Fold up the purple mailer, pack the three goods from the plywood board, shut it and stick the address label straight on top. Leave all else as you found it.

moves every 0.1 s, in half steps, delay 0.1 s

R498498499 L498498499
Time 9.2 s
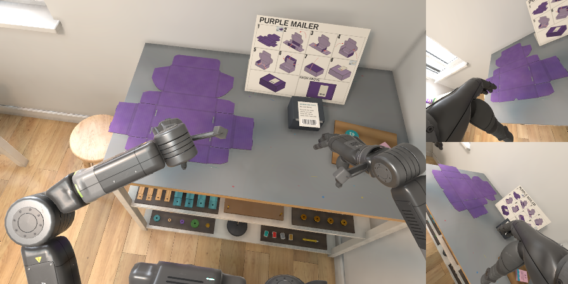C560 R583675334500600500472500596096t515488623i521606624m504606625r487607622l472604602e622653245 L483676348500600500528500404096t515512623i521394624m504394625r487393622l472396602e419647291

R499492497 L499492497
R499480494e510502506 L499480494e507504507
R499464494502500501500e518496513 L499462494503500499500e509502508
R499450494e519484514 L499450494e513492506
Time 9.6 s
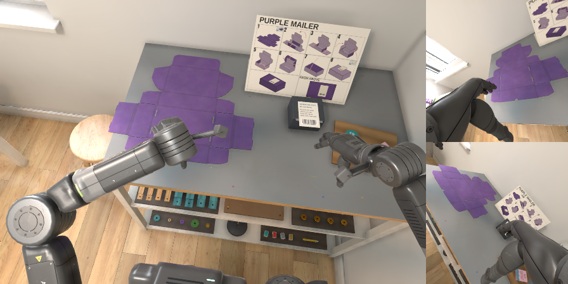C560 R583671334499600500472500596096t515488623i521606624m504606625r487607622l472604602e623652246 L483672348500600500528500404096t515512623i521394624m504394625r487393622l472396602e420647292

R500442496e514472518 L499442494e518482502
R498440496501500498500e511468516 L498442496e520476498
R496448500e509468515 L498448499e518474497
R497458501e508468510 L497460501e514474497
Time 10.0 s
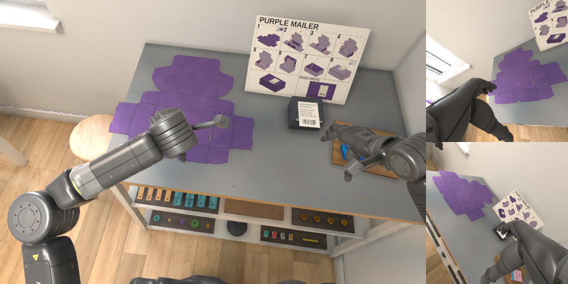C560 R584661333499600501472499596096t515488623i521606624m504606625r487607622l472604602e625648249 L483662347500600501528501404096t515512623i521394624m504394625r487393622l472396602e422644292

R497460501e506468509 L498462499e514474497
R497456501e506468509 L498458499e514474497
R497456501e505468510 L498458499e515474498
R498458499e505470510 L497460501e515476498
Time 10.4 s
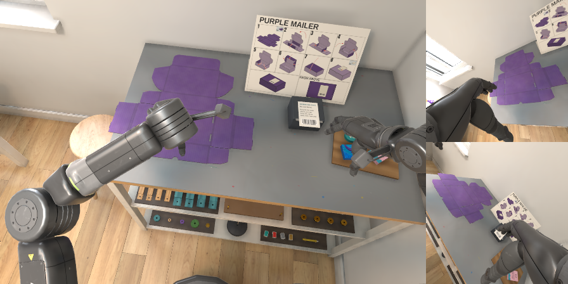C560 R584652334499600501472499596096t515488623i521606624m504606625r487607622l472604602e627639251 L483653347500600501528501404096t515512623i521394624m504394625r487393622l472396602e425637291

R497462501e506472509 L497462501500500500500e513478498
R497458501500500500500e505468510 L497460501e514476500
R497456501e504466512 L497460501e516478501
R497464501498500499500e505470510 L497468501e515484502
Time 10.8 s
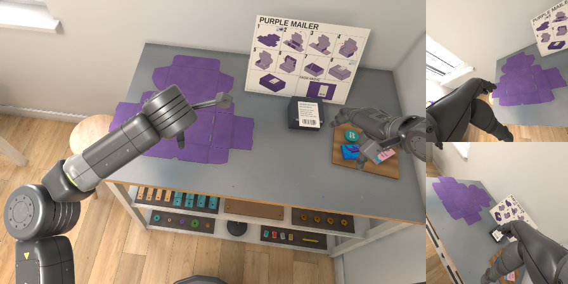C560 R584644334500600500472500596096t515488623i521606624m504606625r487607622l472604602e628633253 L483645348500600501528501404096t515512623i521394624m504394625r487393622l472396602e427633290

R496478502e505486510 L497480501e517500503
Re502498508 L497492501498500499500e515510507
hold
hold
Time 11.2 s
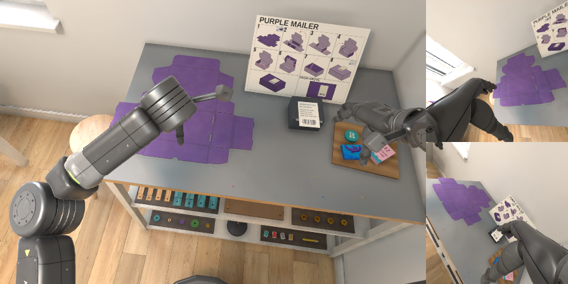C560 R584642334500600500472500596096t515488623i521606624m504606625r487607622l472604602e628631255 L483644348500600499528499404096t515512623i521394624m504394625r487393622l472396602e429634291

hold
hold
hold
B503504494
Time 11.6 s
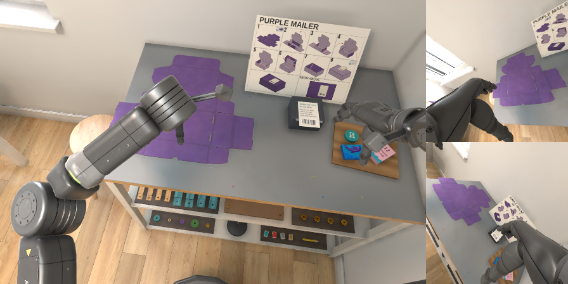C560 R584641334500600500472500596096t515488623i521606624m504606625r487607622l472604602e628631255 L483643348500600500528500404096t515512623i521394624m504394625r487393622l472396602e429634291

B509512480
B517521464
L487500502500500500500 B524529451
B529535440
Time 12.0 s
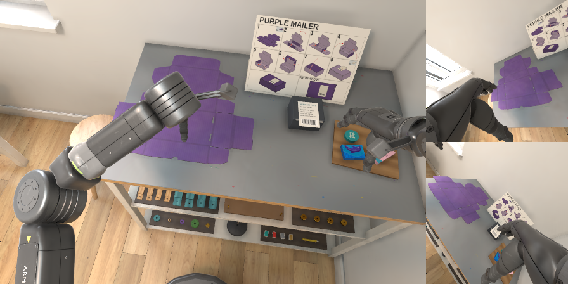C560 R585642328500600500481500598096t515488623i521606624m504606625r487607622l472604602e621631246 L486643352500600500518500402096t515512623i521394624m504394625r487393622l472396602e425634302

R491496506 L492500505 B533539434
B534540431
B533538433
B529534440
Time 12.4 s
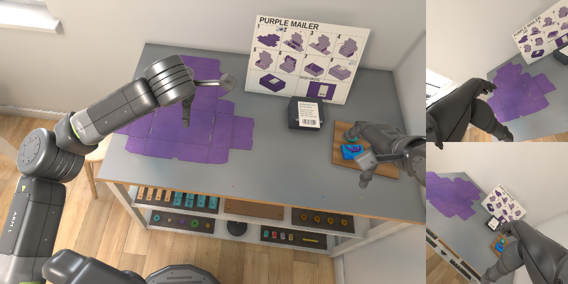C560 R583641319500600500502500600096t515488623i521606624m504606625r487607622l472604602e603631230 L491643363500600500498500400096t515512623i521394624m504394625r487393622l472396602e424634324

B524529450
B518522462
B510513477
hold
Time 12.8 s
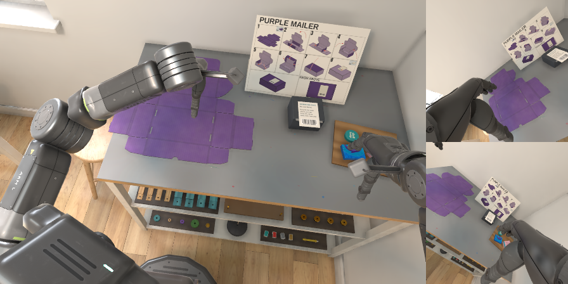C560 R583641314500600500514500599096t515488623i521606624m504606625r487607622l472604602e591631222 L497643368500600500486500401096t515512623i521394624m504394625r487393622l472396602e425633337

hold
hold
hold
hold
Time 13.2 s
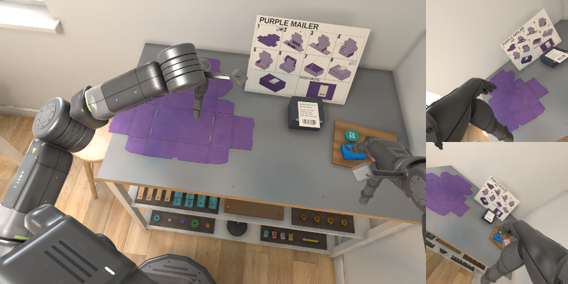C560 R584641313500600500514500599096t515488623i521606624m504606625r487607622l472604602e592631222 L498643366499600500486500401096t515512623i521394624m504394625r487393622l472396602e425633337

R492496505 L493500503
R498498503
R504500505502500501500
R511504512503502502500e507518511
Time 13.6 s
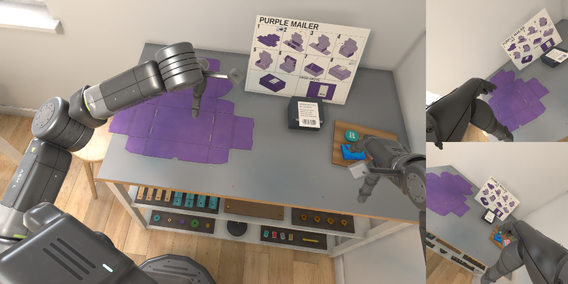C560 R584642314500600500513500599096t515488623i521606624m504606625r487607622l472604602e592631223 L497643367500600500486500401096t515512623i521394624m504394625r487393622l472396602e425634337

R517508522505504503500e512530519
R521514534506504506500e514536530
R525520544507504507500e515540537
R530526554509506508500e516552543
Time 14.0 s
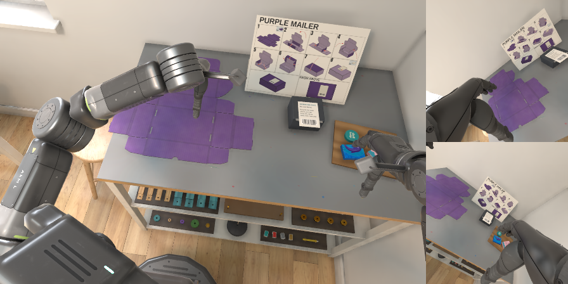C560 R587644319496600503516497599096t515488623i521606624m504606625r487607622l472604602e593636226 L498643367500600500486500401096t515512623i521394624m504394625r487393622l472396602e425634337

R532534562508506510500
R531542571508506510500
R529554579505506510500e507564568
R521562588504508509500
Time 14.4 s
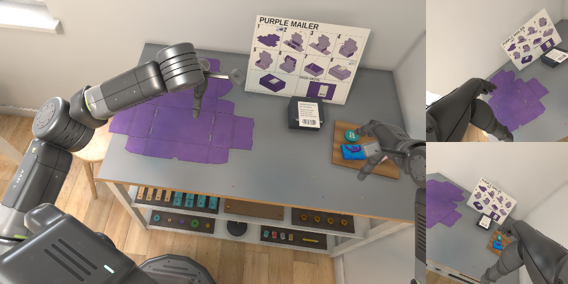C560 R594652332489599509520493598096t515488623i521606624m504606625r487607622l472604602e596647237 L498643367500600500486500401096t515512623i521394624m504394625r487393622l472396602e425634337

R511568596504508509500 L496498500
R499576603502506508500
R487584608500506507500e476568596
R472588610497504505500e466568601
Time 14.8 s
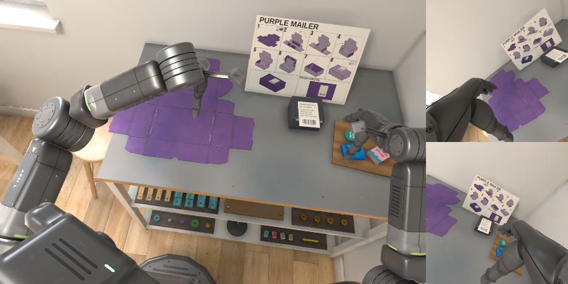C560 R596667352483598511525494597096t515488623i521606624m504606625r487607622l472604602e595661255 L497643367500600500486500401096t515512623i521394624m504394625r487393622l472396602e425634337

R456590609496502502500e456562602
R440588609493500500500e447554601
R425584606492500497500e438548600
R412580601492498495500e431542596
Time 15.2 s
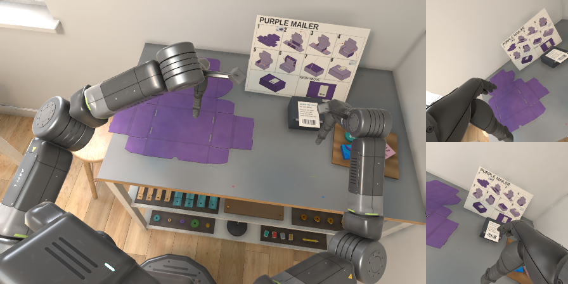C560 R584687377481598505526500597096t515488623i521606624m504606625r487607622l472604602e583675281 L498643367500600500486500401096t515512623i521394624m504394625r487393622l472396602e425634337

R400572593493496493500e425536590
R393564584493494493500e422528584
R390556575494492491500e419522577
R394546564493492489500e421514566
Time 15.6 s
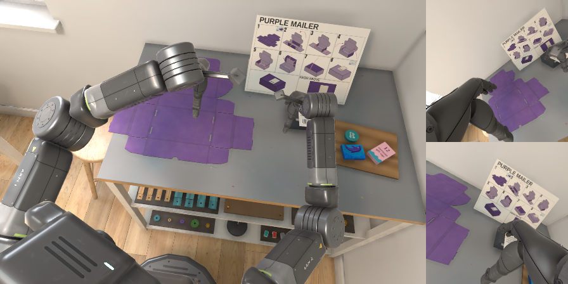C560 R564701394485599498522505597096t515488623i521606624m504606625r487607622l472604602e567681298 L497643367500600500486500401096t515512623i521394624m504394625r487393622l472396602e425633337

R396538553494490487500e424510559
R402528545497490486500e429506550
R410522536497492489500e437504541
R423514530499494490500e446500535
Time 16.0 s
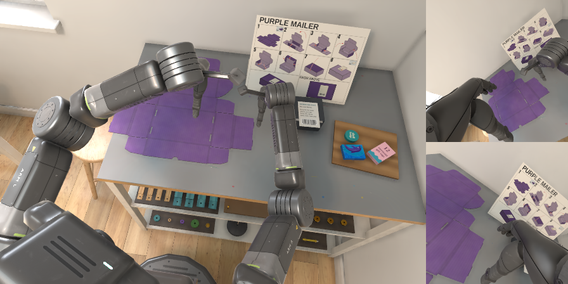C560 R545708404493600494516507598096t515488623i521606624m504606625r487607622l472604602e553682308 L497643367500600500486500401096t515512623i521394624m504394625r487393622l472396602e425633337

R435510521499494490500e453500527
R451506514500494493500
R467504508
R482502503499498497500
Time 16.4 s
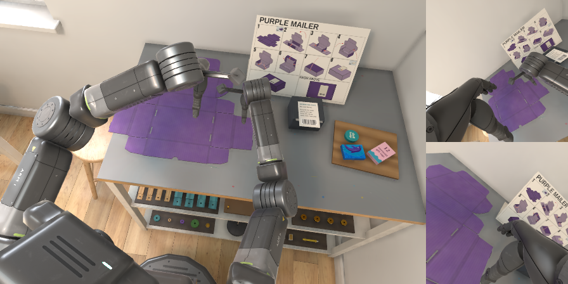C560 R534710407498600493513507599096t515488623i521606624m504606625r487607622l472604602e546682312 L497643367500600500486500401096t515512623i521394624m504394625r487393622l472396602e425633337

R493498500
hold
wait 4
R498494496
R496494495
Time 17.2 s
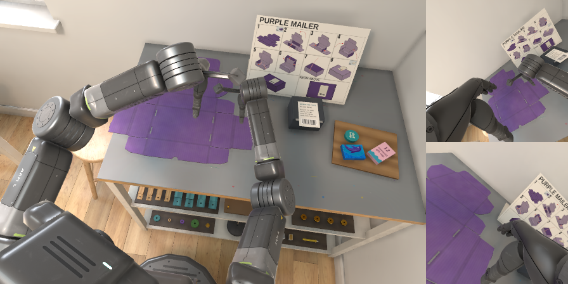C560 R534710408499600493512507599096t515488623i521606624m504606625r487607622l472604602e545682313 L497643367500600500486500401096t515512623i521394624m504394625r487393622l472396602e425633337

hold
hold
hold
R498502499 L468522520e459500510
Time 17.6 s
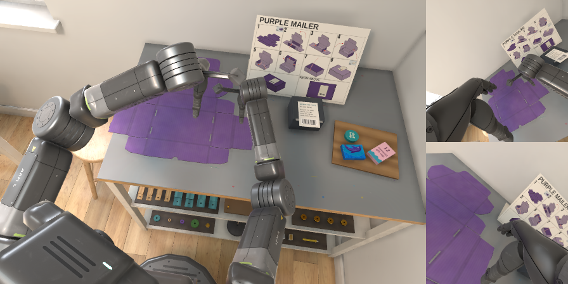C560 R534710407499600493512507599096t515488623i521606624m504606625r487607622l472604602e545682312 L497643367500600500486500401096t515512623i521394624m504394625r487393622l472396602e425633337

R500506500 L439550545e418502518
R499510502 L421566559497500501500e404512518
R496508502 L420564561e414528513
R497512501 L422566557496500500500e425540510
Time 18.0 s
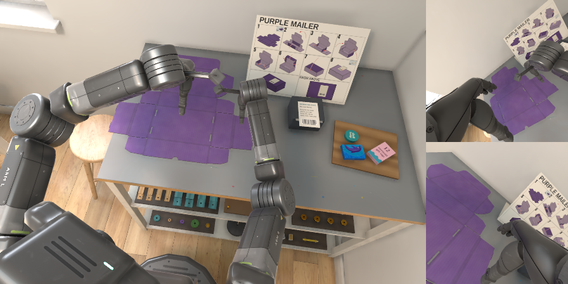C560 R534712408499600493512507599096t515488623i521606624m504606625r487607622l472604602e545683312 L486653376499600499486499401096t515512623i521394624m504394625r487393622l472396602e413634340

R500512500 L426566555
R500508500 L426562555
R498512499 L425564557
R499510502 L424564559498500499500
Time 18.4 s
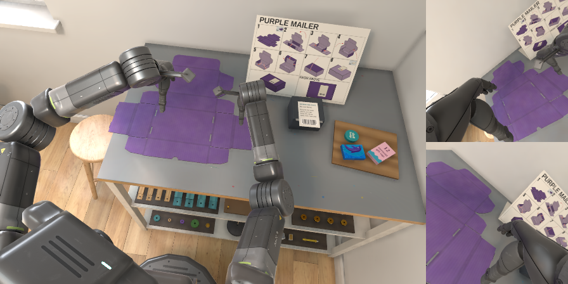C560 R534715408499600493512507599096t515488623i521606624m504606625r487607622l472604602e544683312 L470668389500600497486497401096t515512623i521394624m504394625r487393622l472396602e395645341

R499510502 L424566559497500501500
R499510502 L425566557
R500510500 L425566557
R500510500 L425564557498498499500
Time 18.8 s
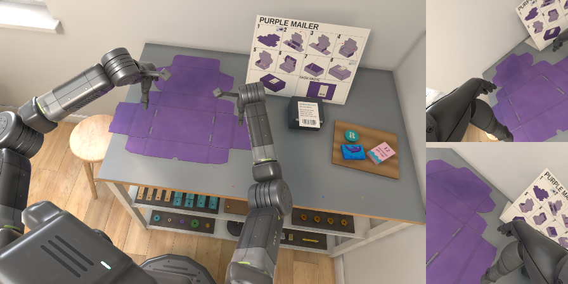C560 R534717409499600493512507599096t515488623i521606624m504606625r487607622l472604602e544684312 L455682401499600496486496401096t515512623i521394624m504394625r487393622l472396602e385653339

R500510500502502501500 L425564557
R500510500 L426564558e473526490
R502510501 L426564558499500502500e481520493
R502510501 L426564558
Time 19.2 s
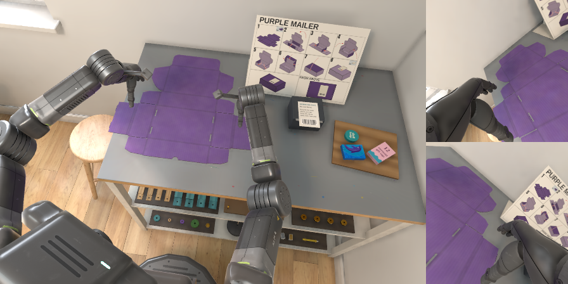C560 R534720410499600493513507599096t515488623i521606624m504606625r487607622l472604602e543685312 L440695413499600494486494401096t515512623i521394624m504394625r487393622l472396602e380658337

R502510501 L427566556498500499500
R500510500 L438576551
R500510500 L452586543500500500500
R500510500 L474600531
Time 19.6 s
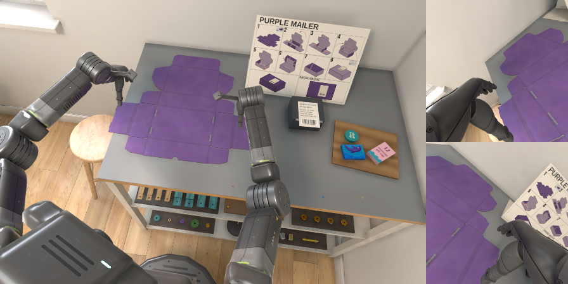C560 R534722410499600493513507599096t515488623i521606624m504606625r487607622l472604602e543685312 L428708423500600493486493401096t515512623i521394624m504394625r487393622l472396602e379663337

R502510501 L490600520
L500568507
L503524499
hold
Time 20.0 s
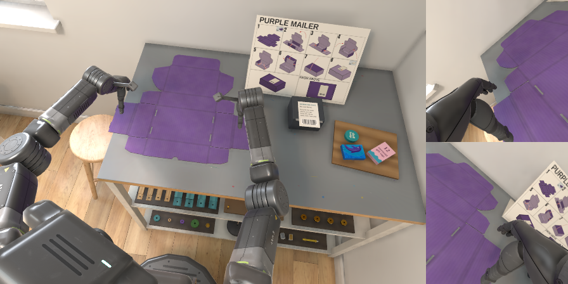C560 R534724411499600493513507599096t515488623i521606624m504606625r487607622l472604602e542685312 L425725427499600493486493401096t515512623i521394624m504394625r487393622l472396602e385670336

hold
hold
hold
hold
R501498498 L502496497
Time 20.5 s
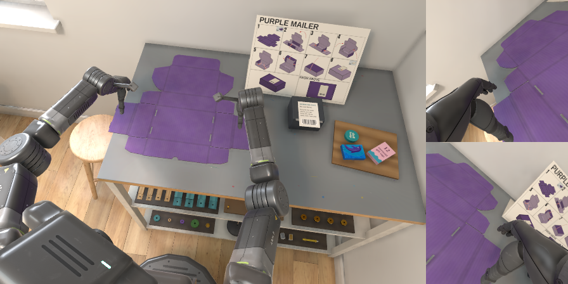C560 R534724411499600493513507599096t515488623i521606624m504606625r487607622l472604602e542685312 L425725427499600493486493401096t515512623i521394624m504394625r487393622l472396602e384671336

hold
L502496497
hold
hold
R501538498 L500536496
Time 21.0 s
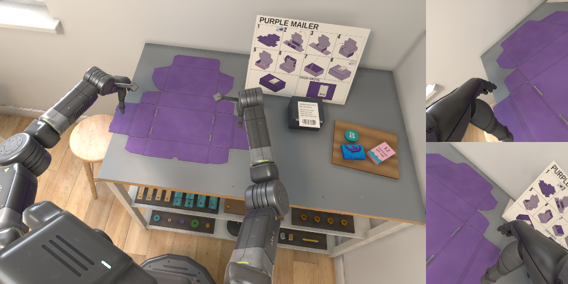C560 R534724411499600493513507599096t515488623i521606624m504606625r487607622l472604602e542685312 L426725427499600493486493401096t515512623i521394624m504394625r487393622l472396602e385670336

R501574498 L500572496
R500578496 L500578496e524526499
R501548498 L501548498e520514498
R499522497 L499520497e512506500
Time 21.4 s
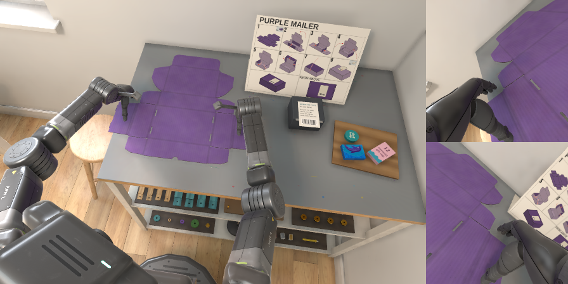C560 R534736411499600493513507599096t515488623i521606624m504606625r487607622l472604602e540688312 L426737426499600493486493401096t515512623i521394624m504394625r487393622l472396602e387675336

hold
R499498497
hold
R501498498
hold
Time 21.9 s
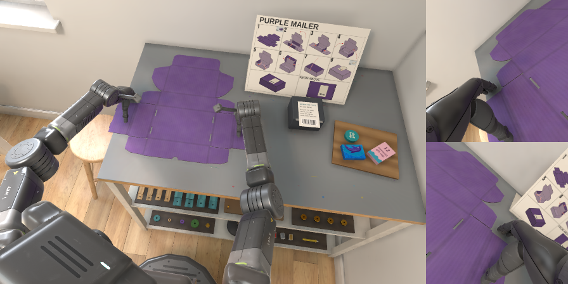C560 R534739411499600493513507599096t515488623i521606624m504606625r487607622l472604602e539689311 L426739426499600493486493401096t515512623i521394624m504393625r487393622l472396602e388676335

hold
R499504497 L501504498
R499508497 L501510498
R499508497
R499508497
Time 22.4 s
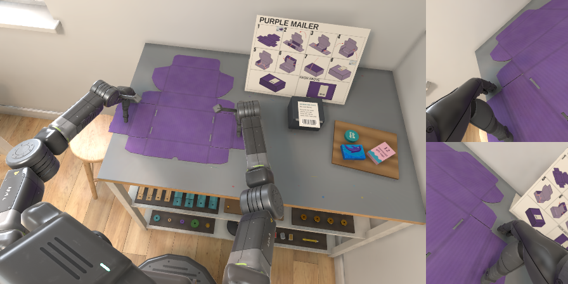C560 R534739411499600495513506599096t515488623i521606624m504606625r487607622l472604602e539689311 L426739427499600494486494401096t515512623i521394624m504394625r487393622l472396602e389676335

L499508497
Lm500500501
hold
R499506490 L497506489m500499501
R497504479m500501501 L498506477
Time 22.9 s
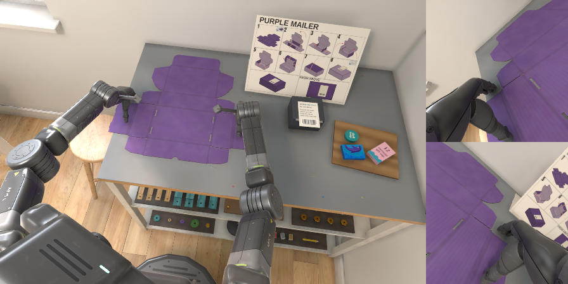C560 R534739411499600495513505599096t515488623i521606624m504607625r487607622l472604602e539689311 L426739426499600495486495401096t515512623i521394624m504394625r487393622l472396602e388676335

R495502459 L495504459
R491502438 L490504437
R489502423m501495501 L485502422m501506502
R488502417m501494501 L486502416m501507502
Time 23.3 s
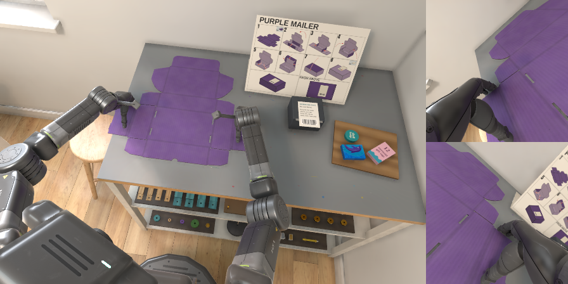C560 R533739401499600495513505599096t515488623i521607624m504610625r487607622l472604602e546698302 L424739417499600495486495401096t515512623i521393624m504389625r487393622l472396602e375678331

R488502417 L487502419m501507502
R489504420m500495501 L489504420m500507501
R487504422i500499500 L489504420i500501500e445498471
R489504420496498500500m500496501e533522447 L489504420496498500500m500506501
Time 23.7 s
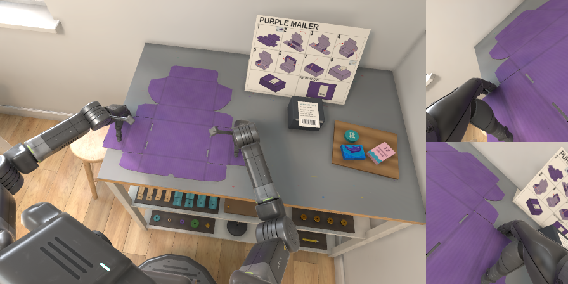C560 R531739386499600495513505599096t515488623i521606624m504607625r487607622l472604602e552706290 L422739401499600495486495401096t515512623i521394624m504393625r487393622l472396602e363679324

R489504420 L487504419
R489504420m500495501 L487504419m500505501
R487504419 L487504419
R487504419 L489504420
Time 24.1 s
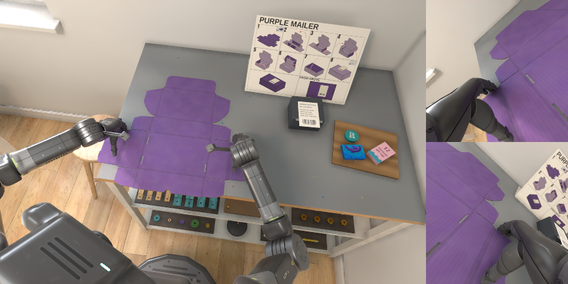C560 R528739370500600495513505599096t515488623i521605624m504607625r487607622l472604602e558709279 L420739386500600495487495401096t515512623i521395624m504393625r487393622l472396602e353679317

R489504420 L487504422
R489504420 L487504419m500505501
R491504435 L489504434
R494504464i500501500 L494504464
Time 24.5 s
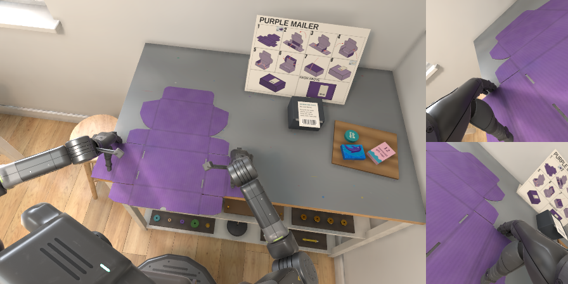C560 R526739357499600495512505599096t515488623i521605624m504606625r487607622l472604602e561711271 L418739373500600495487495401096t515512623i521395624m504393625r487393622l472396602e348678312

Rm499496501
R499504497 L499504497
Ri500499500
R499500497 L499500497
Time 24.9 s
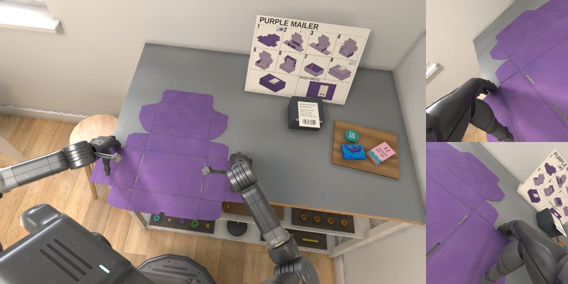C560 R526739355499600495513505599096t515488623i521606624m504606625r487607622l472604602e562712268 L417739371500600495487495401096t515512623i521395624m504394625r487393622l472396602e346678310

R502480501m500496501 L501480503m499505500
R503460507 L502460508e500478512
R502462508m501500500 L502460508m499500500
Rm500503499 Lm500496500
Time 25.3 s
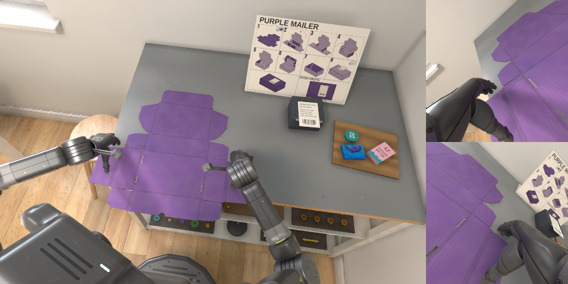C560 R526734356499600493512507599096t515488623i521606624m504603626r487607622l472604602e562710271 L418734372500600493487493401096t515512623i521395624m503398625r487393622l472396602e346675311

Rm500504499 Lm501496500
Lm501497500
hold
R502498501 L502498501 B499500500
R506498506 L506498506 B497501500
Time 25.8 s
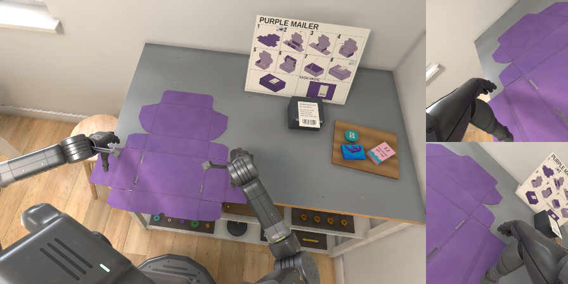C560 R526733356499600493512507599096t515488623i521606624m504606625r487607622l472604602e562710271 L418733372500600493487493401096t515512623i521395624m504394626r487393622l472396602e346675311

R508498510 L510498511 B494503500
R510498514 L510496514 B492504500
R511496516 L511498516 B490505500
R515496521 L516498519 B488506500
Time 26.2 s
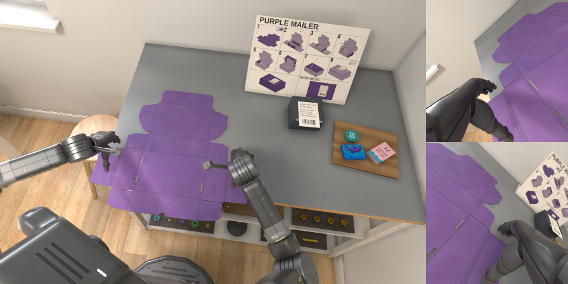C560 R526734356499600493512507599096t515488623i521606624m504606625r487607622l472604602e561710270 L418733372499600493487493401096t515512623i521395624m504394626r487393622l472396602e346676311

R517498522 L517498522 B487506500
R516498519 L515498521 B488506500
R516498517 L514498518 B490505500
R513498517 L514498516 B492504500
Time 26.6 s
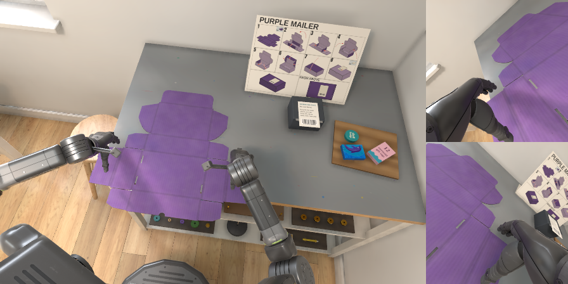C560 R526733355499600493512507599096t515488623i521606624m504606625r487607622l472604602e557708268 L417733371500600493487493401096t515512623i521395624m504394626r487393622l472396602e347677309

R510500511 L507498511 B495503500
L504498505
hold
hold
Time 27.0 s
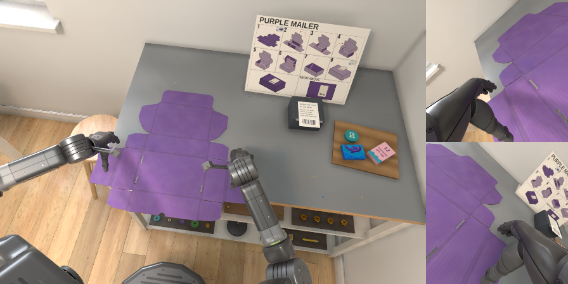C560 R526733356499600493512507599096t515488623i521606624m504606625r487607622l472604602e556708267 L417733372500600493487493401096t515512623i521395624m504394626r487393622l472396602e347677309

hold
hold
L499498497
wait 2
R461474495508496498500 L504472498502496485500t500496501i500509501m500504499r500505500l500503502
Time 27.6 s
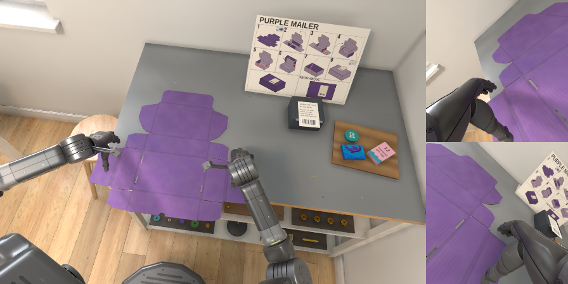C560 R526733356499600493512507599096t515488623i521606624m504606625r487607622l472604602e556708267 L418733372500600493487493401096t515512623i521395624m504394626r487393622l472396602e347677309

R423452492517494499500 L506446499503492469500t500490501i500515501m500510499r500510500l500507504
R395446487523492498500 L503438502504490460500t500488501i500515501m500512500r500512500l500509504
R391458482523492498500 L504446512504492460500t500487500i500512500m500513500r500512500l501509504
R388476475522492499500 L506462528504492460500t500488500i500506500m500512500r500512500l501508503
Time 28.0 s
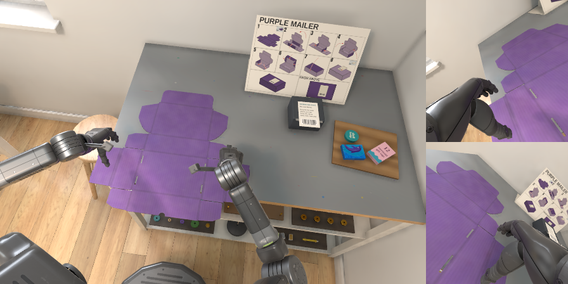C560 R514727355500600503509497600096t515488623i521606624m504606625r487607622l472604602e552710269 L419725372516599495490497401082t515503624i521409625m504403625r488403622l472403606e343676305

R391492470522492499500 L510474541504492460500t500496500m500501500l500508502
R392500466522490499500 L512484552506492459500t500484500i500509500m500504500
R390502465522490499500 L511488558506494459500t500498500i500502500m500501500
R388502464522490499500e447528491 L511492561506494459500t500488499i500506500m500506500
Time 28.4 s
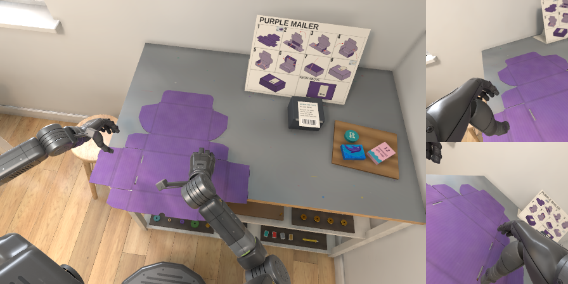C560 R489724349501598520502480598096t515488623i521606624m504606625r487607622l472604602e540718268 L422719382546589500496502400056t515487625i521420625m504413625r488415622l472413609e341678303

R393508464523492500500e448528484 L512494560506494459500t500505500i500496500m500502500
R412532464528494501500e463530461 L514494561509494459500i500496500
R433556463529496502500e480530441 L514494561511494460500
R464546475521496501500e494520454 L514494561510496461500
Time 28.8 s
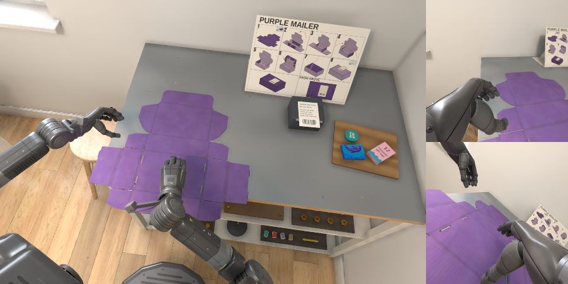C560 R469728343500593537498463593096t515488623i521606624m504606625r487607622l472604602e532723261 L425718395569572506501508400058t515489625i521417625m504416625r488415622l472413609e346682305

L513496562508496460500
R501502498 L514506565501496461500
R503502499502500501500 L512522564495494462500
R503514495512500500500 L509548553488496467500
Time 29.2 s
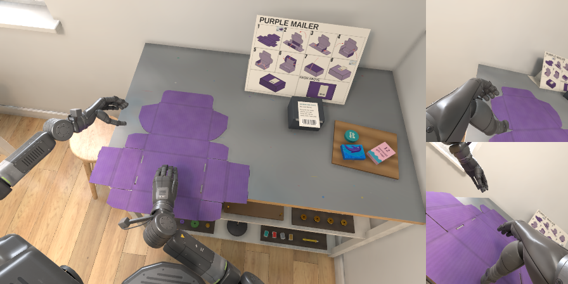C560 R466732341499590543497457590096t515488623i521606624m504606625r487607622l472604602e532725258 L428717408586550510506510401060t515491625i521416625m504416625r488415622l472413609e358692308

R505528489523500500500 L507568538484496476500
R504536486531500500500 L506552518487498487500
R502534489532500501500 L504520505
R501522494521500501500 L500500500500500500500
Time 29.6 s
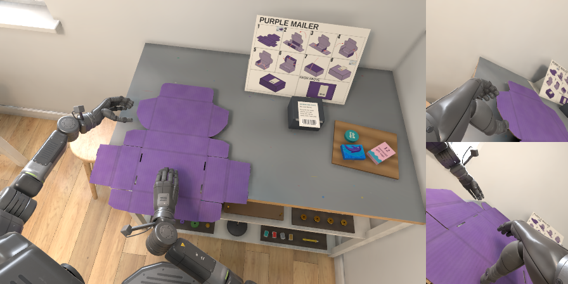C560 R466736340499584554497446584096t516488623i521606624m504606625r487607622l472604602e534726251 L430727414592538508508500400060t515491625i521416625m504416625r488415622l472413609e371698311

R500508496509500501500
hold
hold
hold
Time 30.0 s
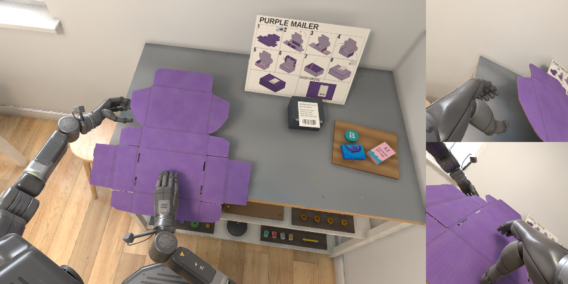C560 R466739340498579562498438579096t515487623i521606624m504606625r487607622l472604602e534726247 L430727414592537508508500400060t515491625i521416625m504416625r488415622l472413609e371698311

hold
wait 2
L500496500
hold
hold
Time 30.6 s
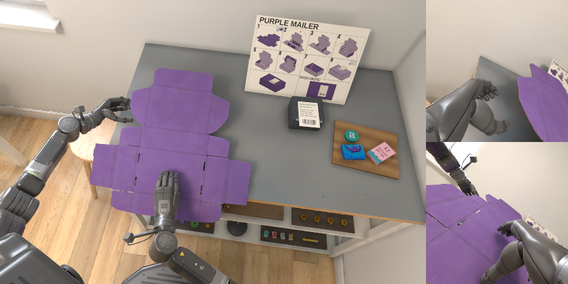C560 R466739340498579561498438579096t515487623i521606624m504606625r487607622l472604602e534726247 L429727415592538508508500400060t515491625i521416625m504416625r488415622l472413609e371698311

hold
L537498490
L573500484
L595502479
R502500501500500500500 L587500481e518502504
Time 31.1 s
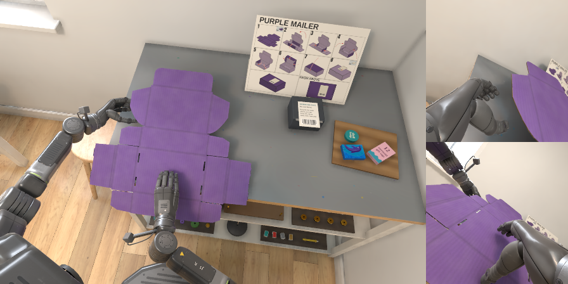C560 R466739340498579561498438579096t515488623i521606624m504606625r487607622l472604602e534726247 L438727413592538508508500400060t515491625i521416625m504416625r488415622l472413609e374699311

R493500500488500500500 L555500487e510498504
R485500502474500500500 L523498493e503496502
R477500502465500499500
R477500502463500498500
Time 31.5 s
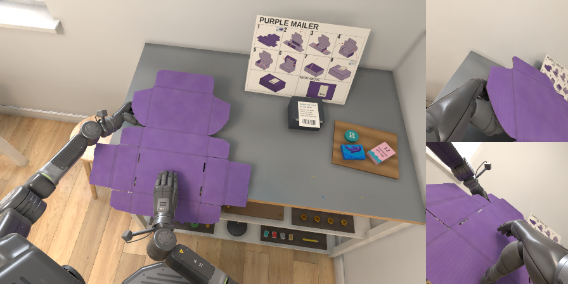C560 R464739340498585552498448585096t515487623i521606624m504606625r487607622l472604602e531726252 L448728411592538508508500400060t515491625i521416625m504416625r488415622l472413609e375699312

R477500502465500499500
R477498502465500499500e465496549
R478498505465500499500 L501496498
R478500505463500498500
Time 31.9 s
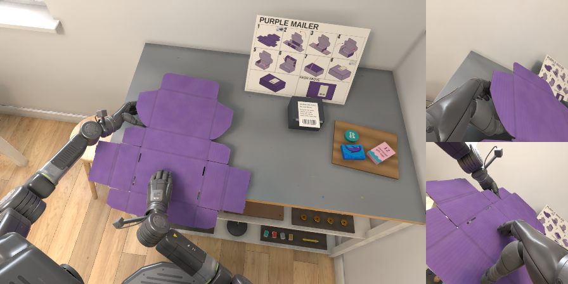C560 R460740340499595532497468595096t515487623i521606624m503607625r487607622l472604602e525726258 L448728411592538508508500400060t515491625i521416625m504416625r488415622l472413609e375699312

R477506507463498498500
R476510509461498499500m503498501
R475514510458498500500m504497502 Lt503501500
R474518507458498500500
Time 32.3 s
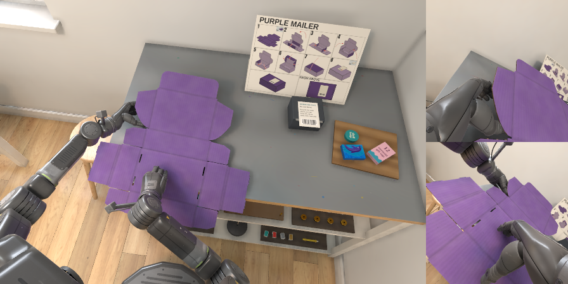C560 R455738341500600508498492600096t515488623i521606624m500608623r487607622l472604602e513723271 L448728410592538508508500400060t511490624i521416625m504416625r488415622l472413609e375699312

R482522503469498500500m507497503 Lt506501500
R489524498480496502500m508496504 Lt508500500
Rm506495504
Rm507495504 Lt509499500
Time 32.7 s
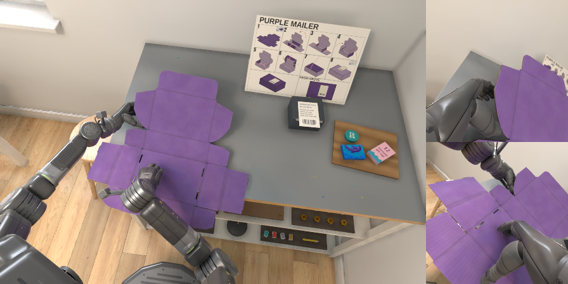C560 R453738342501600497498503600096t515488623i521606624m500608624r487607622l472604602e509721274 L448728410592537508508501400061t511492624i521416625m504416625r488415622l472413609e375699311

Lt510498501
Rm508494504 L505488496501506498500t510498501
L511474483507518497500t510498501
Rm509494504 L508458465514524497500
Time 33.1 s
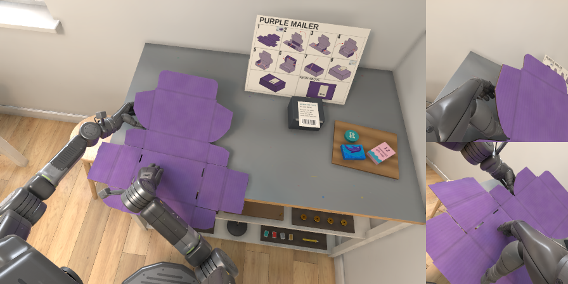C560 R453737342501600497499503600096t515488623i521606624m500608625r487607622l472604602e510721274 L448727409593537506505502400060t513491624i521416625m504416625r488415622l472413609e376700311

Rm509494503 L503444446520522498500t509499500
Rm509494502 L490448428521516501500t506501500
L483460414514508500500t503502500
L478478406507504500500t501503500e414502442
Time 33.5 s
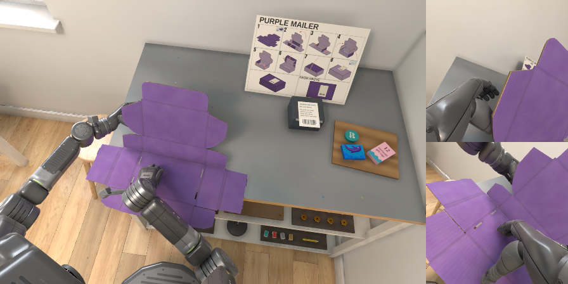C560 R453738342501600496498504600096t515488623i521606624m505606626r487607622l472604602e509721274 L447718398593536498492516402057t520488624i521416625m504416625r488415622l472413609e365703303

L477498404t500503500e419498440
L479516409t498504500e435504438
L481534413t497504500e454516434
Rm504496501 L486534435t497504500e471518444
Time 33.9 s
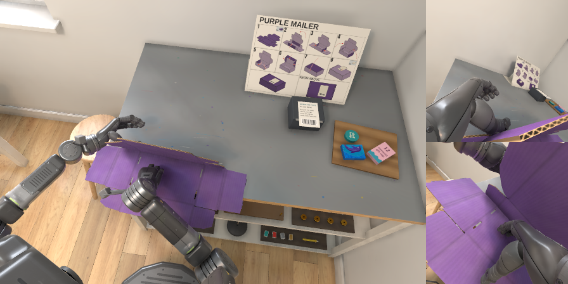C560 R453738342501600496498504600096t515488623i521606624m506606626r487607622l472604602e509721274 L443717381593536498491518402058t520488625i521416625m504416625r488415622l472413609e353702294

L492520467t497504500e488512469
L504498509e506500506
Rm503497502 L517474553t496506499e523488543
Rm502497502 L523464585t496505499e544486565
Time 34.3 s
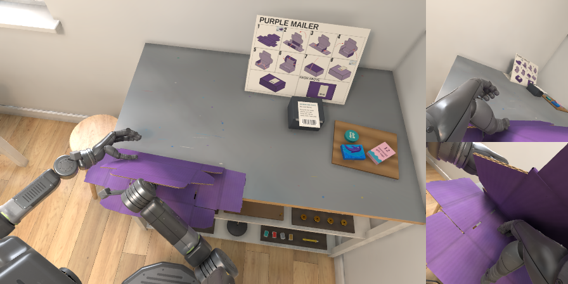C560 R452738341501600496498504600096t515488623i521606624m506606625r487607622l472604602e509721274 L441721373593536498491517402059t518489625i521416625m504416625r488415622l472413609e350704288

L527472601t497503499e563490572
Rm502497502 L523494604e577496566
Rm502497502 L516514604499496502500t499500500
Rm501498502 L493532590500492504500t499499500
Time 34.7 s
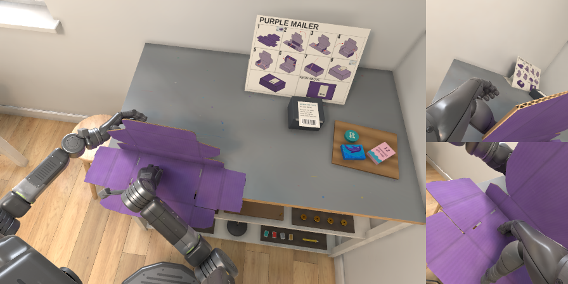C560 R452738342500600496497504600096t515488623i521606624m506605625r487607622l472604602e509722274 L446717394593535497490517402064t514494624i521416625m504416625r488415622l472413609e366702304

L462542573505490508500t500498500
L431548554511490509500t501498500
L416550537514488511500t501498500
Rm501499502 L430540522511490509500
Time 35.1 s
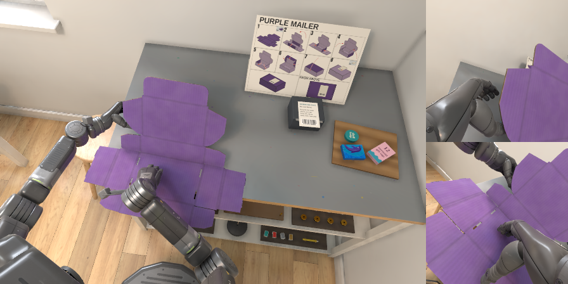C560 R452738342500600496497504600096t515488623i521606624m505605625r487607622l472604602e509722274 L437725408592540504495521402062t514492624i521416625m504416625r488415622l472413609e374703308

L463522510
hold
hold
Rm501499501
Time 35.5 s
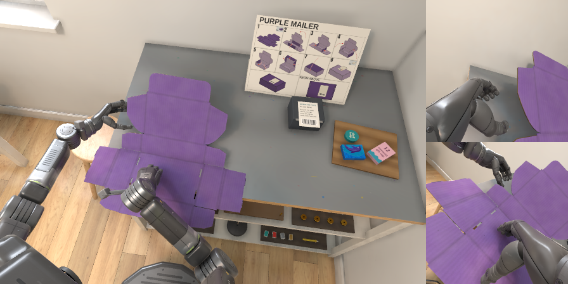C560 R452738341500600496497504600096t515488623i521606624m504606626r487607622l472604602e509722274 L430729409590542508498524403061t514491624i521416625m504416625r488415622l472413609e374703308

hold
Rm501500501
L501500503
L500502504
hold
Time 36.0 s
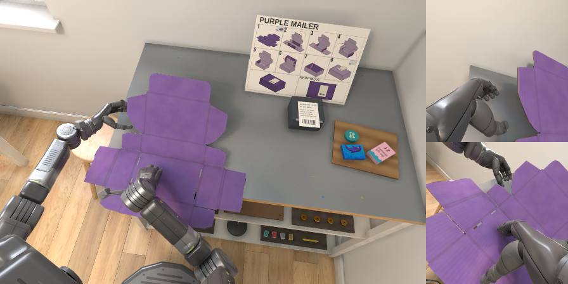C560 R452738341500600496497504600096t515488623i521606624m504606625r487607622l472604602e509722274 L430729410590542508498524403061t514491624i521416625m504416625r488415622l472413609e374703308

hold
L502500501
Rm501500502
L499502497499498502500
L492512479500492504500
Rm501501502 L485518460496488507500
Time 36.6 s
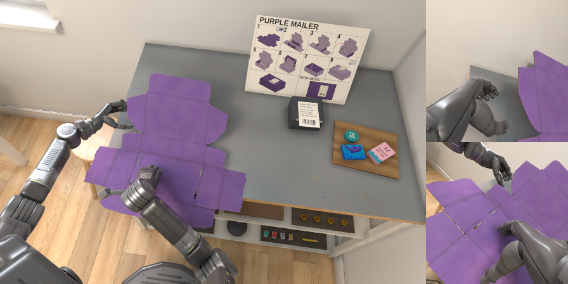C560 R452738341500600496497504600096t515488623i521606624m504606625r487607622l472604602e509722274 L430730409590543509499524403061t514491624i521416625m504416625r488415622l472413609e372704306

L488504448489494503500e428504453
L497480448484502495500e430482473
L507476455475510491500e446472492
Rm502501501 L515482465469514490500t501500501e468470506
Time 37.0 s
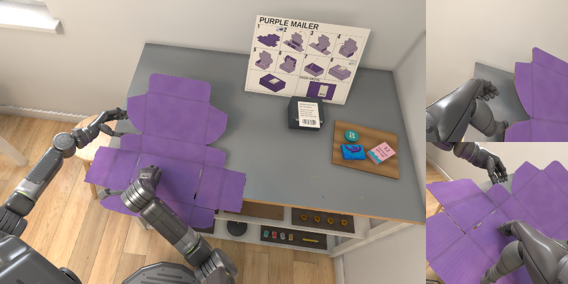C560 R452738341500600496497504600096t515488623i521606624m504606626r487607622l472604602e509721274 L428729399590544509501516401060t514491624i521416625m504416625r488415622l472413609e359703299

L523486470464516490500
L530488474464514490500
L539494472465512492500
Rm502501500 L547494473468508494500t502499500i500501500m500501500r500501500l500501500
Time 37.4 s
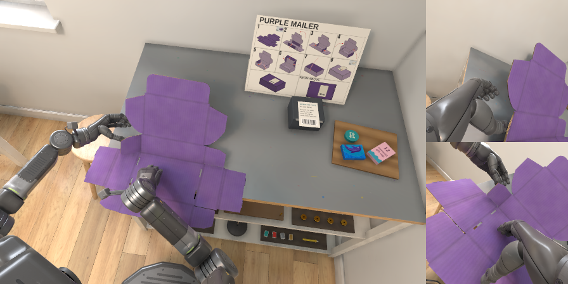C560 R452738341500600496497504600096t515488623i521606624m504606626r487607622l472604602e509721274 L432727392593537490492493401059t514490625i521416625m504416625r488415622l472413609e356698302

L550496477478506498500t502497500i500502500
L546498479488502500500t502491499i500506500m500503500r500504500l500503500
L535500482t502480497i500511499m500506499
L523500481t502478496i500513499m500508499r500505500l500505500
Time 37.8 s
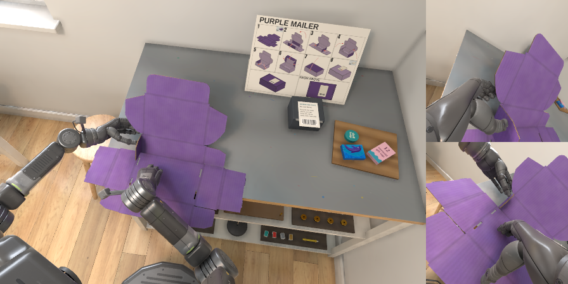C560 R452738341500600496497504600096t515488623i521606624m504606625r487607622l472604602e509721274 L441726387593533482489480403049t515483624i521420625m504418625r488417622l472416609e357696304

Rm501501502 L517502484t502480496i500513498m500509499r500507500l500507500
L517504484t499510502i500497501m500501501r500502500l500503500
L517504484t499510503i500498501r500505500l500504500
L516504486t499505501i500499500m500498500r500505500l500504500
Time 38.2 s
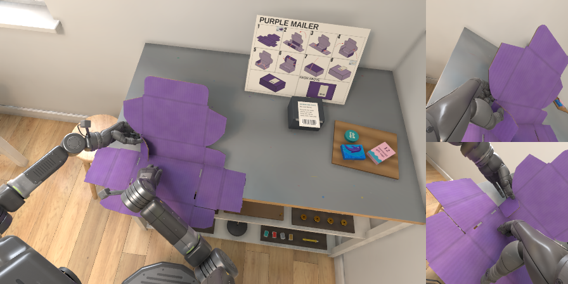C560 R452738341500600496497504600096t515488623i521606624m504606625r487607622l472604602e509721274 L444726384593533482489480403025t516467622i521429625m504426624r488423622l472422609e356696303

L514504490t500503501i500501500m500502500r500502500l500503500
L514504490t500498500i500503500m500501500r500504500l500504500
L514504490t500496500i500504500m500501500
L514504492t501494499m500501500r500504500
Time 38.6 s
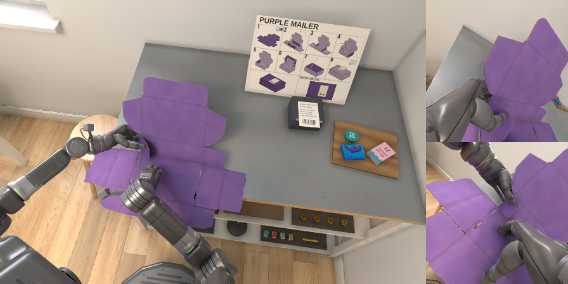C560 R452738341500600496497504600096t515488623i521606624m504606625r487607622l472604602e509721274 L447727381593533482489480403034t515475624i521426625m504425625r488428622l472427609e355697302

L513504494t501494499i500505499m500502500l500502500
L512504496t500494499i500506499m500503500r500502500l500502500e499494506
L512504496t500495499i500506499m500503500r500502500e499494506
L511502497t500495499i500506499m500503500r500502500l501502500e501498503
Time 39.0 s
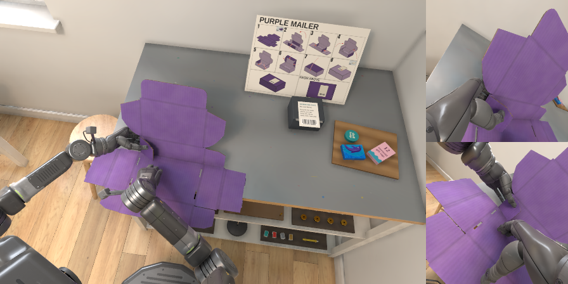C560 R452738341500600496497504600096t515488623i521606624m504606625r487607622l472604602e509722274 L449728380593533482489480403024t515468623i521430625m504427625r488431622l472429609e355696303

L511502497t501494499i500507499m500503500r500502500l501502500
L511504497t501494499i500507499m500503500r500502500l500503500
Lt501494498i500507498m500503499r500502500
Rm502502501 Lt501493498i499507498m500504499r500503500l500503500
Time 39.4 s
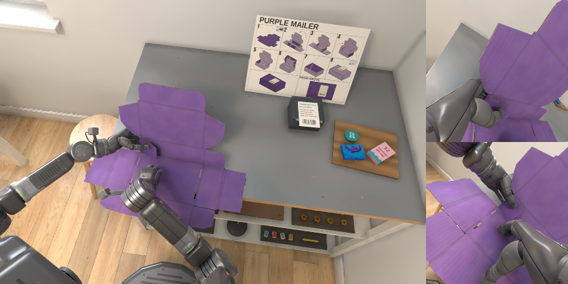C560 R452738341500600496497504600096t515488623i521606624m504606625r487607622l472604602e509721274 L450728379593533482489480403014t516462622i521435624m504431625r488434622l472432609e356696303

Rm502502502 L499498502t500494498i499507498
L496498502t500494499i500507499m500503500
L492498505t500498500i500504500r500501500l500501500
L490498505t500501501i500501500m500500501r500501500l500501500
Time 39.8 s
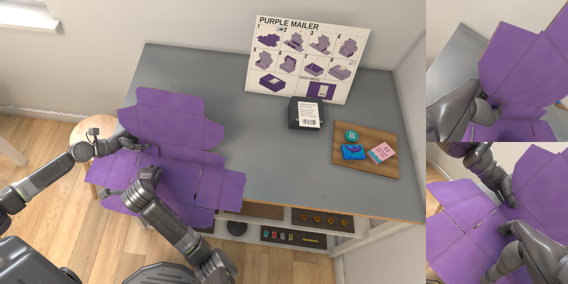C560 R452738341500600496497504600096t515488623i521606624m504606626r487607622l472604602e509721274 L450728379593533482489480403007t515458621i521438624m504435624r488437622l473434609e355696303

Rm501502501 L489498507t500501500i500500499m500499500
L489496507t500498499i500501499m500500499
L488496511t500498499i500501499m500500499r500499500l500499500
Rm501502500 L487494513
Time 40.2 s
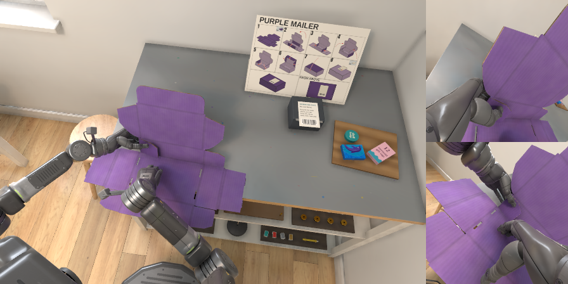C560 R452738341500600496497504600096t515488623i521606624m504606626r487607622l472604602e509721274 L448728380593533482489480403009t515460622i521437624m504435624r488437622l472435609e355696302

L484494514t500500499i500501499m500499500r500499500
L483496516t500501500i499500500m500497501r500498500l500497500
L478496520t500512501i499492501m500491501r500490500l500490500
L477498521i500495501m500496501r500495500l500495500
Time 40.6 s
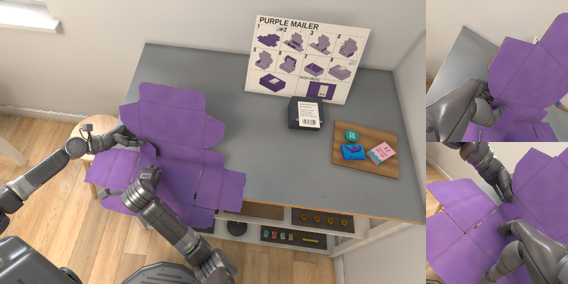C560 R452738341500600496497504600096t515488623i521606624m504607625r487607622l472604602e509722274 L444727382593533482489480403013t515462622i520435624m504433624r488435622l472433609e355696302

L475498522t500518501i500490500m500493500r500492500l500493500
L476498523t500508501i501497500m500498500r500498500l500498500
L475498522t500510501i500493500m500492500r500493500l500493500
R504518500t500503501i500492502m501497501r500497500l500498501 L474496519502502501500t500505502m500495501r500496500l500496500
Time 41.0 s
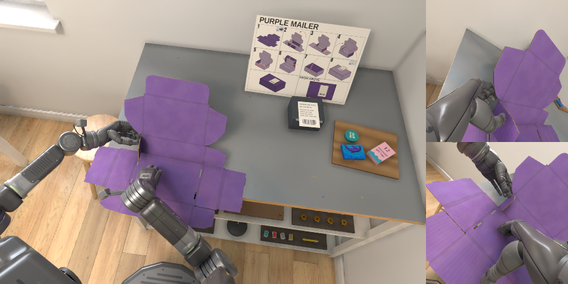C560 R452738341500600496497504600096t515488623i521606624m504607625r487607622l472604602e509722274 L439726387593533482489480403037t515478623i521426625m504426625r488427622l472425609e356696303

R508496514488496500500t500508502i500487502m500491501r500492500l500494503 L462494505511506505500t500509501i500491501m500491501r500492500l500492500
R508470529488492500500t500511501i500485501m500487500r500488500l500492504e501476540 L450492493522510507500i500495500m500496500
R509448539491488499500t500512500i500489499m500487500r500488500e515458563 L442490483531512507500i500498500
R508438536496490500500t500510500i500490500m500489500r500488500l501495502e525450570 L444488480531512507500
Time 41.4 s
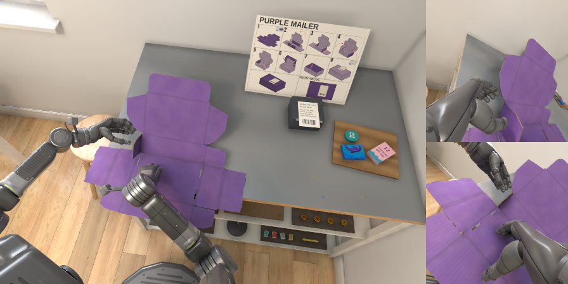C560 R452735345501600491493509599080t515498625i521590626m504596625r488596622l472597606e510717281 L430725387591538482485489402054t515487624i521418625m504418625r488419622l472416609e352697300

R510458522497494501500t500511500i500495500m500488500r500488500l501493503e521464546 L465492485520510505500
Rt500512500i500494500m500488500r500489500l500488503e509484520
Rt500504500i500495500m500495500r500495500 L502498497
Rt500503500m500497500r500497500l500495500
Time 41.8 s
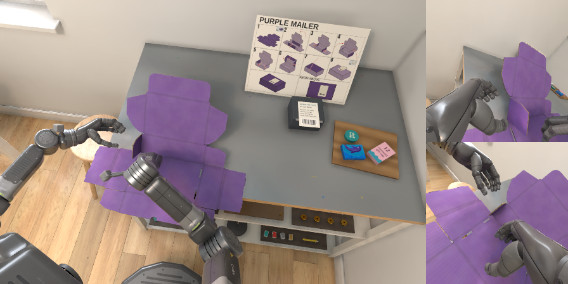C560 R454728349501599490489511599058t515510625i521583625m504583625r488583622l473589609e513713287 L424725385588543482480500402055t515488624i521418625m504418625r488418622l472416609e350697297

R501498498i500499500m500499500l500498499
Rt500511499i500495500m500496500
Rt500502500i501500500m500499500l500499500
Ri500501500 L501496494
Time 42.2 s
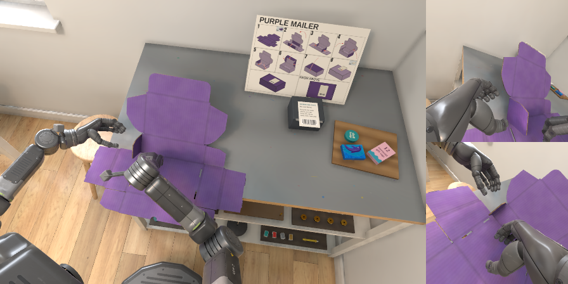C560 R454728349501599489489511599049t515515624i521578625m504579625r488580622l472582609e513713287 L424725385588543481480500402055t515488624i521418625m504418625r488418622l472416609e350697297

hold
hold
hold
B499501499
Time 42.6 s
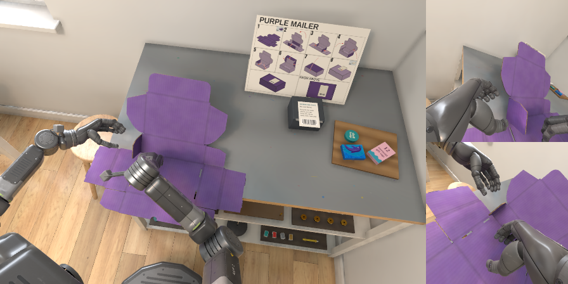C560 R454728349501599490489511599050t515514625i521579625m504579625r488580622l472582609e513713287 L424724384588543481480500402055t515488624i521418625m504418625r488418622l472416609e350697297

B492506495
B480514487
L497494493501500498500 B470522480
B468524478
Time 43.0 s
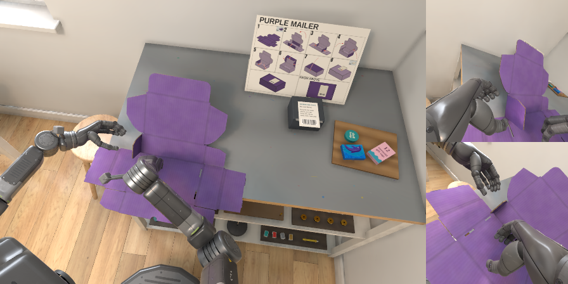C560 R452728343500599489493511599050t515514625i521579625m504579625r488580622l472582609e508713278 L424724379588543478476500403055t515488624i521418625m504418625r488418622l472416609e345697293

B473520482
B485511491
hold
hold
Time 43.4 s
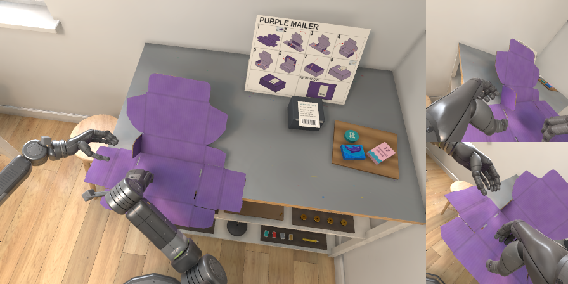C560 R447728334501599490496510599050t515514625i521579625m504579625r488580622l472582609e503713270 L420724372587542476473501404055t515488624i521418625m504418625r488418622l472416609e341697291

hold
hold
hold
hold
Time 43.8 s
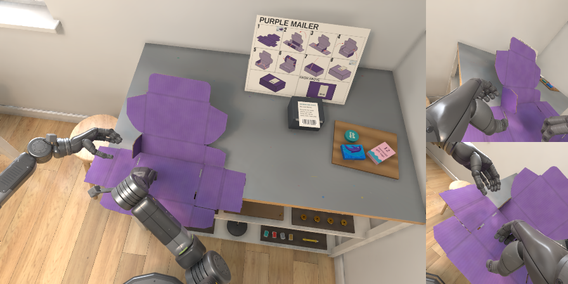C560 R448728336501599489496511599050t515514625i521579625m504579625r488580622l472582609e503713270 L421724373587542475473500404055t515488624i521418625m504418625r488418622l472416609e341697291

hold
hold
hold
hold
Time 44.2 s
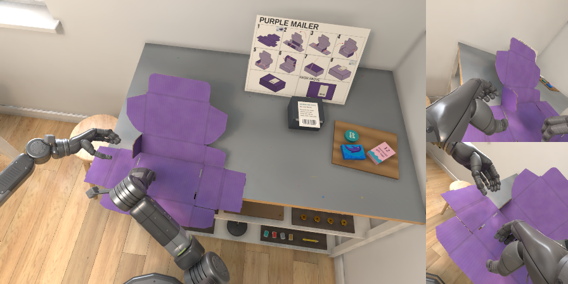C560 R448728336500599489496511599050t515514625i521579625m504579625r488580622l472582609e503713270 L421724373587542475473500404055t515488624i521418625m504418625r488418622l472416609e341697291

R516498505498484499500e535484512 L495492481509502512500
R530496512497468501500e570464524 L490486463517502525500
R543496517496460500500e580454526 L487482452523504531500
R543498517496458500500e562464517 L488484450523504531500
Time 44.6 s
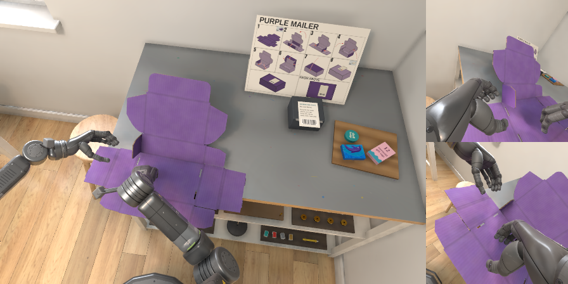C560 R453728338503599488479512597050t515514625i521579625m504579625r488580622l472582609e513707274 L419723368580556479471506404055t515488624i521418625m504418625r488418622l472416609e333692288

R541498518496458500500 L488484450522502530500
R539498520496458500500 L489486449522502530500
R538496522496458500500 L495486447524502529500
R540498523495460497500 L503490446524500529500
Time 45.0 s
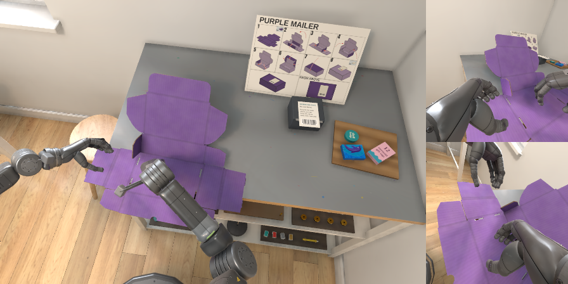C560 R461728342508599486452516586050t515514625i521579625m504579625r488580622l472582609e521702276 L416721359566574488468514406055t515488624i521418625m504418625r488418622l472416609e324682284

R540498523497460498500 L512496439525500527500
R540498523497460498500 L521502435526498526500
R540498523497458498500 L532508430528498527500
R537496523498458496500 L539510430528496527500
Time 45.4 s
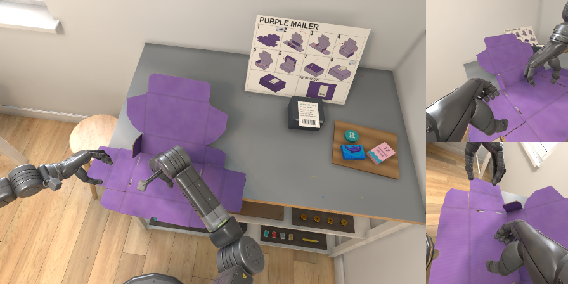C560 R469728347514598486430520568050t515514625i521579625m504579625r488580622l472582609e525696279 L420723346551586503465524409055t515488624i521418625m504418625r488418622l472416609e321682279

R536498525498458496500 L542512429529496525500
R536498525498460496500 L542514429530494523500
R536500525498460496500 L544516429531492522500
R536506525498458496500 L549516432532492520500
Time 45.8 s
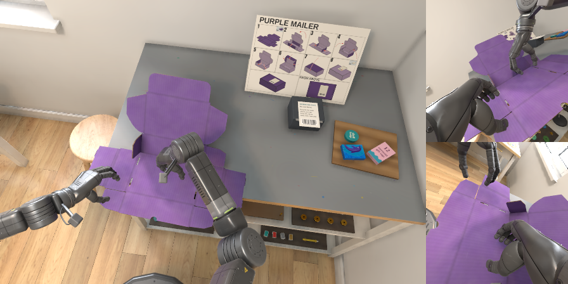C560 R475728352519597489415522548050t515514625i521579625m504579625r488580622l472582609e525692282 L426725335538590520464535413055t515488624i521418625m504418625r488418622l472416609e324692276

R535518524499460494500 L558520437534490517500
R531532522500466496500 L564524443536488510500
R519548514499478497500 L570526447536488506500e586588438
R508556505 L569526453533488504500e582572440
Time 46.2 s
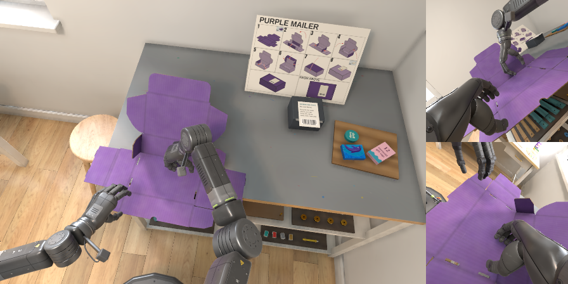C560 R482733357525597493407526525050t515514625i521579625m504579625r488580622l472582609e521687286 L437730324527586544466551421055t515488624i521418625m504418625r488418622l472416609e338711267

R501538498 L547514470522492502500
R505520496501500498500 L518504486
Ri500504501 L503500499
Ri500505501m500502501
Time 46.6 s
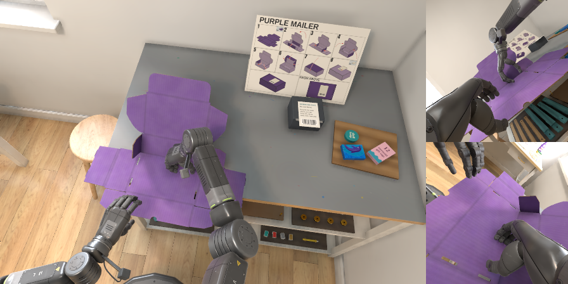C560 R481737358523597495406524523047t515514625i521576625m504578625r488580622l472582609e519688287 L445732319523580555469560426055t515488624i521418625m504418625r488418622l472416609e349721258

hold
Ri500507501m500503501
hold
Ri500508501m499504501 L501500506
Ri500509502
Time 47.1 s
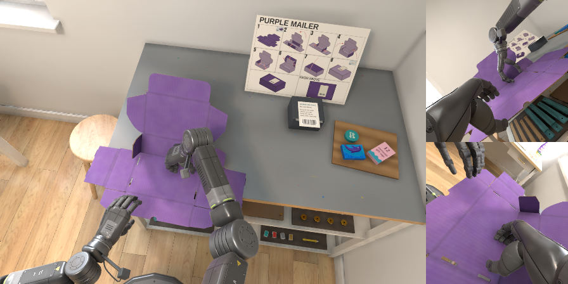C560 R481737358523597495406524523048t515514625i521576625m504578625r488580622l472582609e519688286 L445732319523580555469560426055t515488624i521418625m504418625r488418622l472416609e349721259

Rm499504501
R507520497i500510501m500504501
hold
Ri501511501
Rm500503501 L504516509503500499500
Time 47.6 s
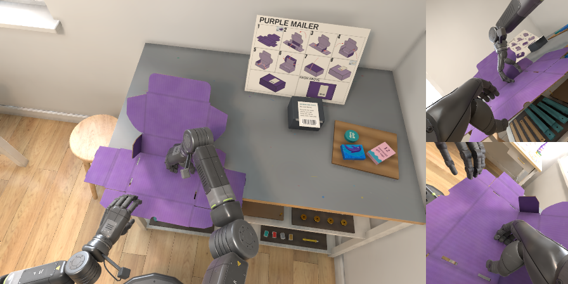C560 R481737358523597495406524523049t515514625i521576625m504579625r488580622l472582609e519688286 L445732319523580555469560426055t515488624i521418625m504418625r488418622l472416609e349721259

Ri500512501 L509548520509502496500
L513548529509504496500
Ri500513500 L512514538503504499500
L511468542494502501500e511494547
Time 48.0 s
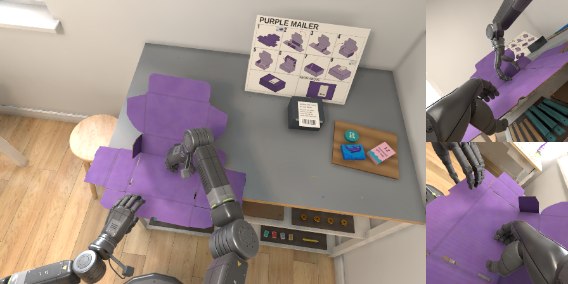C560 R481737358523597495406524523049t515514625i521577626m504580625r488580622l472582609e519688286 L447739324525577558469564430055t515488624i521418625m504418625r488418622l472416609e350721259

Ri500514500 L508440536488500504500e512490560
L508430536484500507500e520486567
Ri500514500 L511430547483500508500t500493500e529482575
Ri501514500 L517440560482500510500t500491500
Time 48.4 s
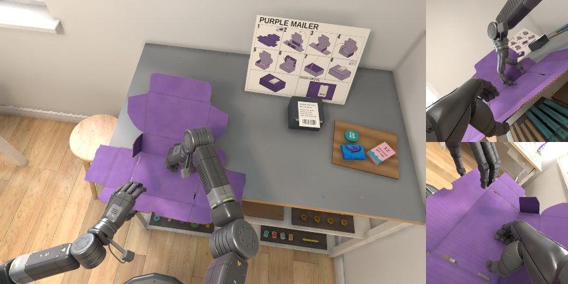C560 R481737358523597495406524523050t515514625i521578625m504580625r488580622l472582609e519688286 L448728331522583551467555424061t515494624i521418625m504418625r488418622l472416609e353719271

Ri501515500m501501501 L518454570480500509500t501490500
L521472576480500509500t501489500
L520490581481500507500t501488500
L519508580484500507500t501488500e533474556
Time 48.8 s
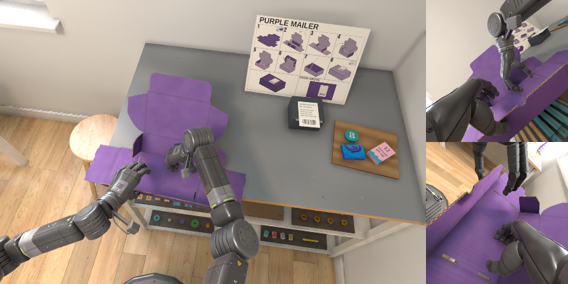C560 R482737358523597495406524523050t515514625i521578625m504581625r488580622l472582609e519688286 L451722345517590539464543417060t514493624i521418625m504418625r488418622l472416609e362714285

Ri500515500 L517526574484500507500t501488500
Ri500516500m500500501 L514526558490500505500t501488499
L508516533493500503500t501488499
hold
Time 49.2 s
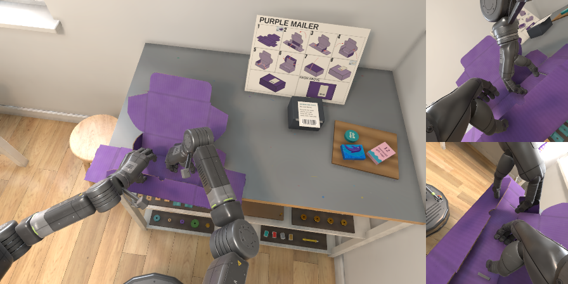C560 R482737358523597495406523523050t515514625i521578625m504581625r488580622l472582609e520688286 L454726355514594531462534414056t515489624i521418625m504418625r488418622l472416609e366711292

Rm501499501
Ri501516500 L495494485499500502500
L489480449490500505500
Ri501517500 L483476414483500508500
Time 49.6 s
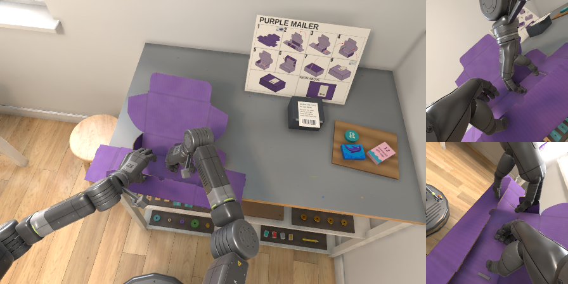C560 R482737358523597495406523523050t515514625i521578625m504580626r488580622l472582609e520688286 L453725353513595529462532413051t515484624i521418625m504418625r488418622l472416609e366711292

Ri501517499 L479488397478500510500t500497500e492504490
Rm500499500 L467484421479508511500t500500501
Ri500517499 L445460471482520510500t500505501
Ri500517500 L425446503488532509500t500507500
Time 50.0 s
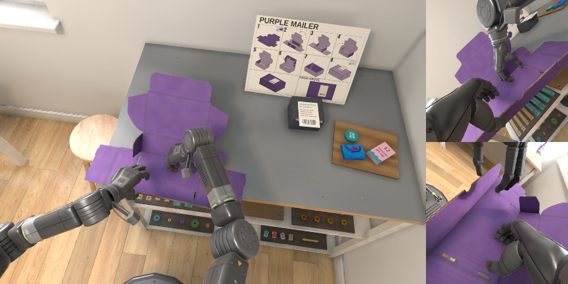C560 R482737358523597495406523523050t515514625i521579625m505579625r488580622l472582609e519688286 L446720336507599515455517412048t515481624i521418625m504418625r488418622l472416609e361709292

Rm499500501 L413458500489538507500t500507500
L407480482489538507500
Rm499500500 L407496468489538507500
L407510461490534508500
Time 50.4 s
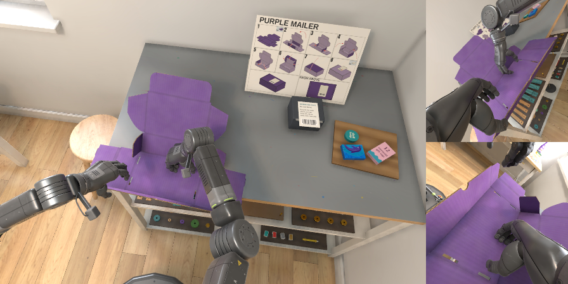C560 R482737358523597495406524523050t515514625i521579625m504579626r488580622l472582609e520688286 L428715333505600506433508426055t515488624i521418625m504418625r488418622l472416609e340698289

L407524456490528508500
Ri501517500m500501500 L419546459492518509500
L445574471494508506500
L470574484
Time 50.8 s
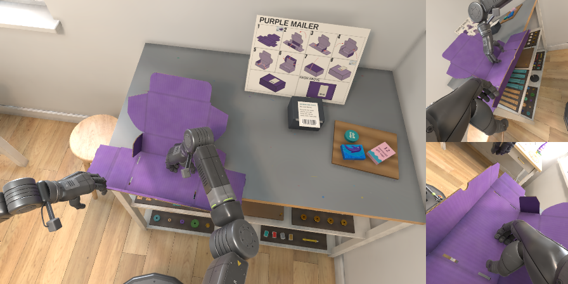C560 R482737358523597495406524523050t515514625i521579625m504579625r488580622l472582609e520688286 L413721325501600502424502435055t515488624i521418625m504418625r488418622l472416609e326690280

L490544494
L500512500499500502500
L503500502
hold
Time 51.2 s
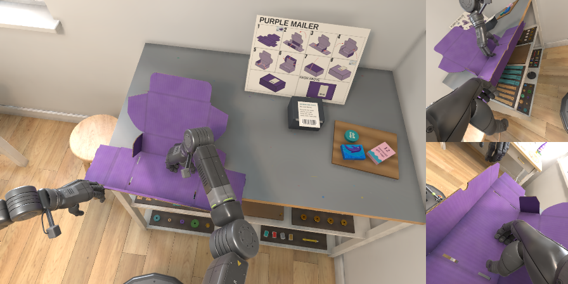C560 R482737358523597495406524523050t515514625i521579625m504579625r488580622l472582609e519688286 L411729324500600500423500436055t515488624i521418625m504418625r488418622l472416609e322690274

L501500503501500498500
L500510512509498489500
Ri501518501 L497520520518498478500
Rm501501500 L498528522525498471500
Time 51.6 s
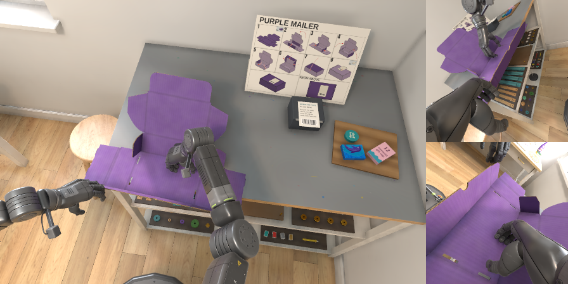C560 R482737358523597495406524523050t515514625i521579625m504579625r488580622l472582609e519688287 L411731326507600506424510435055t515488624i521418625m504418625r488418622l472416609e320689270

Ri501518500 L498528522526498469500
L500530523525496471500
Rm499500500 L500530526525496471500
L502530527525498471500r500499500
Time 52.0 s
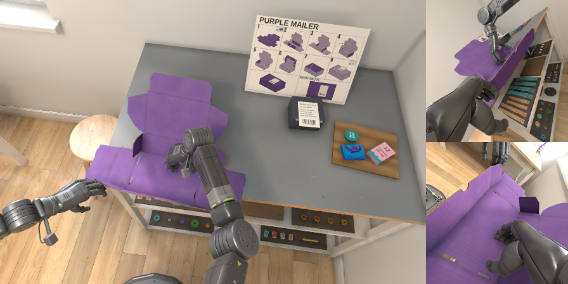C560 R482737358523597495406524523050t515514625i521579626m504580625r488580622l472582609e520688287 L411736331527593524430537438055t515488624i521418625m504418625r488418622l472416609e317691260

L504528528525498471500
L507520535521494478500
Ri502519498 L512508541514490485500
L523490547500488500500
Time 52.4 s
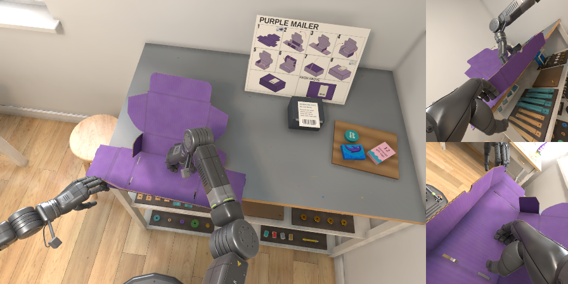C560 R482737358523597495406524523050t515514625i521579626m504580625r488580622l472582609e520688287 L412740338540583539440556443055t515488624i521418625m505418625r488418622l472416609e321698255

L533476546487486513500m499500501
L542464535477486521500
L545462519474488524500
L549460505473488525500m500499500
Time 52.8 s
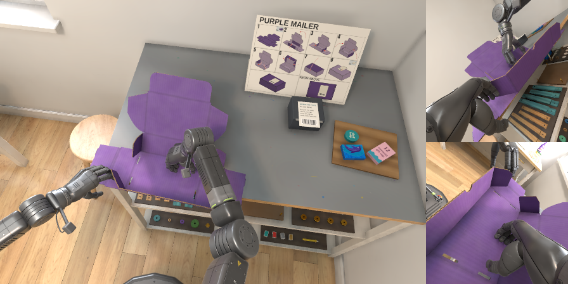C560 R482737358523597495406524523050t515514625i521579625m504580625r488580622l472582609e520688287 L418736344529590532440543433054t515488624i521419625m504419626r488417622l472416609e328704261

Rm501499500 L552460497473488525500i501499500
Ri501518500 L551466489473482521500i501498500
L551474487475478517500t500499500i501500500m500501499r500502500l500501500
L546484484480476513500t500495500i500503500m500502499
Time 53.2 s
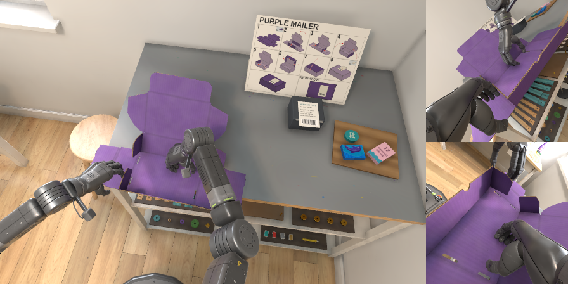C560 R482737358523597495406524523050t515514625i521579625m505579625r488580622l472582609e520688287 L428728342511598515445518419055t515488624i521419625m504419625r488418622l472416609e346711277

Rm499500500 L543492484485476512500t500489499i500506500m500503499r500504500l500504500
Ri500518500 L535498486490478508500t501479497i500511499m500506499
L531500488492482505500t501478495i500512498m500508499r500505500l500505500
L523502493494486501500t502482495i500510498m500507499r500507500l500507500
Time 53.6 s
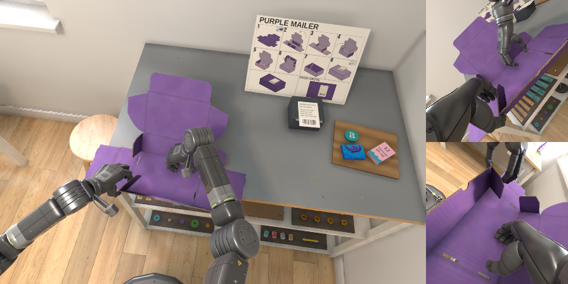C560 R482737358523597495406524523050t515514625i521579625m504579625r488580622l472582609e520688287 L435727339504600508457509410030t515472623i521429624m504425624r488422622l472421609e359715282

L518502497496490502500t501491498i500506499m500504500
L513504498497492501500t501499500i500502500m500500501
L513502498497494501500t501495499i500506499m500505500r500505500l500505500
L512504500497494501500t500496500i500505500m500504500r500506500l500506500
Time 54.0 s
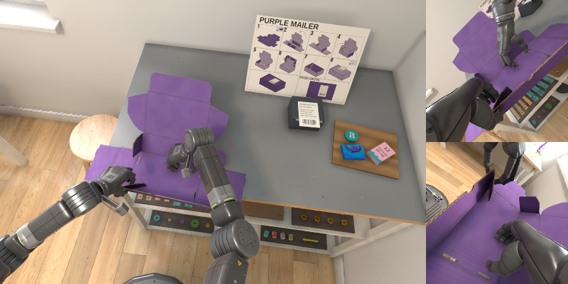C560 R482737358523597495406524523050t515514625i521579625m504579625r488580622l472582609e520688287 L438727338503600506462507408020t516466621i521434624m504428624r488428622l472426609e363716283

L512504500497494501500t500497500i500503500
L511504502499494502500t501495499i500502500m500502500
L510504504499496502500i500501500m500501500
Ri501518499 L510506504500496500500t501492498i500505499m500504500r500504500l500504500
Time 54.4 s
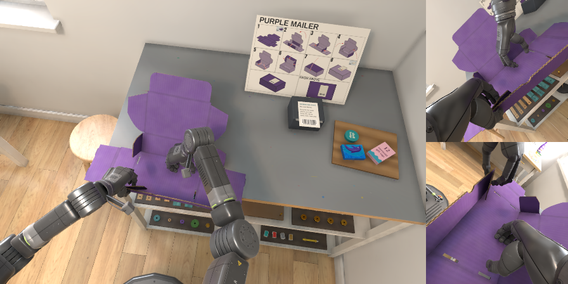C560 R482737358523597495406523523050t515514625i521580625m504579625r488580622l472582609e520688287 L440728338501600505467505406014t515464621i521437624m504433624r488434622l472432609e367717284

L510506504500496500500t501489496i500507498m500505499
L508506503500496500500t501493498i500505499m500503499
L508504503500496500500t502491497i500505499m500502499
L506504501t503488496i500507498m500502500
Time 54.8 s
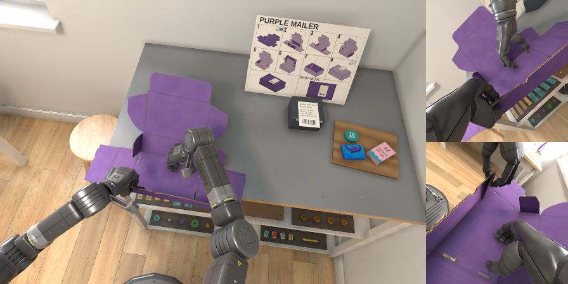C560 R482737358523597495406524523050t515514625i521579625m504579625r488580622l472582609e520688287 L441729338501600505469506405007t515461621i521440624m504438623r488437622l472436609e369718284

Lt503487495
Ri501518500 L502502504t503488496i500509498m500504500r500502500l501502500
L502502508t502492498i500506499m500502500r500503500l500503500
L501502510t500498499i500503499m500499500r500501500l500501500
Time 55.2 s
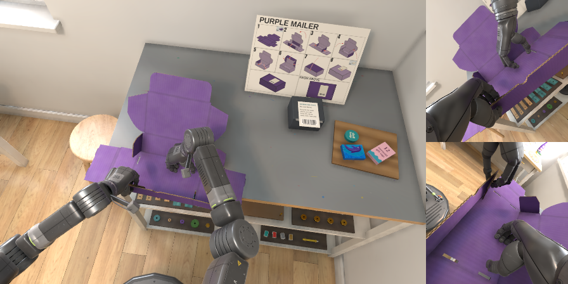C560 R482737358523597495406524523050t515514625i521579625m504579625r488580622l472582609e520688287 L441729339501600506470506405004t515459621i521440624m504441623r488439622l472438609e369718284

L500502512t500499500i500501499m500499500r500499500
L497502512t500500499i500500499m500498500r500498500l500498500
L493500512500502500500i500501500m500499500
L484498514498508499500t500499500i499500500m500498500r500498500l500498500e477488507
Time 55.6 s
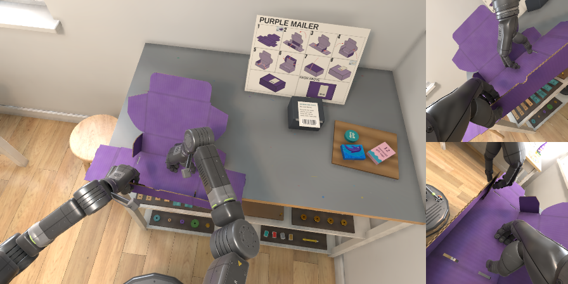C560 R482737358523597495406523523050t515514625i521580626m504579625r488580622l472582609e520688286 L441729340501600505470506405007t515461621i521439624m504439623r488438622l472437609e369717284

L474496515497512501500t499501500i500498500m500497500r500496500l500496500
Ri501517499 L468496518497514501500t498510501i500490500m500490501r500490500l500490500
Ri501516499 L463494517499516502500t498507501i500494500m500496501r500496500l500495500
L445490517503514499500t499513501i500490500m500493501r500493500l500492500
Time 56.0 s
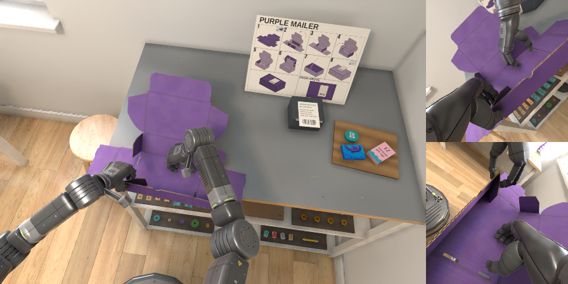C560 R482737358523597495406523523050t515514625i521580625m504579625r488580622l472582609e520687286 L435728343501600504461504408025t515471623i521431624m504432624r488430622l472429609e362714286

L427488511508512495500t500511501i500496501m500497501r500497500l500497500
L415498489517502492500t500514501i500492501m500491501r500492500l500492500
L414512468526494488500t501513501i500489501m500487501r500489500l500489500
L424524455530490486500t501514500i500485500m500484500r500486500l501487500
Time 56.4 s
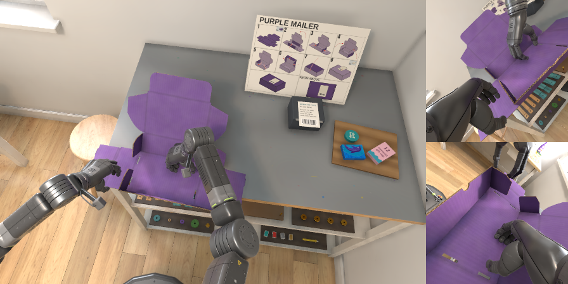C560 R482737359523597495406523523050t515514625i521579625m504579625r488580622l472582609e519687287 L420728342506599515459516410049t514486624i521421625m504422625r488422622l472419610e344712274

L436530458533488485500t500515500i500483500m500483500r500484500l501488498
L449536464533488485500t500515500i500486500m500484500r500484499l501489496
Ri501517500 L459540467535490486500i500491500r500488499l500490496
L466542472533492488500t500505500r500494500l500494498
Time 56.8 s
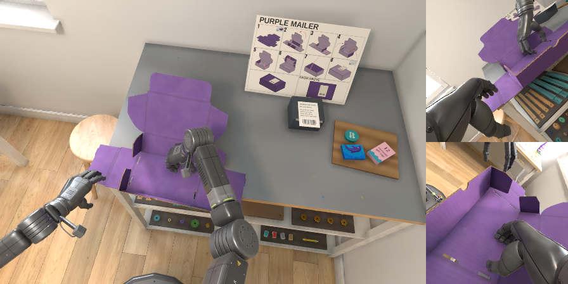C560 R482737358523597495406524523050t515514625i521579625m504579625r488580622l472582609e519687286 L409734335515591538468540414087t515504624i521402626m504402626r488402621l473403606e332711248

L466546474533492488500l499497499
L468546476535490489500
L470546477532490490500
L482532484520494494500
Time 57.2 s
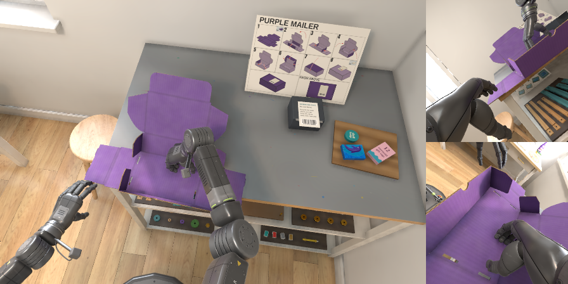C560 R482737358523597495406524523050t515514625i521579625m504579625r488580622l472582609e519688286 L402742330519579559477562425090t515505624i521401626m504401625r488400622l472400605e342716221

L494516494
Ri501517501 L501504503502498501500
hold
Ri501516500
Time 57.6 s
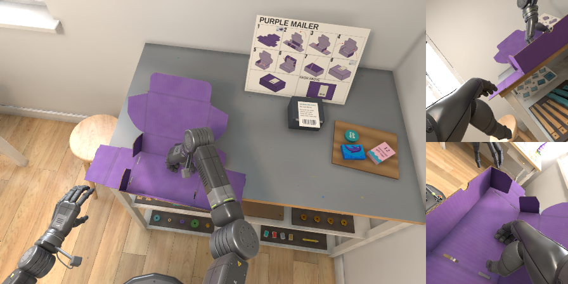C560 R482737358523597495406523523050t515514625i521579626m504579625r488580622l472582609e519687287 L401744329518576562478565427090t515505624i521401626m504401625r488400622l472401605e347717216

L501500503
Ri502517499
L501506503
Ri502517499 L499534506504498498500
L498566511508496498500
L503576518508494498500
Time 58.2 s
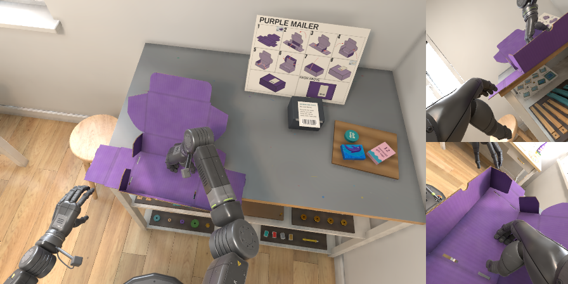C560 R482737358523597495406524523050t515514625i521579626m504579625r488580622l472582609e519687287 L401748330518575564480566428090t515505624i521401626m504401625r488400622l472400605e355720212

L509560531508496498500
Ri501517499 L509532546
L509506553
L508462540
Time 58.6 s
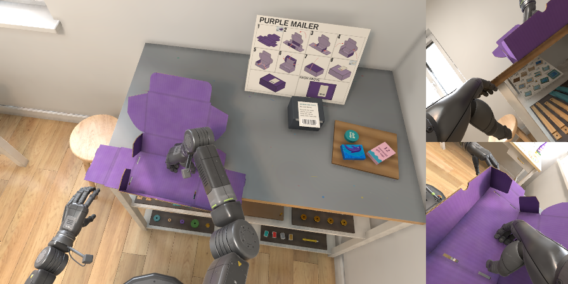C560 R482737358523597495406523523050t515514625i521580625m504579625r488580622l472582609e519688286 L402758337518572568482570431090t515505624i521401626m504401625r488400622l472401605e367725217

L504426524
L510406511e417482538
L520404510e427482546
L536408506497500501500m500498499e448488553
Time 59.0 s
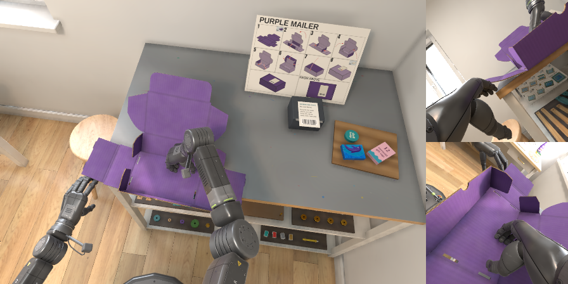C560 R482737358523597495406524523050t515514625i521579625m504579625r488580622l472582609e519688286 L404744341517572567482570431089t515505624i521401626m504402626r488400622l472401605e353723224

L550414503m500497499e474498557
Ri502517500 L565426498494500501500m500499500e501510555
L575436497494500501500i501498499e527518555
L585450492492500502500m500501500
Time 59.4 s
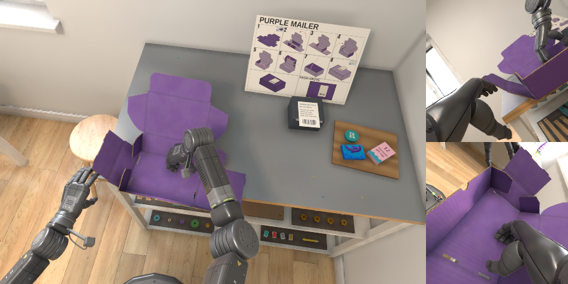C560 R482737358523597495406524523050t515514625i521579625m504579625r488580622l472582609e520688287 L414727341517573566482568429090t515505624i520402626m504400625r488400622l472401605e352724235

L584458493491502504500t500497500i501501499m500503500r500502500l501502501
L546454512483510504500t500491500i500507500m500508500r500508500l501507503
L498446534477518507500t500488500i500512500m500512500r500511500l501510504
R500522496 L470446540475522510500t500488500i500513500m500512500r500511500l500510503
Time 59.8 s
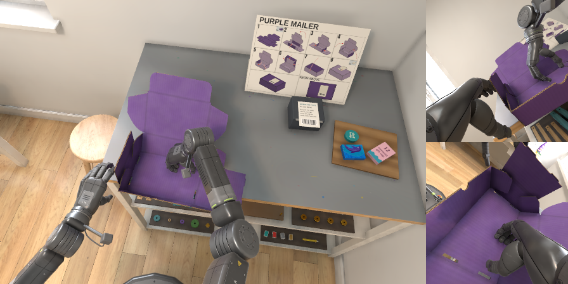C560 R482737358523597495406523523050t515514625i521580625m504579625r488580622l472582609e519688287 L427718341518579559478561424078t515499624i521407625m504406625r488406622l473405607e355725251

L466454536475524510500t500488500i500512500m500512500r500511500l500510501
Ri501516500 L467462527476526509500t500489500i500512500m500512500r500511500l500512500
L470466522478526510500t500490500i500511500m500512500r500512500l500511500
L471470517479528511500t500492500i501505500m500505500r500505500l500505500
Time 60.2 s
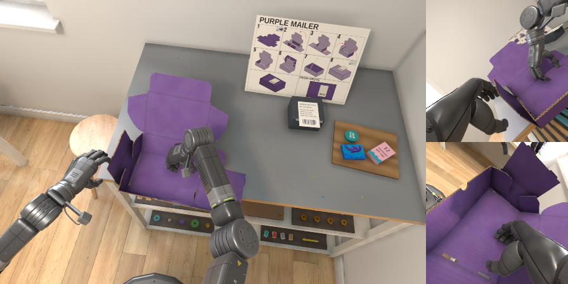C560 R482737359523597495406524523050t515514625i522579625m504579625r488580622l472582609e520687287 L420710347520589541461546420047t515485624i520424625m504422625r488420622l473421609e341712270

R503514495499500497500t500498500i500519499m500503500r500503500l500502500 L476470516479528511500t500498500i501503500m500505500r500505500l500504500
R511476493502504508500 L499466506481528512500t500497500i500501500r500504500
R521432492505508522500t500498500i500519499r500502500 L525460494480530513500i500502500m500501500
R530398490509512531500i500499500 L542460486482534514500t501489498i500506499m500502499
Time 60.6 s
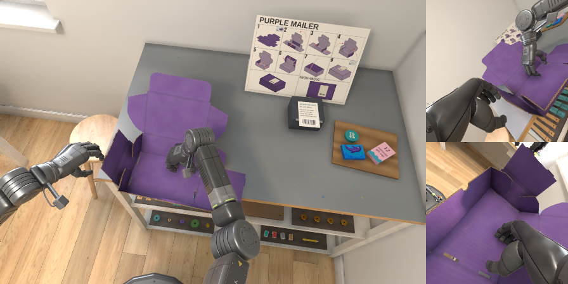C560 R482734358519598495405519525061t515513625i521596625m504581625r488582622l472584609e524688284 L417704348518595525442531424036t515479625i521429625m504428625r488428622l473426609e336700282

R532398482511516535500i500487501 L546464484484534514500t500499500i500500501m500501500
R533426466512520533500i500486501 L544474482487534513500i500498500m500500501
R535454451512524531500i500491500 L540484485490536513500m500499501
R536476442511528528500 L541492488493538512500i500499500
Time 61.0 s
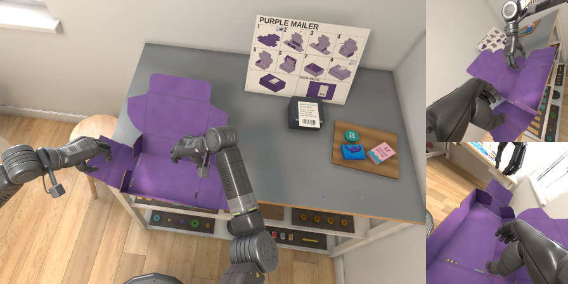C560 R488717354496600503407495536056t515512625i521584626m504582625r488582622l472584609e536693274 L425698345513599511423517438033t515477624i521429625m504429626r488428622l473426609e343695295

R536488438512530526500 L539500491493536512500
R535492437513530525500 L539506494493536512500
R534492434515530526500 L542510498494536513500
R531494432516530524500 L541514502494536513500
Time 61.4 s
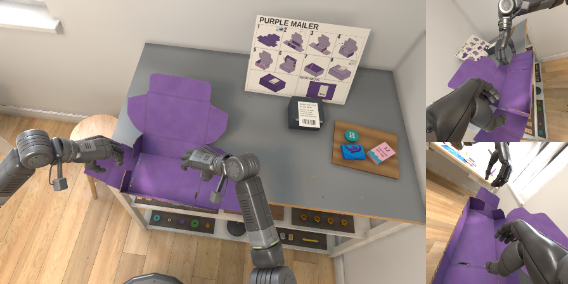C560 R495714343479597514419475553055t515512625i521582626m504582625r488582622l472584609e547702254 L433698344506600503409507459034t515477625i521429626m504428626r488428622l473426609e351692302

R530498425516532519500 L540518508496536514500
R527504411512534515500 L542522516497536517500
R524510397508536510500 L543524522498534518500
R522516389506538506500 L542526524498534518500
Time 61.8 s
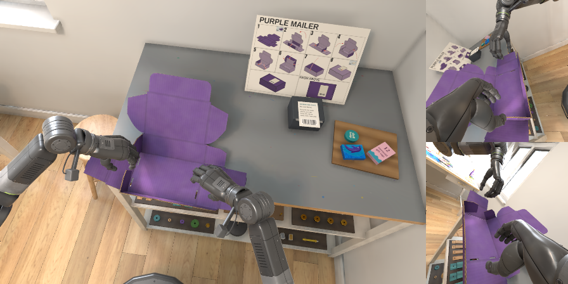C560 R501714328472592529437460566055t515512625i521582626m504582625r488582622l472584609e553707226 L441703346495600499401495484034t515477625i521429626m504428626r488428622l473426609e363689310

R519522387505538503500 L544532525498534518500
R513546407507534504500 L544544525500534519500
R510574431508530505500 L545558523503532518500
R506602464512522507500 L538580519502524515500
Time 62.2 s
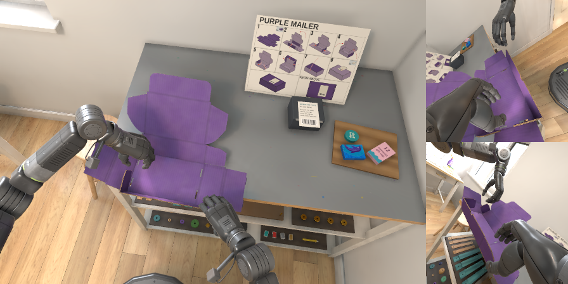C560 R505721308478589540457454578055t515512625i521582626m504582625r488582622l472584609e549707196 L450711351482598501402482507034t515477625i521429626m504428626r488428622l473426609e378685315

R503608488513516506500 L529596511503516511500
R500576500 L517598506503508507500
L511586502502504504500
R497502501 L504572500502502501500
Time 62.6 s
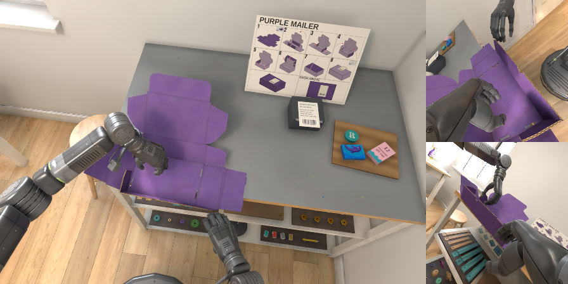C560 R506738305479585548466447578055t515512625i521582626m504582625r488582622l472584609e543709189 L455729354475597504405474517034t515477625i521429626m504428626r488428622l473426609e385689313

L500564500
L497540501
L496516500
Li500496501
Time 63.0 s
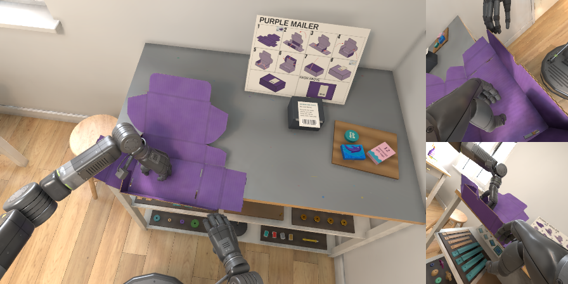C560 R506738305479585548466447578055t515512625i521582626m504582625r488582622l472584609e543709189 L456738353475597505405475518031t515477625i521432625m504431625r488428622l473426609e386692311

Li500495501
Li500494501m500497501
Lm500496501
Li500493502
R497500505 Li500492502m500496501
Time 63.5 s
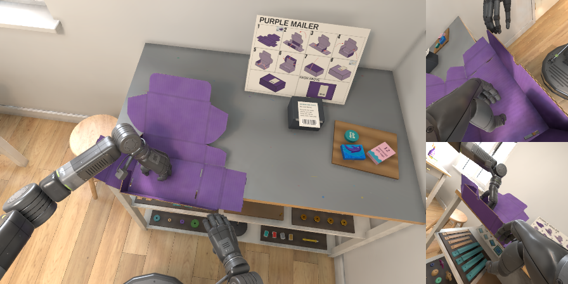C560 R506738305479585548466448578055t515512625i521582626m504582625r488582622l472584609e543709189 L456738353476597505405475518031t515477625i521432624m504430625r488428622l473426609e386692311

R496500507 Lm500496501
Li500491502m500496501
hold
R498498503500500500500 Li500490502m500496501
hold
R500500507502500501500 Li501489502
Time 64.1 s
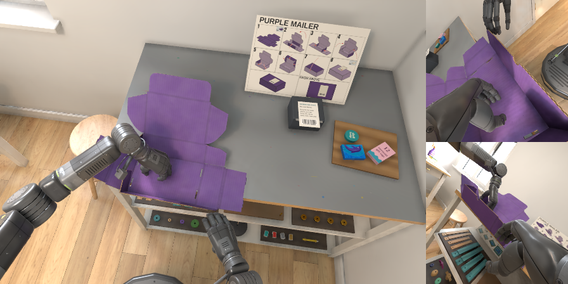C560 R505738306479585548466447578055t515512625i521582626m504582625r488582622l472584609e542710189 L456738353476597505405475518033t515477625i521431625m504428625r488428622l473426609e386692311

R509510527505500503500
R522516549508500503500e524500541 Li501489502
R525512562508504503500 Li501488502
R518500565504508500500
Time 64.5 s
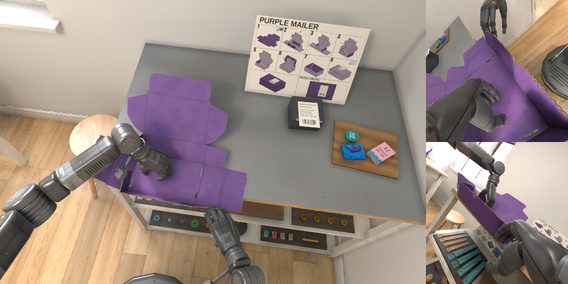C560 R508740312478583551467444576055t515512625i521582626m504582625r488582622l472584609e545709193 L456738354476597505405475518033t515477625i521431625m504428625r488428622l473426609e385692311

R501486562492510497500
R487474558479512492500m500501500 Li500487501m500498501
R476464546469514490500 Li500486501
R469460535465514488500 Li500486501
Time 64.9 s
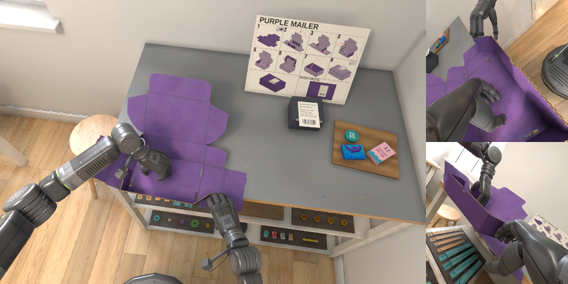C560 R507736324485589544471454584054t515512625i521581626m504581625r488582622l472584609e534721209 L456738354476597505405475518034t515477625i521431625m504427625r488428622l473426609e385692312

R461458525462514488500 Lm500499502
R453460518464514490500 Li500485502
R449468511468518492500i500502500
R446476507471522494500t500501500i499500500m500498500r500498500l500499500 Li500485501m500499501
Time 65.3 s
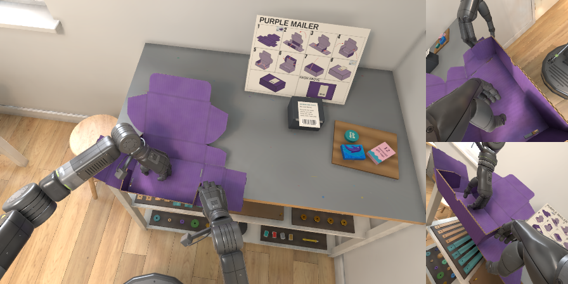C560 R499729327495597522479477595054t515512625i521581626m504582625r488582622l472584609e527725228 L456737354476597505405476518033t515477625i521430625m504428626r488428622l473426609e385692312

R450486504477524495500t500504500i500497500m500499500
R455490505482524498500t501511499i500494500m500498500r500496500l500496500
R463496503487520499500t501522496i500489498m500494499 Li500485501m500500501
R467500503491518499500t501523495i500487498m500492499r500495500l500495500e474500526
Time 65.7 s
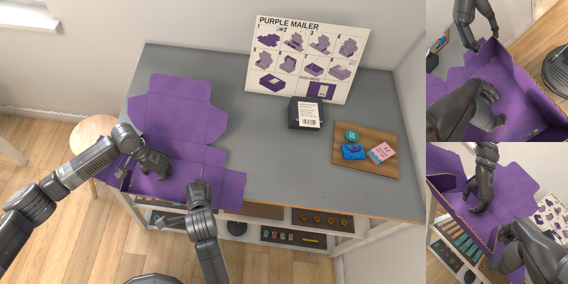C560 R490727327499600510495490599039t515522624i520574625m504579625r488579622l472580609e517726239 L456737354476597505405476518034t515477625i521429625m504428625r488428622l473426609e385692312

R475502503496512500500m500492499r500493500l500493500e491496518
R481502505497508501500t501507498i500495499m500497499e502494515
R488502504497508501500t501500500i500499500m501500500e505494515
R488502504497508501500t501504500i500495499m500496500r500495500l500496500e505494515 Li500485502
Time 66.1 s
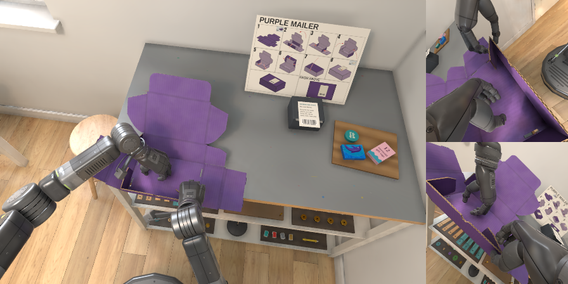C560 R487727327500600507501493600020t515534621i520566624m504572624r488572622l472574609e516725242 L456737354476597505405476518034t515477625i521429625m504428626r488428622l473426609e385692311

R488502504497506501500m500495500r500494500l500494500
R490502505498506499500i500496500
R491502506498506499500i500499500m500499500e496496510 Li500484501m499500500
R491504506t501507498i500498500m500499500e504494509
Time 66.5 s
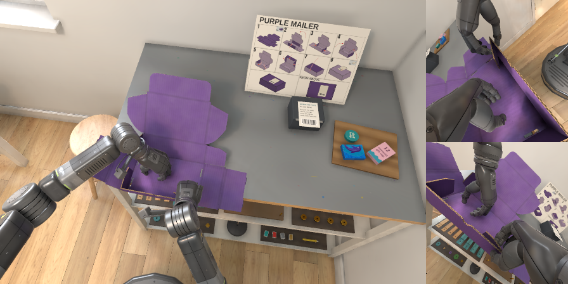C560 R484728328500600506507494600015t516535622i520563624m504568624r488566622l472568609e515725244 L456737354476597505405476518034t515477625i521429626m504428626r488428622l473426609e385692312

R493506507500504500500t501513495i500494498m500497499e503496507
R494506506500504500500t500504498i500498499m500499500
R494504506500504500500t501506498i500495499m500496500r500496500l500496500e499498506
R494504506500504500500t502508498i500493499m500496500e505496508 Lm501500500
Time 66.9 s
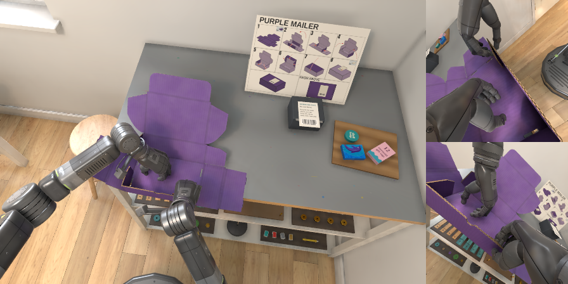C560 R483729329501600506510494599009t515539620i520561623m504565624r488565622l472567609e516724245 L456737354476597505405476518034t515477625i521429625m503429626r488428622l473426609e385692311

Rt503513496i500491498m500495499e506496506
Rt503514495
R500502504i500490497m500497499r500498500l500498500
R500502507t502508497i500493498m500498500r500498500
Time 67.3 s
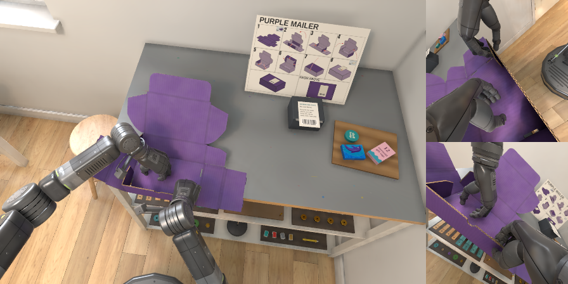C560 R483729329501600506511494599004t515541621i520561624m504560623r488562622l472564609e516724246 L456737354476597505405476518034t515477625i521429625m504429626r488428622l473426609e385692312

R504502509t501502499i500497499m500500501r500499500l500499500
R505502508t500501500i500499500r500501500l500501500
R507502507t500499500i500500499m500502500r500502500l500502500
R512500507499498502500t500502500i500499500m500501500r500501500l500501500
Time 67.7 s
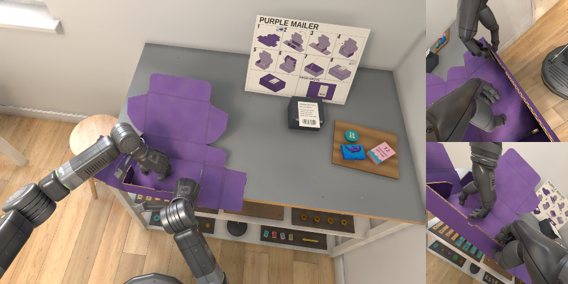C560 R484729330501600506511494599006t515540621i520561624m504560623r488561622l472563609e517723247 L456737354476597505405476518034t515477625i521429625m504429626r488428622l473426609e385692312

R522498507497494501500t500501500i500500499m500501500r500501500l500501500
R530496505498488499500t499500499i500502500m500503500r500503500l500503500
R537494504498484499500t498491500i500510501m500509501r500510500l500510500
R541492502500484500500t498494500i500506501m500504501r500505500l500505500
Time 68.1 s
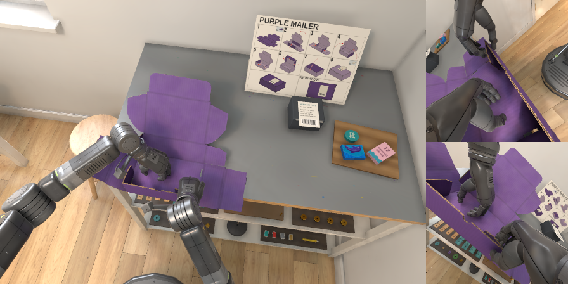C560 R487729331500600504505495600013t516535622i520564624m504563623r488564622l472566609e519722247 L456737354476597505405476518034t515477625i521428625m504429626r488428622l473426609e385692311

R558488494502486501500t498489501i500510501m500507501r500508500l500508500
R572486486505488503500t499491501i501504500r500503500l501503500 Li501485502
R569486498508492514500t499486501i501508500m500510501r500508500l501508500
R558488520508498529500t501486501i500510500m500513501r500511500l501510500
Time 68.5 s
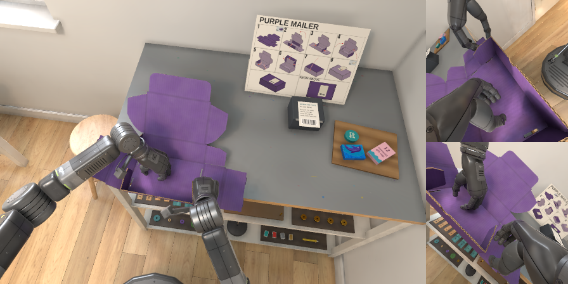C560 R500726330496600507496493600039t514520624i521575625m504573625r488574622l473576609e531720241 L456737354476597505405476518034t515477625i521429626m504429626r488428622l473426609e385692312

R552488534507500538500t501489501i500510501r500511500l500511500
R550488538506500539500i500506500m500506500
R550490541506504539500 Li500484501
R549494549506508539500m500501500
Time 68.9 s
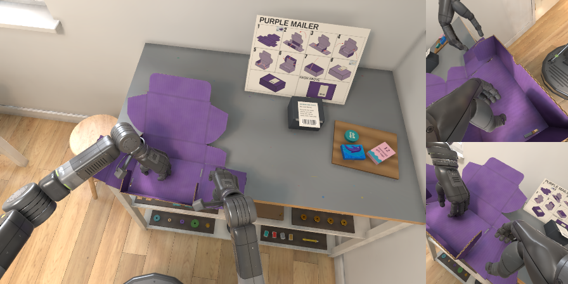C560 R510724337470595512499488599060t515509624i521584625m504584625r488584622l472587609e534718240 L456737354476597505405476518034t515477625i521429626m504429626r488428622l473426609e385692312

R547498560507512538500
R547502572507516535500
R546506578508520533500
R545508582509522531500
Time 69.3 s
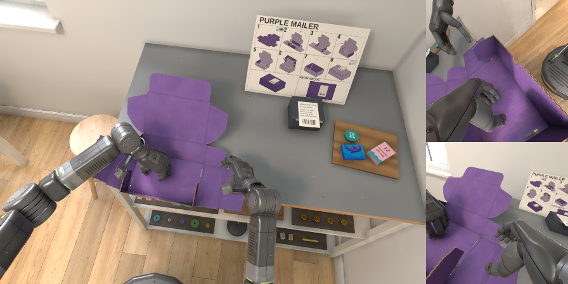C560 R518723351449584520512485598060t515509624i521584625m504584625r488585622l472587609e532717246 L456737354476597505405476518034t515477625i521429626m504429626r488428622l473426609e385692312

R543512583510524530500
R542516587514524527500 Li500483501
R536528593515522521500 Li500483500
R530536596517520518500
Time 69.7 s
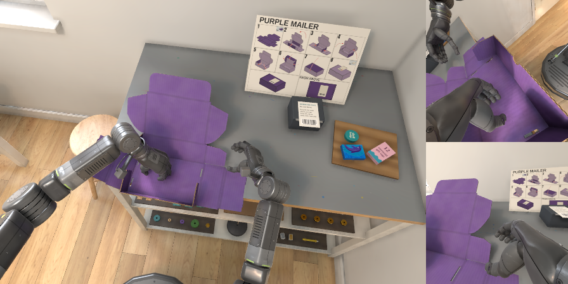C560 R526726369437570535530481593060t515509625i521585625m504584625r488585622l472587609e528714257 L456737354476597505405476518034t515477625i521429625m504429626r488428622l473426609e385692312

R512540590517516518500
R498538579519512523500
R476526553518506528500
R463514526515498528500
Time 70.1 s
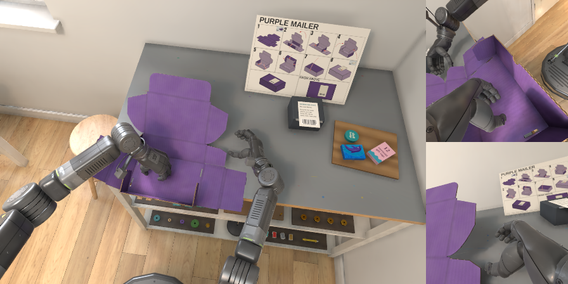C560 R526733385430554547541476588060t515509625i521585625m504584625r488585622l472587609e522707270 L456738354476597505405476518034t515477625i521429625m504429625r488428622l473426609e385692311

R469506509509496520500
Li500484502m499499500
hold
hold
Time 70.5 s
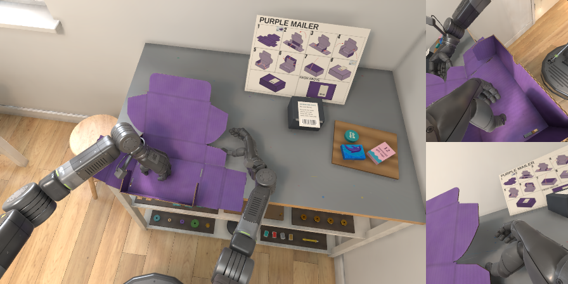C560 R522733386425545548541476588060t515509625i521585625m504584625r488585622l472587609e519706272 L456737354476597505405476518034t515477625i521429625m503428625r488428622l473426609e385692312

hold
hold
Li499484502m501500500
R499500497
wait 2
Li500483501
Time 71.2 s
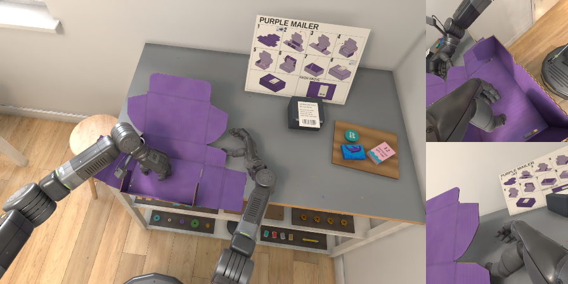C560 R522733386425546548541476588060t515509625i521585625m504584625r488585622l472587609e519707272 L456737354476597505405476518034t515477625i521429626m504428625r488428622l473426609e385692312

hold
R499498497
R494486482495498504500
R488474467489494510500
R481472462482490517500
R475476468477486521500
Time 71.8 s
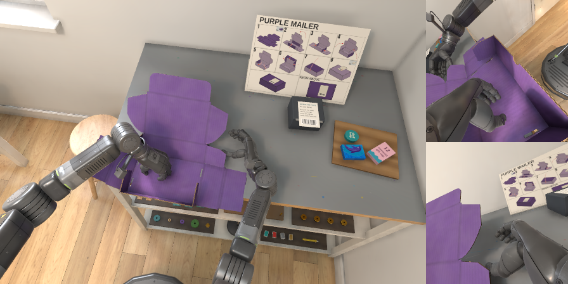C560 R521730382422545544540482590060t515509625i521585625m504584625r488585622l472587609e520711267 L456737354476597505405476518034t515477625i521429626m504428625r488428622l473426609e385692312

R470482477474486524500
R464486482474486524500
R457490485472486523500t501500500
R451492491473488521500i500499500 Li500482501
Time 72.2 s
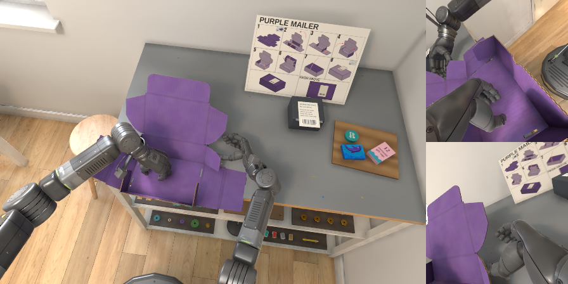C560 R514727376412538528533505594059t514510624i521585625m504584625r488585622l472587609e522710267 L456737354476597505405476518034t515477625i521429626m504428625r488428622l473426609e385692312

R444494496477494514500t502500500 Li500482500
R442496499486498508500t502502500i500497500m500497500r500497500l500498500
R453498497t502505500i500497500m500498500l500497500e495510490
R469500493t501513499i500493500m500496499r500495500l500495500e505510484
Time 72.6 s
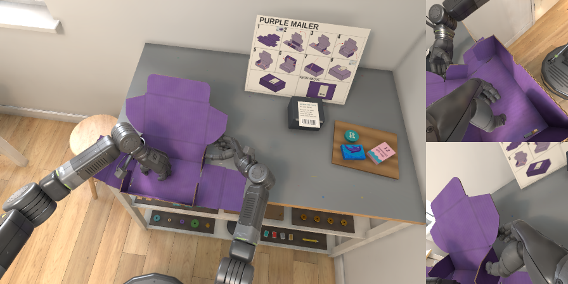C560 R505726375408533520528520594057t514511624i521583625m504583625r488584622l473586609e520710267 L456738354476597505405476518034t515477625i521429625m504428625r488428622l473426609e385692312

R480502490t502524496i500487499m500493499e508510484
R480502490t503534491i500482497m500490498r500495500l500495500e505510484 Li500483502
R479502492e506508487
R482502491t501514496i500487498m500490499r500496500l500496500e506506487
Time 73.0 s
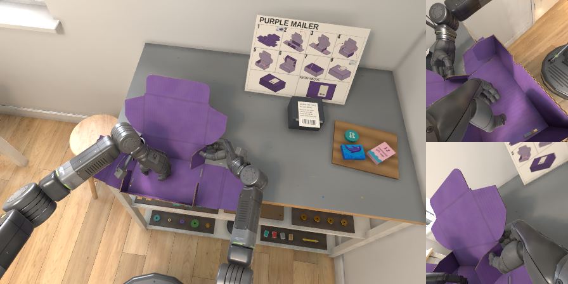C560 R499726373408533520528520594017t517540619i521569624m504574624r488578622l472579609e521712263 L456737354476597505405476518034t515477625i521428625m504429625r488428622l473426609e385692312

R482504491t499497502i500493499m500494500r500492500l500492500e502508489
R483504494t497487505i500497501m500497501r500489500l500489500e495508492
R482504496t498488505m500498501r500489500l500490500 Li499483501
R483502497t499496502m500499501r500495500l500496500
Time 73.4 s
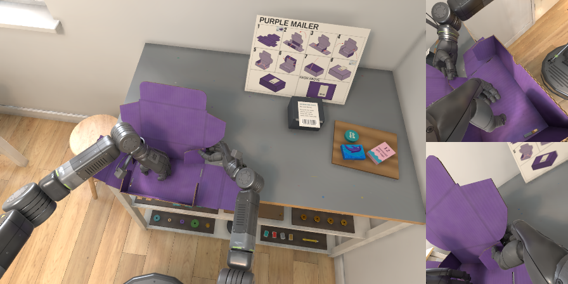C560 R496727371408533520528520594014t516537621i521565624m504567624r488568622l472569610e521714262 L456737354476597505405476518034t515477625i521429625m504428625r488428622l473426609e385692312

R486504496t501505498i500499499m500500499r500503500l500503500
R488504497t500494502i500502501m500499501r500502500l500501500
R487504499t500497501i500498500m500500501r500497500l500497500
R488502500t500505499i499493499m500498500e507500497
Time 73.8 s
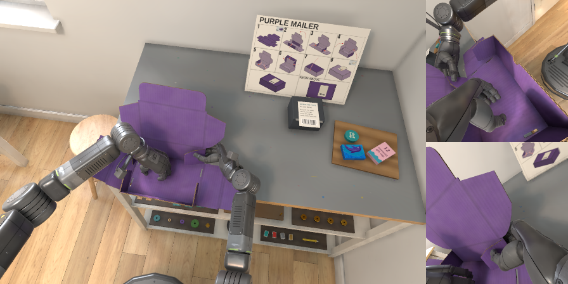C560 R493728371408533520528520594019t515533623i521567625m504566625r488567622l472568610e520715261 L456737354476597505405476518034t515478625i521429625m504428625r488428622l473426609e385692311

R491502499t502522492i499487496m500495498 Li500483501
R495500497t504530486i499483494m500492496
R495500497t503524488i500484494m500493497
R496500495i500482493m500492497r500497499l500498500
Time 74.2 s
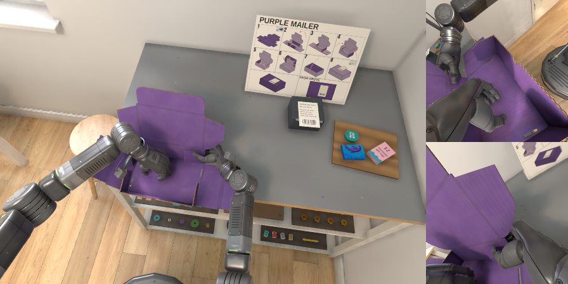C560 R492728370408533520528520594003t516544620i521562624m504562623r488563622l472565610e521715260 L456737354476597505405476518034t515478625i521429625m504428625r488428622l473426609e385692311

Rt502519491i499481493r500493497l500497500
R493500496t502520490m501491497l500497500 Li500483502
R493500496t503522489i499480492m501490497r501494498l501496499
R492502495
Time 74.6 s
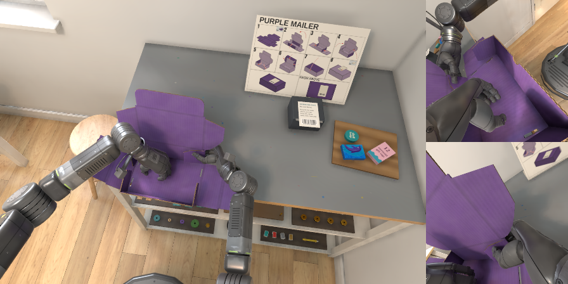C560 R492728370408533520528520594002t515544620i520560624m504561624r487562621l472563610e521716259 L456737354476597505405476518034t515477625i521429626m504428625r488428622l473426609e385692312

Li500482501
R492500495500498500500
R490500489511498497500i497482493
R489500484522500495500
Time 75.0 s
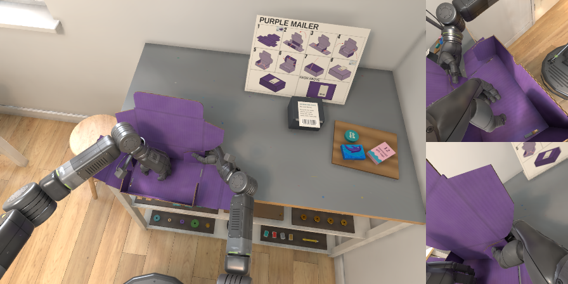C560 R492728369408533520527518594002t516543621i523559624m504561624r488562622l473563610e520716258 L456737354476597505405476518034t515478625i521430626m504428625r488428622l473426609e385692312

R488502481530500493500e494522464
R487506480530500493500e501518465 Li499481500
R488512485519498495500e500512477
R491518492 L494510499t500502500i499479500m500498500r500498500l500498500
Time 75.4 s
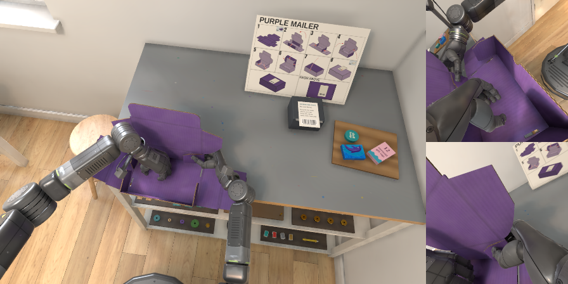C560 R491728366409532528528498596002t516543620i521560624m504561624r488562622l472563609e520720252 L456737354476597505405476518034t515478625i521429625m504428625r488428622l473426609e385692312

L483472501500492500500t500508500i499473499m500493500r500492500l500492500
L473430502500484496500t500513500i499466497m500487500r500488500l500490500
R492516495497500498500 L465398504501480491500t500516500i500479496m500484500r500486500l500487500
Rt501522489i499481492m500491496 L462390500499480490500t500517500i501497500m500483500r500483500l500487498
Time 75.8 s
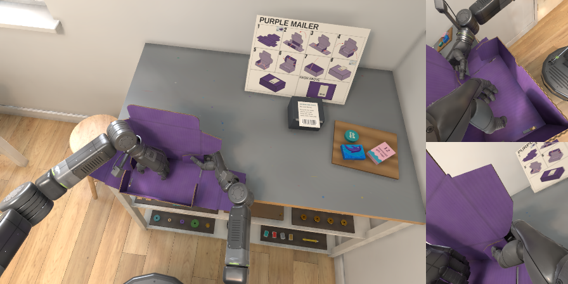C560 R491728367409531528528495596002t517544621i521560625m504560624r488560621l473561609e520720252 L453729354478597503403477512064t515487625i520399623m504418625r488419622l472417609e379690312

L456406491497476486500t500518500i501501503m500483500r500484499l500487496
L451428481494472482500i501504503r500488499l500491496
L446458473493468481500i500501501r500493500l500492496e423512476
L446476469493468481500
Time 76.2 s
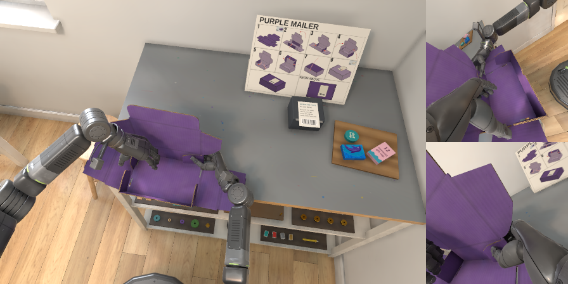C560 R491729366409531528528495596002t518543621i524560625m504560624r488560621l473561609e520720252 L444712352488599498401488495093t515507624i521400626m504399625r488400621l473403606e367690310

L446488466494468480500i500497499r500499500
Rt499522489i496481491 L448492463495468478500
L448492463497466479500
L452494463499468478500l499498499
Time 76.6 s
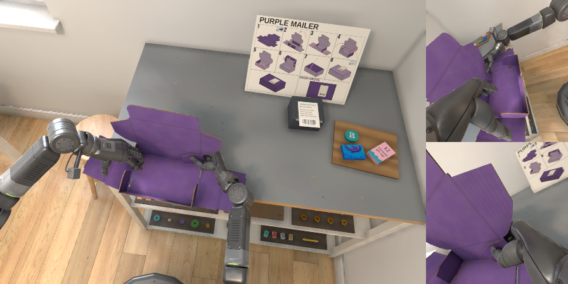C560 R491729366409531528528495596002t518543621i522560625m504560624r488560621l473561609e520720252 L435710346501600494403500475093t515508624i521401626m504399625r488398622l473401605e354694303

L452494463499468478500
L453496462499468478500
L452496463499468478500
Rt499521490m501490496 L453500466499468478500
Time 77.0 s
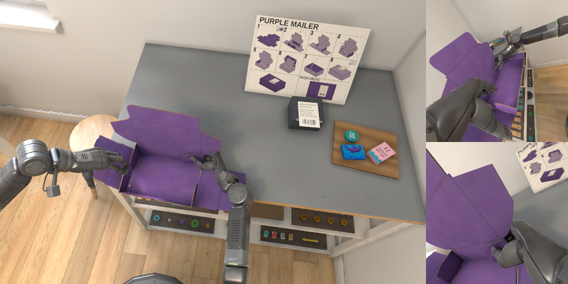C560 R491728366409531528528495596002t517543621i520560624m504560624r488560621l473561609e520720252 L426709338518598496412514454093t515508624i521401626m504399625r488398622l472401605e339697289

L451506469497470479500
L449514473494470480500
L448522477491470480500
L448528482489470479500
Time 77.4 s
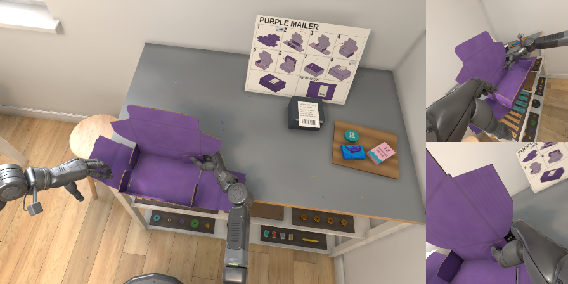C560 R491728366409531528528495596002t517543621i519560624m505560624r488560621l473561609e520720252 L416710331535594500430526434093t515508624i521401626m504399625r488398622l472401605e323696267

R495516497 L446534485488470478500e467494409
L446536488486472477500e479500409
L450538490486472477500e488506413
L452540489489472477500
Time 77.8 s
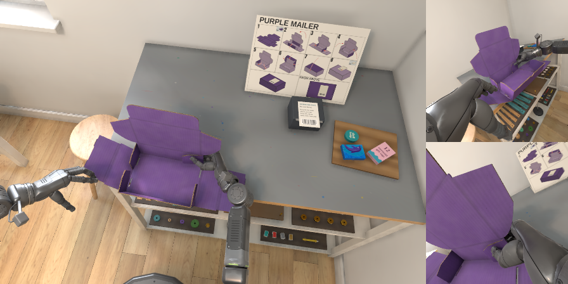C560 R491728366409531528528495596002t517543621i519560624m505560624r488560621l473561609e520720252 L405716328549587501449530419093t515508624i521401626m504399625r488398622l472401605e318695249

Rt498521490m500490495l500499500 L462546493489472477500
L471552498486474477500
L483558504483476475500
L494560506481478477500
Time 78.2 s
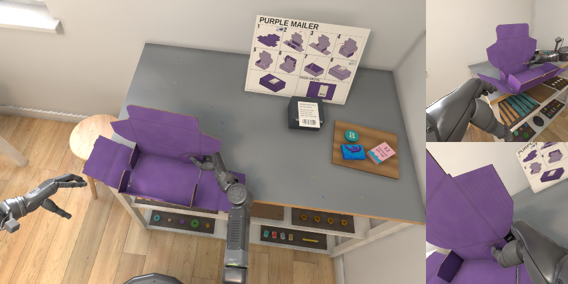C560 R490728366409531528528495596002t516543621i519560624m505560624r488560621l473561609e520720252 L398726327563578505471529409093t515508624i521401626m504399625r488398622l472401605e321700236

L501540506488486485500
L502516504
hold
Rt497520490l499499500
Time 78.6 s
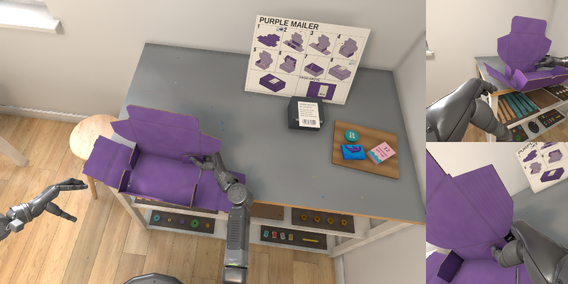C560 R490728366409531528528495596002t516543621i519560624m505560624r488560621l473561609e520720252 L398732328569572505481525405093t515508624i521401626m504399625r488398622l472401605e324703234

hold
L506498518497498501500
Rt497520490m500490494l500498500 L509498546494492501500
L516494569492488502500
L521490572493488503500
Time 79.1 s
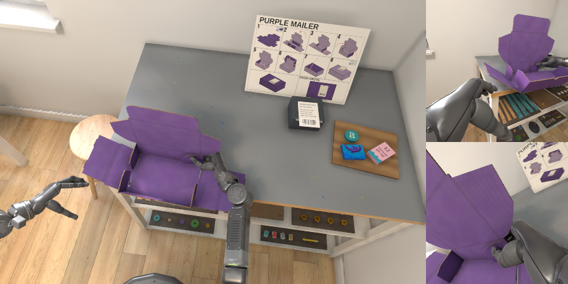C560 R490728366409531528528495596002t516543621i519560624m505560624r488560621l472561610e520720252 L399732333569572505484522404093t515508624i521401626m504399625r488398622l472401605e327706240

L531480559501490506500
L543466536514492508500
L553458514523492512500
L552464499529490518500
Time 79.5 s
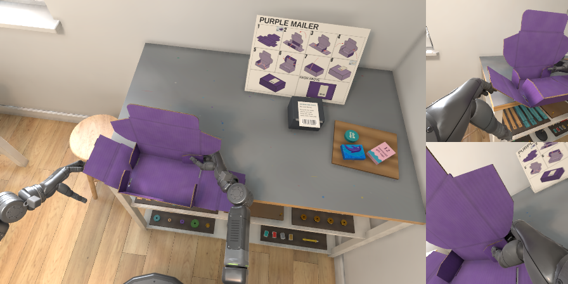C560 R490728366409531528528495596002t516543621i519560624m504560623r488560621l472560610e520720252 L405728343566574510489523403093t515508624i521401626m504399625r488398622l472401605e332712247

Rt496520491 L546474494531486519500
L542482489530484521500i500496499
L541486488528482520500
L541488488525482520500i500496498
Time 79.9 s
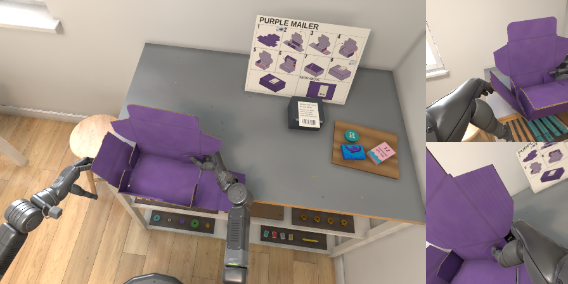C560 R490728366409531528528495596002t516543621i519560624m504560623r488560621l472560610e520720252 L415722343553578533494543410094t515508624i521399626m504399625r488398622l472401605e351724241

L544490490524480522500i501498499
L549490490521478523500e604528461
L554492489520476522500i501497498e601520466
Rt495518491i501479491m500489495 L558492489519476523500i502495498e600512468
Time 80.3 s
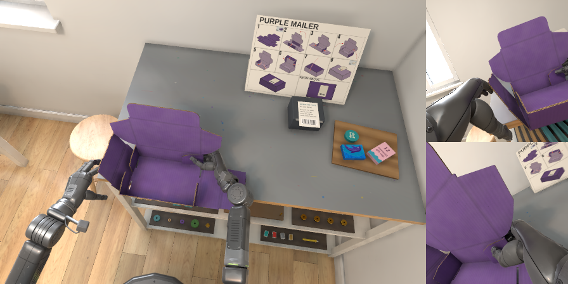C560 R490728366409531528528495596001t516544621i519561624m504560624r488560621l472560610e520720252 L422720341535578552500556417093t515508624i520401626m504399625r488398622l472400605e371730233

L559494496514478523500i502495497e593508483
L553496509509482524500i503493497e574506513
R490516501i497479491l501498499 L547500522501484524500i503494497e553506540
R487516502498502496500 L542502531498486522500e540504558
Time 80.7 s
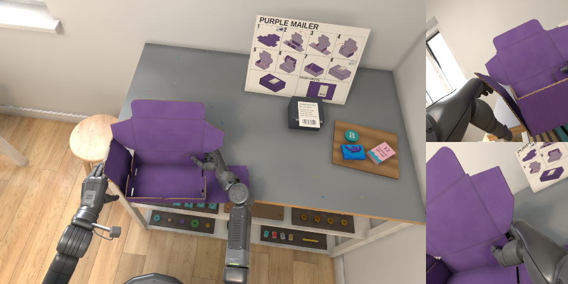C560 R492728366409530528528496596001t519545620i524562625m504560624r488560621l472561610e520720253 L431719341515576563504564423096t515508624i520396624m504399625r488398622l472400605e387731233

Rt501523487i497480492m501492497 L539502531496488518500i504499500e534500563
R482518498499502494500 L540504530492490514500i504501501e530500566
R480518497499502494500 L546506524488492509500i503502502e528498565
L547506520485496505500i502503502e525494565
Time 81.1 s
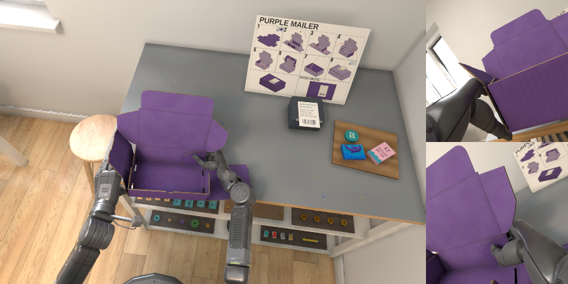C560 R493728367409530528528497596001t522547620i521564625m505561625r488559621l473560609e520719253 L437719347504578562506562421096t514508624i523393623m504399625r488398622l472400605e391731245

L543510515486498503500t502501500i500504501e522494551
R472516496 L532514513t505501500i499504501e522496533
L524516510i499503501
Lt508500501
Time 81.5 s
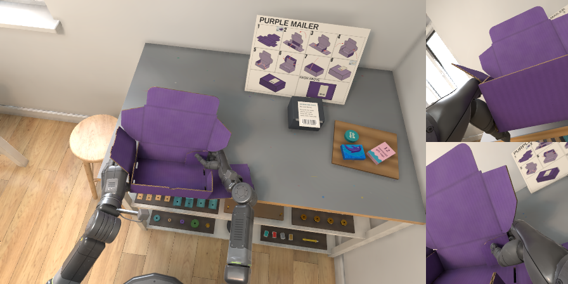C560 R494728367409530529529497596001t522548619i521566625m505562625r488559621l473560609e521719253 L441718347508581558507557418095t510508624i523397625m504399625r488398622l472400605e390731250

Lt508501500i499503501
Lt509501501
Lt509498501
Lt510497501i500501500
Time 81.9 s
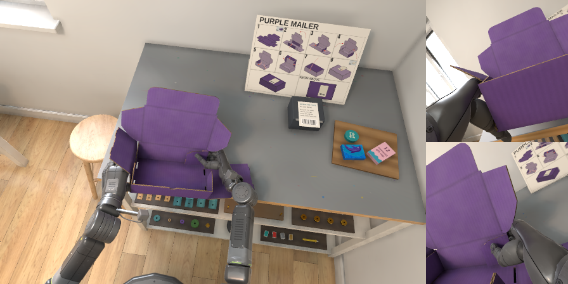C560 R494728367409530529529497596001t522548619i521566625m505562625r488560621l473561609e521719253 L441718347509582557506557418096t512510624i521399626m504399625r488398622l472400605e390731250

hold
Lt509501500i499500500
Lt508503500
hold
R465516495501502494500 Lt509502500
hold
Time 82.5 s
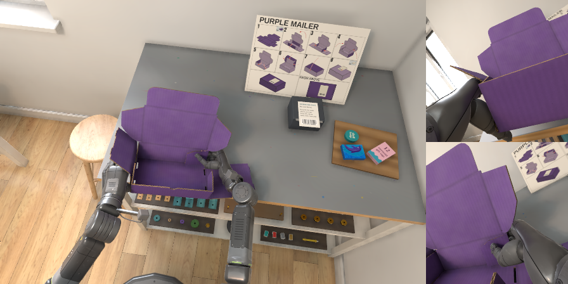C560 R494728367409530528529497596001t522548619i521566625m505562625r488560621l473561609e521719253 L441718347508581557506557418096t513510624i521399626m504399625r488398622l472400605e390731250

Lt510498501i500499500
Lt505497501i500501500m500501500
Lt502492502i500504501m500502500
Lt502486503i500506501m500503500
Lt503492502i500503501m500502500
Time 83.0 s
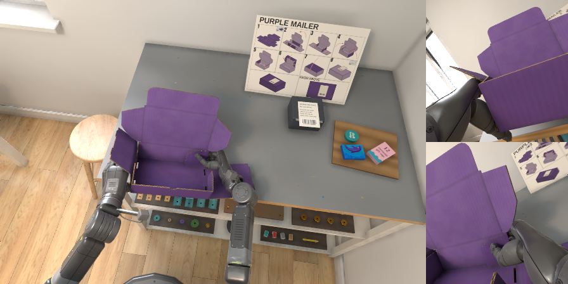C560 R494728367409530529530497595001t522548619i521566625m505562625r488560621l473561609e521719253 L441718347508581557506557418090t512505625i521401626m504400625r488398622l472400605e390731250

Lt504497501i500499500m499500500
Lt505501500m500499500
Lt505502500i500498499m500498500
Lt505503500
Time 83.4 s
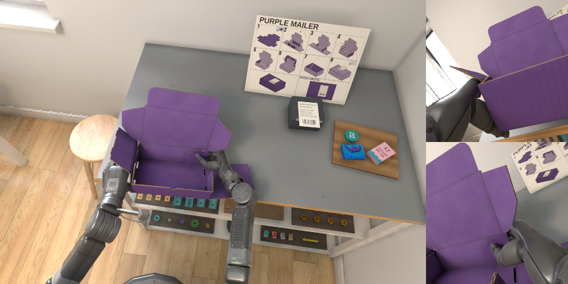C560 R495728367409530529530497595001t522548619i521566625m505562625r488560621l473561609e521719253 L442718347508582557506557418086t510502625i521401626m504400625r488398622l472400605e390731250

Lt505503500i500498500
Lt505502500
Lt505501500
Lt505502500m500499500
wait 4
Li500499500
hold
hold
hold
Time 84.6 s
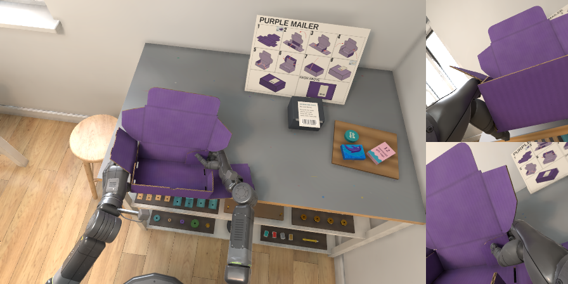C560 R495728367409530529530497595001t522548619i521566625m505562625r488560621l473561609e521719253 L442718347508581557506557418093t510506624i521398626m504399625r488398622l472400605e390731250

Lt505500501i499501500
hold
hold
Lt506493502i501500500m500501500
Lt506491503m500502500
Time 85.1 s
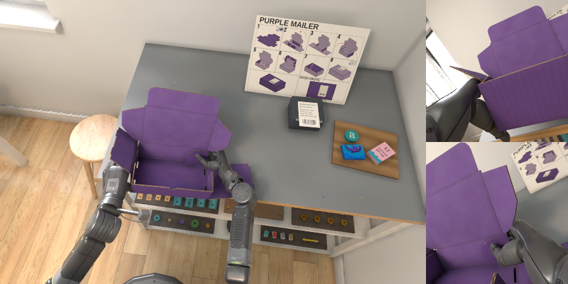C560 R495728367409530529530497595001t522548619i521566625m505562625r488560621l473561609e521719253 L442718347508582557506557418093t509509623i521403627m504399625r488398622l472400605e390731250

Li500499500
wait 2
Lt506499501
Li500499500m500499500
Lt506500500
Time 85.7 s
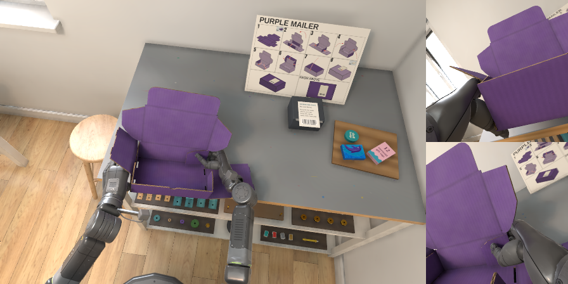C560 R495728367409530530530497595001t522548619i521566625m505562625r488560621l473561609e521719253 L442718347508582557506557418087t509503625i521402627m504400625r488398622l472400605e390731250

Li500499499
Lt506501500
Lt505504500i500497499
hold
Lt505503500m500499500
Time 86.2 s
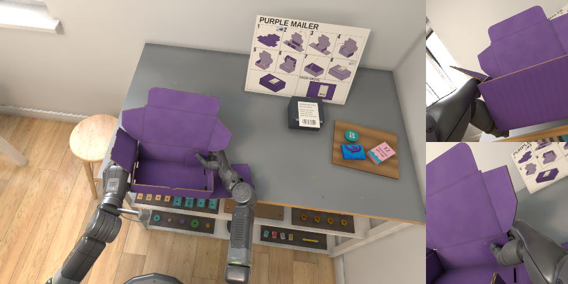C560 R495728367409530529530497595001t522548619i521566625m505562625r488560621l473561609e521719253 L442718348508582557506557418087t509504625i521404627m504400625r488398622l472400605e390731250

Lt506501500
Lt506499501i500497499
Lt506499501
L507510507500492512500e513498510
L493510503506492513500t506498501m500501500e483498516
L482506496509494512500t505495501i500498499e456498518
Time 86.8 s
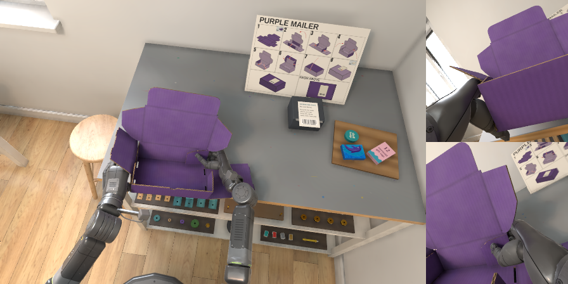C560 R495728367409530529530497595001t522548619i521566625m505562625r488560621l473561609e521719253 L441718347508581557506557418090t510506624i521404627m504399625r488398622l472400605e390731250

L476504490507498507500t504495501e441496515
L473502483506504501500t503498501e436494505
L470502479506506499500t501502500i501495499e438494490
L463504477503512492500i501494499e435494472
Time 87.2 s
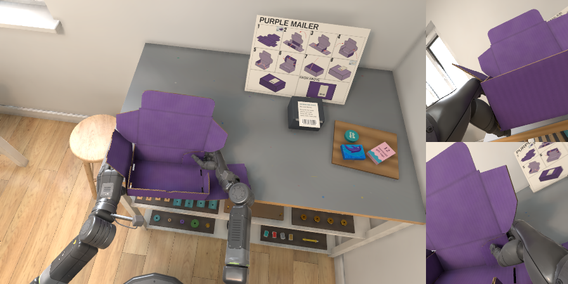C560 R491728367409530528528496596001t523547619i522564625m505561625r488559621l473560609e519720253 L436719345509578562503562422084t515502626i520406628m504400625r488398622l472400605e374730251

L450506478498518485500t500505499i501491498m500499500e417486463
L442506487492522479500t500505499i500493498e395474475
L440506498487524475500i500494498
L444508507481526477500m500499500
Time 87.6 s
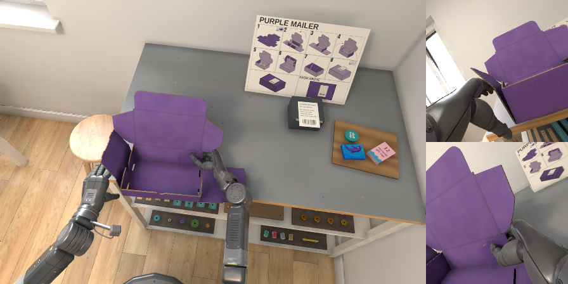C560 R490730367410532529529496596000t522547619i522564625m505560624r488557620l473559609e519720252 L427720341526577558501560420095t515508624i521397625m504399625r488398622l472400605e354725246

L446508511479526477500i500499499
Rt498523487i499478492r500499500 L449508513476524478500i500499499
L454510514475520480500i500499499
L458512514473518479500i500499499
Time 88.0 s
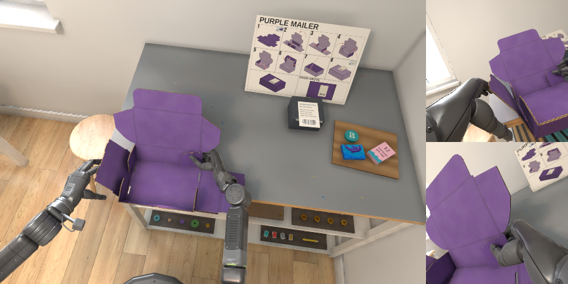C560 R490730367410532529530496595000t522547620i522564625m505559624r488556620l473559609e519720252 L417722342547578540495548412095t515508624i521399626m504398625r488398622l472400605e333711252

L461514513470518479500
L460518511470516479500
L456524506471512482500
L453532499473508486500i500496499
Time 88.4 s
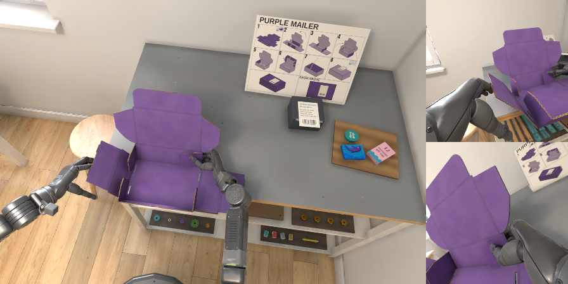C560 R490730367410532529530496595000t523547620i523564626m505559624r488556620l473559609e519720252 L409725344562576519490531406093t515508624i521402627m504398625r488398622l472400605e318693259

L455536493477504488500
Rt498524486i497477491m500494498r500499500 L465530492482502491500
L482516496
hold
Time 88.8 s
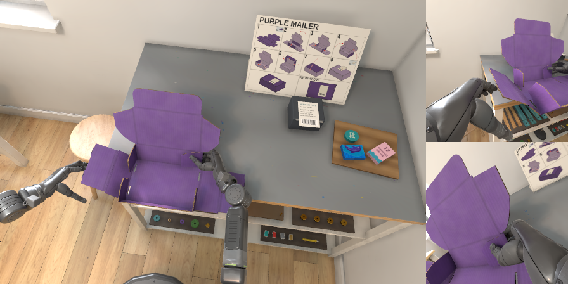C560 R490730367410532529530496595000t522547620i520564626m505559624r488556620l473559609e519720252 L401731342568573506489518402095t515508624i521398626m504398625r488398622l472400605e313681262

hold
hold
Rt498524486i502476491m500494499r500499500
hold
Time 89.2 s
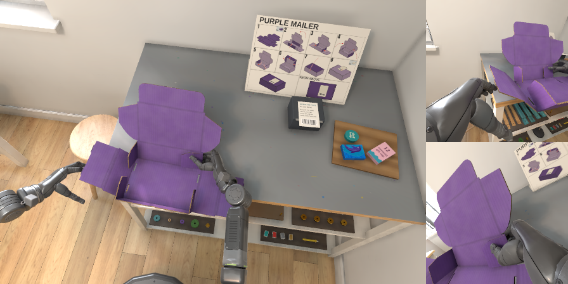C560 R490731367410532529530496595000t522547620i519564625m504558624r488555620l473559609e519720252 L401732342568573506489518402095t515508624i521398625m504398625r488398622l472400605e313681262

R501498498500500500500 L502498497
L503498495
hold
Rt496526485m500495498r500499500
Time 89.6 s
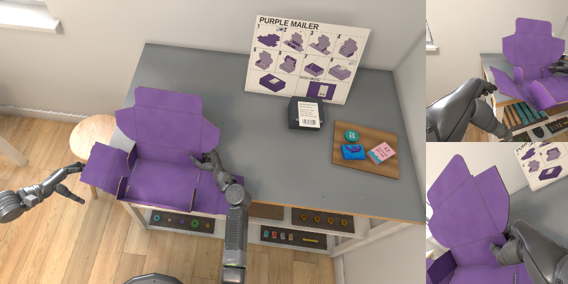C560 R490731367410532529530497595000t524547620i524563626m504558625r488554620l473559609e519720252 L401732342568573506489518402095t515508624i521398625m504398625r488398622l472400605e313681262

hold
hold
L525478483508496505500
L543460468520492510500
Ri495475490r500498500 L550454465528486515500
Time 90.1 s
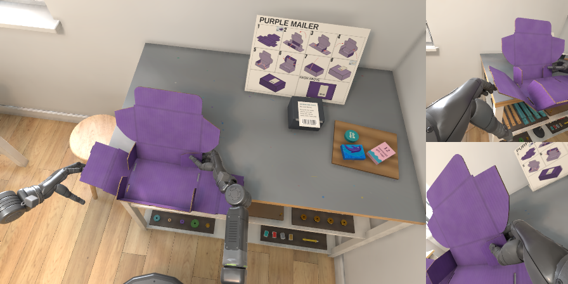C560 R490731367410533529530497595000t524547620i525563626m504558625r488554620l473559609e519720252 L404730340567574509490521403095t515508624i521398625m504398625r488398622l472400605e315689256

L546462472531484519500
L545472481530484521500
R502500501m501495497r500498499 L543480487528482522500
L542486489528482522500i501500500e588582465
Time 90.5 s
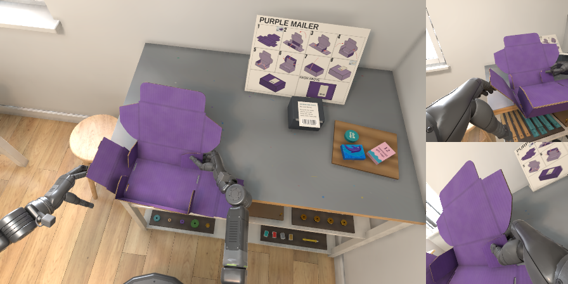C560 R490730366410532529529496596000t522548620i515563625m504558625r488552620l473559609e519720252 L412723336554578531496539408095t515508624i521398625m504398625r488398622l472400605e329709245

L545486488527480521500e594576466
L550488488524478522500
L554488489523476524500
L556490490520476524500
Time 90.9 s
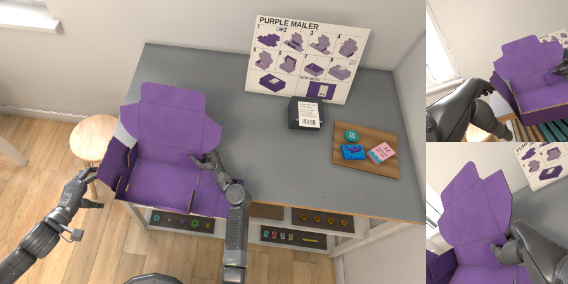C560 R490730366410532529529496596000t522548620i515563625m504558625r488552620l473559609e519720252 L421721335536578551502554416095t515508624i521398626m504398625r488398622l472400605e351724239

L553490491517476522500
L535492493509484515500i500501499
L515496498i500501499
Li500499499
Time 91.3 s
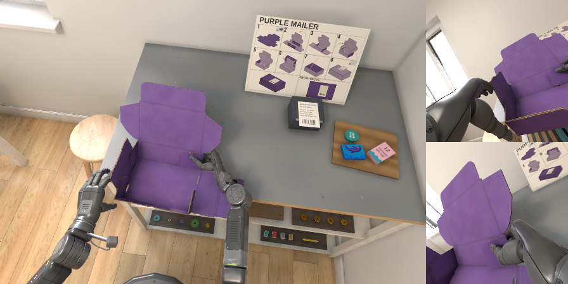C560 R490731366410532529529496596000t522548620i516563625m504558625r488552620l473559609e519720252 L429719333519576562505562422095t515508624i521399626m504398625r488398622l472400605e367729235

Li500496498
Li500494497
Rt497525484i504475489m500496498r500500501 Li501492496
Li501491496
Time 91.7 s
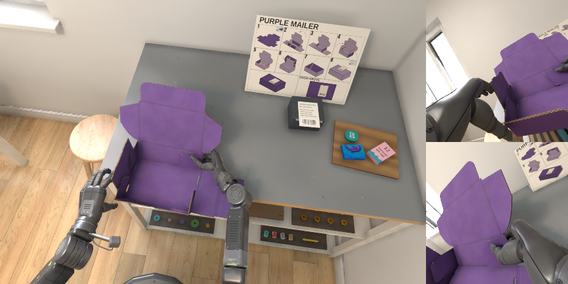C560 R490730366410532529529496596000t522548620i516563625m504558625r488552620l473559609e519720252 L429719334519576562505562422094t515508624i521401626m504398625r488398622l472400605e367729235

L497500501i501491496
Ri500475490r499500500 Li501491495
Li501492495
Li501495496
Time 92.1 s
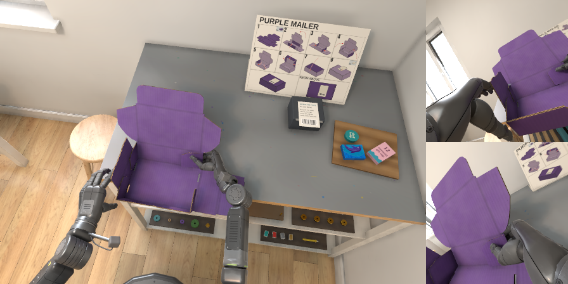C560 R490730367410532529530496595000t523548620i523563626m504558625r487554621l473559609e519720252 L429719334519576562505562422096t515508624i521393623m504398625r488398622l472400605e367729235

Ri496477490 Li500498499
Li500502501
L509500501501494506500i500504502e514504508
Ri500475490m501495498r501499499 L527500502500484514500i500507504e544510525
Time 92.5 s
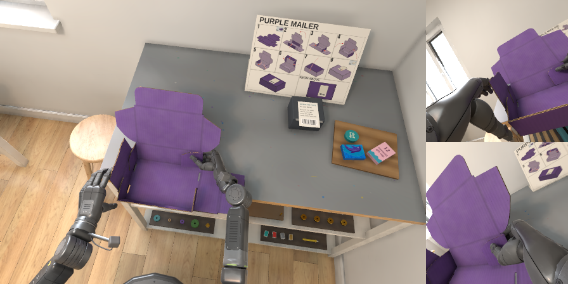C560 R490730367410532529529496595000t522548620i519564626m503559625r487554622l473559609e519720252 L429719334518576562505563422096t515508624i521391621m504398625r488398622l472400605e368729236

L537498509500482519500i500507504e555510544
Rt496524485r501498499 L536496522499486513500i500505503e542506561
Ri503474490r501496498 L528498534498492511500i500503501e527502571
R498502503500498500500 L525498539497492508500i500502501e523498573
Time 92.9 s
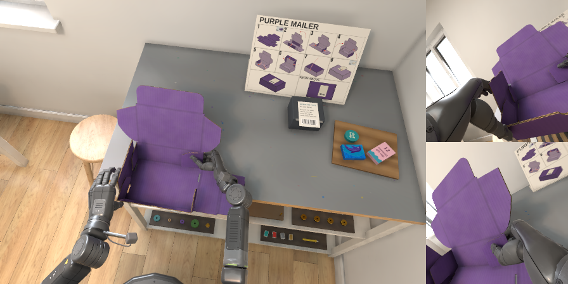C560 R490730367410532529529496595000t521548620i516564626m504559625r488554621l473559609e519720252 L434719336504577564507563423096t514509624i521397625m504398625r488398622l472400605e376731246

R498502503500496500500 L527498536494492506500e526494572
R497500505500494500500 L528500534493492500500e526490568
R498500503498494499500 L531500533492494497500t502497501e524488564
R496500502497492501500i503473488r500499500 L533502530490496496500t503496501e523486561
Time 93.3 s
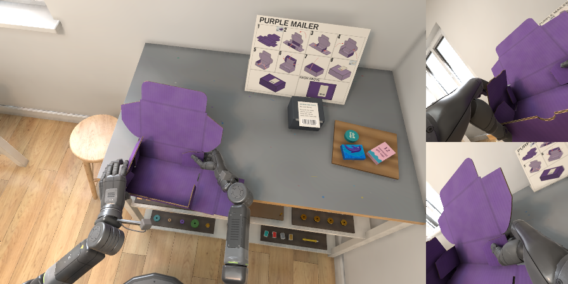C560 R491730368409532527527496596000t521549620i516564626m504559625r488552620l473559609e519719254 L440719343498580561510560421096t512511623i521398625m504398625r488398622l472400605e381729260

R494500501 L528502522490498496500t505496502i501501500e519488549
Ri500473489 Lt506495502
R491498499i494478491r500497499 L508500503497502498500t507494503
Ri492482493m500496499r500495498 Lt506494502i503503501
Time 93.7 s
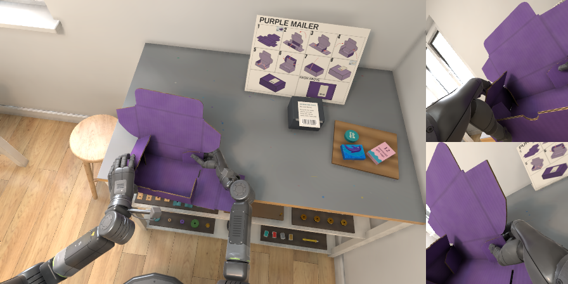C560 R491731368409532525525497597000t525545621i529562626m504559625r488555622l473559609e520718255 L444720347498582557512556418096t514511623i519397625m504398625r488398622l472400605e383728267

Rt493528483i493481493 Lt505494502
R492502497500498500500t495526484i497478491m500494498 Lt505494502
Lt504494502i502504502
Li502505502
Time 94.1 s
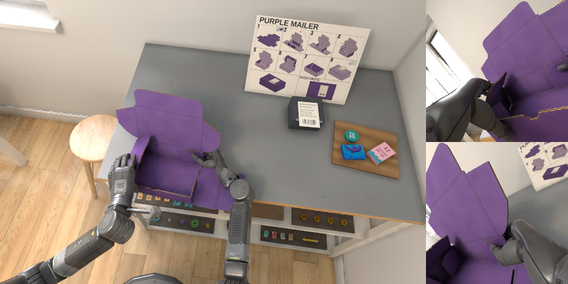C560 R491730368409532525525496597000t522547620i523563626m504560626r486556622l473559609e520718256 L444720347499583556512556418096t515509624i521396625m504398625r488398622l472400605e383727267

Lt504493502
Lt505493502
Li502505501
hold
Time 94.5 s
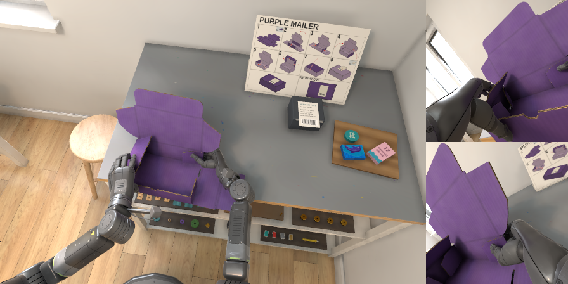C560 R491730368409532525525496597000t522547620i523563626m503560626r486556622l473559609e520718256 L444720347499583556512556418096t515509624i521398625m504398625r488398622l472400605e383727267

hold
hold
Ri497476490r502494497
hold
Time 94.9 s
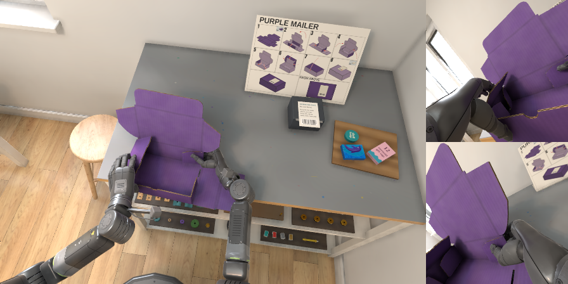C560 R491730368409532525525496597000t522547620i523563626m503560626r486556622l473559609e520718256 L444720347499583556512556418095t515508624i522398625m504398625r488398622l472400605e383727267

hold
Rt497525485r501492497
Li501505502
hold
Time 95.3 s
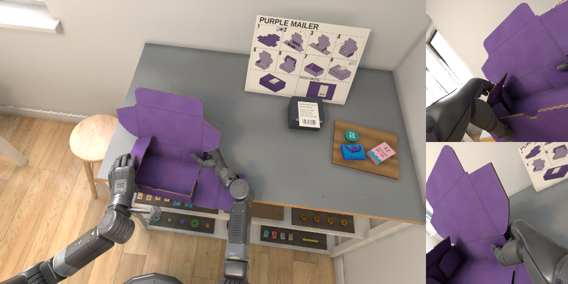C560 R491730368409532525525495597000t521547620i519564626m503560626r487556622l473559609e520718256 L444720347499583556512556418095t515508624i522398625m504398625r488398622l472400605e383727267

R494506494 L501502498504500500500
R494506491 L499504497508498503500t504493501e486498503
R492506486 L498506496511498502500i500504501e479496508
R492506486 L498506496512498503500i500503501e478496510
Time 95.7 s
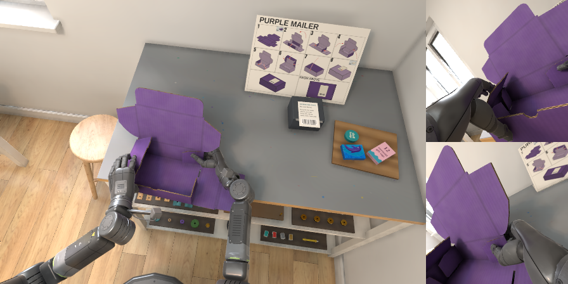C560 R491730368409532525525495597000t521547620i519564626m503560626r487556622l473559609e520718255 L444720347498582558512558419095t515508624i522399626m504398625r488398622l472400605e382727267

R491506488 L499508494512498503500
R491506488 L499508494514498504500t505493502i501501500
R491506485 L499506494515498502500
R491506485 L499506494513500501500
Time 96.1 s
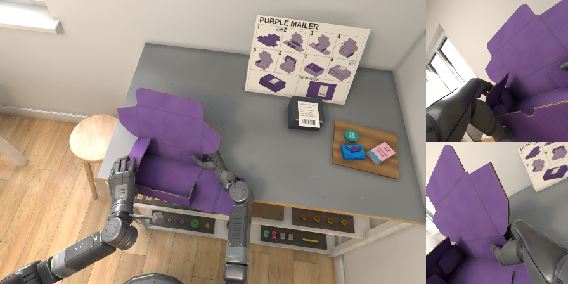C560 R491730366409532525525495597000t521547620i519564626m503560626r487556622l473559609e520719253 L443721346494576565511565425093t515508624i521401626m504398625r488398622l472400605e378727267

R491506488 L498506496511500502500i501498499
R491506492 Lt506493502i501497498
L502500501i501496498
Lt507493502i502495497
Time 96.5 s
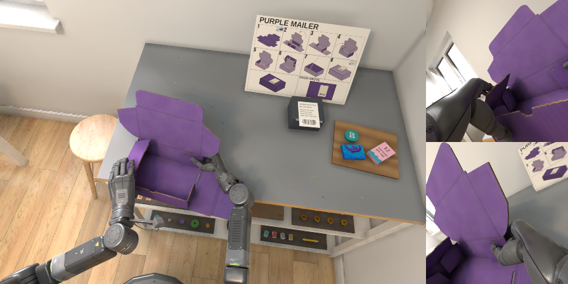C560 R490730365409532525525495597000t521547620i519563626m503560626r487556622l473559609e520720252 L442722345492572569510570429093t514509624i521402627m504398625r488398622l472400605e377727266

Li502493497
Li502494497
hold
Li501500500
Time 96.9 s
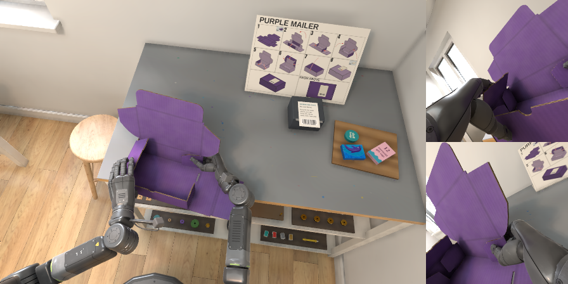C560 R491730365409532525525495597000t521547620i519564626m503560626r487556622l473559609e520720252 L442722345492572569510570429096t514507624i522394623m504398625r488398622l472400605e377727266

Lt508494502i501502501
Li501503502
Li501504502
R490506496498498499500 L502500501i500505502
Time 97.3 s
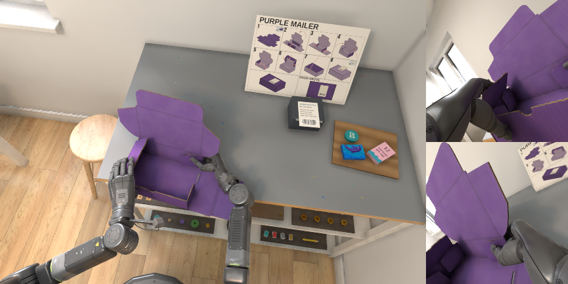C560 R491730365409532525525495597000t521547620i519564626m503560626r487556622l473559609e520720252 L442722345492572569510570429096t514507624i522394624m504398625r488398622l472400605e377727266

Lt508495502i500505502
Li500506502
R500498500500500500500 L500500500500500500500
Lt508495502i500505502
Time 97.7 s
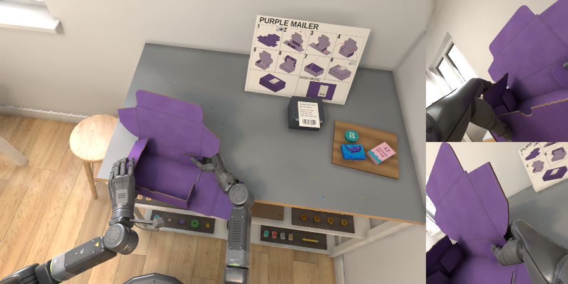C560 R490730365409532525525494597000t521547620i519564626m503560626r487556622l473559609e520720252 L442722345492572569510570429096t514508624i521396625m504398625r488398622l472400605e377727266

hold
R496500500t498525485r501495497 L500498500i500505501
hold
hold
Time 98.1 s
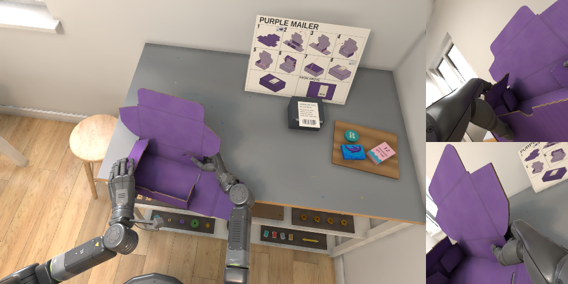C560 R491729365409532526525494597000t520547620i519564626m503560626r487555622l473559609e520720252 L442722345492572569510570429094t517508624i521400626m504398625r488398622l472400605e377727266

Rr501493497
R490502496500498500500 L502500501499498497500t505495501i500498499
R483506494504496498500 L503500502500496496500t504494502i500497499
R478508493507496497500 L503500502501494494500i500496498
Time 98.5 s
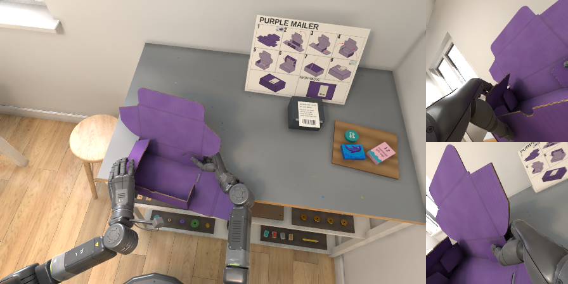C560 R491730365409532526525493596000t520547620i519564626m503560626r487555621l473559609e520720252 L442722345491572569511570429093t516509624i521403627m504398625r488398622l472400605e378727266

R477508495510496495500e493506493 L502500501500494496500i501496498
R477510495512498496500e495506492 L500500500499492497500i501494497
R477510495513498494500e495504492 L500500500499492497500i501493497
R479510496513498494500e490504494 L501500503501492498500i501492496
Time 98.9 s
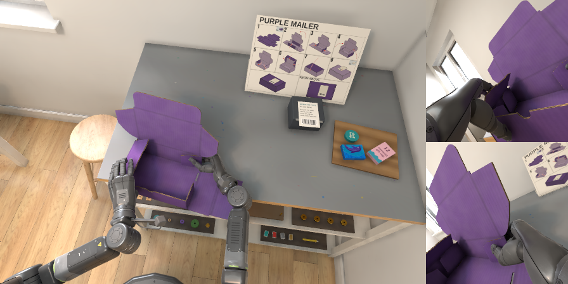C560 R489730365410532528525485596000t520547620i519564626m503560626r487555621l473559609e519721251 L442722345490572569514569429093t513507624i520401626m504398625r488398622l472400605e380728266

R476510497513496494500e485506498 L499500502501494498500t508496501i502492496
R479512496509496496500 L499500502501494498500t509496501i502492496
R483510497504498498500 Li502493496
Ri501474490r501495498 Li501494496
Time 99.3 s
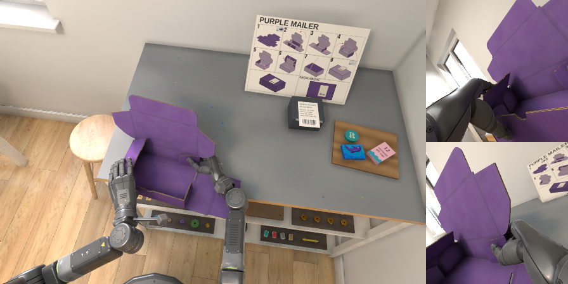C560 R487730364411532531524475594000t521548620i519564626m503560626r487554621l473559609e517722250 L441722345486572568518569430096t514507624i521395624m504398625r488398622l472400605e382728265

Lt508497501
hold
Lt508497501i501500500
Lt508497501i500504502
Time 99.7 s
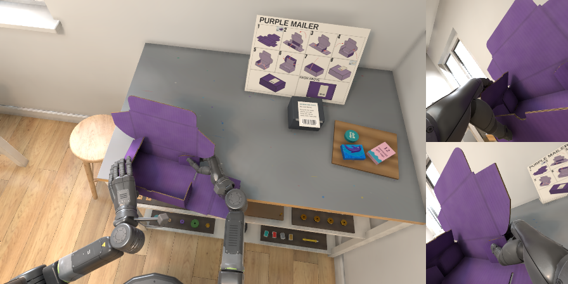C560 R487730364411532532524474593000t521548620i519564626m503560626r487554621l473559609e517722250 L441722345486572568518569430096t515508624i522388620m504398625r488398622l472400605e382728265

L502500504i500506503
R486510496501496498500 L502500504496500500500i500507504
R485510493507496497500e499502494 L503502507493502500500i500507503
R485510491509498496500e501504491 L503502507492502502500i500508503
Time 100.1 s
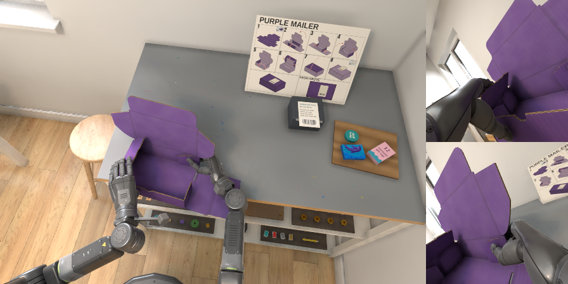C560 R487730364411532532524472593000t521548620i519564626m503560626r487554621l473559609e517722250 L442722345486573567518568429096t516509624i521392623m504398625r488398622l472400605e383728266

R485510491508498495500e500504488 L503502507492500502500i500507502
R486510492505498496500e498504492 L503502507492500502500i500506502
R486510496 L503502507493500500500t507495501i500506502
L501502506
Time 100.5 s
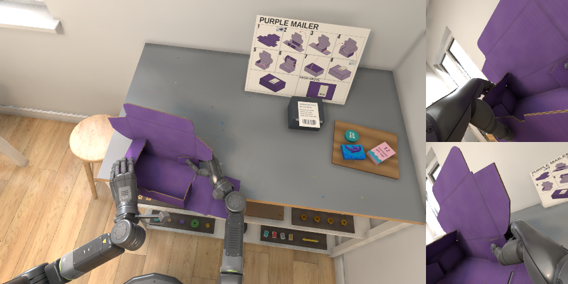C560 R487730363412532535523465591000t521548620i519564626m503560626r487554621l473559609e517723248 L442722346484576563515565425096t516509624i521397625m504398625r488398622l472400605e384727267

Rt498523486r501495498 L500502504497500498500i501505502
R488510497 Lt506495502
hold
Lt506494502
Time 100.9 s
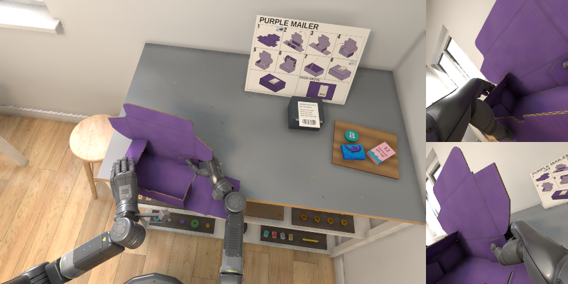C560 R487730363412532535524465591000t521548620i519564626m503560626r487554621l473559609e517723248 L442722346484577562515563424095t516509624i521400626m504398625r488398622l472400605e385727267

hold
L501504503496502500500
L504506509485508502500i500501500
L506506513474512505500
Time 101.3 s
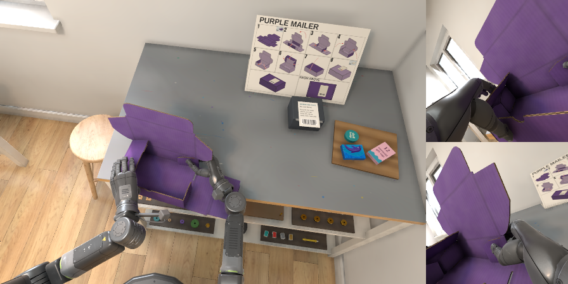C560 R487730363412532535524465591000t521548620i519564626m503560626r487554621l473559609e517723248 L442723346485578560514562423094t516508624i521401626m504398625r488398622l472400605e385727268

L507506516468514510500t506495501i500499499
L507508516467516515500t505495501
L506508513470516519500i501495498e513486536
L504508512470514519500i501494497
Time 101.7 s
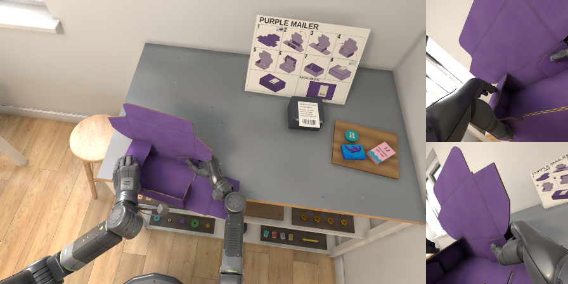C560 R487730363412532535523465591000t521548620i519564626m503560626r487554621l473559609e517723248 L443724348482588544501545411092t518508624i520403627m504398625r488398622l472400605e388725273

L504508512470512522500t502496501i502493497
L504508512471510524500t501496501i502492496
L504510509474508526500t500497501i502492496
L500510507477508526500t499497501i502494497
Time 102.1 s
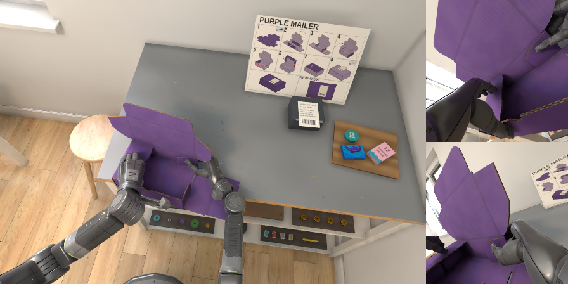C560 R486730363412532535523465591000t521548620i519564626m503560626r487554621l473559609e517723248 L444725349473591531490529405094t519507625i520397625m504398625r488398622l472400605e391722279

L500508504t498497500i501498499
L498504503492502505500t498497500i500504502
Li499505503m502502500
Lt498499500i499504502
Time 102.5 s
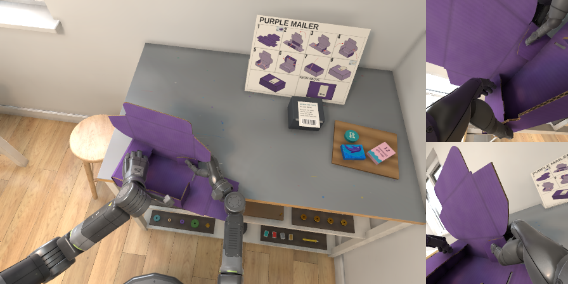C560 R486730363412531535523465591000t521548620i519564626m503560626r487554621l473559609e517723248 L444726350463590523484519403095t517505625i522395624m503397625r488398622l472400605e394720282

L497504501t498498500i499505501m502504500r500501500l500499500
L490504501496512500500i500505501m502504501
L482502503493526500500t499498501i500505501m501504501r500501500l500501500
L475502503493536500500t500496501m500502501r500506500l500504502
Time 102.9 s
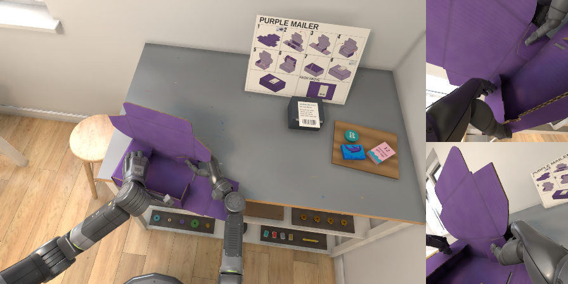C560 R486730363412531535523465591000t521548620i519564626m503560626r487554621l473559609e517723248 L443726350464590524479517404091t515504624i521399625m505399625r488399622l472400604e391720282

L472500504493538500500t500492501i500505501m499503500r500507500l500504502e428494510
L474500505493540500500t500487501i500507501m499504500e423488514
Rr501497498 L472500506493540500500t500483501i500509502m500505500e427488511
L475500503493540496500t500489500i500506501m500503500e431492502
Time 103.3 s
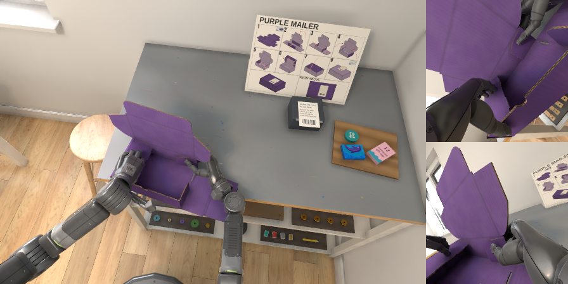C560 R486730363412532534523465591000t521548620i519564626m503559626r487553621l473559609e516723248 L439726351471591529455514412080t516497626i521403626m504402625r488405621l472404606e378719284

L475502499494540494500t499495500m500502500r500502500l500502501
Rr501496498 L476502497496540495500t498501500i500501500m500500501r500501500l500501501
L476502497496540495500t498506499i500500499m500500501r500499500l500499500
L478502498494540494500t499515499i500494499m500496500r500493500l500495498
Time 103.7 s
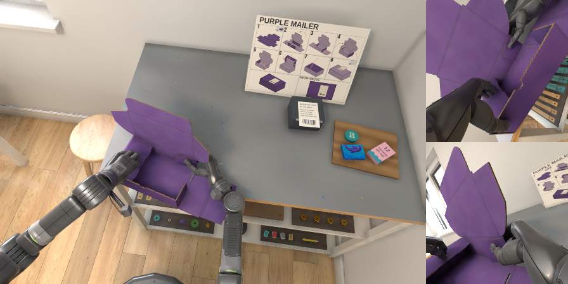C560 R485730363412531534523465591000t522548620i519564626m503559626r487553620l473559609e516723248 L436726351480592533435513425071t516491626i521406626m504404625r488407621l472405607e367717284

L477502500492538495500t500514498i500494499m500496499r500492500l500494497
L480502502492536495500t500509499i500494500m500496500
L485502505493536493500t500502499i501500500m501501500r500501500l500499500
L490502508494532491500t500497501i500503501
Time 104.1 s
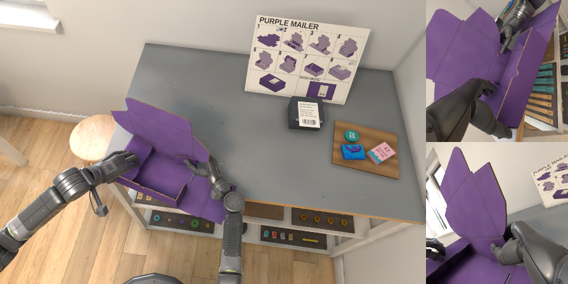C560 R485730363412532534523465591000t522548620i519564626m503559626r488552620l473559609e516723248 L432726351493594532417513446094t515507624i521398625m503398625r488399622l473401605e353711284

L494502510494528491500t500488502i500508501m501505500r500505500l500502501
L496500510494526491500t500478502i500513502m500507501
L497500508495526492500t501468500i500518502m500510501r500503500l500503501
Ri501474489r500497499 L499500509495526490500t501466498i500518501m500509500r500502500
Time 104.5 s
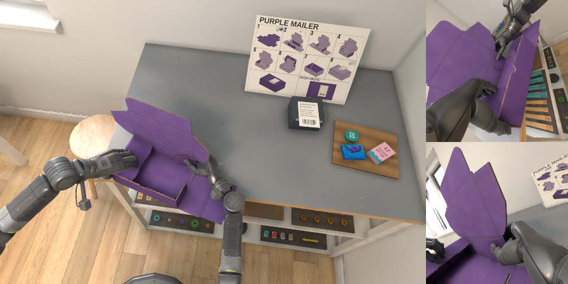C560 R485730363412532534523465591000t522548620i519564626m503559626r488552620l473559609e516723248 L431726353505596529408516463075t516495626i521406627m504404626r488404622l473403606e349707286

L502502513495526490500t501469496i500515500m500507499
Ri498476490r500498499 L503502514493528489500t501474493i500517498m500512499r500502500l500501501
Rt491526485i493480493m501500500r500502501 L505500510493530489500t500475489i500520495m500519498r500506500l500505502
Rt491528483m500501500 L506500509493530489500t499486493i500512496m500513499r500506500l500505502
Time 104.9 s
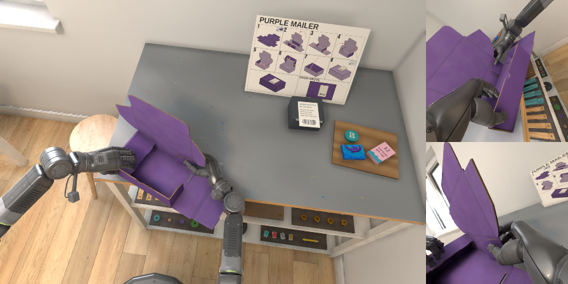C560 R486731363412532535524467591000t526545621i525563626m504556625r488550619l473559609e517723248 L431727355517596522404521480030t519467624i521427626m504417625r488406621l472405607e348705289

Ri496477492r500501501 L506500509492530490500t497503499i500502499m500507500r500512500l500508502
Rt493526484i497476490m500498499 L507502511491532492500t496521504i500489502m500496501r500510500l500509501
L508504514490534494500t496519504i501490502m500497501r500511500l500511501
Ri499474490r500501500 L507504516487536494500t496521503i501490501m500495501r500504500l500503500
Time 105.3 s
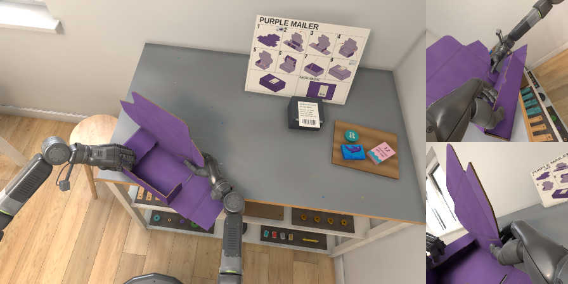C560 R486730363412532535524466591000t523546621i521564626m504558625r488552620l473559609e517723248 L432727356527596512404527500030t517472623i521428625m504425625r488419622l473417609e352703294

L509504515486536496500i500498500m500498501r500504500l500502500
Ri497476491 L509504515488536497500t496515500i500495500m500494501r500496500l500497500
Rt490527484i493479492m500493496r500499499 L510504514489538498500t496508499i500499500m500496500r500498500l500500499
L506510509491528499500t495505499i500498500m500496500r500497500l500499500
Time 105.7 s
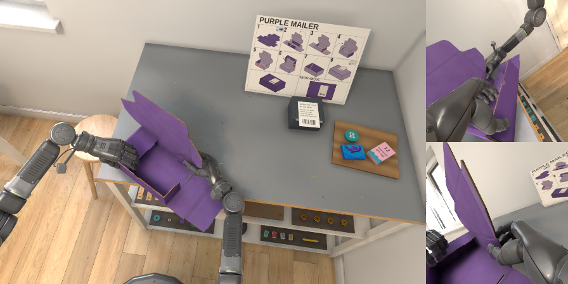C560 R486731363412532535524467591000t526545621i526564626m504556624r488552620l473559609e517723248 L434728359531595496407531520056t517492625i521422625m504420626r488421622l472418610e363698303

L502520504496514500500t497498500i500502500m500501500l500502500
Ri497477491m501494497 L500526500500504504500t498488500i500504499m500504499r500501500
L501522498503502511500t499488500r500501500l500504500
L501516498505502515500i500502500
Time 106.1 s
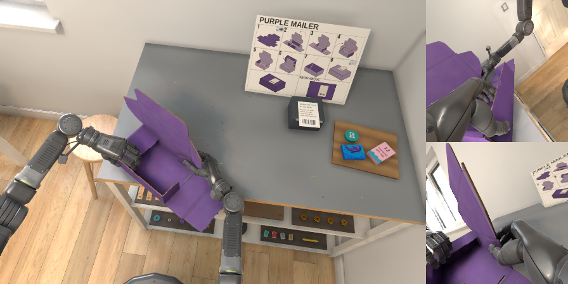C560 R485730363412532535523466591000t524545621i521564626m503557624r488551620l473559609e516723248 L434731360530595491409531528052t517490624i521424625m504421625r488419622l472420609e366697305

L503514499505500515500t498491499i500503500m500503500l500505500
L502512501505500515500l500499500
L502510501505500515500t497494500i500503500m500503500r500501500l501500500
Rt493527483i500476491 L502508501505500515500t497495500i500502500m500503500
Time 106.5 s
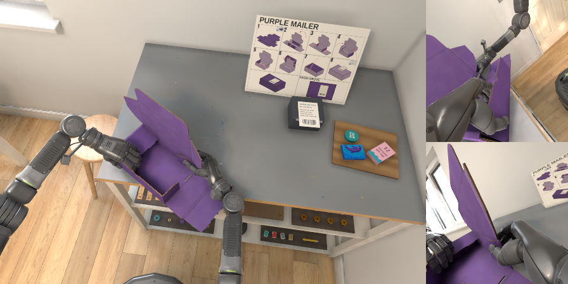C560 R485730363412532535523466591000t523545621i520564626m503557624r488551620l473559609e516723248 L433734360521598494407522529042t519483624i521427625m504424625r488420622l472422609e366696306

L500508500505500515500t497495500i500503500l500499500
L500510500505502515500t497495499i500503500m500503500
Rt492528483i497477492m501495498 L500510500503500514500r500501500
L501508498503500511500t496496500i500502500m500502500
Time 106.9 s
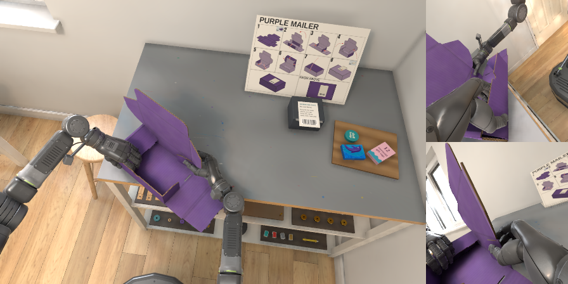C560 R486731363412532535524466591000t525544621i524564626m504556624r488551620l473559609e516723248 L432734360513599497405513529035t519479624i521430625m504427625r488421622l473421609e366695307

Li500502500m500502500
Lt496496500i500502500m500502500r500501500
Li500502500m500502500
Lt496496499i500502500m500502500
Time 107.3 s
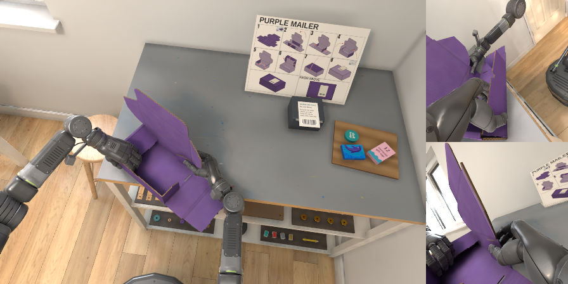C560 R486731363412532535524466591001t525545621i524564626m504556624r488551620l473559609e517723248 L432735360509600498405509529030t520477624i521433625m504431625r488422622l473420609e366695307

Lt496495499i500502500r500501500
Li500502500
Rt491529482i496477491m500496499 Lm500501500
L503502499
Li500502499m500501500r500501500
Lt496495499
Li500502500
hold
Li500501500
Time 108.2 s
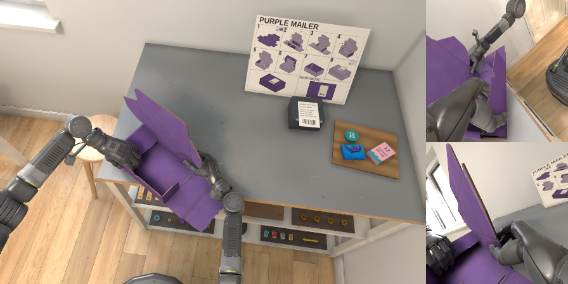C560 R485730363412532535524466591001t524545621i522564626m504557625r488551620l473559609e517723248 L432735360508600498405509529027t520476624i521435625m504433625r488423622l472420609e366695307

Lt496498500i500498500m500498500r500502500l500502500
Lt496501500i500494500m500496500r500503500l500503500
Lt495503501i500493501m500494501r500503500l500504500
Li500494501r500503500l500504500
Lt494502500i500497500
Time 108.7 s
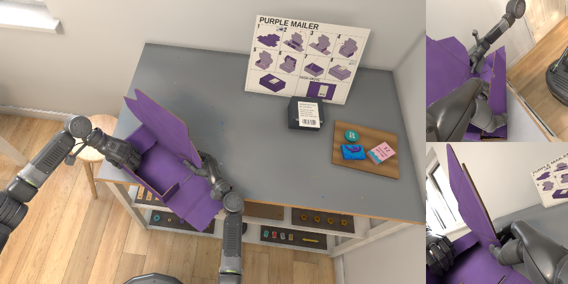C560 R485730363412532535524466591001t524545621i522564626m504557625r488551620l473559609e516723248 L432735360508600498405509529035t519478624i521429625m504428625r488425622l472422609e366695307

Lt495497500i500505500m500504500r499500500l501500500
Lt496495500m500505500r500499500
Li500505500m500505500
L502502501t496494500i500506500m500505500
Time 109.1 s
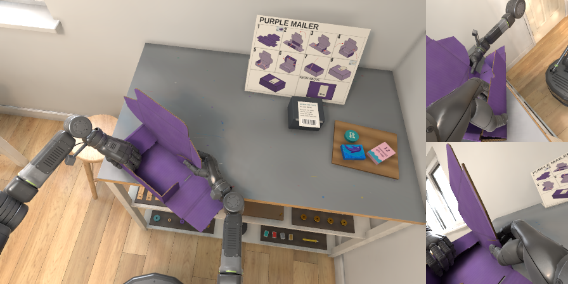C560 R485730363412532535524466591001t524545621i522564626m504557625r488551620l473559609e516723248 L432735360508600498405509529032t519478625i521432626m504431625r487425622l472422609e366695307

Rt491529482i498476491 Li500506500m500505500
Lt496493499i500506500m500506500
Lt496492499i500507500m500506500
Li501508499m500506500
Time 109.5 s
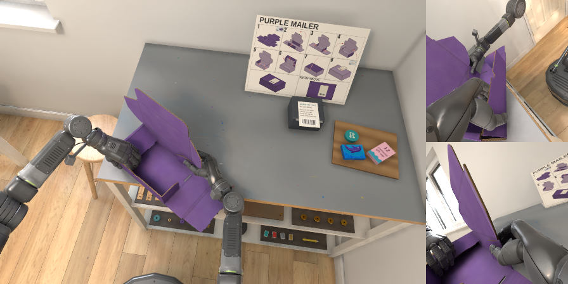C560 R485730363412532535523466591001t522545621i519564626m503558625r488551620l473559609e516723248 L432735360508600498405509529025t519477625i520437627m504438626r488425622l473422609e366695307

Lt496492499i501509499m500501499
Lt496491499i500510499
Li500510499
Li500511498
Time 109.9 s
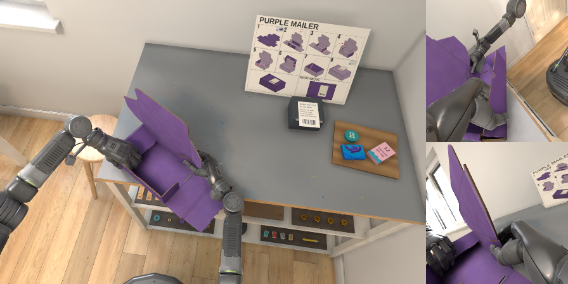C560 R485730363412532535523466591001t522545621i519564626m503558625r488551620l473559609e516723248 L432735360509600498405509529023t520477626i521439628m504439625r488425622l473422609e366695307

Lt495490499
hold
hold
Lt495488498
Rt492529481i501476490m501495498
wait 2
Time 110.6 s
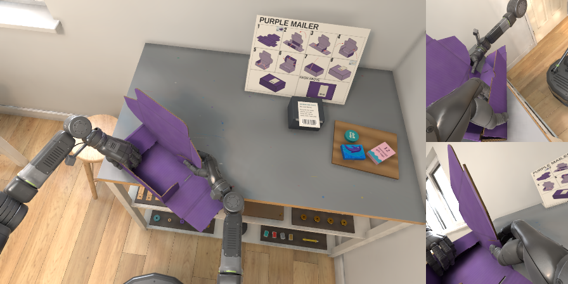C560 R485730363412532535524466591001t523545621i522564626m504558625r488551620l473559609e516723248 L432735360509600498404509528023t520477626i521440628m504439625r488425622l473422609e366695307

Ri498477491m501496499
hold
Lt495490498i500511497
Lt497475493i499519494m500504499r500503499
Lt499462485i498526489m500508496r500504499l499502500
Lt499456480i497530487m500510496r500505499
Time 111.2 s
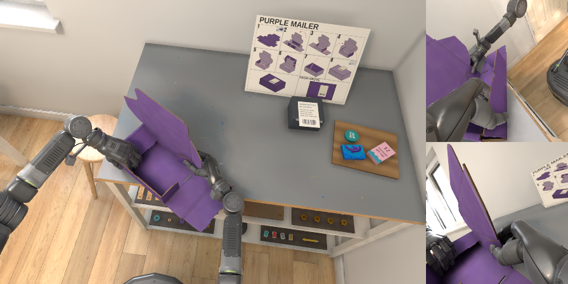C560 R485730363412532535524466591001t522545621i521564626m504558626r488551620l473559609e516723248 L432735361509600498404509528016t522472625i522442628m504440625r488426621l473422609e366695307

Lt497465483i498527487l500503500
Lt494477489i499523490m500504498r500503500
Lt493478490m500504498r500503500l500503500
Lt493477489i499523490m500505498r500503500
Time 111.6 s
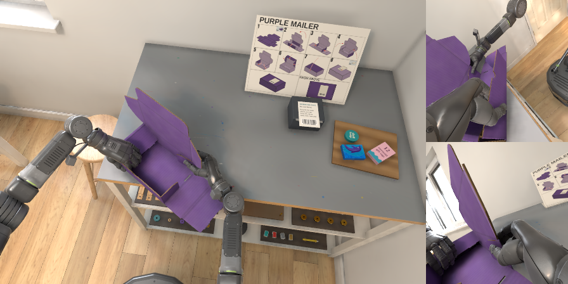C560 R485730363412532535523466591001t523545621i521564626m504558626r488551620l473559609e516723248 L433736360509600498405509529001t527460621i520445627m504443624r488429621l472424609e366695307

Lt493476488r500504499
Lt493474487i499524489m500506497r500504499l500503500
hold
L493496500498502492500t494473486i499525488m501506497r500504499
L489490503493502477500
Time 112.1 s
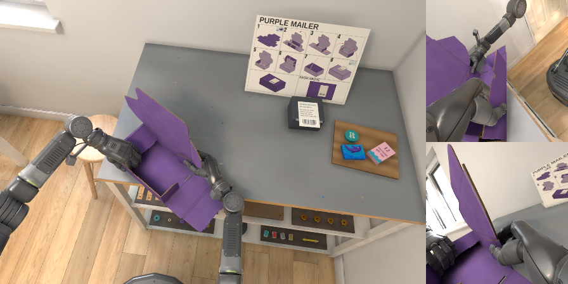C560 R485730363412532535523466591001t523545621i521564626m504558626r488551620l473559609e516723248 L433736360509600498405510529000t527460621i520445627m504444624r487430621l472425609e367695307

L483486504488502467500t494472485i499525488m501506497l501503500
L481484505487502464500
L486484503492500471500i499525488l501503500
hold
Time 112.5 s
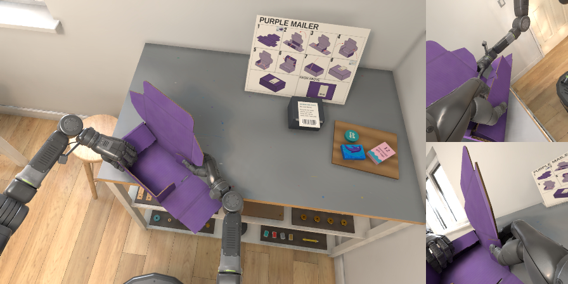C560 R484730363411532534523466591001t523545621i520565626m505557626r488551620l473559609e516723248 L431734361530595490409532528000t529458621i520450625m505447622r487430621l473426609e366697306

L496488500501500491500
hold
hold
L499496502505500508500
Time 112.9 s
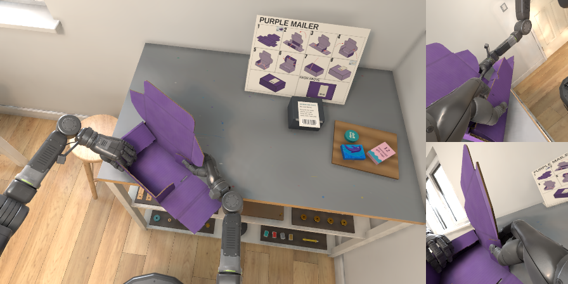C560 R484730363411531534523466591001t523545621i520565626m505557626r488551620l473559609e516723248 L431734361531594489410533528000t529458621i520450625m505448622r487430621l473426609e366697305

L502502501510500522500
L506504499514500530500
L507508497515500533500
L508512495514500535500m500503499r500504499l500502500
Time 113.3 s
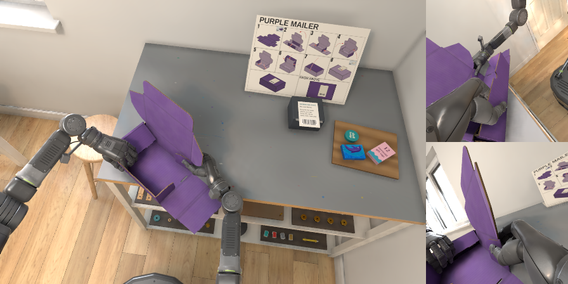C560 R484730363412532534523466591001t523545621i520565626m505557625r488551620l473559609e516723248 L431735361513599496405513529000t529456620i520449626m505448622r487432621l473427609e366695307

L508514495512500533500i499522489
L507510497507500523500t491477489i499521490l499502500
Lt490481492i499518491m499501500r500502500
Lt490483493i499517492m499500500l499502501
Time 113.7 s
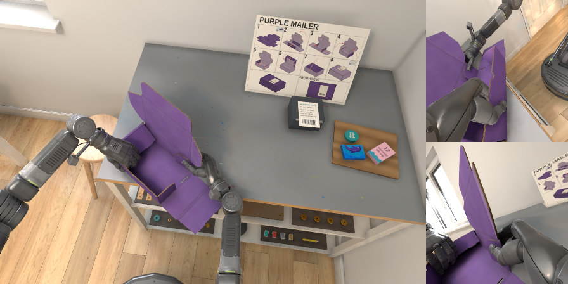C560 R484730363412532534523466591001t523545621i520564626m505557625r488551620l473559609e516723248 L431736361498600502404498529000t530455620i521448626m505449622r487434621l474429608e367694308

Lt488488495i499515493m499500500r500501500
Lt487492498i498511495m500499500
Rt492530481i500476491m500497499 Lt485497500i498508497
Lt485502502i499505498m500498501r500499500
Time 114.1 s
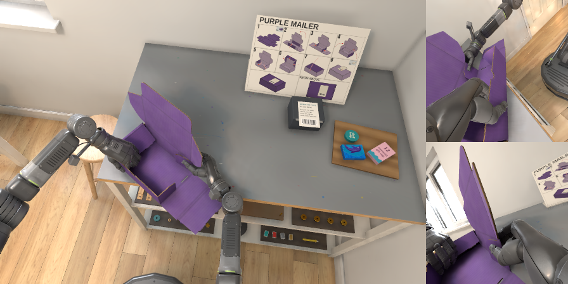C560 R484730363412532534523466591001t523545621i520565626m505558626r488551620l473559609e516723248 L431736361498600502404498529000t530457621i521448626m504446624r487434621l475431609e367694308

L499506497t488503502i500504499m500497501
L499504497t487508503i500496500m500494501
L499498497500502504500t487513503i500489501m500491501r500500501
L501494498t487513502i500490499m500491500
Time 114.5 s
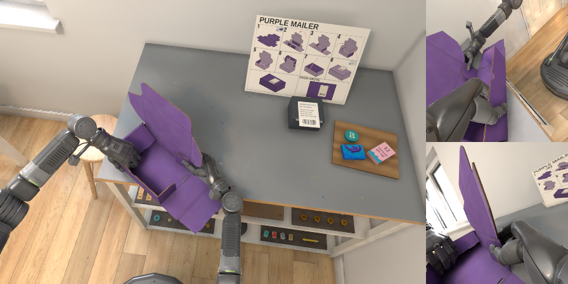C560 R484730363412532534523466591001t523545621i520565626m505558626r488551620l473559609e516723248 L431736361497600502404497529006t527464623i520445626m504440625r487433621l474431609e367694308

L500470500499502506500t487511501i501487499m500494500e499478513
L498432503496504510500t488508500i501489499
L489406507495504508500t489505500l499501499
L475402510493504500500t491503500i501496500r500502499
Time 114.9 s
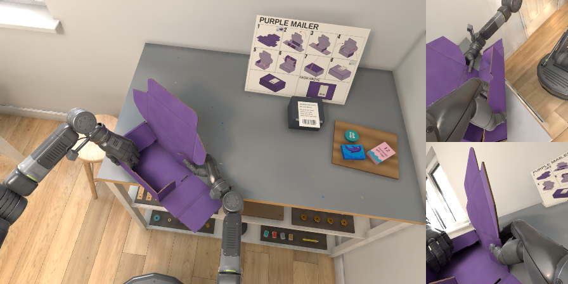C560 R485730363412532534524466591000t524547621i520566626m505556625r488551620l473559609e516723248 L431726361492600500405493531028t517475624i521430625m504434625r487431622l472428610e368688312

Rt489527482m500494495 L470424510493504496500t494499500i501497500l500501499
L474456507t499490498i500504500m500502500r500503499l502502500
Rt495525485i500474490m500497497 Lt501482495i500511499m500504499l502503500
Lt502475492i500517497m500506498
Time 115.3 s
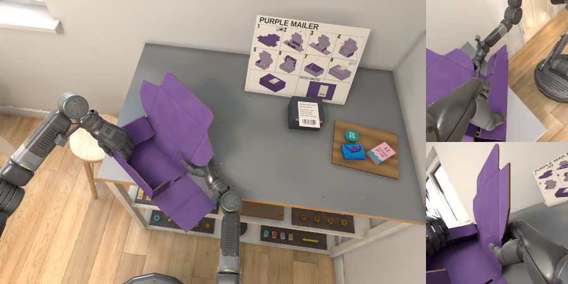C560 R483730363411532534523466591000t525546621i520565626m505551621r488551620l473559609e516723248 L428717362493600496406495533026t516472624i520426625m504435625r487426623l471424609e368683314

Lt501481493i501514497m500504498r501507498
Lt499488496i501510498m500501499
R515502498i501478492m500500501 L491492499t498490496i501510498m500501500
R507500500500500500500 L496498495502498497500t499481492i501515497m500503500r500507498
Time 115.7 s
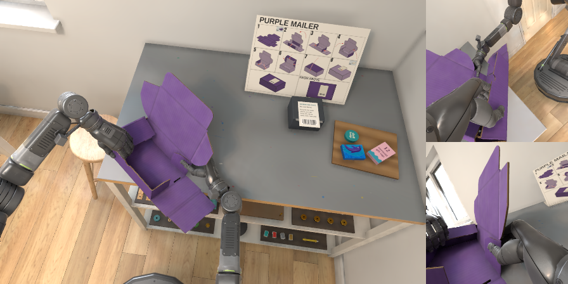C560 R483731363411532533522466592000t528546621i520563626m505550621r488551620l473559609e516723248 L428717362493600496406494533011t520461621i519432624m504439623r488426623l472424609e367683314

R501498503500498500500 L503504492503494495500t499480491i501515496m500504499
R502498508500496500500 L506510487504490493500t498482492i501514496
R505496510501492498500 L508510484505488492500t496487494i501512497l501502500
R509496512501492498500t490526485 L509512478506484490500t495490496i501509498m500500501r500505499
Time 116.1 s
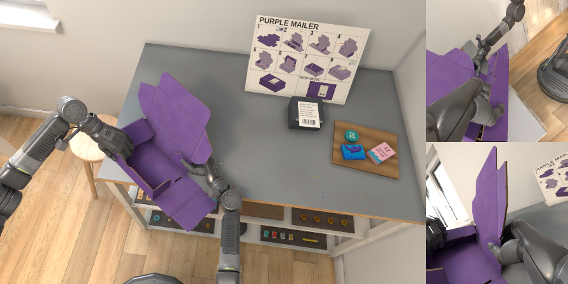C560 R483731365411533532520466592000t529546621i521563626m505550621r488551620l473559609e516722250 L429719360495600498404496527003t523458621i519436624m504443622r488427622l472426609e364687311

R510498514499490497500 L511514474506482490500t494493497i501507499m500499501r500504499
R510498514500490496500 L513516471509480489500t494495499i501505499m500498501
R510498514502490497500 L515516469509480489500t494499500i501504500m500497501r500503499
R510498514502492497500 L517518468509480489500t493501500i501502500m500497501
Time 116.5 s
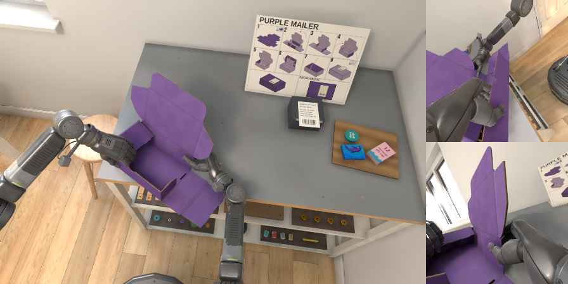C560 R485731367410535527515466593000t528546621i522563626m505550621r488551620l473559609e517719255 L431722356500600503401500515006t523460622i519437624m504442623r488428622l472426609e359692307

R509498515502492497500 L517518468509480489500t493502501i501501500m500497501r500502499
R508498514500492496500 L519518469509480489500t493503501i501500500
R506498513500492496500 L519520469508480491500t493503501
R506498513500492496500 L519520469508480491500r500501500
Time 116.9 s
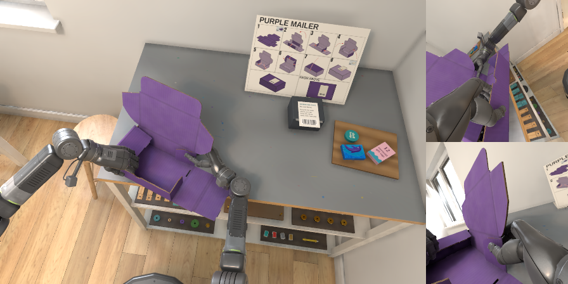C560 R486731370410537522508465593000t528547621i522563626m505551622r488551620l473559609e518715262 L435727350507599510400507498010t522463623i520437625m504438624r488428622l472426609e353699298

R506496513502490497500 L519520469508480491500t493502500i501500500
R505496510502492497500t491524486i498477491m500498499 L520520472508480491500
R504496509502494497500 L519520474508482491500
R503496507502494497500 L516516477507486493500t494499500i501501500r500502499
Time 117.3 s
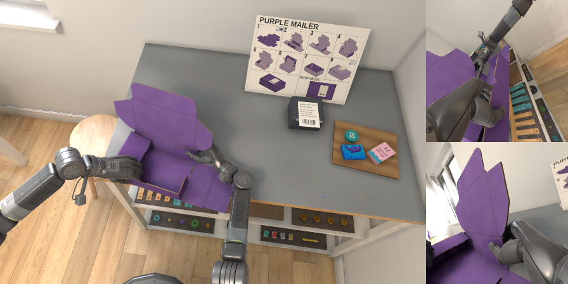C560 R487731373410539518502463593000t527547621i522563626m504552622r488551620l473559609e518711267 L440731345511598517402514484012t521464623i520436625m504438624r488428622l472426609e351705290

R501498506501494498500 L514514481506488494500t495497499i501502499m500501500
R502498504499496497500 L512510484505490496500t495496499i501503499
R502498504m500495498 L510508487504494498500t495497499
L505506492501498498500r500501500
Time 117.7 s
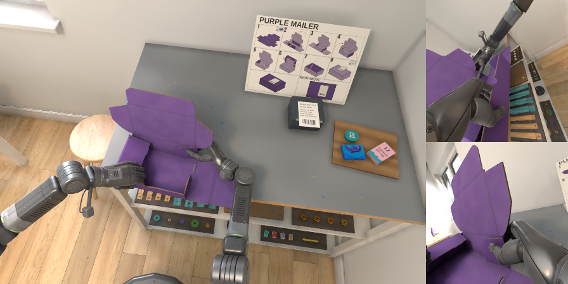C560 R487731374410541515499463593000t526547621i522563626m504553622r488551620l473559609e519708270 L442732343513597521404518477010t521463623i520437624m504439624r488428622l472426609e351708286

hold
hold
hold
R500500493
R497498486t497518491i499483494m501496498
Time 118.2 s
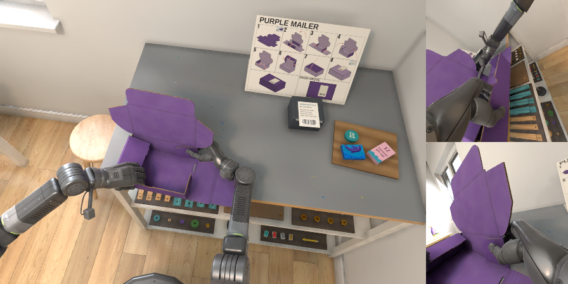C560 R487731374410541515499463593000t526547621i522563626m504553623r488551620l473559609e519708270 L442733343514597521405519476010t521463622i520437624m504439624r488428622l472426609e351709286

R495496485496504502500t498506497i500494498m500498499
R493494489491510506500t500499500i500500499m500500499r500501500l500501500
R491494492489514507500t500498500i500501500m500501500r500502500l500502500
R491492492489516507500t499499500r500501500l500501500
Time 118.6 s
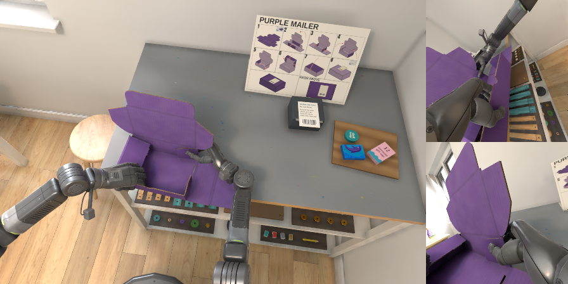C560 R487730372410540519506468594000t527545621i522565626m503556623r488552619l473560609e519712265 L442733342513597521405519476010t521464623i520437624m504439624r488428622l472426609e351709286

R491490492490516508500t499499500r500502500l500502500
R493492493490516508500t499497500i500503499m500502499r500504500l500504500 L501504498
R492492495490516508500t494487502i500504499m500507500r500510501l500506500
R493492493490516508500t491486503i500502500m500506501l500503500
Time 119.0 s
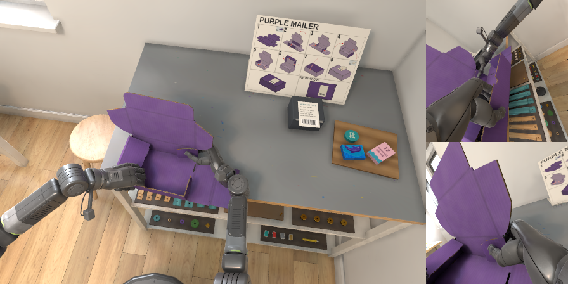C560 R486729371411537526518475595009t524540622i522568625m503561623r488558620l473564609e520716259 L442733342514597521405519476010t521464623i520437624m504439624r488428622l473426609e351709286

R497492493489516510500t489481503i499503500m501510502r500510502l500506500
R499492494490516508500t491484502m501508502r500507501
R504492493494512506500t493485500i500504500r500507501l499507500e513504482
R511496493498506503500t500498500i500502500m500501500l499504500
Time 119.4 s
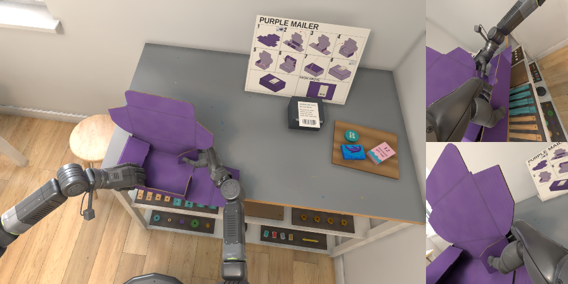C560 R486728371412535532528482594035t513520625i521570626m504570625r488568621l473570609e520718255 L442733342514597522405519476010t521464623i520437624m504439624r488428622l472426609e351709286

R519496493499502502500t503501500i500503500m500503500r500505500l500505500
R520496491i500503500m500504500r500505500l500504500
R524494491t502499500i500503500m500505500r500505500l500505500
R528496494t500499500m500502500l500503500
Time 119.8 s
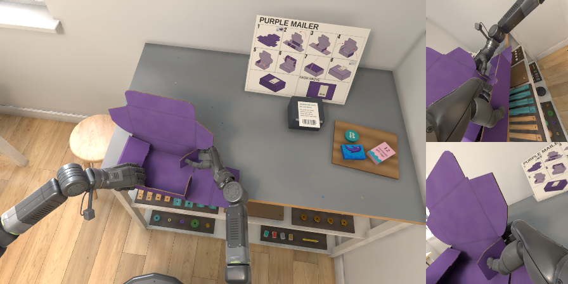C560 R490727369412534534530483594041t515519625i521575626m504575625r488575622l472577609e524718252 L442733342514597521405519476010t521464623i520437624m504439624r488428622l472426609e351709286

R531496496t500496500i500504500m500504500r500504500l500505500
R535496496t500498500i500502500m500502500r500502500l500502500
R535494496t500495500i500505500m500505500r500505500l500504500
R536494492498498499500t500504500i500496500m500497500r500497500l500496500
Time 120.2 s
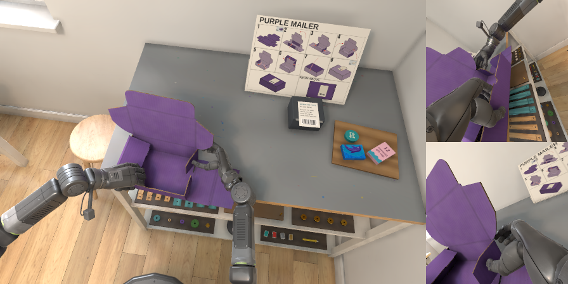C560 R496727369412534534530483594047t515516625i521578626m504578625r488578622l472580609e525717252 L442733342514597521405519476010t521464623i520437624m504439624r488428622l472426609e351709286

R539486479495494490500t500506500i500494500m500495500r500495500l500494500
R544480464490490478500
R544474456491486469500t500505500i500494500m500495500r500495500l500495500
R536474457492484467500t500503499i500497499m500499499r500496500
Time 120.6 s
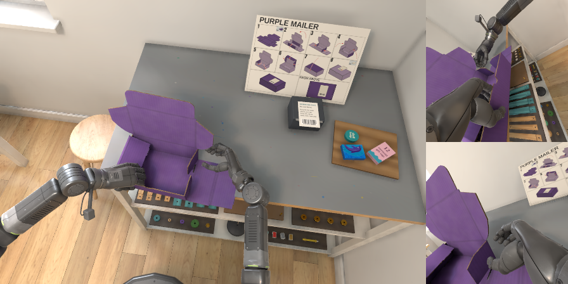C560 R505724363416547527522484596036t515521625i521572626m504573625r488573622l472574609e536713249 L442733342514597521405519476010t521464623i520437624m504439624r488428622l472426609e351709286

R521474459494482468500t501514497i500492498m500496499r500497500
R508474460497482467500t500501500i500499500m500499500
R497474463504482467500t501508499i500495500m500497500
R490474463507482466500t499495502i500503501m500499501
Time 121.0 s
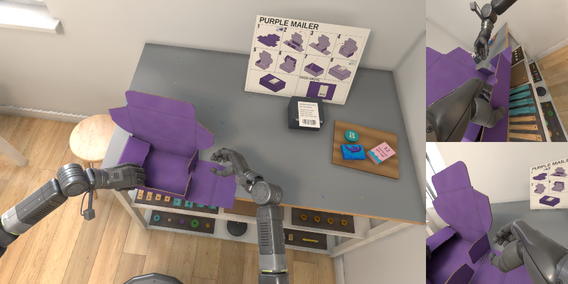C560 R508720354426565517507482598025t515528624i521567625m504570625r488570622l472572609e546707246 L442733342514597521405519476010t521464623i520437624m504439624r488428622l472426609e351709286

R484476462508482468500t500496501
R481474462510484469500
R478476463512484470500t500498500
R477476465513482471500
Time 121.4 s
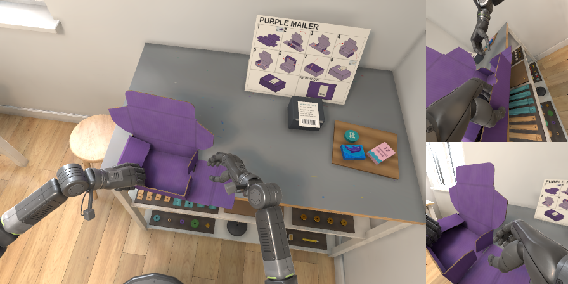C560 R505716347441579514491476597030t515525625i521569625m504569626r488570622l472572609e551704243 L442733342514597521405519476010t521464623i520437624m504439624r488428622l472426609e351709286

R472478480517480473500
R468480499518480476500
R463482510519478477500
R460484511521478478500
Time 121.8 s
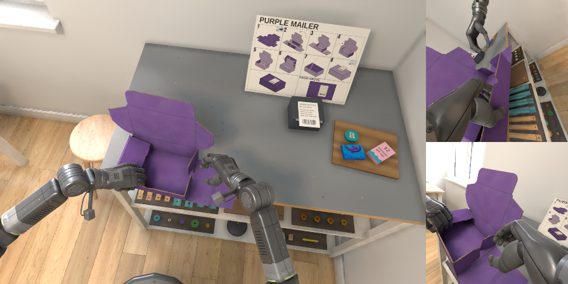C560 R500712345454587517473468591030t515524625i521569625m504569626r488570622l472572609e551702245 L442733342513597522405519476010t521464623i520437624m504439624r488428622l472426609e351709286

R458486511523478479500
R452486513524480480500
R441490520525480483500
R427494527525480487500
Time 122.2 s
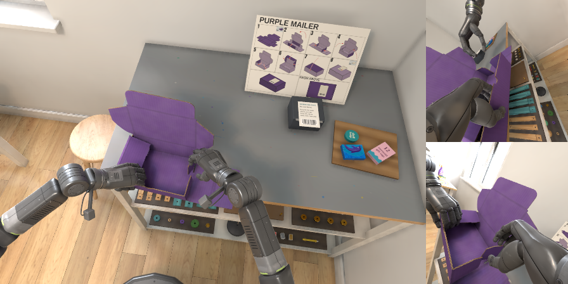C560 R491710349463589526455459579030t515524625i521569625m504569626r488570622l472572609e548703250 L442733342513597521405519476010t521464623i520437624m504439624r488428622l472426609e351709286

R413504538521482492500
R405510542519484495500
R402514545515486498500
R404514544514488500500
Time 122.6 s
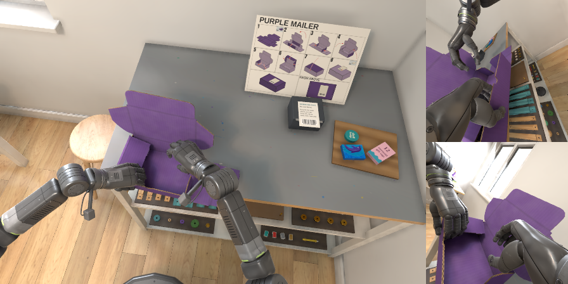C560 R472712357463587533444451567030t515524625i521569625m504569626r488570622l472572609e537706260 L442733342514597521405519476010t521464623i520437624m504439624r488428622l473426609e351709286

R404518544514490500500
R407528544512492500500
R418542536507494500500
R434556530
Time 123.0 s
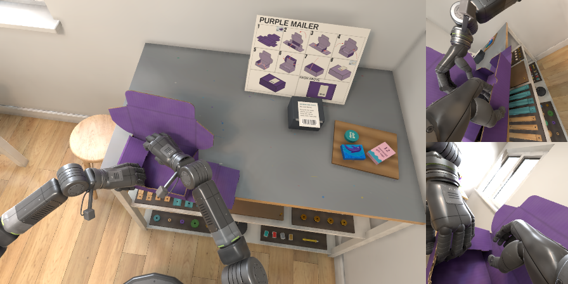C560 R454718366461585537440447560030t515524625i521569625m504569626r488570622l472572609e524707268 L442733342514597521405519476010t521463623i520437624m504439624r488428622l473426609e351709286

R462558516502500501500
R485550505
R500530500
hold
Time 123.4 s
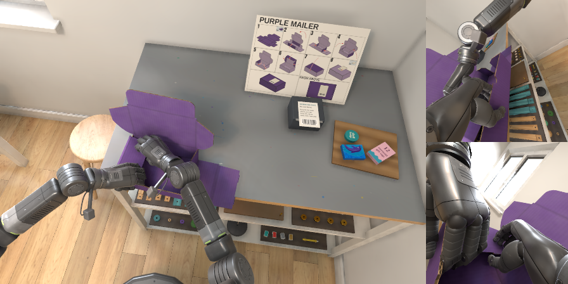C560 R448726368461584538440445559030t515524625i521570625m504569626r488570622l472572609e518709269 L442733342514597521405519476010t521463622i520437624m504439624r488427622l473427609e351709286

Ri500499500
Ri500498500 Lt495496499r500502499l500501500
hold
Ri500498500
Ri500497500 Lt495499500i501501500m500499500
Lt495507501i501496501m500493501r500500499l500498500
Lt495516502i501490501m500488501r500498500l500495500
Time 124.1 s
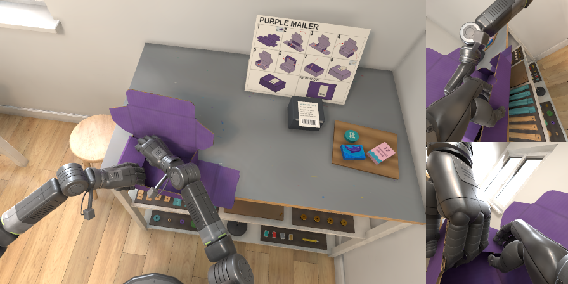C560 R448727368460583538441445559030t515524625i521570626m504569626r488570622l472572609e518709269 L442733342513597521405518476011t521463623i520436624m504439624r488427622l473428609e351709286

Lt495518502i501489501m500488501r500497500l500495500
L501502498t496515501i501491500m500492500
Ri500497499 Lt498507500i501495500
L501498498502500501500t499502500i501497500
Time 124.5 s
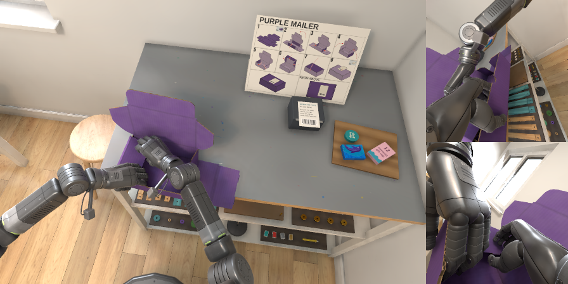C560 R448727368461584538440445559030t515524625i521570626m504569626r488570622l472572609e518709269 L442733342513597521405518476042t515482625i521424625m504425625r488424622l473423609e351709286

L501498498t500499500
hold
L502498497i500501500
L504496498
hold
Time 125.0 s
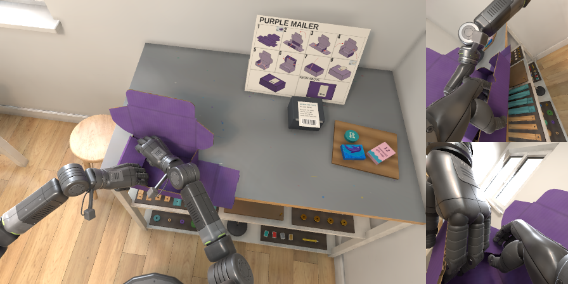C560 R448727368461584538440445559030t515524625i521569625m504569626r488570622l472572609e518709269 L442733342513597521405518476043t515482625i521423625m504425625r488424622l473422609e351709286

L504494498i500501500
Li500501500
Ri499498500 L502482497t500506500i500495500m500494500r500494500l500494500
L500460493t500507500i500492500m500493500r500493500l500493500
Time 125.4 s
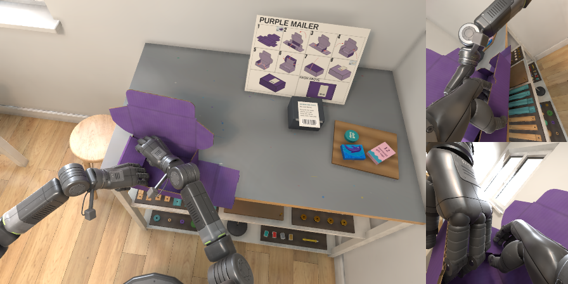C560 R448727368461584538440445559030t515524625i521569625m504569626r488570622l472572609e518709269 L443733342513597521404518476043t515482625i521424625m504424625r488424622l473422609e351709286

L498440492i500494500
L498434492i500498500
L488438500497508498500t500504500i500498500m500497500r500497500l500499500
Ri501499500 L472448515491520492500t500503500
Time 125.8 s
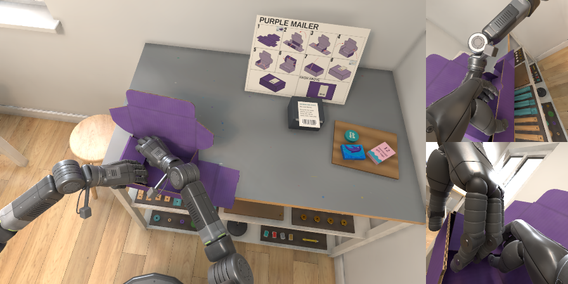C560 R448727368461584538440445559030t515524625i520569625m504569626r488570622l472572609e518709269 L443722341513597521404518477056t515488625i521417625m504418625r488417622l473416609e350705290

L460456530487530490500l500499500
L459464536487534487500l500499500
L464474539487534487500l500499500
L473488540488534485500l500499500
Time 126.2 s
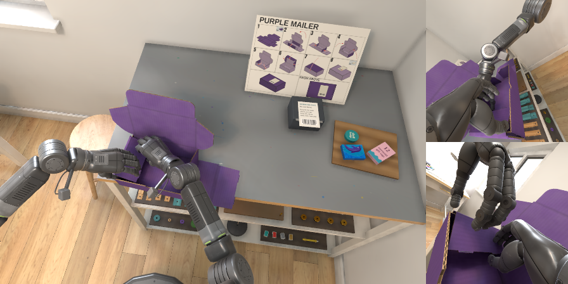C560 R448727369461584538440445559029t515524625i521568625m504569626r488570622l472572609e518709269 L435714346524597510403524495061t515491625i521415625m504415625r488415622l473414609e348698295

L479498541490536486500l500499500
L484504542490536486500
L489504533492528490500
Ri501500500 L495502516496514495500
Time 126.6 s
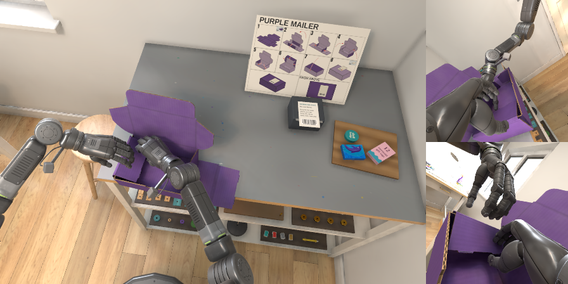C560 R448728369461584538440446559029t515524625i521568625m504569626r488570622l472572609e518709269 L431714354534594495407534516061t515491625i521415625m504415625r488415622l473413609e355696302

Ri500501500 L499498502
hold
R500500496
hold
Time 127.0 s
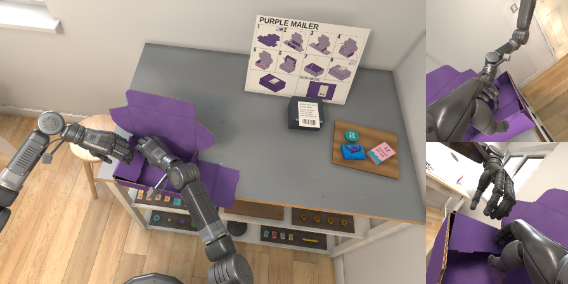C560 R448728368461584538440446559030t515524625i521569625m504569626r488570622l472572609e518709269 L431714355535594493408535519061t515491625i521415625m504415625r488415622l473413609e356695302

hold
hold
Ri500499500 L502498497
hold
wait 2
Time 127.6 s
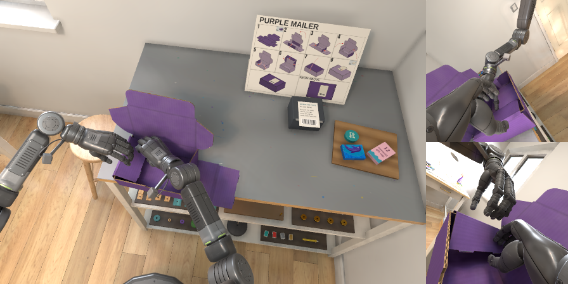C560 R448728368461584538440446559030t515524625i521570625m504569626r488570622l472572609e518710269 L431714355534594493408535519061t515491625i521415625m504415625r488415622l473413609e356695302

L499520497
L499544497
L498558499
Ri500498500 L498554499t500498500i500503500m500503500r500502500l500502500
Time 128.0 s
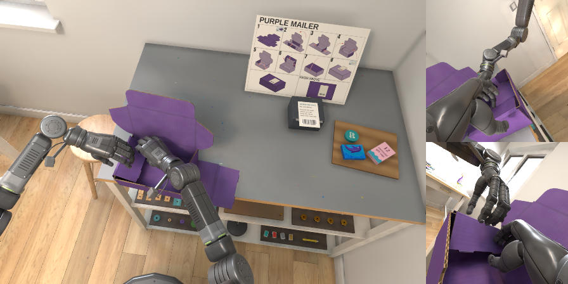C560 R448728368461584538440446559030t515524625i521570625m504569626r488570622l472572609e518710269 L431721355535594493408535519061t515491625i521415625m504415625r488415622l473413609e357698301

L501540498t500496500i500502500m500501500
L505524496t501488499i500506500m500503500r500505500l500505500
L509516496t500497500i500504500m500504500
R505496496499500497500t500503500i500496500m500497500r500497500l500497500 L512514496t500492499i500505499l500502500
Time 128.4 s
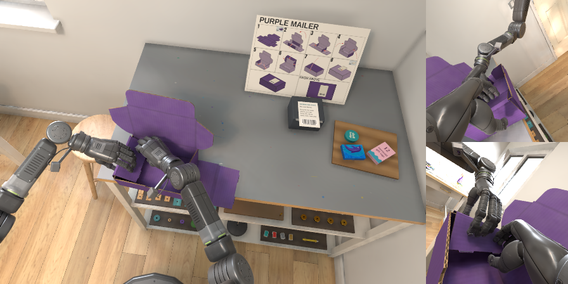C560 R448728368461584538440446559030t515524625i521569626m504569626r488570622l472572609e518710269 L431727355534594493408535519050t515484624i521420625m504418625r488419622l473417609e357700300

R526480493490494489500t500505499i500496499m500498499 L509508496t500503500i500501500
R546466486482488479500t501513497i500493498m500496498 L505502496i500499500
R551464482478482475500t500501500i501500500m500499500
R543482477476478474500t500497501i500502501
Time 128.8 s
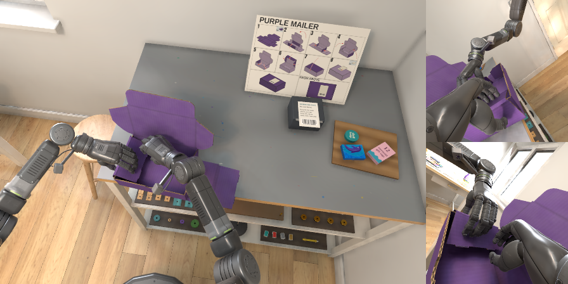C560 R456724366469591527431459559017t516533623i521564624m504566624r488567622l472569609e524703273 L433729355535594493408535519050t515485624i521421625m504420625r488420622l473418609e358700299

R534490476476476474500
R530494478476476474500
R525496478479476473500
R524500477479476473500
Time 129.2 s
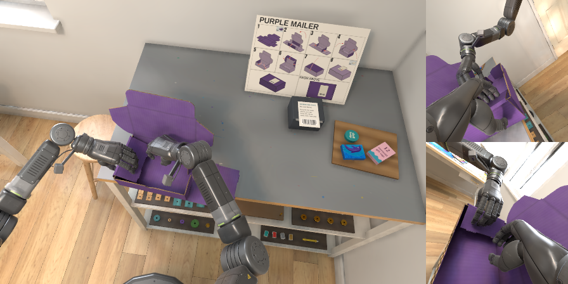C560 R462723361482598510417480552023t515528624i521566626m504566625r488567622l472569609e527696278 L433729355535594493408535519051t515486624i521420625m504420625r488420622l473418609e358701299

R522504476480476471500
R521506478481478470500
R515512479484478469500 Lm500501500
R510520480484480469500
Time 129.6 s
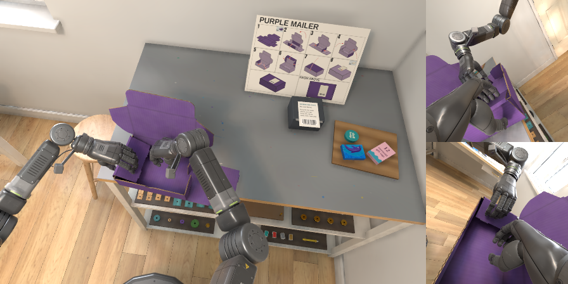C560 R467725356505600494408506537024t515528624i521566626m504566625r488567622l472569609e524687285 L433729355535594493408535519051t515486624i521420625m504420625r488420622l473418609e358701299

R506534483486482470500
R505548484488484474500
R505560489494490482500
R501560494
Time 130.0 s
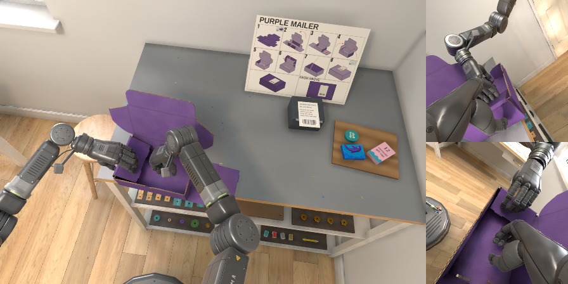C560 R469734353523597488407526526024t515528624i521566626m504566625r488567622l472569609e518685288 L433729355535594493408535519051t515486624i521420625m504420625r488420622l473418609e358701299

R499540497
R499516497500500500500 Lm500502500
hold
Ri500505501m500504501
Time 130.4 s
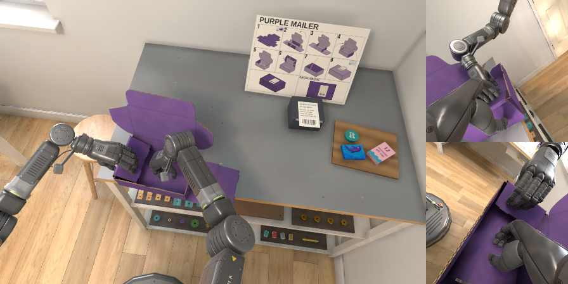C560 R468738353523597489407526526020t515528624i521562624m504563624r488567622l472569609e517687288 L433729355535594493408535519051t515486624i521420625m504420625r488420622l473418609e358700299

Ri501506502m499505502
Ri501507502 L503506499501500506500t500499500m500501500r500504500l500504500
Ri501508502m499506502 L504516498503500511500t500492500i500504500m500502500r500506500l500506500
Rm500506502 L504522498504500517500
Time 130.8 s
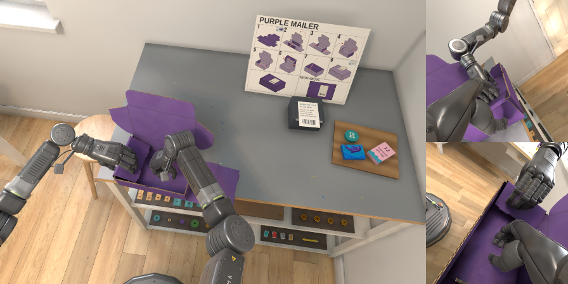C560 R468738353523597489407526526020t515528624i521562624m504564624r488567622l472569609e517687288 L433730355532595494407532519048t515484624i521421625m504421625r488423622l473422609e359700300

Ri501509502m500507502 L501520498503500518500i500504500m500503500r500501500l500503500
Ri501510503m500507503 L500516500503500514500t500494499i500504499m500504499r500501500l500503500
Rm500507503 L500508500502500508500m500504499r500502500
R505512496i501511503m500507503 Lt500495499i500504500l500503500
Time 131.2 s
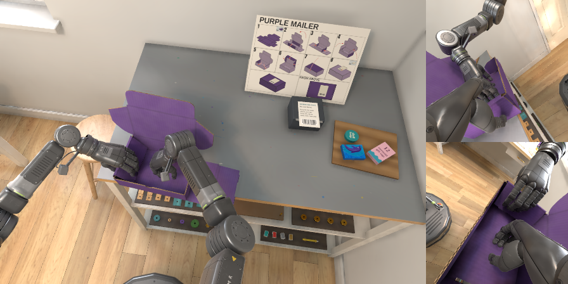C560 R469738353523597489407526526021t515528624i521563625m504565625r488567622l472569609e517687288 L432733355523597496405523520039t515479624i521425624m504424625r488425622l473426609e359700301

Rm500507503 Lt501494499m500503500r500503499
Ri500511502m499507503 L503500499t501493499i500504500
Ri500512502m499508503 Lt501491499i500504500m500503500l500501500
Lt501490499i500505500m500503500l500501500
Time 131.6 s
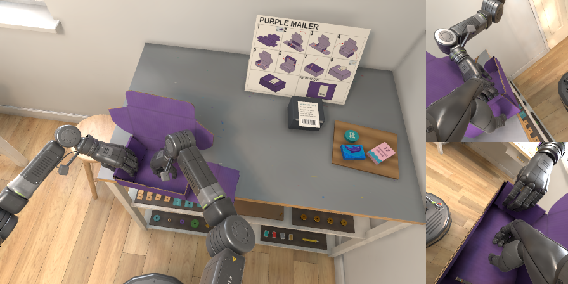C560 R469738353523597489407526526022t515528624i521564625m504565625r488567622l472569609e517687288 L432733355522597496405523520036t515478624i521427625m504426625r488427621l473428609e359699301

Ri501513502 Lt501492499i500504500l500502500
Lt501495500i500502500m500501500r500500501
Ri501514502 Lt500497500i500500499
Rm500509503 Lt500498500
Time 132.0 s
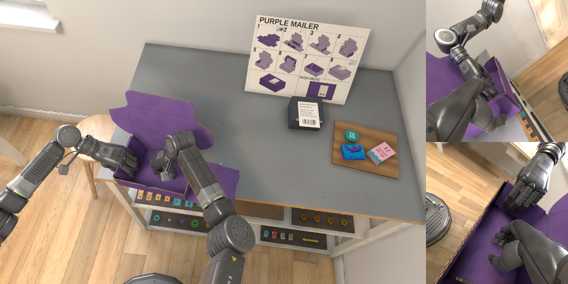C560 R469738353523597489407526526022t515528624i521564625m504566625r488567622l472569609e517687288 L432733355522597496405523520036t515478624i521428625m504427625r488428622l473430609e359699301

Ri501514502 L503502499501500506500t500499500i500501500r500500499
Ri501515502 L500506500502500508500t500496500i500500501r500503500
L500508500502500513500t501485497i499506499m500504499r500504500
L497508501503500514500t502474492i499512497m500506498r500504500
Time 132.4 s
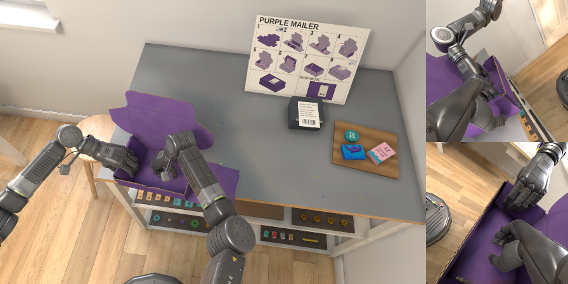C560 R469738353523597489407526526023t515528624i521565625m504567625r488567622l472569609e517686288 L432734355517598497404518520033t515476624i521428625m504428625r488429622l473430609e359699301

L500508500503500514500t504464486i499518495m500510497r500505499
Ri501515502 L503506499503500514500t504469488r500506499
Lt504472489i500514496m500507499r500504499l500503500
Ri501516502 Lt503474489i500513496r500503499
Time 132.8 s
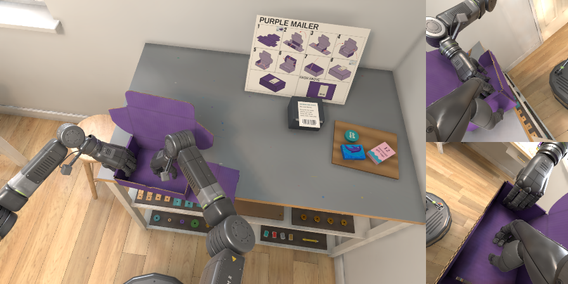C560 R469738353524596489407526526023t515528624i521565625m504566625r488567622l472569609e517686288 L430736355508600499402508520014t515465622i521437623m504436623r488435621l473430609e359697302

Lt504471487i500515495m501507499r500503500l500505500
Ri501516502 L508500498t504469486i499515495m501507498
Lr500502500
Ri501516502 Lr500503499
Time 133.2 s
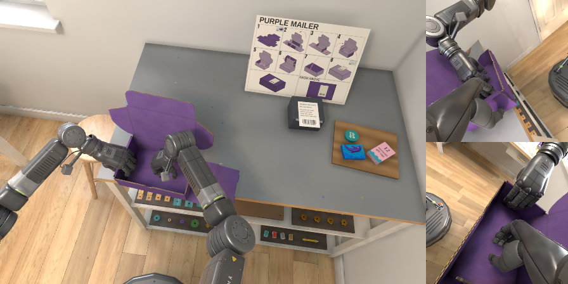C560 R469738353524596489407526526023t515528624i521565625m504566625r488567622l472569609e517686288 L430735356508600499402508520009t516464622i520441623m505439623r488437621l473435609e359697302

Ri501517502 Lr500503499
Rm499509503 Lt503473487i500512496m500505499l500503500
hold
Lr500501500
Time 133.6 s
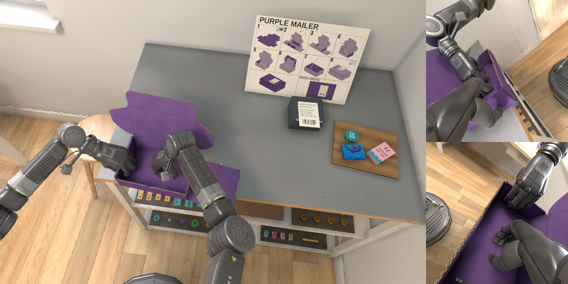C560 R469738353524596489407526526023t515528624i521566625m504566625r488567622l472569609e517686288 L429736355508600499402508520004t516461622i520443623m505442623r488440620l472438609e359697302

Ri501517502 L514502497501500503500t503472486i500512495m500505498
L514504497501502510500r500501500
L512508496502502515500r500502500
L511512497503500518500
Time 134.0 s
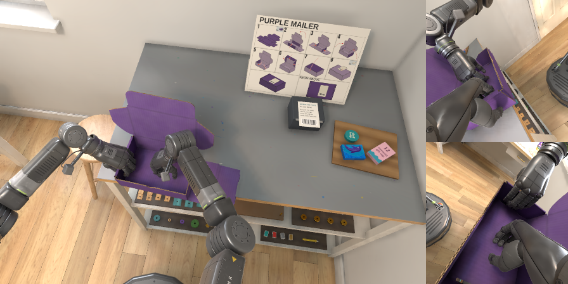C560 R469738353524596489407526526024t515528624i521566625m504567625r488567622l472569609e517686288 L430736355502600500402502520004t516462622i521443623m505442623r488441620l473438609e360696304

Ri501517502m500509504 L511516497505500519500
Ri501517502 L509520496505500519500r500502500
Rm500508503 L508520498502500515500t504470485
L506520499501500510500m500503499
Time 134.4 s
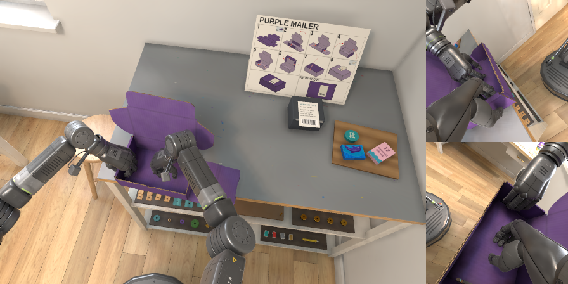C560 R469737353524597489407526526025t515528624i521568626m504567626r488567622l472569609e517686288 L430736355490599503403489520004t516462622i521444623m505443622r487442620l473438609e362695306

L506520499r501503499
Ri501515502
Ri501514502m500507503
hold
Rm501507502
R502512497t500498500i501516501m501509502r500502500l500501500
R509478494502504501500t500492500i501522500m501515501r500507500l500507500
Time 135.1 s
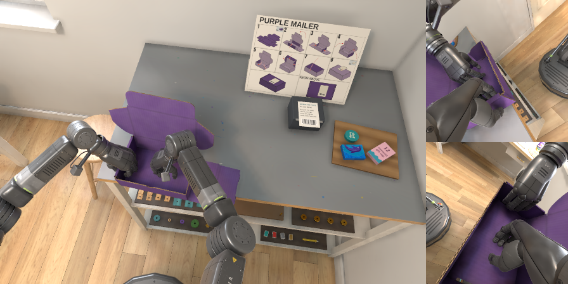C560 R469737353524597489407526526025t515528624i521568626m504567626r488567622l472569609e517686288 L430736356488599504403488519004t516462622i521444623m504443622r488442620l473438609e362694306

R519434488507508507500t500487500i501529498m501520500r500512500l501510500e553488486
R531400484511514512500t500487500i500515498m500514499r500512500l500512500
R537390478511522516500i499496500m499502499
R537412474507528519500i499488501m499496499
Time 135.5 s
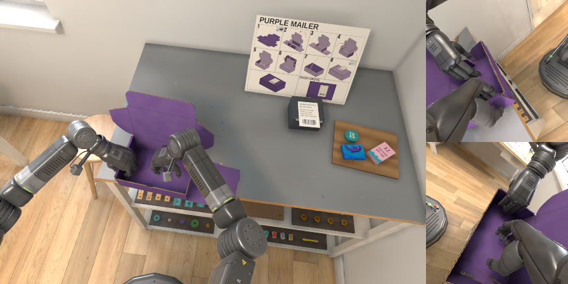C560 R473724351518598493408519534061t515514625i522594625m505587626r488580622l473582609e530684284 L430736356488599504403488520004t516462622i521444623m504442622r488442620l473438609e362694306

R539432472505532519500t500499500
R540456470502534520500i500495500
R540472470499534521500m500499500
R539486468496534521500m500499500
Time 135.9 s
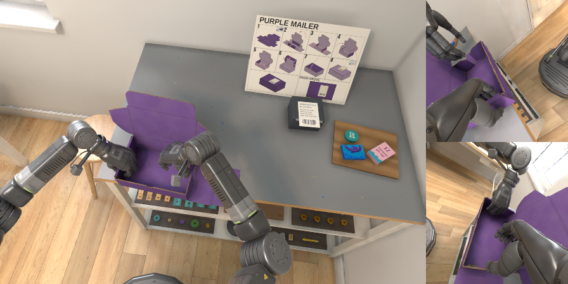C560 R480711345503600494416506554055t515512624i521582626m504582625r488582622l472583609e542686274 L430736356488599504403488520004t516462622i521444623m504442622r488442620l473438609e362694306

R539492468496534521500
R537496467498534522500
R536496468499534521500
R536498468501532522500
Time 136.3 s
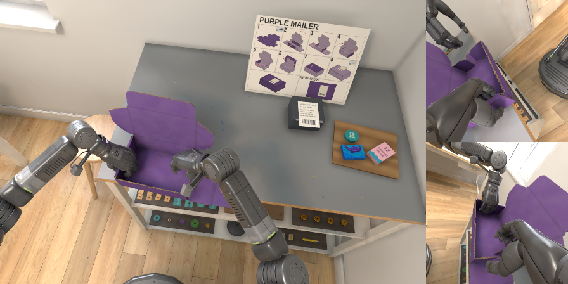C560 R487710338487599494431495573054t515512624i521581626m504582625r488582622l472583609e551691262 L430736356488599504403488520004t516462622i521444623m504442622r488442620l473438609e362694306

R538498469501532522500
R538498469501532522500 L504520498
R537500474502532523500
R539504479501532522500
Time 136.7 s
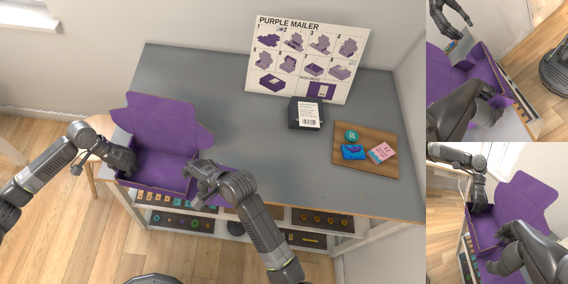C560 R493709332471596500451485586054t515512624i521581626m504582625r488582622l472583609e558693247 L430736356488599504403488520004t516462622i521444623m504442622r488442620l473438609e362694306

R542510486498532522500
R545514495496530526500
R546518502495528527500
R546522510495528527500
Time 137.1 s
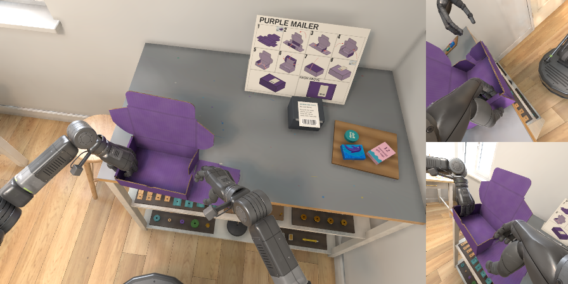C560 R501710330456590507474480594054t515512624i521581626m504582625r488582622l472583609e561695235 L430736356488599504403488519004t516462622i521444623m504442622r488442620l473438609e362694306

R546524512492528528500
R545524514494528529500
R545524514496528528500
R545526514499526528500
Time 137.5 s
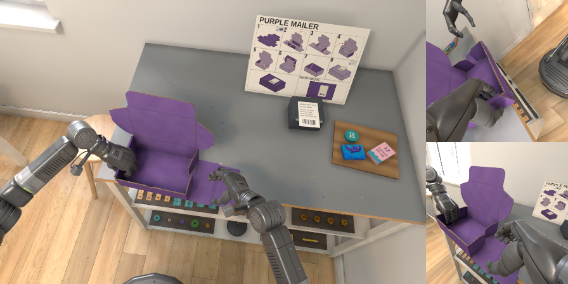C560 R510714332441580513497481598054t515512624i521581626m504582625r488582622l472583609e561697228 L430736356488599504403488519004t516462622i521444623m504442622r488442620l473438609e362694306

R543524517499526528500
R527524540495522530500
R510524567491516530500
R497526585489510529500
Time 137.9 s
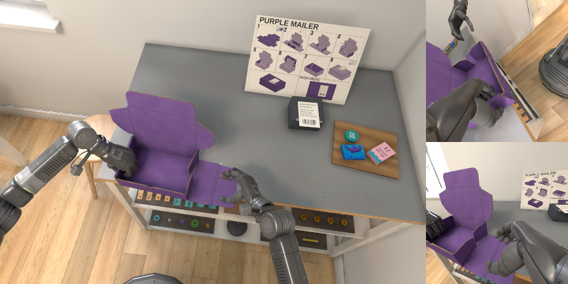C560 R516719338429567522517485597054t515512624i521581626m504582625r488582622l472583609e557702229 L430736356488599504403487519004t516462622i521444623m504442622r488442620l473438609e362694306

R492526589489510529500
R489526585491510530500
R486524579491512530500
R474524569488512528500
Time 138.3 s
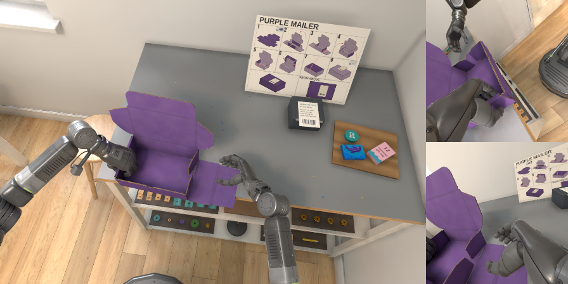C560 R514723355418552523525496597054t515512624i521581626m504582625r488582622l472583609e547707244 L430736356488599504403488520004t516462622i521444623m504442622r488442620l473438609e362694306

R461524556485510528500
R448524546483510527500
R446522537484508525500e466506536
R461514525489506517500e481504523
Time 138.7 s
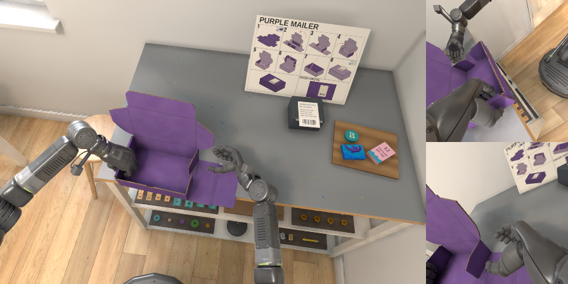C560 R505727365411538524530512595054t515512624i521581626m504582625r488582622l472583609e539709253 L430736356488599504403488520004t516462622i521444623m504442622r488442620l473438609e362694306

hold
hold
hold
hold
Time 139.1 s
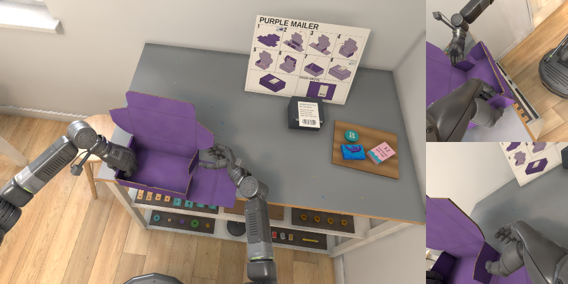C560 R501728367409534524531517594054t515512624i521581626m504582625r488582622l472583609e538709254 L430736356488599504403488520004t516462622i521444623m504442622r488442620l473438609e362695306

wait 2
R503502502
hold
R501502503
hold
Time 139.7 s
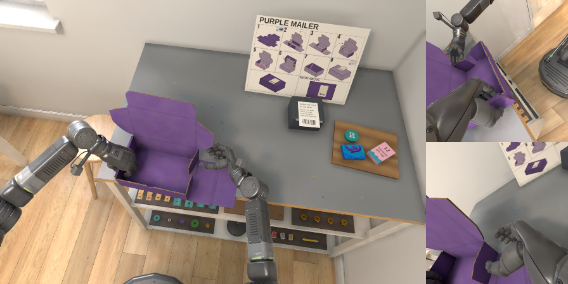C560 R502728367409534524531517594054t515512624i521581626m504582625r488582622l472583609e538709255 L430736356488599504403488520004t516462622i521444623m504442622r488442620l473438609e362695306

hold
hold
R478502505499500502500t500501500i500499500m500499500r500499500
R455506508t500503500i500497500m500497500r500497500l500497500
R448504508500498500500t500504500i500498500m500499500
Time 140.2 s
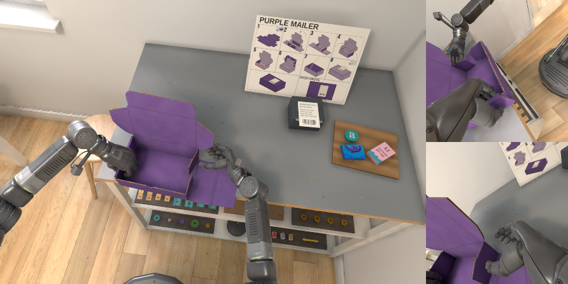C560 R499729368409534524531517594053t515513624i521581626m504581625r488581622l472583609e536710255 L430736356488599504403488519004t516462622i521444623m504442622r488442620l473438609e362695306

R459500510t500513498i500494499m500496499r500495500l500495500
R470498510503500499500t500503500i500496500m500496500
R480498509t500506500i500496500m500497500r500495500l500495500
R486498508503500499500t501516497i500490499m500494499l500497500
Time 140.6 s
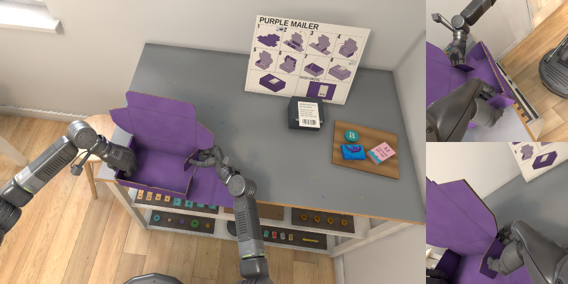C560 R491729369409534524531516594041t515520624i521575625m504576625r488576622l472578609e533711257 L430736356488599504403488520004t516462622i521444623m504442622r488442620l473438609e362695306

R488498509503500499500t502518496i500490498m500494499r500495500l500495500
R489500510503500499500t501510498i500493499m500494499
R489500510503500499500i500495500m500496500r500493500l500493500
R490498508503500499500t500501500i500495499m500496500r500494500l500494500
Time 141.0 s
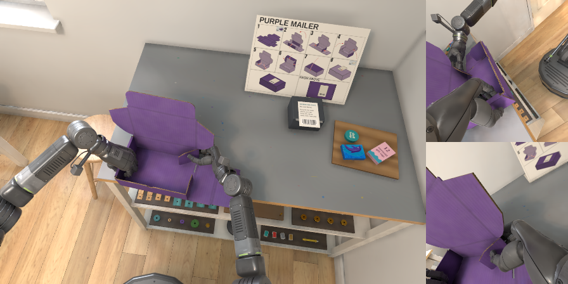C560 R488729371409534525531514594018t516535621i521567624m504570624r488570622l472572609e532711258 L430736356488599504403488520004t516462622i521444623m504442622r488442620l473438609e362695306

R490498508503500499500t500504500i500494499m500496500r500495500l500495500
R492498509503500499500t500507499i500494499m500496500r500497499l500496500
R492500509t500508498i500494499m500496499r500497499l501499500
R494500506501500498500t501507498i499493499m500496500l501499500
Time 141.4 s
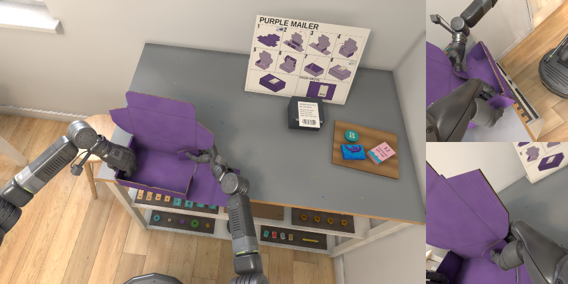C560 R487728372409534525531512594009t515539621i521562624m504565624r488565621l472566609e530711259 L430736356488599504403488520004t516462622i521444623m504442622r488442620l473438609e362695306

R496500502t501507498i499493498m500496499l500499500
R496500500t501507498i500493498m500496500r500499500
R494500501t502509497i500491497m500496499
Rt502510496i500490497m500495499r500498500l500499500
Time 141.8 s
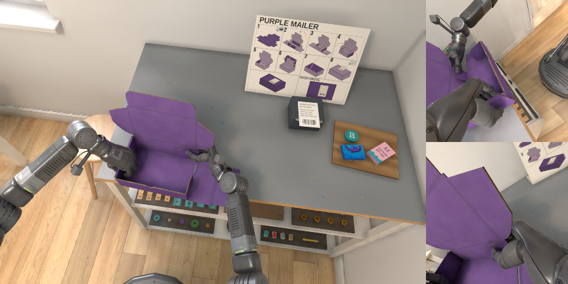C560 R486728373410534526531511594004t515542621i521560624m504562624r488563621l472565609e530711259 L430736356488599504403488520004t516462622i521444623m504442622r488442620l473438609e362695306

R493500500t502511496i499489497
Rt502513495m500495498r500498499l500498500
R491502499t503514495i500488496m500494498r500497499
Rt503515493i500487495m501493497
R490502496502498501500t503517493i500486495m501492497l501498500
R489504491514498497500t503518492i499485494
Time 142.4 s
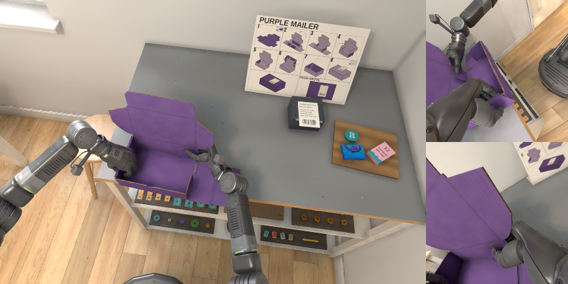C560 R486728373410534526531510594003t515542621i521559624m504561624r487562621l472564609e530711259 L430736356488599504403487519004t516462622i521444623m504443622r488442620l473438609e362695306

R486504484525498494500
R487504487522500495500t504520491i499484494m500491497l500498499
hold
Rt504521490i499482493m500490496r501497499
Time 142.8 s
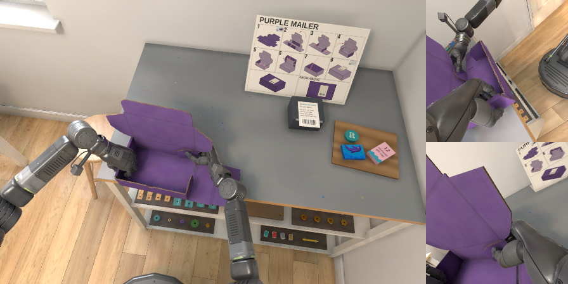C560 R486728371411533531532497595002t516543621i522560625m504560625r487562621l473563609e528715255 L430736356488599504403487519004t516462622i521444623m504442622r488442620l473438609e362695306

hold
Rt503522489i498481492
Rt504523488m501490495r500497499
Rt504524487i498480491m501489495
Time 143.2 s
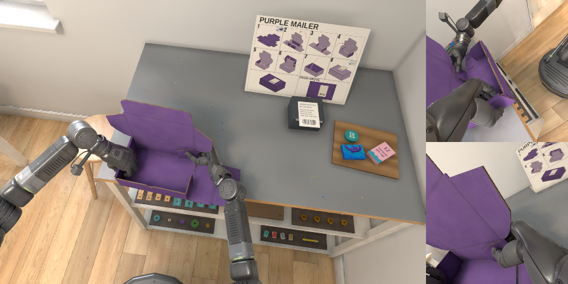C560 R486728371411533531532497595002t516543621i522559625m504560625r488562621l473563609e528715255 L430736356488599504403487520004t516462622i521444623m504442622r488442620l473438609e362695306

hold
L504520498500500504500
L505522496500500512500
L505520496500500514500t501484494i500505498m500502500r500501500
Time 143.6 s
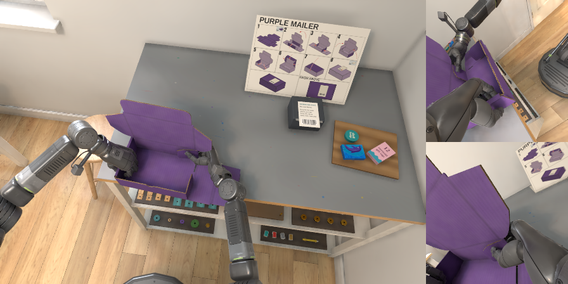C560 R486728371411533531532497595002t517543621i526559625m505560625r488562621l473563609e528715255 L430736356485599504403484519004t516462622i521444622m504443622r488442620l473438609e363694306

L504514498t500499500i500500501m500500501r500499500
L502508497t500501500i500499500m500499500l500499500
L501498498i500498500m500498500r500498500l500498500
R493498496 L502490497t500499499i500497500m500497500r500497500l500497500
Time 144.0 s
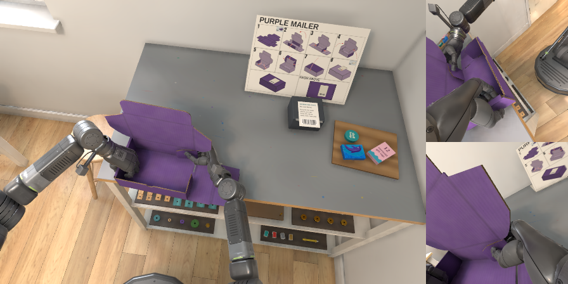C560 R485729371411533531531497595002t517542621i526558625m505560625r488561621l473563609e528715255 L430737356480598504404480520010t517467623i521443623m504442622r488441620l473437609e364694307

Ri494480491m500489495r500497499 L502490497t499499499i500497500m500496500r500497500l500497500
L502468504497502493500i500499500m500499500e497484508
L498428518492502483500t499497498i500501500
L492400532489502479500t499496498r500499500l500499500
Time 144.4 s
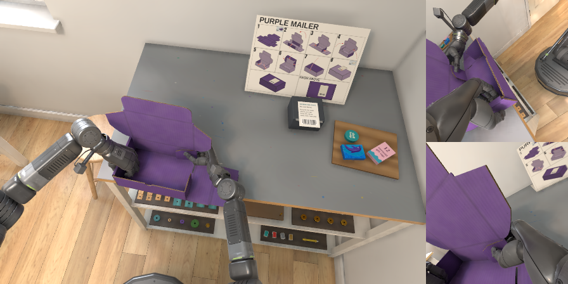C560 R485728371411533530531497595002t516543621i520559625m505559624r488560620l473562609e528715255 L430731357485599501403485521013t516468623i521441623m504439622r488438620l473434609e364691309

L478400538490502482500
L478424531493502489500t499500500r500499500l500499500
Rt503524488m500490494 L485460517t500501501
L496488502498500499500t500505502i500497501m500497501r500497501l500498500
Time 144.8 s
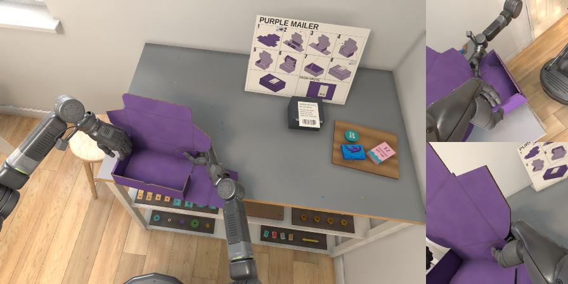C560 R485728371411533530531497595002t516542621i520559625m505559624r488559620l473562609e528715255 L427716363494600497403495522011t516466622i521442623m504440622r488437620l473433609e364684312

Lt500505502i500495502m500496502l500498500
Lt499504501i500494502m500496502r499497501
L498500499t499503501m500497502
L493510503500504500500i500497501
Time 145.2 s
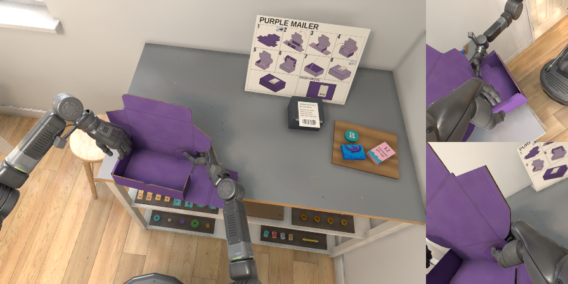C560 R485728371411533530531497595002t516542622i520559625m505559624r488559620l473562609e528715255 L427716363494600496403495522020t515471624i521436625m504436624r488434621l473432609e364684312

L490522505r500499500
L491526504500504500500
L494526501m500499500
L498524499
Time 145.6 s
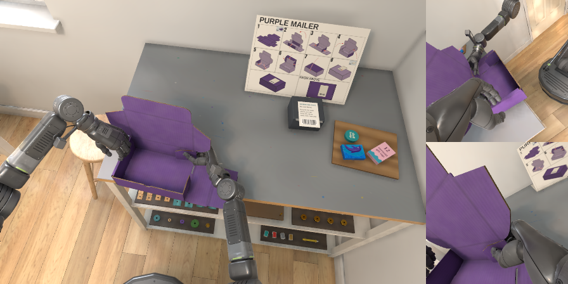C560 R485728371411533530531497595002t516542622i520559625m505559624r488560620l473562609e528715255 L426720364495600496403496525023t515473624i521434626m504435625r487433621l473432609e365685312

L497528498m499498501
L496530500m499497502
L496522500i500497501m499495502
L505494496499500506500m499494503
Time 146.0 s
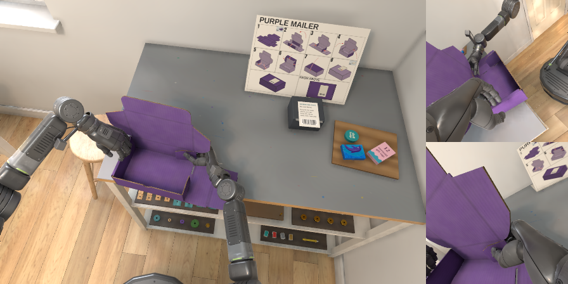C560 R485728370411533530531497595002t516542622i520559625m505559624r488560620l473562609e528715255 L426720364496600497403497525021t515473624i521436625m504437623r487433621l473432609e365686312

L522464490499498509500i501496501m499493503
L558456482503498511500m500494503
Rt502524488m500490495 L585470477505498515500i500500499m501499500
L595500472506498518500i500501500m501502499
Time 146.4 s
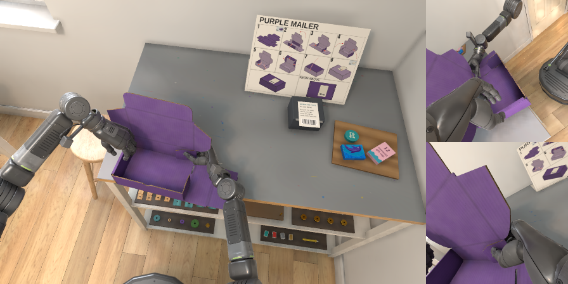C560 R485728371411533530531497595002t516542622i520559625m505559624r488559620l473562609e528715255 L435715361489599497403490524026t515473624i521433625m504431626r487433621l473432609e371683315

L589524475505496519500m500503499
L564556481504496517500
L537580490505498515500
L515580495504498509500
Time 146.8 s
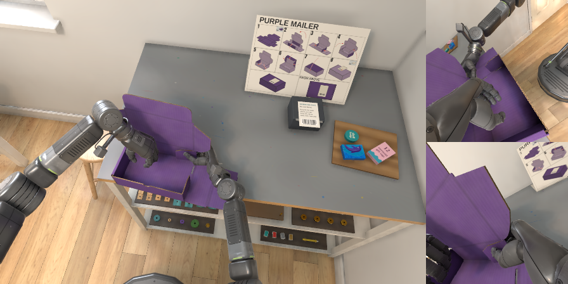C560 R485728371410533530531497595002t516542622i520559625m504559624r488559620l473562609e528715255 L448722358478598499405479521024t515473624i521434626m504434625r487433621l473432609e380684316

Rt501521489i500481491m500491495r500498500 L507568497501500506500
Rt501518492i500483493m500492496r500499500 L501558498
R499500497498500499500t500513495i500487495m500494497 L501554498e504514493
R500500496497502501500t500505498i500496498m501498499 L501534498e499506494
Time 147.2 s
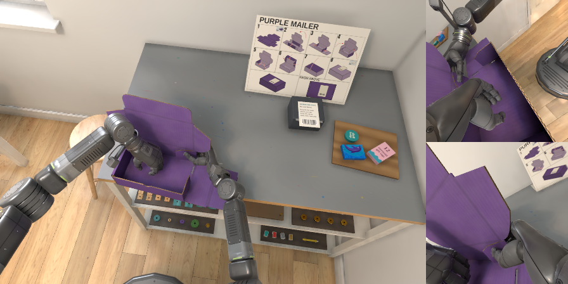C560 R485728371411533530531498595002t516541622i521558625m504558624r488559620l473562609e528715255 L450738358474597500405475521024t515473624i521434625m504434625r487433621l473432609e385689313

Rt500501500i499501500m501501500r500501500l500501500
R501500498497502501500t500499500i499501500m500501500r500502500l500502500 Lm500497501
Rr500501500l500501500 L493510500i500496501
R501498498498500499500i500501500m500501500r500501500l500502500 Li499495501m500496501
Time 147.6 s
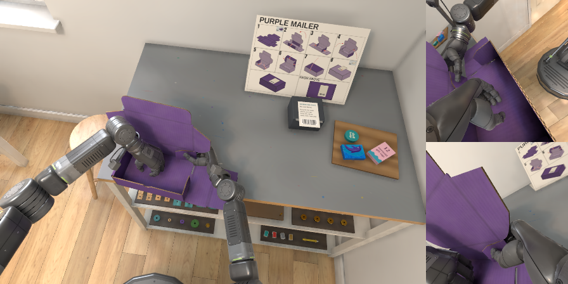C560 R485729371411533531532499595006t516539622i520561625m504561624r488561621l473563609e528715255 L450738358475597500405476521021t515473624i521437624m504436624r487433621l473432609e385689313

R501498498498500499500t500498500i500503500m500502500r500503500l500503500 Li499494502m500495502
Rt500490501i500508500m500508500r500507500l500506500 Li499493502
R503498499497502501500t499491501i501504500m500504500r500504500l500502500 Lm500495502
R506496499t499485501i501507501m500508501r500508501l500506500 Li500492502m501494502
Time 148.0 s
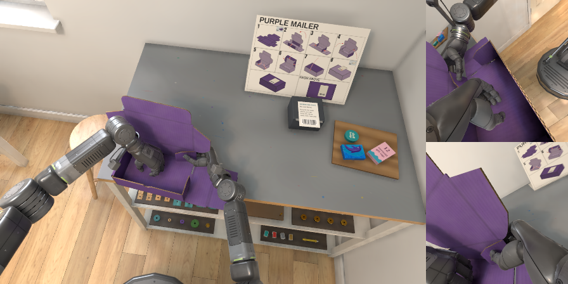C560 R486729370411534531533500595020t515531623i520567625m504567624r488566621l473568609e529714255 L450738358475597500405476521022t515473624i521437625m504436624r487433621l473432609e385689313

R510496495t499488501i501502501m500503501r500504501l500504501
R516498493t500486500i500506500m500506500r500507501l499507501 Li500491502
R519500493t500495500i500502499m500502500r500502500l499503500
R523498493t500498500i500506500m500505500r500505500l500506500 Li500491502m500494503
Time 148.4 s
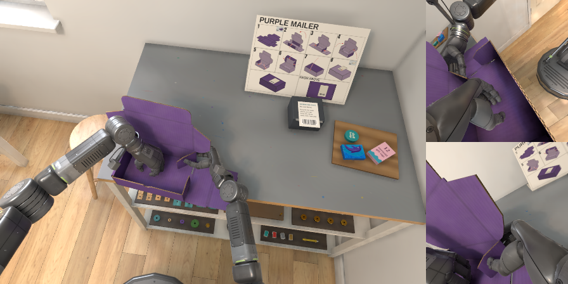C560 R489728369411534531533501594040t515516624i521572625m504572625r487573622l472574609e531714253 L450738358475597500405476521022t515473624i521436625m505435625r487433621l473432609e384689313

R526498493 Li500490502
R530498493t500498500i500506500m500506500r500506500l500506500 Lm499494503
R532500494t500499500i500503500m500503500r500503500l500502500
R534500495t500496500i500505500m500505500r500505500l500505500 Li500489502m499493503
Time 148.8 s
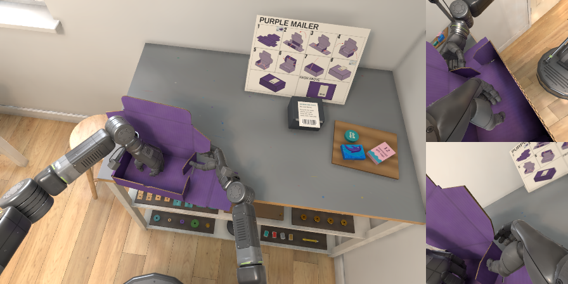C560 R495728368411534531533501594047t515516624i521578625m504578625r487578622l473580609e533714252 L450738358475597500405476521023t515473624i521436625m504434625r487433621l473432609e384689313

R532498490499500497500t500501500i500499500m500499500r500499500l500499500
R541494469501498484500
R549488448504498472500
R544486445506498464500 Li500488501
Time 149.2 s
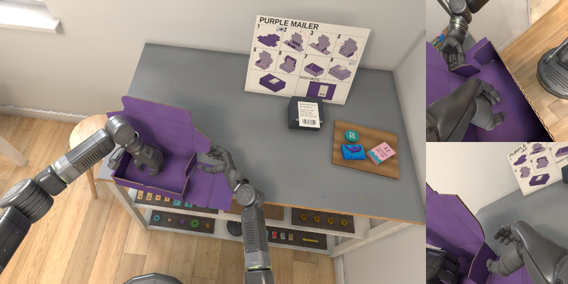C560 R503727362415542531532497595046t515516624i521577625m504577625r487578622l473580609e540712246 L450738358475597500405476521023t515473624i521435625m504434625r487433621l473432609e384689313

R530486452507498462500
R516486463507500462500e542478463
R507486469509502463500e534482467 Li501489502
R505486473509502463500e521490470 Lm499493503
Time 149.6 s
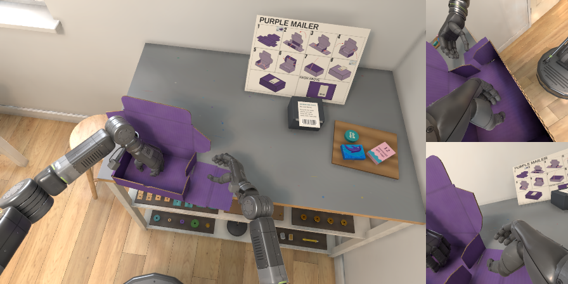C560 R508726354429561534530483594046t515516624i521577625m504577625r487578622l473579609e549708238 L450738358475597500405476521024t515473624i521433625m504434625r487433621l473432609e384689313

R501488475509504463500e507502474
R500486477510506464500
R497486479510508464500 Li501490502
R494484482510510464500 Lm499492503
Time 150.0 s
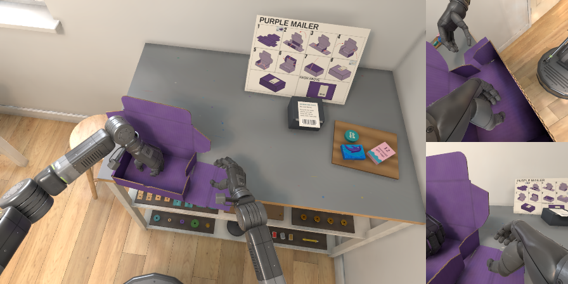C560 R510724349448574542528469591045t515516624i521577625m504577625r487578622l473579609e549710232 L450738358475597500405476521024t515473624i521433625m504434625r487433621l473432609e384689313

R491484485512512465500
R487482487514514466500 Li501490502
R485482491513516468500
R480480495515518469500 Li501491502
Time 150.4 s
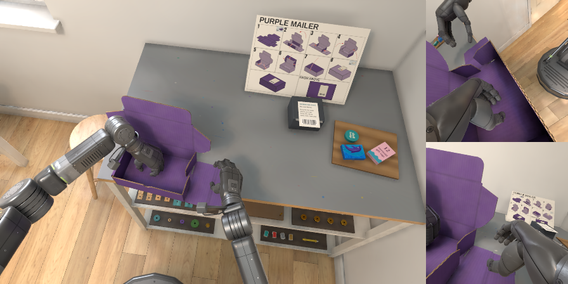C560 R509721346467580551527456586045t515516624i521577625m504577625r487578622l473579609e543715229 L450738358475597500405476521024t515473624i521433625m504434625r487433621l473432609e384689313

R479480496515520469500 Lm500493502
R477478500515520469500 L497514498501500503500
R477480502513522471500
R475480506514524473500
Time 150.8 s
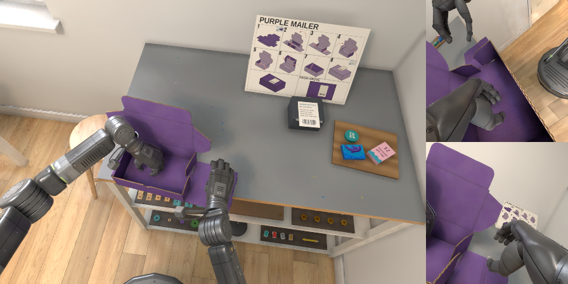C560 R506717346492578562528442577045t515516624i521577625m504577625r487577622l473579609e530723229 L450738358475597501405476521025t515473624i521433626m504433626r487433621l473432609e384689313

R474480507514526473500e417526512
R474480515511526474500e431516523
R473480521511528474500e445508536
R471480531510530476500e452500550 Li500492501
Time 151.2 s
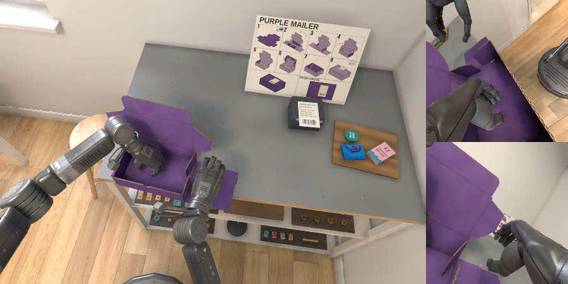C560 R501712349520570568529429564045t515516624i521577625m504577625r487577622l473579609e512728233 L450738358475597501405476520025t515473624i521433626m504433626r487433621l473432609e384689313

R472482534508528479500e457494558
R481486526506518487500e474494542
Re489498517 Lm500495502
hold
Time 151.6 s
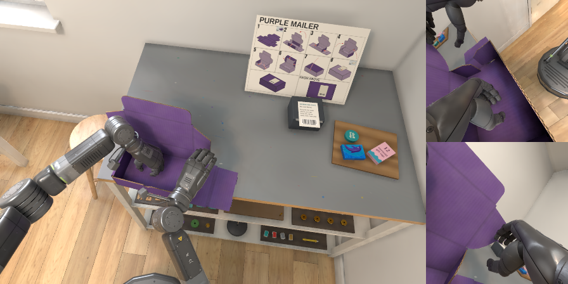C560 R497709353536565567530424557045t515516624i521577625m504577625r487577622l473579609e506727241 L450738358476597501405476521025t515473624i521433625m504433625r487433621l473432609e384689313

hold
hold
R509500512500502500500e518492516
R517500525e535484531 Li500492502
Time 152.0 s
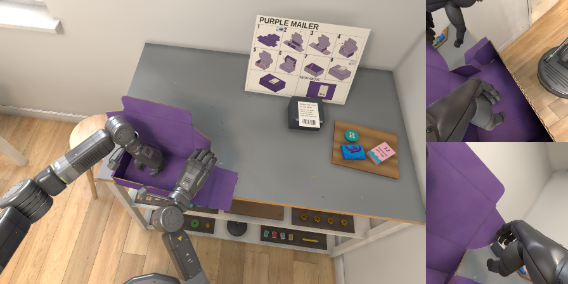C560 R498709354536565567531424557045t515516624i521577625m504577625r487577622l473579609e507727242 L450738358475597501405476521025t515473624i521433625m504433625r487433621l473432609e384689313

R523498535497502501500e543476541
R522500537496502502500e542474542 Li500493502
R519498538496500502500e539472543 Lm500495501
R517498534496500502500e535474538 Li500493501m500496501
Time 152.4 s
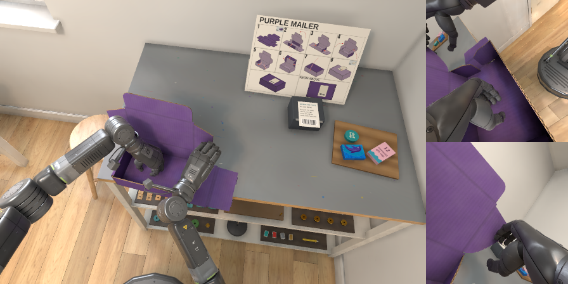C560 R502709361536566566532425558045t515516624i521576625m504577625r487577622l473579609e515722250 L450738358476597501405476521024t515473624i521434626m504433626r487433621l473432609e384689313

R511498523496500502500e522482525
hold
Ri500502500
Ri500502500
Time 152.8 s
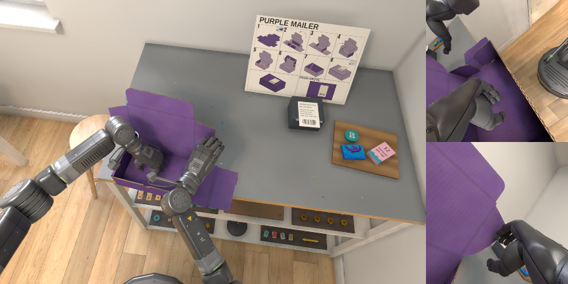C560 R503709364536568564533426559045t515517624i521576625m504577625r487577622l473579609e518720254 L450738358476597501405476521024t515473624i521434625m504433625r487433621l473432609e384689313

Ri500502500
Ri500503500 Li500492501m500497502
hold
R498498499
Ri501502501
hold
R499498502
Lm500497502
hold
R501502510
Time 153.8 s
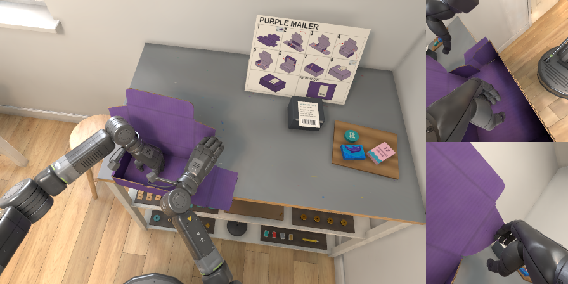C560 R503709364536568564533426559045t515517624i521577626m504577625r487577622l473579609e518720254 L450738358475597501405476521024t515473624i521434625m504433625r487433621l473432609e384689313

R504504524497500501500 Li500491502
R507508535496500502500i500501500
R508510540493500503500e503482530
R508508533e509480527
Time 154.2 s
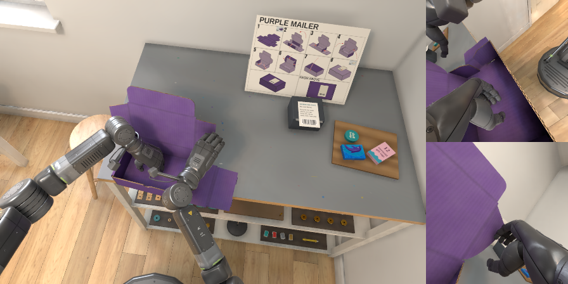C560 R504710368535569563533428560045t515517624i521577626m504577625r487577622l473579609e517719256 L450738358476597501405476521024t515473624i521434625m504433625r487433621l473432609e384689313

hold
Ri500502500
hold
hold
R495506462499496502500t500497500i500505500m500503500r500503500l500503500 Lm500498502
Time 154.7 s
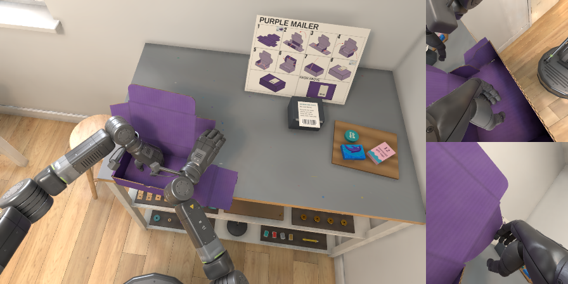C560 R505711371535570562534429561045t515517624i521577625m504577625r487577622l473579609e518716260 L450738358476597501405476521024t515473624i521434625m504433625r487433621l473432609e384689313

R490512421496492502500t500491500i500512499m500509500r500509500l500509500
R489516397496490502500t500486500i500518499m500514500r500514500l500510499e539526418
R492516396496490502500t500484500i500523498m500516500r500516500l500511497
R496524396494486501500t500486500i500513500m500514500r500513500l500510496
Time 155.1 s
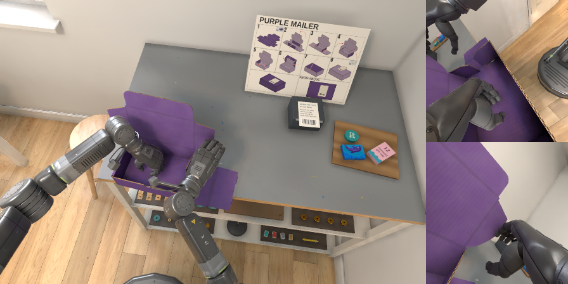C560 R503713356530571563531430564070t515506624i521593625m504588625r487589622l473589609e525721245 L450738358476597501405476521024t515473624i521434625m504434625r487433621l473432609e384689313

R503532401493484503500i500503501
R509538402493484503500i500497501e559492400
R514542405493484503500e564480401
R513546407492484502500e561472399
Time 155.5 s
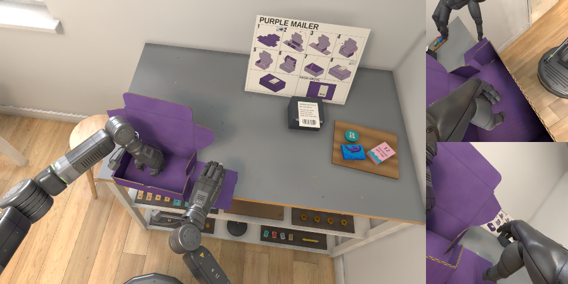C560 R504720336523574563526433570090t515494624i521600625m504599625r487599622l473598605e536720226 L450738358476597501405476521024t515473624i521434625m504434626r487433621l473432609e384689313

R511550410494486501500e551468400 Li501491502m500497501
R504558418497490501500
R498570423500494500500 L494514499
R494578430503498499500
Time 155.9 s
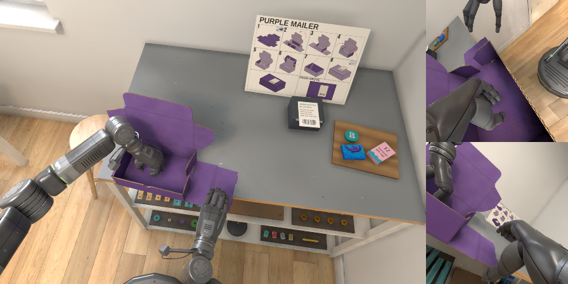C560 R506729321517576562520435574090t514494624i521600625m504599625r487599622l473598605e543716211 L450738358475597501405476521024t515473624i521434626m504433626r487433621l473432609e384689313

R491576438504498498500 Li501491501
R491552461e493496462
R495522485
hold
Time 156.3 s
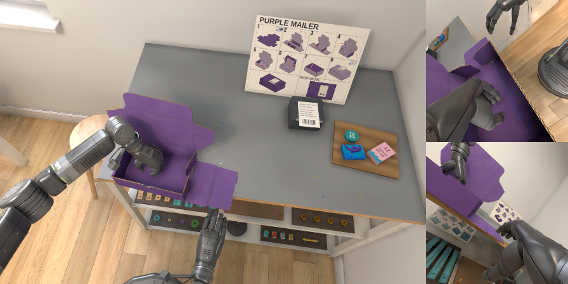C560 R504744308516575564518434572090t514494624i521600625m504599625r487599622l473598605e541714197 L450738358475597501405476520024t515473624i521434625m504433625r487433621l473432609e384689313

hold
hold
hold
R503534502503498499500
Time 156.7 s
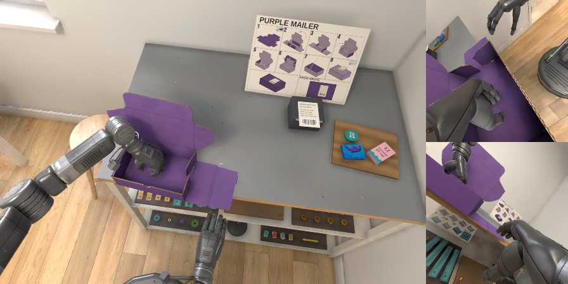C560 R505744308516575564518434572090t514494624i521600625m504599625r487599622l473598605e541714197 L450738358475597501405476521024t515473624i521434625m504433625r487433621l473432609e384689313

R510566504504496500500
R512574515503496499500
R514556527503496499500 Lm499498501
R514530542503498499500
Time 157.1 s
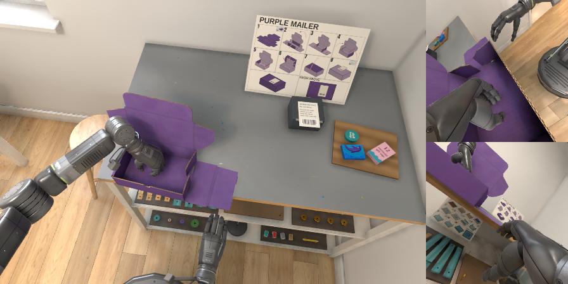C560 R507756311515573567516431571090t515494624i521600625m504599625r487599622l473598605e538716198 L450738358475597501405476520024t515473624i521434625m504433625r487433621l473432609e384689313

R513506548
R510464541497500501500e517496529
R505428526495498504500e536482522
R501408517488492511500e556464523 Li501492502m500498501
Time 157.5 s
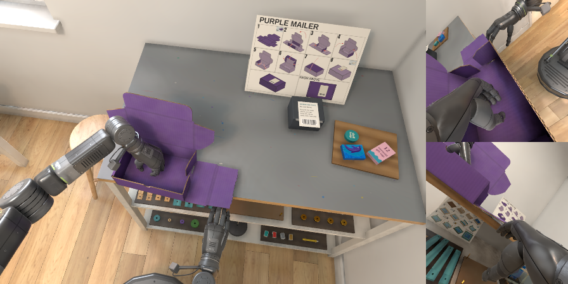C560 R509753318514573567516432571090t515494624i521600625m504599625r487599622l473598605e539717203 L450738358475597501405476520024t515473624i521433625m504433625r487433621l473432609e384689313

R498410515480488521500e569452533
R493418515474482524500
R492428514472478523500 Li501492502
R490438513472476518500
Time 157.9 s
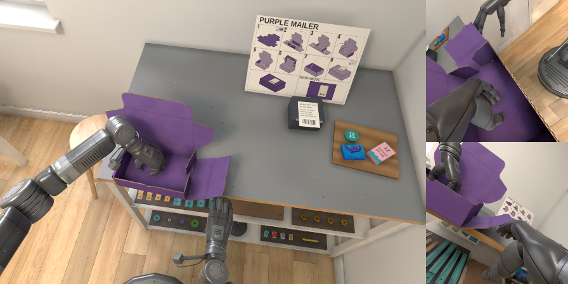C560 R507735321496584555517447583090t515494624i521599625m504599625r487599622l473598605e555705212 L450738358475597501405476520024t515473624i521434625m504433625r487433621l473432609e384689313

R487444513473474516500 Lm501498501
R489450514475470513500
R492456514480466506500
R498464515483464501500
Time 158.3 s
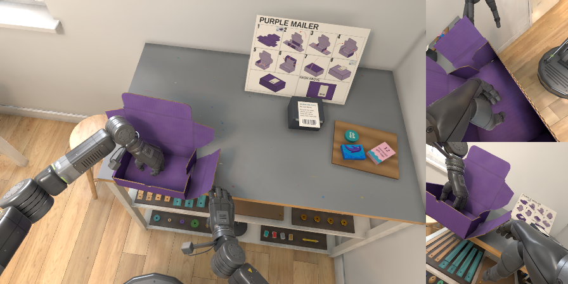C560 R505726322479590538502462593090t515494624i521599625m504599625r487599622l473598605e566690222 L450738358475597501405476520024t515473624i521434626m504433625r487433621l473432609e384689313

R498472515488462497500
R499476516492460495500
R501478517493460493500
R500480519495462492500 Lm500499501
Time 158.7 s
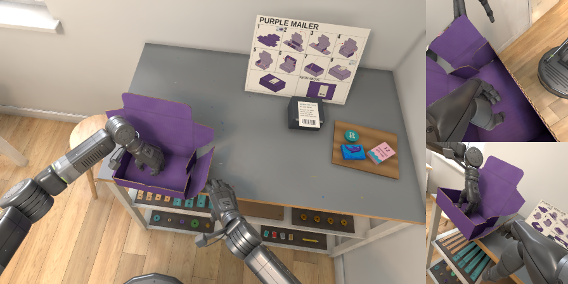C560 R505721325475594525476469592090t515494624i521599625m504599625r487599622l473598605e571678229 L450738358475597501405476520024t515473624i521434626m504433625r487433621l473432609e384689313

R497482520498462492500i501501500 Lm499499501
R496484521501460491500
R495484523503460492500
R494488525506460494500 Li502491501
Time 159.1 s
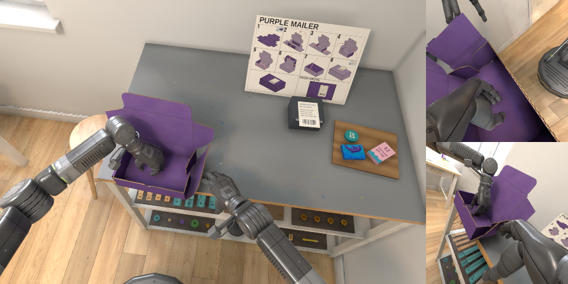C560 R505718329475595518450471582090t515494624i521598626m504599625r487599622l473598605e571673236 L450738358475597501405476520024t515473624i521434626m504434626r487433621l473432609e384689313

R494490525509460494500i500502500
R491492525510460495500 Lm500498500
R491490525511460497500
R490492527513460498500i500503499
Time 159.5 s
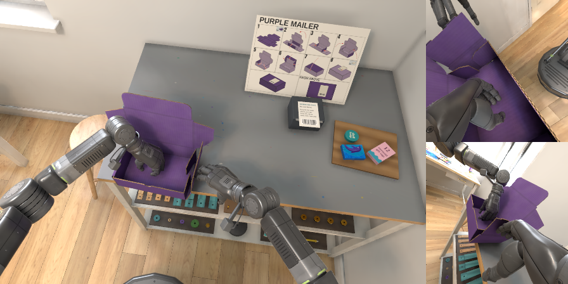C560 R504717334473595516429469563090t515494624i521598626m504599625r487599622l473598605e569675243 L450738358475597501405476520024t515473624i521434625m504434625r487433621l473432609e384689313

R488494528512462500500t500502500i500500499m500498500r500499500
R482500529512466507500t501505501i500501500m500499500 Lm500498501
R479506530513470517500t501510501i500497500m500497500r500497500l500499501 Li501492502
R475510529512472522500t501517501i500493501m500495500
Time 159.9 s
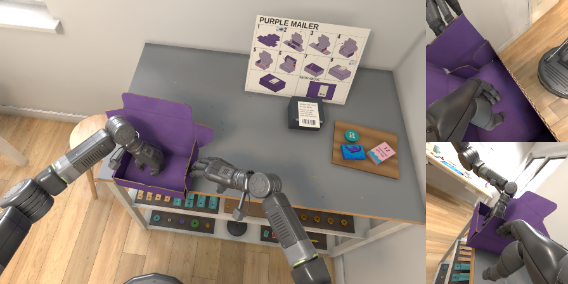C560 R501716340463591517418459541083t515500625i521597626m504598625r487598622l473598605e562682251 L450738358476597501405476520024t515473624i522433625m504434625r487433621l473432609e384689313

R472512530511472523500t501523500i500489501m500493500r500496500l500497502 Li500492502
R470512526510478522500t501526498i500486501m500490500
R468514520508488521500t500516497i500490499m500491499r500495500l500496502
R467514515506494518500t499482499i500507498m500501500
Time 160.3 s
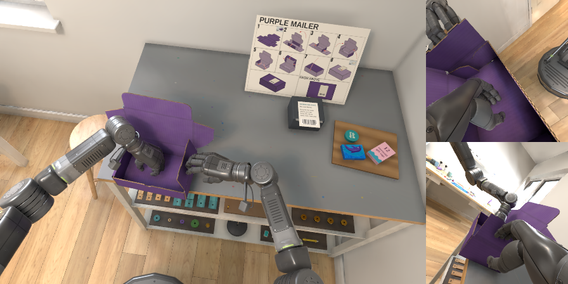C560 R496718345448584516421445526045t516525624i521581627m504588625r488594622l473595607e555688258 L450738358475597501405476521024t515473624i521434625m504434625r487433621l473432609e384689313

R468516513505498515500t499481501i500507498m500498501r500492500l500494502
R467518512504498512500t499483501i500513499m500502501r500496500l500497501
R465520511503500507500t500497500i500507499m500497500r500496500l500497501e478514512 Lm501498501
R466520509501500503500i500505499l499499500e484510511
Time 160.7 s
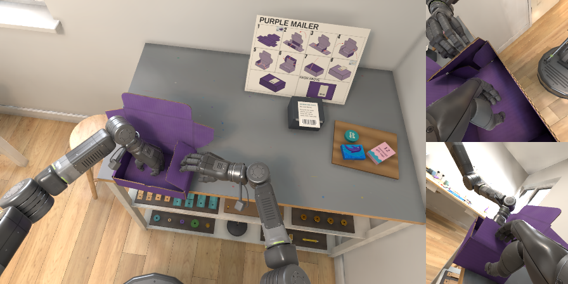C560 R489721348438576518427435522064t515508625i521589625m504585625r488587622l473587610e548694262 L450738358475597501405476521024t515473624i521434625m504434625r487433621l473432609e384689313

R470520507i500498500
R479514503i500496501l500500499
Ri500496501m500501501l499503499 Lm500497501
Rm500501501
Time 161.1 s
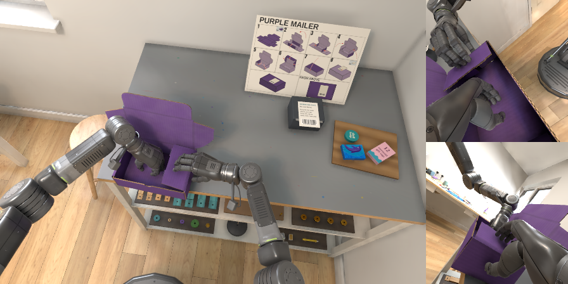C560 R485724349438576518427435523062t515509625i521586625m504585625r488586622l474583611e546696263 L450738358476597501405476521024t515473624i521434625m505434625r487433621l473432609e384689313

hold
Lm499498501
R496504502498498492500t500502500i500499500m500499500r500498500l499503498
R491508506494496480500t500508500i500496500m500497500l499503498 Li501491502
R488512509491494469500t501515499i500492500m500495499r500495500l499499498
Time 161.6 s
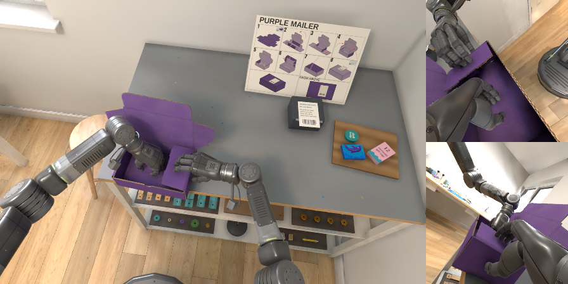C560 R485725349442580516423440523058t515511625i521584625m504585625r488584622l473583611e546694264 L450738358475597501405476521024t515473624i521434625m504434625r487433621l473432609e384689313

R488514509490494463500t500506500i500497500m500498500l499499498
R491518506490496463500t500504500i500495500m500495500r500495500l499497498
R490524505492498464500t499504500i500495500m500495500r500493500l500495499
R492528502491500469500t499504499
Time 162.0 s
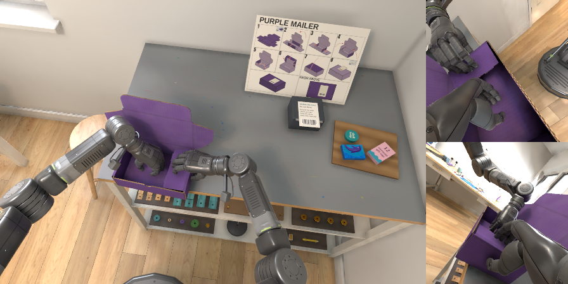C560 R484728350460591509412459523048t516517625i521579625m504581625r488579622l472581609e546689269 L450738358475597501405476521024t515473624i521434625m504434625r487433621l473432609e384689313

R497522501493502477500t500505499i500496500m500496500r500495500l500495500 Lm500498501
R500518500494500482500t500506499r500499500e500482512
R501518498496500483500i500497499m500498500r500499500l500497500
R501516498495500485500t500505500i500497500m500498500l500497500
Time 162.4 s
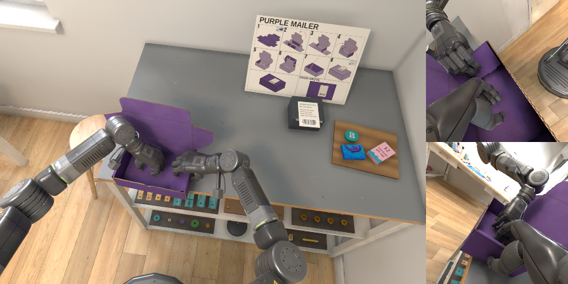C560 R484732350476597506406475524039t515522624i521575625m504576625r488575622l473574609e545684273 L450738358476597501405476521024t515473624i521434626m504434625r487433621l473432609e384689313

R501512498497500486500i500497500m500497500r500498500
R501508498497500486500t501504500i500496500m500497500
R501506498497500486500t501505499i500495499m500496500r500498499l500498500
R501508498495500485500t501506499i499494499m500496500r500497499l500497500
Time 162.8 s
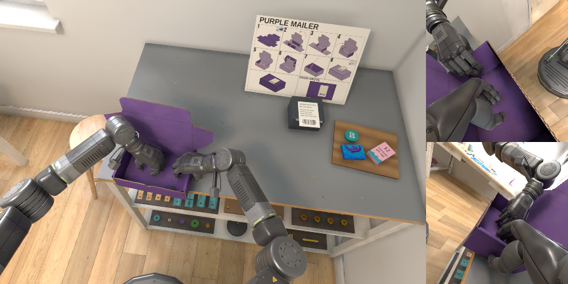C560 R485734350485599503404485525032t515525624i521572625m504573625r488573622l473572609e545682275 L450738358476597501405476521024t515473624i521434626m504433625r487433621l473432609e384689313

R503508499495500485500t500507499m500496500r500499500
R501506498497500489500t500507499i500495500m500496500l500498500
R501504498t500508498i500494499m500496499r500499500l500498500
Rt501509498i500494499m500496499l500497500
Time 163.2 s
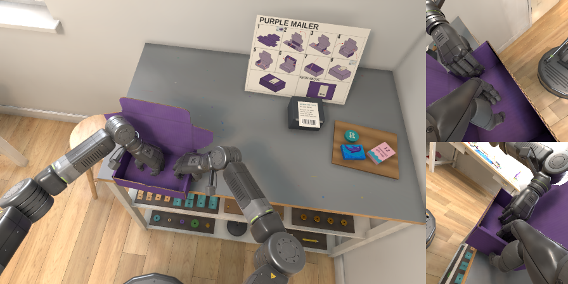C560 R486735350492600502404492525024t516529623i521568625m504569625r488572621l473569609e544680276 L450738358476597501405476521024t515473624i521434626m504433625r487433621l473432609e384689313

Rt501510498i500494499m500496499
Rt501511497i500493499r500499500
Rt501512497i500492499m500495499r500499500l500499500
Rt501514496i500491498r500499500l500498500
Rt501515496i500490498m500494499r500498500
Rt501516495i499489497m500494498 Lm500498500
Rt501518494m500493498r500498500l500499500
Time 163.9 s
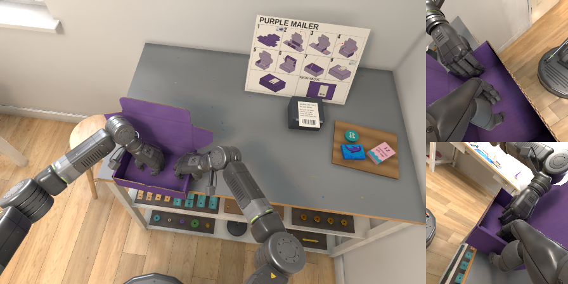C560 R486735350492600502404492525022t516530623i521566625m504568625r488569621l473565609e544680276 L450738358476597501405476521024t515473624i521434626m504434625r487433621l473432609e384689313

Rt501519494i499488497r500498500l500498500
Rt502520493m500493498r500498500
Rt502522493i500488497r500498500
Rt502523492i500487496m500493498r500498500
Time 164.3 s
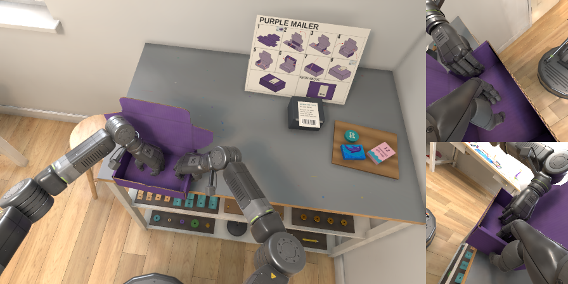C560 R486735350492600502404492525020t515531623i520565625m504566625r488567621l473564609e544680276 L450738358476597501405476521025t515473624i521434626m504433625r487433621l473432609e384689313

R498502499499500502500 Lm500500501
R502496497502500513500t502525491i500486496m501492498r500497499
R507490497505500526500t502526490
R509486496509502534500t503528489i499484495m500491497r500496499
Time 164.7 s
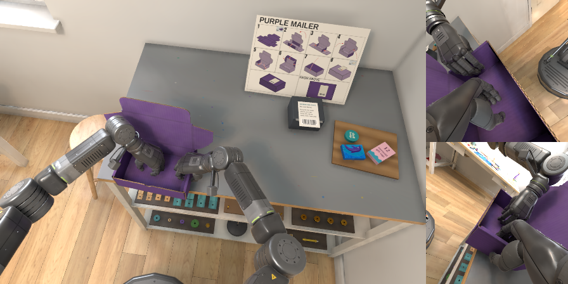C560 R486735350484599503404484525018t515532623i521565625m504566626r488566621l473565609e545682274 L450738358476597501405476521024t515473624i521434625m504433625r487433621l473432609e384689313

R509480496511502535500t503528489i499483494m500489496l500498500 Li500491501
R509476496510502537500t503528488i499483494
R508476498510500537500t503528488i499484494m500491497r500497499l501496499
R508478498510500537500t503527488m500492497r500497499l501494499
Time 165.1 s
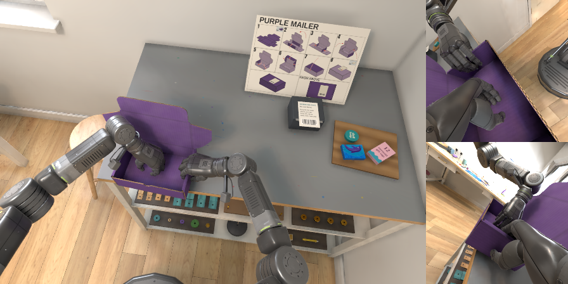C560 R488732349461592508411460523006t515537623i521557623m504558623r488563620l473566609e546689269 L451738358476597501405476521023t515473624i521434625m504435625r487433621l473432609e384689313

R510478499511502535500t504528487e498522480 Li500490502
R510484499509504524500t504530486i500487496m501494498l500495499 Lm500497501
Rt504533484i500486495r500499500l500494499
Li501491502
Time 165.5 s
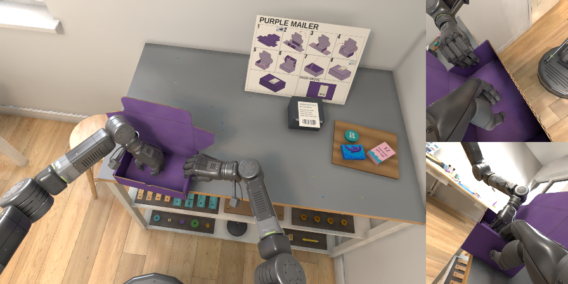C560 R489731349448585513418447521007t516535624i521558624m504557624r487561620l473566609e546692266 L450738358476597501405476521024t515473624i521433625m504434625r487433621l473432609e384689313

Rm500494497r500499500
hold
Li501492502m500497501
R500488500501502506500
hold
Rr500498500
R499490502499502497500 Li502492502
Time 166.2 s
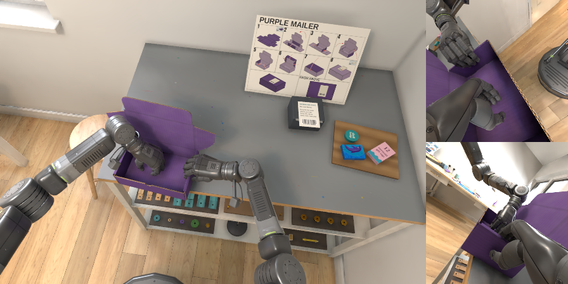C560 R488731349448585512418447521007t516535624i521557624m504557624r487561620l473565609e546692266 L450738358476597501405476521024t515473624i521433625m504434625r487433621l473432609e384689313

R493494503495502485500
R491496504494502475500
R489500503493502470500i499488495r501498499l500495499
R487504502492502467500t503535483i499486495m500492497r501497499l500495499 Li501492502
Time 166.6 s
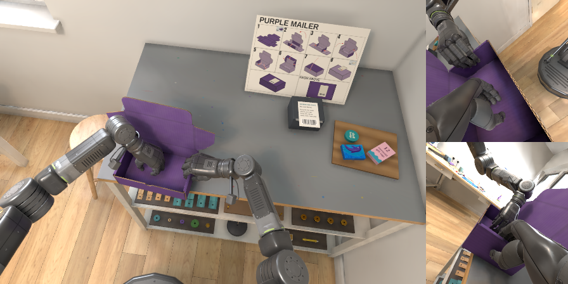C560 R488731349463592509411461523005t516536623i521556624m504557624r488560620l473563609e547688269 L450738358475597501405476520024t515473624i521434625m504433625r487433621l473432609e384689313

R487508502491500466500t503534483
R487512502489500465500r500498500
R487516502489500465500m501492496 Li501491502
R487520502490502463500e486466534 Lm500498501
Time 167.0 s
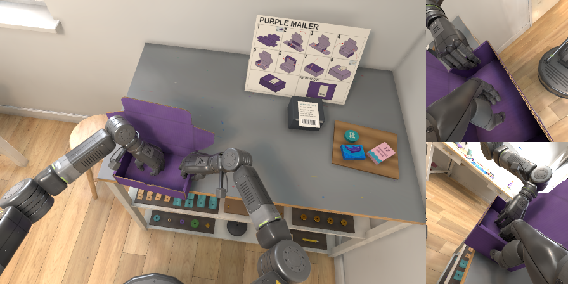C560 R488732349485599503404484524004t516537623i521556624m504556624r488558620l473560608e546681274 L450738358475597501405476520024t515473624i521435626m504433625r487433621l473432609e384689313

R487524502490500463500r500498500
R488524500490500470500 Li502490502
R491524499494500482500t504535482i499484493m500493498l500501501
hold
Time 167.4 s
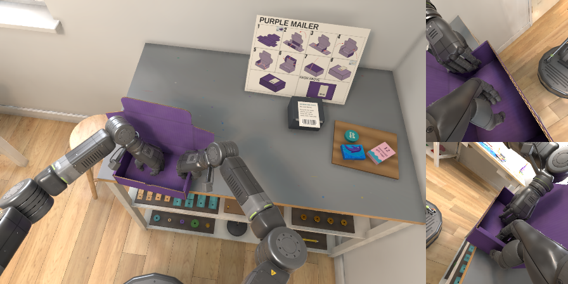C560 R487732350503600499403503525003t516536624i520555624m505555623r488557620l473559608e544675279 L450738358475597502405476520024t515473624i521434626m504433626r487433621l473432609e384689313

Rr500498500
Li501490501m500499500
Ri500485493r500498499l500499500
Li501489501
L492506497t500503500i501487501m500496501r500498500l500497500
R497516498 L486470500500500500500t500508500i501481501m500490501r500492500l500492500
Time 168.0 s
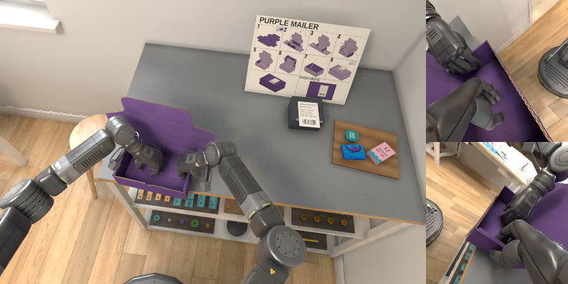C560 R487732350504600499403504525003t517536624i521554624m504555623r488556620l473559609e543675279 L450738358475597501405475520026t515473624i521433625m504433625r487433621l473431609e384689313

R495510497 L480426502501498498500i501480500m501489500
R497502498 L476392504501494494500i500494500m500495500l500495500
R498498496 L474386496503488492500i499507500m500501500
R499498494 L472388488504482490500i499510500
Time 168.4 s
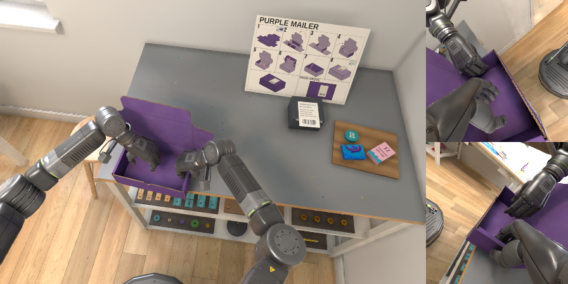C560 R487732350504600498403504525003t517537624i522555624m504556624r488557620l473559609e543675279 L446721358478598501404479516044t515480624i522418626m504424626r487425621l472423609e377684315

R504498493 L468394483503478488500t500505500i499502499m500497499r500495500l500495500
R527498498 L454426483501472487500t500507500i500496499m500494499r500493500l500493500
R556500502500498500500t503534482i498483492m500492496l500499500 L434466485500466488500m500494500
R575500504500496500500 L423492488500462488500
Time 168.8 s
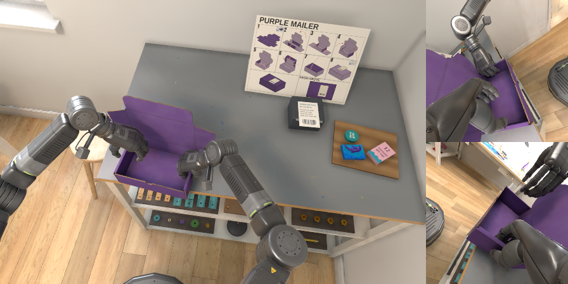C560 R492732350504600498403504524003t517537624i521556624m504556624r488557620l473559609e545675278 L437706355487599500401487497052t515486624i521419625m504420625r487419621l472417609e365684313

R582500504500494500500 L422494489500462488500
R584498505498494499500 L422494489500462488500
R587498504498494499500e507488497 L421494486500460488500
R584498505i501481491r500499500l500499500e503486502 L423494488503462488500
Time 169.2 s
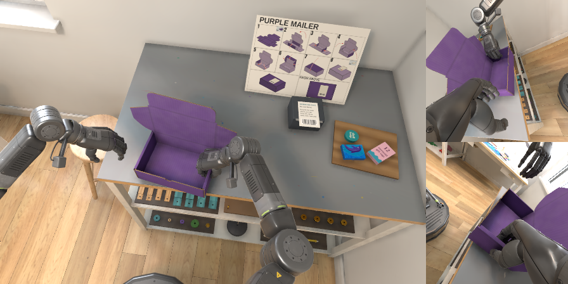C560 R509732352504600498402504520003t516538623i519556624m504556623r488556620l473558609e547674276 L422705353495600498405495470054t515487624i521419625m504419625r487418621l472416609e347687303

R584498505501496498500 L423492488505462489500
R584498505501494498500 L423492488505462489500
R584498505500494500500 L422492485505462489500
R573498503500496500500 L420494485505460492500
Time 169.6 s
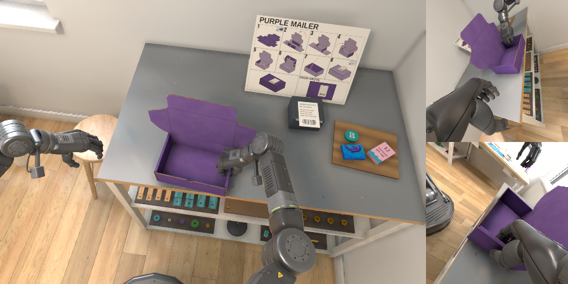C560 R524732353504600499402504517003t517538624i521556624m504556624r488556620l473557609e548672277 L409703351503600501414503449054t515487624i521419625m504419625r487418621l472416609e335687294

R557498503498496499500t502526488i499486494m501494497l500499500 L417496486507460493500e422466425
R535498501499498497500t500509497i500495498m500498499r500499500 L411498485507460493500
Rt500499500i500501500m500501500r500501500l500501500 L409500484506462494500
Rt500499500i500501500r500502500l500502500 L419500483505468496500
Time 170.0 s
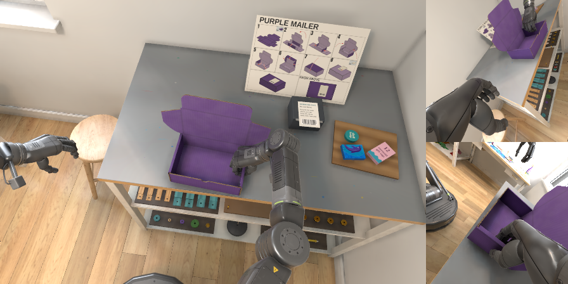C560 R534732354504600498401504515006t517536624i521557624m504557624r488556620l473557609e545671280 L389703348508599508435511425054t515487624i521419625m504419625r487418621l472416609e315677274

Rt500499500i500502500m500502500r500503500l500503500 L433500487504474498500
Rt500499499i500502500m500502500r500503500l500503500 L441500489501476498500e457376452
R501490498498500499500t500494499i500506500m500506500r500506500l500508500 L445500490503478499500e471314468
R504470498497500498500t499492500i500508500m500508501r500507501l500508500 L446498488503478499500e490298475
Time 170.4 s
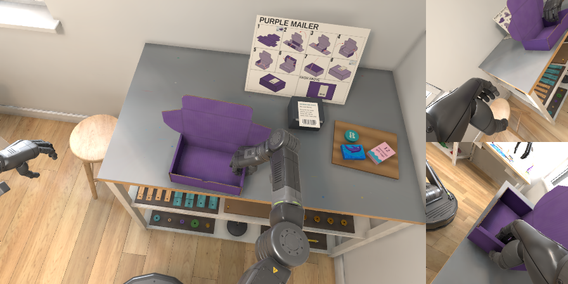C560 R534732354505600498401505515010t517534624i521560625m504559624r488559620l473560609e544671280 L378703347508599511447514416054t515487624i521419625m504418625r487418621l472416609e308663265

R507456497494500494500t499494501i500506501m500506501r500506501l499507500 L449500487504480498500
R509448496494500494500i500502501m500503501 L444496489504478498500
R518442494494500499500 L429498486504472498500
R528438494496498507500t499500500 L410500482506466499500
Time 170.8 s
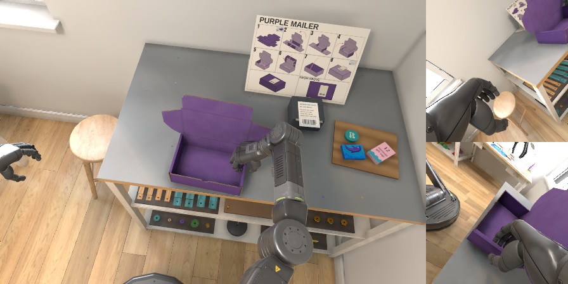C560 R536722353508600494401508515024t516527624i521566626m504566625r488566621l473569609e545665281 L365704344507599515463517409054t515487624i521419625m504418625r487418621l472416609e308629258

R525452494497498508500r500501500 L399502480507460497500
L401502481506460499500
R502494497 L431502486504472500500
L469500493502488501500
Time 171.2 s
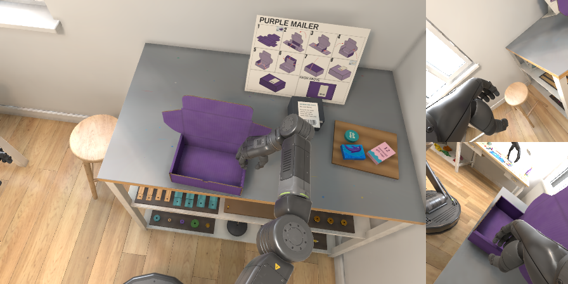C560 R538716353504600493401505514024t515527624i521566626m504566625r488567621l472569609e544662282 L346704341504598521487521403054t515487624i521419625m504418625r487418621l472416609e308625247

hold
hold
hold
hold
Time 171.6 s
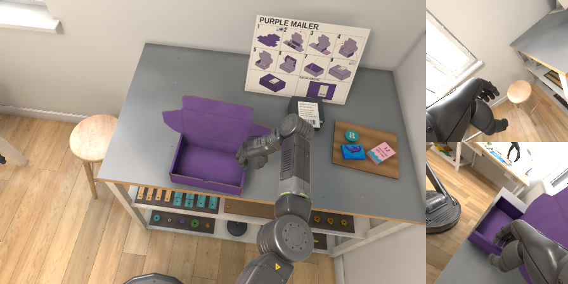C560 R538716353504600493401505514024t515527624i521566626m504566625r488567621l472569609e544662282 L345704341503598521488521403054t515487624i521419625m504418625r487418621l472416609e308625247

hold
hold
R502498497
hold
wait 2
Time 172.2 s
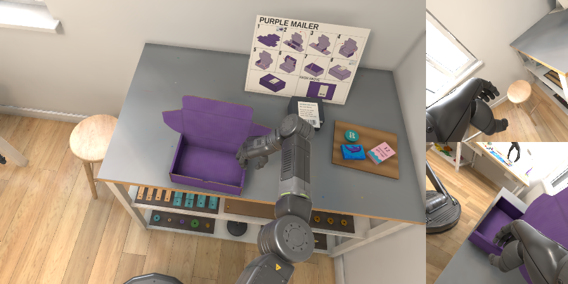C560 R538716352504600493401505514024t515527624i521566626m504566625r488567621l472569609e545662282 L345704341503598521488521403054t515487624i521419625m504418625r487418621l472416609e308625247

R498512496500508500500
R496524495500516500500
R498528496
R501524498
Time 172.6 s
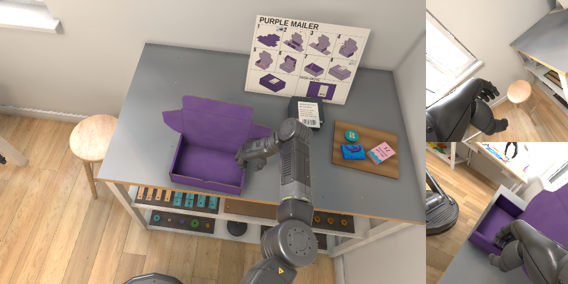C560 R538719352504600492402505520024t515527624i521566626m504566625r488567621l472569609e547664280 L345704341503598521488521403054t515487624i521419625m504418625r487418621l472416609e308625247

R504524498
R505528496i500501500e498506499
R507530497m500503502
R509522496498502499500
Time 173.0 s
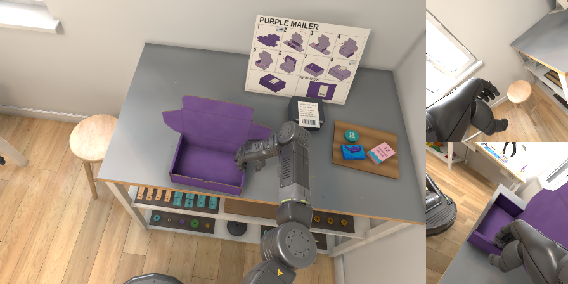C560 R537720352503600494402504521021t515527624i521563624m504563623r488567621l472569609e547665280 L345704341503598521488521403054t515487624i521419625m504418625r487418621l472416609e307625247

R512492496498504503500i500504501m500506504
R513462494500510507500t500497500i501508501m500510504r500503500l500503500
R511450490503522507500t500491500i500512500m500515502r500509500l500509500
R509454482506532501500t500486500i500514500m500514499r500512500l500513500
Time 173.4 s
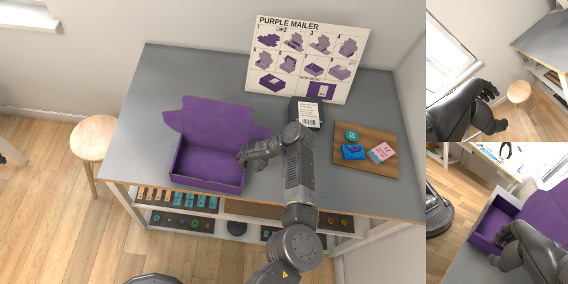C560 R539715352499600495404500528034t515524624i521572625m504573627r488571621l472573609e552664275 L346704341503598521488521403054t515487624i521419625m504418625r487418621l472416609e308625247

R511466474506538499500t500483500i500515500m500514499r500516500l500516500
R514470473506540499500t500483500i500514500m500513499r500516500l500513499e557490427
R520476472504542498500
R525480471503540499500
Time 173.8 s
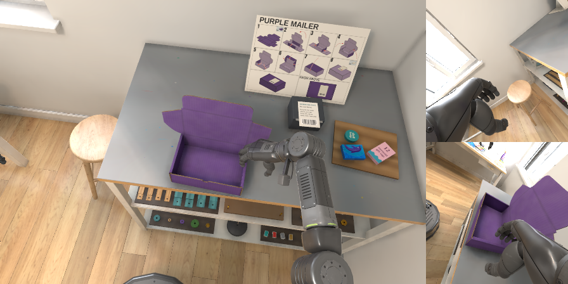C560 R541710347499600498414500550068t515505624i521589625m504589625r488589622l472589609e561664264 L345704341503598521488521403054t515487624i521419625m504418625r487418621l472416609e308625247

R532484468503540499500m500501500r500502500
R537488467500540500500
R539490463500540500500
R539490463500540500500
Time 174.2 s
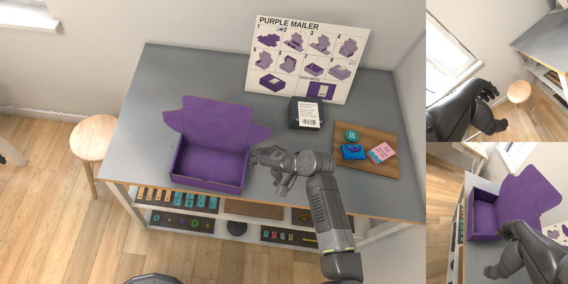C560 R548707340500600499434501575074t515502624i521591625m504591625r488592622l473591608e570661248 L345704341503598521488521403054t515487624i521419625m504418625r487418621l472416609e308625247

R540490462500542500500
R541490464500540500500
R541490464500540500500
R537492467500538500500
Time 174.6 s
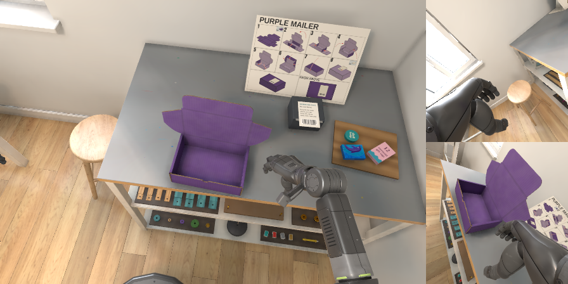C560 R557705333500600499457500590074t515502624i521591625m504591625r488592622l473591608e574658235 L345704341503598521488521403054t515487624i521419625m504418625r487418621l472416609e308625247

R524494477500526500500
hold
hold
R501500503
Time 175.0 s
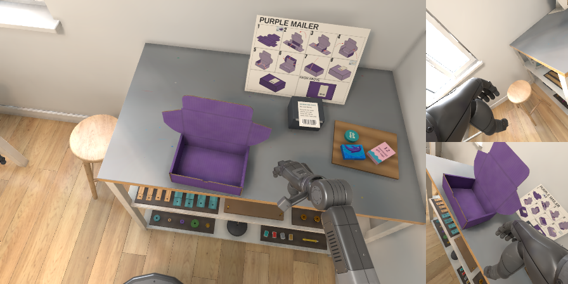C560 R560704330500600500468500595074t515502624i521591625m504591625r488592622l473591608e575657231 L345704341503598521488521403054t515487624i521419625m504418625r487418621l472416609e308625247

hold
hold
Re498514503
Re497522501
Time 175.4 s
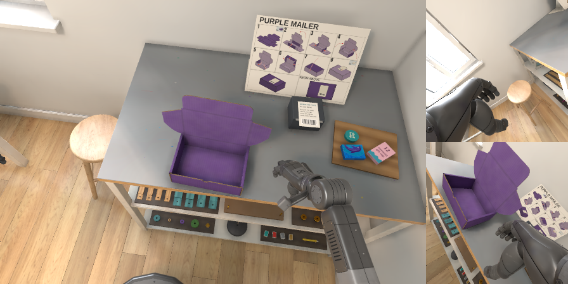C560 R560704330500600500468500595074t515502624i521591625m504591625r488592622l473591608e575658231 L345704341503598521488521403054t515487624i521419625m504418625r487418621l472416609e308625247

Re495532504
Re494534501
Re492538505
Re491538506
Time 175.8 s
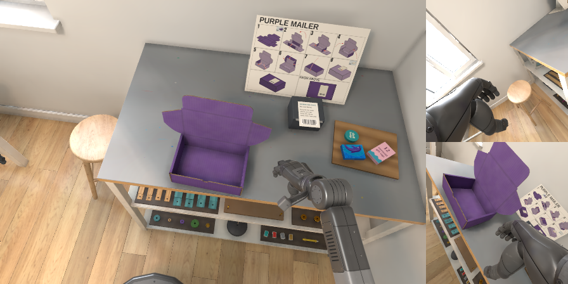C560 R560704330500600500468500595074t515502624i521591625m504591625r488592622l473591608e574665231 L345704341503598521488521403054t515487624i521419625m504418625r487418621l472416609e308625247

Re490540508
Re488544509
Re485546512
Re482548514
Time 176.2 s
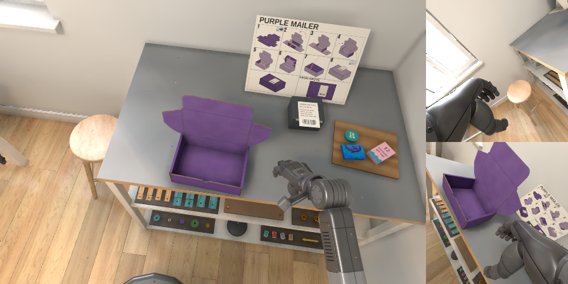C560 R560704330499600500468500595074t515502624i521591625m504591625r488592622l473591608e572673233 L345704341503598521488521403054t515487624i521419625m504418625r487418621l472416609e308625247

Re478550517
Re475552522
Re471554524
Re476542520
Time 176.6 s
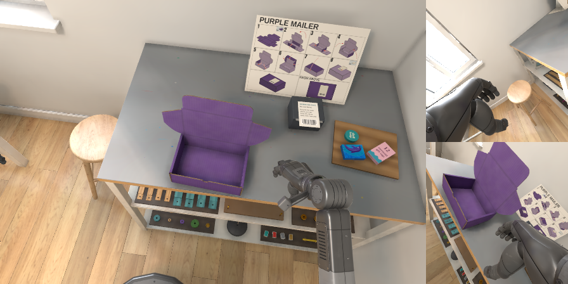C560 R560704330499600500468500595074t515502624i521591625m504591625r488592622l473591608e567684237 L345704341503598521488521403054t515487624i521419625m504418625r487418621l472416609e308625247

hold
hold
hold
B500499500
B503494501
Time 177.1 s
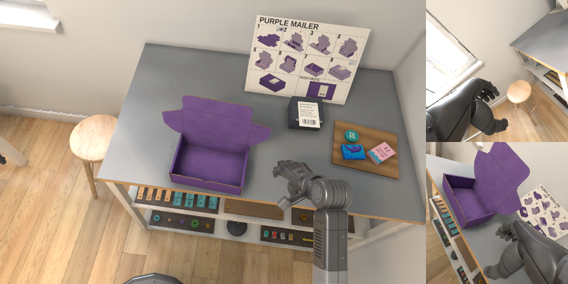C560 R560704330500600499468500595074t515502624i521591625m504591625r488592622l473591608e565686238 L345704341503598521488521403054t515487624i521419625m504418625r487418621l472416609e308625247

B507484503
B511474505
B515465506
B519457508
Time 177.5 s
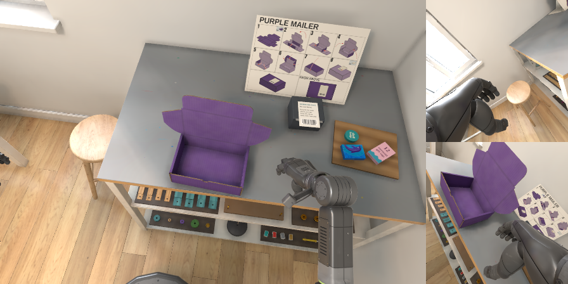C560 R566704333500600500467500594074t515502624i521591625m504591625r488592622l473591608e576686242 L352704341503598521489521403054t515487624i521419625m504418625r487418621l472416609e318625247

B522450509
B524446510
B526442511
B527439512
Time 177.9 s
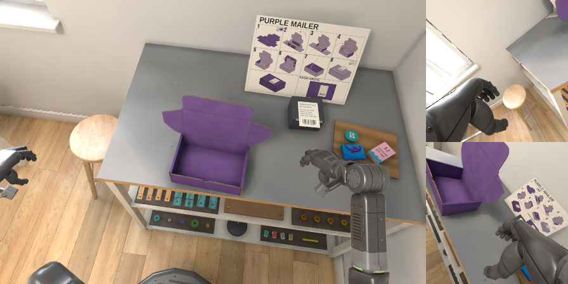C560 R588704342500600499464500593074t515502624i521591625m504591625r488592622l473591608e601686251 L373704344503598521491521403054t515487624i521419625m504418625r487418621l472416609e343625249

B527438511
B527439511
B525442511
B523447510
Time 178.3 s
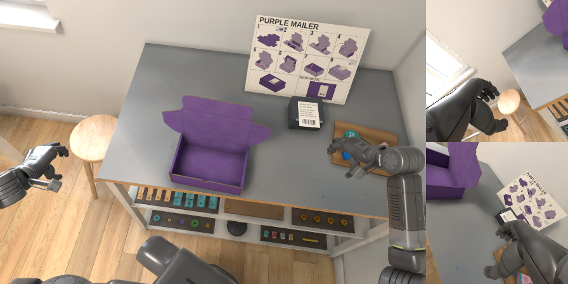C560 R613705353499600499461500592074t515502624i521591625m504591625r488592622l473591608e628686263 L398704348502598521495521402054t515487624i521419625m504418625r487418621l472416609e370625252

B521452508
B518459507
B514467506
B511476505
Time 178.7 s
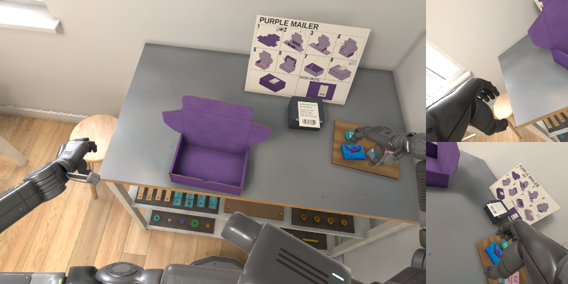C560 R631705362499600499459500591074t515502624i521591625m504591625r488592622l473591608e646686271 L416704352501598521497521402054t515487624i521419625m504418625r487418621l472416609e389625254

B507486503
hold
hold
hold
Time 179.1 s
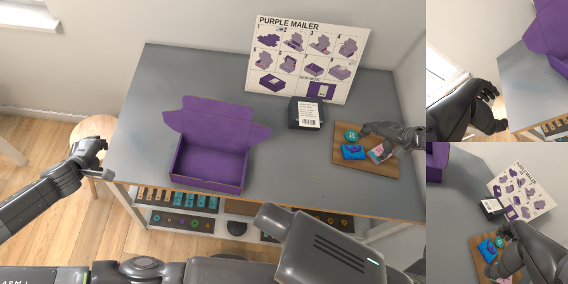C560 R635705365499600499458500591074t515502624i521591625m504591625r488592622l473591608e650686273 L421704353501598521498521402054t515487624i521419625m504418625r487418621l472416609e393625255

hold
hold
hold
hold
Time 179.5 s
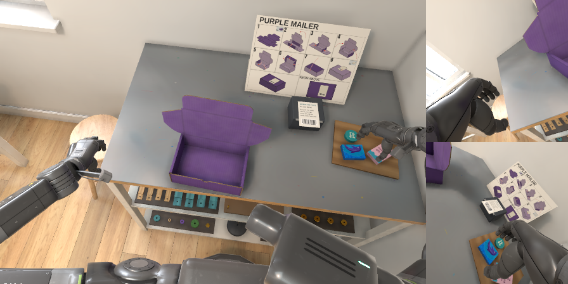C560 R634704364500600499458500591074t515502624i521591625m504591625r488592622l473591608e650686273 L420704352501598521498521402054t515487624i521419625m504418625r487418621l472416609e393625255

hold
hold
R535504515
R574510529
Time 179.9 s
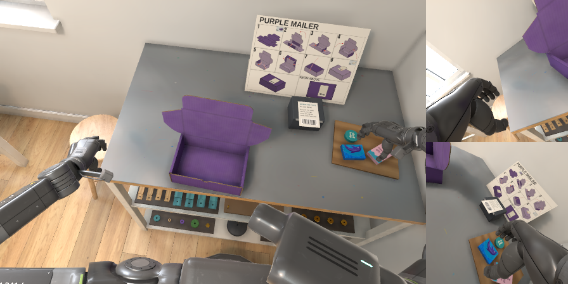C560 R635704364500600499458500591074t515502624i521591625m504591625r488592622l473591608e650686273 L420704353501598521498521402054t515487624i521419625m504418625r487418621l472416609e393625255

R596514539
R594518537
R590528537501500498500
R582540535
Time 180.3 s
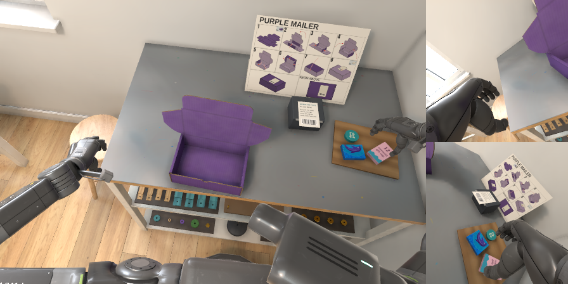C560 R653708372499600499458500591074t515502624i521591625m504591625r488592622l473591608e648682282 L420704353501598521498521402054t515487624i521419625m504418625r487418621l472416609e393625255

R562560525
R542574516
R521556508
hold
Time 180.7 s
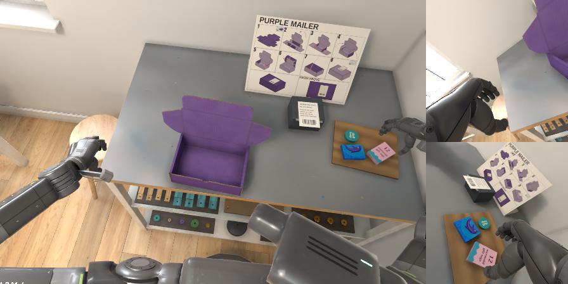C560 R664718376499600499458500591074t515502624i521591625m504591625r488592622l473591608e645681287 L420704353501598521498521402054t515487624i521419625m504418625r487418621l472416609e393625255

hold
hold
hold
hold
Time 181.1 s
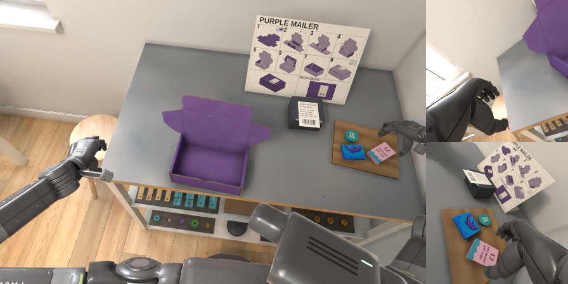C560 R665721377500600500458500591074t515502624i521591625m504591625r488592622l473591608e645682288 L420704353501598521498521402054t515487624i521419625m504418625r487418621l472416609e393625255

R499500502
hold
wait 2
R500536500500492500500
R501572498500486500500t500503500i500497500m500497500r500497500l500495501
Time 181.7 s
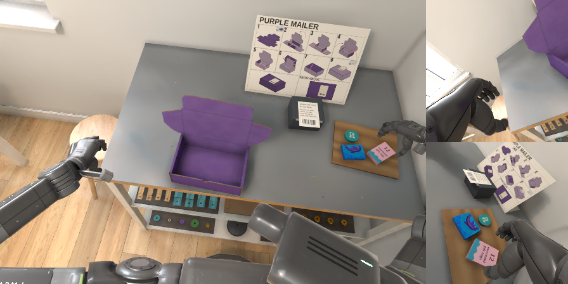C560 R665722377500600500458500591074t515502624i521591625m504591625r488592622l473591608e644682288 L420704353501598521498521402054t515487624i521419625m504418625r487418621l472416609e393625255

R501582498500488500500t500509500i500491500m500492500r500492500l500489501
R502562501t500512500i500488500m500488500r500488500l500486501
R500534500t500512500i500488500m500488500r500488500l500488500
Rt500511500i500488500m500488500r500488500l500496500
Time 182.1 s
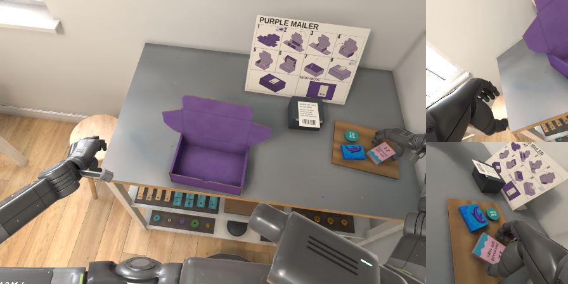C560 R665736377500600500452500588055t515511624i521581625m504581625r488582622l473578609e641684291 L420704353501598521498521402054t515487624i521419625m504418625r487418621l472416609e393625255

R501500498t500503500i500499500m500501500r500499500l500502500
Rt501512499i500497499m500501499r500499500l500503500
Rt501522497i500493499m500499499r500498499
Rt501523497i500490499m500495499r500498499
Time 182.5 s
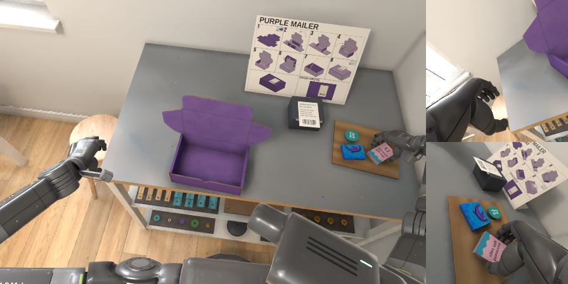C560 R665737377500600500452500588053t515512625i521579625m504580625r487579622l473577609e641684291 L420704353501598521498521402054t515487624i521419625m504418625r487418621l472416609e393625255

Rt501523496i500487498m500492499r500497499l500499500
R500496500t500522496i499486498l500497500
R500478500
R500456500
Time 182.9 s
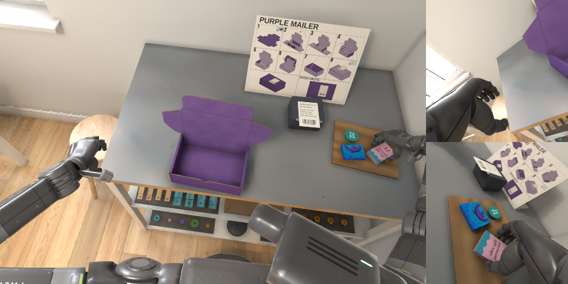C560 R665735377500600500452500588050t516514624i521579625m504579625r487579621l473575609e641684291 L420704353501598521498521402054t515487624i521419625m504418625r487418621l472416609e393625255

R500442500
R498446499
R500464500
hold
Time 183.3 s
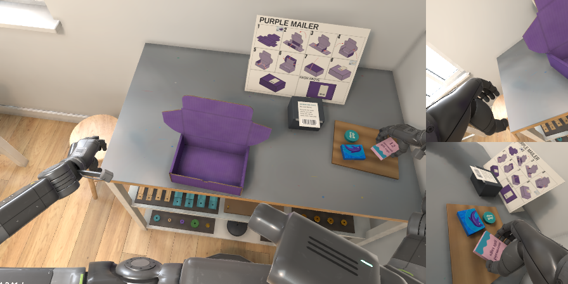C560 R665726377500600500452500588050t516514624i520579625m504579625r487579621l473574609e643682290 L420704353501598521498521402054t515487624i521419625m504418625r487418621l472416609e393625255

hold
R500498500
hold
R490476496
R470440491500502500500t499522496i500487498
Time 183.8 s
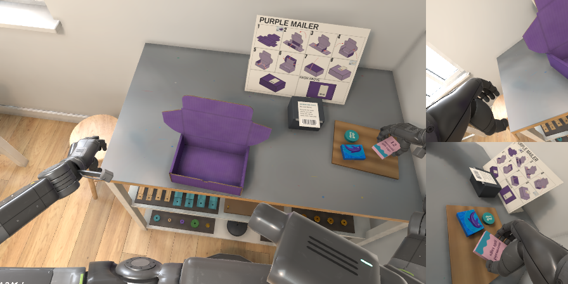C560 R665726377500600500452500588050t516514624i520579625m504579625r487579621l473574609e643682290 L420704353501598521498521402054t515487624i521419625m504418625r487418621l472416609e393625255

R443426481500506500500
R413444470500514500500
R392472461499518502500e518532429
R385488462501520503500
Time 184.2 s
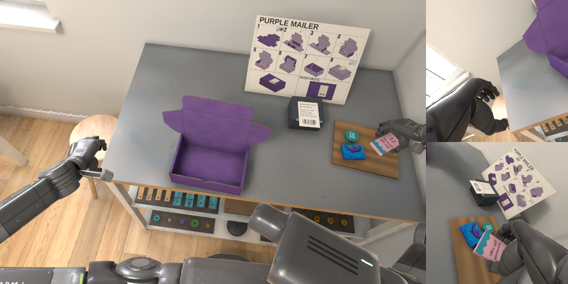C560 R652714372501600500458500591050t515514624i521579625m504579625r487579621l473574609e647687278 L420704353501598521498521402054t515487624i521419625m504418625r487418621l472416609e393625255

R385494462501520503500
R382496462499520502500
R384494463499520502500
R384494463500520500500
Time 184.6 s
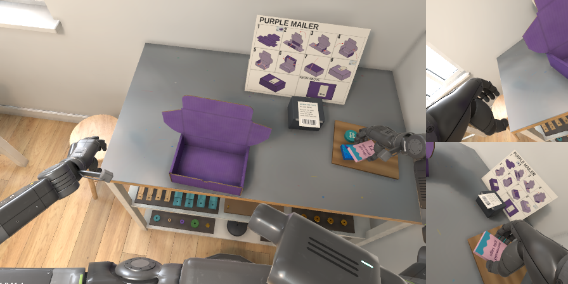C560 R629712364501600500471500596050t515514624i521579625m504579625r487579621l473574609e648692270 L420704353501598521498521402054t515487624i521419625m504418625r487418621l472416609e392625255

R385496462499520502500
R385494462499522502500
R385494462499522502500
R385494462500520500500
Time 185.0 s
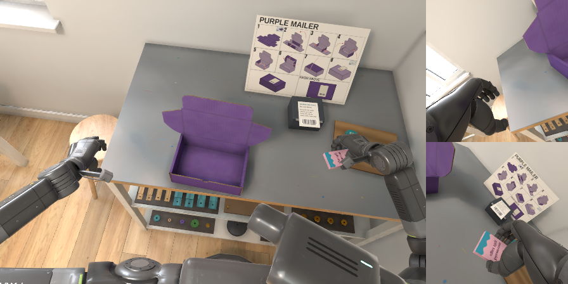C560 R608712357500600500484500599050t515514624i521579625m504579625r487579621l473574609e645696270 L420704353501598521498521402054t515487624i521419625m504418625r487418621l472416609e392625255

R387494463500520500500
R386496464499520502500
R387496465499520502500
R386496467499520502500
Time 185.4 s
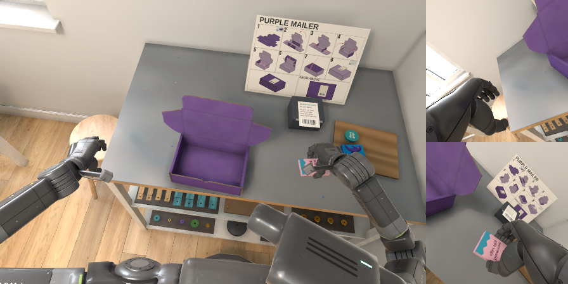C560 R582711349500600500500500600050t515514624i521579625m504579625r487579621l473574609e631705281 L420704353501598521498521402054t515487624i521419625m504418625r487418621l472416609e392625255

R387494477500520500500
R391496489500518500500e410510573
R396496501499516502500e446460591
R393500513497516501500e466420608
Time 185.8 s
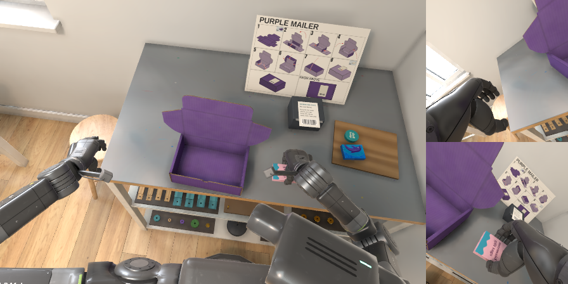C560 R560710344500600501513499599050t515514624i521579625m504579625r487579621l473574609e615706296 L420704353501598521498521402054t515487624i521419625m504418625r487418621l472416609e393625255

R393500525498514499500e452410607
R389500530e424434585
R387500531e416444568
R384500532e414438562
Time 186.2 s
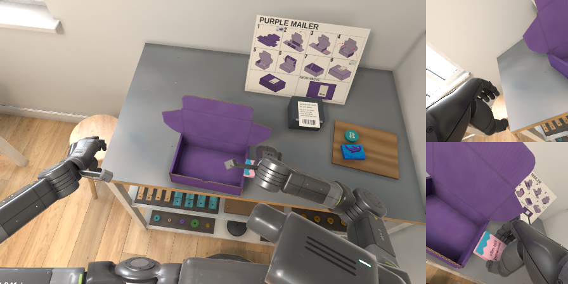C560 R537710349501600500521500598050t515514624i521579625m504579625r487579621l473574609e602691314 L420704353501598521498521402054t515487624i521419625m504418625r487418621l472416609e393625255

R386498533501500503500e413426557
R385498530e408420549
R387500531e403418539
R388510532t499522496r501498500e401424526
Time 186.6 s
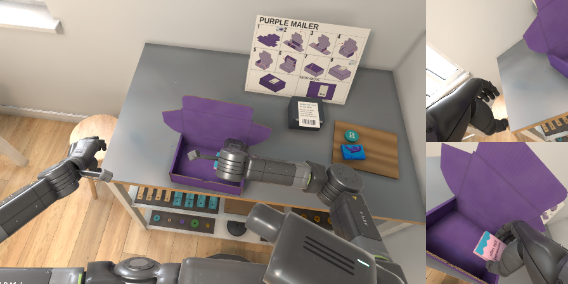C560 R516710354501600500521500598050t515514624i521579625m504579625r487579621l473574609e588679322 L420704353501598521498521402054t515487624i521419625m504418625r487418621l472416609e393625255

R394524531e400438513
R421556524e419482497
R449584518e442534483
R478598512
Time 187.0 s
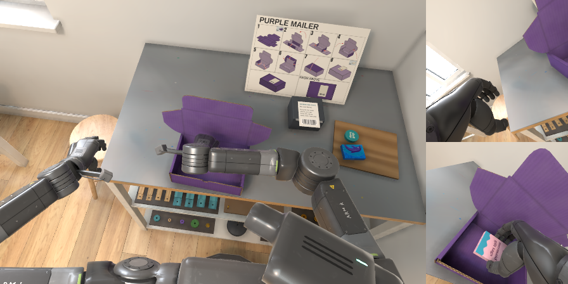C560 R494718361501600500521500598050t514514624i521578625m504579625r488580622l473574609e567670324 L420704353501598521498521402054t515487624i521419625m504418625r487418621l472416609e393625255

R496594507
R502578504e492552479
R503558499e492548479
R503530499e495532485
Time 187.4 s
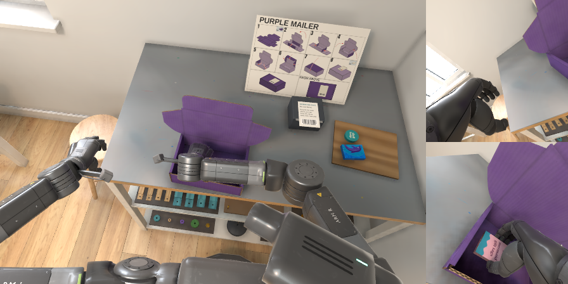C560 R493736362500600500521500598050t514514624i521578625m504579625r488580622l473574609e565681320 L420704353501598521498521402054t515487624i521419625m504418625r487418621l472416609e393625255

R503510499
hold
R503502499
Rt501521496
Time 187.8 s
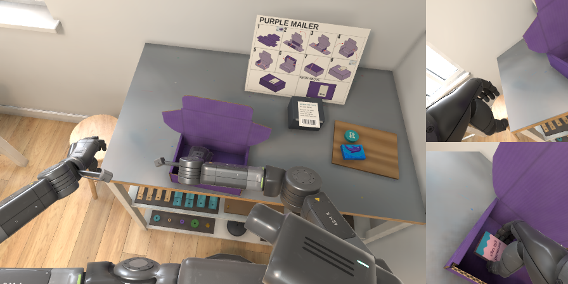C560 R492738362500600500521500598050t514513624i521578625m504579625r488580622l473574609e565682319 L420704353501598521498521402054t515487624i521419625m504418625r487418621l472416609e393625255

Rt500510499i500494499m500497499r500499500
Rt500500501i500501500m500501500r500501500
Rt500499500l500501500
Rt500499500i500502500m500502500r500502500l500502500
Rt500499499i500502500m500502500r500503500l500503500
Rt500498500i500503500m500503500r500504500l500504500
Rt501495500i500506500m500506500r500506500l500512500
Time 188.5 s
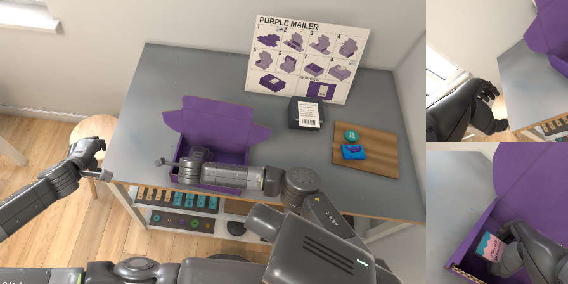C560 R493738362500600500521500598056t513510624i521581625m504582625r488583622l473577609e565683319 L420704353501598521498521402054t515487624i521419625m504418625r487418621l472416609e393625255

Rl500509500
hold
Rt501499500l500503499
Rt501500500i500501500l500502500
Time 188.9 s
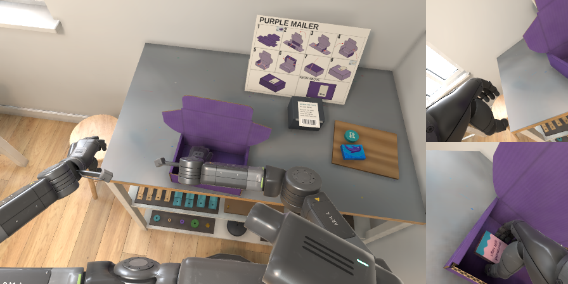C560 R493738362500600500521500598066t514506624i521587625m504587625r488588622l473587609e565683319 L420704353501598521498521402054t515487624i521419625m504418625r487418621l472416609e393625255

hold
Rl500501500
hold
R503488499
R503470499
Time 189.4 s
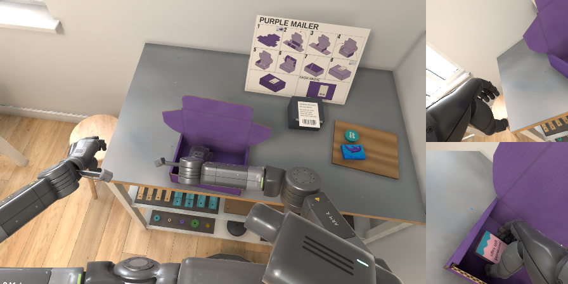C560 R493738362500600500521500598066t515506624i521587625m504587625r488588622l473590609e566682320 L420704353501598521498521402054t515487624i521419625m504418625r487418621l472416609e393625255

R503468499
hold
R500494500
hold
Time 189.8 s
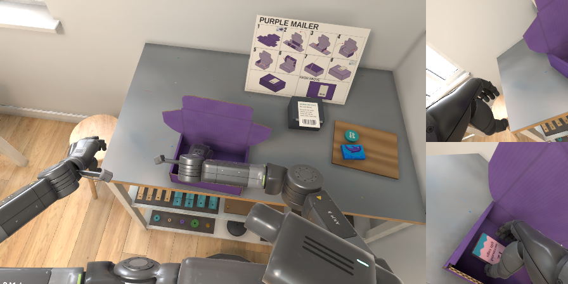C560 R493734362500600500521500598066t515506624i521587625m504587625r488588622l473590609e566681320 L420704353501598521498521402054t515487624i521419625m504418625r487418621l472416609e393625255

hold
R505452496t500498500i500502500m500502500r500502500l500502499
R510408492e509454520
R530392486e529430530
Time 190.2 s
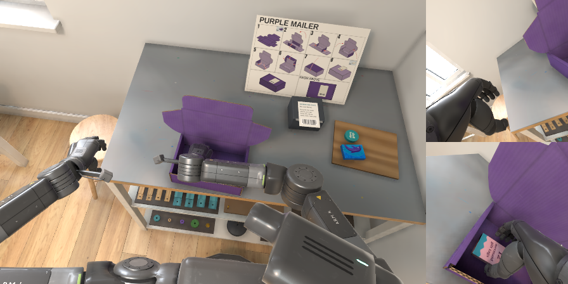C560 R493728362500600500521500598068t515505624i521588625m504588625r488589622l473590609e567677322 L420704353501598521498521402054t515487624i521419625m504418625r487418621l472416609e393625255

R553406479e552422530
R585436473l499503499e582436523
R604464468498502499500e597468511
R617486467498508499500e602492499
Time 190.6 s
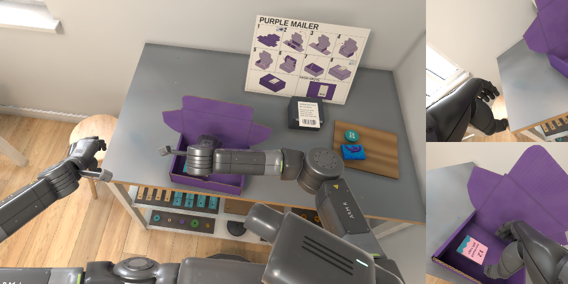C560 R505712358500600501521499598070t515504624i521589625m503589625r488590622l473589609e582665327 L420704353501598521498521402054t515487624i521419625m504418625r487418621l472416609e392625255

R617494467498512499500e600502491
R616496468500516500500e597486487
R616496468498520499500e596458486
R617496467498522499500e592450481
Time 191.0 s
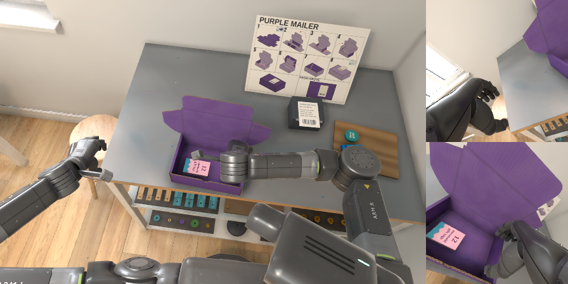C560 R528711351500600501529499596070t515504624i521589625m503589625r488590622l473589609e602662325 L420704353501598521498521402054t515487624i521419625m504418625r487418621l472416609e393625255

R619498468498522499500e594452474
R619498471497520501500e593456464
R620496478497520501500e594468455
R619498494498520499500e591482448
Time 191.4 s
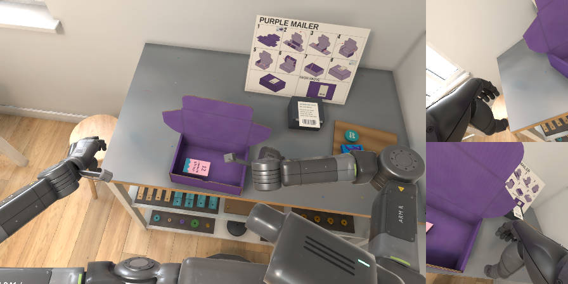C560 R551710346500600500543500591070t515504624i521589625m503589625r488590622l473589609e622653318 L420704353501598521498521402054t515487624i521419625m504418625r487418621l472416609e392625255

R617500512498520499500e585494442
R613498535498520499500e573492444
R608496550500520500500e560488448
R603498562501520498500
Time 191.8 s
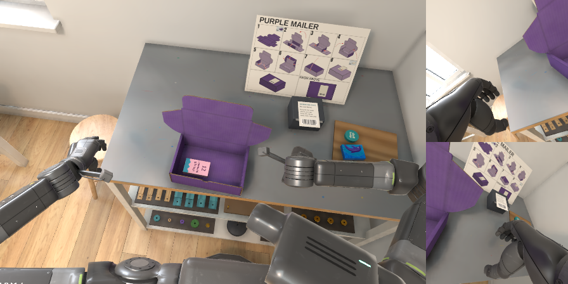C560 R574710350500600500555500584070t515504624i521589625m503589625r488590622l473589609e637652306 L420704353501598521498521402054t515487624i521419625m504418625r487418621l472416609e393625255

R601500565501522498500
R600498567500520500500
R601498565500520500500
R603498566500520500500
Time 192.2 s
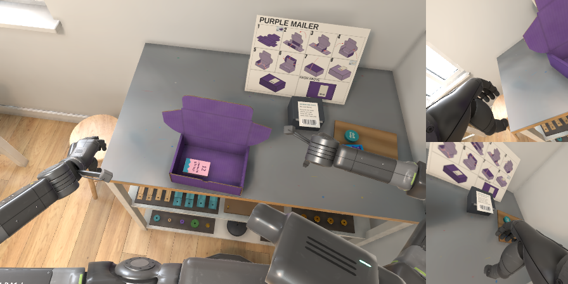C560 R593710363500600499566500575070t515504624i521589625m503589625r488590622l473589609e644651300 L420704353501598521498521402054t515487624i521419625m504418625r487418621l472416609e393625255

R601500565501520498500
R600498567503520499500
R600498567503520499500
R598498566501520498500
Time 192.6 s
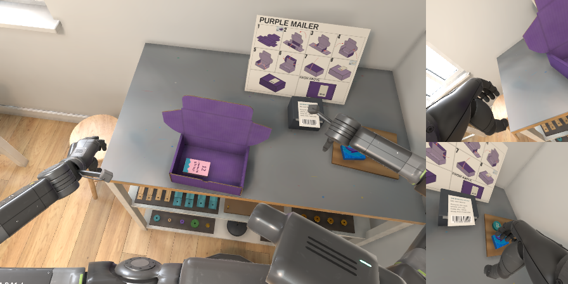C560 R613709376500600499576500565070t515504624i521589625m503589625r488590622l473589609e645652299 L420704353501598521498521402054t515487624i521419625m504418625r487418621l472416609e393625255

R598500566501520498500
R598506566503516499500
R593518562503510499500e478506524
R575548549501506498500
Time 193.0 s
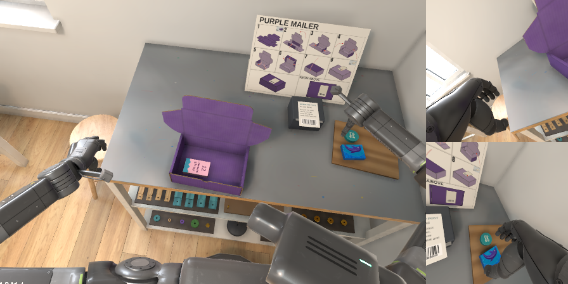C560 R633710390500600500583500555070t515504624i521589625m503589625r488590622l473589609e641654303 L420704353501598521498521402054t515487624i521419625m504418625r487418621l472416609e393625255

R552572534
R524558518
R509526508
hold
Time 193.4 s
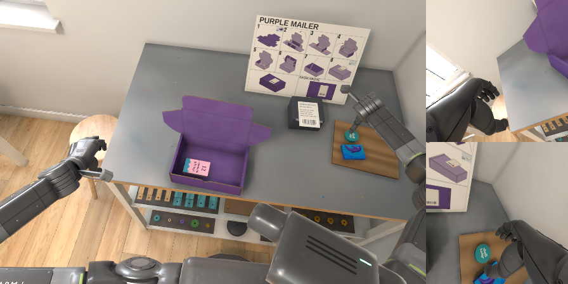C560 R642721396500600499584500554070t515504624i521589625m503589625r488590622l473589609e638658306 L420704353501598521498521402054t515487624i521419625m504418625r487418621l472416609e393625255

hold
hold
hold
R499536497500506500500
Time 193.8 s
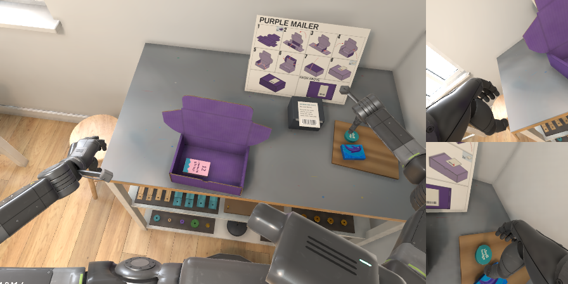C560 R642721396501600500584500554070t515504624i521589625m503589625r488590622l473589609e637658306 L420704353501598521498521402054t515487624i521419625m504418625r487418621l472416609e393625255

R499572494500510500500t500504500i500496500m501497500r500497500l499499500
R497582493500508500500t500509500i500491500m501492500r500492500l499493500
R499562497t500513500i500487500m500488500r500488500l499490500
R501534498t500512500i500488500m500488500r500488500
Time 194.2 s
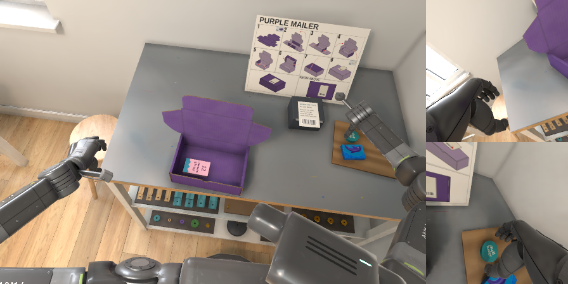C560 R642734395500600500587500550058t515510624i521582625m504583625r488584622l473583610e634665307 L420704353501598521498521402054t515487624i521419625m504418625r487418621l472416609e393625255

Rt500510500i500488500m500488500r500488500l500491499
Rt500502500i500499500m500501500r500495500l500496500
Rt501511499i500496499m500500499
Rt502520496i500492498m500498498
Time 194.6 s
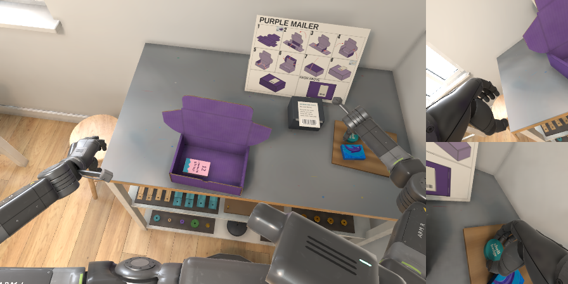C560 R642737396501600500587500550047t515514625i521577626m504577626r488572622l472574609e634666308 L420704353501598521498521402054t515487624i521419625m504418625r487418621l472416609e393625255

Rt502521496i499489498m500496498
Rt502521496i499486498m500492499r500499500l500499500
R503496499t501520496i499485498r500497500l500497500
R503478499e504482500
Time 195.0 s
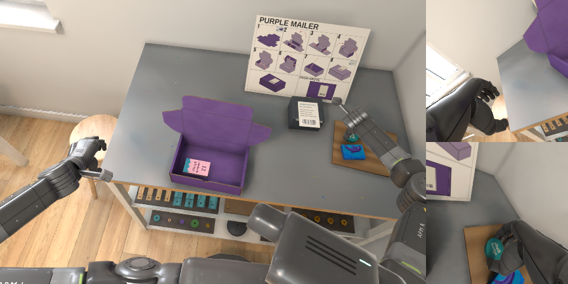C560 R642737395501600500587500550045t515518624i521577625m504577625r488572622l472575609e634666308 L420704353501598521498521402054t515487624i521419625m504418625r487418621l472416609e393625255

R500458500r500499500
R500442500
R499444497
R501462498
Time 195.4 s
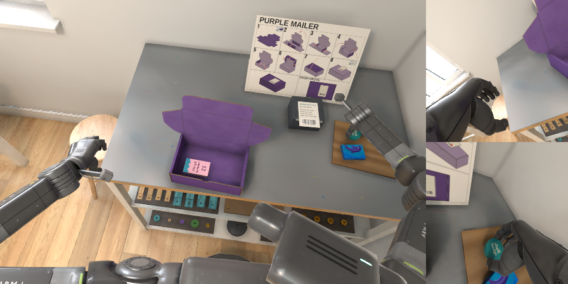C560 R642730396501600500587499550044t515517624i521577626m504577626r488570622l472572609e635662307 L420704353501598521498521402054t515487624i521419625m504418625r487418621l472416609e393625255

hold
hold
hold
R485458491500498500500
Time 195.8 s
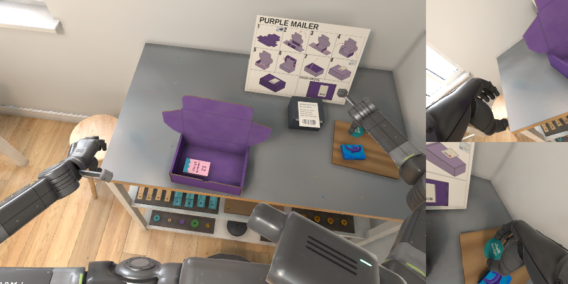C560 R642726395501600500587500550044t515517624i521577626m504577626r488570622l472572609e636660307 L420704353501598521498521402054t515487624i521419625m504418625r487418621l472416609e393625255

R465424476500492500500
R439426458502478501500
R421458442499466502500e541474460
R408482436499460502500e537482459
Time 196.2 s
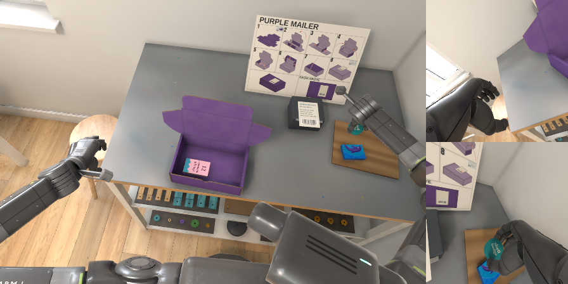C560 R631714388501600501579499561044t515517624i521577626m504577626r488570622l472572609e643655300 L420704353501598521498521402054t515487624i521419625m504418625r487418621l472416609e393625255

R405492434499458502500e528490466
R404494435499458502500e524492468
R402494434499458502500
R402494434499458502500
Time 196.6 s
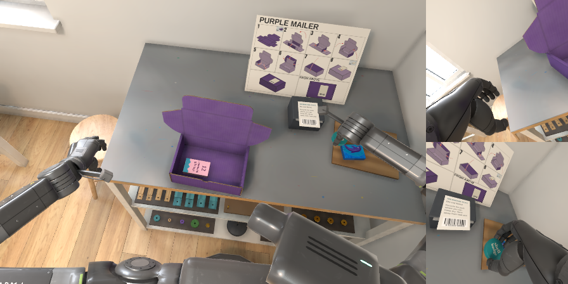C560 R614712377500600501562499579044t515517624i521577626m504576626r488570622l472572609e647653295 L420704353501598521498521402054t515487624i521419625m504418625r487418621l472416609e393625255

R403494433497458501500
R403496433497458501500
R405496436499458502500
R405496436499458502500e497496505
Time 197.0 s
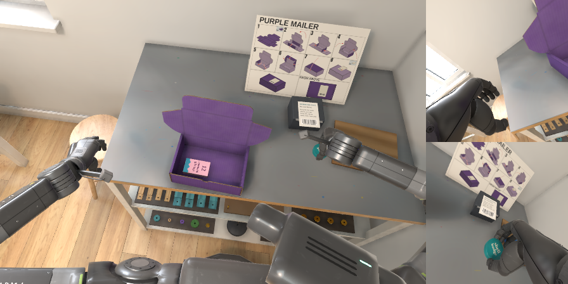C560 R592711362500600500534500594044t515517624i521577626m504576626r488570622l472572609e649653293 L420704353501598521498521402054t515487624i521419625m504418625r487418621l472416609e393625255

R404494435499458502500e493496512
R404494435500458500500e485496521
R403496440500458500500t500521496m501493498e480500528
R399494454499458502500e469502539
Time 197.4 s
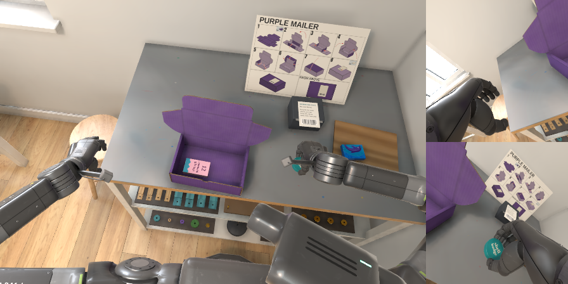C560 R573710349501600501505499600044t515517624i521577626m504577626r488570622l472572609e646653297 L420704353501598521498521402054t515487624i521419625m504418625r487418621l472416609e393625255

R395496468499458502500e454500551
R390498488499460502500
R390500507500462500500
R387498522500472500500
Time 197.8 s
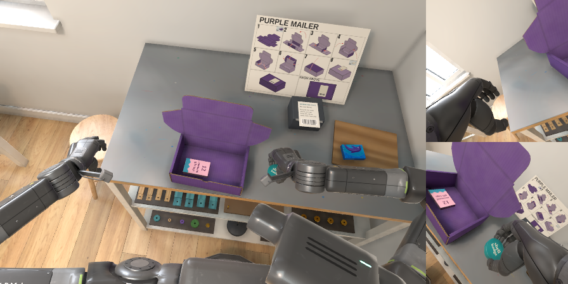C560 R551710346501600500477500597044t514517624i521577626m504577626r488570622l472572609e635653308 L420704353501598521498521402054t515487624i521419625m504418625r487418621l472416609e393625255

R388498529499482502500e404504567
R387500531e394502564
R386500533e391500557
R387498531
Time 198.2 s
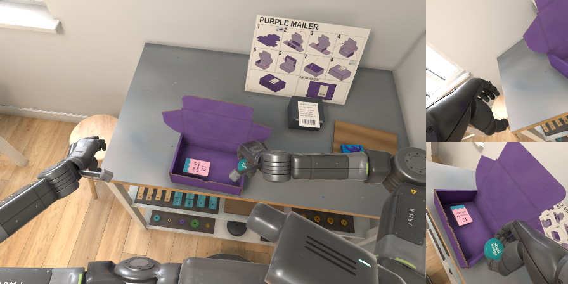C560 R531710351500600499469501595044t514517624i521577626m504577626r488570622l472572609e621654318 L420704353501598521498521402054t515487624i521419625m504418625r487418621l472416609e393625255

R387498531
R389502530
R392510530e386510521
R404534530e399522510
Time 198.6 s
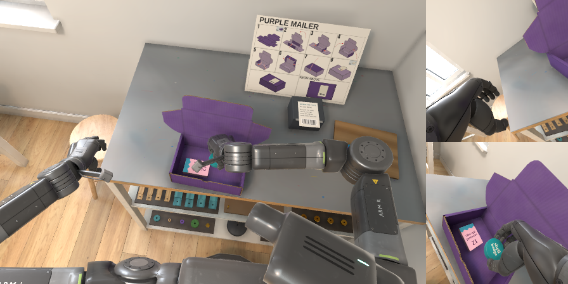C560 R507711357500600499469501595044t514517624i521577626m504577626r488570622l472572609e598655327 L420704353501598521498521402054t515487624i521419625m504418625r487418621l472416609e393625255

R422562527e417562498
R456586518e448602484
R486592510e475608475
R503580507e490588475
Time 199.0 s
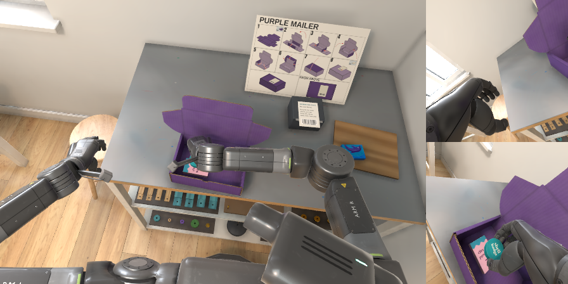C560 R493724361500600499469501595044t514517624i521577626m504577626r488570622l472572609e581666327 L420705353501598521498521402054t515487624i521419625m504418625r487418621l472416609e393625255

R507560504e495558481
R504536500
Rt502521496
hold
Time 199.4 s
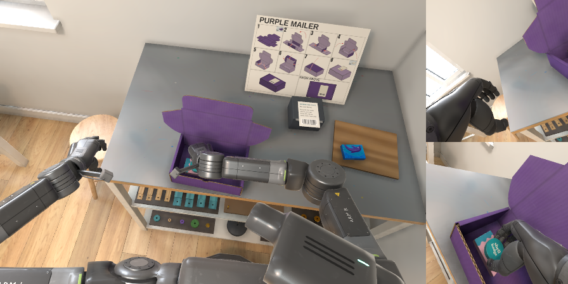C560 R493734362500600500469500595044t514517624i521577626m504576625r488570622l472572609e580679323 L420704353501598521498521402054t515487624i521419625m504418625r487418621l472416609e393625255

hold
Rt502516497i499490498m500495499
Rt500505500i500496500m500498500
Rt500499500i500501500m500501500l500501500
Rt500499500i500501500r500502500l500502500
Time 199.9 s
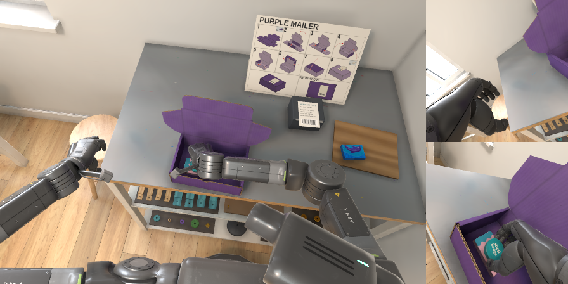C560 R493734362500600500469500595046t515516625i521577626m504577626r488570622l472572609e580679323 L420704353501598521498521402054t515487624i521419625m504418625r487418621l472416609e393625255

Rt500499500i500502500m500502500r500503500l500503500
Rt500498500i500502500m500503500r500503500l500503500
R503500499t500494500i500505500m500506500r500507500l500507500
Rt500493500i500507500m500507500r500513500l500511500
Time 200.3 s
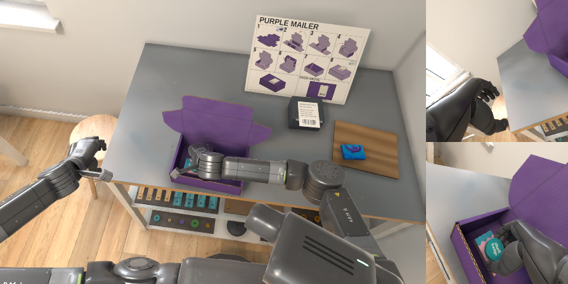C560 R494735362500600500469500595053t515512625i521581626m504581626r488575622l472577610e580679323 L420704353501598521498521402054t515487624i521419625m504418625r487418621l472416609e393625255

Rt500495500i500505500m500504500
Rt500498500
Rl500503500
hold
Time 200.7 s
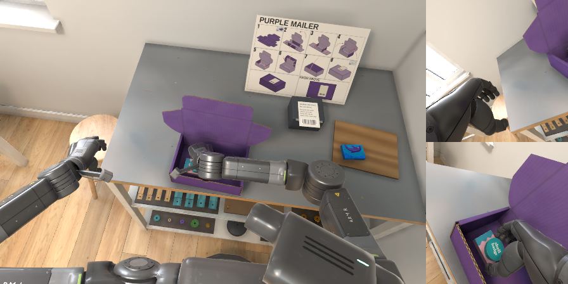C560 R494735362500600500469500595063t515508625i521586626m504585626r488586622l472587610e580679323 L420704353501598521498521402054t515487624i521419625m504418625r487418621l472416609e393625255

hold
Rt500501500l500501500
R501494498l500502499
R501480498
R503468499
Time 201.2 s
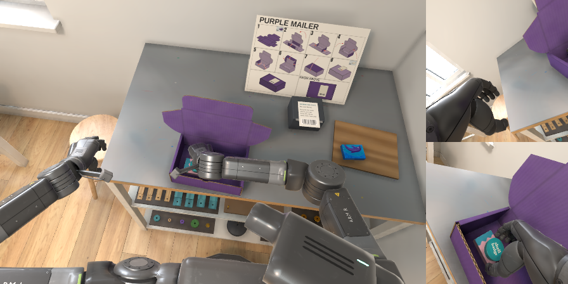C560 R494735362500600500469500595062t515508625i521586626m504585626r488586622l473588609e580679323 L420704353501598521498521402054t515487624i521419625m504418625r487418621l472416609e393625255

R502472501l499502499
Rl499502499
hold
Rl499502499
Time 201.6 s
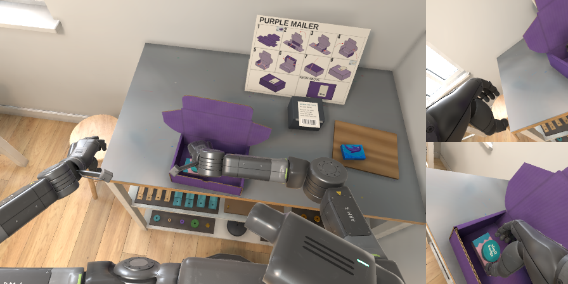C560 R493730362500600500469500595062t515508625i521586626m504585626r488586622l473585610e580677323 L420704353501598521498521402054t515487624i521419625m504418625r487418621l472416609e393625255

Rl499503499
hold
R503498499
R504498498
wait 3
R508456495t500494500i500506500m500507500r500506500l500507498
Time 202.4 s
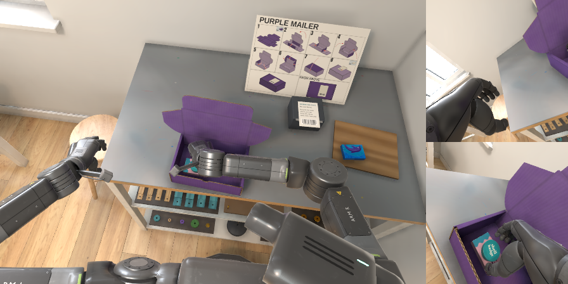C560 R494730362500600500469500595062t515508625i521586626m504585626r488586622l473585610e580677323 L420704353501598521498521402054t515487624i521419625m504418625r487418621l472416609e393625255

R516414489t500493500i500507500r500507500e515456514
R542400481l499507498
R571424473l499504499
R596454470
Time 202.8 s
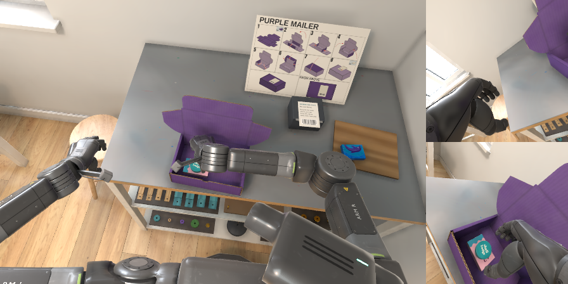C560 R499716359500600500469500595075t514502625i521592626m504592626r488592622l473592608e589670325 L420704353501598521498521402054t515487624i521419625m504418625r487418621l472416609e392625255

R609476469e601488485
R613490469498502499500e604492477
R613496469498506499500e602496469
R614498467498508499500e598498460
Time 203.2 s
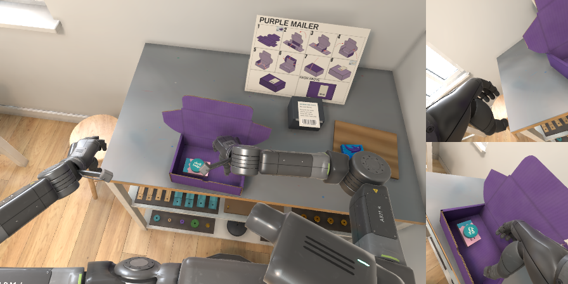C560 R520711354500600500470500595076t515501625i521592626m504592626r488592622l472594607e610668321 L420704353501598521498521402054t515487624i521419625m504418625r487418621l472416609e393625255

R614498467498510499500e601496452
R613496469498510499500e598492445
R613496469500508500500e596490437
R615496475500508500500e595488427
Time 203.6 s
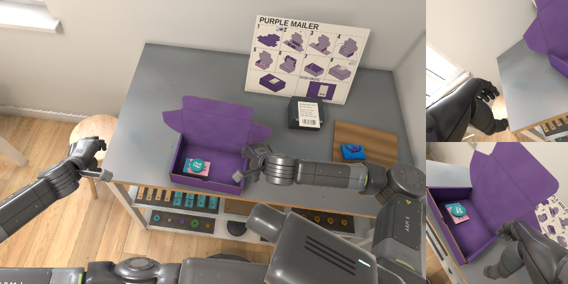C560 R543710348500600500477500597076t515501625i521592626m504592626r488592622l472594607e630667310 L420704353501598521498521402054t515487624i521419625m504418625r487418621l472416609e393625255

R615498482498508499500e589486421
R615496496498508499500e583480415
R613498511498508499500e571480417
R612498527500510500500e557478423
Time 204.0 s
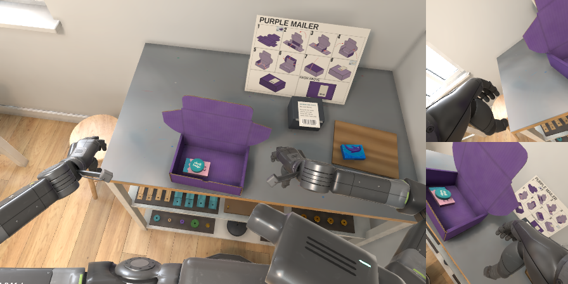C560 R565710345500600500482500598076t515501625i521592626m504592626r488592622l472594607e647664293 L420704353501598521498521402054t515487624i521419625m504418625r487418621l472416609e393625255

R610500540500510500500
R607498548500508500500
R608498550500508500500
R608498550500510500500
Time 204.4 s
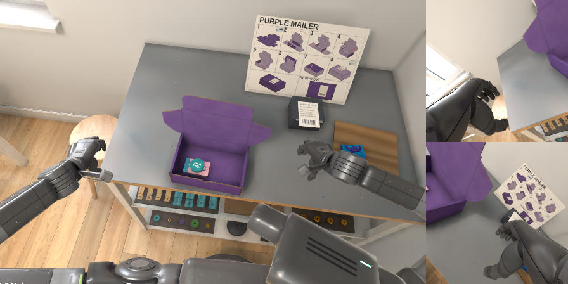C560 R587710353500600500488500599076t515501625i521592626m504592626r488592622l472594607e655660281 L420704353501598521498521402054t515487624i521419625m504418625r487418621l472416609e393625255

R606498549500510500500
R605498551501508498500
R606498549501508498500
R606500549500510500500e506492487
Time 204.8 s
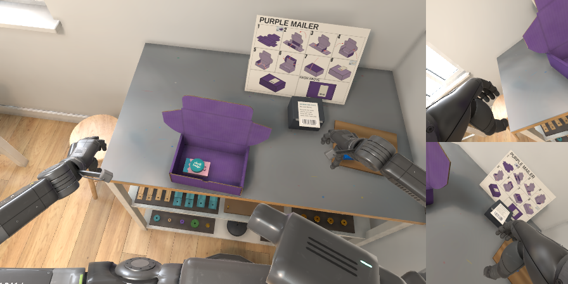C560 R605709362500600500493500600076t515501625i521592626m504592626r488592622l472594607e657659277 L420704353501598521498521402054t515487624i521419625m504418625r487418621l472416609e393625255

R606500549500510500500e502490497
R603506550
R600518548501504498500
R580548538
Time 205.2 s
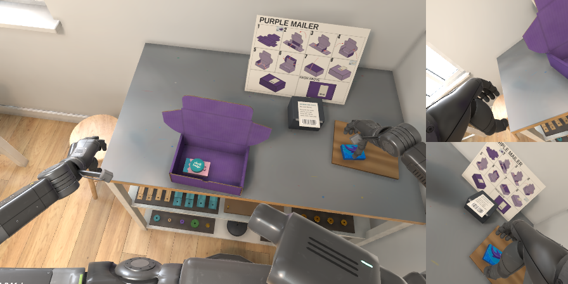C560 R629710374500600499499501600076t515501625i521592626m504592626r488592622l472594607e657658277 L420704353501598521498521402054t515487624i521419625m504418625r487418621l472416609e392625255

R555572525
R528558512
R510524504
hold
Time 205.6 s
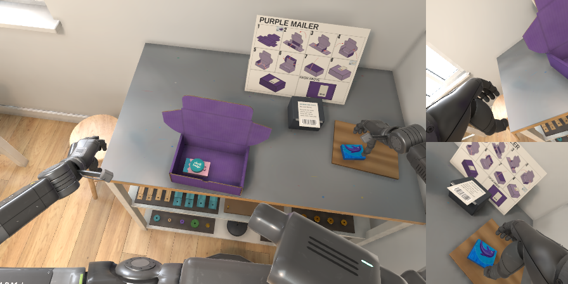C560 R639721378500600499500501600076t515501625i521592626m504592626r488593622l472594607e656662278 L420704353501598521498521402054t515487624i521419625m504418625r487418621l472416609e392625255

hold
R498500499500502500500
R500500500
hold
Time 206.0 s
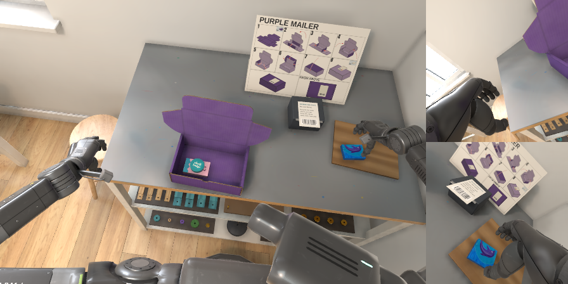C560 R638721378500600500501500600076t515501625i521592626m504592626r488593622l472594607e656662278 L420704353501598521498521402054t515487624i521419625m504418625r487418621l472416609e392625255

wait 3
R499498502
hold
R499498502
hold
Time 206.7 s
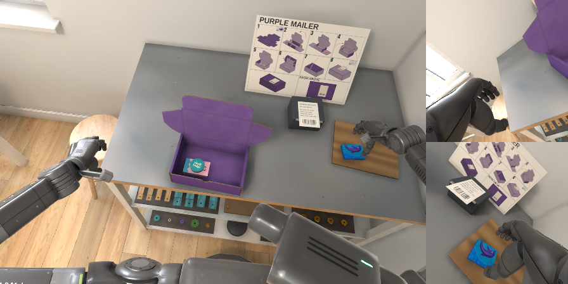C560 R638721379500600500501500600076t515501625i521592626m504592626r488593622l472594607e656662279 L420704353501598521498521402054t515487624i521419625m504418625r487418621l472416609e392625255

hold
hold
R501538498
R502574497t500502500i500499500m500497500r500497500l500493502
R500584496500502500500t500507500i500493500m500492500r500492500l500487502
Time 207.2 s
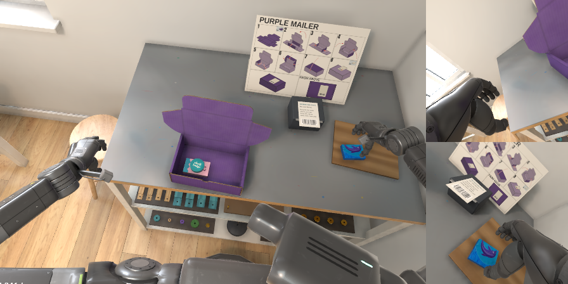C560 R638728378500600500501500600075t515502625i521592626m504591626r488592622l472592608e655664279 L420704353501598521498521402054t515487624i521419625m504418625r487418621l472416609e392625255

R503562499t500511500i500490500m500488500r500488500l500485501e494516506
R501534498t500511500i500490500m500488500r500488500l500489500
Rt500510500i500489500m500488500r500488500l500497500
Rt500498500i500489500m500500499r500500499l500496500
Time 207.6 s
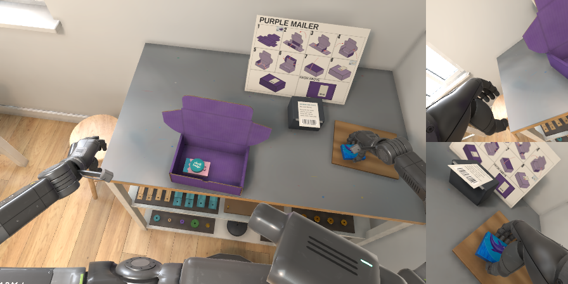C560 R638737378500600500502500600055t515510625i521580626m504579626r487579622l472577609e655667280 L420704353501598521498521402054t515487624i521419625m504418625r487418621l472416609e393625255

Rt500504500i500500499m500499499r500499500l500501500
R500500500t500515499i500499499m500498499r500499500
Rt501524497i499495499m500494499
Rt501523497i499492499r500497499
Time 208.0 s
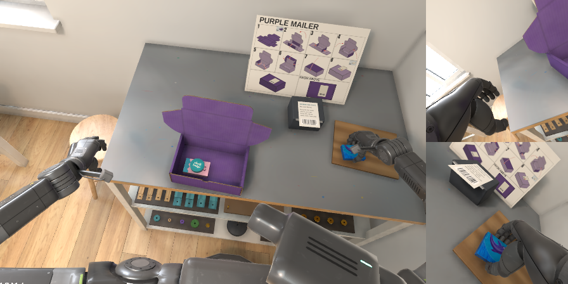C560 R638737378500600500502500600053t515511625i521580625m503579625r487579622l473577609e654667280 L420704353501598521498521402054t515487624i521419625m504418625r487418621l472416609e393625255

R500496500t501523496i500488498m501491498r500496499l500498500
R500478500t500522496m501490498l500497500
R502456501i500488499
R502444501t499523496i500489499
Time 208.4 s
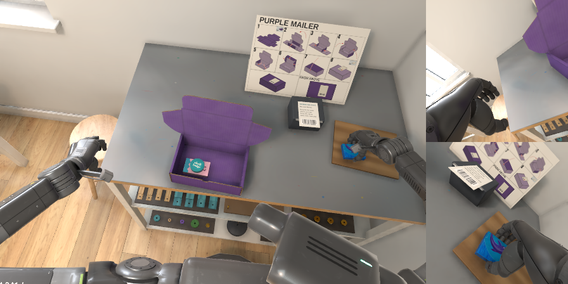C560 R638733378500600500502500600053t516511624i521579625m504579625r487579621l473575609e655665279 L420704353501598521498521402054t515487624i521419625m504418625r487418621l472416609e393625255

R500446500
R500462500
hold
hold
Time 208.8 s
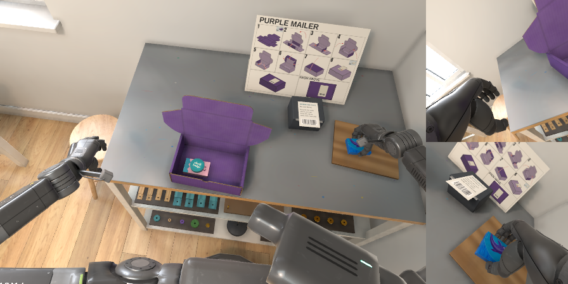C560 R638726378500600500502500600053t515511624i521579625m504579625r487579621l473575609e656663279 L420704353501598521498521402054t515487624i521419625m504418625r487418621l472416609e393625255

hold
hold
R482460491
R459426482500502500500
R430426468500504500500
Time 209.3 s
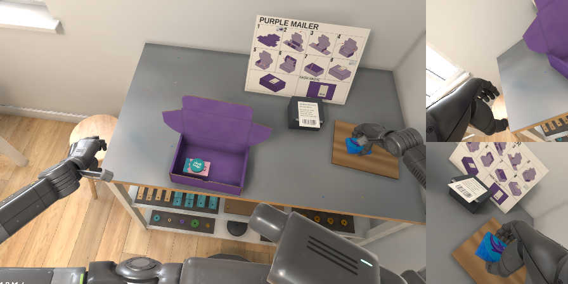C560 R635719377500600500502500600053t515511624i521579625m504579625r487579621l473575609e657661277 L420704353501598521498521402054t515487624i521419625m504418625r487418621l472416609e393625255

R407456456500506500500
R395482449499506502500e501492498
R392490450499508502500
R392494450499508502500
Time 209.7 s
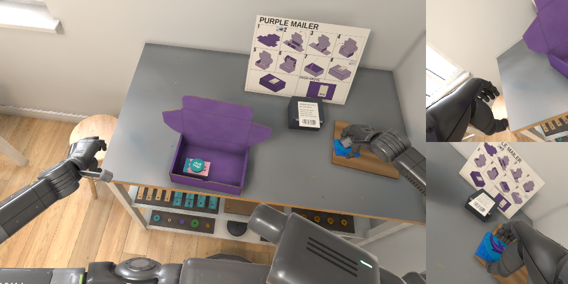C560 R618713368500600500506500600053t515511624i521579625m504579625r487579621l473575609e658659276 L420704352501598521498521402054t515487624i521419625m504418625r487418621l472416609e393625255

R392494450500506500500
R392494450500506500500
R390492450497508501500e475510552
R391494451497508501500
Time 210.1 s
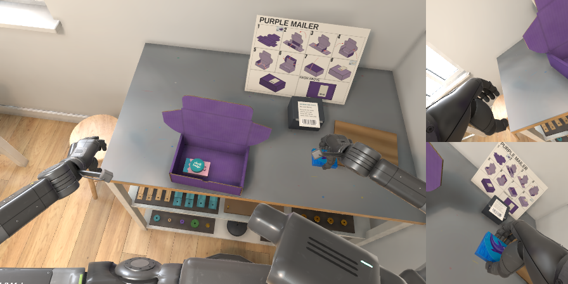C560 R593712356500600500512500599053t515511624i521579625m504579625r487579621l473575609e654662283 L420704353501598521498521402054t515487624i521419625m504418625r487418621l472416609e392625255

R391494451500506500500t498523497r501497500
R391494451500506500500
R390494458499508502500e431520584
R386496472497508501500e413518594
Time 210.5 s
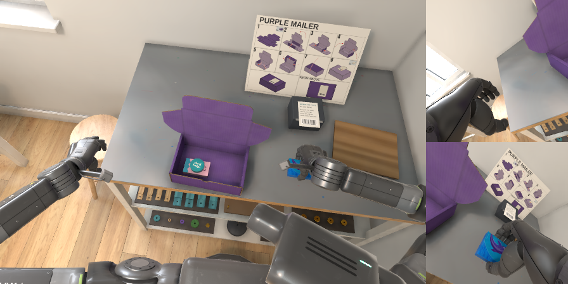C560 R571710347500600501517499598053t514511624i521579625m504579625r488579622l473575609e643666298 L420704353501598521498521402054t515487624i521419625m504418625r487418621l472416609e393625255

R383496488498506499500e399518595
R383498507498504499500e387516587
R386498521e386512573
R385500530t501524496i499490499e385508563
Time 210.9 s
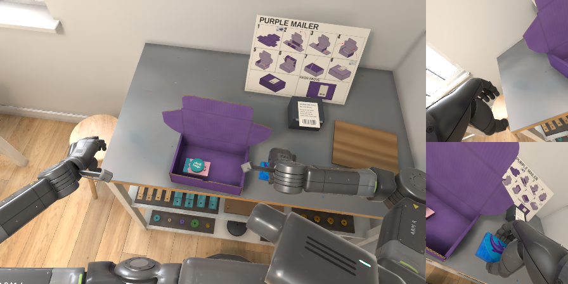C560 R547710347501600500521500598053t514511624i521579625m504579625r488579622l473575609e621669315 L420704353501598521498521402054t515487624i521419625m504418625r487418621l472416609e393625255

R388502532e386506551
R389506535e388504541
R393516532e390506529
R411546530e409520514
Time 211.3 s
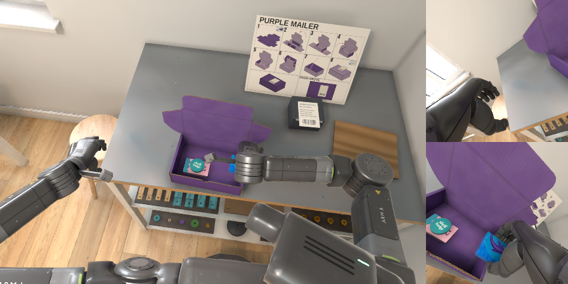C560 R525712353501600499521501598053t514511624i521579625m504579625r488579622l473575609e599670324 L420704353501598521498521402054t515487624i521419625m504418625r487418621l472416609e393625255

R436578524e433536501
R469600516e464548490
R490604508e483550485
R502590504e495542485
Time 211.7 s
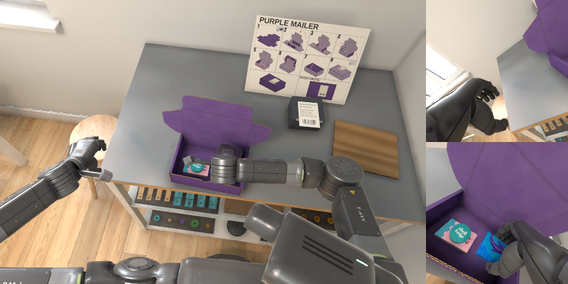C560 R515729357501600499521500598053t514511624i521579625m504579625r488579622l473575609e589678323 L420704353501598521498521402054t515487624i521419625m504418625r487418621l472416609e393625255

R505566503
R503534502
R503512499
hold
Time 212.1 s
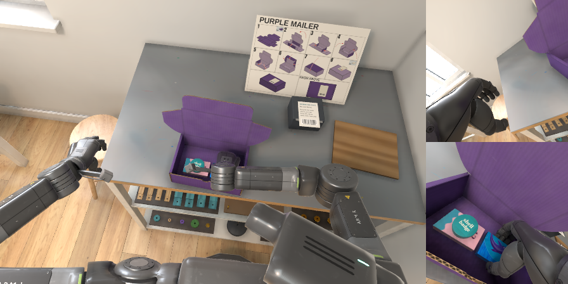C560 R515738357500600500520500598053t514511624i521579625m504579625r488579622l473575609e589682321 L420704353501598521498521402054t515487624i521419625m504418625r487418621l472416609e393625255

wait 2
Rt501512499i500495499m500495499r500498500
Rt499500500i500499500m500499500r500499500
Rt500499500i500501500m500501500r500501500l500501500
Rt500499500i500502500m500502500r500502500l500502500
Rt500499500i500503500m500503500r500503500l500503500
Rt500498500i500503500m500503500r500503500l500504500
Rt500494500i500507500m500507500r500508500l500512500
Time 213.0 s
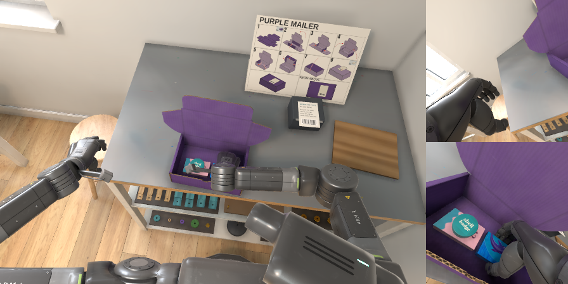C560 R516738357500600500520500598058t514508624i521582625m504582625r488582622l473577609e589682321 L420704353501598521498521402054t515487624i521419625m504418625r487418621l472416609e393625255

Rt500496500l500510500
hold
Rt501501500l500503499
hold
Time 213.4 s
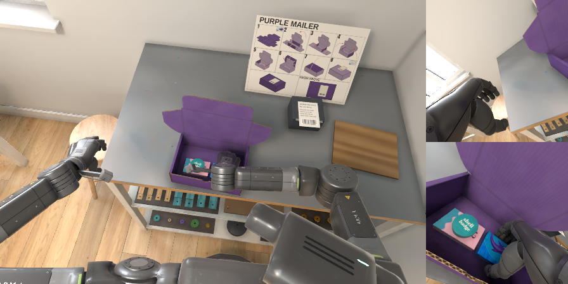C560 R516738357500600500520500598069t514504624i521588625m504588625r488589622l473588609e589682321 L420704353501598521498521402054t515487624i521419625m504418625r487418621l472416609e393625255

hold
hold
hold
R503490499
R503472499
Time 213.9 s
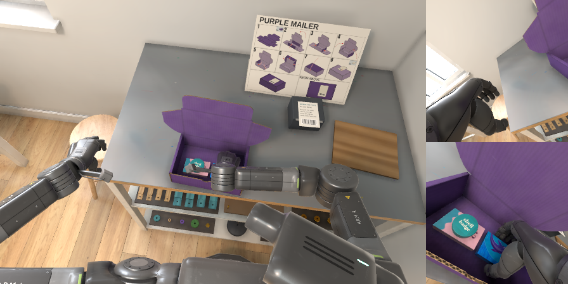C560 R516738357500600500520500598068t515505624i521588625m504588625r488589622l472590609e589682321 L420704353501598521498521402054t515487624i521419625m504418625r487418621l472416609e393625255

R500468500
R500480500
hold
R503498499
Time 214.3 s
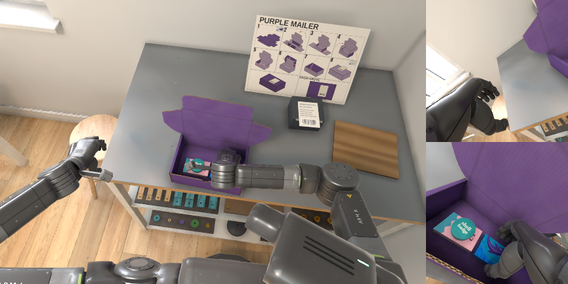C560 R516734357500600500520500598068t515505624i521588625m504588625r488589622l472590609e590680322 L420704353501598521498521402054t515487624i521419625m504418625r487418621l472416609e393625255

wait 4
R503498499
hold
hold
hold
R503458499t500506500i500494500m500494500r500495500l500493501 L525498501499504494500
R504416500t500511500i500489500m500489500r500489500e503458514 L546496505496508488500
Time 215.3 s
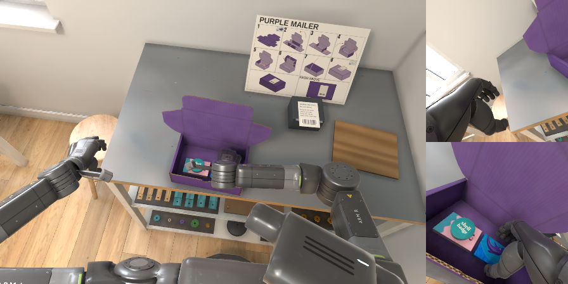C560 R516732357500600500521500598065t515507624i521587625m504587625r488588622l473588609e590680322 L421704353502598521497521402054t515487624i521419625m504418625r487418621l472416609e393625255

R510396499499492502500t500505500i500498500m500499500r500494500e516444517 L560496506493512484500
R519408495497484501500t501517498i500492499m500496499r500494500l500496500 L558496505494512487500
R530432493496474500500t500502500i500496500m500496500 L558498505494512487500
R535456489494468501500t499501500m500495500r500497500l500497499 L560498506493512484500
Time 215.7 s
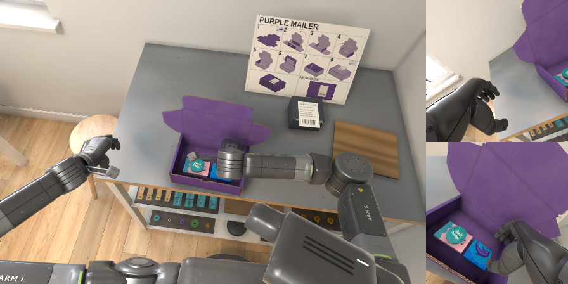C560 R519714357500600499511501599043t516521624i521577625m504579625r488578622l473581610e596670324 L433704354513598516491517402054t515487624i521419625m504418625r487418621l472416609e392625260

R539476487493464500500t500504500i500497500m500499500 L560498506493510484500
R539484487493462500500t501518497i500491499m500497499l500499500 L560498506493510484500
R539488487493462500500t500498500i500501500m500499500 L558496505494510487500
R539490487496464500500t499492501i500503501 L557498507492510486500
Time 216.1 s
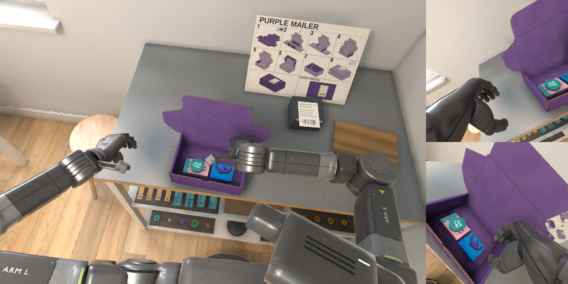C560 R527710354501600494485506599031t516528623i521572625m504576625r488577622l473579609e609667321 L445704355525596510486514402054t515487624i521419625m504418625r487418621l472416609e392629266

R539490487496464500500e558484479 L560498506492510486500
R539490487494464499500i500501500 L560498506492510486500
R539490487494464499500 L560498506492510486500
R539490487494464499500 L558498505492510486500
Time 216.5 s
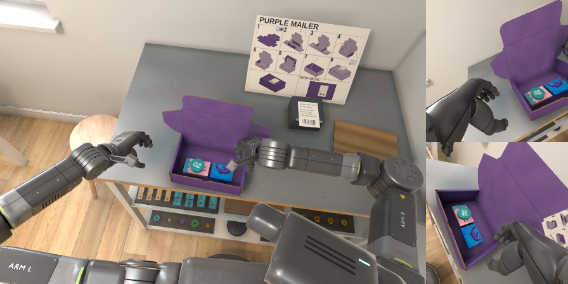C560 R534708351504600491461510591044t515517625i521576626m504577625r488577622l473579609e620665317 L457704357535594502480510402054t515487624i521419625m504418625r487418621l472416609e390644270

R537490485494464499500 L557498507492510486500e509656515
R536490487495466497500 L555498506494510487500e521638523
R524492491497478498500 L537498504495506492500
L518496502
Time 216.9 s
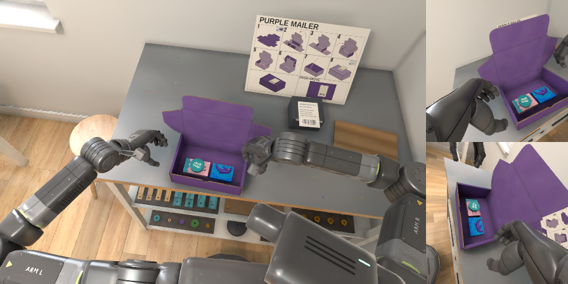C560 R540707349508599489443513581044t515517625i521576625m504577625r488577622l473579609e627663314 L467704358542591496475507403054t515487624i521419625m504418625r487418621l472416609e392666273

hold
R501498498500500500500
hold
L501498498 B499503499
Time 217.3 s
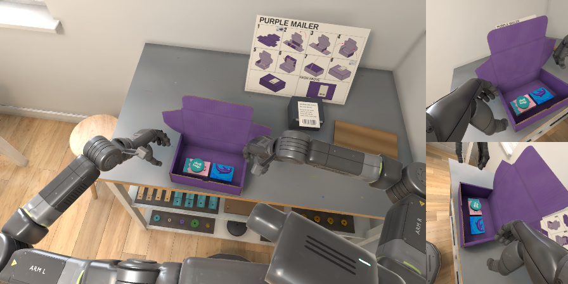C560 R541707349508599489442514580044t515517625i521576625m504577625r488577622l473579609e628663313 L468704358542591495475507403054t515487624i521419625m504418625r487418621l472416609e393669275

B495513497
B490527494
B485539492
B482548490
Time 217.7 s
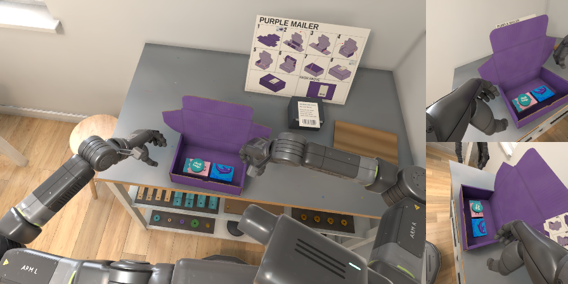C560 R536707347507599489443513581044t515517625i521576625m504577625r488577622l473579609e622663311 L463703357542591495474507404054t515487624i521419625m504418625r487418621l472416609e387669274

B481551489
B481549489
B484543490
B488534492
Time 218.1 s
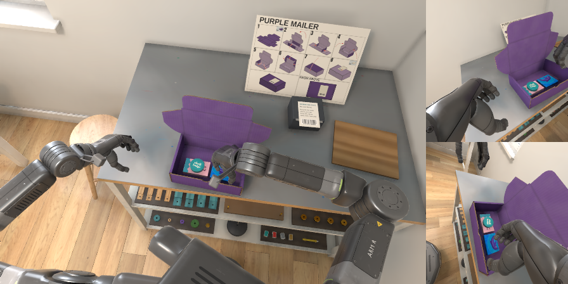C560 R514706340508599489445514583044t515517625i521576625m504577625r488577622l473579609e602663302 L441704352542590494471507405054t515487624i521419625m504418625r487418621l472416609e366669273

B492521495
hold
hold
hold
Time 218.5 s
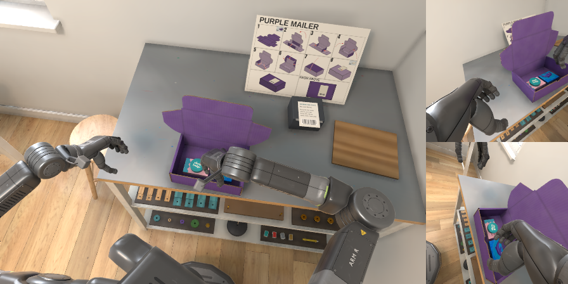C560 R508706338508599489446514583044t515517625i521576625m504577625r488577622l473579609e594663297 L435704351542590493469507405054t515487624i521419625m504418625r487418621l472416609e356669273

hold
hold
R494498499
hold
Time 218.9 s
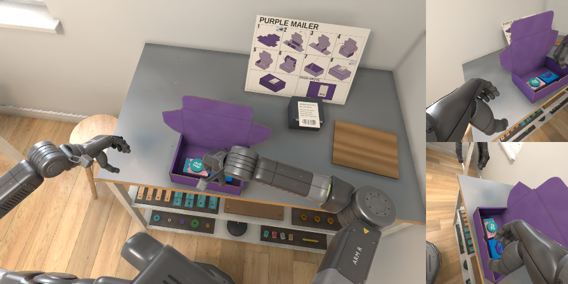C560 R508707339507599488446514583044t515517625i521576625m504577625r488577622l473579609e593663298 L436704352542591493469507405054t515487624i521419625m504418625r487418621l472416609e357669273

hold
hold
hold
hold
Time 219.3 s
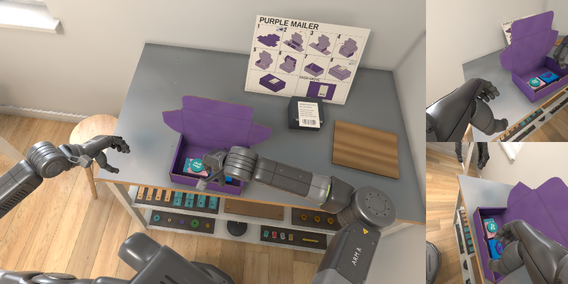C560 R509707339507599489446514583044t515517625i521576625m504577625r488577622l473579609e593663298 L436704352542591493469507405054t515487624i521419625m504418625r487418621l472416609e357669273

R480508521495488497500 L521500534495498490500
R459520543490476494500 L546502571489498479500
R447528559489470491500 L562504593485498474500
R450534561491470492500 L564504594485498474500
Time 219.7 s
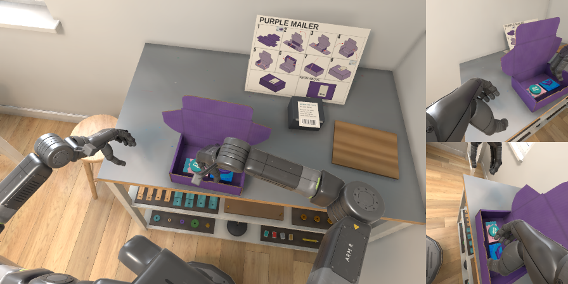C560 R502710346513598484437520575044t515517625i521576625m504577625r488577622l473579609e584663304 L443704363552584488471504404054t515487624i521419625m504418625r487418621l472416609e366684284

R462550554493474493500 L563502591487496475500
R476566542496478495500 L561500587489494477500
R491570525499486497500 L552500591492490479500
R502566513 L541500596493486481500
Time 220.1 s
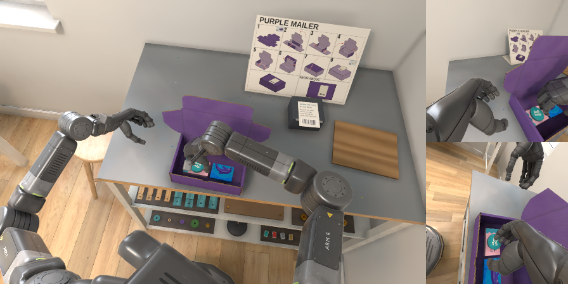C560 R496722355520596483427526563044t515517625i521576625m504577625r488577622l473579609e573668308 L455704382566573483474500403054t515487624i521419625m504418625r487418621l472416609e383693299

R504558505502498501500 L531502602496484483500
R503548499 L527500601498484485500
R501528498e497510498 L528502591498486480500
R503516495 L532502574497488475500
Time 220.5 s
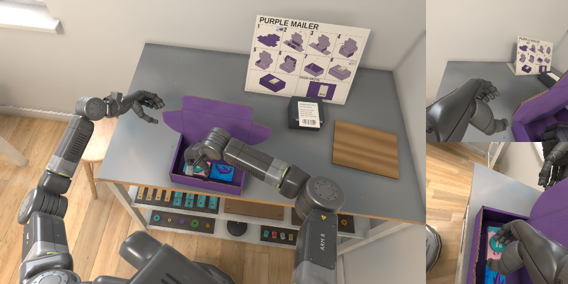C560 R496730356519597484426524562041t515517625i521572624m504575624r488577622l473579609e572672307 L462704402576564487483500401054t515487624i521419625m504418625r487418621l472416609e398693311

Ri500505501 L536506541496492469500
Ri500506501m500503501 L539506513496494465500
R507514493498500496500i500507502 L539506494495496462500
Ri500508502m500504502 L537504490496496465500
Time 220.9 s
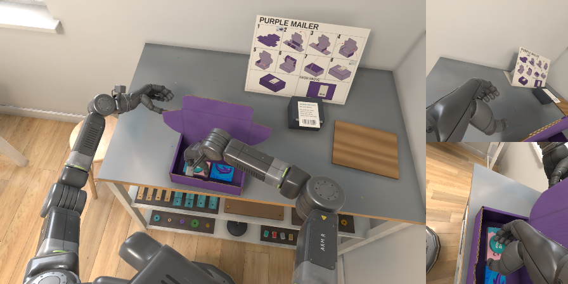C560 R496730357518597485426524563041t515517625i521572624m504574624r488577622l473579609e572672307 L470705406589543488486500401054t515487624i521419625m504418625r487418621l472416609e407697313

Ri500509502 L523502493498496477500
R506514494i501510502m500504502
Ri501511501m500504501
Rm500505501
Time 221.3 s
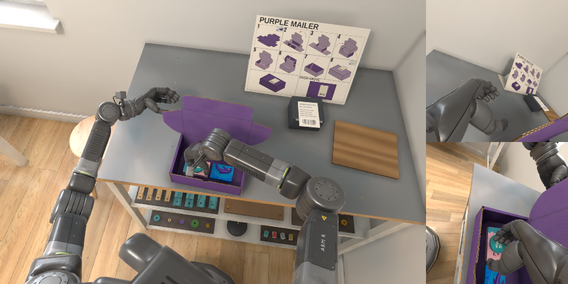C560 R496730356518597485426524562042t515517625i521573625m504575625r488577622l473579609e572672308 L473705406593534489488500401054t515487624i521419625m504418625r487418621l472416609e410700311

Ri501512501
Ri500513501
L499498494
Ri500514501m500505502 L486494473510500499500
L475492449520500498500
Ri500515501 L474494432524500496500
L486498428521500497500
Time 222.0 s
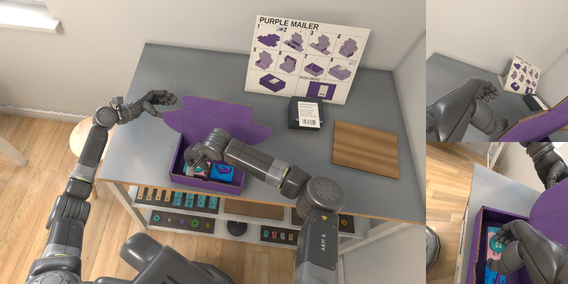C560 R496730356518597485425524562042t515517625i521573625m504576625r488577622l473579609e572672307 L470704399594535492488509401054t515487624i521419625m504418625r487418621l472416609e404706303

Ri501516501m500505502 L505504428517502496500e469536436
L522506431510502499500
L542506444498502499500t501504500
Ri500516501 L556500459488500500500t502504500i500502500m500502500r500502500l500502500
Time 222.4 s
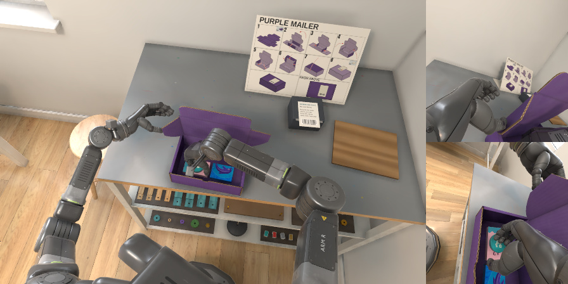C560 R496730356518597485426524562043t515517625i521575625m504576626r488577622l473579609e572672308 L471705386594534495488519402050t514483624i521419625m504418625r487418621l472416609e399712292

Ri500516500m499505501 L560496479485500502500
L555494492485500502500t502501501i500503501m500503500r500502500l500503500
L543494499488502500500t501497500i500501500m500501499r500503500l500503500
L532496501493500500500t501488499i500505499m500502499r500505500l500504500
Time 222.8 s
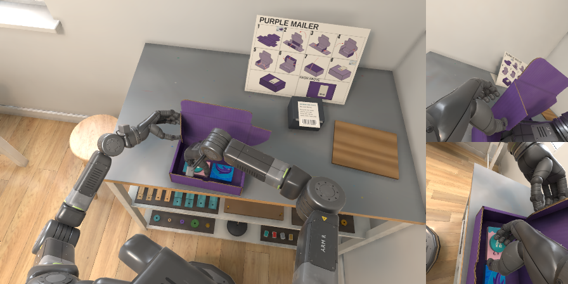C560 R496730356518597485426524562044t515517625i521576625m504577626r488577622l473579609e572672308 L482704382594534492488509401049t515485624i521421626m504421625r487420621l473419609e400711294

L522496502t502476495i500511498m500505499l500504500
L521498501497500501500t502474494i499513498m500507499r500504500l500504500
Rm500504501 L519498500t503470489i499517497m500509498
L518500502497500501500t503480492i500516496
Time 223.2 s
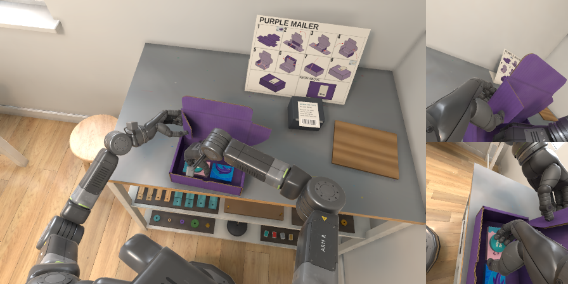C560 R496730356518597485425524562044t515517625i521576625m504577625r488577622l473579609e572672307 L486704382594534491488506401020t515463620i521429624m504427624r487426622l473424609e402711296

Ri501515501 L515498502t502485494i500519494m500510498r500503500l500503500
Rm500503501 L515498502t501492498i500517495m500508499r500507500l500507500
L515498502t500494499i500513497m500505500
L519498500t501489496i500515496m500505499r500507500l500507500
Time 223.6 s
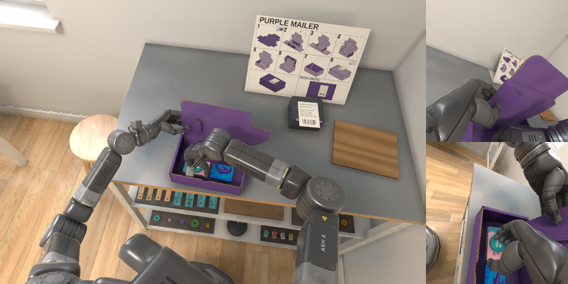C560 R496730356518597485426524562044t515517625i521576625m504577625r488577622l473579609e572672308 L488704382594534491489505401002t516454618i521438622m504436623r487431622l472430609e404711297

L520498498
L518498497t502486494i499516494m500507498r500504500l500504500
L517498496t502485493i499517494r501505498
Lt502483492i499518493m500508497r501506498
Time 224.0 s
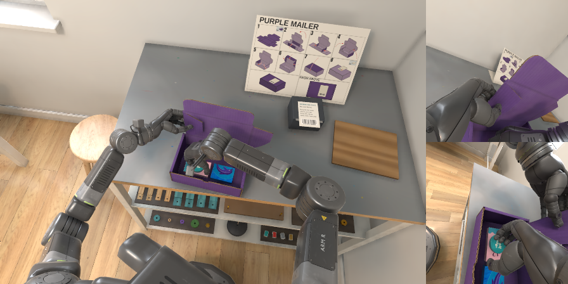C560 R496730357518597485426524563044t515517625i521576625m504577626r488577622l473579609e572672308 L489704383594534491489505401001t516454619i521439623m504437623r487436622l472434609e404711297

Rm500502500 L515500495m501508497l501503500
Ri502516500 Lt502482492i499518493m501509497r500504499
L513500494
hold
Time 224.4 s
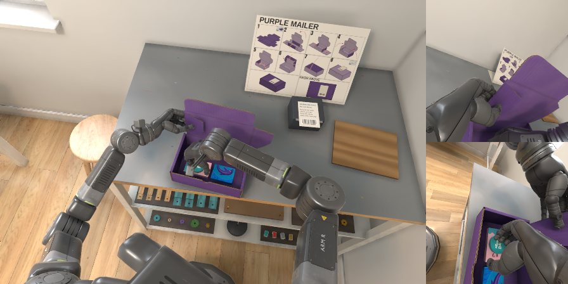C560 R496730357518597485426524563044t515517625i521576625m504578625r488577622l473579609e572672307 L490704383594534491489506401000t516455619i522440624m505438624r488437622l472435610e405711298

hold
Rm499501501 Lt501485493i498517493l501503499
L509500494t501489496i498515494m500507497
L506500494t500493498i499511497m500505498r500503499l501502499
Ri501516501m500501501 L503500495497502501500t500497499i501504499m500502499r500501500l500501500
L503500495t500500499i501499500m500499500r500499500l500499500
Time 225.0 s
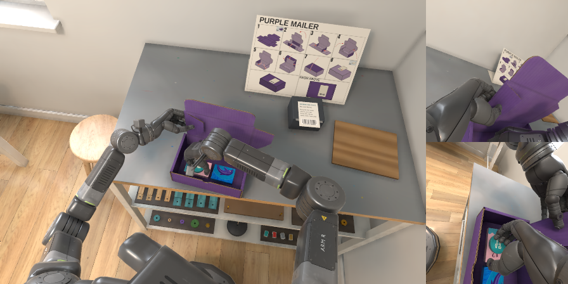C560 R496730357518597485426523563045t515517625i521576625m504577625r488577622l473579609e572672307 L490704383594534491488506401002t515456620i520440624m504438624r487437622l473436609e405711298

Rm501500500 L500500496i501499500m500499500r500499500l500498500
L498500496497500501500l500499500
Rm500499500 L496500500t501500500i501500500r500499500l500499500
L493500500t501502500i500498499m500498499r500498499l500497500
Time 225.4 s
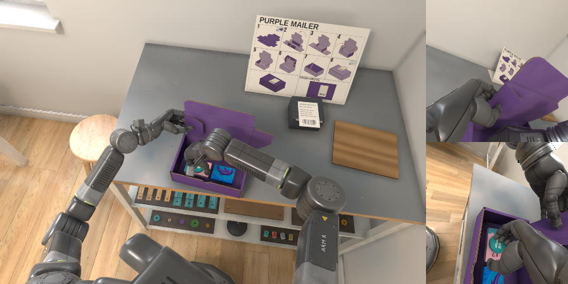C560 R496730357518597485426523563045t515517625i521577626m504577626r488577622l473579609e572672307 L490704382594534490488504401005t515457620i521438625m504436624r487435622l472433609e404711298

Rm500499500 L487500502t500514503i500492500m500492500r500494499l500494500
Ri500514500 L480500502t500514503i500494500m500495500r500497499l500497500
L477500502t500521504i499490501m500492501r500493500l500494500
L477500502t500517503i499495501m500497501r500497500l500497500
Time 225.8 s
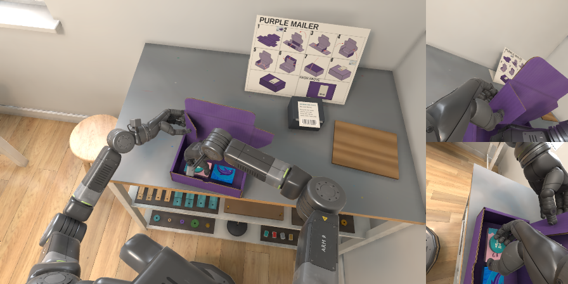C560 R496730356518597485425523562045t515517625i521577626m504576626r488577622l473579609e572672307 L486704383594534490488504401029t515473623i521429625m504428625r487428621l473428609e402711297

Ri500513500 L475500506t500519501i500494501m500495501r500494500l500494500
R506512494498502496500t500498500i501516499m500502500r500502500l500502500 L470500510t500511500i500499500m500499500r500498500l500497500
R511474490500508500500t500495500i501519499m500505500r500505500l500505500 L459498517t500503500i500497500m500496500r500496500l500494500
R515430488504514505500i501518499r500504500 L448498519501500503500t500494500i500500499m500499500r500499500l500498500
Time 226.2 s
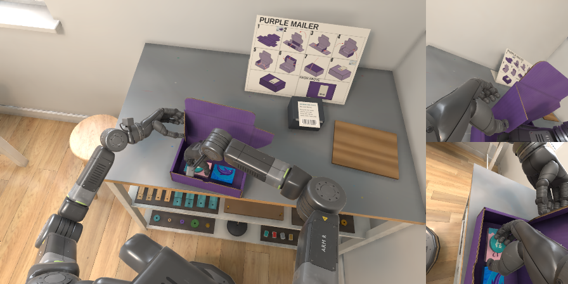C560 R497729356517597485427523564053t515515625i521588626m504579626r488580622l473581609e573672307 L480704384594534490488504401051t515490625i521424626m504424625r487423621l473422610e400710296

R522394488509518512500i500504500 L437492506502508513500
R532392482508520514500i499490501e559458480 L435490488504516524500
R554420482500524519500i499487501e569472468 L448488475505520529500
R573452482494526525500 L467492470505522529500i500500501
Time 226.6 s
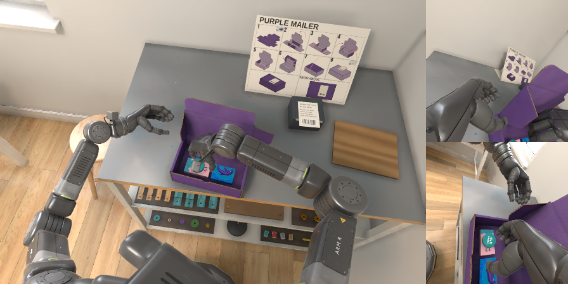C560 R501711354508599488433514573057t515512625i521588626m504581626r488582622l473584609e581666305 L468704384589544484481504402045t515484625i521424625m504424625r487423621l473421609e394706297

R586476483490528527500 L483494466505524529500
R590484483489528529500i500498500 L492494464508526529500
R590488483489526529500 L495496462509526527500
R590488480492526528500 L496496460509526527500
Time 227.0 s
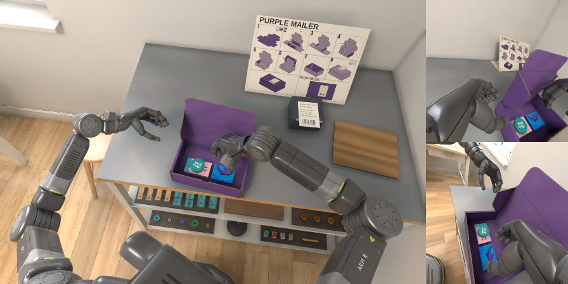C560 R519706350483597482448507585054t515512625i521581626m504581626r488582622l473584609e601667289 L464703376573563472462503408045t515483625i521424626m504424625r487423621l473421609e388698300

R592488481492526528500 L498498458510526525500
R592488481494524529500 L500498458512526526500
R592490481495524530500e554498409 L500498458513526525500
R588490484495526530500e547492414 L500496458514526523500
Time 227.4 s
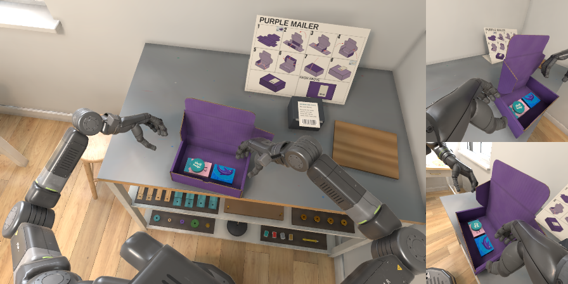C560 R536704347461590483463502593054t515512625i521581626m504581626r488582622l473584609e614668272 L463704368554577466446501416045t515483625i521424626m504424625r487423621l473421609e386694301

R573494503496530526500 L499498457514526523500
R555500522496532521500 L501500456516526524500
R543504534497534520500 L524500461515526526500
R542506535498536518500 L547502466514526527500
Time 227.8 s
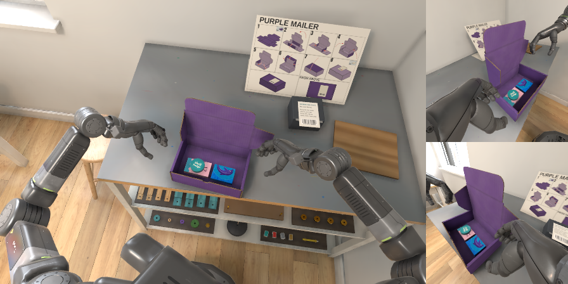C560 R548703351444582491484500599054t515512625i521581626m504581626r488582622l473584609e618668262 L464705360534588467432499427045t515483625i521424626m504424625r487423621l473421609e385691303

R543506536498536518500 L563502466514526527500
R542506538498536518500 L566502466515526528500
R540504546500536519500 L564502465515526528500
R539504559503534518500 L562502465516526527500
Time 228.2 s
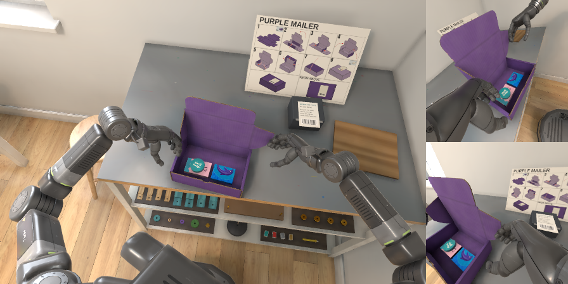C560 R556704360433574506509500600054t515512625i521581626m504581626r488582622l473584609e619670260 L476706354510595472421491440045t515483625i521424626m504424625r487423621l473421609e394689311

R534502582504530517500 L560504464517528525500
R525500600504524517500 L559506466519528523500
R516500604506516520500e461526567 L564506469517528522500
R505502595509510524500 L572510474518528521500
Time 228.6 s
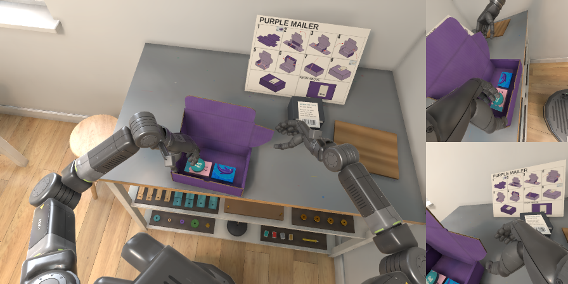C560 R562705379426564519525501597054t515512625i521581626m504581626r488582622l473584609e613674270 L488707348489598484413483455045t515483625i521424626m504424625r487423621l473421609e406687319

R487502563510506530500 L588518491513526517500
R467504531511504535500 L600528506506522513500
R457504513513504536500 L592550519501518510500
R455504508513504536500 L572570524501516506500
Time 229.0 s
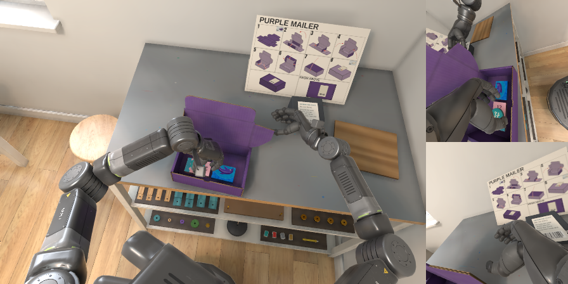C560 R556705388414544525528500596054t515512625i521581626m504581626r488582622l473584609e605684275 L506714349476597491409475468045t515483625i521424626m504424625r487423621l473421609e425686325

R470502503507502523500 L539584524499510502500
R484500499504502509500 L513588517500506500500
L499580509
L496564502
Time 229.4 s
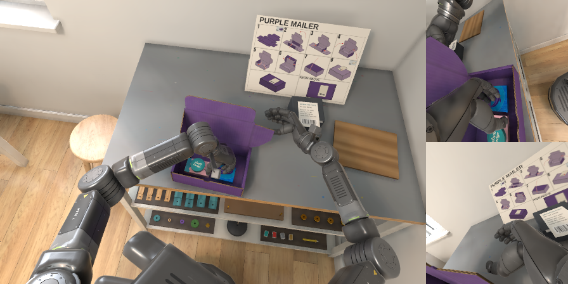C560 R553705389410534528529500596054t515512625i521581626m504581626r488582622l473584609e603689275 L511729353474596492408473473045t515483625i521424626m504424625r487423621l473421609e431690323

L498536499
Li500498500
Li500496500
L491512499499500502500i500494501m500498501
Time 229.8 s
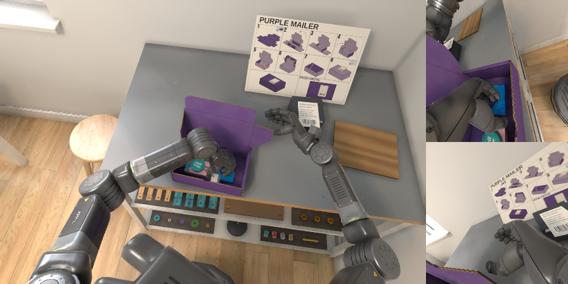C560 R553705389410534528530500596054t515512625i521581626m504581626r488582622l473584609e603689275 L512734353476597493407475473041t515483625i521428624m504426625r487423621l473421609e431693321

Li500493501m500497501
L492512497i500492501
L492512497i500492501m499496501
Li500491501
R496496500 Li500490502
R494496499 Li500490502m500496502
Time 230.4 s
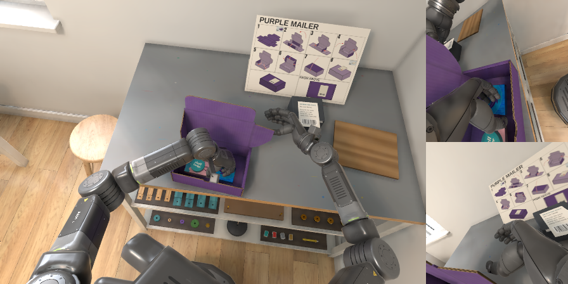C560 R553705389410534528530500596054t515512625i521581626m504581626r488582622l473584609e603689275 L512734353476597494407476473042t515483625i521427624m504425625r487423621l473421609e430693321

Li501489502
R497498501 Li501488501m500496501
hold
Li500487501m499496501
R502496489503500499500 Li500487501
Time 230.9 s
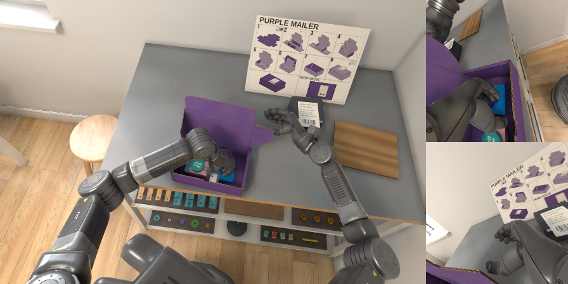C560 R552705389410534528530500596054t515512625i521581626m504581626r488582622l473584609e603689275 L512733353476597494407476473043t515483625i521427625m504424625r487423621l473421609e430693321

R507494462509502496500 Li500486501
R510494438515504495500
R503494427520504494500 Li501485501m500496502
R490498428520502494500
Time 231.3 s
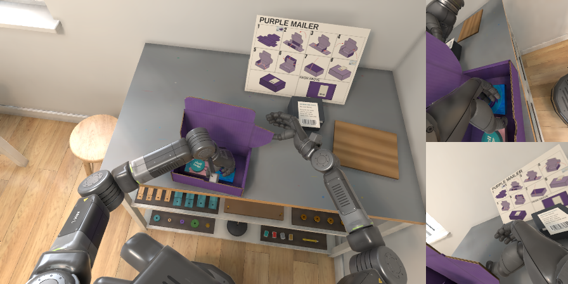C560 R554704381412534532531492595053t515513625i521581626m504581626r488582622l473584609e608690265 L512733353477597494407476474043t515483625i521427625m504424625r487423621l473421609e430693321

R473502434519500493500 Li501484501
R463504446515500495500 Lm500496501
R460500466506498499500t501497500 Li500484500
R461496483499498502500t502495500 Li500484500
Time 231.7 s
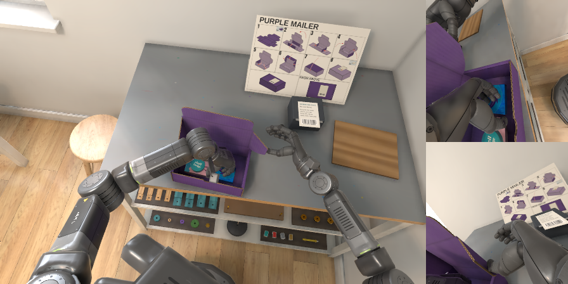C560 R550705369414534537532480593049t514517624i521581626m504581626r488582622l473584609e611690256 L512733353476597494407476473044t515483625i521425625m504424626r487423621l473421609e430693321

R463490491496498502500t502493500e528422531 Li500484500
R465490492493498503500t503492500e529402541 Lm500496501
R466480498491500504500e521394550 Li500484501
R461470506488502504500t502498500i500499499m500498499r500499500e509396557
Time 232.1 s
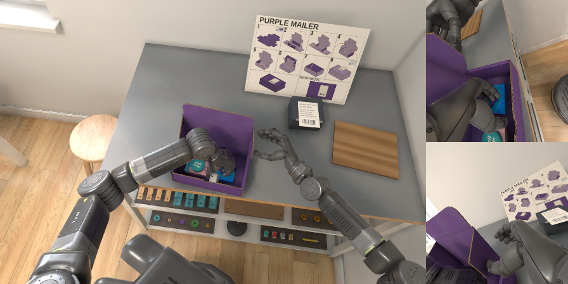C560 R543703366412533535531483594054t515512624i521581626m504581626r488582622l473584609e616673263 L512733353476597494407476473045t515483625i521424625m504423625r487423621l473421609e430693321

R459464512486502503500t501504500m500499499r500498500l500498500e498408556
R463468515487500502500t501513499i500495499m500497499r500495500l500495500e491424549 Li500484500
R470474514492500502500t501512500r500495500l499494500
R477480511494500501500t502511500i500494500m500496500
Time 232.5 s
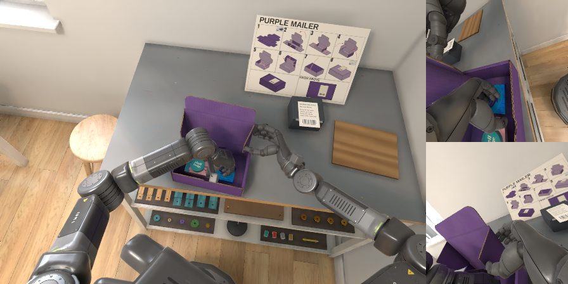C560 R536697368412534533532491594053t514513624i521581625m504580625r488579622l473581609e616660271 L512733353477597494407476473045t515483625i521424625m504422626r487423621l473421609e430693321

R480486509t501509499i500494500m500497500l500496500 Lm500498500
R480488509497500501500t501510499i500494500m500496500r500498500l500496500
R483492508t501510498i500493499m500495500l500496500
R485494509t502509498i500492499m500495500r500498499l500496500 Lm500499501
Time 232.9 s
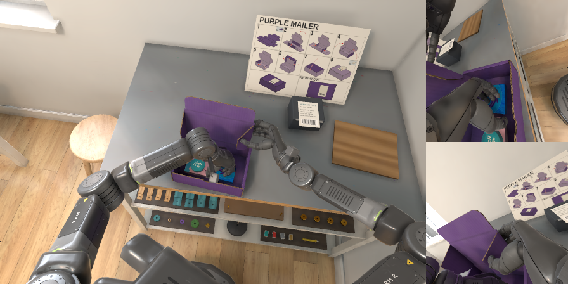C560 R533694370412534532532494594037t514524624i521575625m504576625r488576622l473575609e614655276 L512733353477597494407476474045t515483625i521424625m504422625r487423621l473421609e430693321

R486498508t502509498i500491499m500495499r500498499l500496500
R485498509t502509498i500492499m500495499r500498500l500499500
R486498508t502509498i500492499m500496499l500498500 Li501484501
R488498509499500502500t502509498i500492499m500496500r500499500 Lm500499501
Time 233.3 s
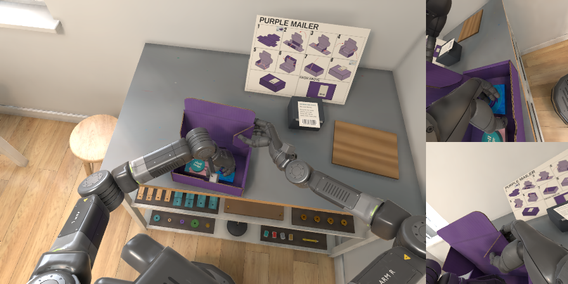C560 R530694372412534532532494594021t515532622i520568624m504569624r488573621l472571609e612653279 L512733353477597494407476474045t515483625i521423625m504423626r487423621l473421609e430693321

R491498506t502509498i500492498m500496500r500498500
R492498505t501509498i500492498m500496500r500498500l500499500 Lm499500500
R493498500t501509498i500492498m500496500r500498500l500498500
Rt501509497i500492498m500496499r500498500 Li501484500
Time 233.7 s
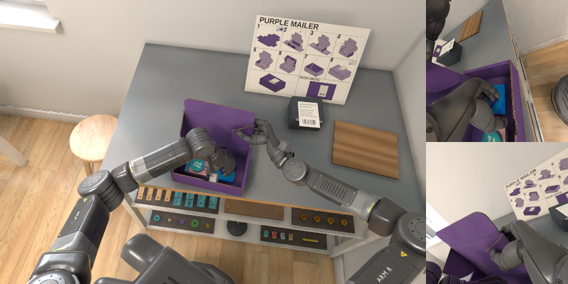C560 R528694373411534532532495594009t515539621i521562623m504565624r488571621l472570609e611653280 L512733353477597494407476473045t515483625i521424626m504423626r487423621l473421609e430693321

R494500499t502509497i500491498m500496499r500497500
Rt502510497i500491498m500496499l500498500 Lm501501500
R494500499t502511496i500490497m500496499r500497499
Rt502513495i500489497m500495499r500497499l500498500 Lm501500500
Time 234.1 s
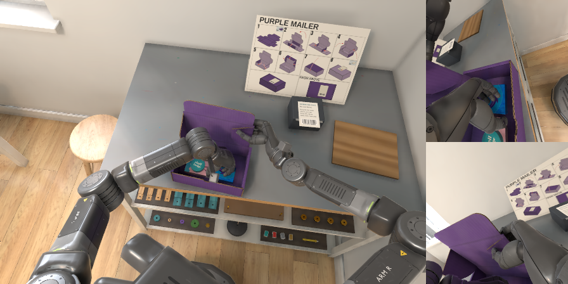C560 R528694372412534533533495594004t515541621i521560624m504562624r488568621l472567609e611653280 L512733353477597494407476473045t515483625i521424626m504423626r487423621l473421609e430693321

R491504499t503514494i499488496m500494498l500498500 L490482501500492500500t500506500i500478498m500494500r500494500l500494500
R493508500t503516494i499488496m500494498l500498500 L488436504501482494500t500508499i500474497m500492499r500492500l500493500
R494510499t503517493i499487496m500493498r500499500l500498499 L489396507504472490500t500506500i500486498r500494500l500494500e479466518
Rt502519492i499486495r500499500l500497499 L489378503505466489500i500508501
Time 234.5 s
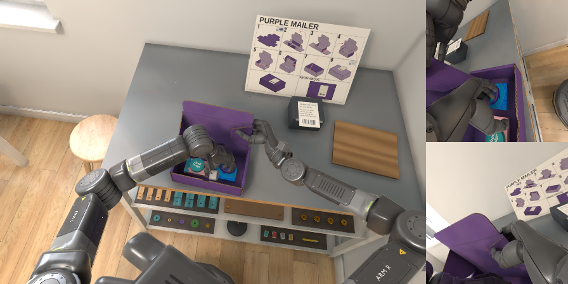C560 R528694373411533533533494594004t516542621i521559624m504561624r488565620l472565609e611654280 L511723354481598492409480463067t515490624i521400624m504416625r487416621l473414609e427690323

Rt502520491i499484494m500492497r500499500 L490386496504462493500i500514502m500499500
Rt502521490i499483493m501491496r500498500l501499500 L493398493503460495500i500512501
L497408493502460497500
Rt503523489i500483493m501490496r500498500 L497410493503458495500
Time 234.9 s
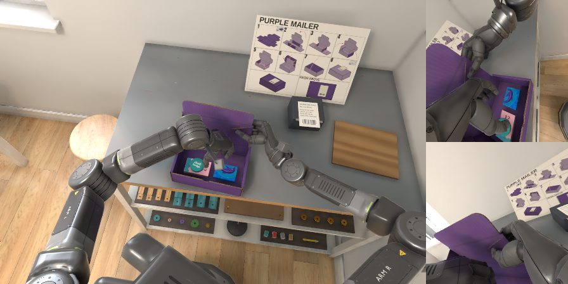C560 R528694373411533533532494594003t515541622i520559624m505560624r488564620l473564609e611654280 L510702353488599491422485440060t515490625i521415625m504415625r487415621l473413610e427683326

L498410499503458495500
Rt503525487i499482492r500498500l500499500 L500410504505460496500
Rt502526487i498481492m500489495r500497500 L502410508508460495500e524436522
L504408512508460495500e513414525
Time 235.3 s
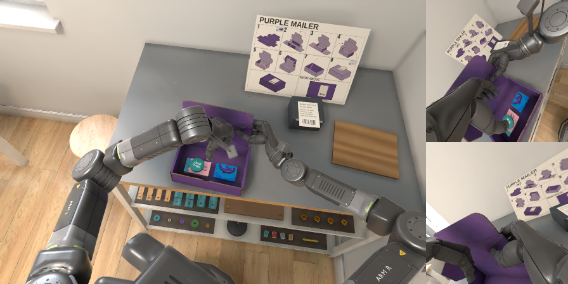C560 R528694373411533533532494594003t515542622i520559624m505560624r488562621l473564609e611654280 L511684354494600492442490419060t515490625i521415625m504415625r487415621l473413610e432674330

L505408515508460495500e510400522
Rr500497499l500498500 L506408518508460495500e511394516
R495510497 L509414534509462496500e515388509
L515420556509466496500e515386502
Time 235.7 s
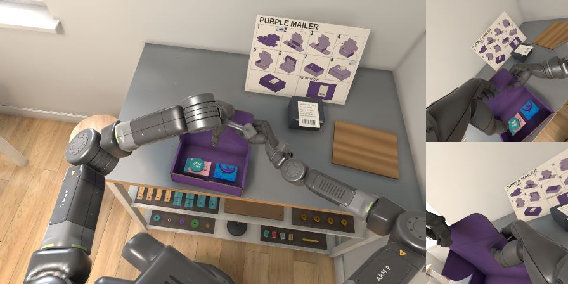C560 R528694373411533533532494594003t515541622i520559624m505560624r487562621l472563609e611654280 L513666358499600497466497406060t515490625i521415625m504415625r487415621l473413610e434653334

L519444583507476497500e519396495
L524470602e530430493
L525488615e547464492
L526498617e564484492
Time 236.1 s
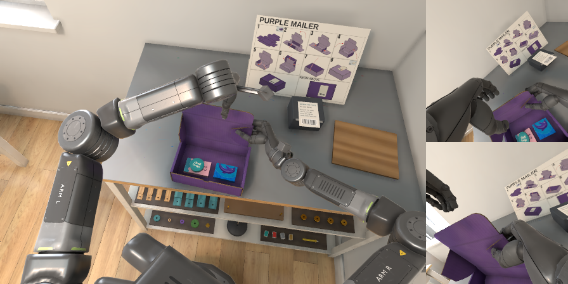C560 R528694373411533533532493594003t515541622i520559624m505560624r487562621l472563609e611654280 L517659375500600499476499403060t515490625i521415625m504415625r487415621l473413610e437638333

L518498584
L507502538503500499500
L499500506
Rt502525488m500488495r501496499l501498500
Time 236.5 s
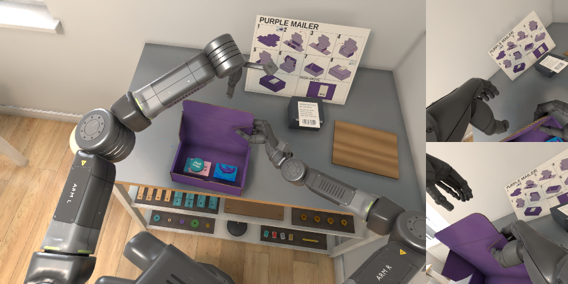C560 R528694373411533533532494594003t515541622i520559624m505560624r487562621l472563609e611654280 L520658389500600499477499403060t515490625i521415625m504415625r487415621l473413610e447636331

hold
hold
hold
L496500500
hold
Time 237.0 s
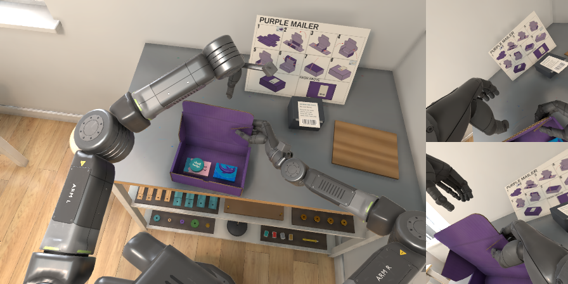C560 R528694373411533533532494594003t515541622i520558624m505559625r488561621l473563609e611654280 L520659389500600500477500403060t515490625i521415625m504415625r487415621l473413610e447636331

hold
hold
L497522508
L497548520
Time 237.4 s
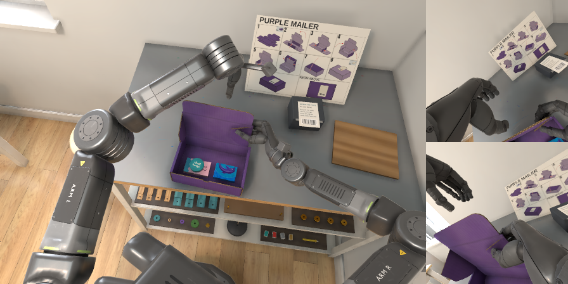C560 R528694373411533533532494594003t515541622i520558624m505559625r488561621l473563609e611654280 L520660389500600500476500403060t515490625i521415625m504415625r487415621l473413610e447637332

L497562524
L498556515500498500500
Rt501525488i500483493m499488494l500498499 L491530485
L485506453
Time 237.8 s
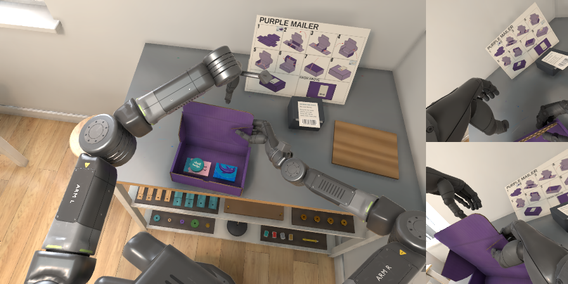C560 R528694373411533533532494594003t515541622i520558624m504559625r488561621l473562609e611654280 L520671392500600500477499403060t515490625i521415625m504415625r487415621l473413610e446643332

R496510495497500498500 L481496436
L480506433e457508504
L482520437
R497510501 L485534441497500501500t499502500r500501500l500501500
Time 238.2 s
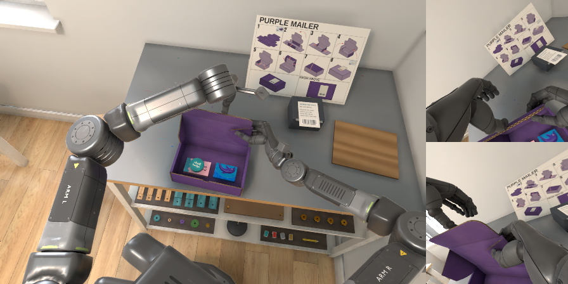C560 R528694372411534532532493595003t514539623i520556624m503558624r488561621l472562609e611654280 L517671381500600501477501403056t516486625i521415625m504415625r487415621l473413610e439645333

Ri500486494m502490494r500497499 L487552452489500503500t499506500i500501500m500501500
L491562466481500505500t500504500i500503500m500503500r500503500l500501500
Rt503528486i500487494 L492562479478502505500t500501500i500502500m500501500l500503500
L494554487481502505500t500494499i500504500m500502500r500505500l500505500
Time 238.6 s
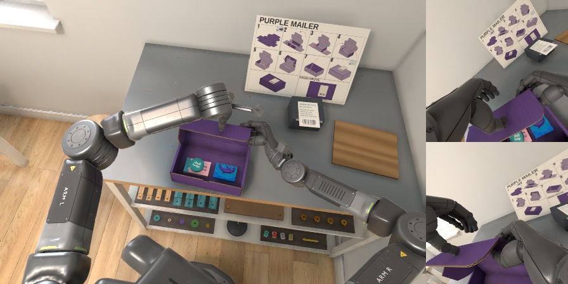C560 R527694372411534532531494595003t514538623i521556624m505558624r488561621l472563609e611654280 L515681371498600491477491403049t515481624i521418625m504417625r487418621l473415610e435651334

L495544492485500505500t501486498i499509500m500504500
L496536495488500504500t501481496i499512499m500507499r500504500l500504499
L499530502489500503500t502478495i500514498m500509499r500503500l500503500
Rt502526488r500496498 L500528504489500503500t501486496i500510498m500505499r500504500l499504500
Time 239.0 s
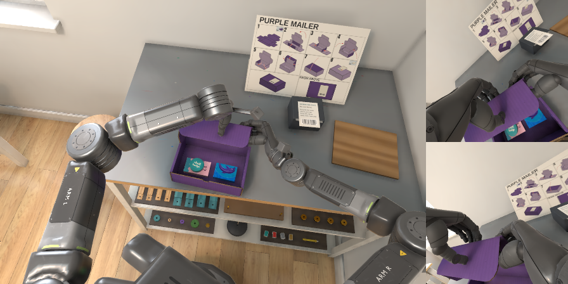C560 R528694372411534532532494595003t514539622i521556624m505558624r488561621l472563609e611654280 L514687370496598483478482404034t515472623i521424625m504423624r487423621l473421609e436653334

L499532509486500503500t501485496i500509499m500504500
Rt502524490i499488495 L501536510486502503500t501490498i500505500m500501500
R499508502498502499500t502520492i499490496m500491495r500497499l500499500 L499532509t501495499i500501500m500499500
R499506502499502497500t502515495i500493498m500493497r500498499 L497528505496500502500t501499500i500498501m500497501
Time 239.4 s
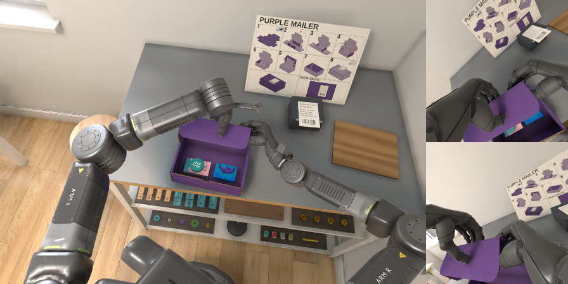C560 R527694372411532532531492595003t513539623i521556624m505558624r488560620l473562609e611656280 L515689371495597475477475406035t514476623i521427625m504425624r487425621l472424609e439654333

R500504500t501505498i500498499m500498499r500499500
R503502499498502496500t501500500i500501500m500501500r500501500l500501500
R503500499500502496500t501500499i500502500m500502500r500502500l500502500 Li500499500
R504496498i500501500m500501500r500501500l500501500
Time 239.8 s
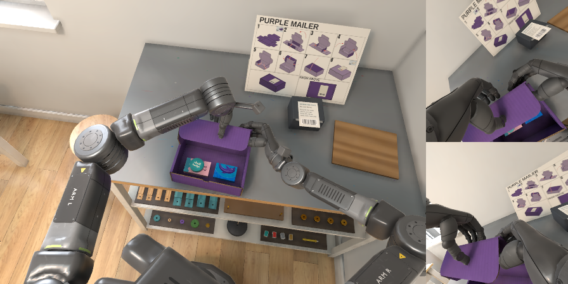C560 R528695371411533533531490594007t513536623i521557624m505559624r488561620l473563609e612657279 L515690371494596474478473406042t514480624i521425626m504423625r487426621l472424609e440654333

R502494497502500497500t501501499i500501500m500501500r500501500l499501500
R503494495502500497500t502500499i500503500m500503500r500503500l499503500
R501494494504500498500t503492501i500508501m500507501r500507501l500506500
R504492493504500498500t504494501i500505501m499504501r500503501l500503500
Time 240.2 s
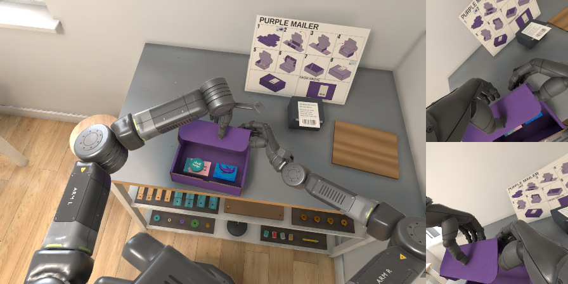C560 R529695371412533533531488594014t511533623i521561624m505563624r488565621l472567609e612658278 L515690371494596474478473406044t514482624i521424625m504423625r487426621l472424609e439654333

R507494493t505488501i500508501m499507501r500507501l500506500
R514496490t506492501i500504501m499503501r500502500l500502500
R515498488t507487500i500508500m500507500r500506500l500506500
R517498487t507492500i500503500m500502500r500501500l500502500
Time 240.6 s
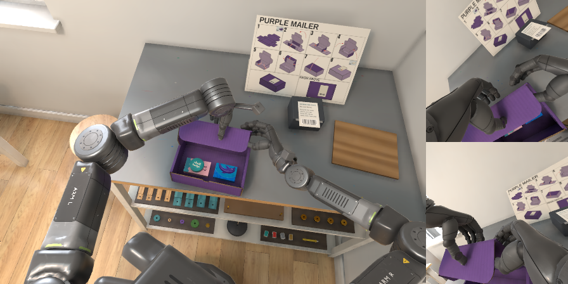C560 R532695369412533534531486594032t513522624i521569626m504569625r488571621l473572609e614658275 L515691371494596474478473406045t514483624i521424625m504423625r487426621l472424609e439654333

R522498490t506488500i500507500m500506500r500506500l500506500
R530498493t506492500i500503500m500503500r500503500l500503500
R544498494t505490500i500506500m500507500r500506500l500506500
R550498496t503494500m500504500r500503500
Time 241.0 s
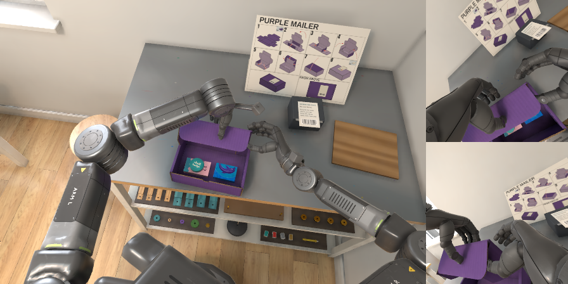C560 R538694368412533533531486594048t519512624i521575625m504575625r488576622l473578609e617661269 L515691371494596474478474406042t515481624i521424625m504423625r487426621l472424609e439654333

R550500498497500501500t499494500i500508500m500508500r500508500l500508500
R546504502496498500500t496494500i500512500m500512500r500512500l500509500
R545508504494498501500t496493500i500513500m500513500r500514500l500510499e495578459
R553510505493498500500i500509500m500509500r500509500e488582462
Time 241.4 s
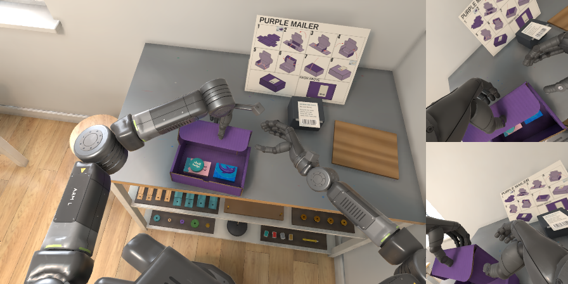C560 R548695368411534532529489595070t516504624i521588626m504588625r488589622l473590609e618671262 L515691371494596474478474406042t515480624i521424625m504423625r487426621l472424609e439654333

R564512507492496502500l500504498e486568470
R551530506497486501500
R522562502507472500500
R499588502513464498500l499503499
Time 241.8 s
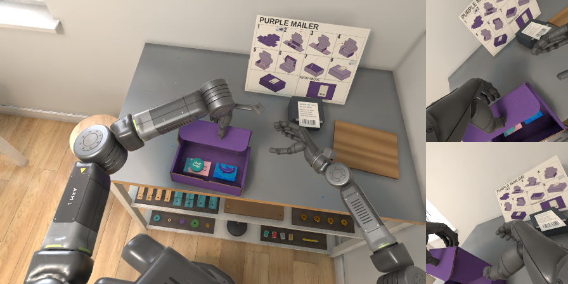C560 R557702369409534522520491598076t515501624i521592626m504592625r488593622l473590609e612687258 L515691371494596474478474406041t514480624i521424625m504423625r487426621l472424609e439654333

R491594504513462498500
R477590514503464499500
R460584527488466500500
R437568534480468497500
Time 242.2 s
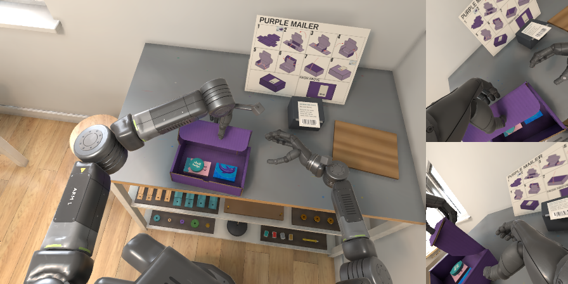C560 R555719370406533503498487599076t515501624i521592626m504592625r488593622l473594608e601698266 L515691371494596474478474406042t515480624i521424625m504423625r487426621l472424609e439654333

R418552534479472496500
R431532523484482495500e452486566
R465514511e481490531
hold
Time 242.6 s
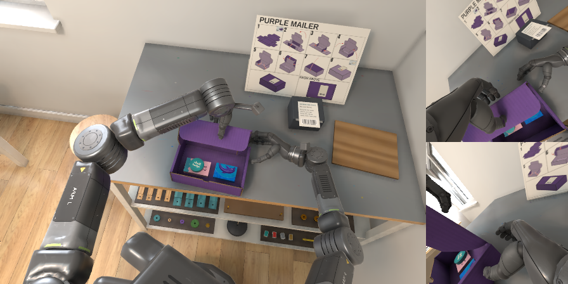C560 R541728375408534482481500598076t515501624i521592626m504592625r488593622l472594608e587697284 L515691371494596474478474406042t515480624i521424625m504423625r487426621l472424609e439654333

hold
R501498498500500500500
hold
hold
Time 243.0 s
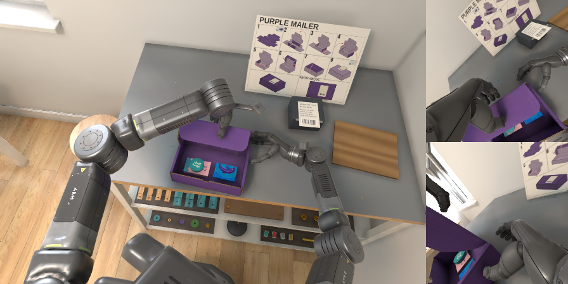C560 R541729375408534482481500598076t515501624i521592626m504592625r488593622l472594608e588697284 L515691371494596474478474406042t514480624i521424625m504423625r487426621l472424609e439654333

R493498484
R490498468
R487498457
R485496460500502500500 L497510498t500502501i500501500m500502500r500499500l500499500
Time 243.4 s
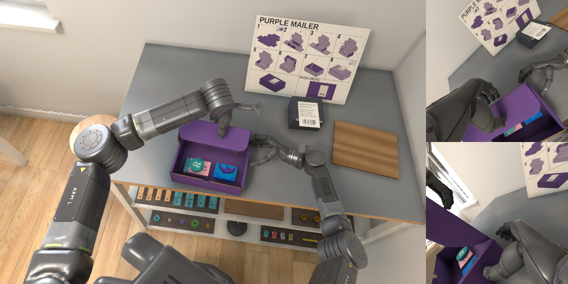C560 R540729370408534482481500598076t515501624i521592626m504592625r488593622l472594608e591699279 L515691371494596474478474406042t515480624i521424625m504423625r487426621l472424609e439654333

R488498474 L492522483503500499500
L486532465506500499500t501502501i501500500m500501500r500498500l500498500
L484536457515500498500t501498500i500499500r500499500e458524500
L484536457526500495500t501497500i500501500r500501500l500501500e452522498
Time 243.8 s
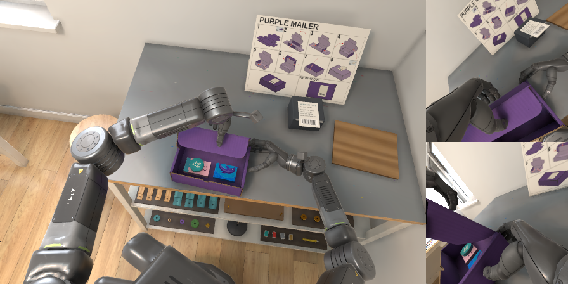C560 R539729367408534483482500598077t515501624i521593625m504592625r488593622l472594608e594700275 L514695366495598479478478405049t515488625i521425625m504424625r487424621l472422609e434658333

Ri500499500 L486532458533500492500t500491499i500504500m500501500r500506500l500506500
L488528462534502491500t500489499m500502500
L489530465534502491500
L491530466536500492500i500504499r500501500
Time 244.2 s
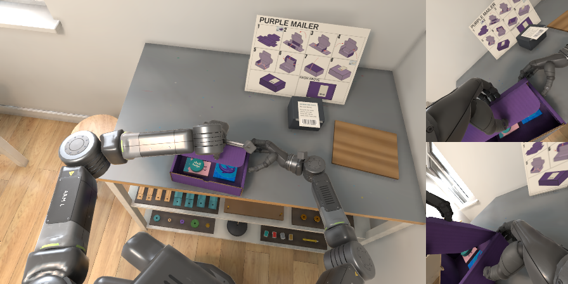C560 R539729367408534483482500598077t515501624i521593625m504592625r488593622l472594608e594700275 L512701359500600502476502403048t515488625i521425626m504424625r487428622l472428609e426662332

L490532468536500492500
L490534470534500491500
L491536473533500492500
Ri500498500 L491538476533500492500e494532491
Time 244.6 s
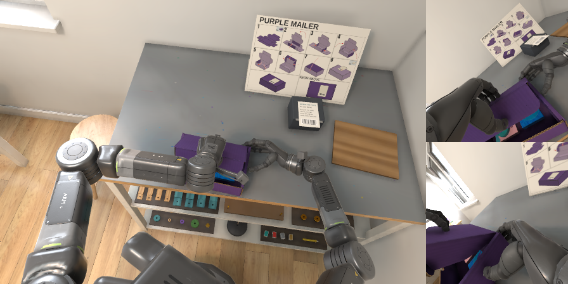C560 R539729367408534483482500598077t515501624i521593625m504592625r488593622l472594608e594700275 L510706354506596526477526406048t515487625i521425625m504424625r487427622l472428609e423669331

L493544477536500492500e499534490
L492544479531500491500t500493500i500503500
L494534480t500497500i500501500m500501500r500501500
L494518480500500500500t500501500i500499500m500499500r500499500l500499500
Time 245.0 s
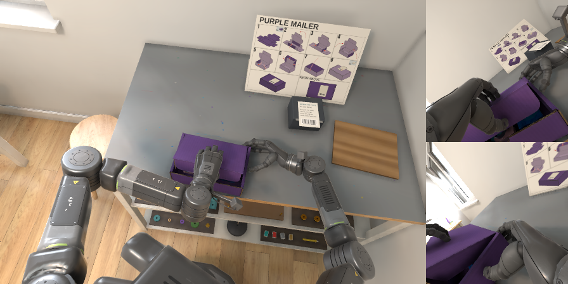C560 R539729367408534483482500598076t515501624i521592625m504592625r488593622l472594608e593700275 L509714350511589544479545413049t515487625i521424625m504423626r487427622l472428609e422675329

L495508481492500502500t500501500i500499500m500499500r500498500l500498500
L494504480489500503500r500500499l500499500
Ri500501500 L494506482481500505500t500499500i500501500m500501500r500500499l500499500
L493510484471500508500t500503500i500497500m500498500r500496500l500496500
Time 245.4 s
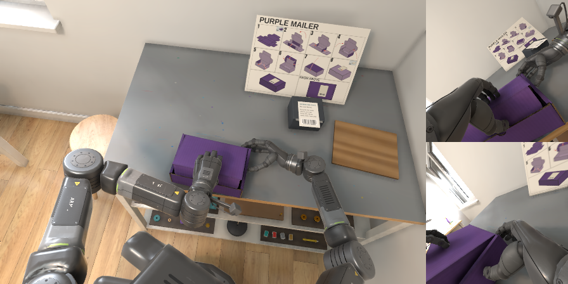C560 R539729367408534483482500598076t515501624i521591625m504592625r488593622l472594608e594700275 L509715347509592537478538410053t515490625i521422626m504420626r487425621l472426609e422676329

L496512488466500509500i500496500m500497500e501492503
L496512491466500509500t500502500l500497500e502490504
L495508492467500508500i500496500m500497499r500493500l500493500e502490504
L497508493467500508500t500499500i500497500l500491500
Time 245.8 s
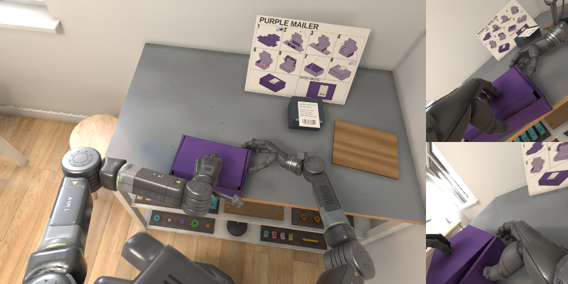C560 R539729367408534483482500598076t515501624i521592625m504592625r488593622l472594608e594700275 L508718344503599515477515404061t515492625i521417626m504414626r487420622l472421610e423674329

L498512496465500507500
L498516499467500508500t500499500
L497512501478500505500i500501500m500502500
hold
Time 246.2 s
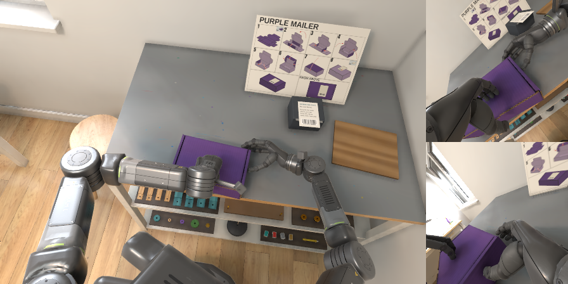C560 R539729367408534483482500598076t515501624i521592625m504592625r488593622l472594608e594700275 L508720343499600494476494403062t515491625i521414625m504414625r487415622l472414609e423674329

Li500502500
hold
Li500503500
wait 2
R522490521501500498500 L497506498i500503500
R546482540502502497500
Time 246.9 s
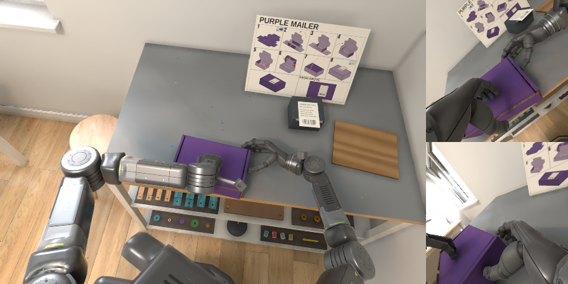C560 R539729367408534483482500598076t515501624i521592625m504592625r488593622l472594608e593699276 L508720343499600494476493403061t515491625i521415625m504415625r487415622l472414609e423674329

R562462529505506489500 L500506507i500504500
R564450500506508483500e553460476 L503506518
R567438480508510476500e570456456 L504506524m500500501
R564440476508510476500t500505500i500497500m500497500r500497500l500497501e565456453 L503500525t500499500i500503501m500502501r501503500l500502500
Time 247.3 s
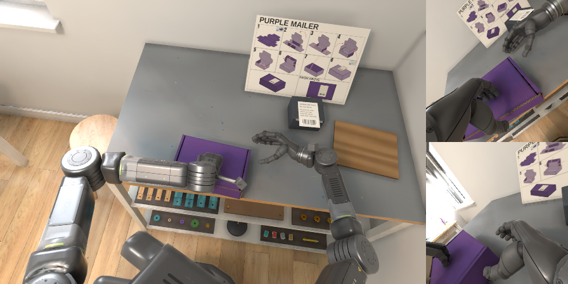C560 R549723372409541487485498599076t515501624i521592625m504592625r488593622l472594608e597694277 L508720345499600494476494403057t515491625i521421625m504417624r487415622l472414609e424674329

R546454484513512475500t500511500i500491500m500492500r500492500l500492502e550464458 L502472534t500497500i500504501m500504501r501505500l500504500
R527470491517512473500t500514500i500488500m500488500r500488500l500488501 L495444546501504498500i500504501m500504501r500505500l500504500
R514478492520514472500t500513500i500488500m500488500r500488500l500491500 L469432547505514496500t500496500i500506500m500505500r500505500l500504500
R512478491520514472500t500511500i500488500m500488500r500488500l499494499 L439442542507522493500t500496500i500506500m500505500r500505500l500504500
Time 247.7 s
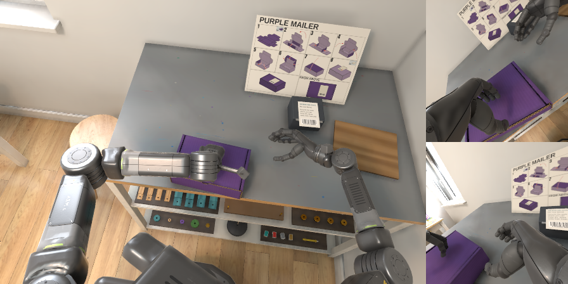C560 R561714369419558500493490599054t515513624i521582625m504582625r488583622l473581611e610686266 L509714353499600493474493404049t515489625i521427626m504423626r488420622l473418610e421669330

R511478490520514472500t500510500i500488500m500488500r500488500l499492499 L418456534508528491500t500496500i500507500m500505500r500505500l500504500e394476481
R512478491519516469500t500502500i500498500m500499500r500494500l500494500 L412464532509530489500t500496500i500506500m500505500r500505500l500504500e387478470
R514482492518518471500t501514497i500493498m500496499r500496500l500494500 L411470534507532488500t500495500i500507500m500505500r500505500l500504500
R516480493518518471500t500501500i500498500m500497500 L413470533506532490500t500494500i500507500m500505500r500505500l500504500
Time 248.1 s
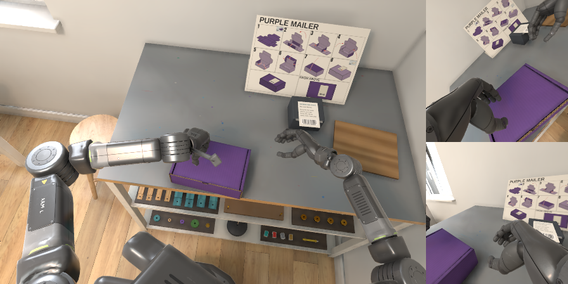C560 R564711368433572517501478597035t516522624i521571625m504573625r488571622l473573609e616679260 L493706360504600499456501410037t515484625i521435626m504429625r488427622l473423609e399664325

R518484494518516471500t499501501 L411472534505532489500t500494500i500507500m500505500r500505500l500504500
R520484498518516471500t500508499i500495500m500497500 L414472532505528489500t500494500i500507500m500505500r500505500l500504500
R522488499517516473500t500499501i500499500m500499500 L442482521505518492500t499493500i500507500m500505500r500505500l500504500
R526490500518516471500i500501500 Lt499493499i500507499m500505499r500505500l500505500
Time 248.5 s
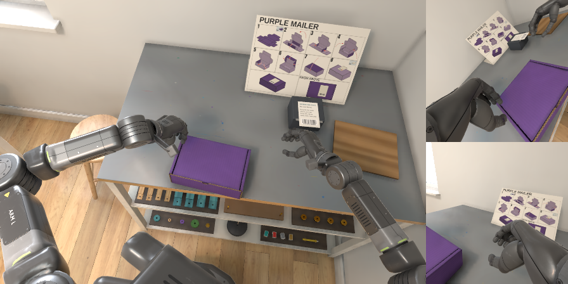C560 R569709369451581534507465593021t515531623i521566625m504568625r488569622l472571610e618675256 L477700367512599501439508421022t515477625i521444626m504435626r488433622l473428609e383662315

R534492502518518471500 Lt500493499m500505500r500505500l500505500
R541496506518518471500 Lt500494500m500505500r500505500l500505500
R543498510518516471500 L501498498t500496500m500505500r500505500l500505500
R546500512519516469500 Lt500496500m500505500r500505500l500506500
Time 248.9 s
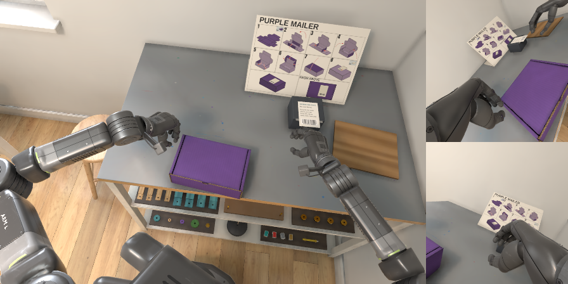C560 R575708370470583547509454588028t515525625i521568625m504568625r488569622l472571610e618678253 L476700368512599502437509423009t515469624i521449625m504441625r488439622l473434610e383662315

R548500513519516469500 Lt500495500m500505500r500505500l500506500
R549502512520518472500 Lt500495500m500505500r500505500l500506500
R549502512520520472500e479544492 Lt500495500m500504500r500505500l500506500
R546504512519518474500 Lt500495500r500504500l500506500
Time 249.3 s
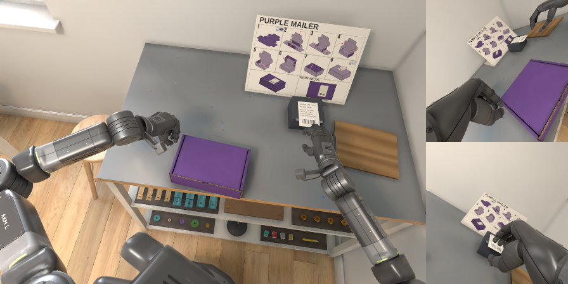C560 R586708373492580560508441580028t515525625i521568625m504568625r488569622l472571610e615685251 L476700368512599502438509422000t515464624i521450625m504447625r488445622l473441610e383662315

R531500507512512484500 Lt500495500
Lt500495498i500503499m500501499
R501496498501502498500 Lt502483493i499509496m500504497
Lt502479491i499512495m500505497
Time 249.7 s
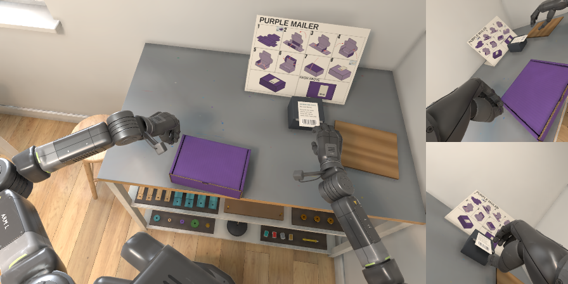C560 R593709375506574566508433574028t515525625i521568625m504568625r488569622l472571610e612691250 L476700368512599502438509422000t515460625i521449625m504450625r488449622l473447610e383662315

Lt501490496i499507497m500502499
Lt501499500i500502500m500500501
R498498499
L499498497t501499499
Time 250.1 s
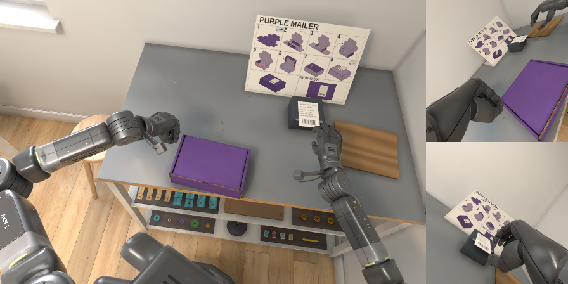C560 R593709375507574566508433574028t515525625i521568625m504568625r488569622l472571610e612691250 L476700368512599502438509422000t515459624i521449626m504450625r488449622l473447610e383662315

hold
hold
Li500502499
hold
hold
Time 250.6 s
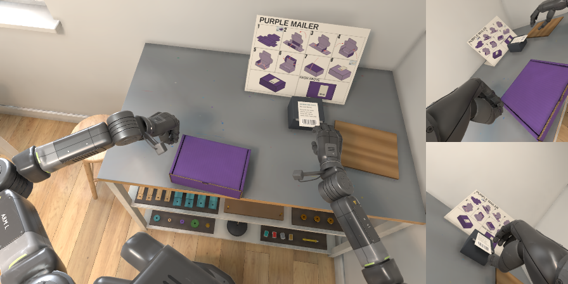C560 R593709375507574566508433574028t515525625i521568625m504568625r488569622l472571610e612691250 L476700368512599502438509422000t515460624i521450626m504451625r488449622l473447610e383662315

R503522521515500498500
R509548546531500496500
R511568558536500494500 Lt500497499
R512566560535500496500 L498498499
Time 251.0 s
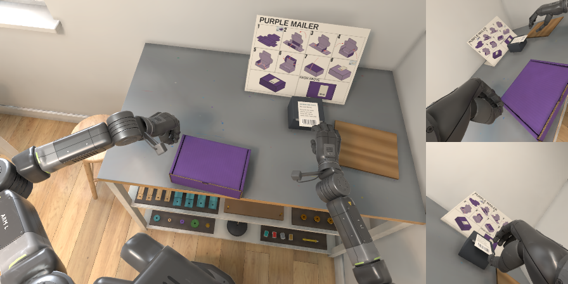C560 R595714382508565576507424565028t515525625i521568625m504568625r488569622l472571610e599707253 L476700367512599502438509422000t515459623i522449625m504451625r488449622l473447610e383662315

R509554553523500498500 Lt501496500i499503499
R504536547513500498500
R505512545
R503508544503502499500 Lt501496499
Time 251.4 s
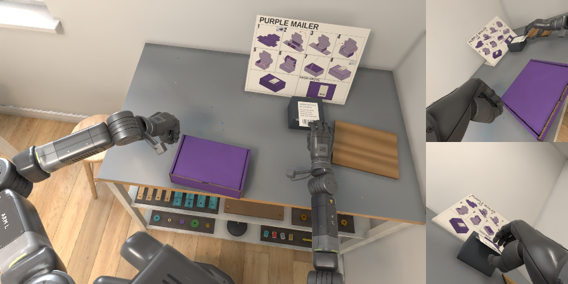C560 R596723393508553584505415553028t515525625i521568625m504568625r488569622l472571610e579717265 L476700368512599502438509422000t515459624i521449626m504451625r488449622l473447610e383662315

R504500531 Lt501497499i500503499
hold
hold
Rt500503500i500498500m500498500r500497500l500497500
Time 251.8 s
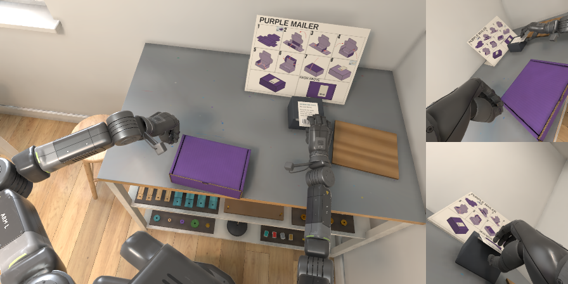C560 R597724399509553584505415553028t515525625i521568625m504568625r488569622l472571610e577716269 L476700368512599502438509422000t515459624i521449626m504451625r488449622l473447610e383662315

R499498497t500506500i500496500m500495500r500495500l500495500
Rt500506500i500496500r500495500l500495500
Rt500505500i500495500m500495500r500495500l500494500
Rt500505500i500496500m500495500r500495500l500494500
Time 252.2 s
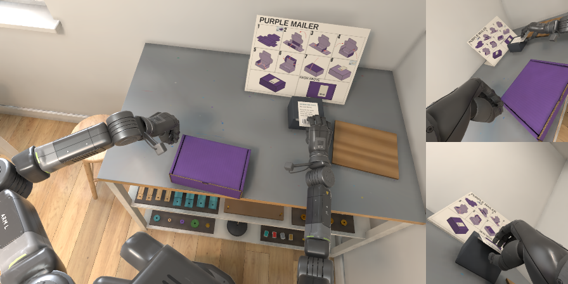C560 R597724398509553584506415553018t516531625i521564625m504563625r488564622l472565610e576716269 L476700368512599502438509422000t515459624i521449626m504451625r488449622l473447610e383662315

Rt499505500i500495500m500495500r500495500l500494500
Rt499505500i500495500m500495500r500495500l500494500
Rt500506500i500495500m500495500r500495500l500494500
Rt500506500i500495500m500495500r500494500l500494500
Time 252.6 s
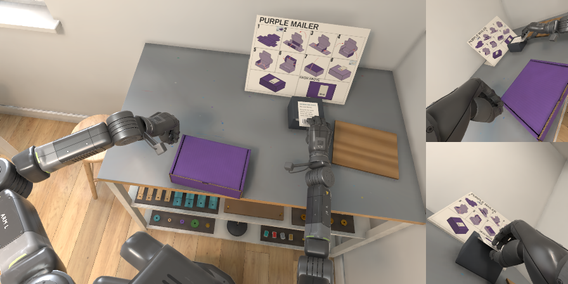C560 R597724398509553584506415553006t515537625i521558625m504557625r488558622l472558610e576716269 L476700368512599502438509422000t515459624i521449626m504451625r488449622l473447610e383662315

Rt500506500i500495500m500499500r500494500
Rt500504499i500498500m500498499r500495500l500497499
Rt501511496i500496498m500496498r500498499
Rt502519492i499492496m500494497r500496498l500499500
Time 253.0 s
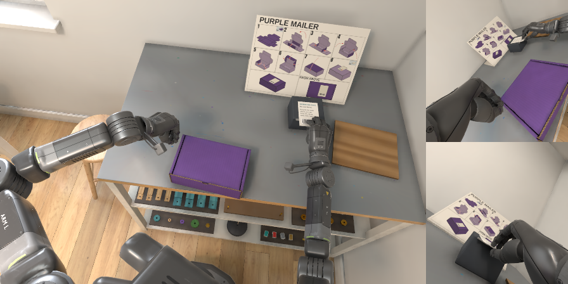C560 R597723398509553585505415552002t515538626i521556626m504556626r487553623l472552609e576716269 L476700367512599502438509422000t515459624i521449626m504451625r488449622l473447610e383662315

Rt503524490i499489495m501493497r501496498
Rt503520491m501492496
Rt503519492i499489495r501495498
hold
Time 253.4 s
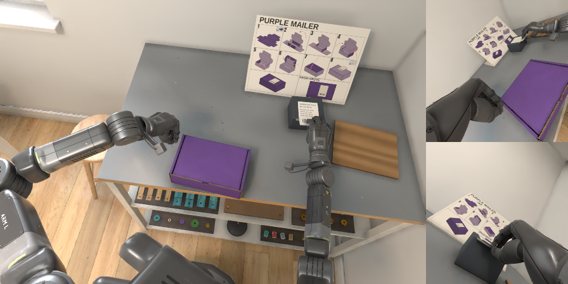C560 R597723398509552585505415552000t515543624i521555625m504555626r487553622l472552609e576716270 L476700368512599502438509422000t515459624i521449626m504451625r488449622l473447610e383662315

hold
Ri500489496
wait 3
R499502497
R500484500502500501500
R500462504504500500500
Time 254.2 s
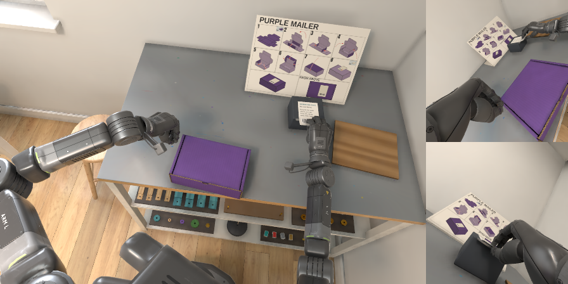C560 R597722399509552585505415552000t515543624i522554625m504554625r487553622l472551609e577716270 L476700368512599502438509422000t515459624i521449626m504451625r488449622l473447610e383662315

R501444510506500501500
R500440514506500501500
R502438515506500499500t502517493m500494497
R502442513
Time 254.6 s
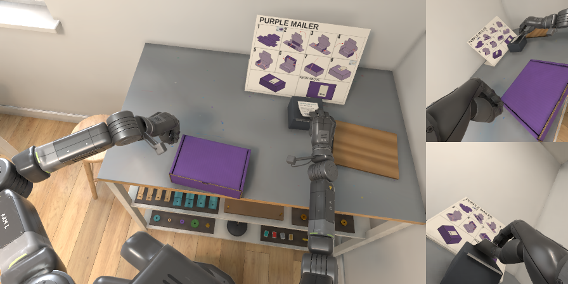C560 R597711402509549587505413548000t515544623i522554625m504554625r488548620l472551609e580713272 L476700368512599502438509422000t515459624i521449626m504451625r488449622l473447610e383662315

R501436510497500501500
R501438503490500501500
R501458498490500501500
R502484497
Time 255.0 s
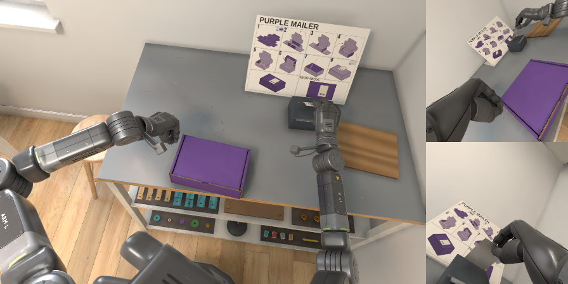C560 R598701403509552585505415552000t515544623i522554625m504554625r488548620l472551609e592704272 L476700368512599502438509422000t515459624i521449626m504451625r488449622l473447610e383662315

hold
hold
hold
R461494471 L503500499497514501500
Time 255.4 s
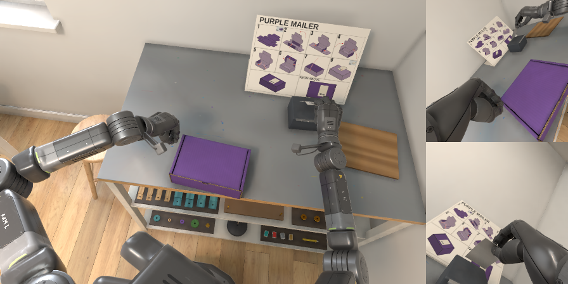C560 R598701403509553584505415553000t515544623i522554625m504554625r488548620l472551609e592703272 L476700368512599502438509422000t515459624i521449626m504451625r488449622l473447610e383662315

R425492446500502500500e501528453 L504502500497528501500
R402492430500504500500e494536445 L506502501497536501500
R404490431e487536452 L505500503498536499500
R404490431500504500500e479536459 L507500504498536499500i500502499
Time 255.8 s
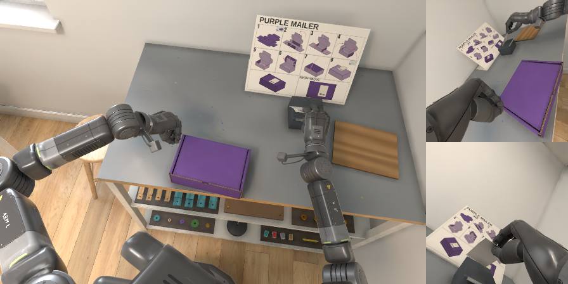C560 R583700393510553584506415553000t515544623i522554625m504554625r488548620l472551609e592708265 L477701368512599498424507435000t515459624i521449626m504451625r488449622l473447610e384662316

R405492434500504500500t502516493i498488495e474536463 L507502504497536501500
R403492433500504500500e467536466 L507504504497536501500
R406492432500504500500e462536470 L507504504499536502500
R404490431e456536473 L508504503499536502500i499503499
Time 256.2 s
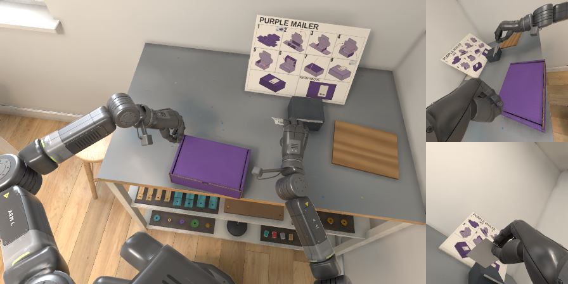C560 R562698378513553584508415553000t515544623i520554625m504554625r488548620l472551609e586717255 L478702369510599493409506459000t515459624i522449626m504450625r488449622l473447610e389664319

R404490431500504500500e450534474 L508502503499536502500
R404492431500504500500e444534477 L507502504499536502500
R406492432502504501500e439534476 L508502505499536502500
R406492432500504500500 L508504505499536502500
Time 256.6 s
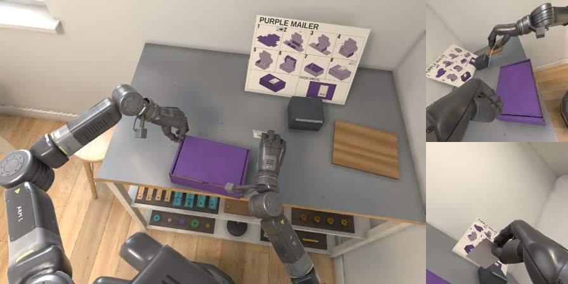C560 R543697364515553583510415552000t515544623i520554625m504554625r488548620l472551609e575724250 L480703370507599489402505483000t515459624i521449626m504450625r488449622l473447610e395665323

R405492434500504500500 L508502503499534502500
R400496445e424524486 L504500500499522502500
R395502461500502500500e442512511 L503498499
R392510487e460500546 Li500503499
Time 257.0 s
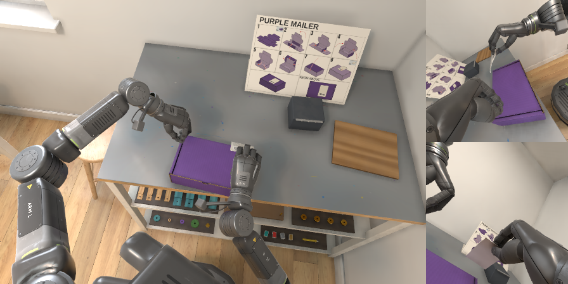C560 R523696353517553583511415552000t515544623i520554625m504554625r488548620l472551609e561728248 L481703371504599488400504499000t515459624i521449626m504450625r488449622l473447610e401665325

R399516510t502515494e455498554
R436512517e463498533
R474504507500500500500e481500512
hold
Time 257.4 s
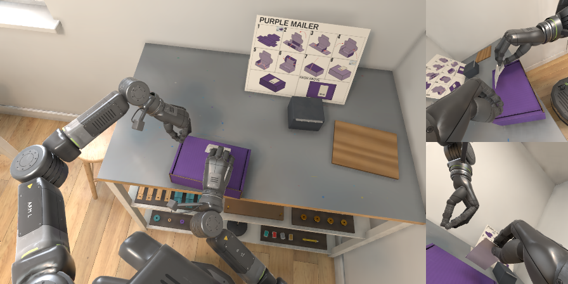C560 R509699355518553583511415552000t515544623i520554625m504554625r488548620l472551609e554728255 L480703371504599488400504499000t515459624i521449626m504450625r488449622l473447610e401665325

hold
hold
hold
hold
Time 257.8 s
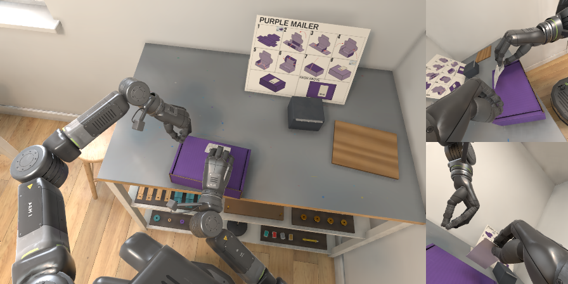C560 R509699354518553583511415552000t515544623i520554625m504554625r488548620l472551609e554728255 L481703371504599488400504499000t515459624i521449626m504450625r488449622l473447610e401665325

R506500499
L503498499
hold
hold
hold
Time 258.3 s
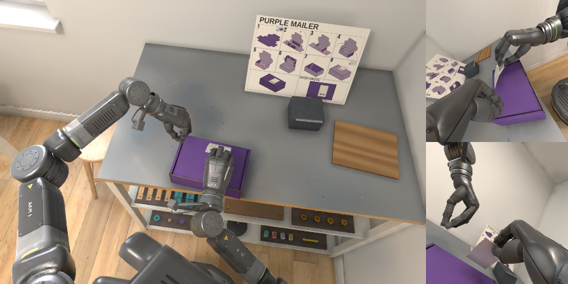C560 R510699355518553583511415552000t515544623i520554625m504554625r488548620l472551609e554728255 L481703371504599488400504499000t515459624i521449626m504450625r488449622l473447610e401665325

R500518504500502500500
R499538509500504500500
R497546498
R494544482502502501500 L508500495
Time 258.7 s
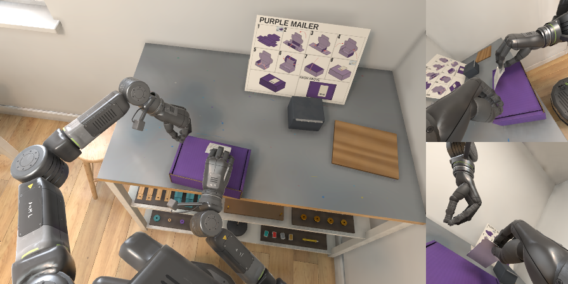C560 R510704356519553583512415552000t515544623i520554625m504554625r488548620l472551609e553729253 L481703371504599488400504499000t515459624i521449626m504450625r488449622l473447610e401665325

R494544472 L544510490
R494546472 L583524483e551506517
R498546477 L609532480t501497499e567510521
R499546483 L611536480e573514519
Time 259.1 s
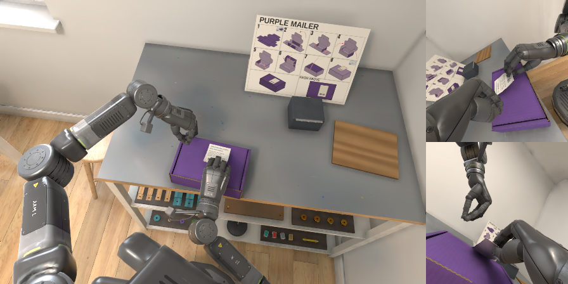C560 R508713351519553583512415551000t515544623i520554625m504554625r488548620l472551609e554730247 L491707369504599488400504499000t515459624i521449626m504450625r488449622l473447610e410666328

R499530490 L596548477e565522512
R499510494t501514494i500487494 L576556479
L544558485
L519552493
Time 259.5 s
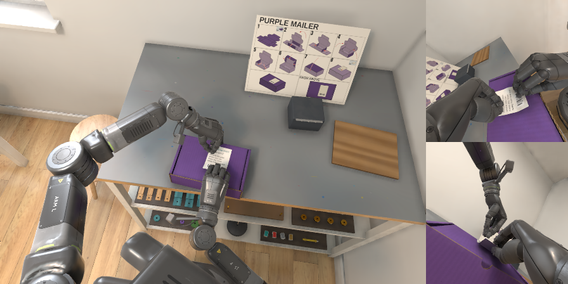C560 R508718350519552583512415551000t515544624i520554625m504554625r488549621l472551609e555730245 L508715366504599487400503499000t515459624i521449626m504450625r488449622l473447610e419670330

L501530498
L497518498t501490497i499506498m500501500
Lt503477490i498514494m500504498
Lt505465480i497521489m501508495
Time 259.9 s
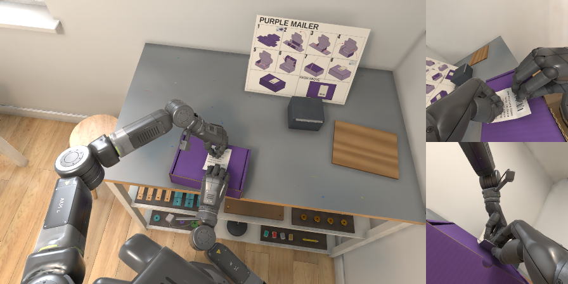C560 R508719350519553583512415551000t515543624i521553624m504554625r488550621l472551609e555730245 L510720365504599488400504499000t515458624i521449626m504452624r488449622l473447610e421673329

Lt505466480
Li498521489
hold
hold
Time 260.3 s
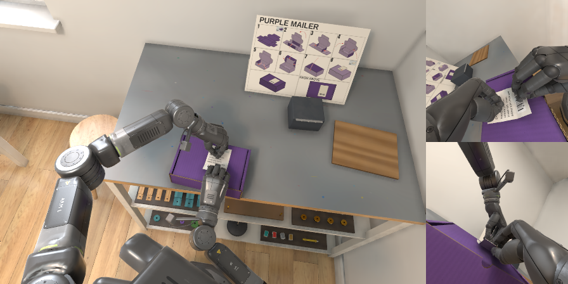C560 R508719350519553583512415551000t515543624i521553624m504554625r488550621l472551609e555730245 L511720366505599489400505499000t515454623i522449625m506452623r488451621l473447610e421673329

Rt501512496i500492497m500497499
R502494501t500504499i500497499m500499500r500499500
R501494503t500499500i500501500m500501500r500501500l500501500
R501492503t500499500r500502500l500502500 Lt504472483i498519491m499506497
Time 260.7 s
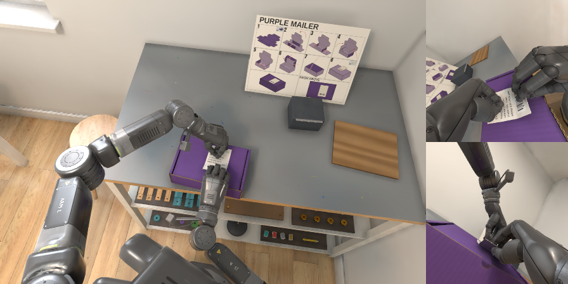C560 R508718350519553583512415551000t515542624i521554625m504554625r488550621l472552609e555730246 L511720366505599489400505499000t515454622i522449625m506452623r488451621l473447610e421673329

R501494503t500498500i500502500m500502500r500502500l500503500 Lt503480489i498514494m499504499
R501494503t500498500i500503500m500503500r500503500l500503500 Lt502488493i500509496m499501500
R501494503t500494499i500506500m500506500r500507500l500506500 Lt501497497i500505498m499499501
R501494503t500486499i500512500m500511500r500513500l500514500 Lt499504500i499500500m499497502
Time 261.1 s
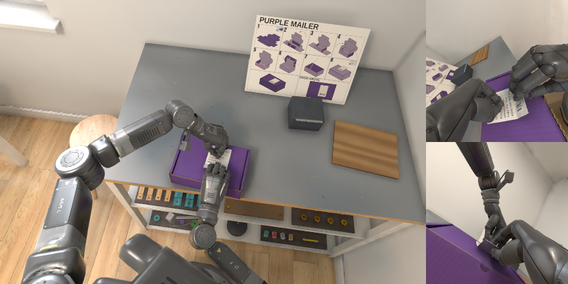C560 R508717350519553583512415551003t514539624i521556625m504557625r488553621l473555609e554730246 L511720365505599489400505499000t515455622i523449625m504453623r488451621l473447610e421673329

R501494503t501484499i500511501m500510500l500511500
R502494501t501486499i500507501m500507500r500510501l500508500
Rt501491499l500505500
Rt500496500
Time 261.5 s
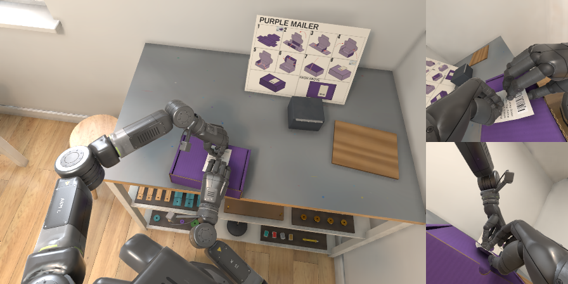C560 R508716351519553583512415551031t516521623i521568625m504568625r488567621l473568609e554730247 L511720365505599488400505499000t514458622i522449625m504453623r488451621l473447610e421673329

Rr500501500
Rt499499501
Rt499501501
R498500492t499502501
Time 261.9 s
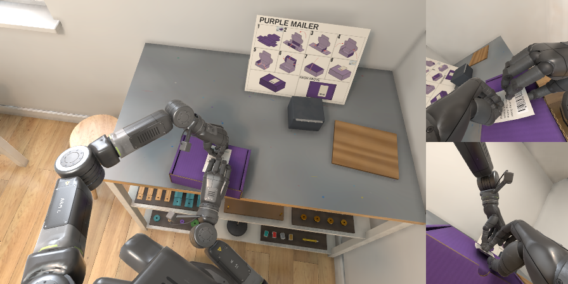C560 R508716351519552583512415551033t515520624i521568626m504568625r488569622l473571609e554730247 L511720365505599489400505499000t514458622i522449625m504453623r488451621l473447610e421673329

R495500481e503500492
R492498471t499502500e504502486
R490496463t499502500
R490494459497500501500 Lm499496503
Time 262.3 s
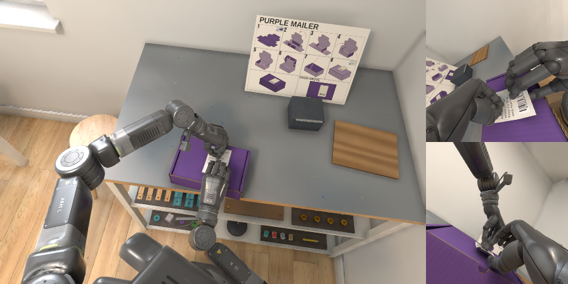C560 R508716348519552583512415551030t516523625i521568626m504568625r488569622l473571609e555730245 L511721365505599488400505499000t514459622i522449625m504453623r488452620l473447610e421673329

R494494464496500500500t500502500 Li500501500
R507488469487500502500
R524474473475502506500
R549466486469502509500
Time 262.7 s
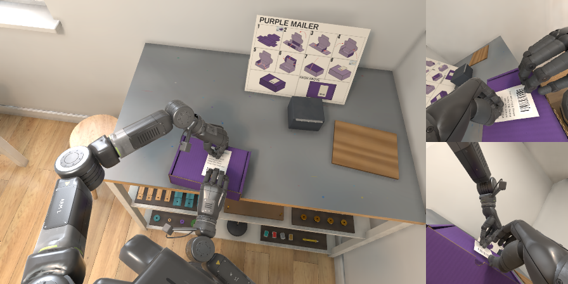C560 R507715340519558580513418556028t515525625i521568626m504568625r488569622l473571609e554731239 L511720365505599489400505499000t514459622i522449626m503453623r488451621l473447610e421673329

R578466504470500507500e529494513
R599470519472500506500e553488528
R606472526475502506500e561482538
R607472529474502507500e561478542
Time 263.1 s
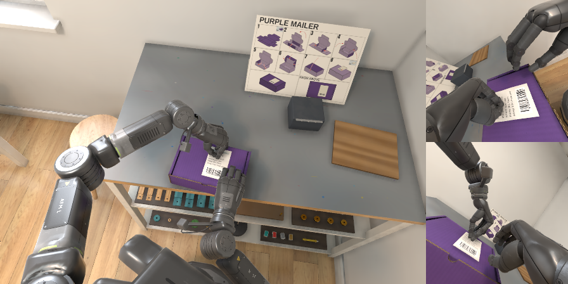C560 R523709340516573566517432571028t515525625i521568626m504568625r488569622l473571609e563729243 L511721365505599489400505499000t514459622i522449626m503453623r488452621l473447610e421673329

R605472528474502507500e563474546
R605472528475502506500e563468546 Li499501500
R605472528475502506500e564464545
R582478520480500506500 Li500502500
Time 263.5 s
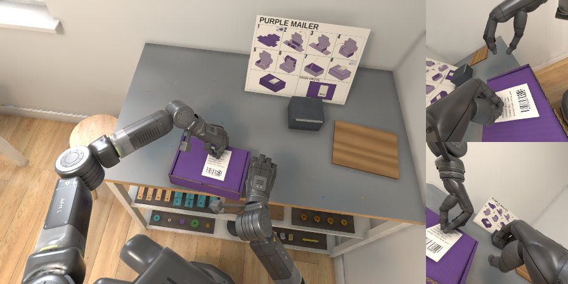C560 R545704345513584552521446582028t515525625i521568626m504568625r488569622l473571609e575723252 L511721365505599489400504499000t514459622i522450626m504453623r488452620l473447610e421673329

R543488510489500503500
hold
hold
R497498501
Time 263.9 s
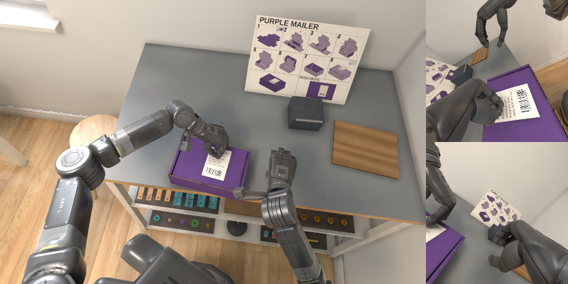C560 R553702347511588546521453585028t515525625i521568626m504568625r488569622l473571609e579721255 L511721365505599489400504499000t514459622i522450625m504454623r488452620l473447610e421673329

R493502496 L493510496i499502500
R472516469506502499500 L492496471498504503500
R446532438514502497500 L489484449
R429540418519502495500 L488496448497504501500m500497502
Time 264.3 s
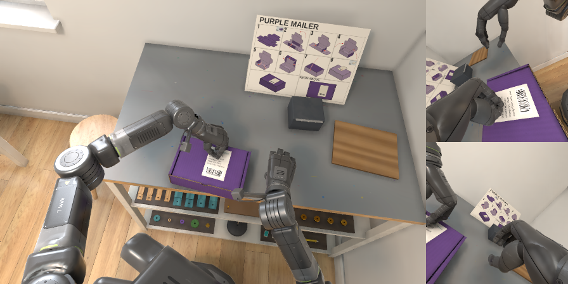C560 R550704343513587548522451584028t515525625i521568626m504568625r488569622l473571609e576724248 L510720362503599488400503500000t514459622i521451625m503452624r488450621l473447610e418673329

R426540411520502494500e461524389 L487514464t500498500
R427544417520502494500e464514388 L490520482
R427546429519500495500e465506393 L495510490
R421558449519496495500e464500410 L492496471499500502500m500499501
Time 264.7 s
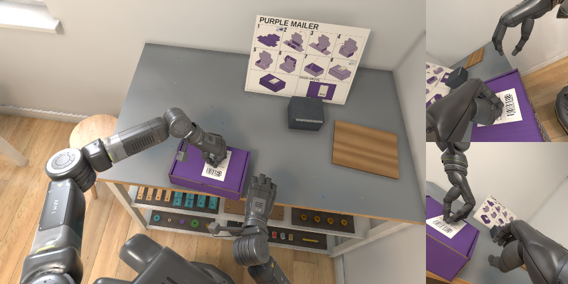C560 R535713327516579559521438576028t515525625i521568626m504568625r488569622l473571609e568727225 L509720356504599488400504501000t513460623i521451625m503451624r488449622l473447610e415674328

R416566469520494494500e469498436 L487484449
R412572486523492493500e471500463 L485496453
R412572497525490494500e471506489 L487516471m501501500
R414572517522488495500e471512517 L493522489
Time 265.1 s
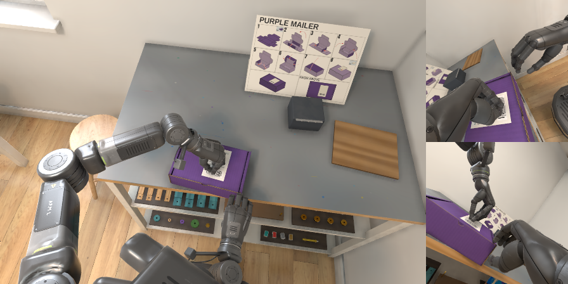C560 R518725321517568571516427566028t515525625i521568626m504568625r488569622l473571609e562727216 L507720348503599488400503501000t513460623i521451625m503450625r488449622l473447610e410674326

R425562534521488497500
R452538529514492497500 L498510499
R483514513
hold
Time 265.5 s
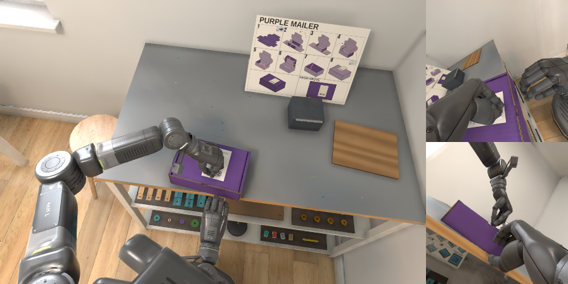C560 R505735326514558580510419558028t515525625i521568626m504568625r488569622l473571609e557729222 L506721348504599488400504501000t513460623i521451625m504452624r488450622l473447610e410674326

hold
hold
Li500501500
R501500503
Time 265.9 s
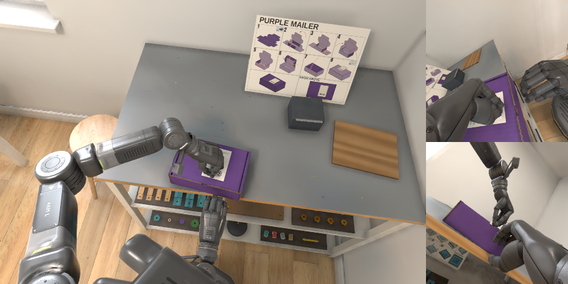C560 R506735326514558580510419558028t515525625i521568626m504568625r488569622l473571609e557729222 L506721348504599489400504501000t513460623i521451625m504452624r488450622l473447610e409674326

hold
Lt500497499
hold
R500500500
hold
L496504500
L478472501t500505501i500492502m499492502r499492501l498493501
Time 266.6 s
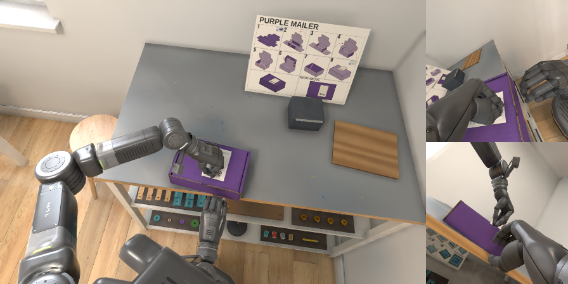C560 R506736326514559580510419558028t515525625i521568626m504568625r488569622l473571609e557729222 L506721348504599489400504501000t513460623i522450625m504452624r488449622l473447610e409674326

R502498504 L457438501500496500500t500518501i500481502m499478503r499481501l497483501
R509492520 L435424509502486497500t500526501i500473501m500476501r500478500l499477500e431458486
R518488535500498500500 L420438511505476496500t501521500i499481499m500484499r501480499
R518490539 L411454518505468496500i499488498m500489499r501488499l501490499
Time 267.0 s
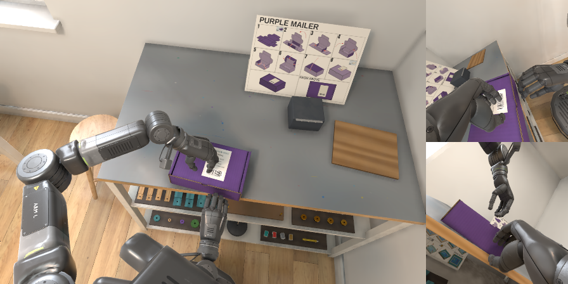C560 R507735330513559580509419558028t515525625i521568626m504568625r488569622l473571609e558730224 L495709349506599490400505492041t514483624i521426627m504427626r487426622l471425610e397668323

R514494535500498500500 L410466520507464497500m500493499l502493499
R508498529500498500500 L412472521508464495500t500501500
R509498524500498500500m500500501 L413474519508464495500t501499501
R507500516 L413472519509464496500
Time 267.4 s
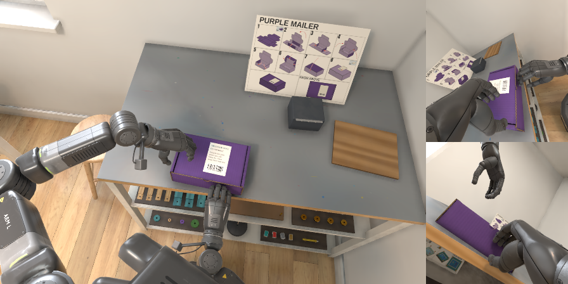C560 R509734336512559580508419558028t515525625i521568626m504568625r488569622l473571609e559730227 L479703353510599497405509471051t514487624i521421626m504421625r488420622l473418609e384665315

R503500499t500498500i500503500m500503501r500503500l500503500 L415474520508464498500
R506502457t500492500i500508500m500510500r500508500l500508500 L416474521508464498500e441474440
R515504415t500489500i500510500m500512500r500510500l500510500 L422476520507466500500e453472447
R545494405500502500500m500508500 L450484512504478500500
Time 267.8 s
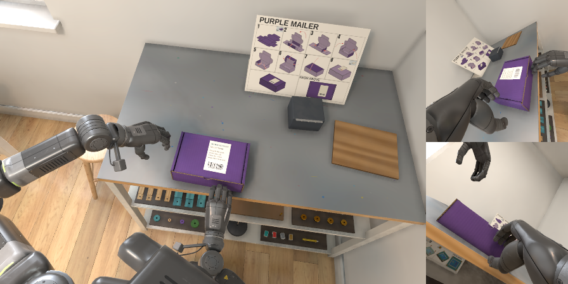C560 R510735329512559580508419558043t515518625i521575626m504577626r488576622l473578610e562729222 L459698358512599506417514446050t515485625i521421625m504421625r488420622l473418609e368659300

R576480423502506501500i500504500r500504500l500504500 L482492503
R597470438500508500500
R594472450499508502500e582452452
R563480471
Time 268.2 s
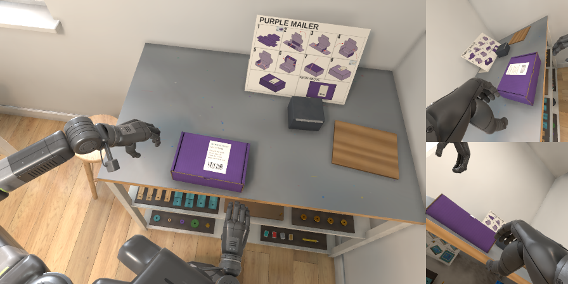C560 R527730315515559579511419558050t515514625i521579626m504580626r487580622l473582610e577720210 L457697358512599508419514443050t515485625i521421625m504421625r488420622l473418609e367658298

R528492489
L501500503
R499500502
hold
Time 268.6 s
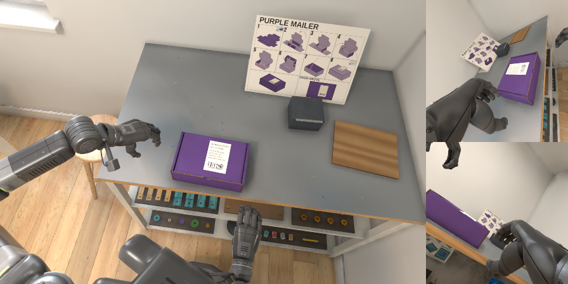C560 R530729313516559579512419558050t515514625i521579626m504580626r487580622l473582610e580718209 L456697358512599508419514444050t515485625i521421625m504421625r488420622l473418609e367658298

hold
hold
L505500503
hold
hold
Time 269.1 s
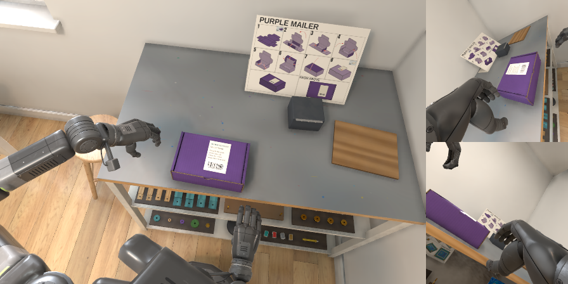C560 R530729314516559579512419558050t515514625i521579626m504580626r487580622l473582610e580719209 L457697358512599508419514444050t515485625i521421625m504421625r488420622l473418609e367658299

hold
hold
hold
hold
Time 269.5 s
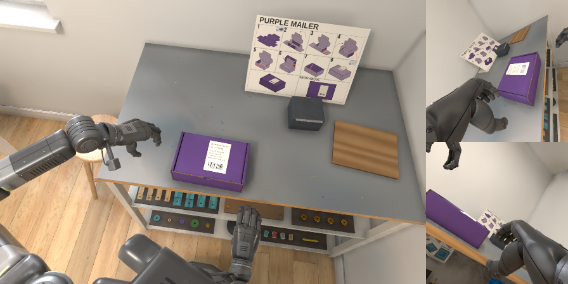C560 R530729314516559579512419558050t515514625i521579626m504580626r487580622l473582610e580719209 L457697359512599508419514444050t515485625i521421625m504421625r488420622l473418609e367658299

hold
hold
hold
hold
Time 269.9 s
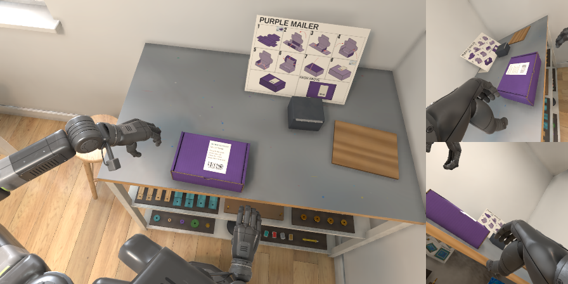C560 R530729314516559579512419558050t515514625i521579626m504580626r487580622l473582610e580719209 L457697358512599508419514444050t515485625i521421625m504421625r488420622l473418609e367658299

done
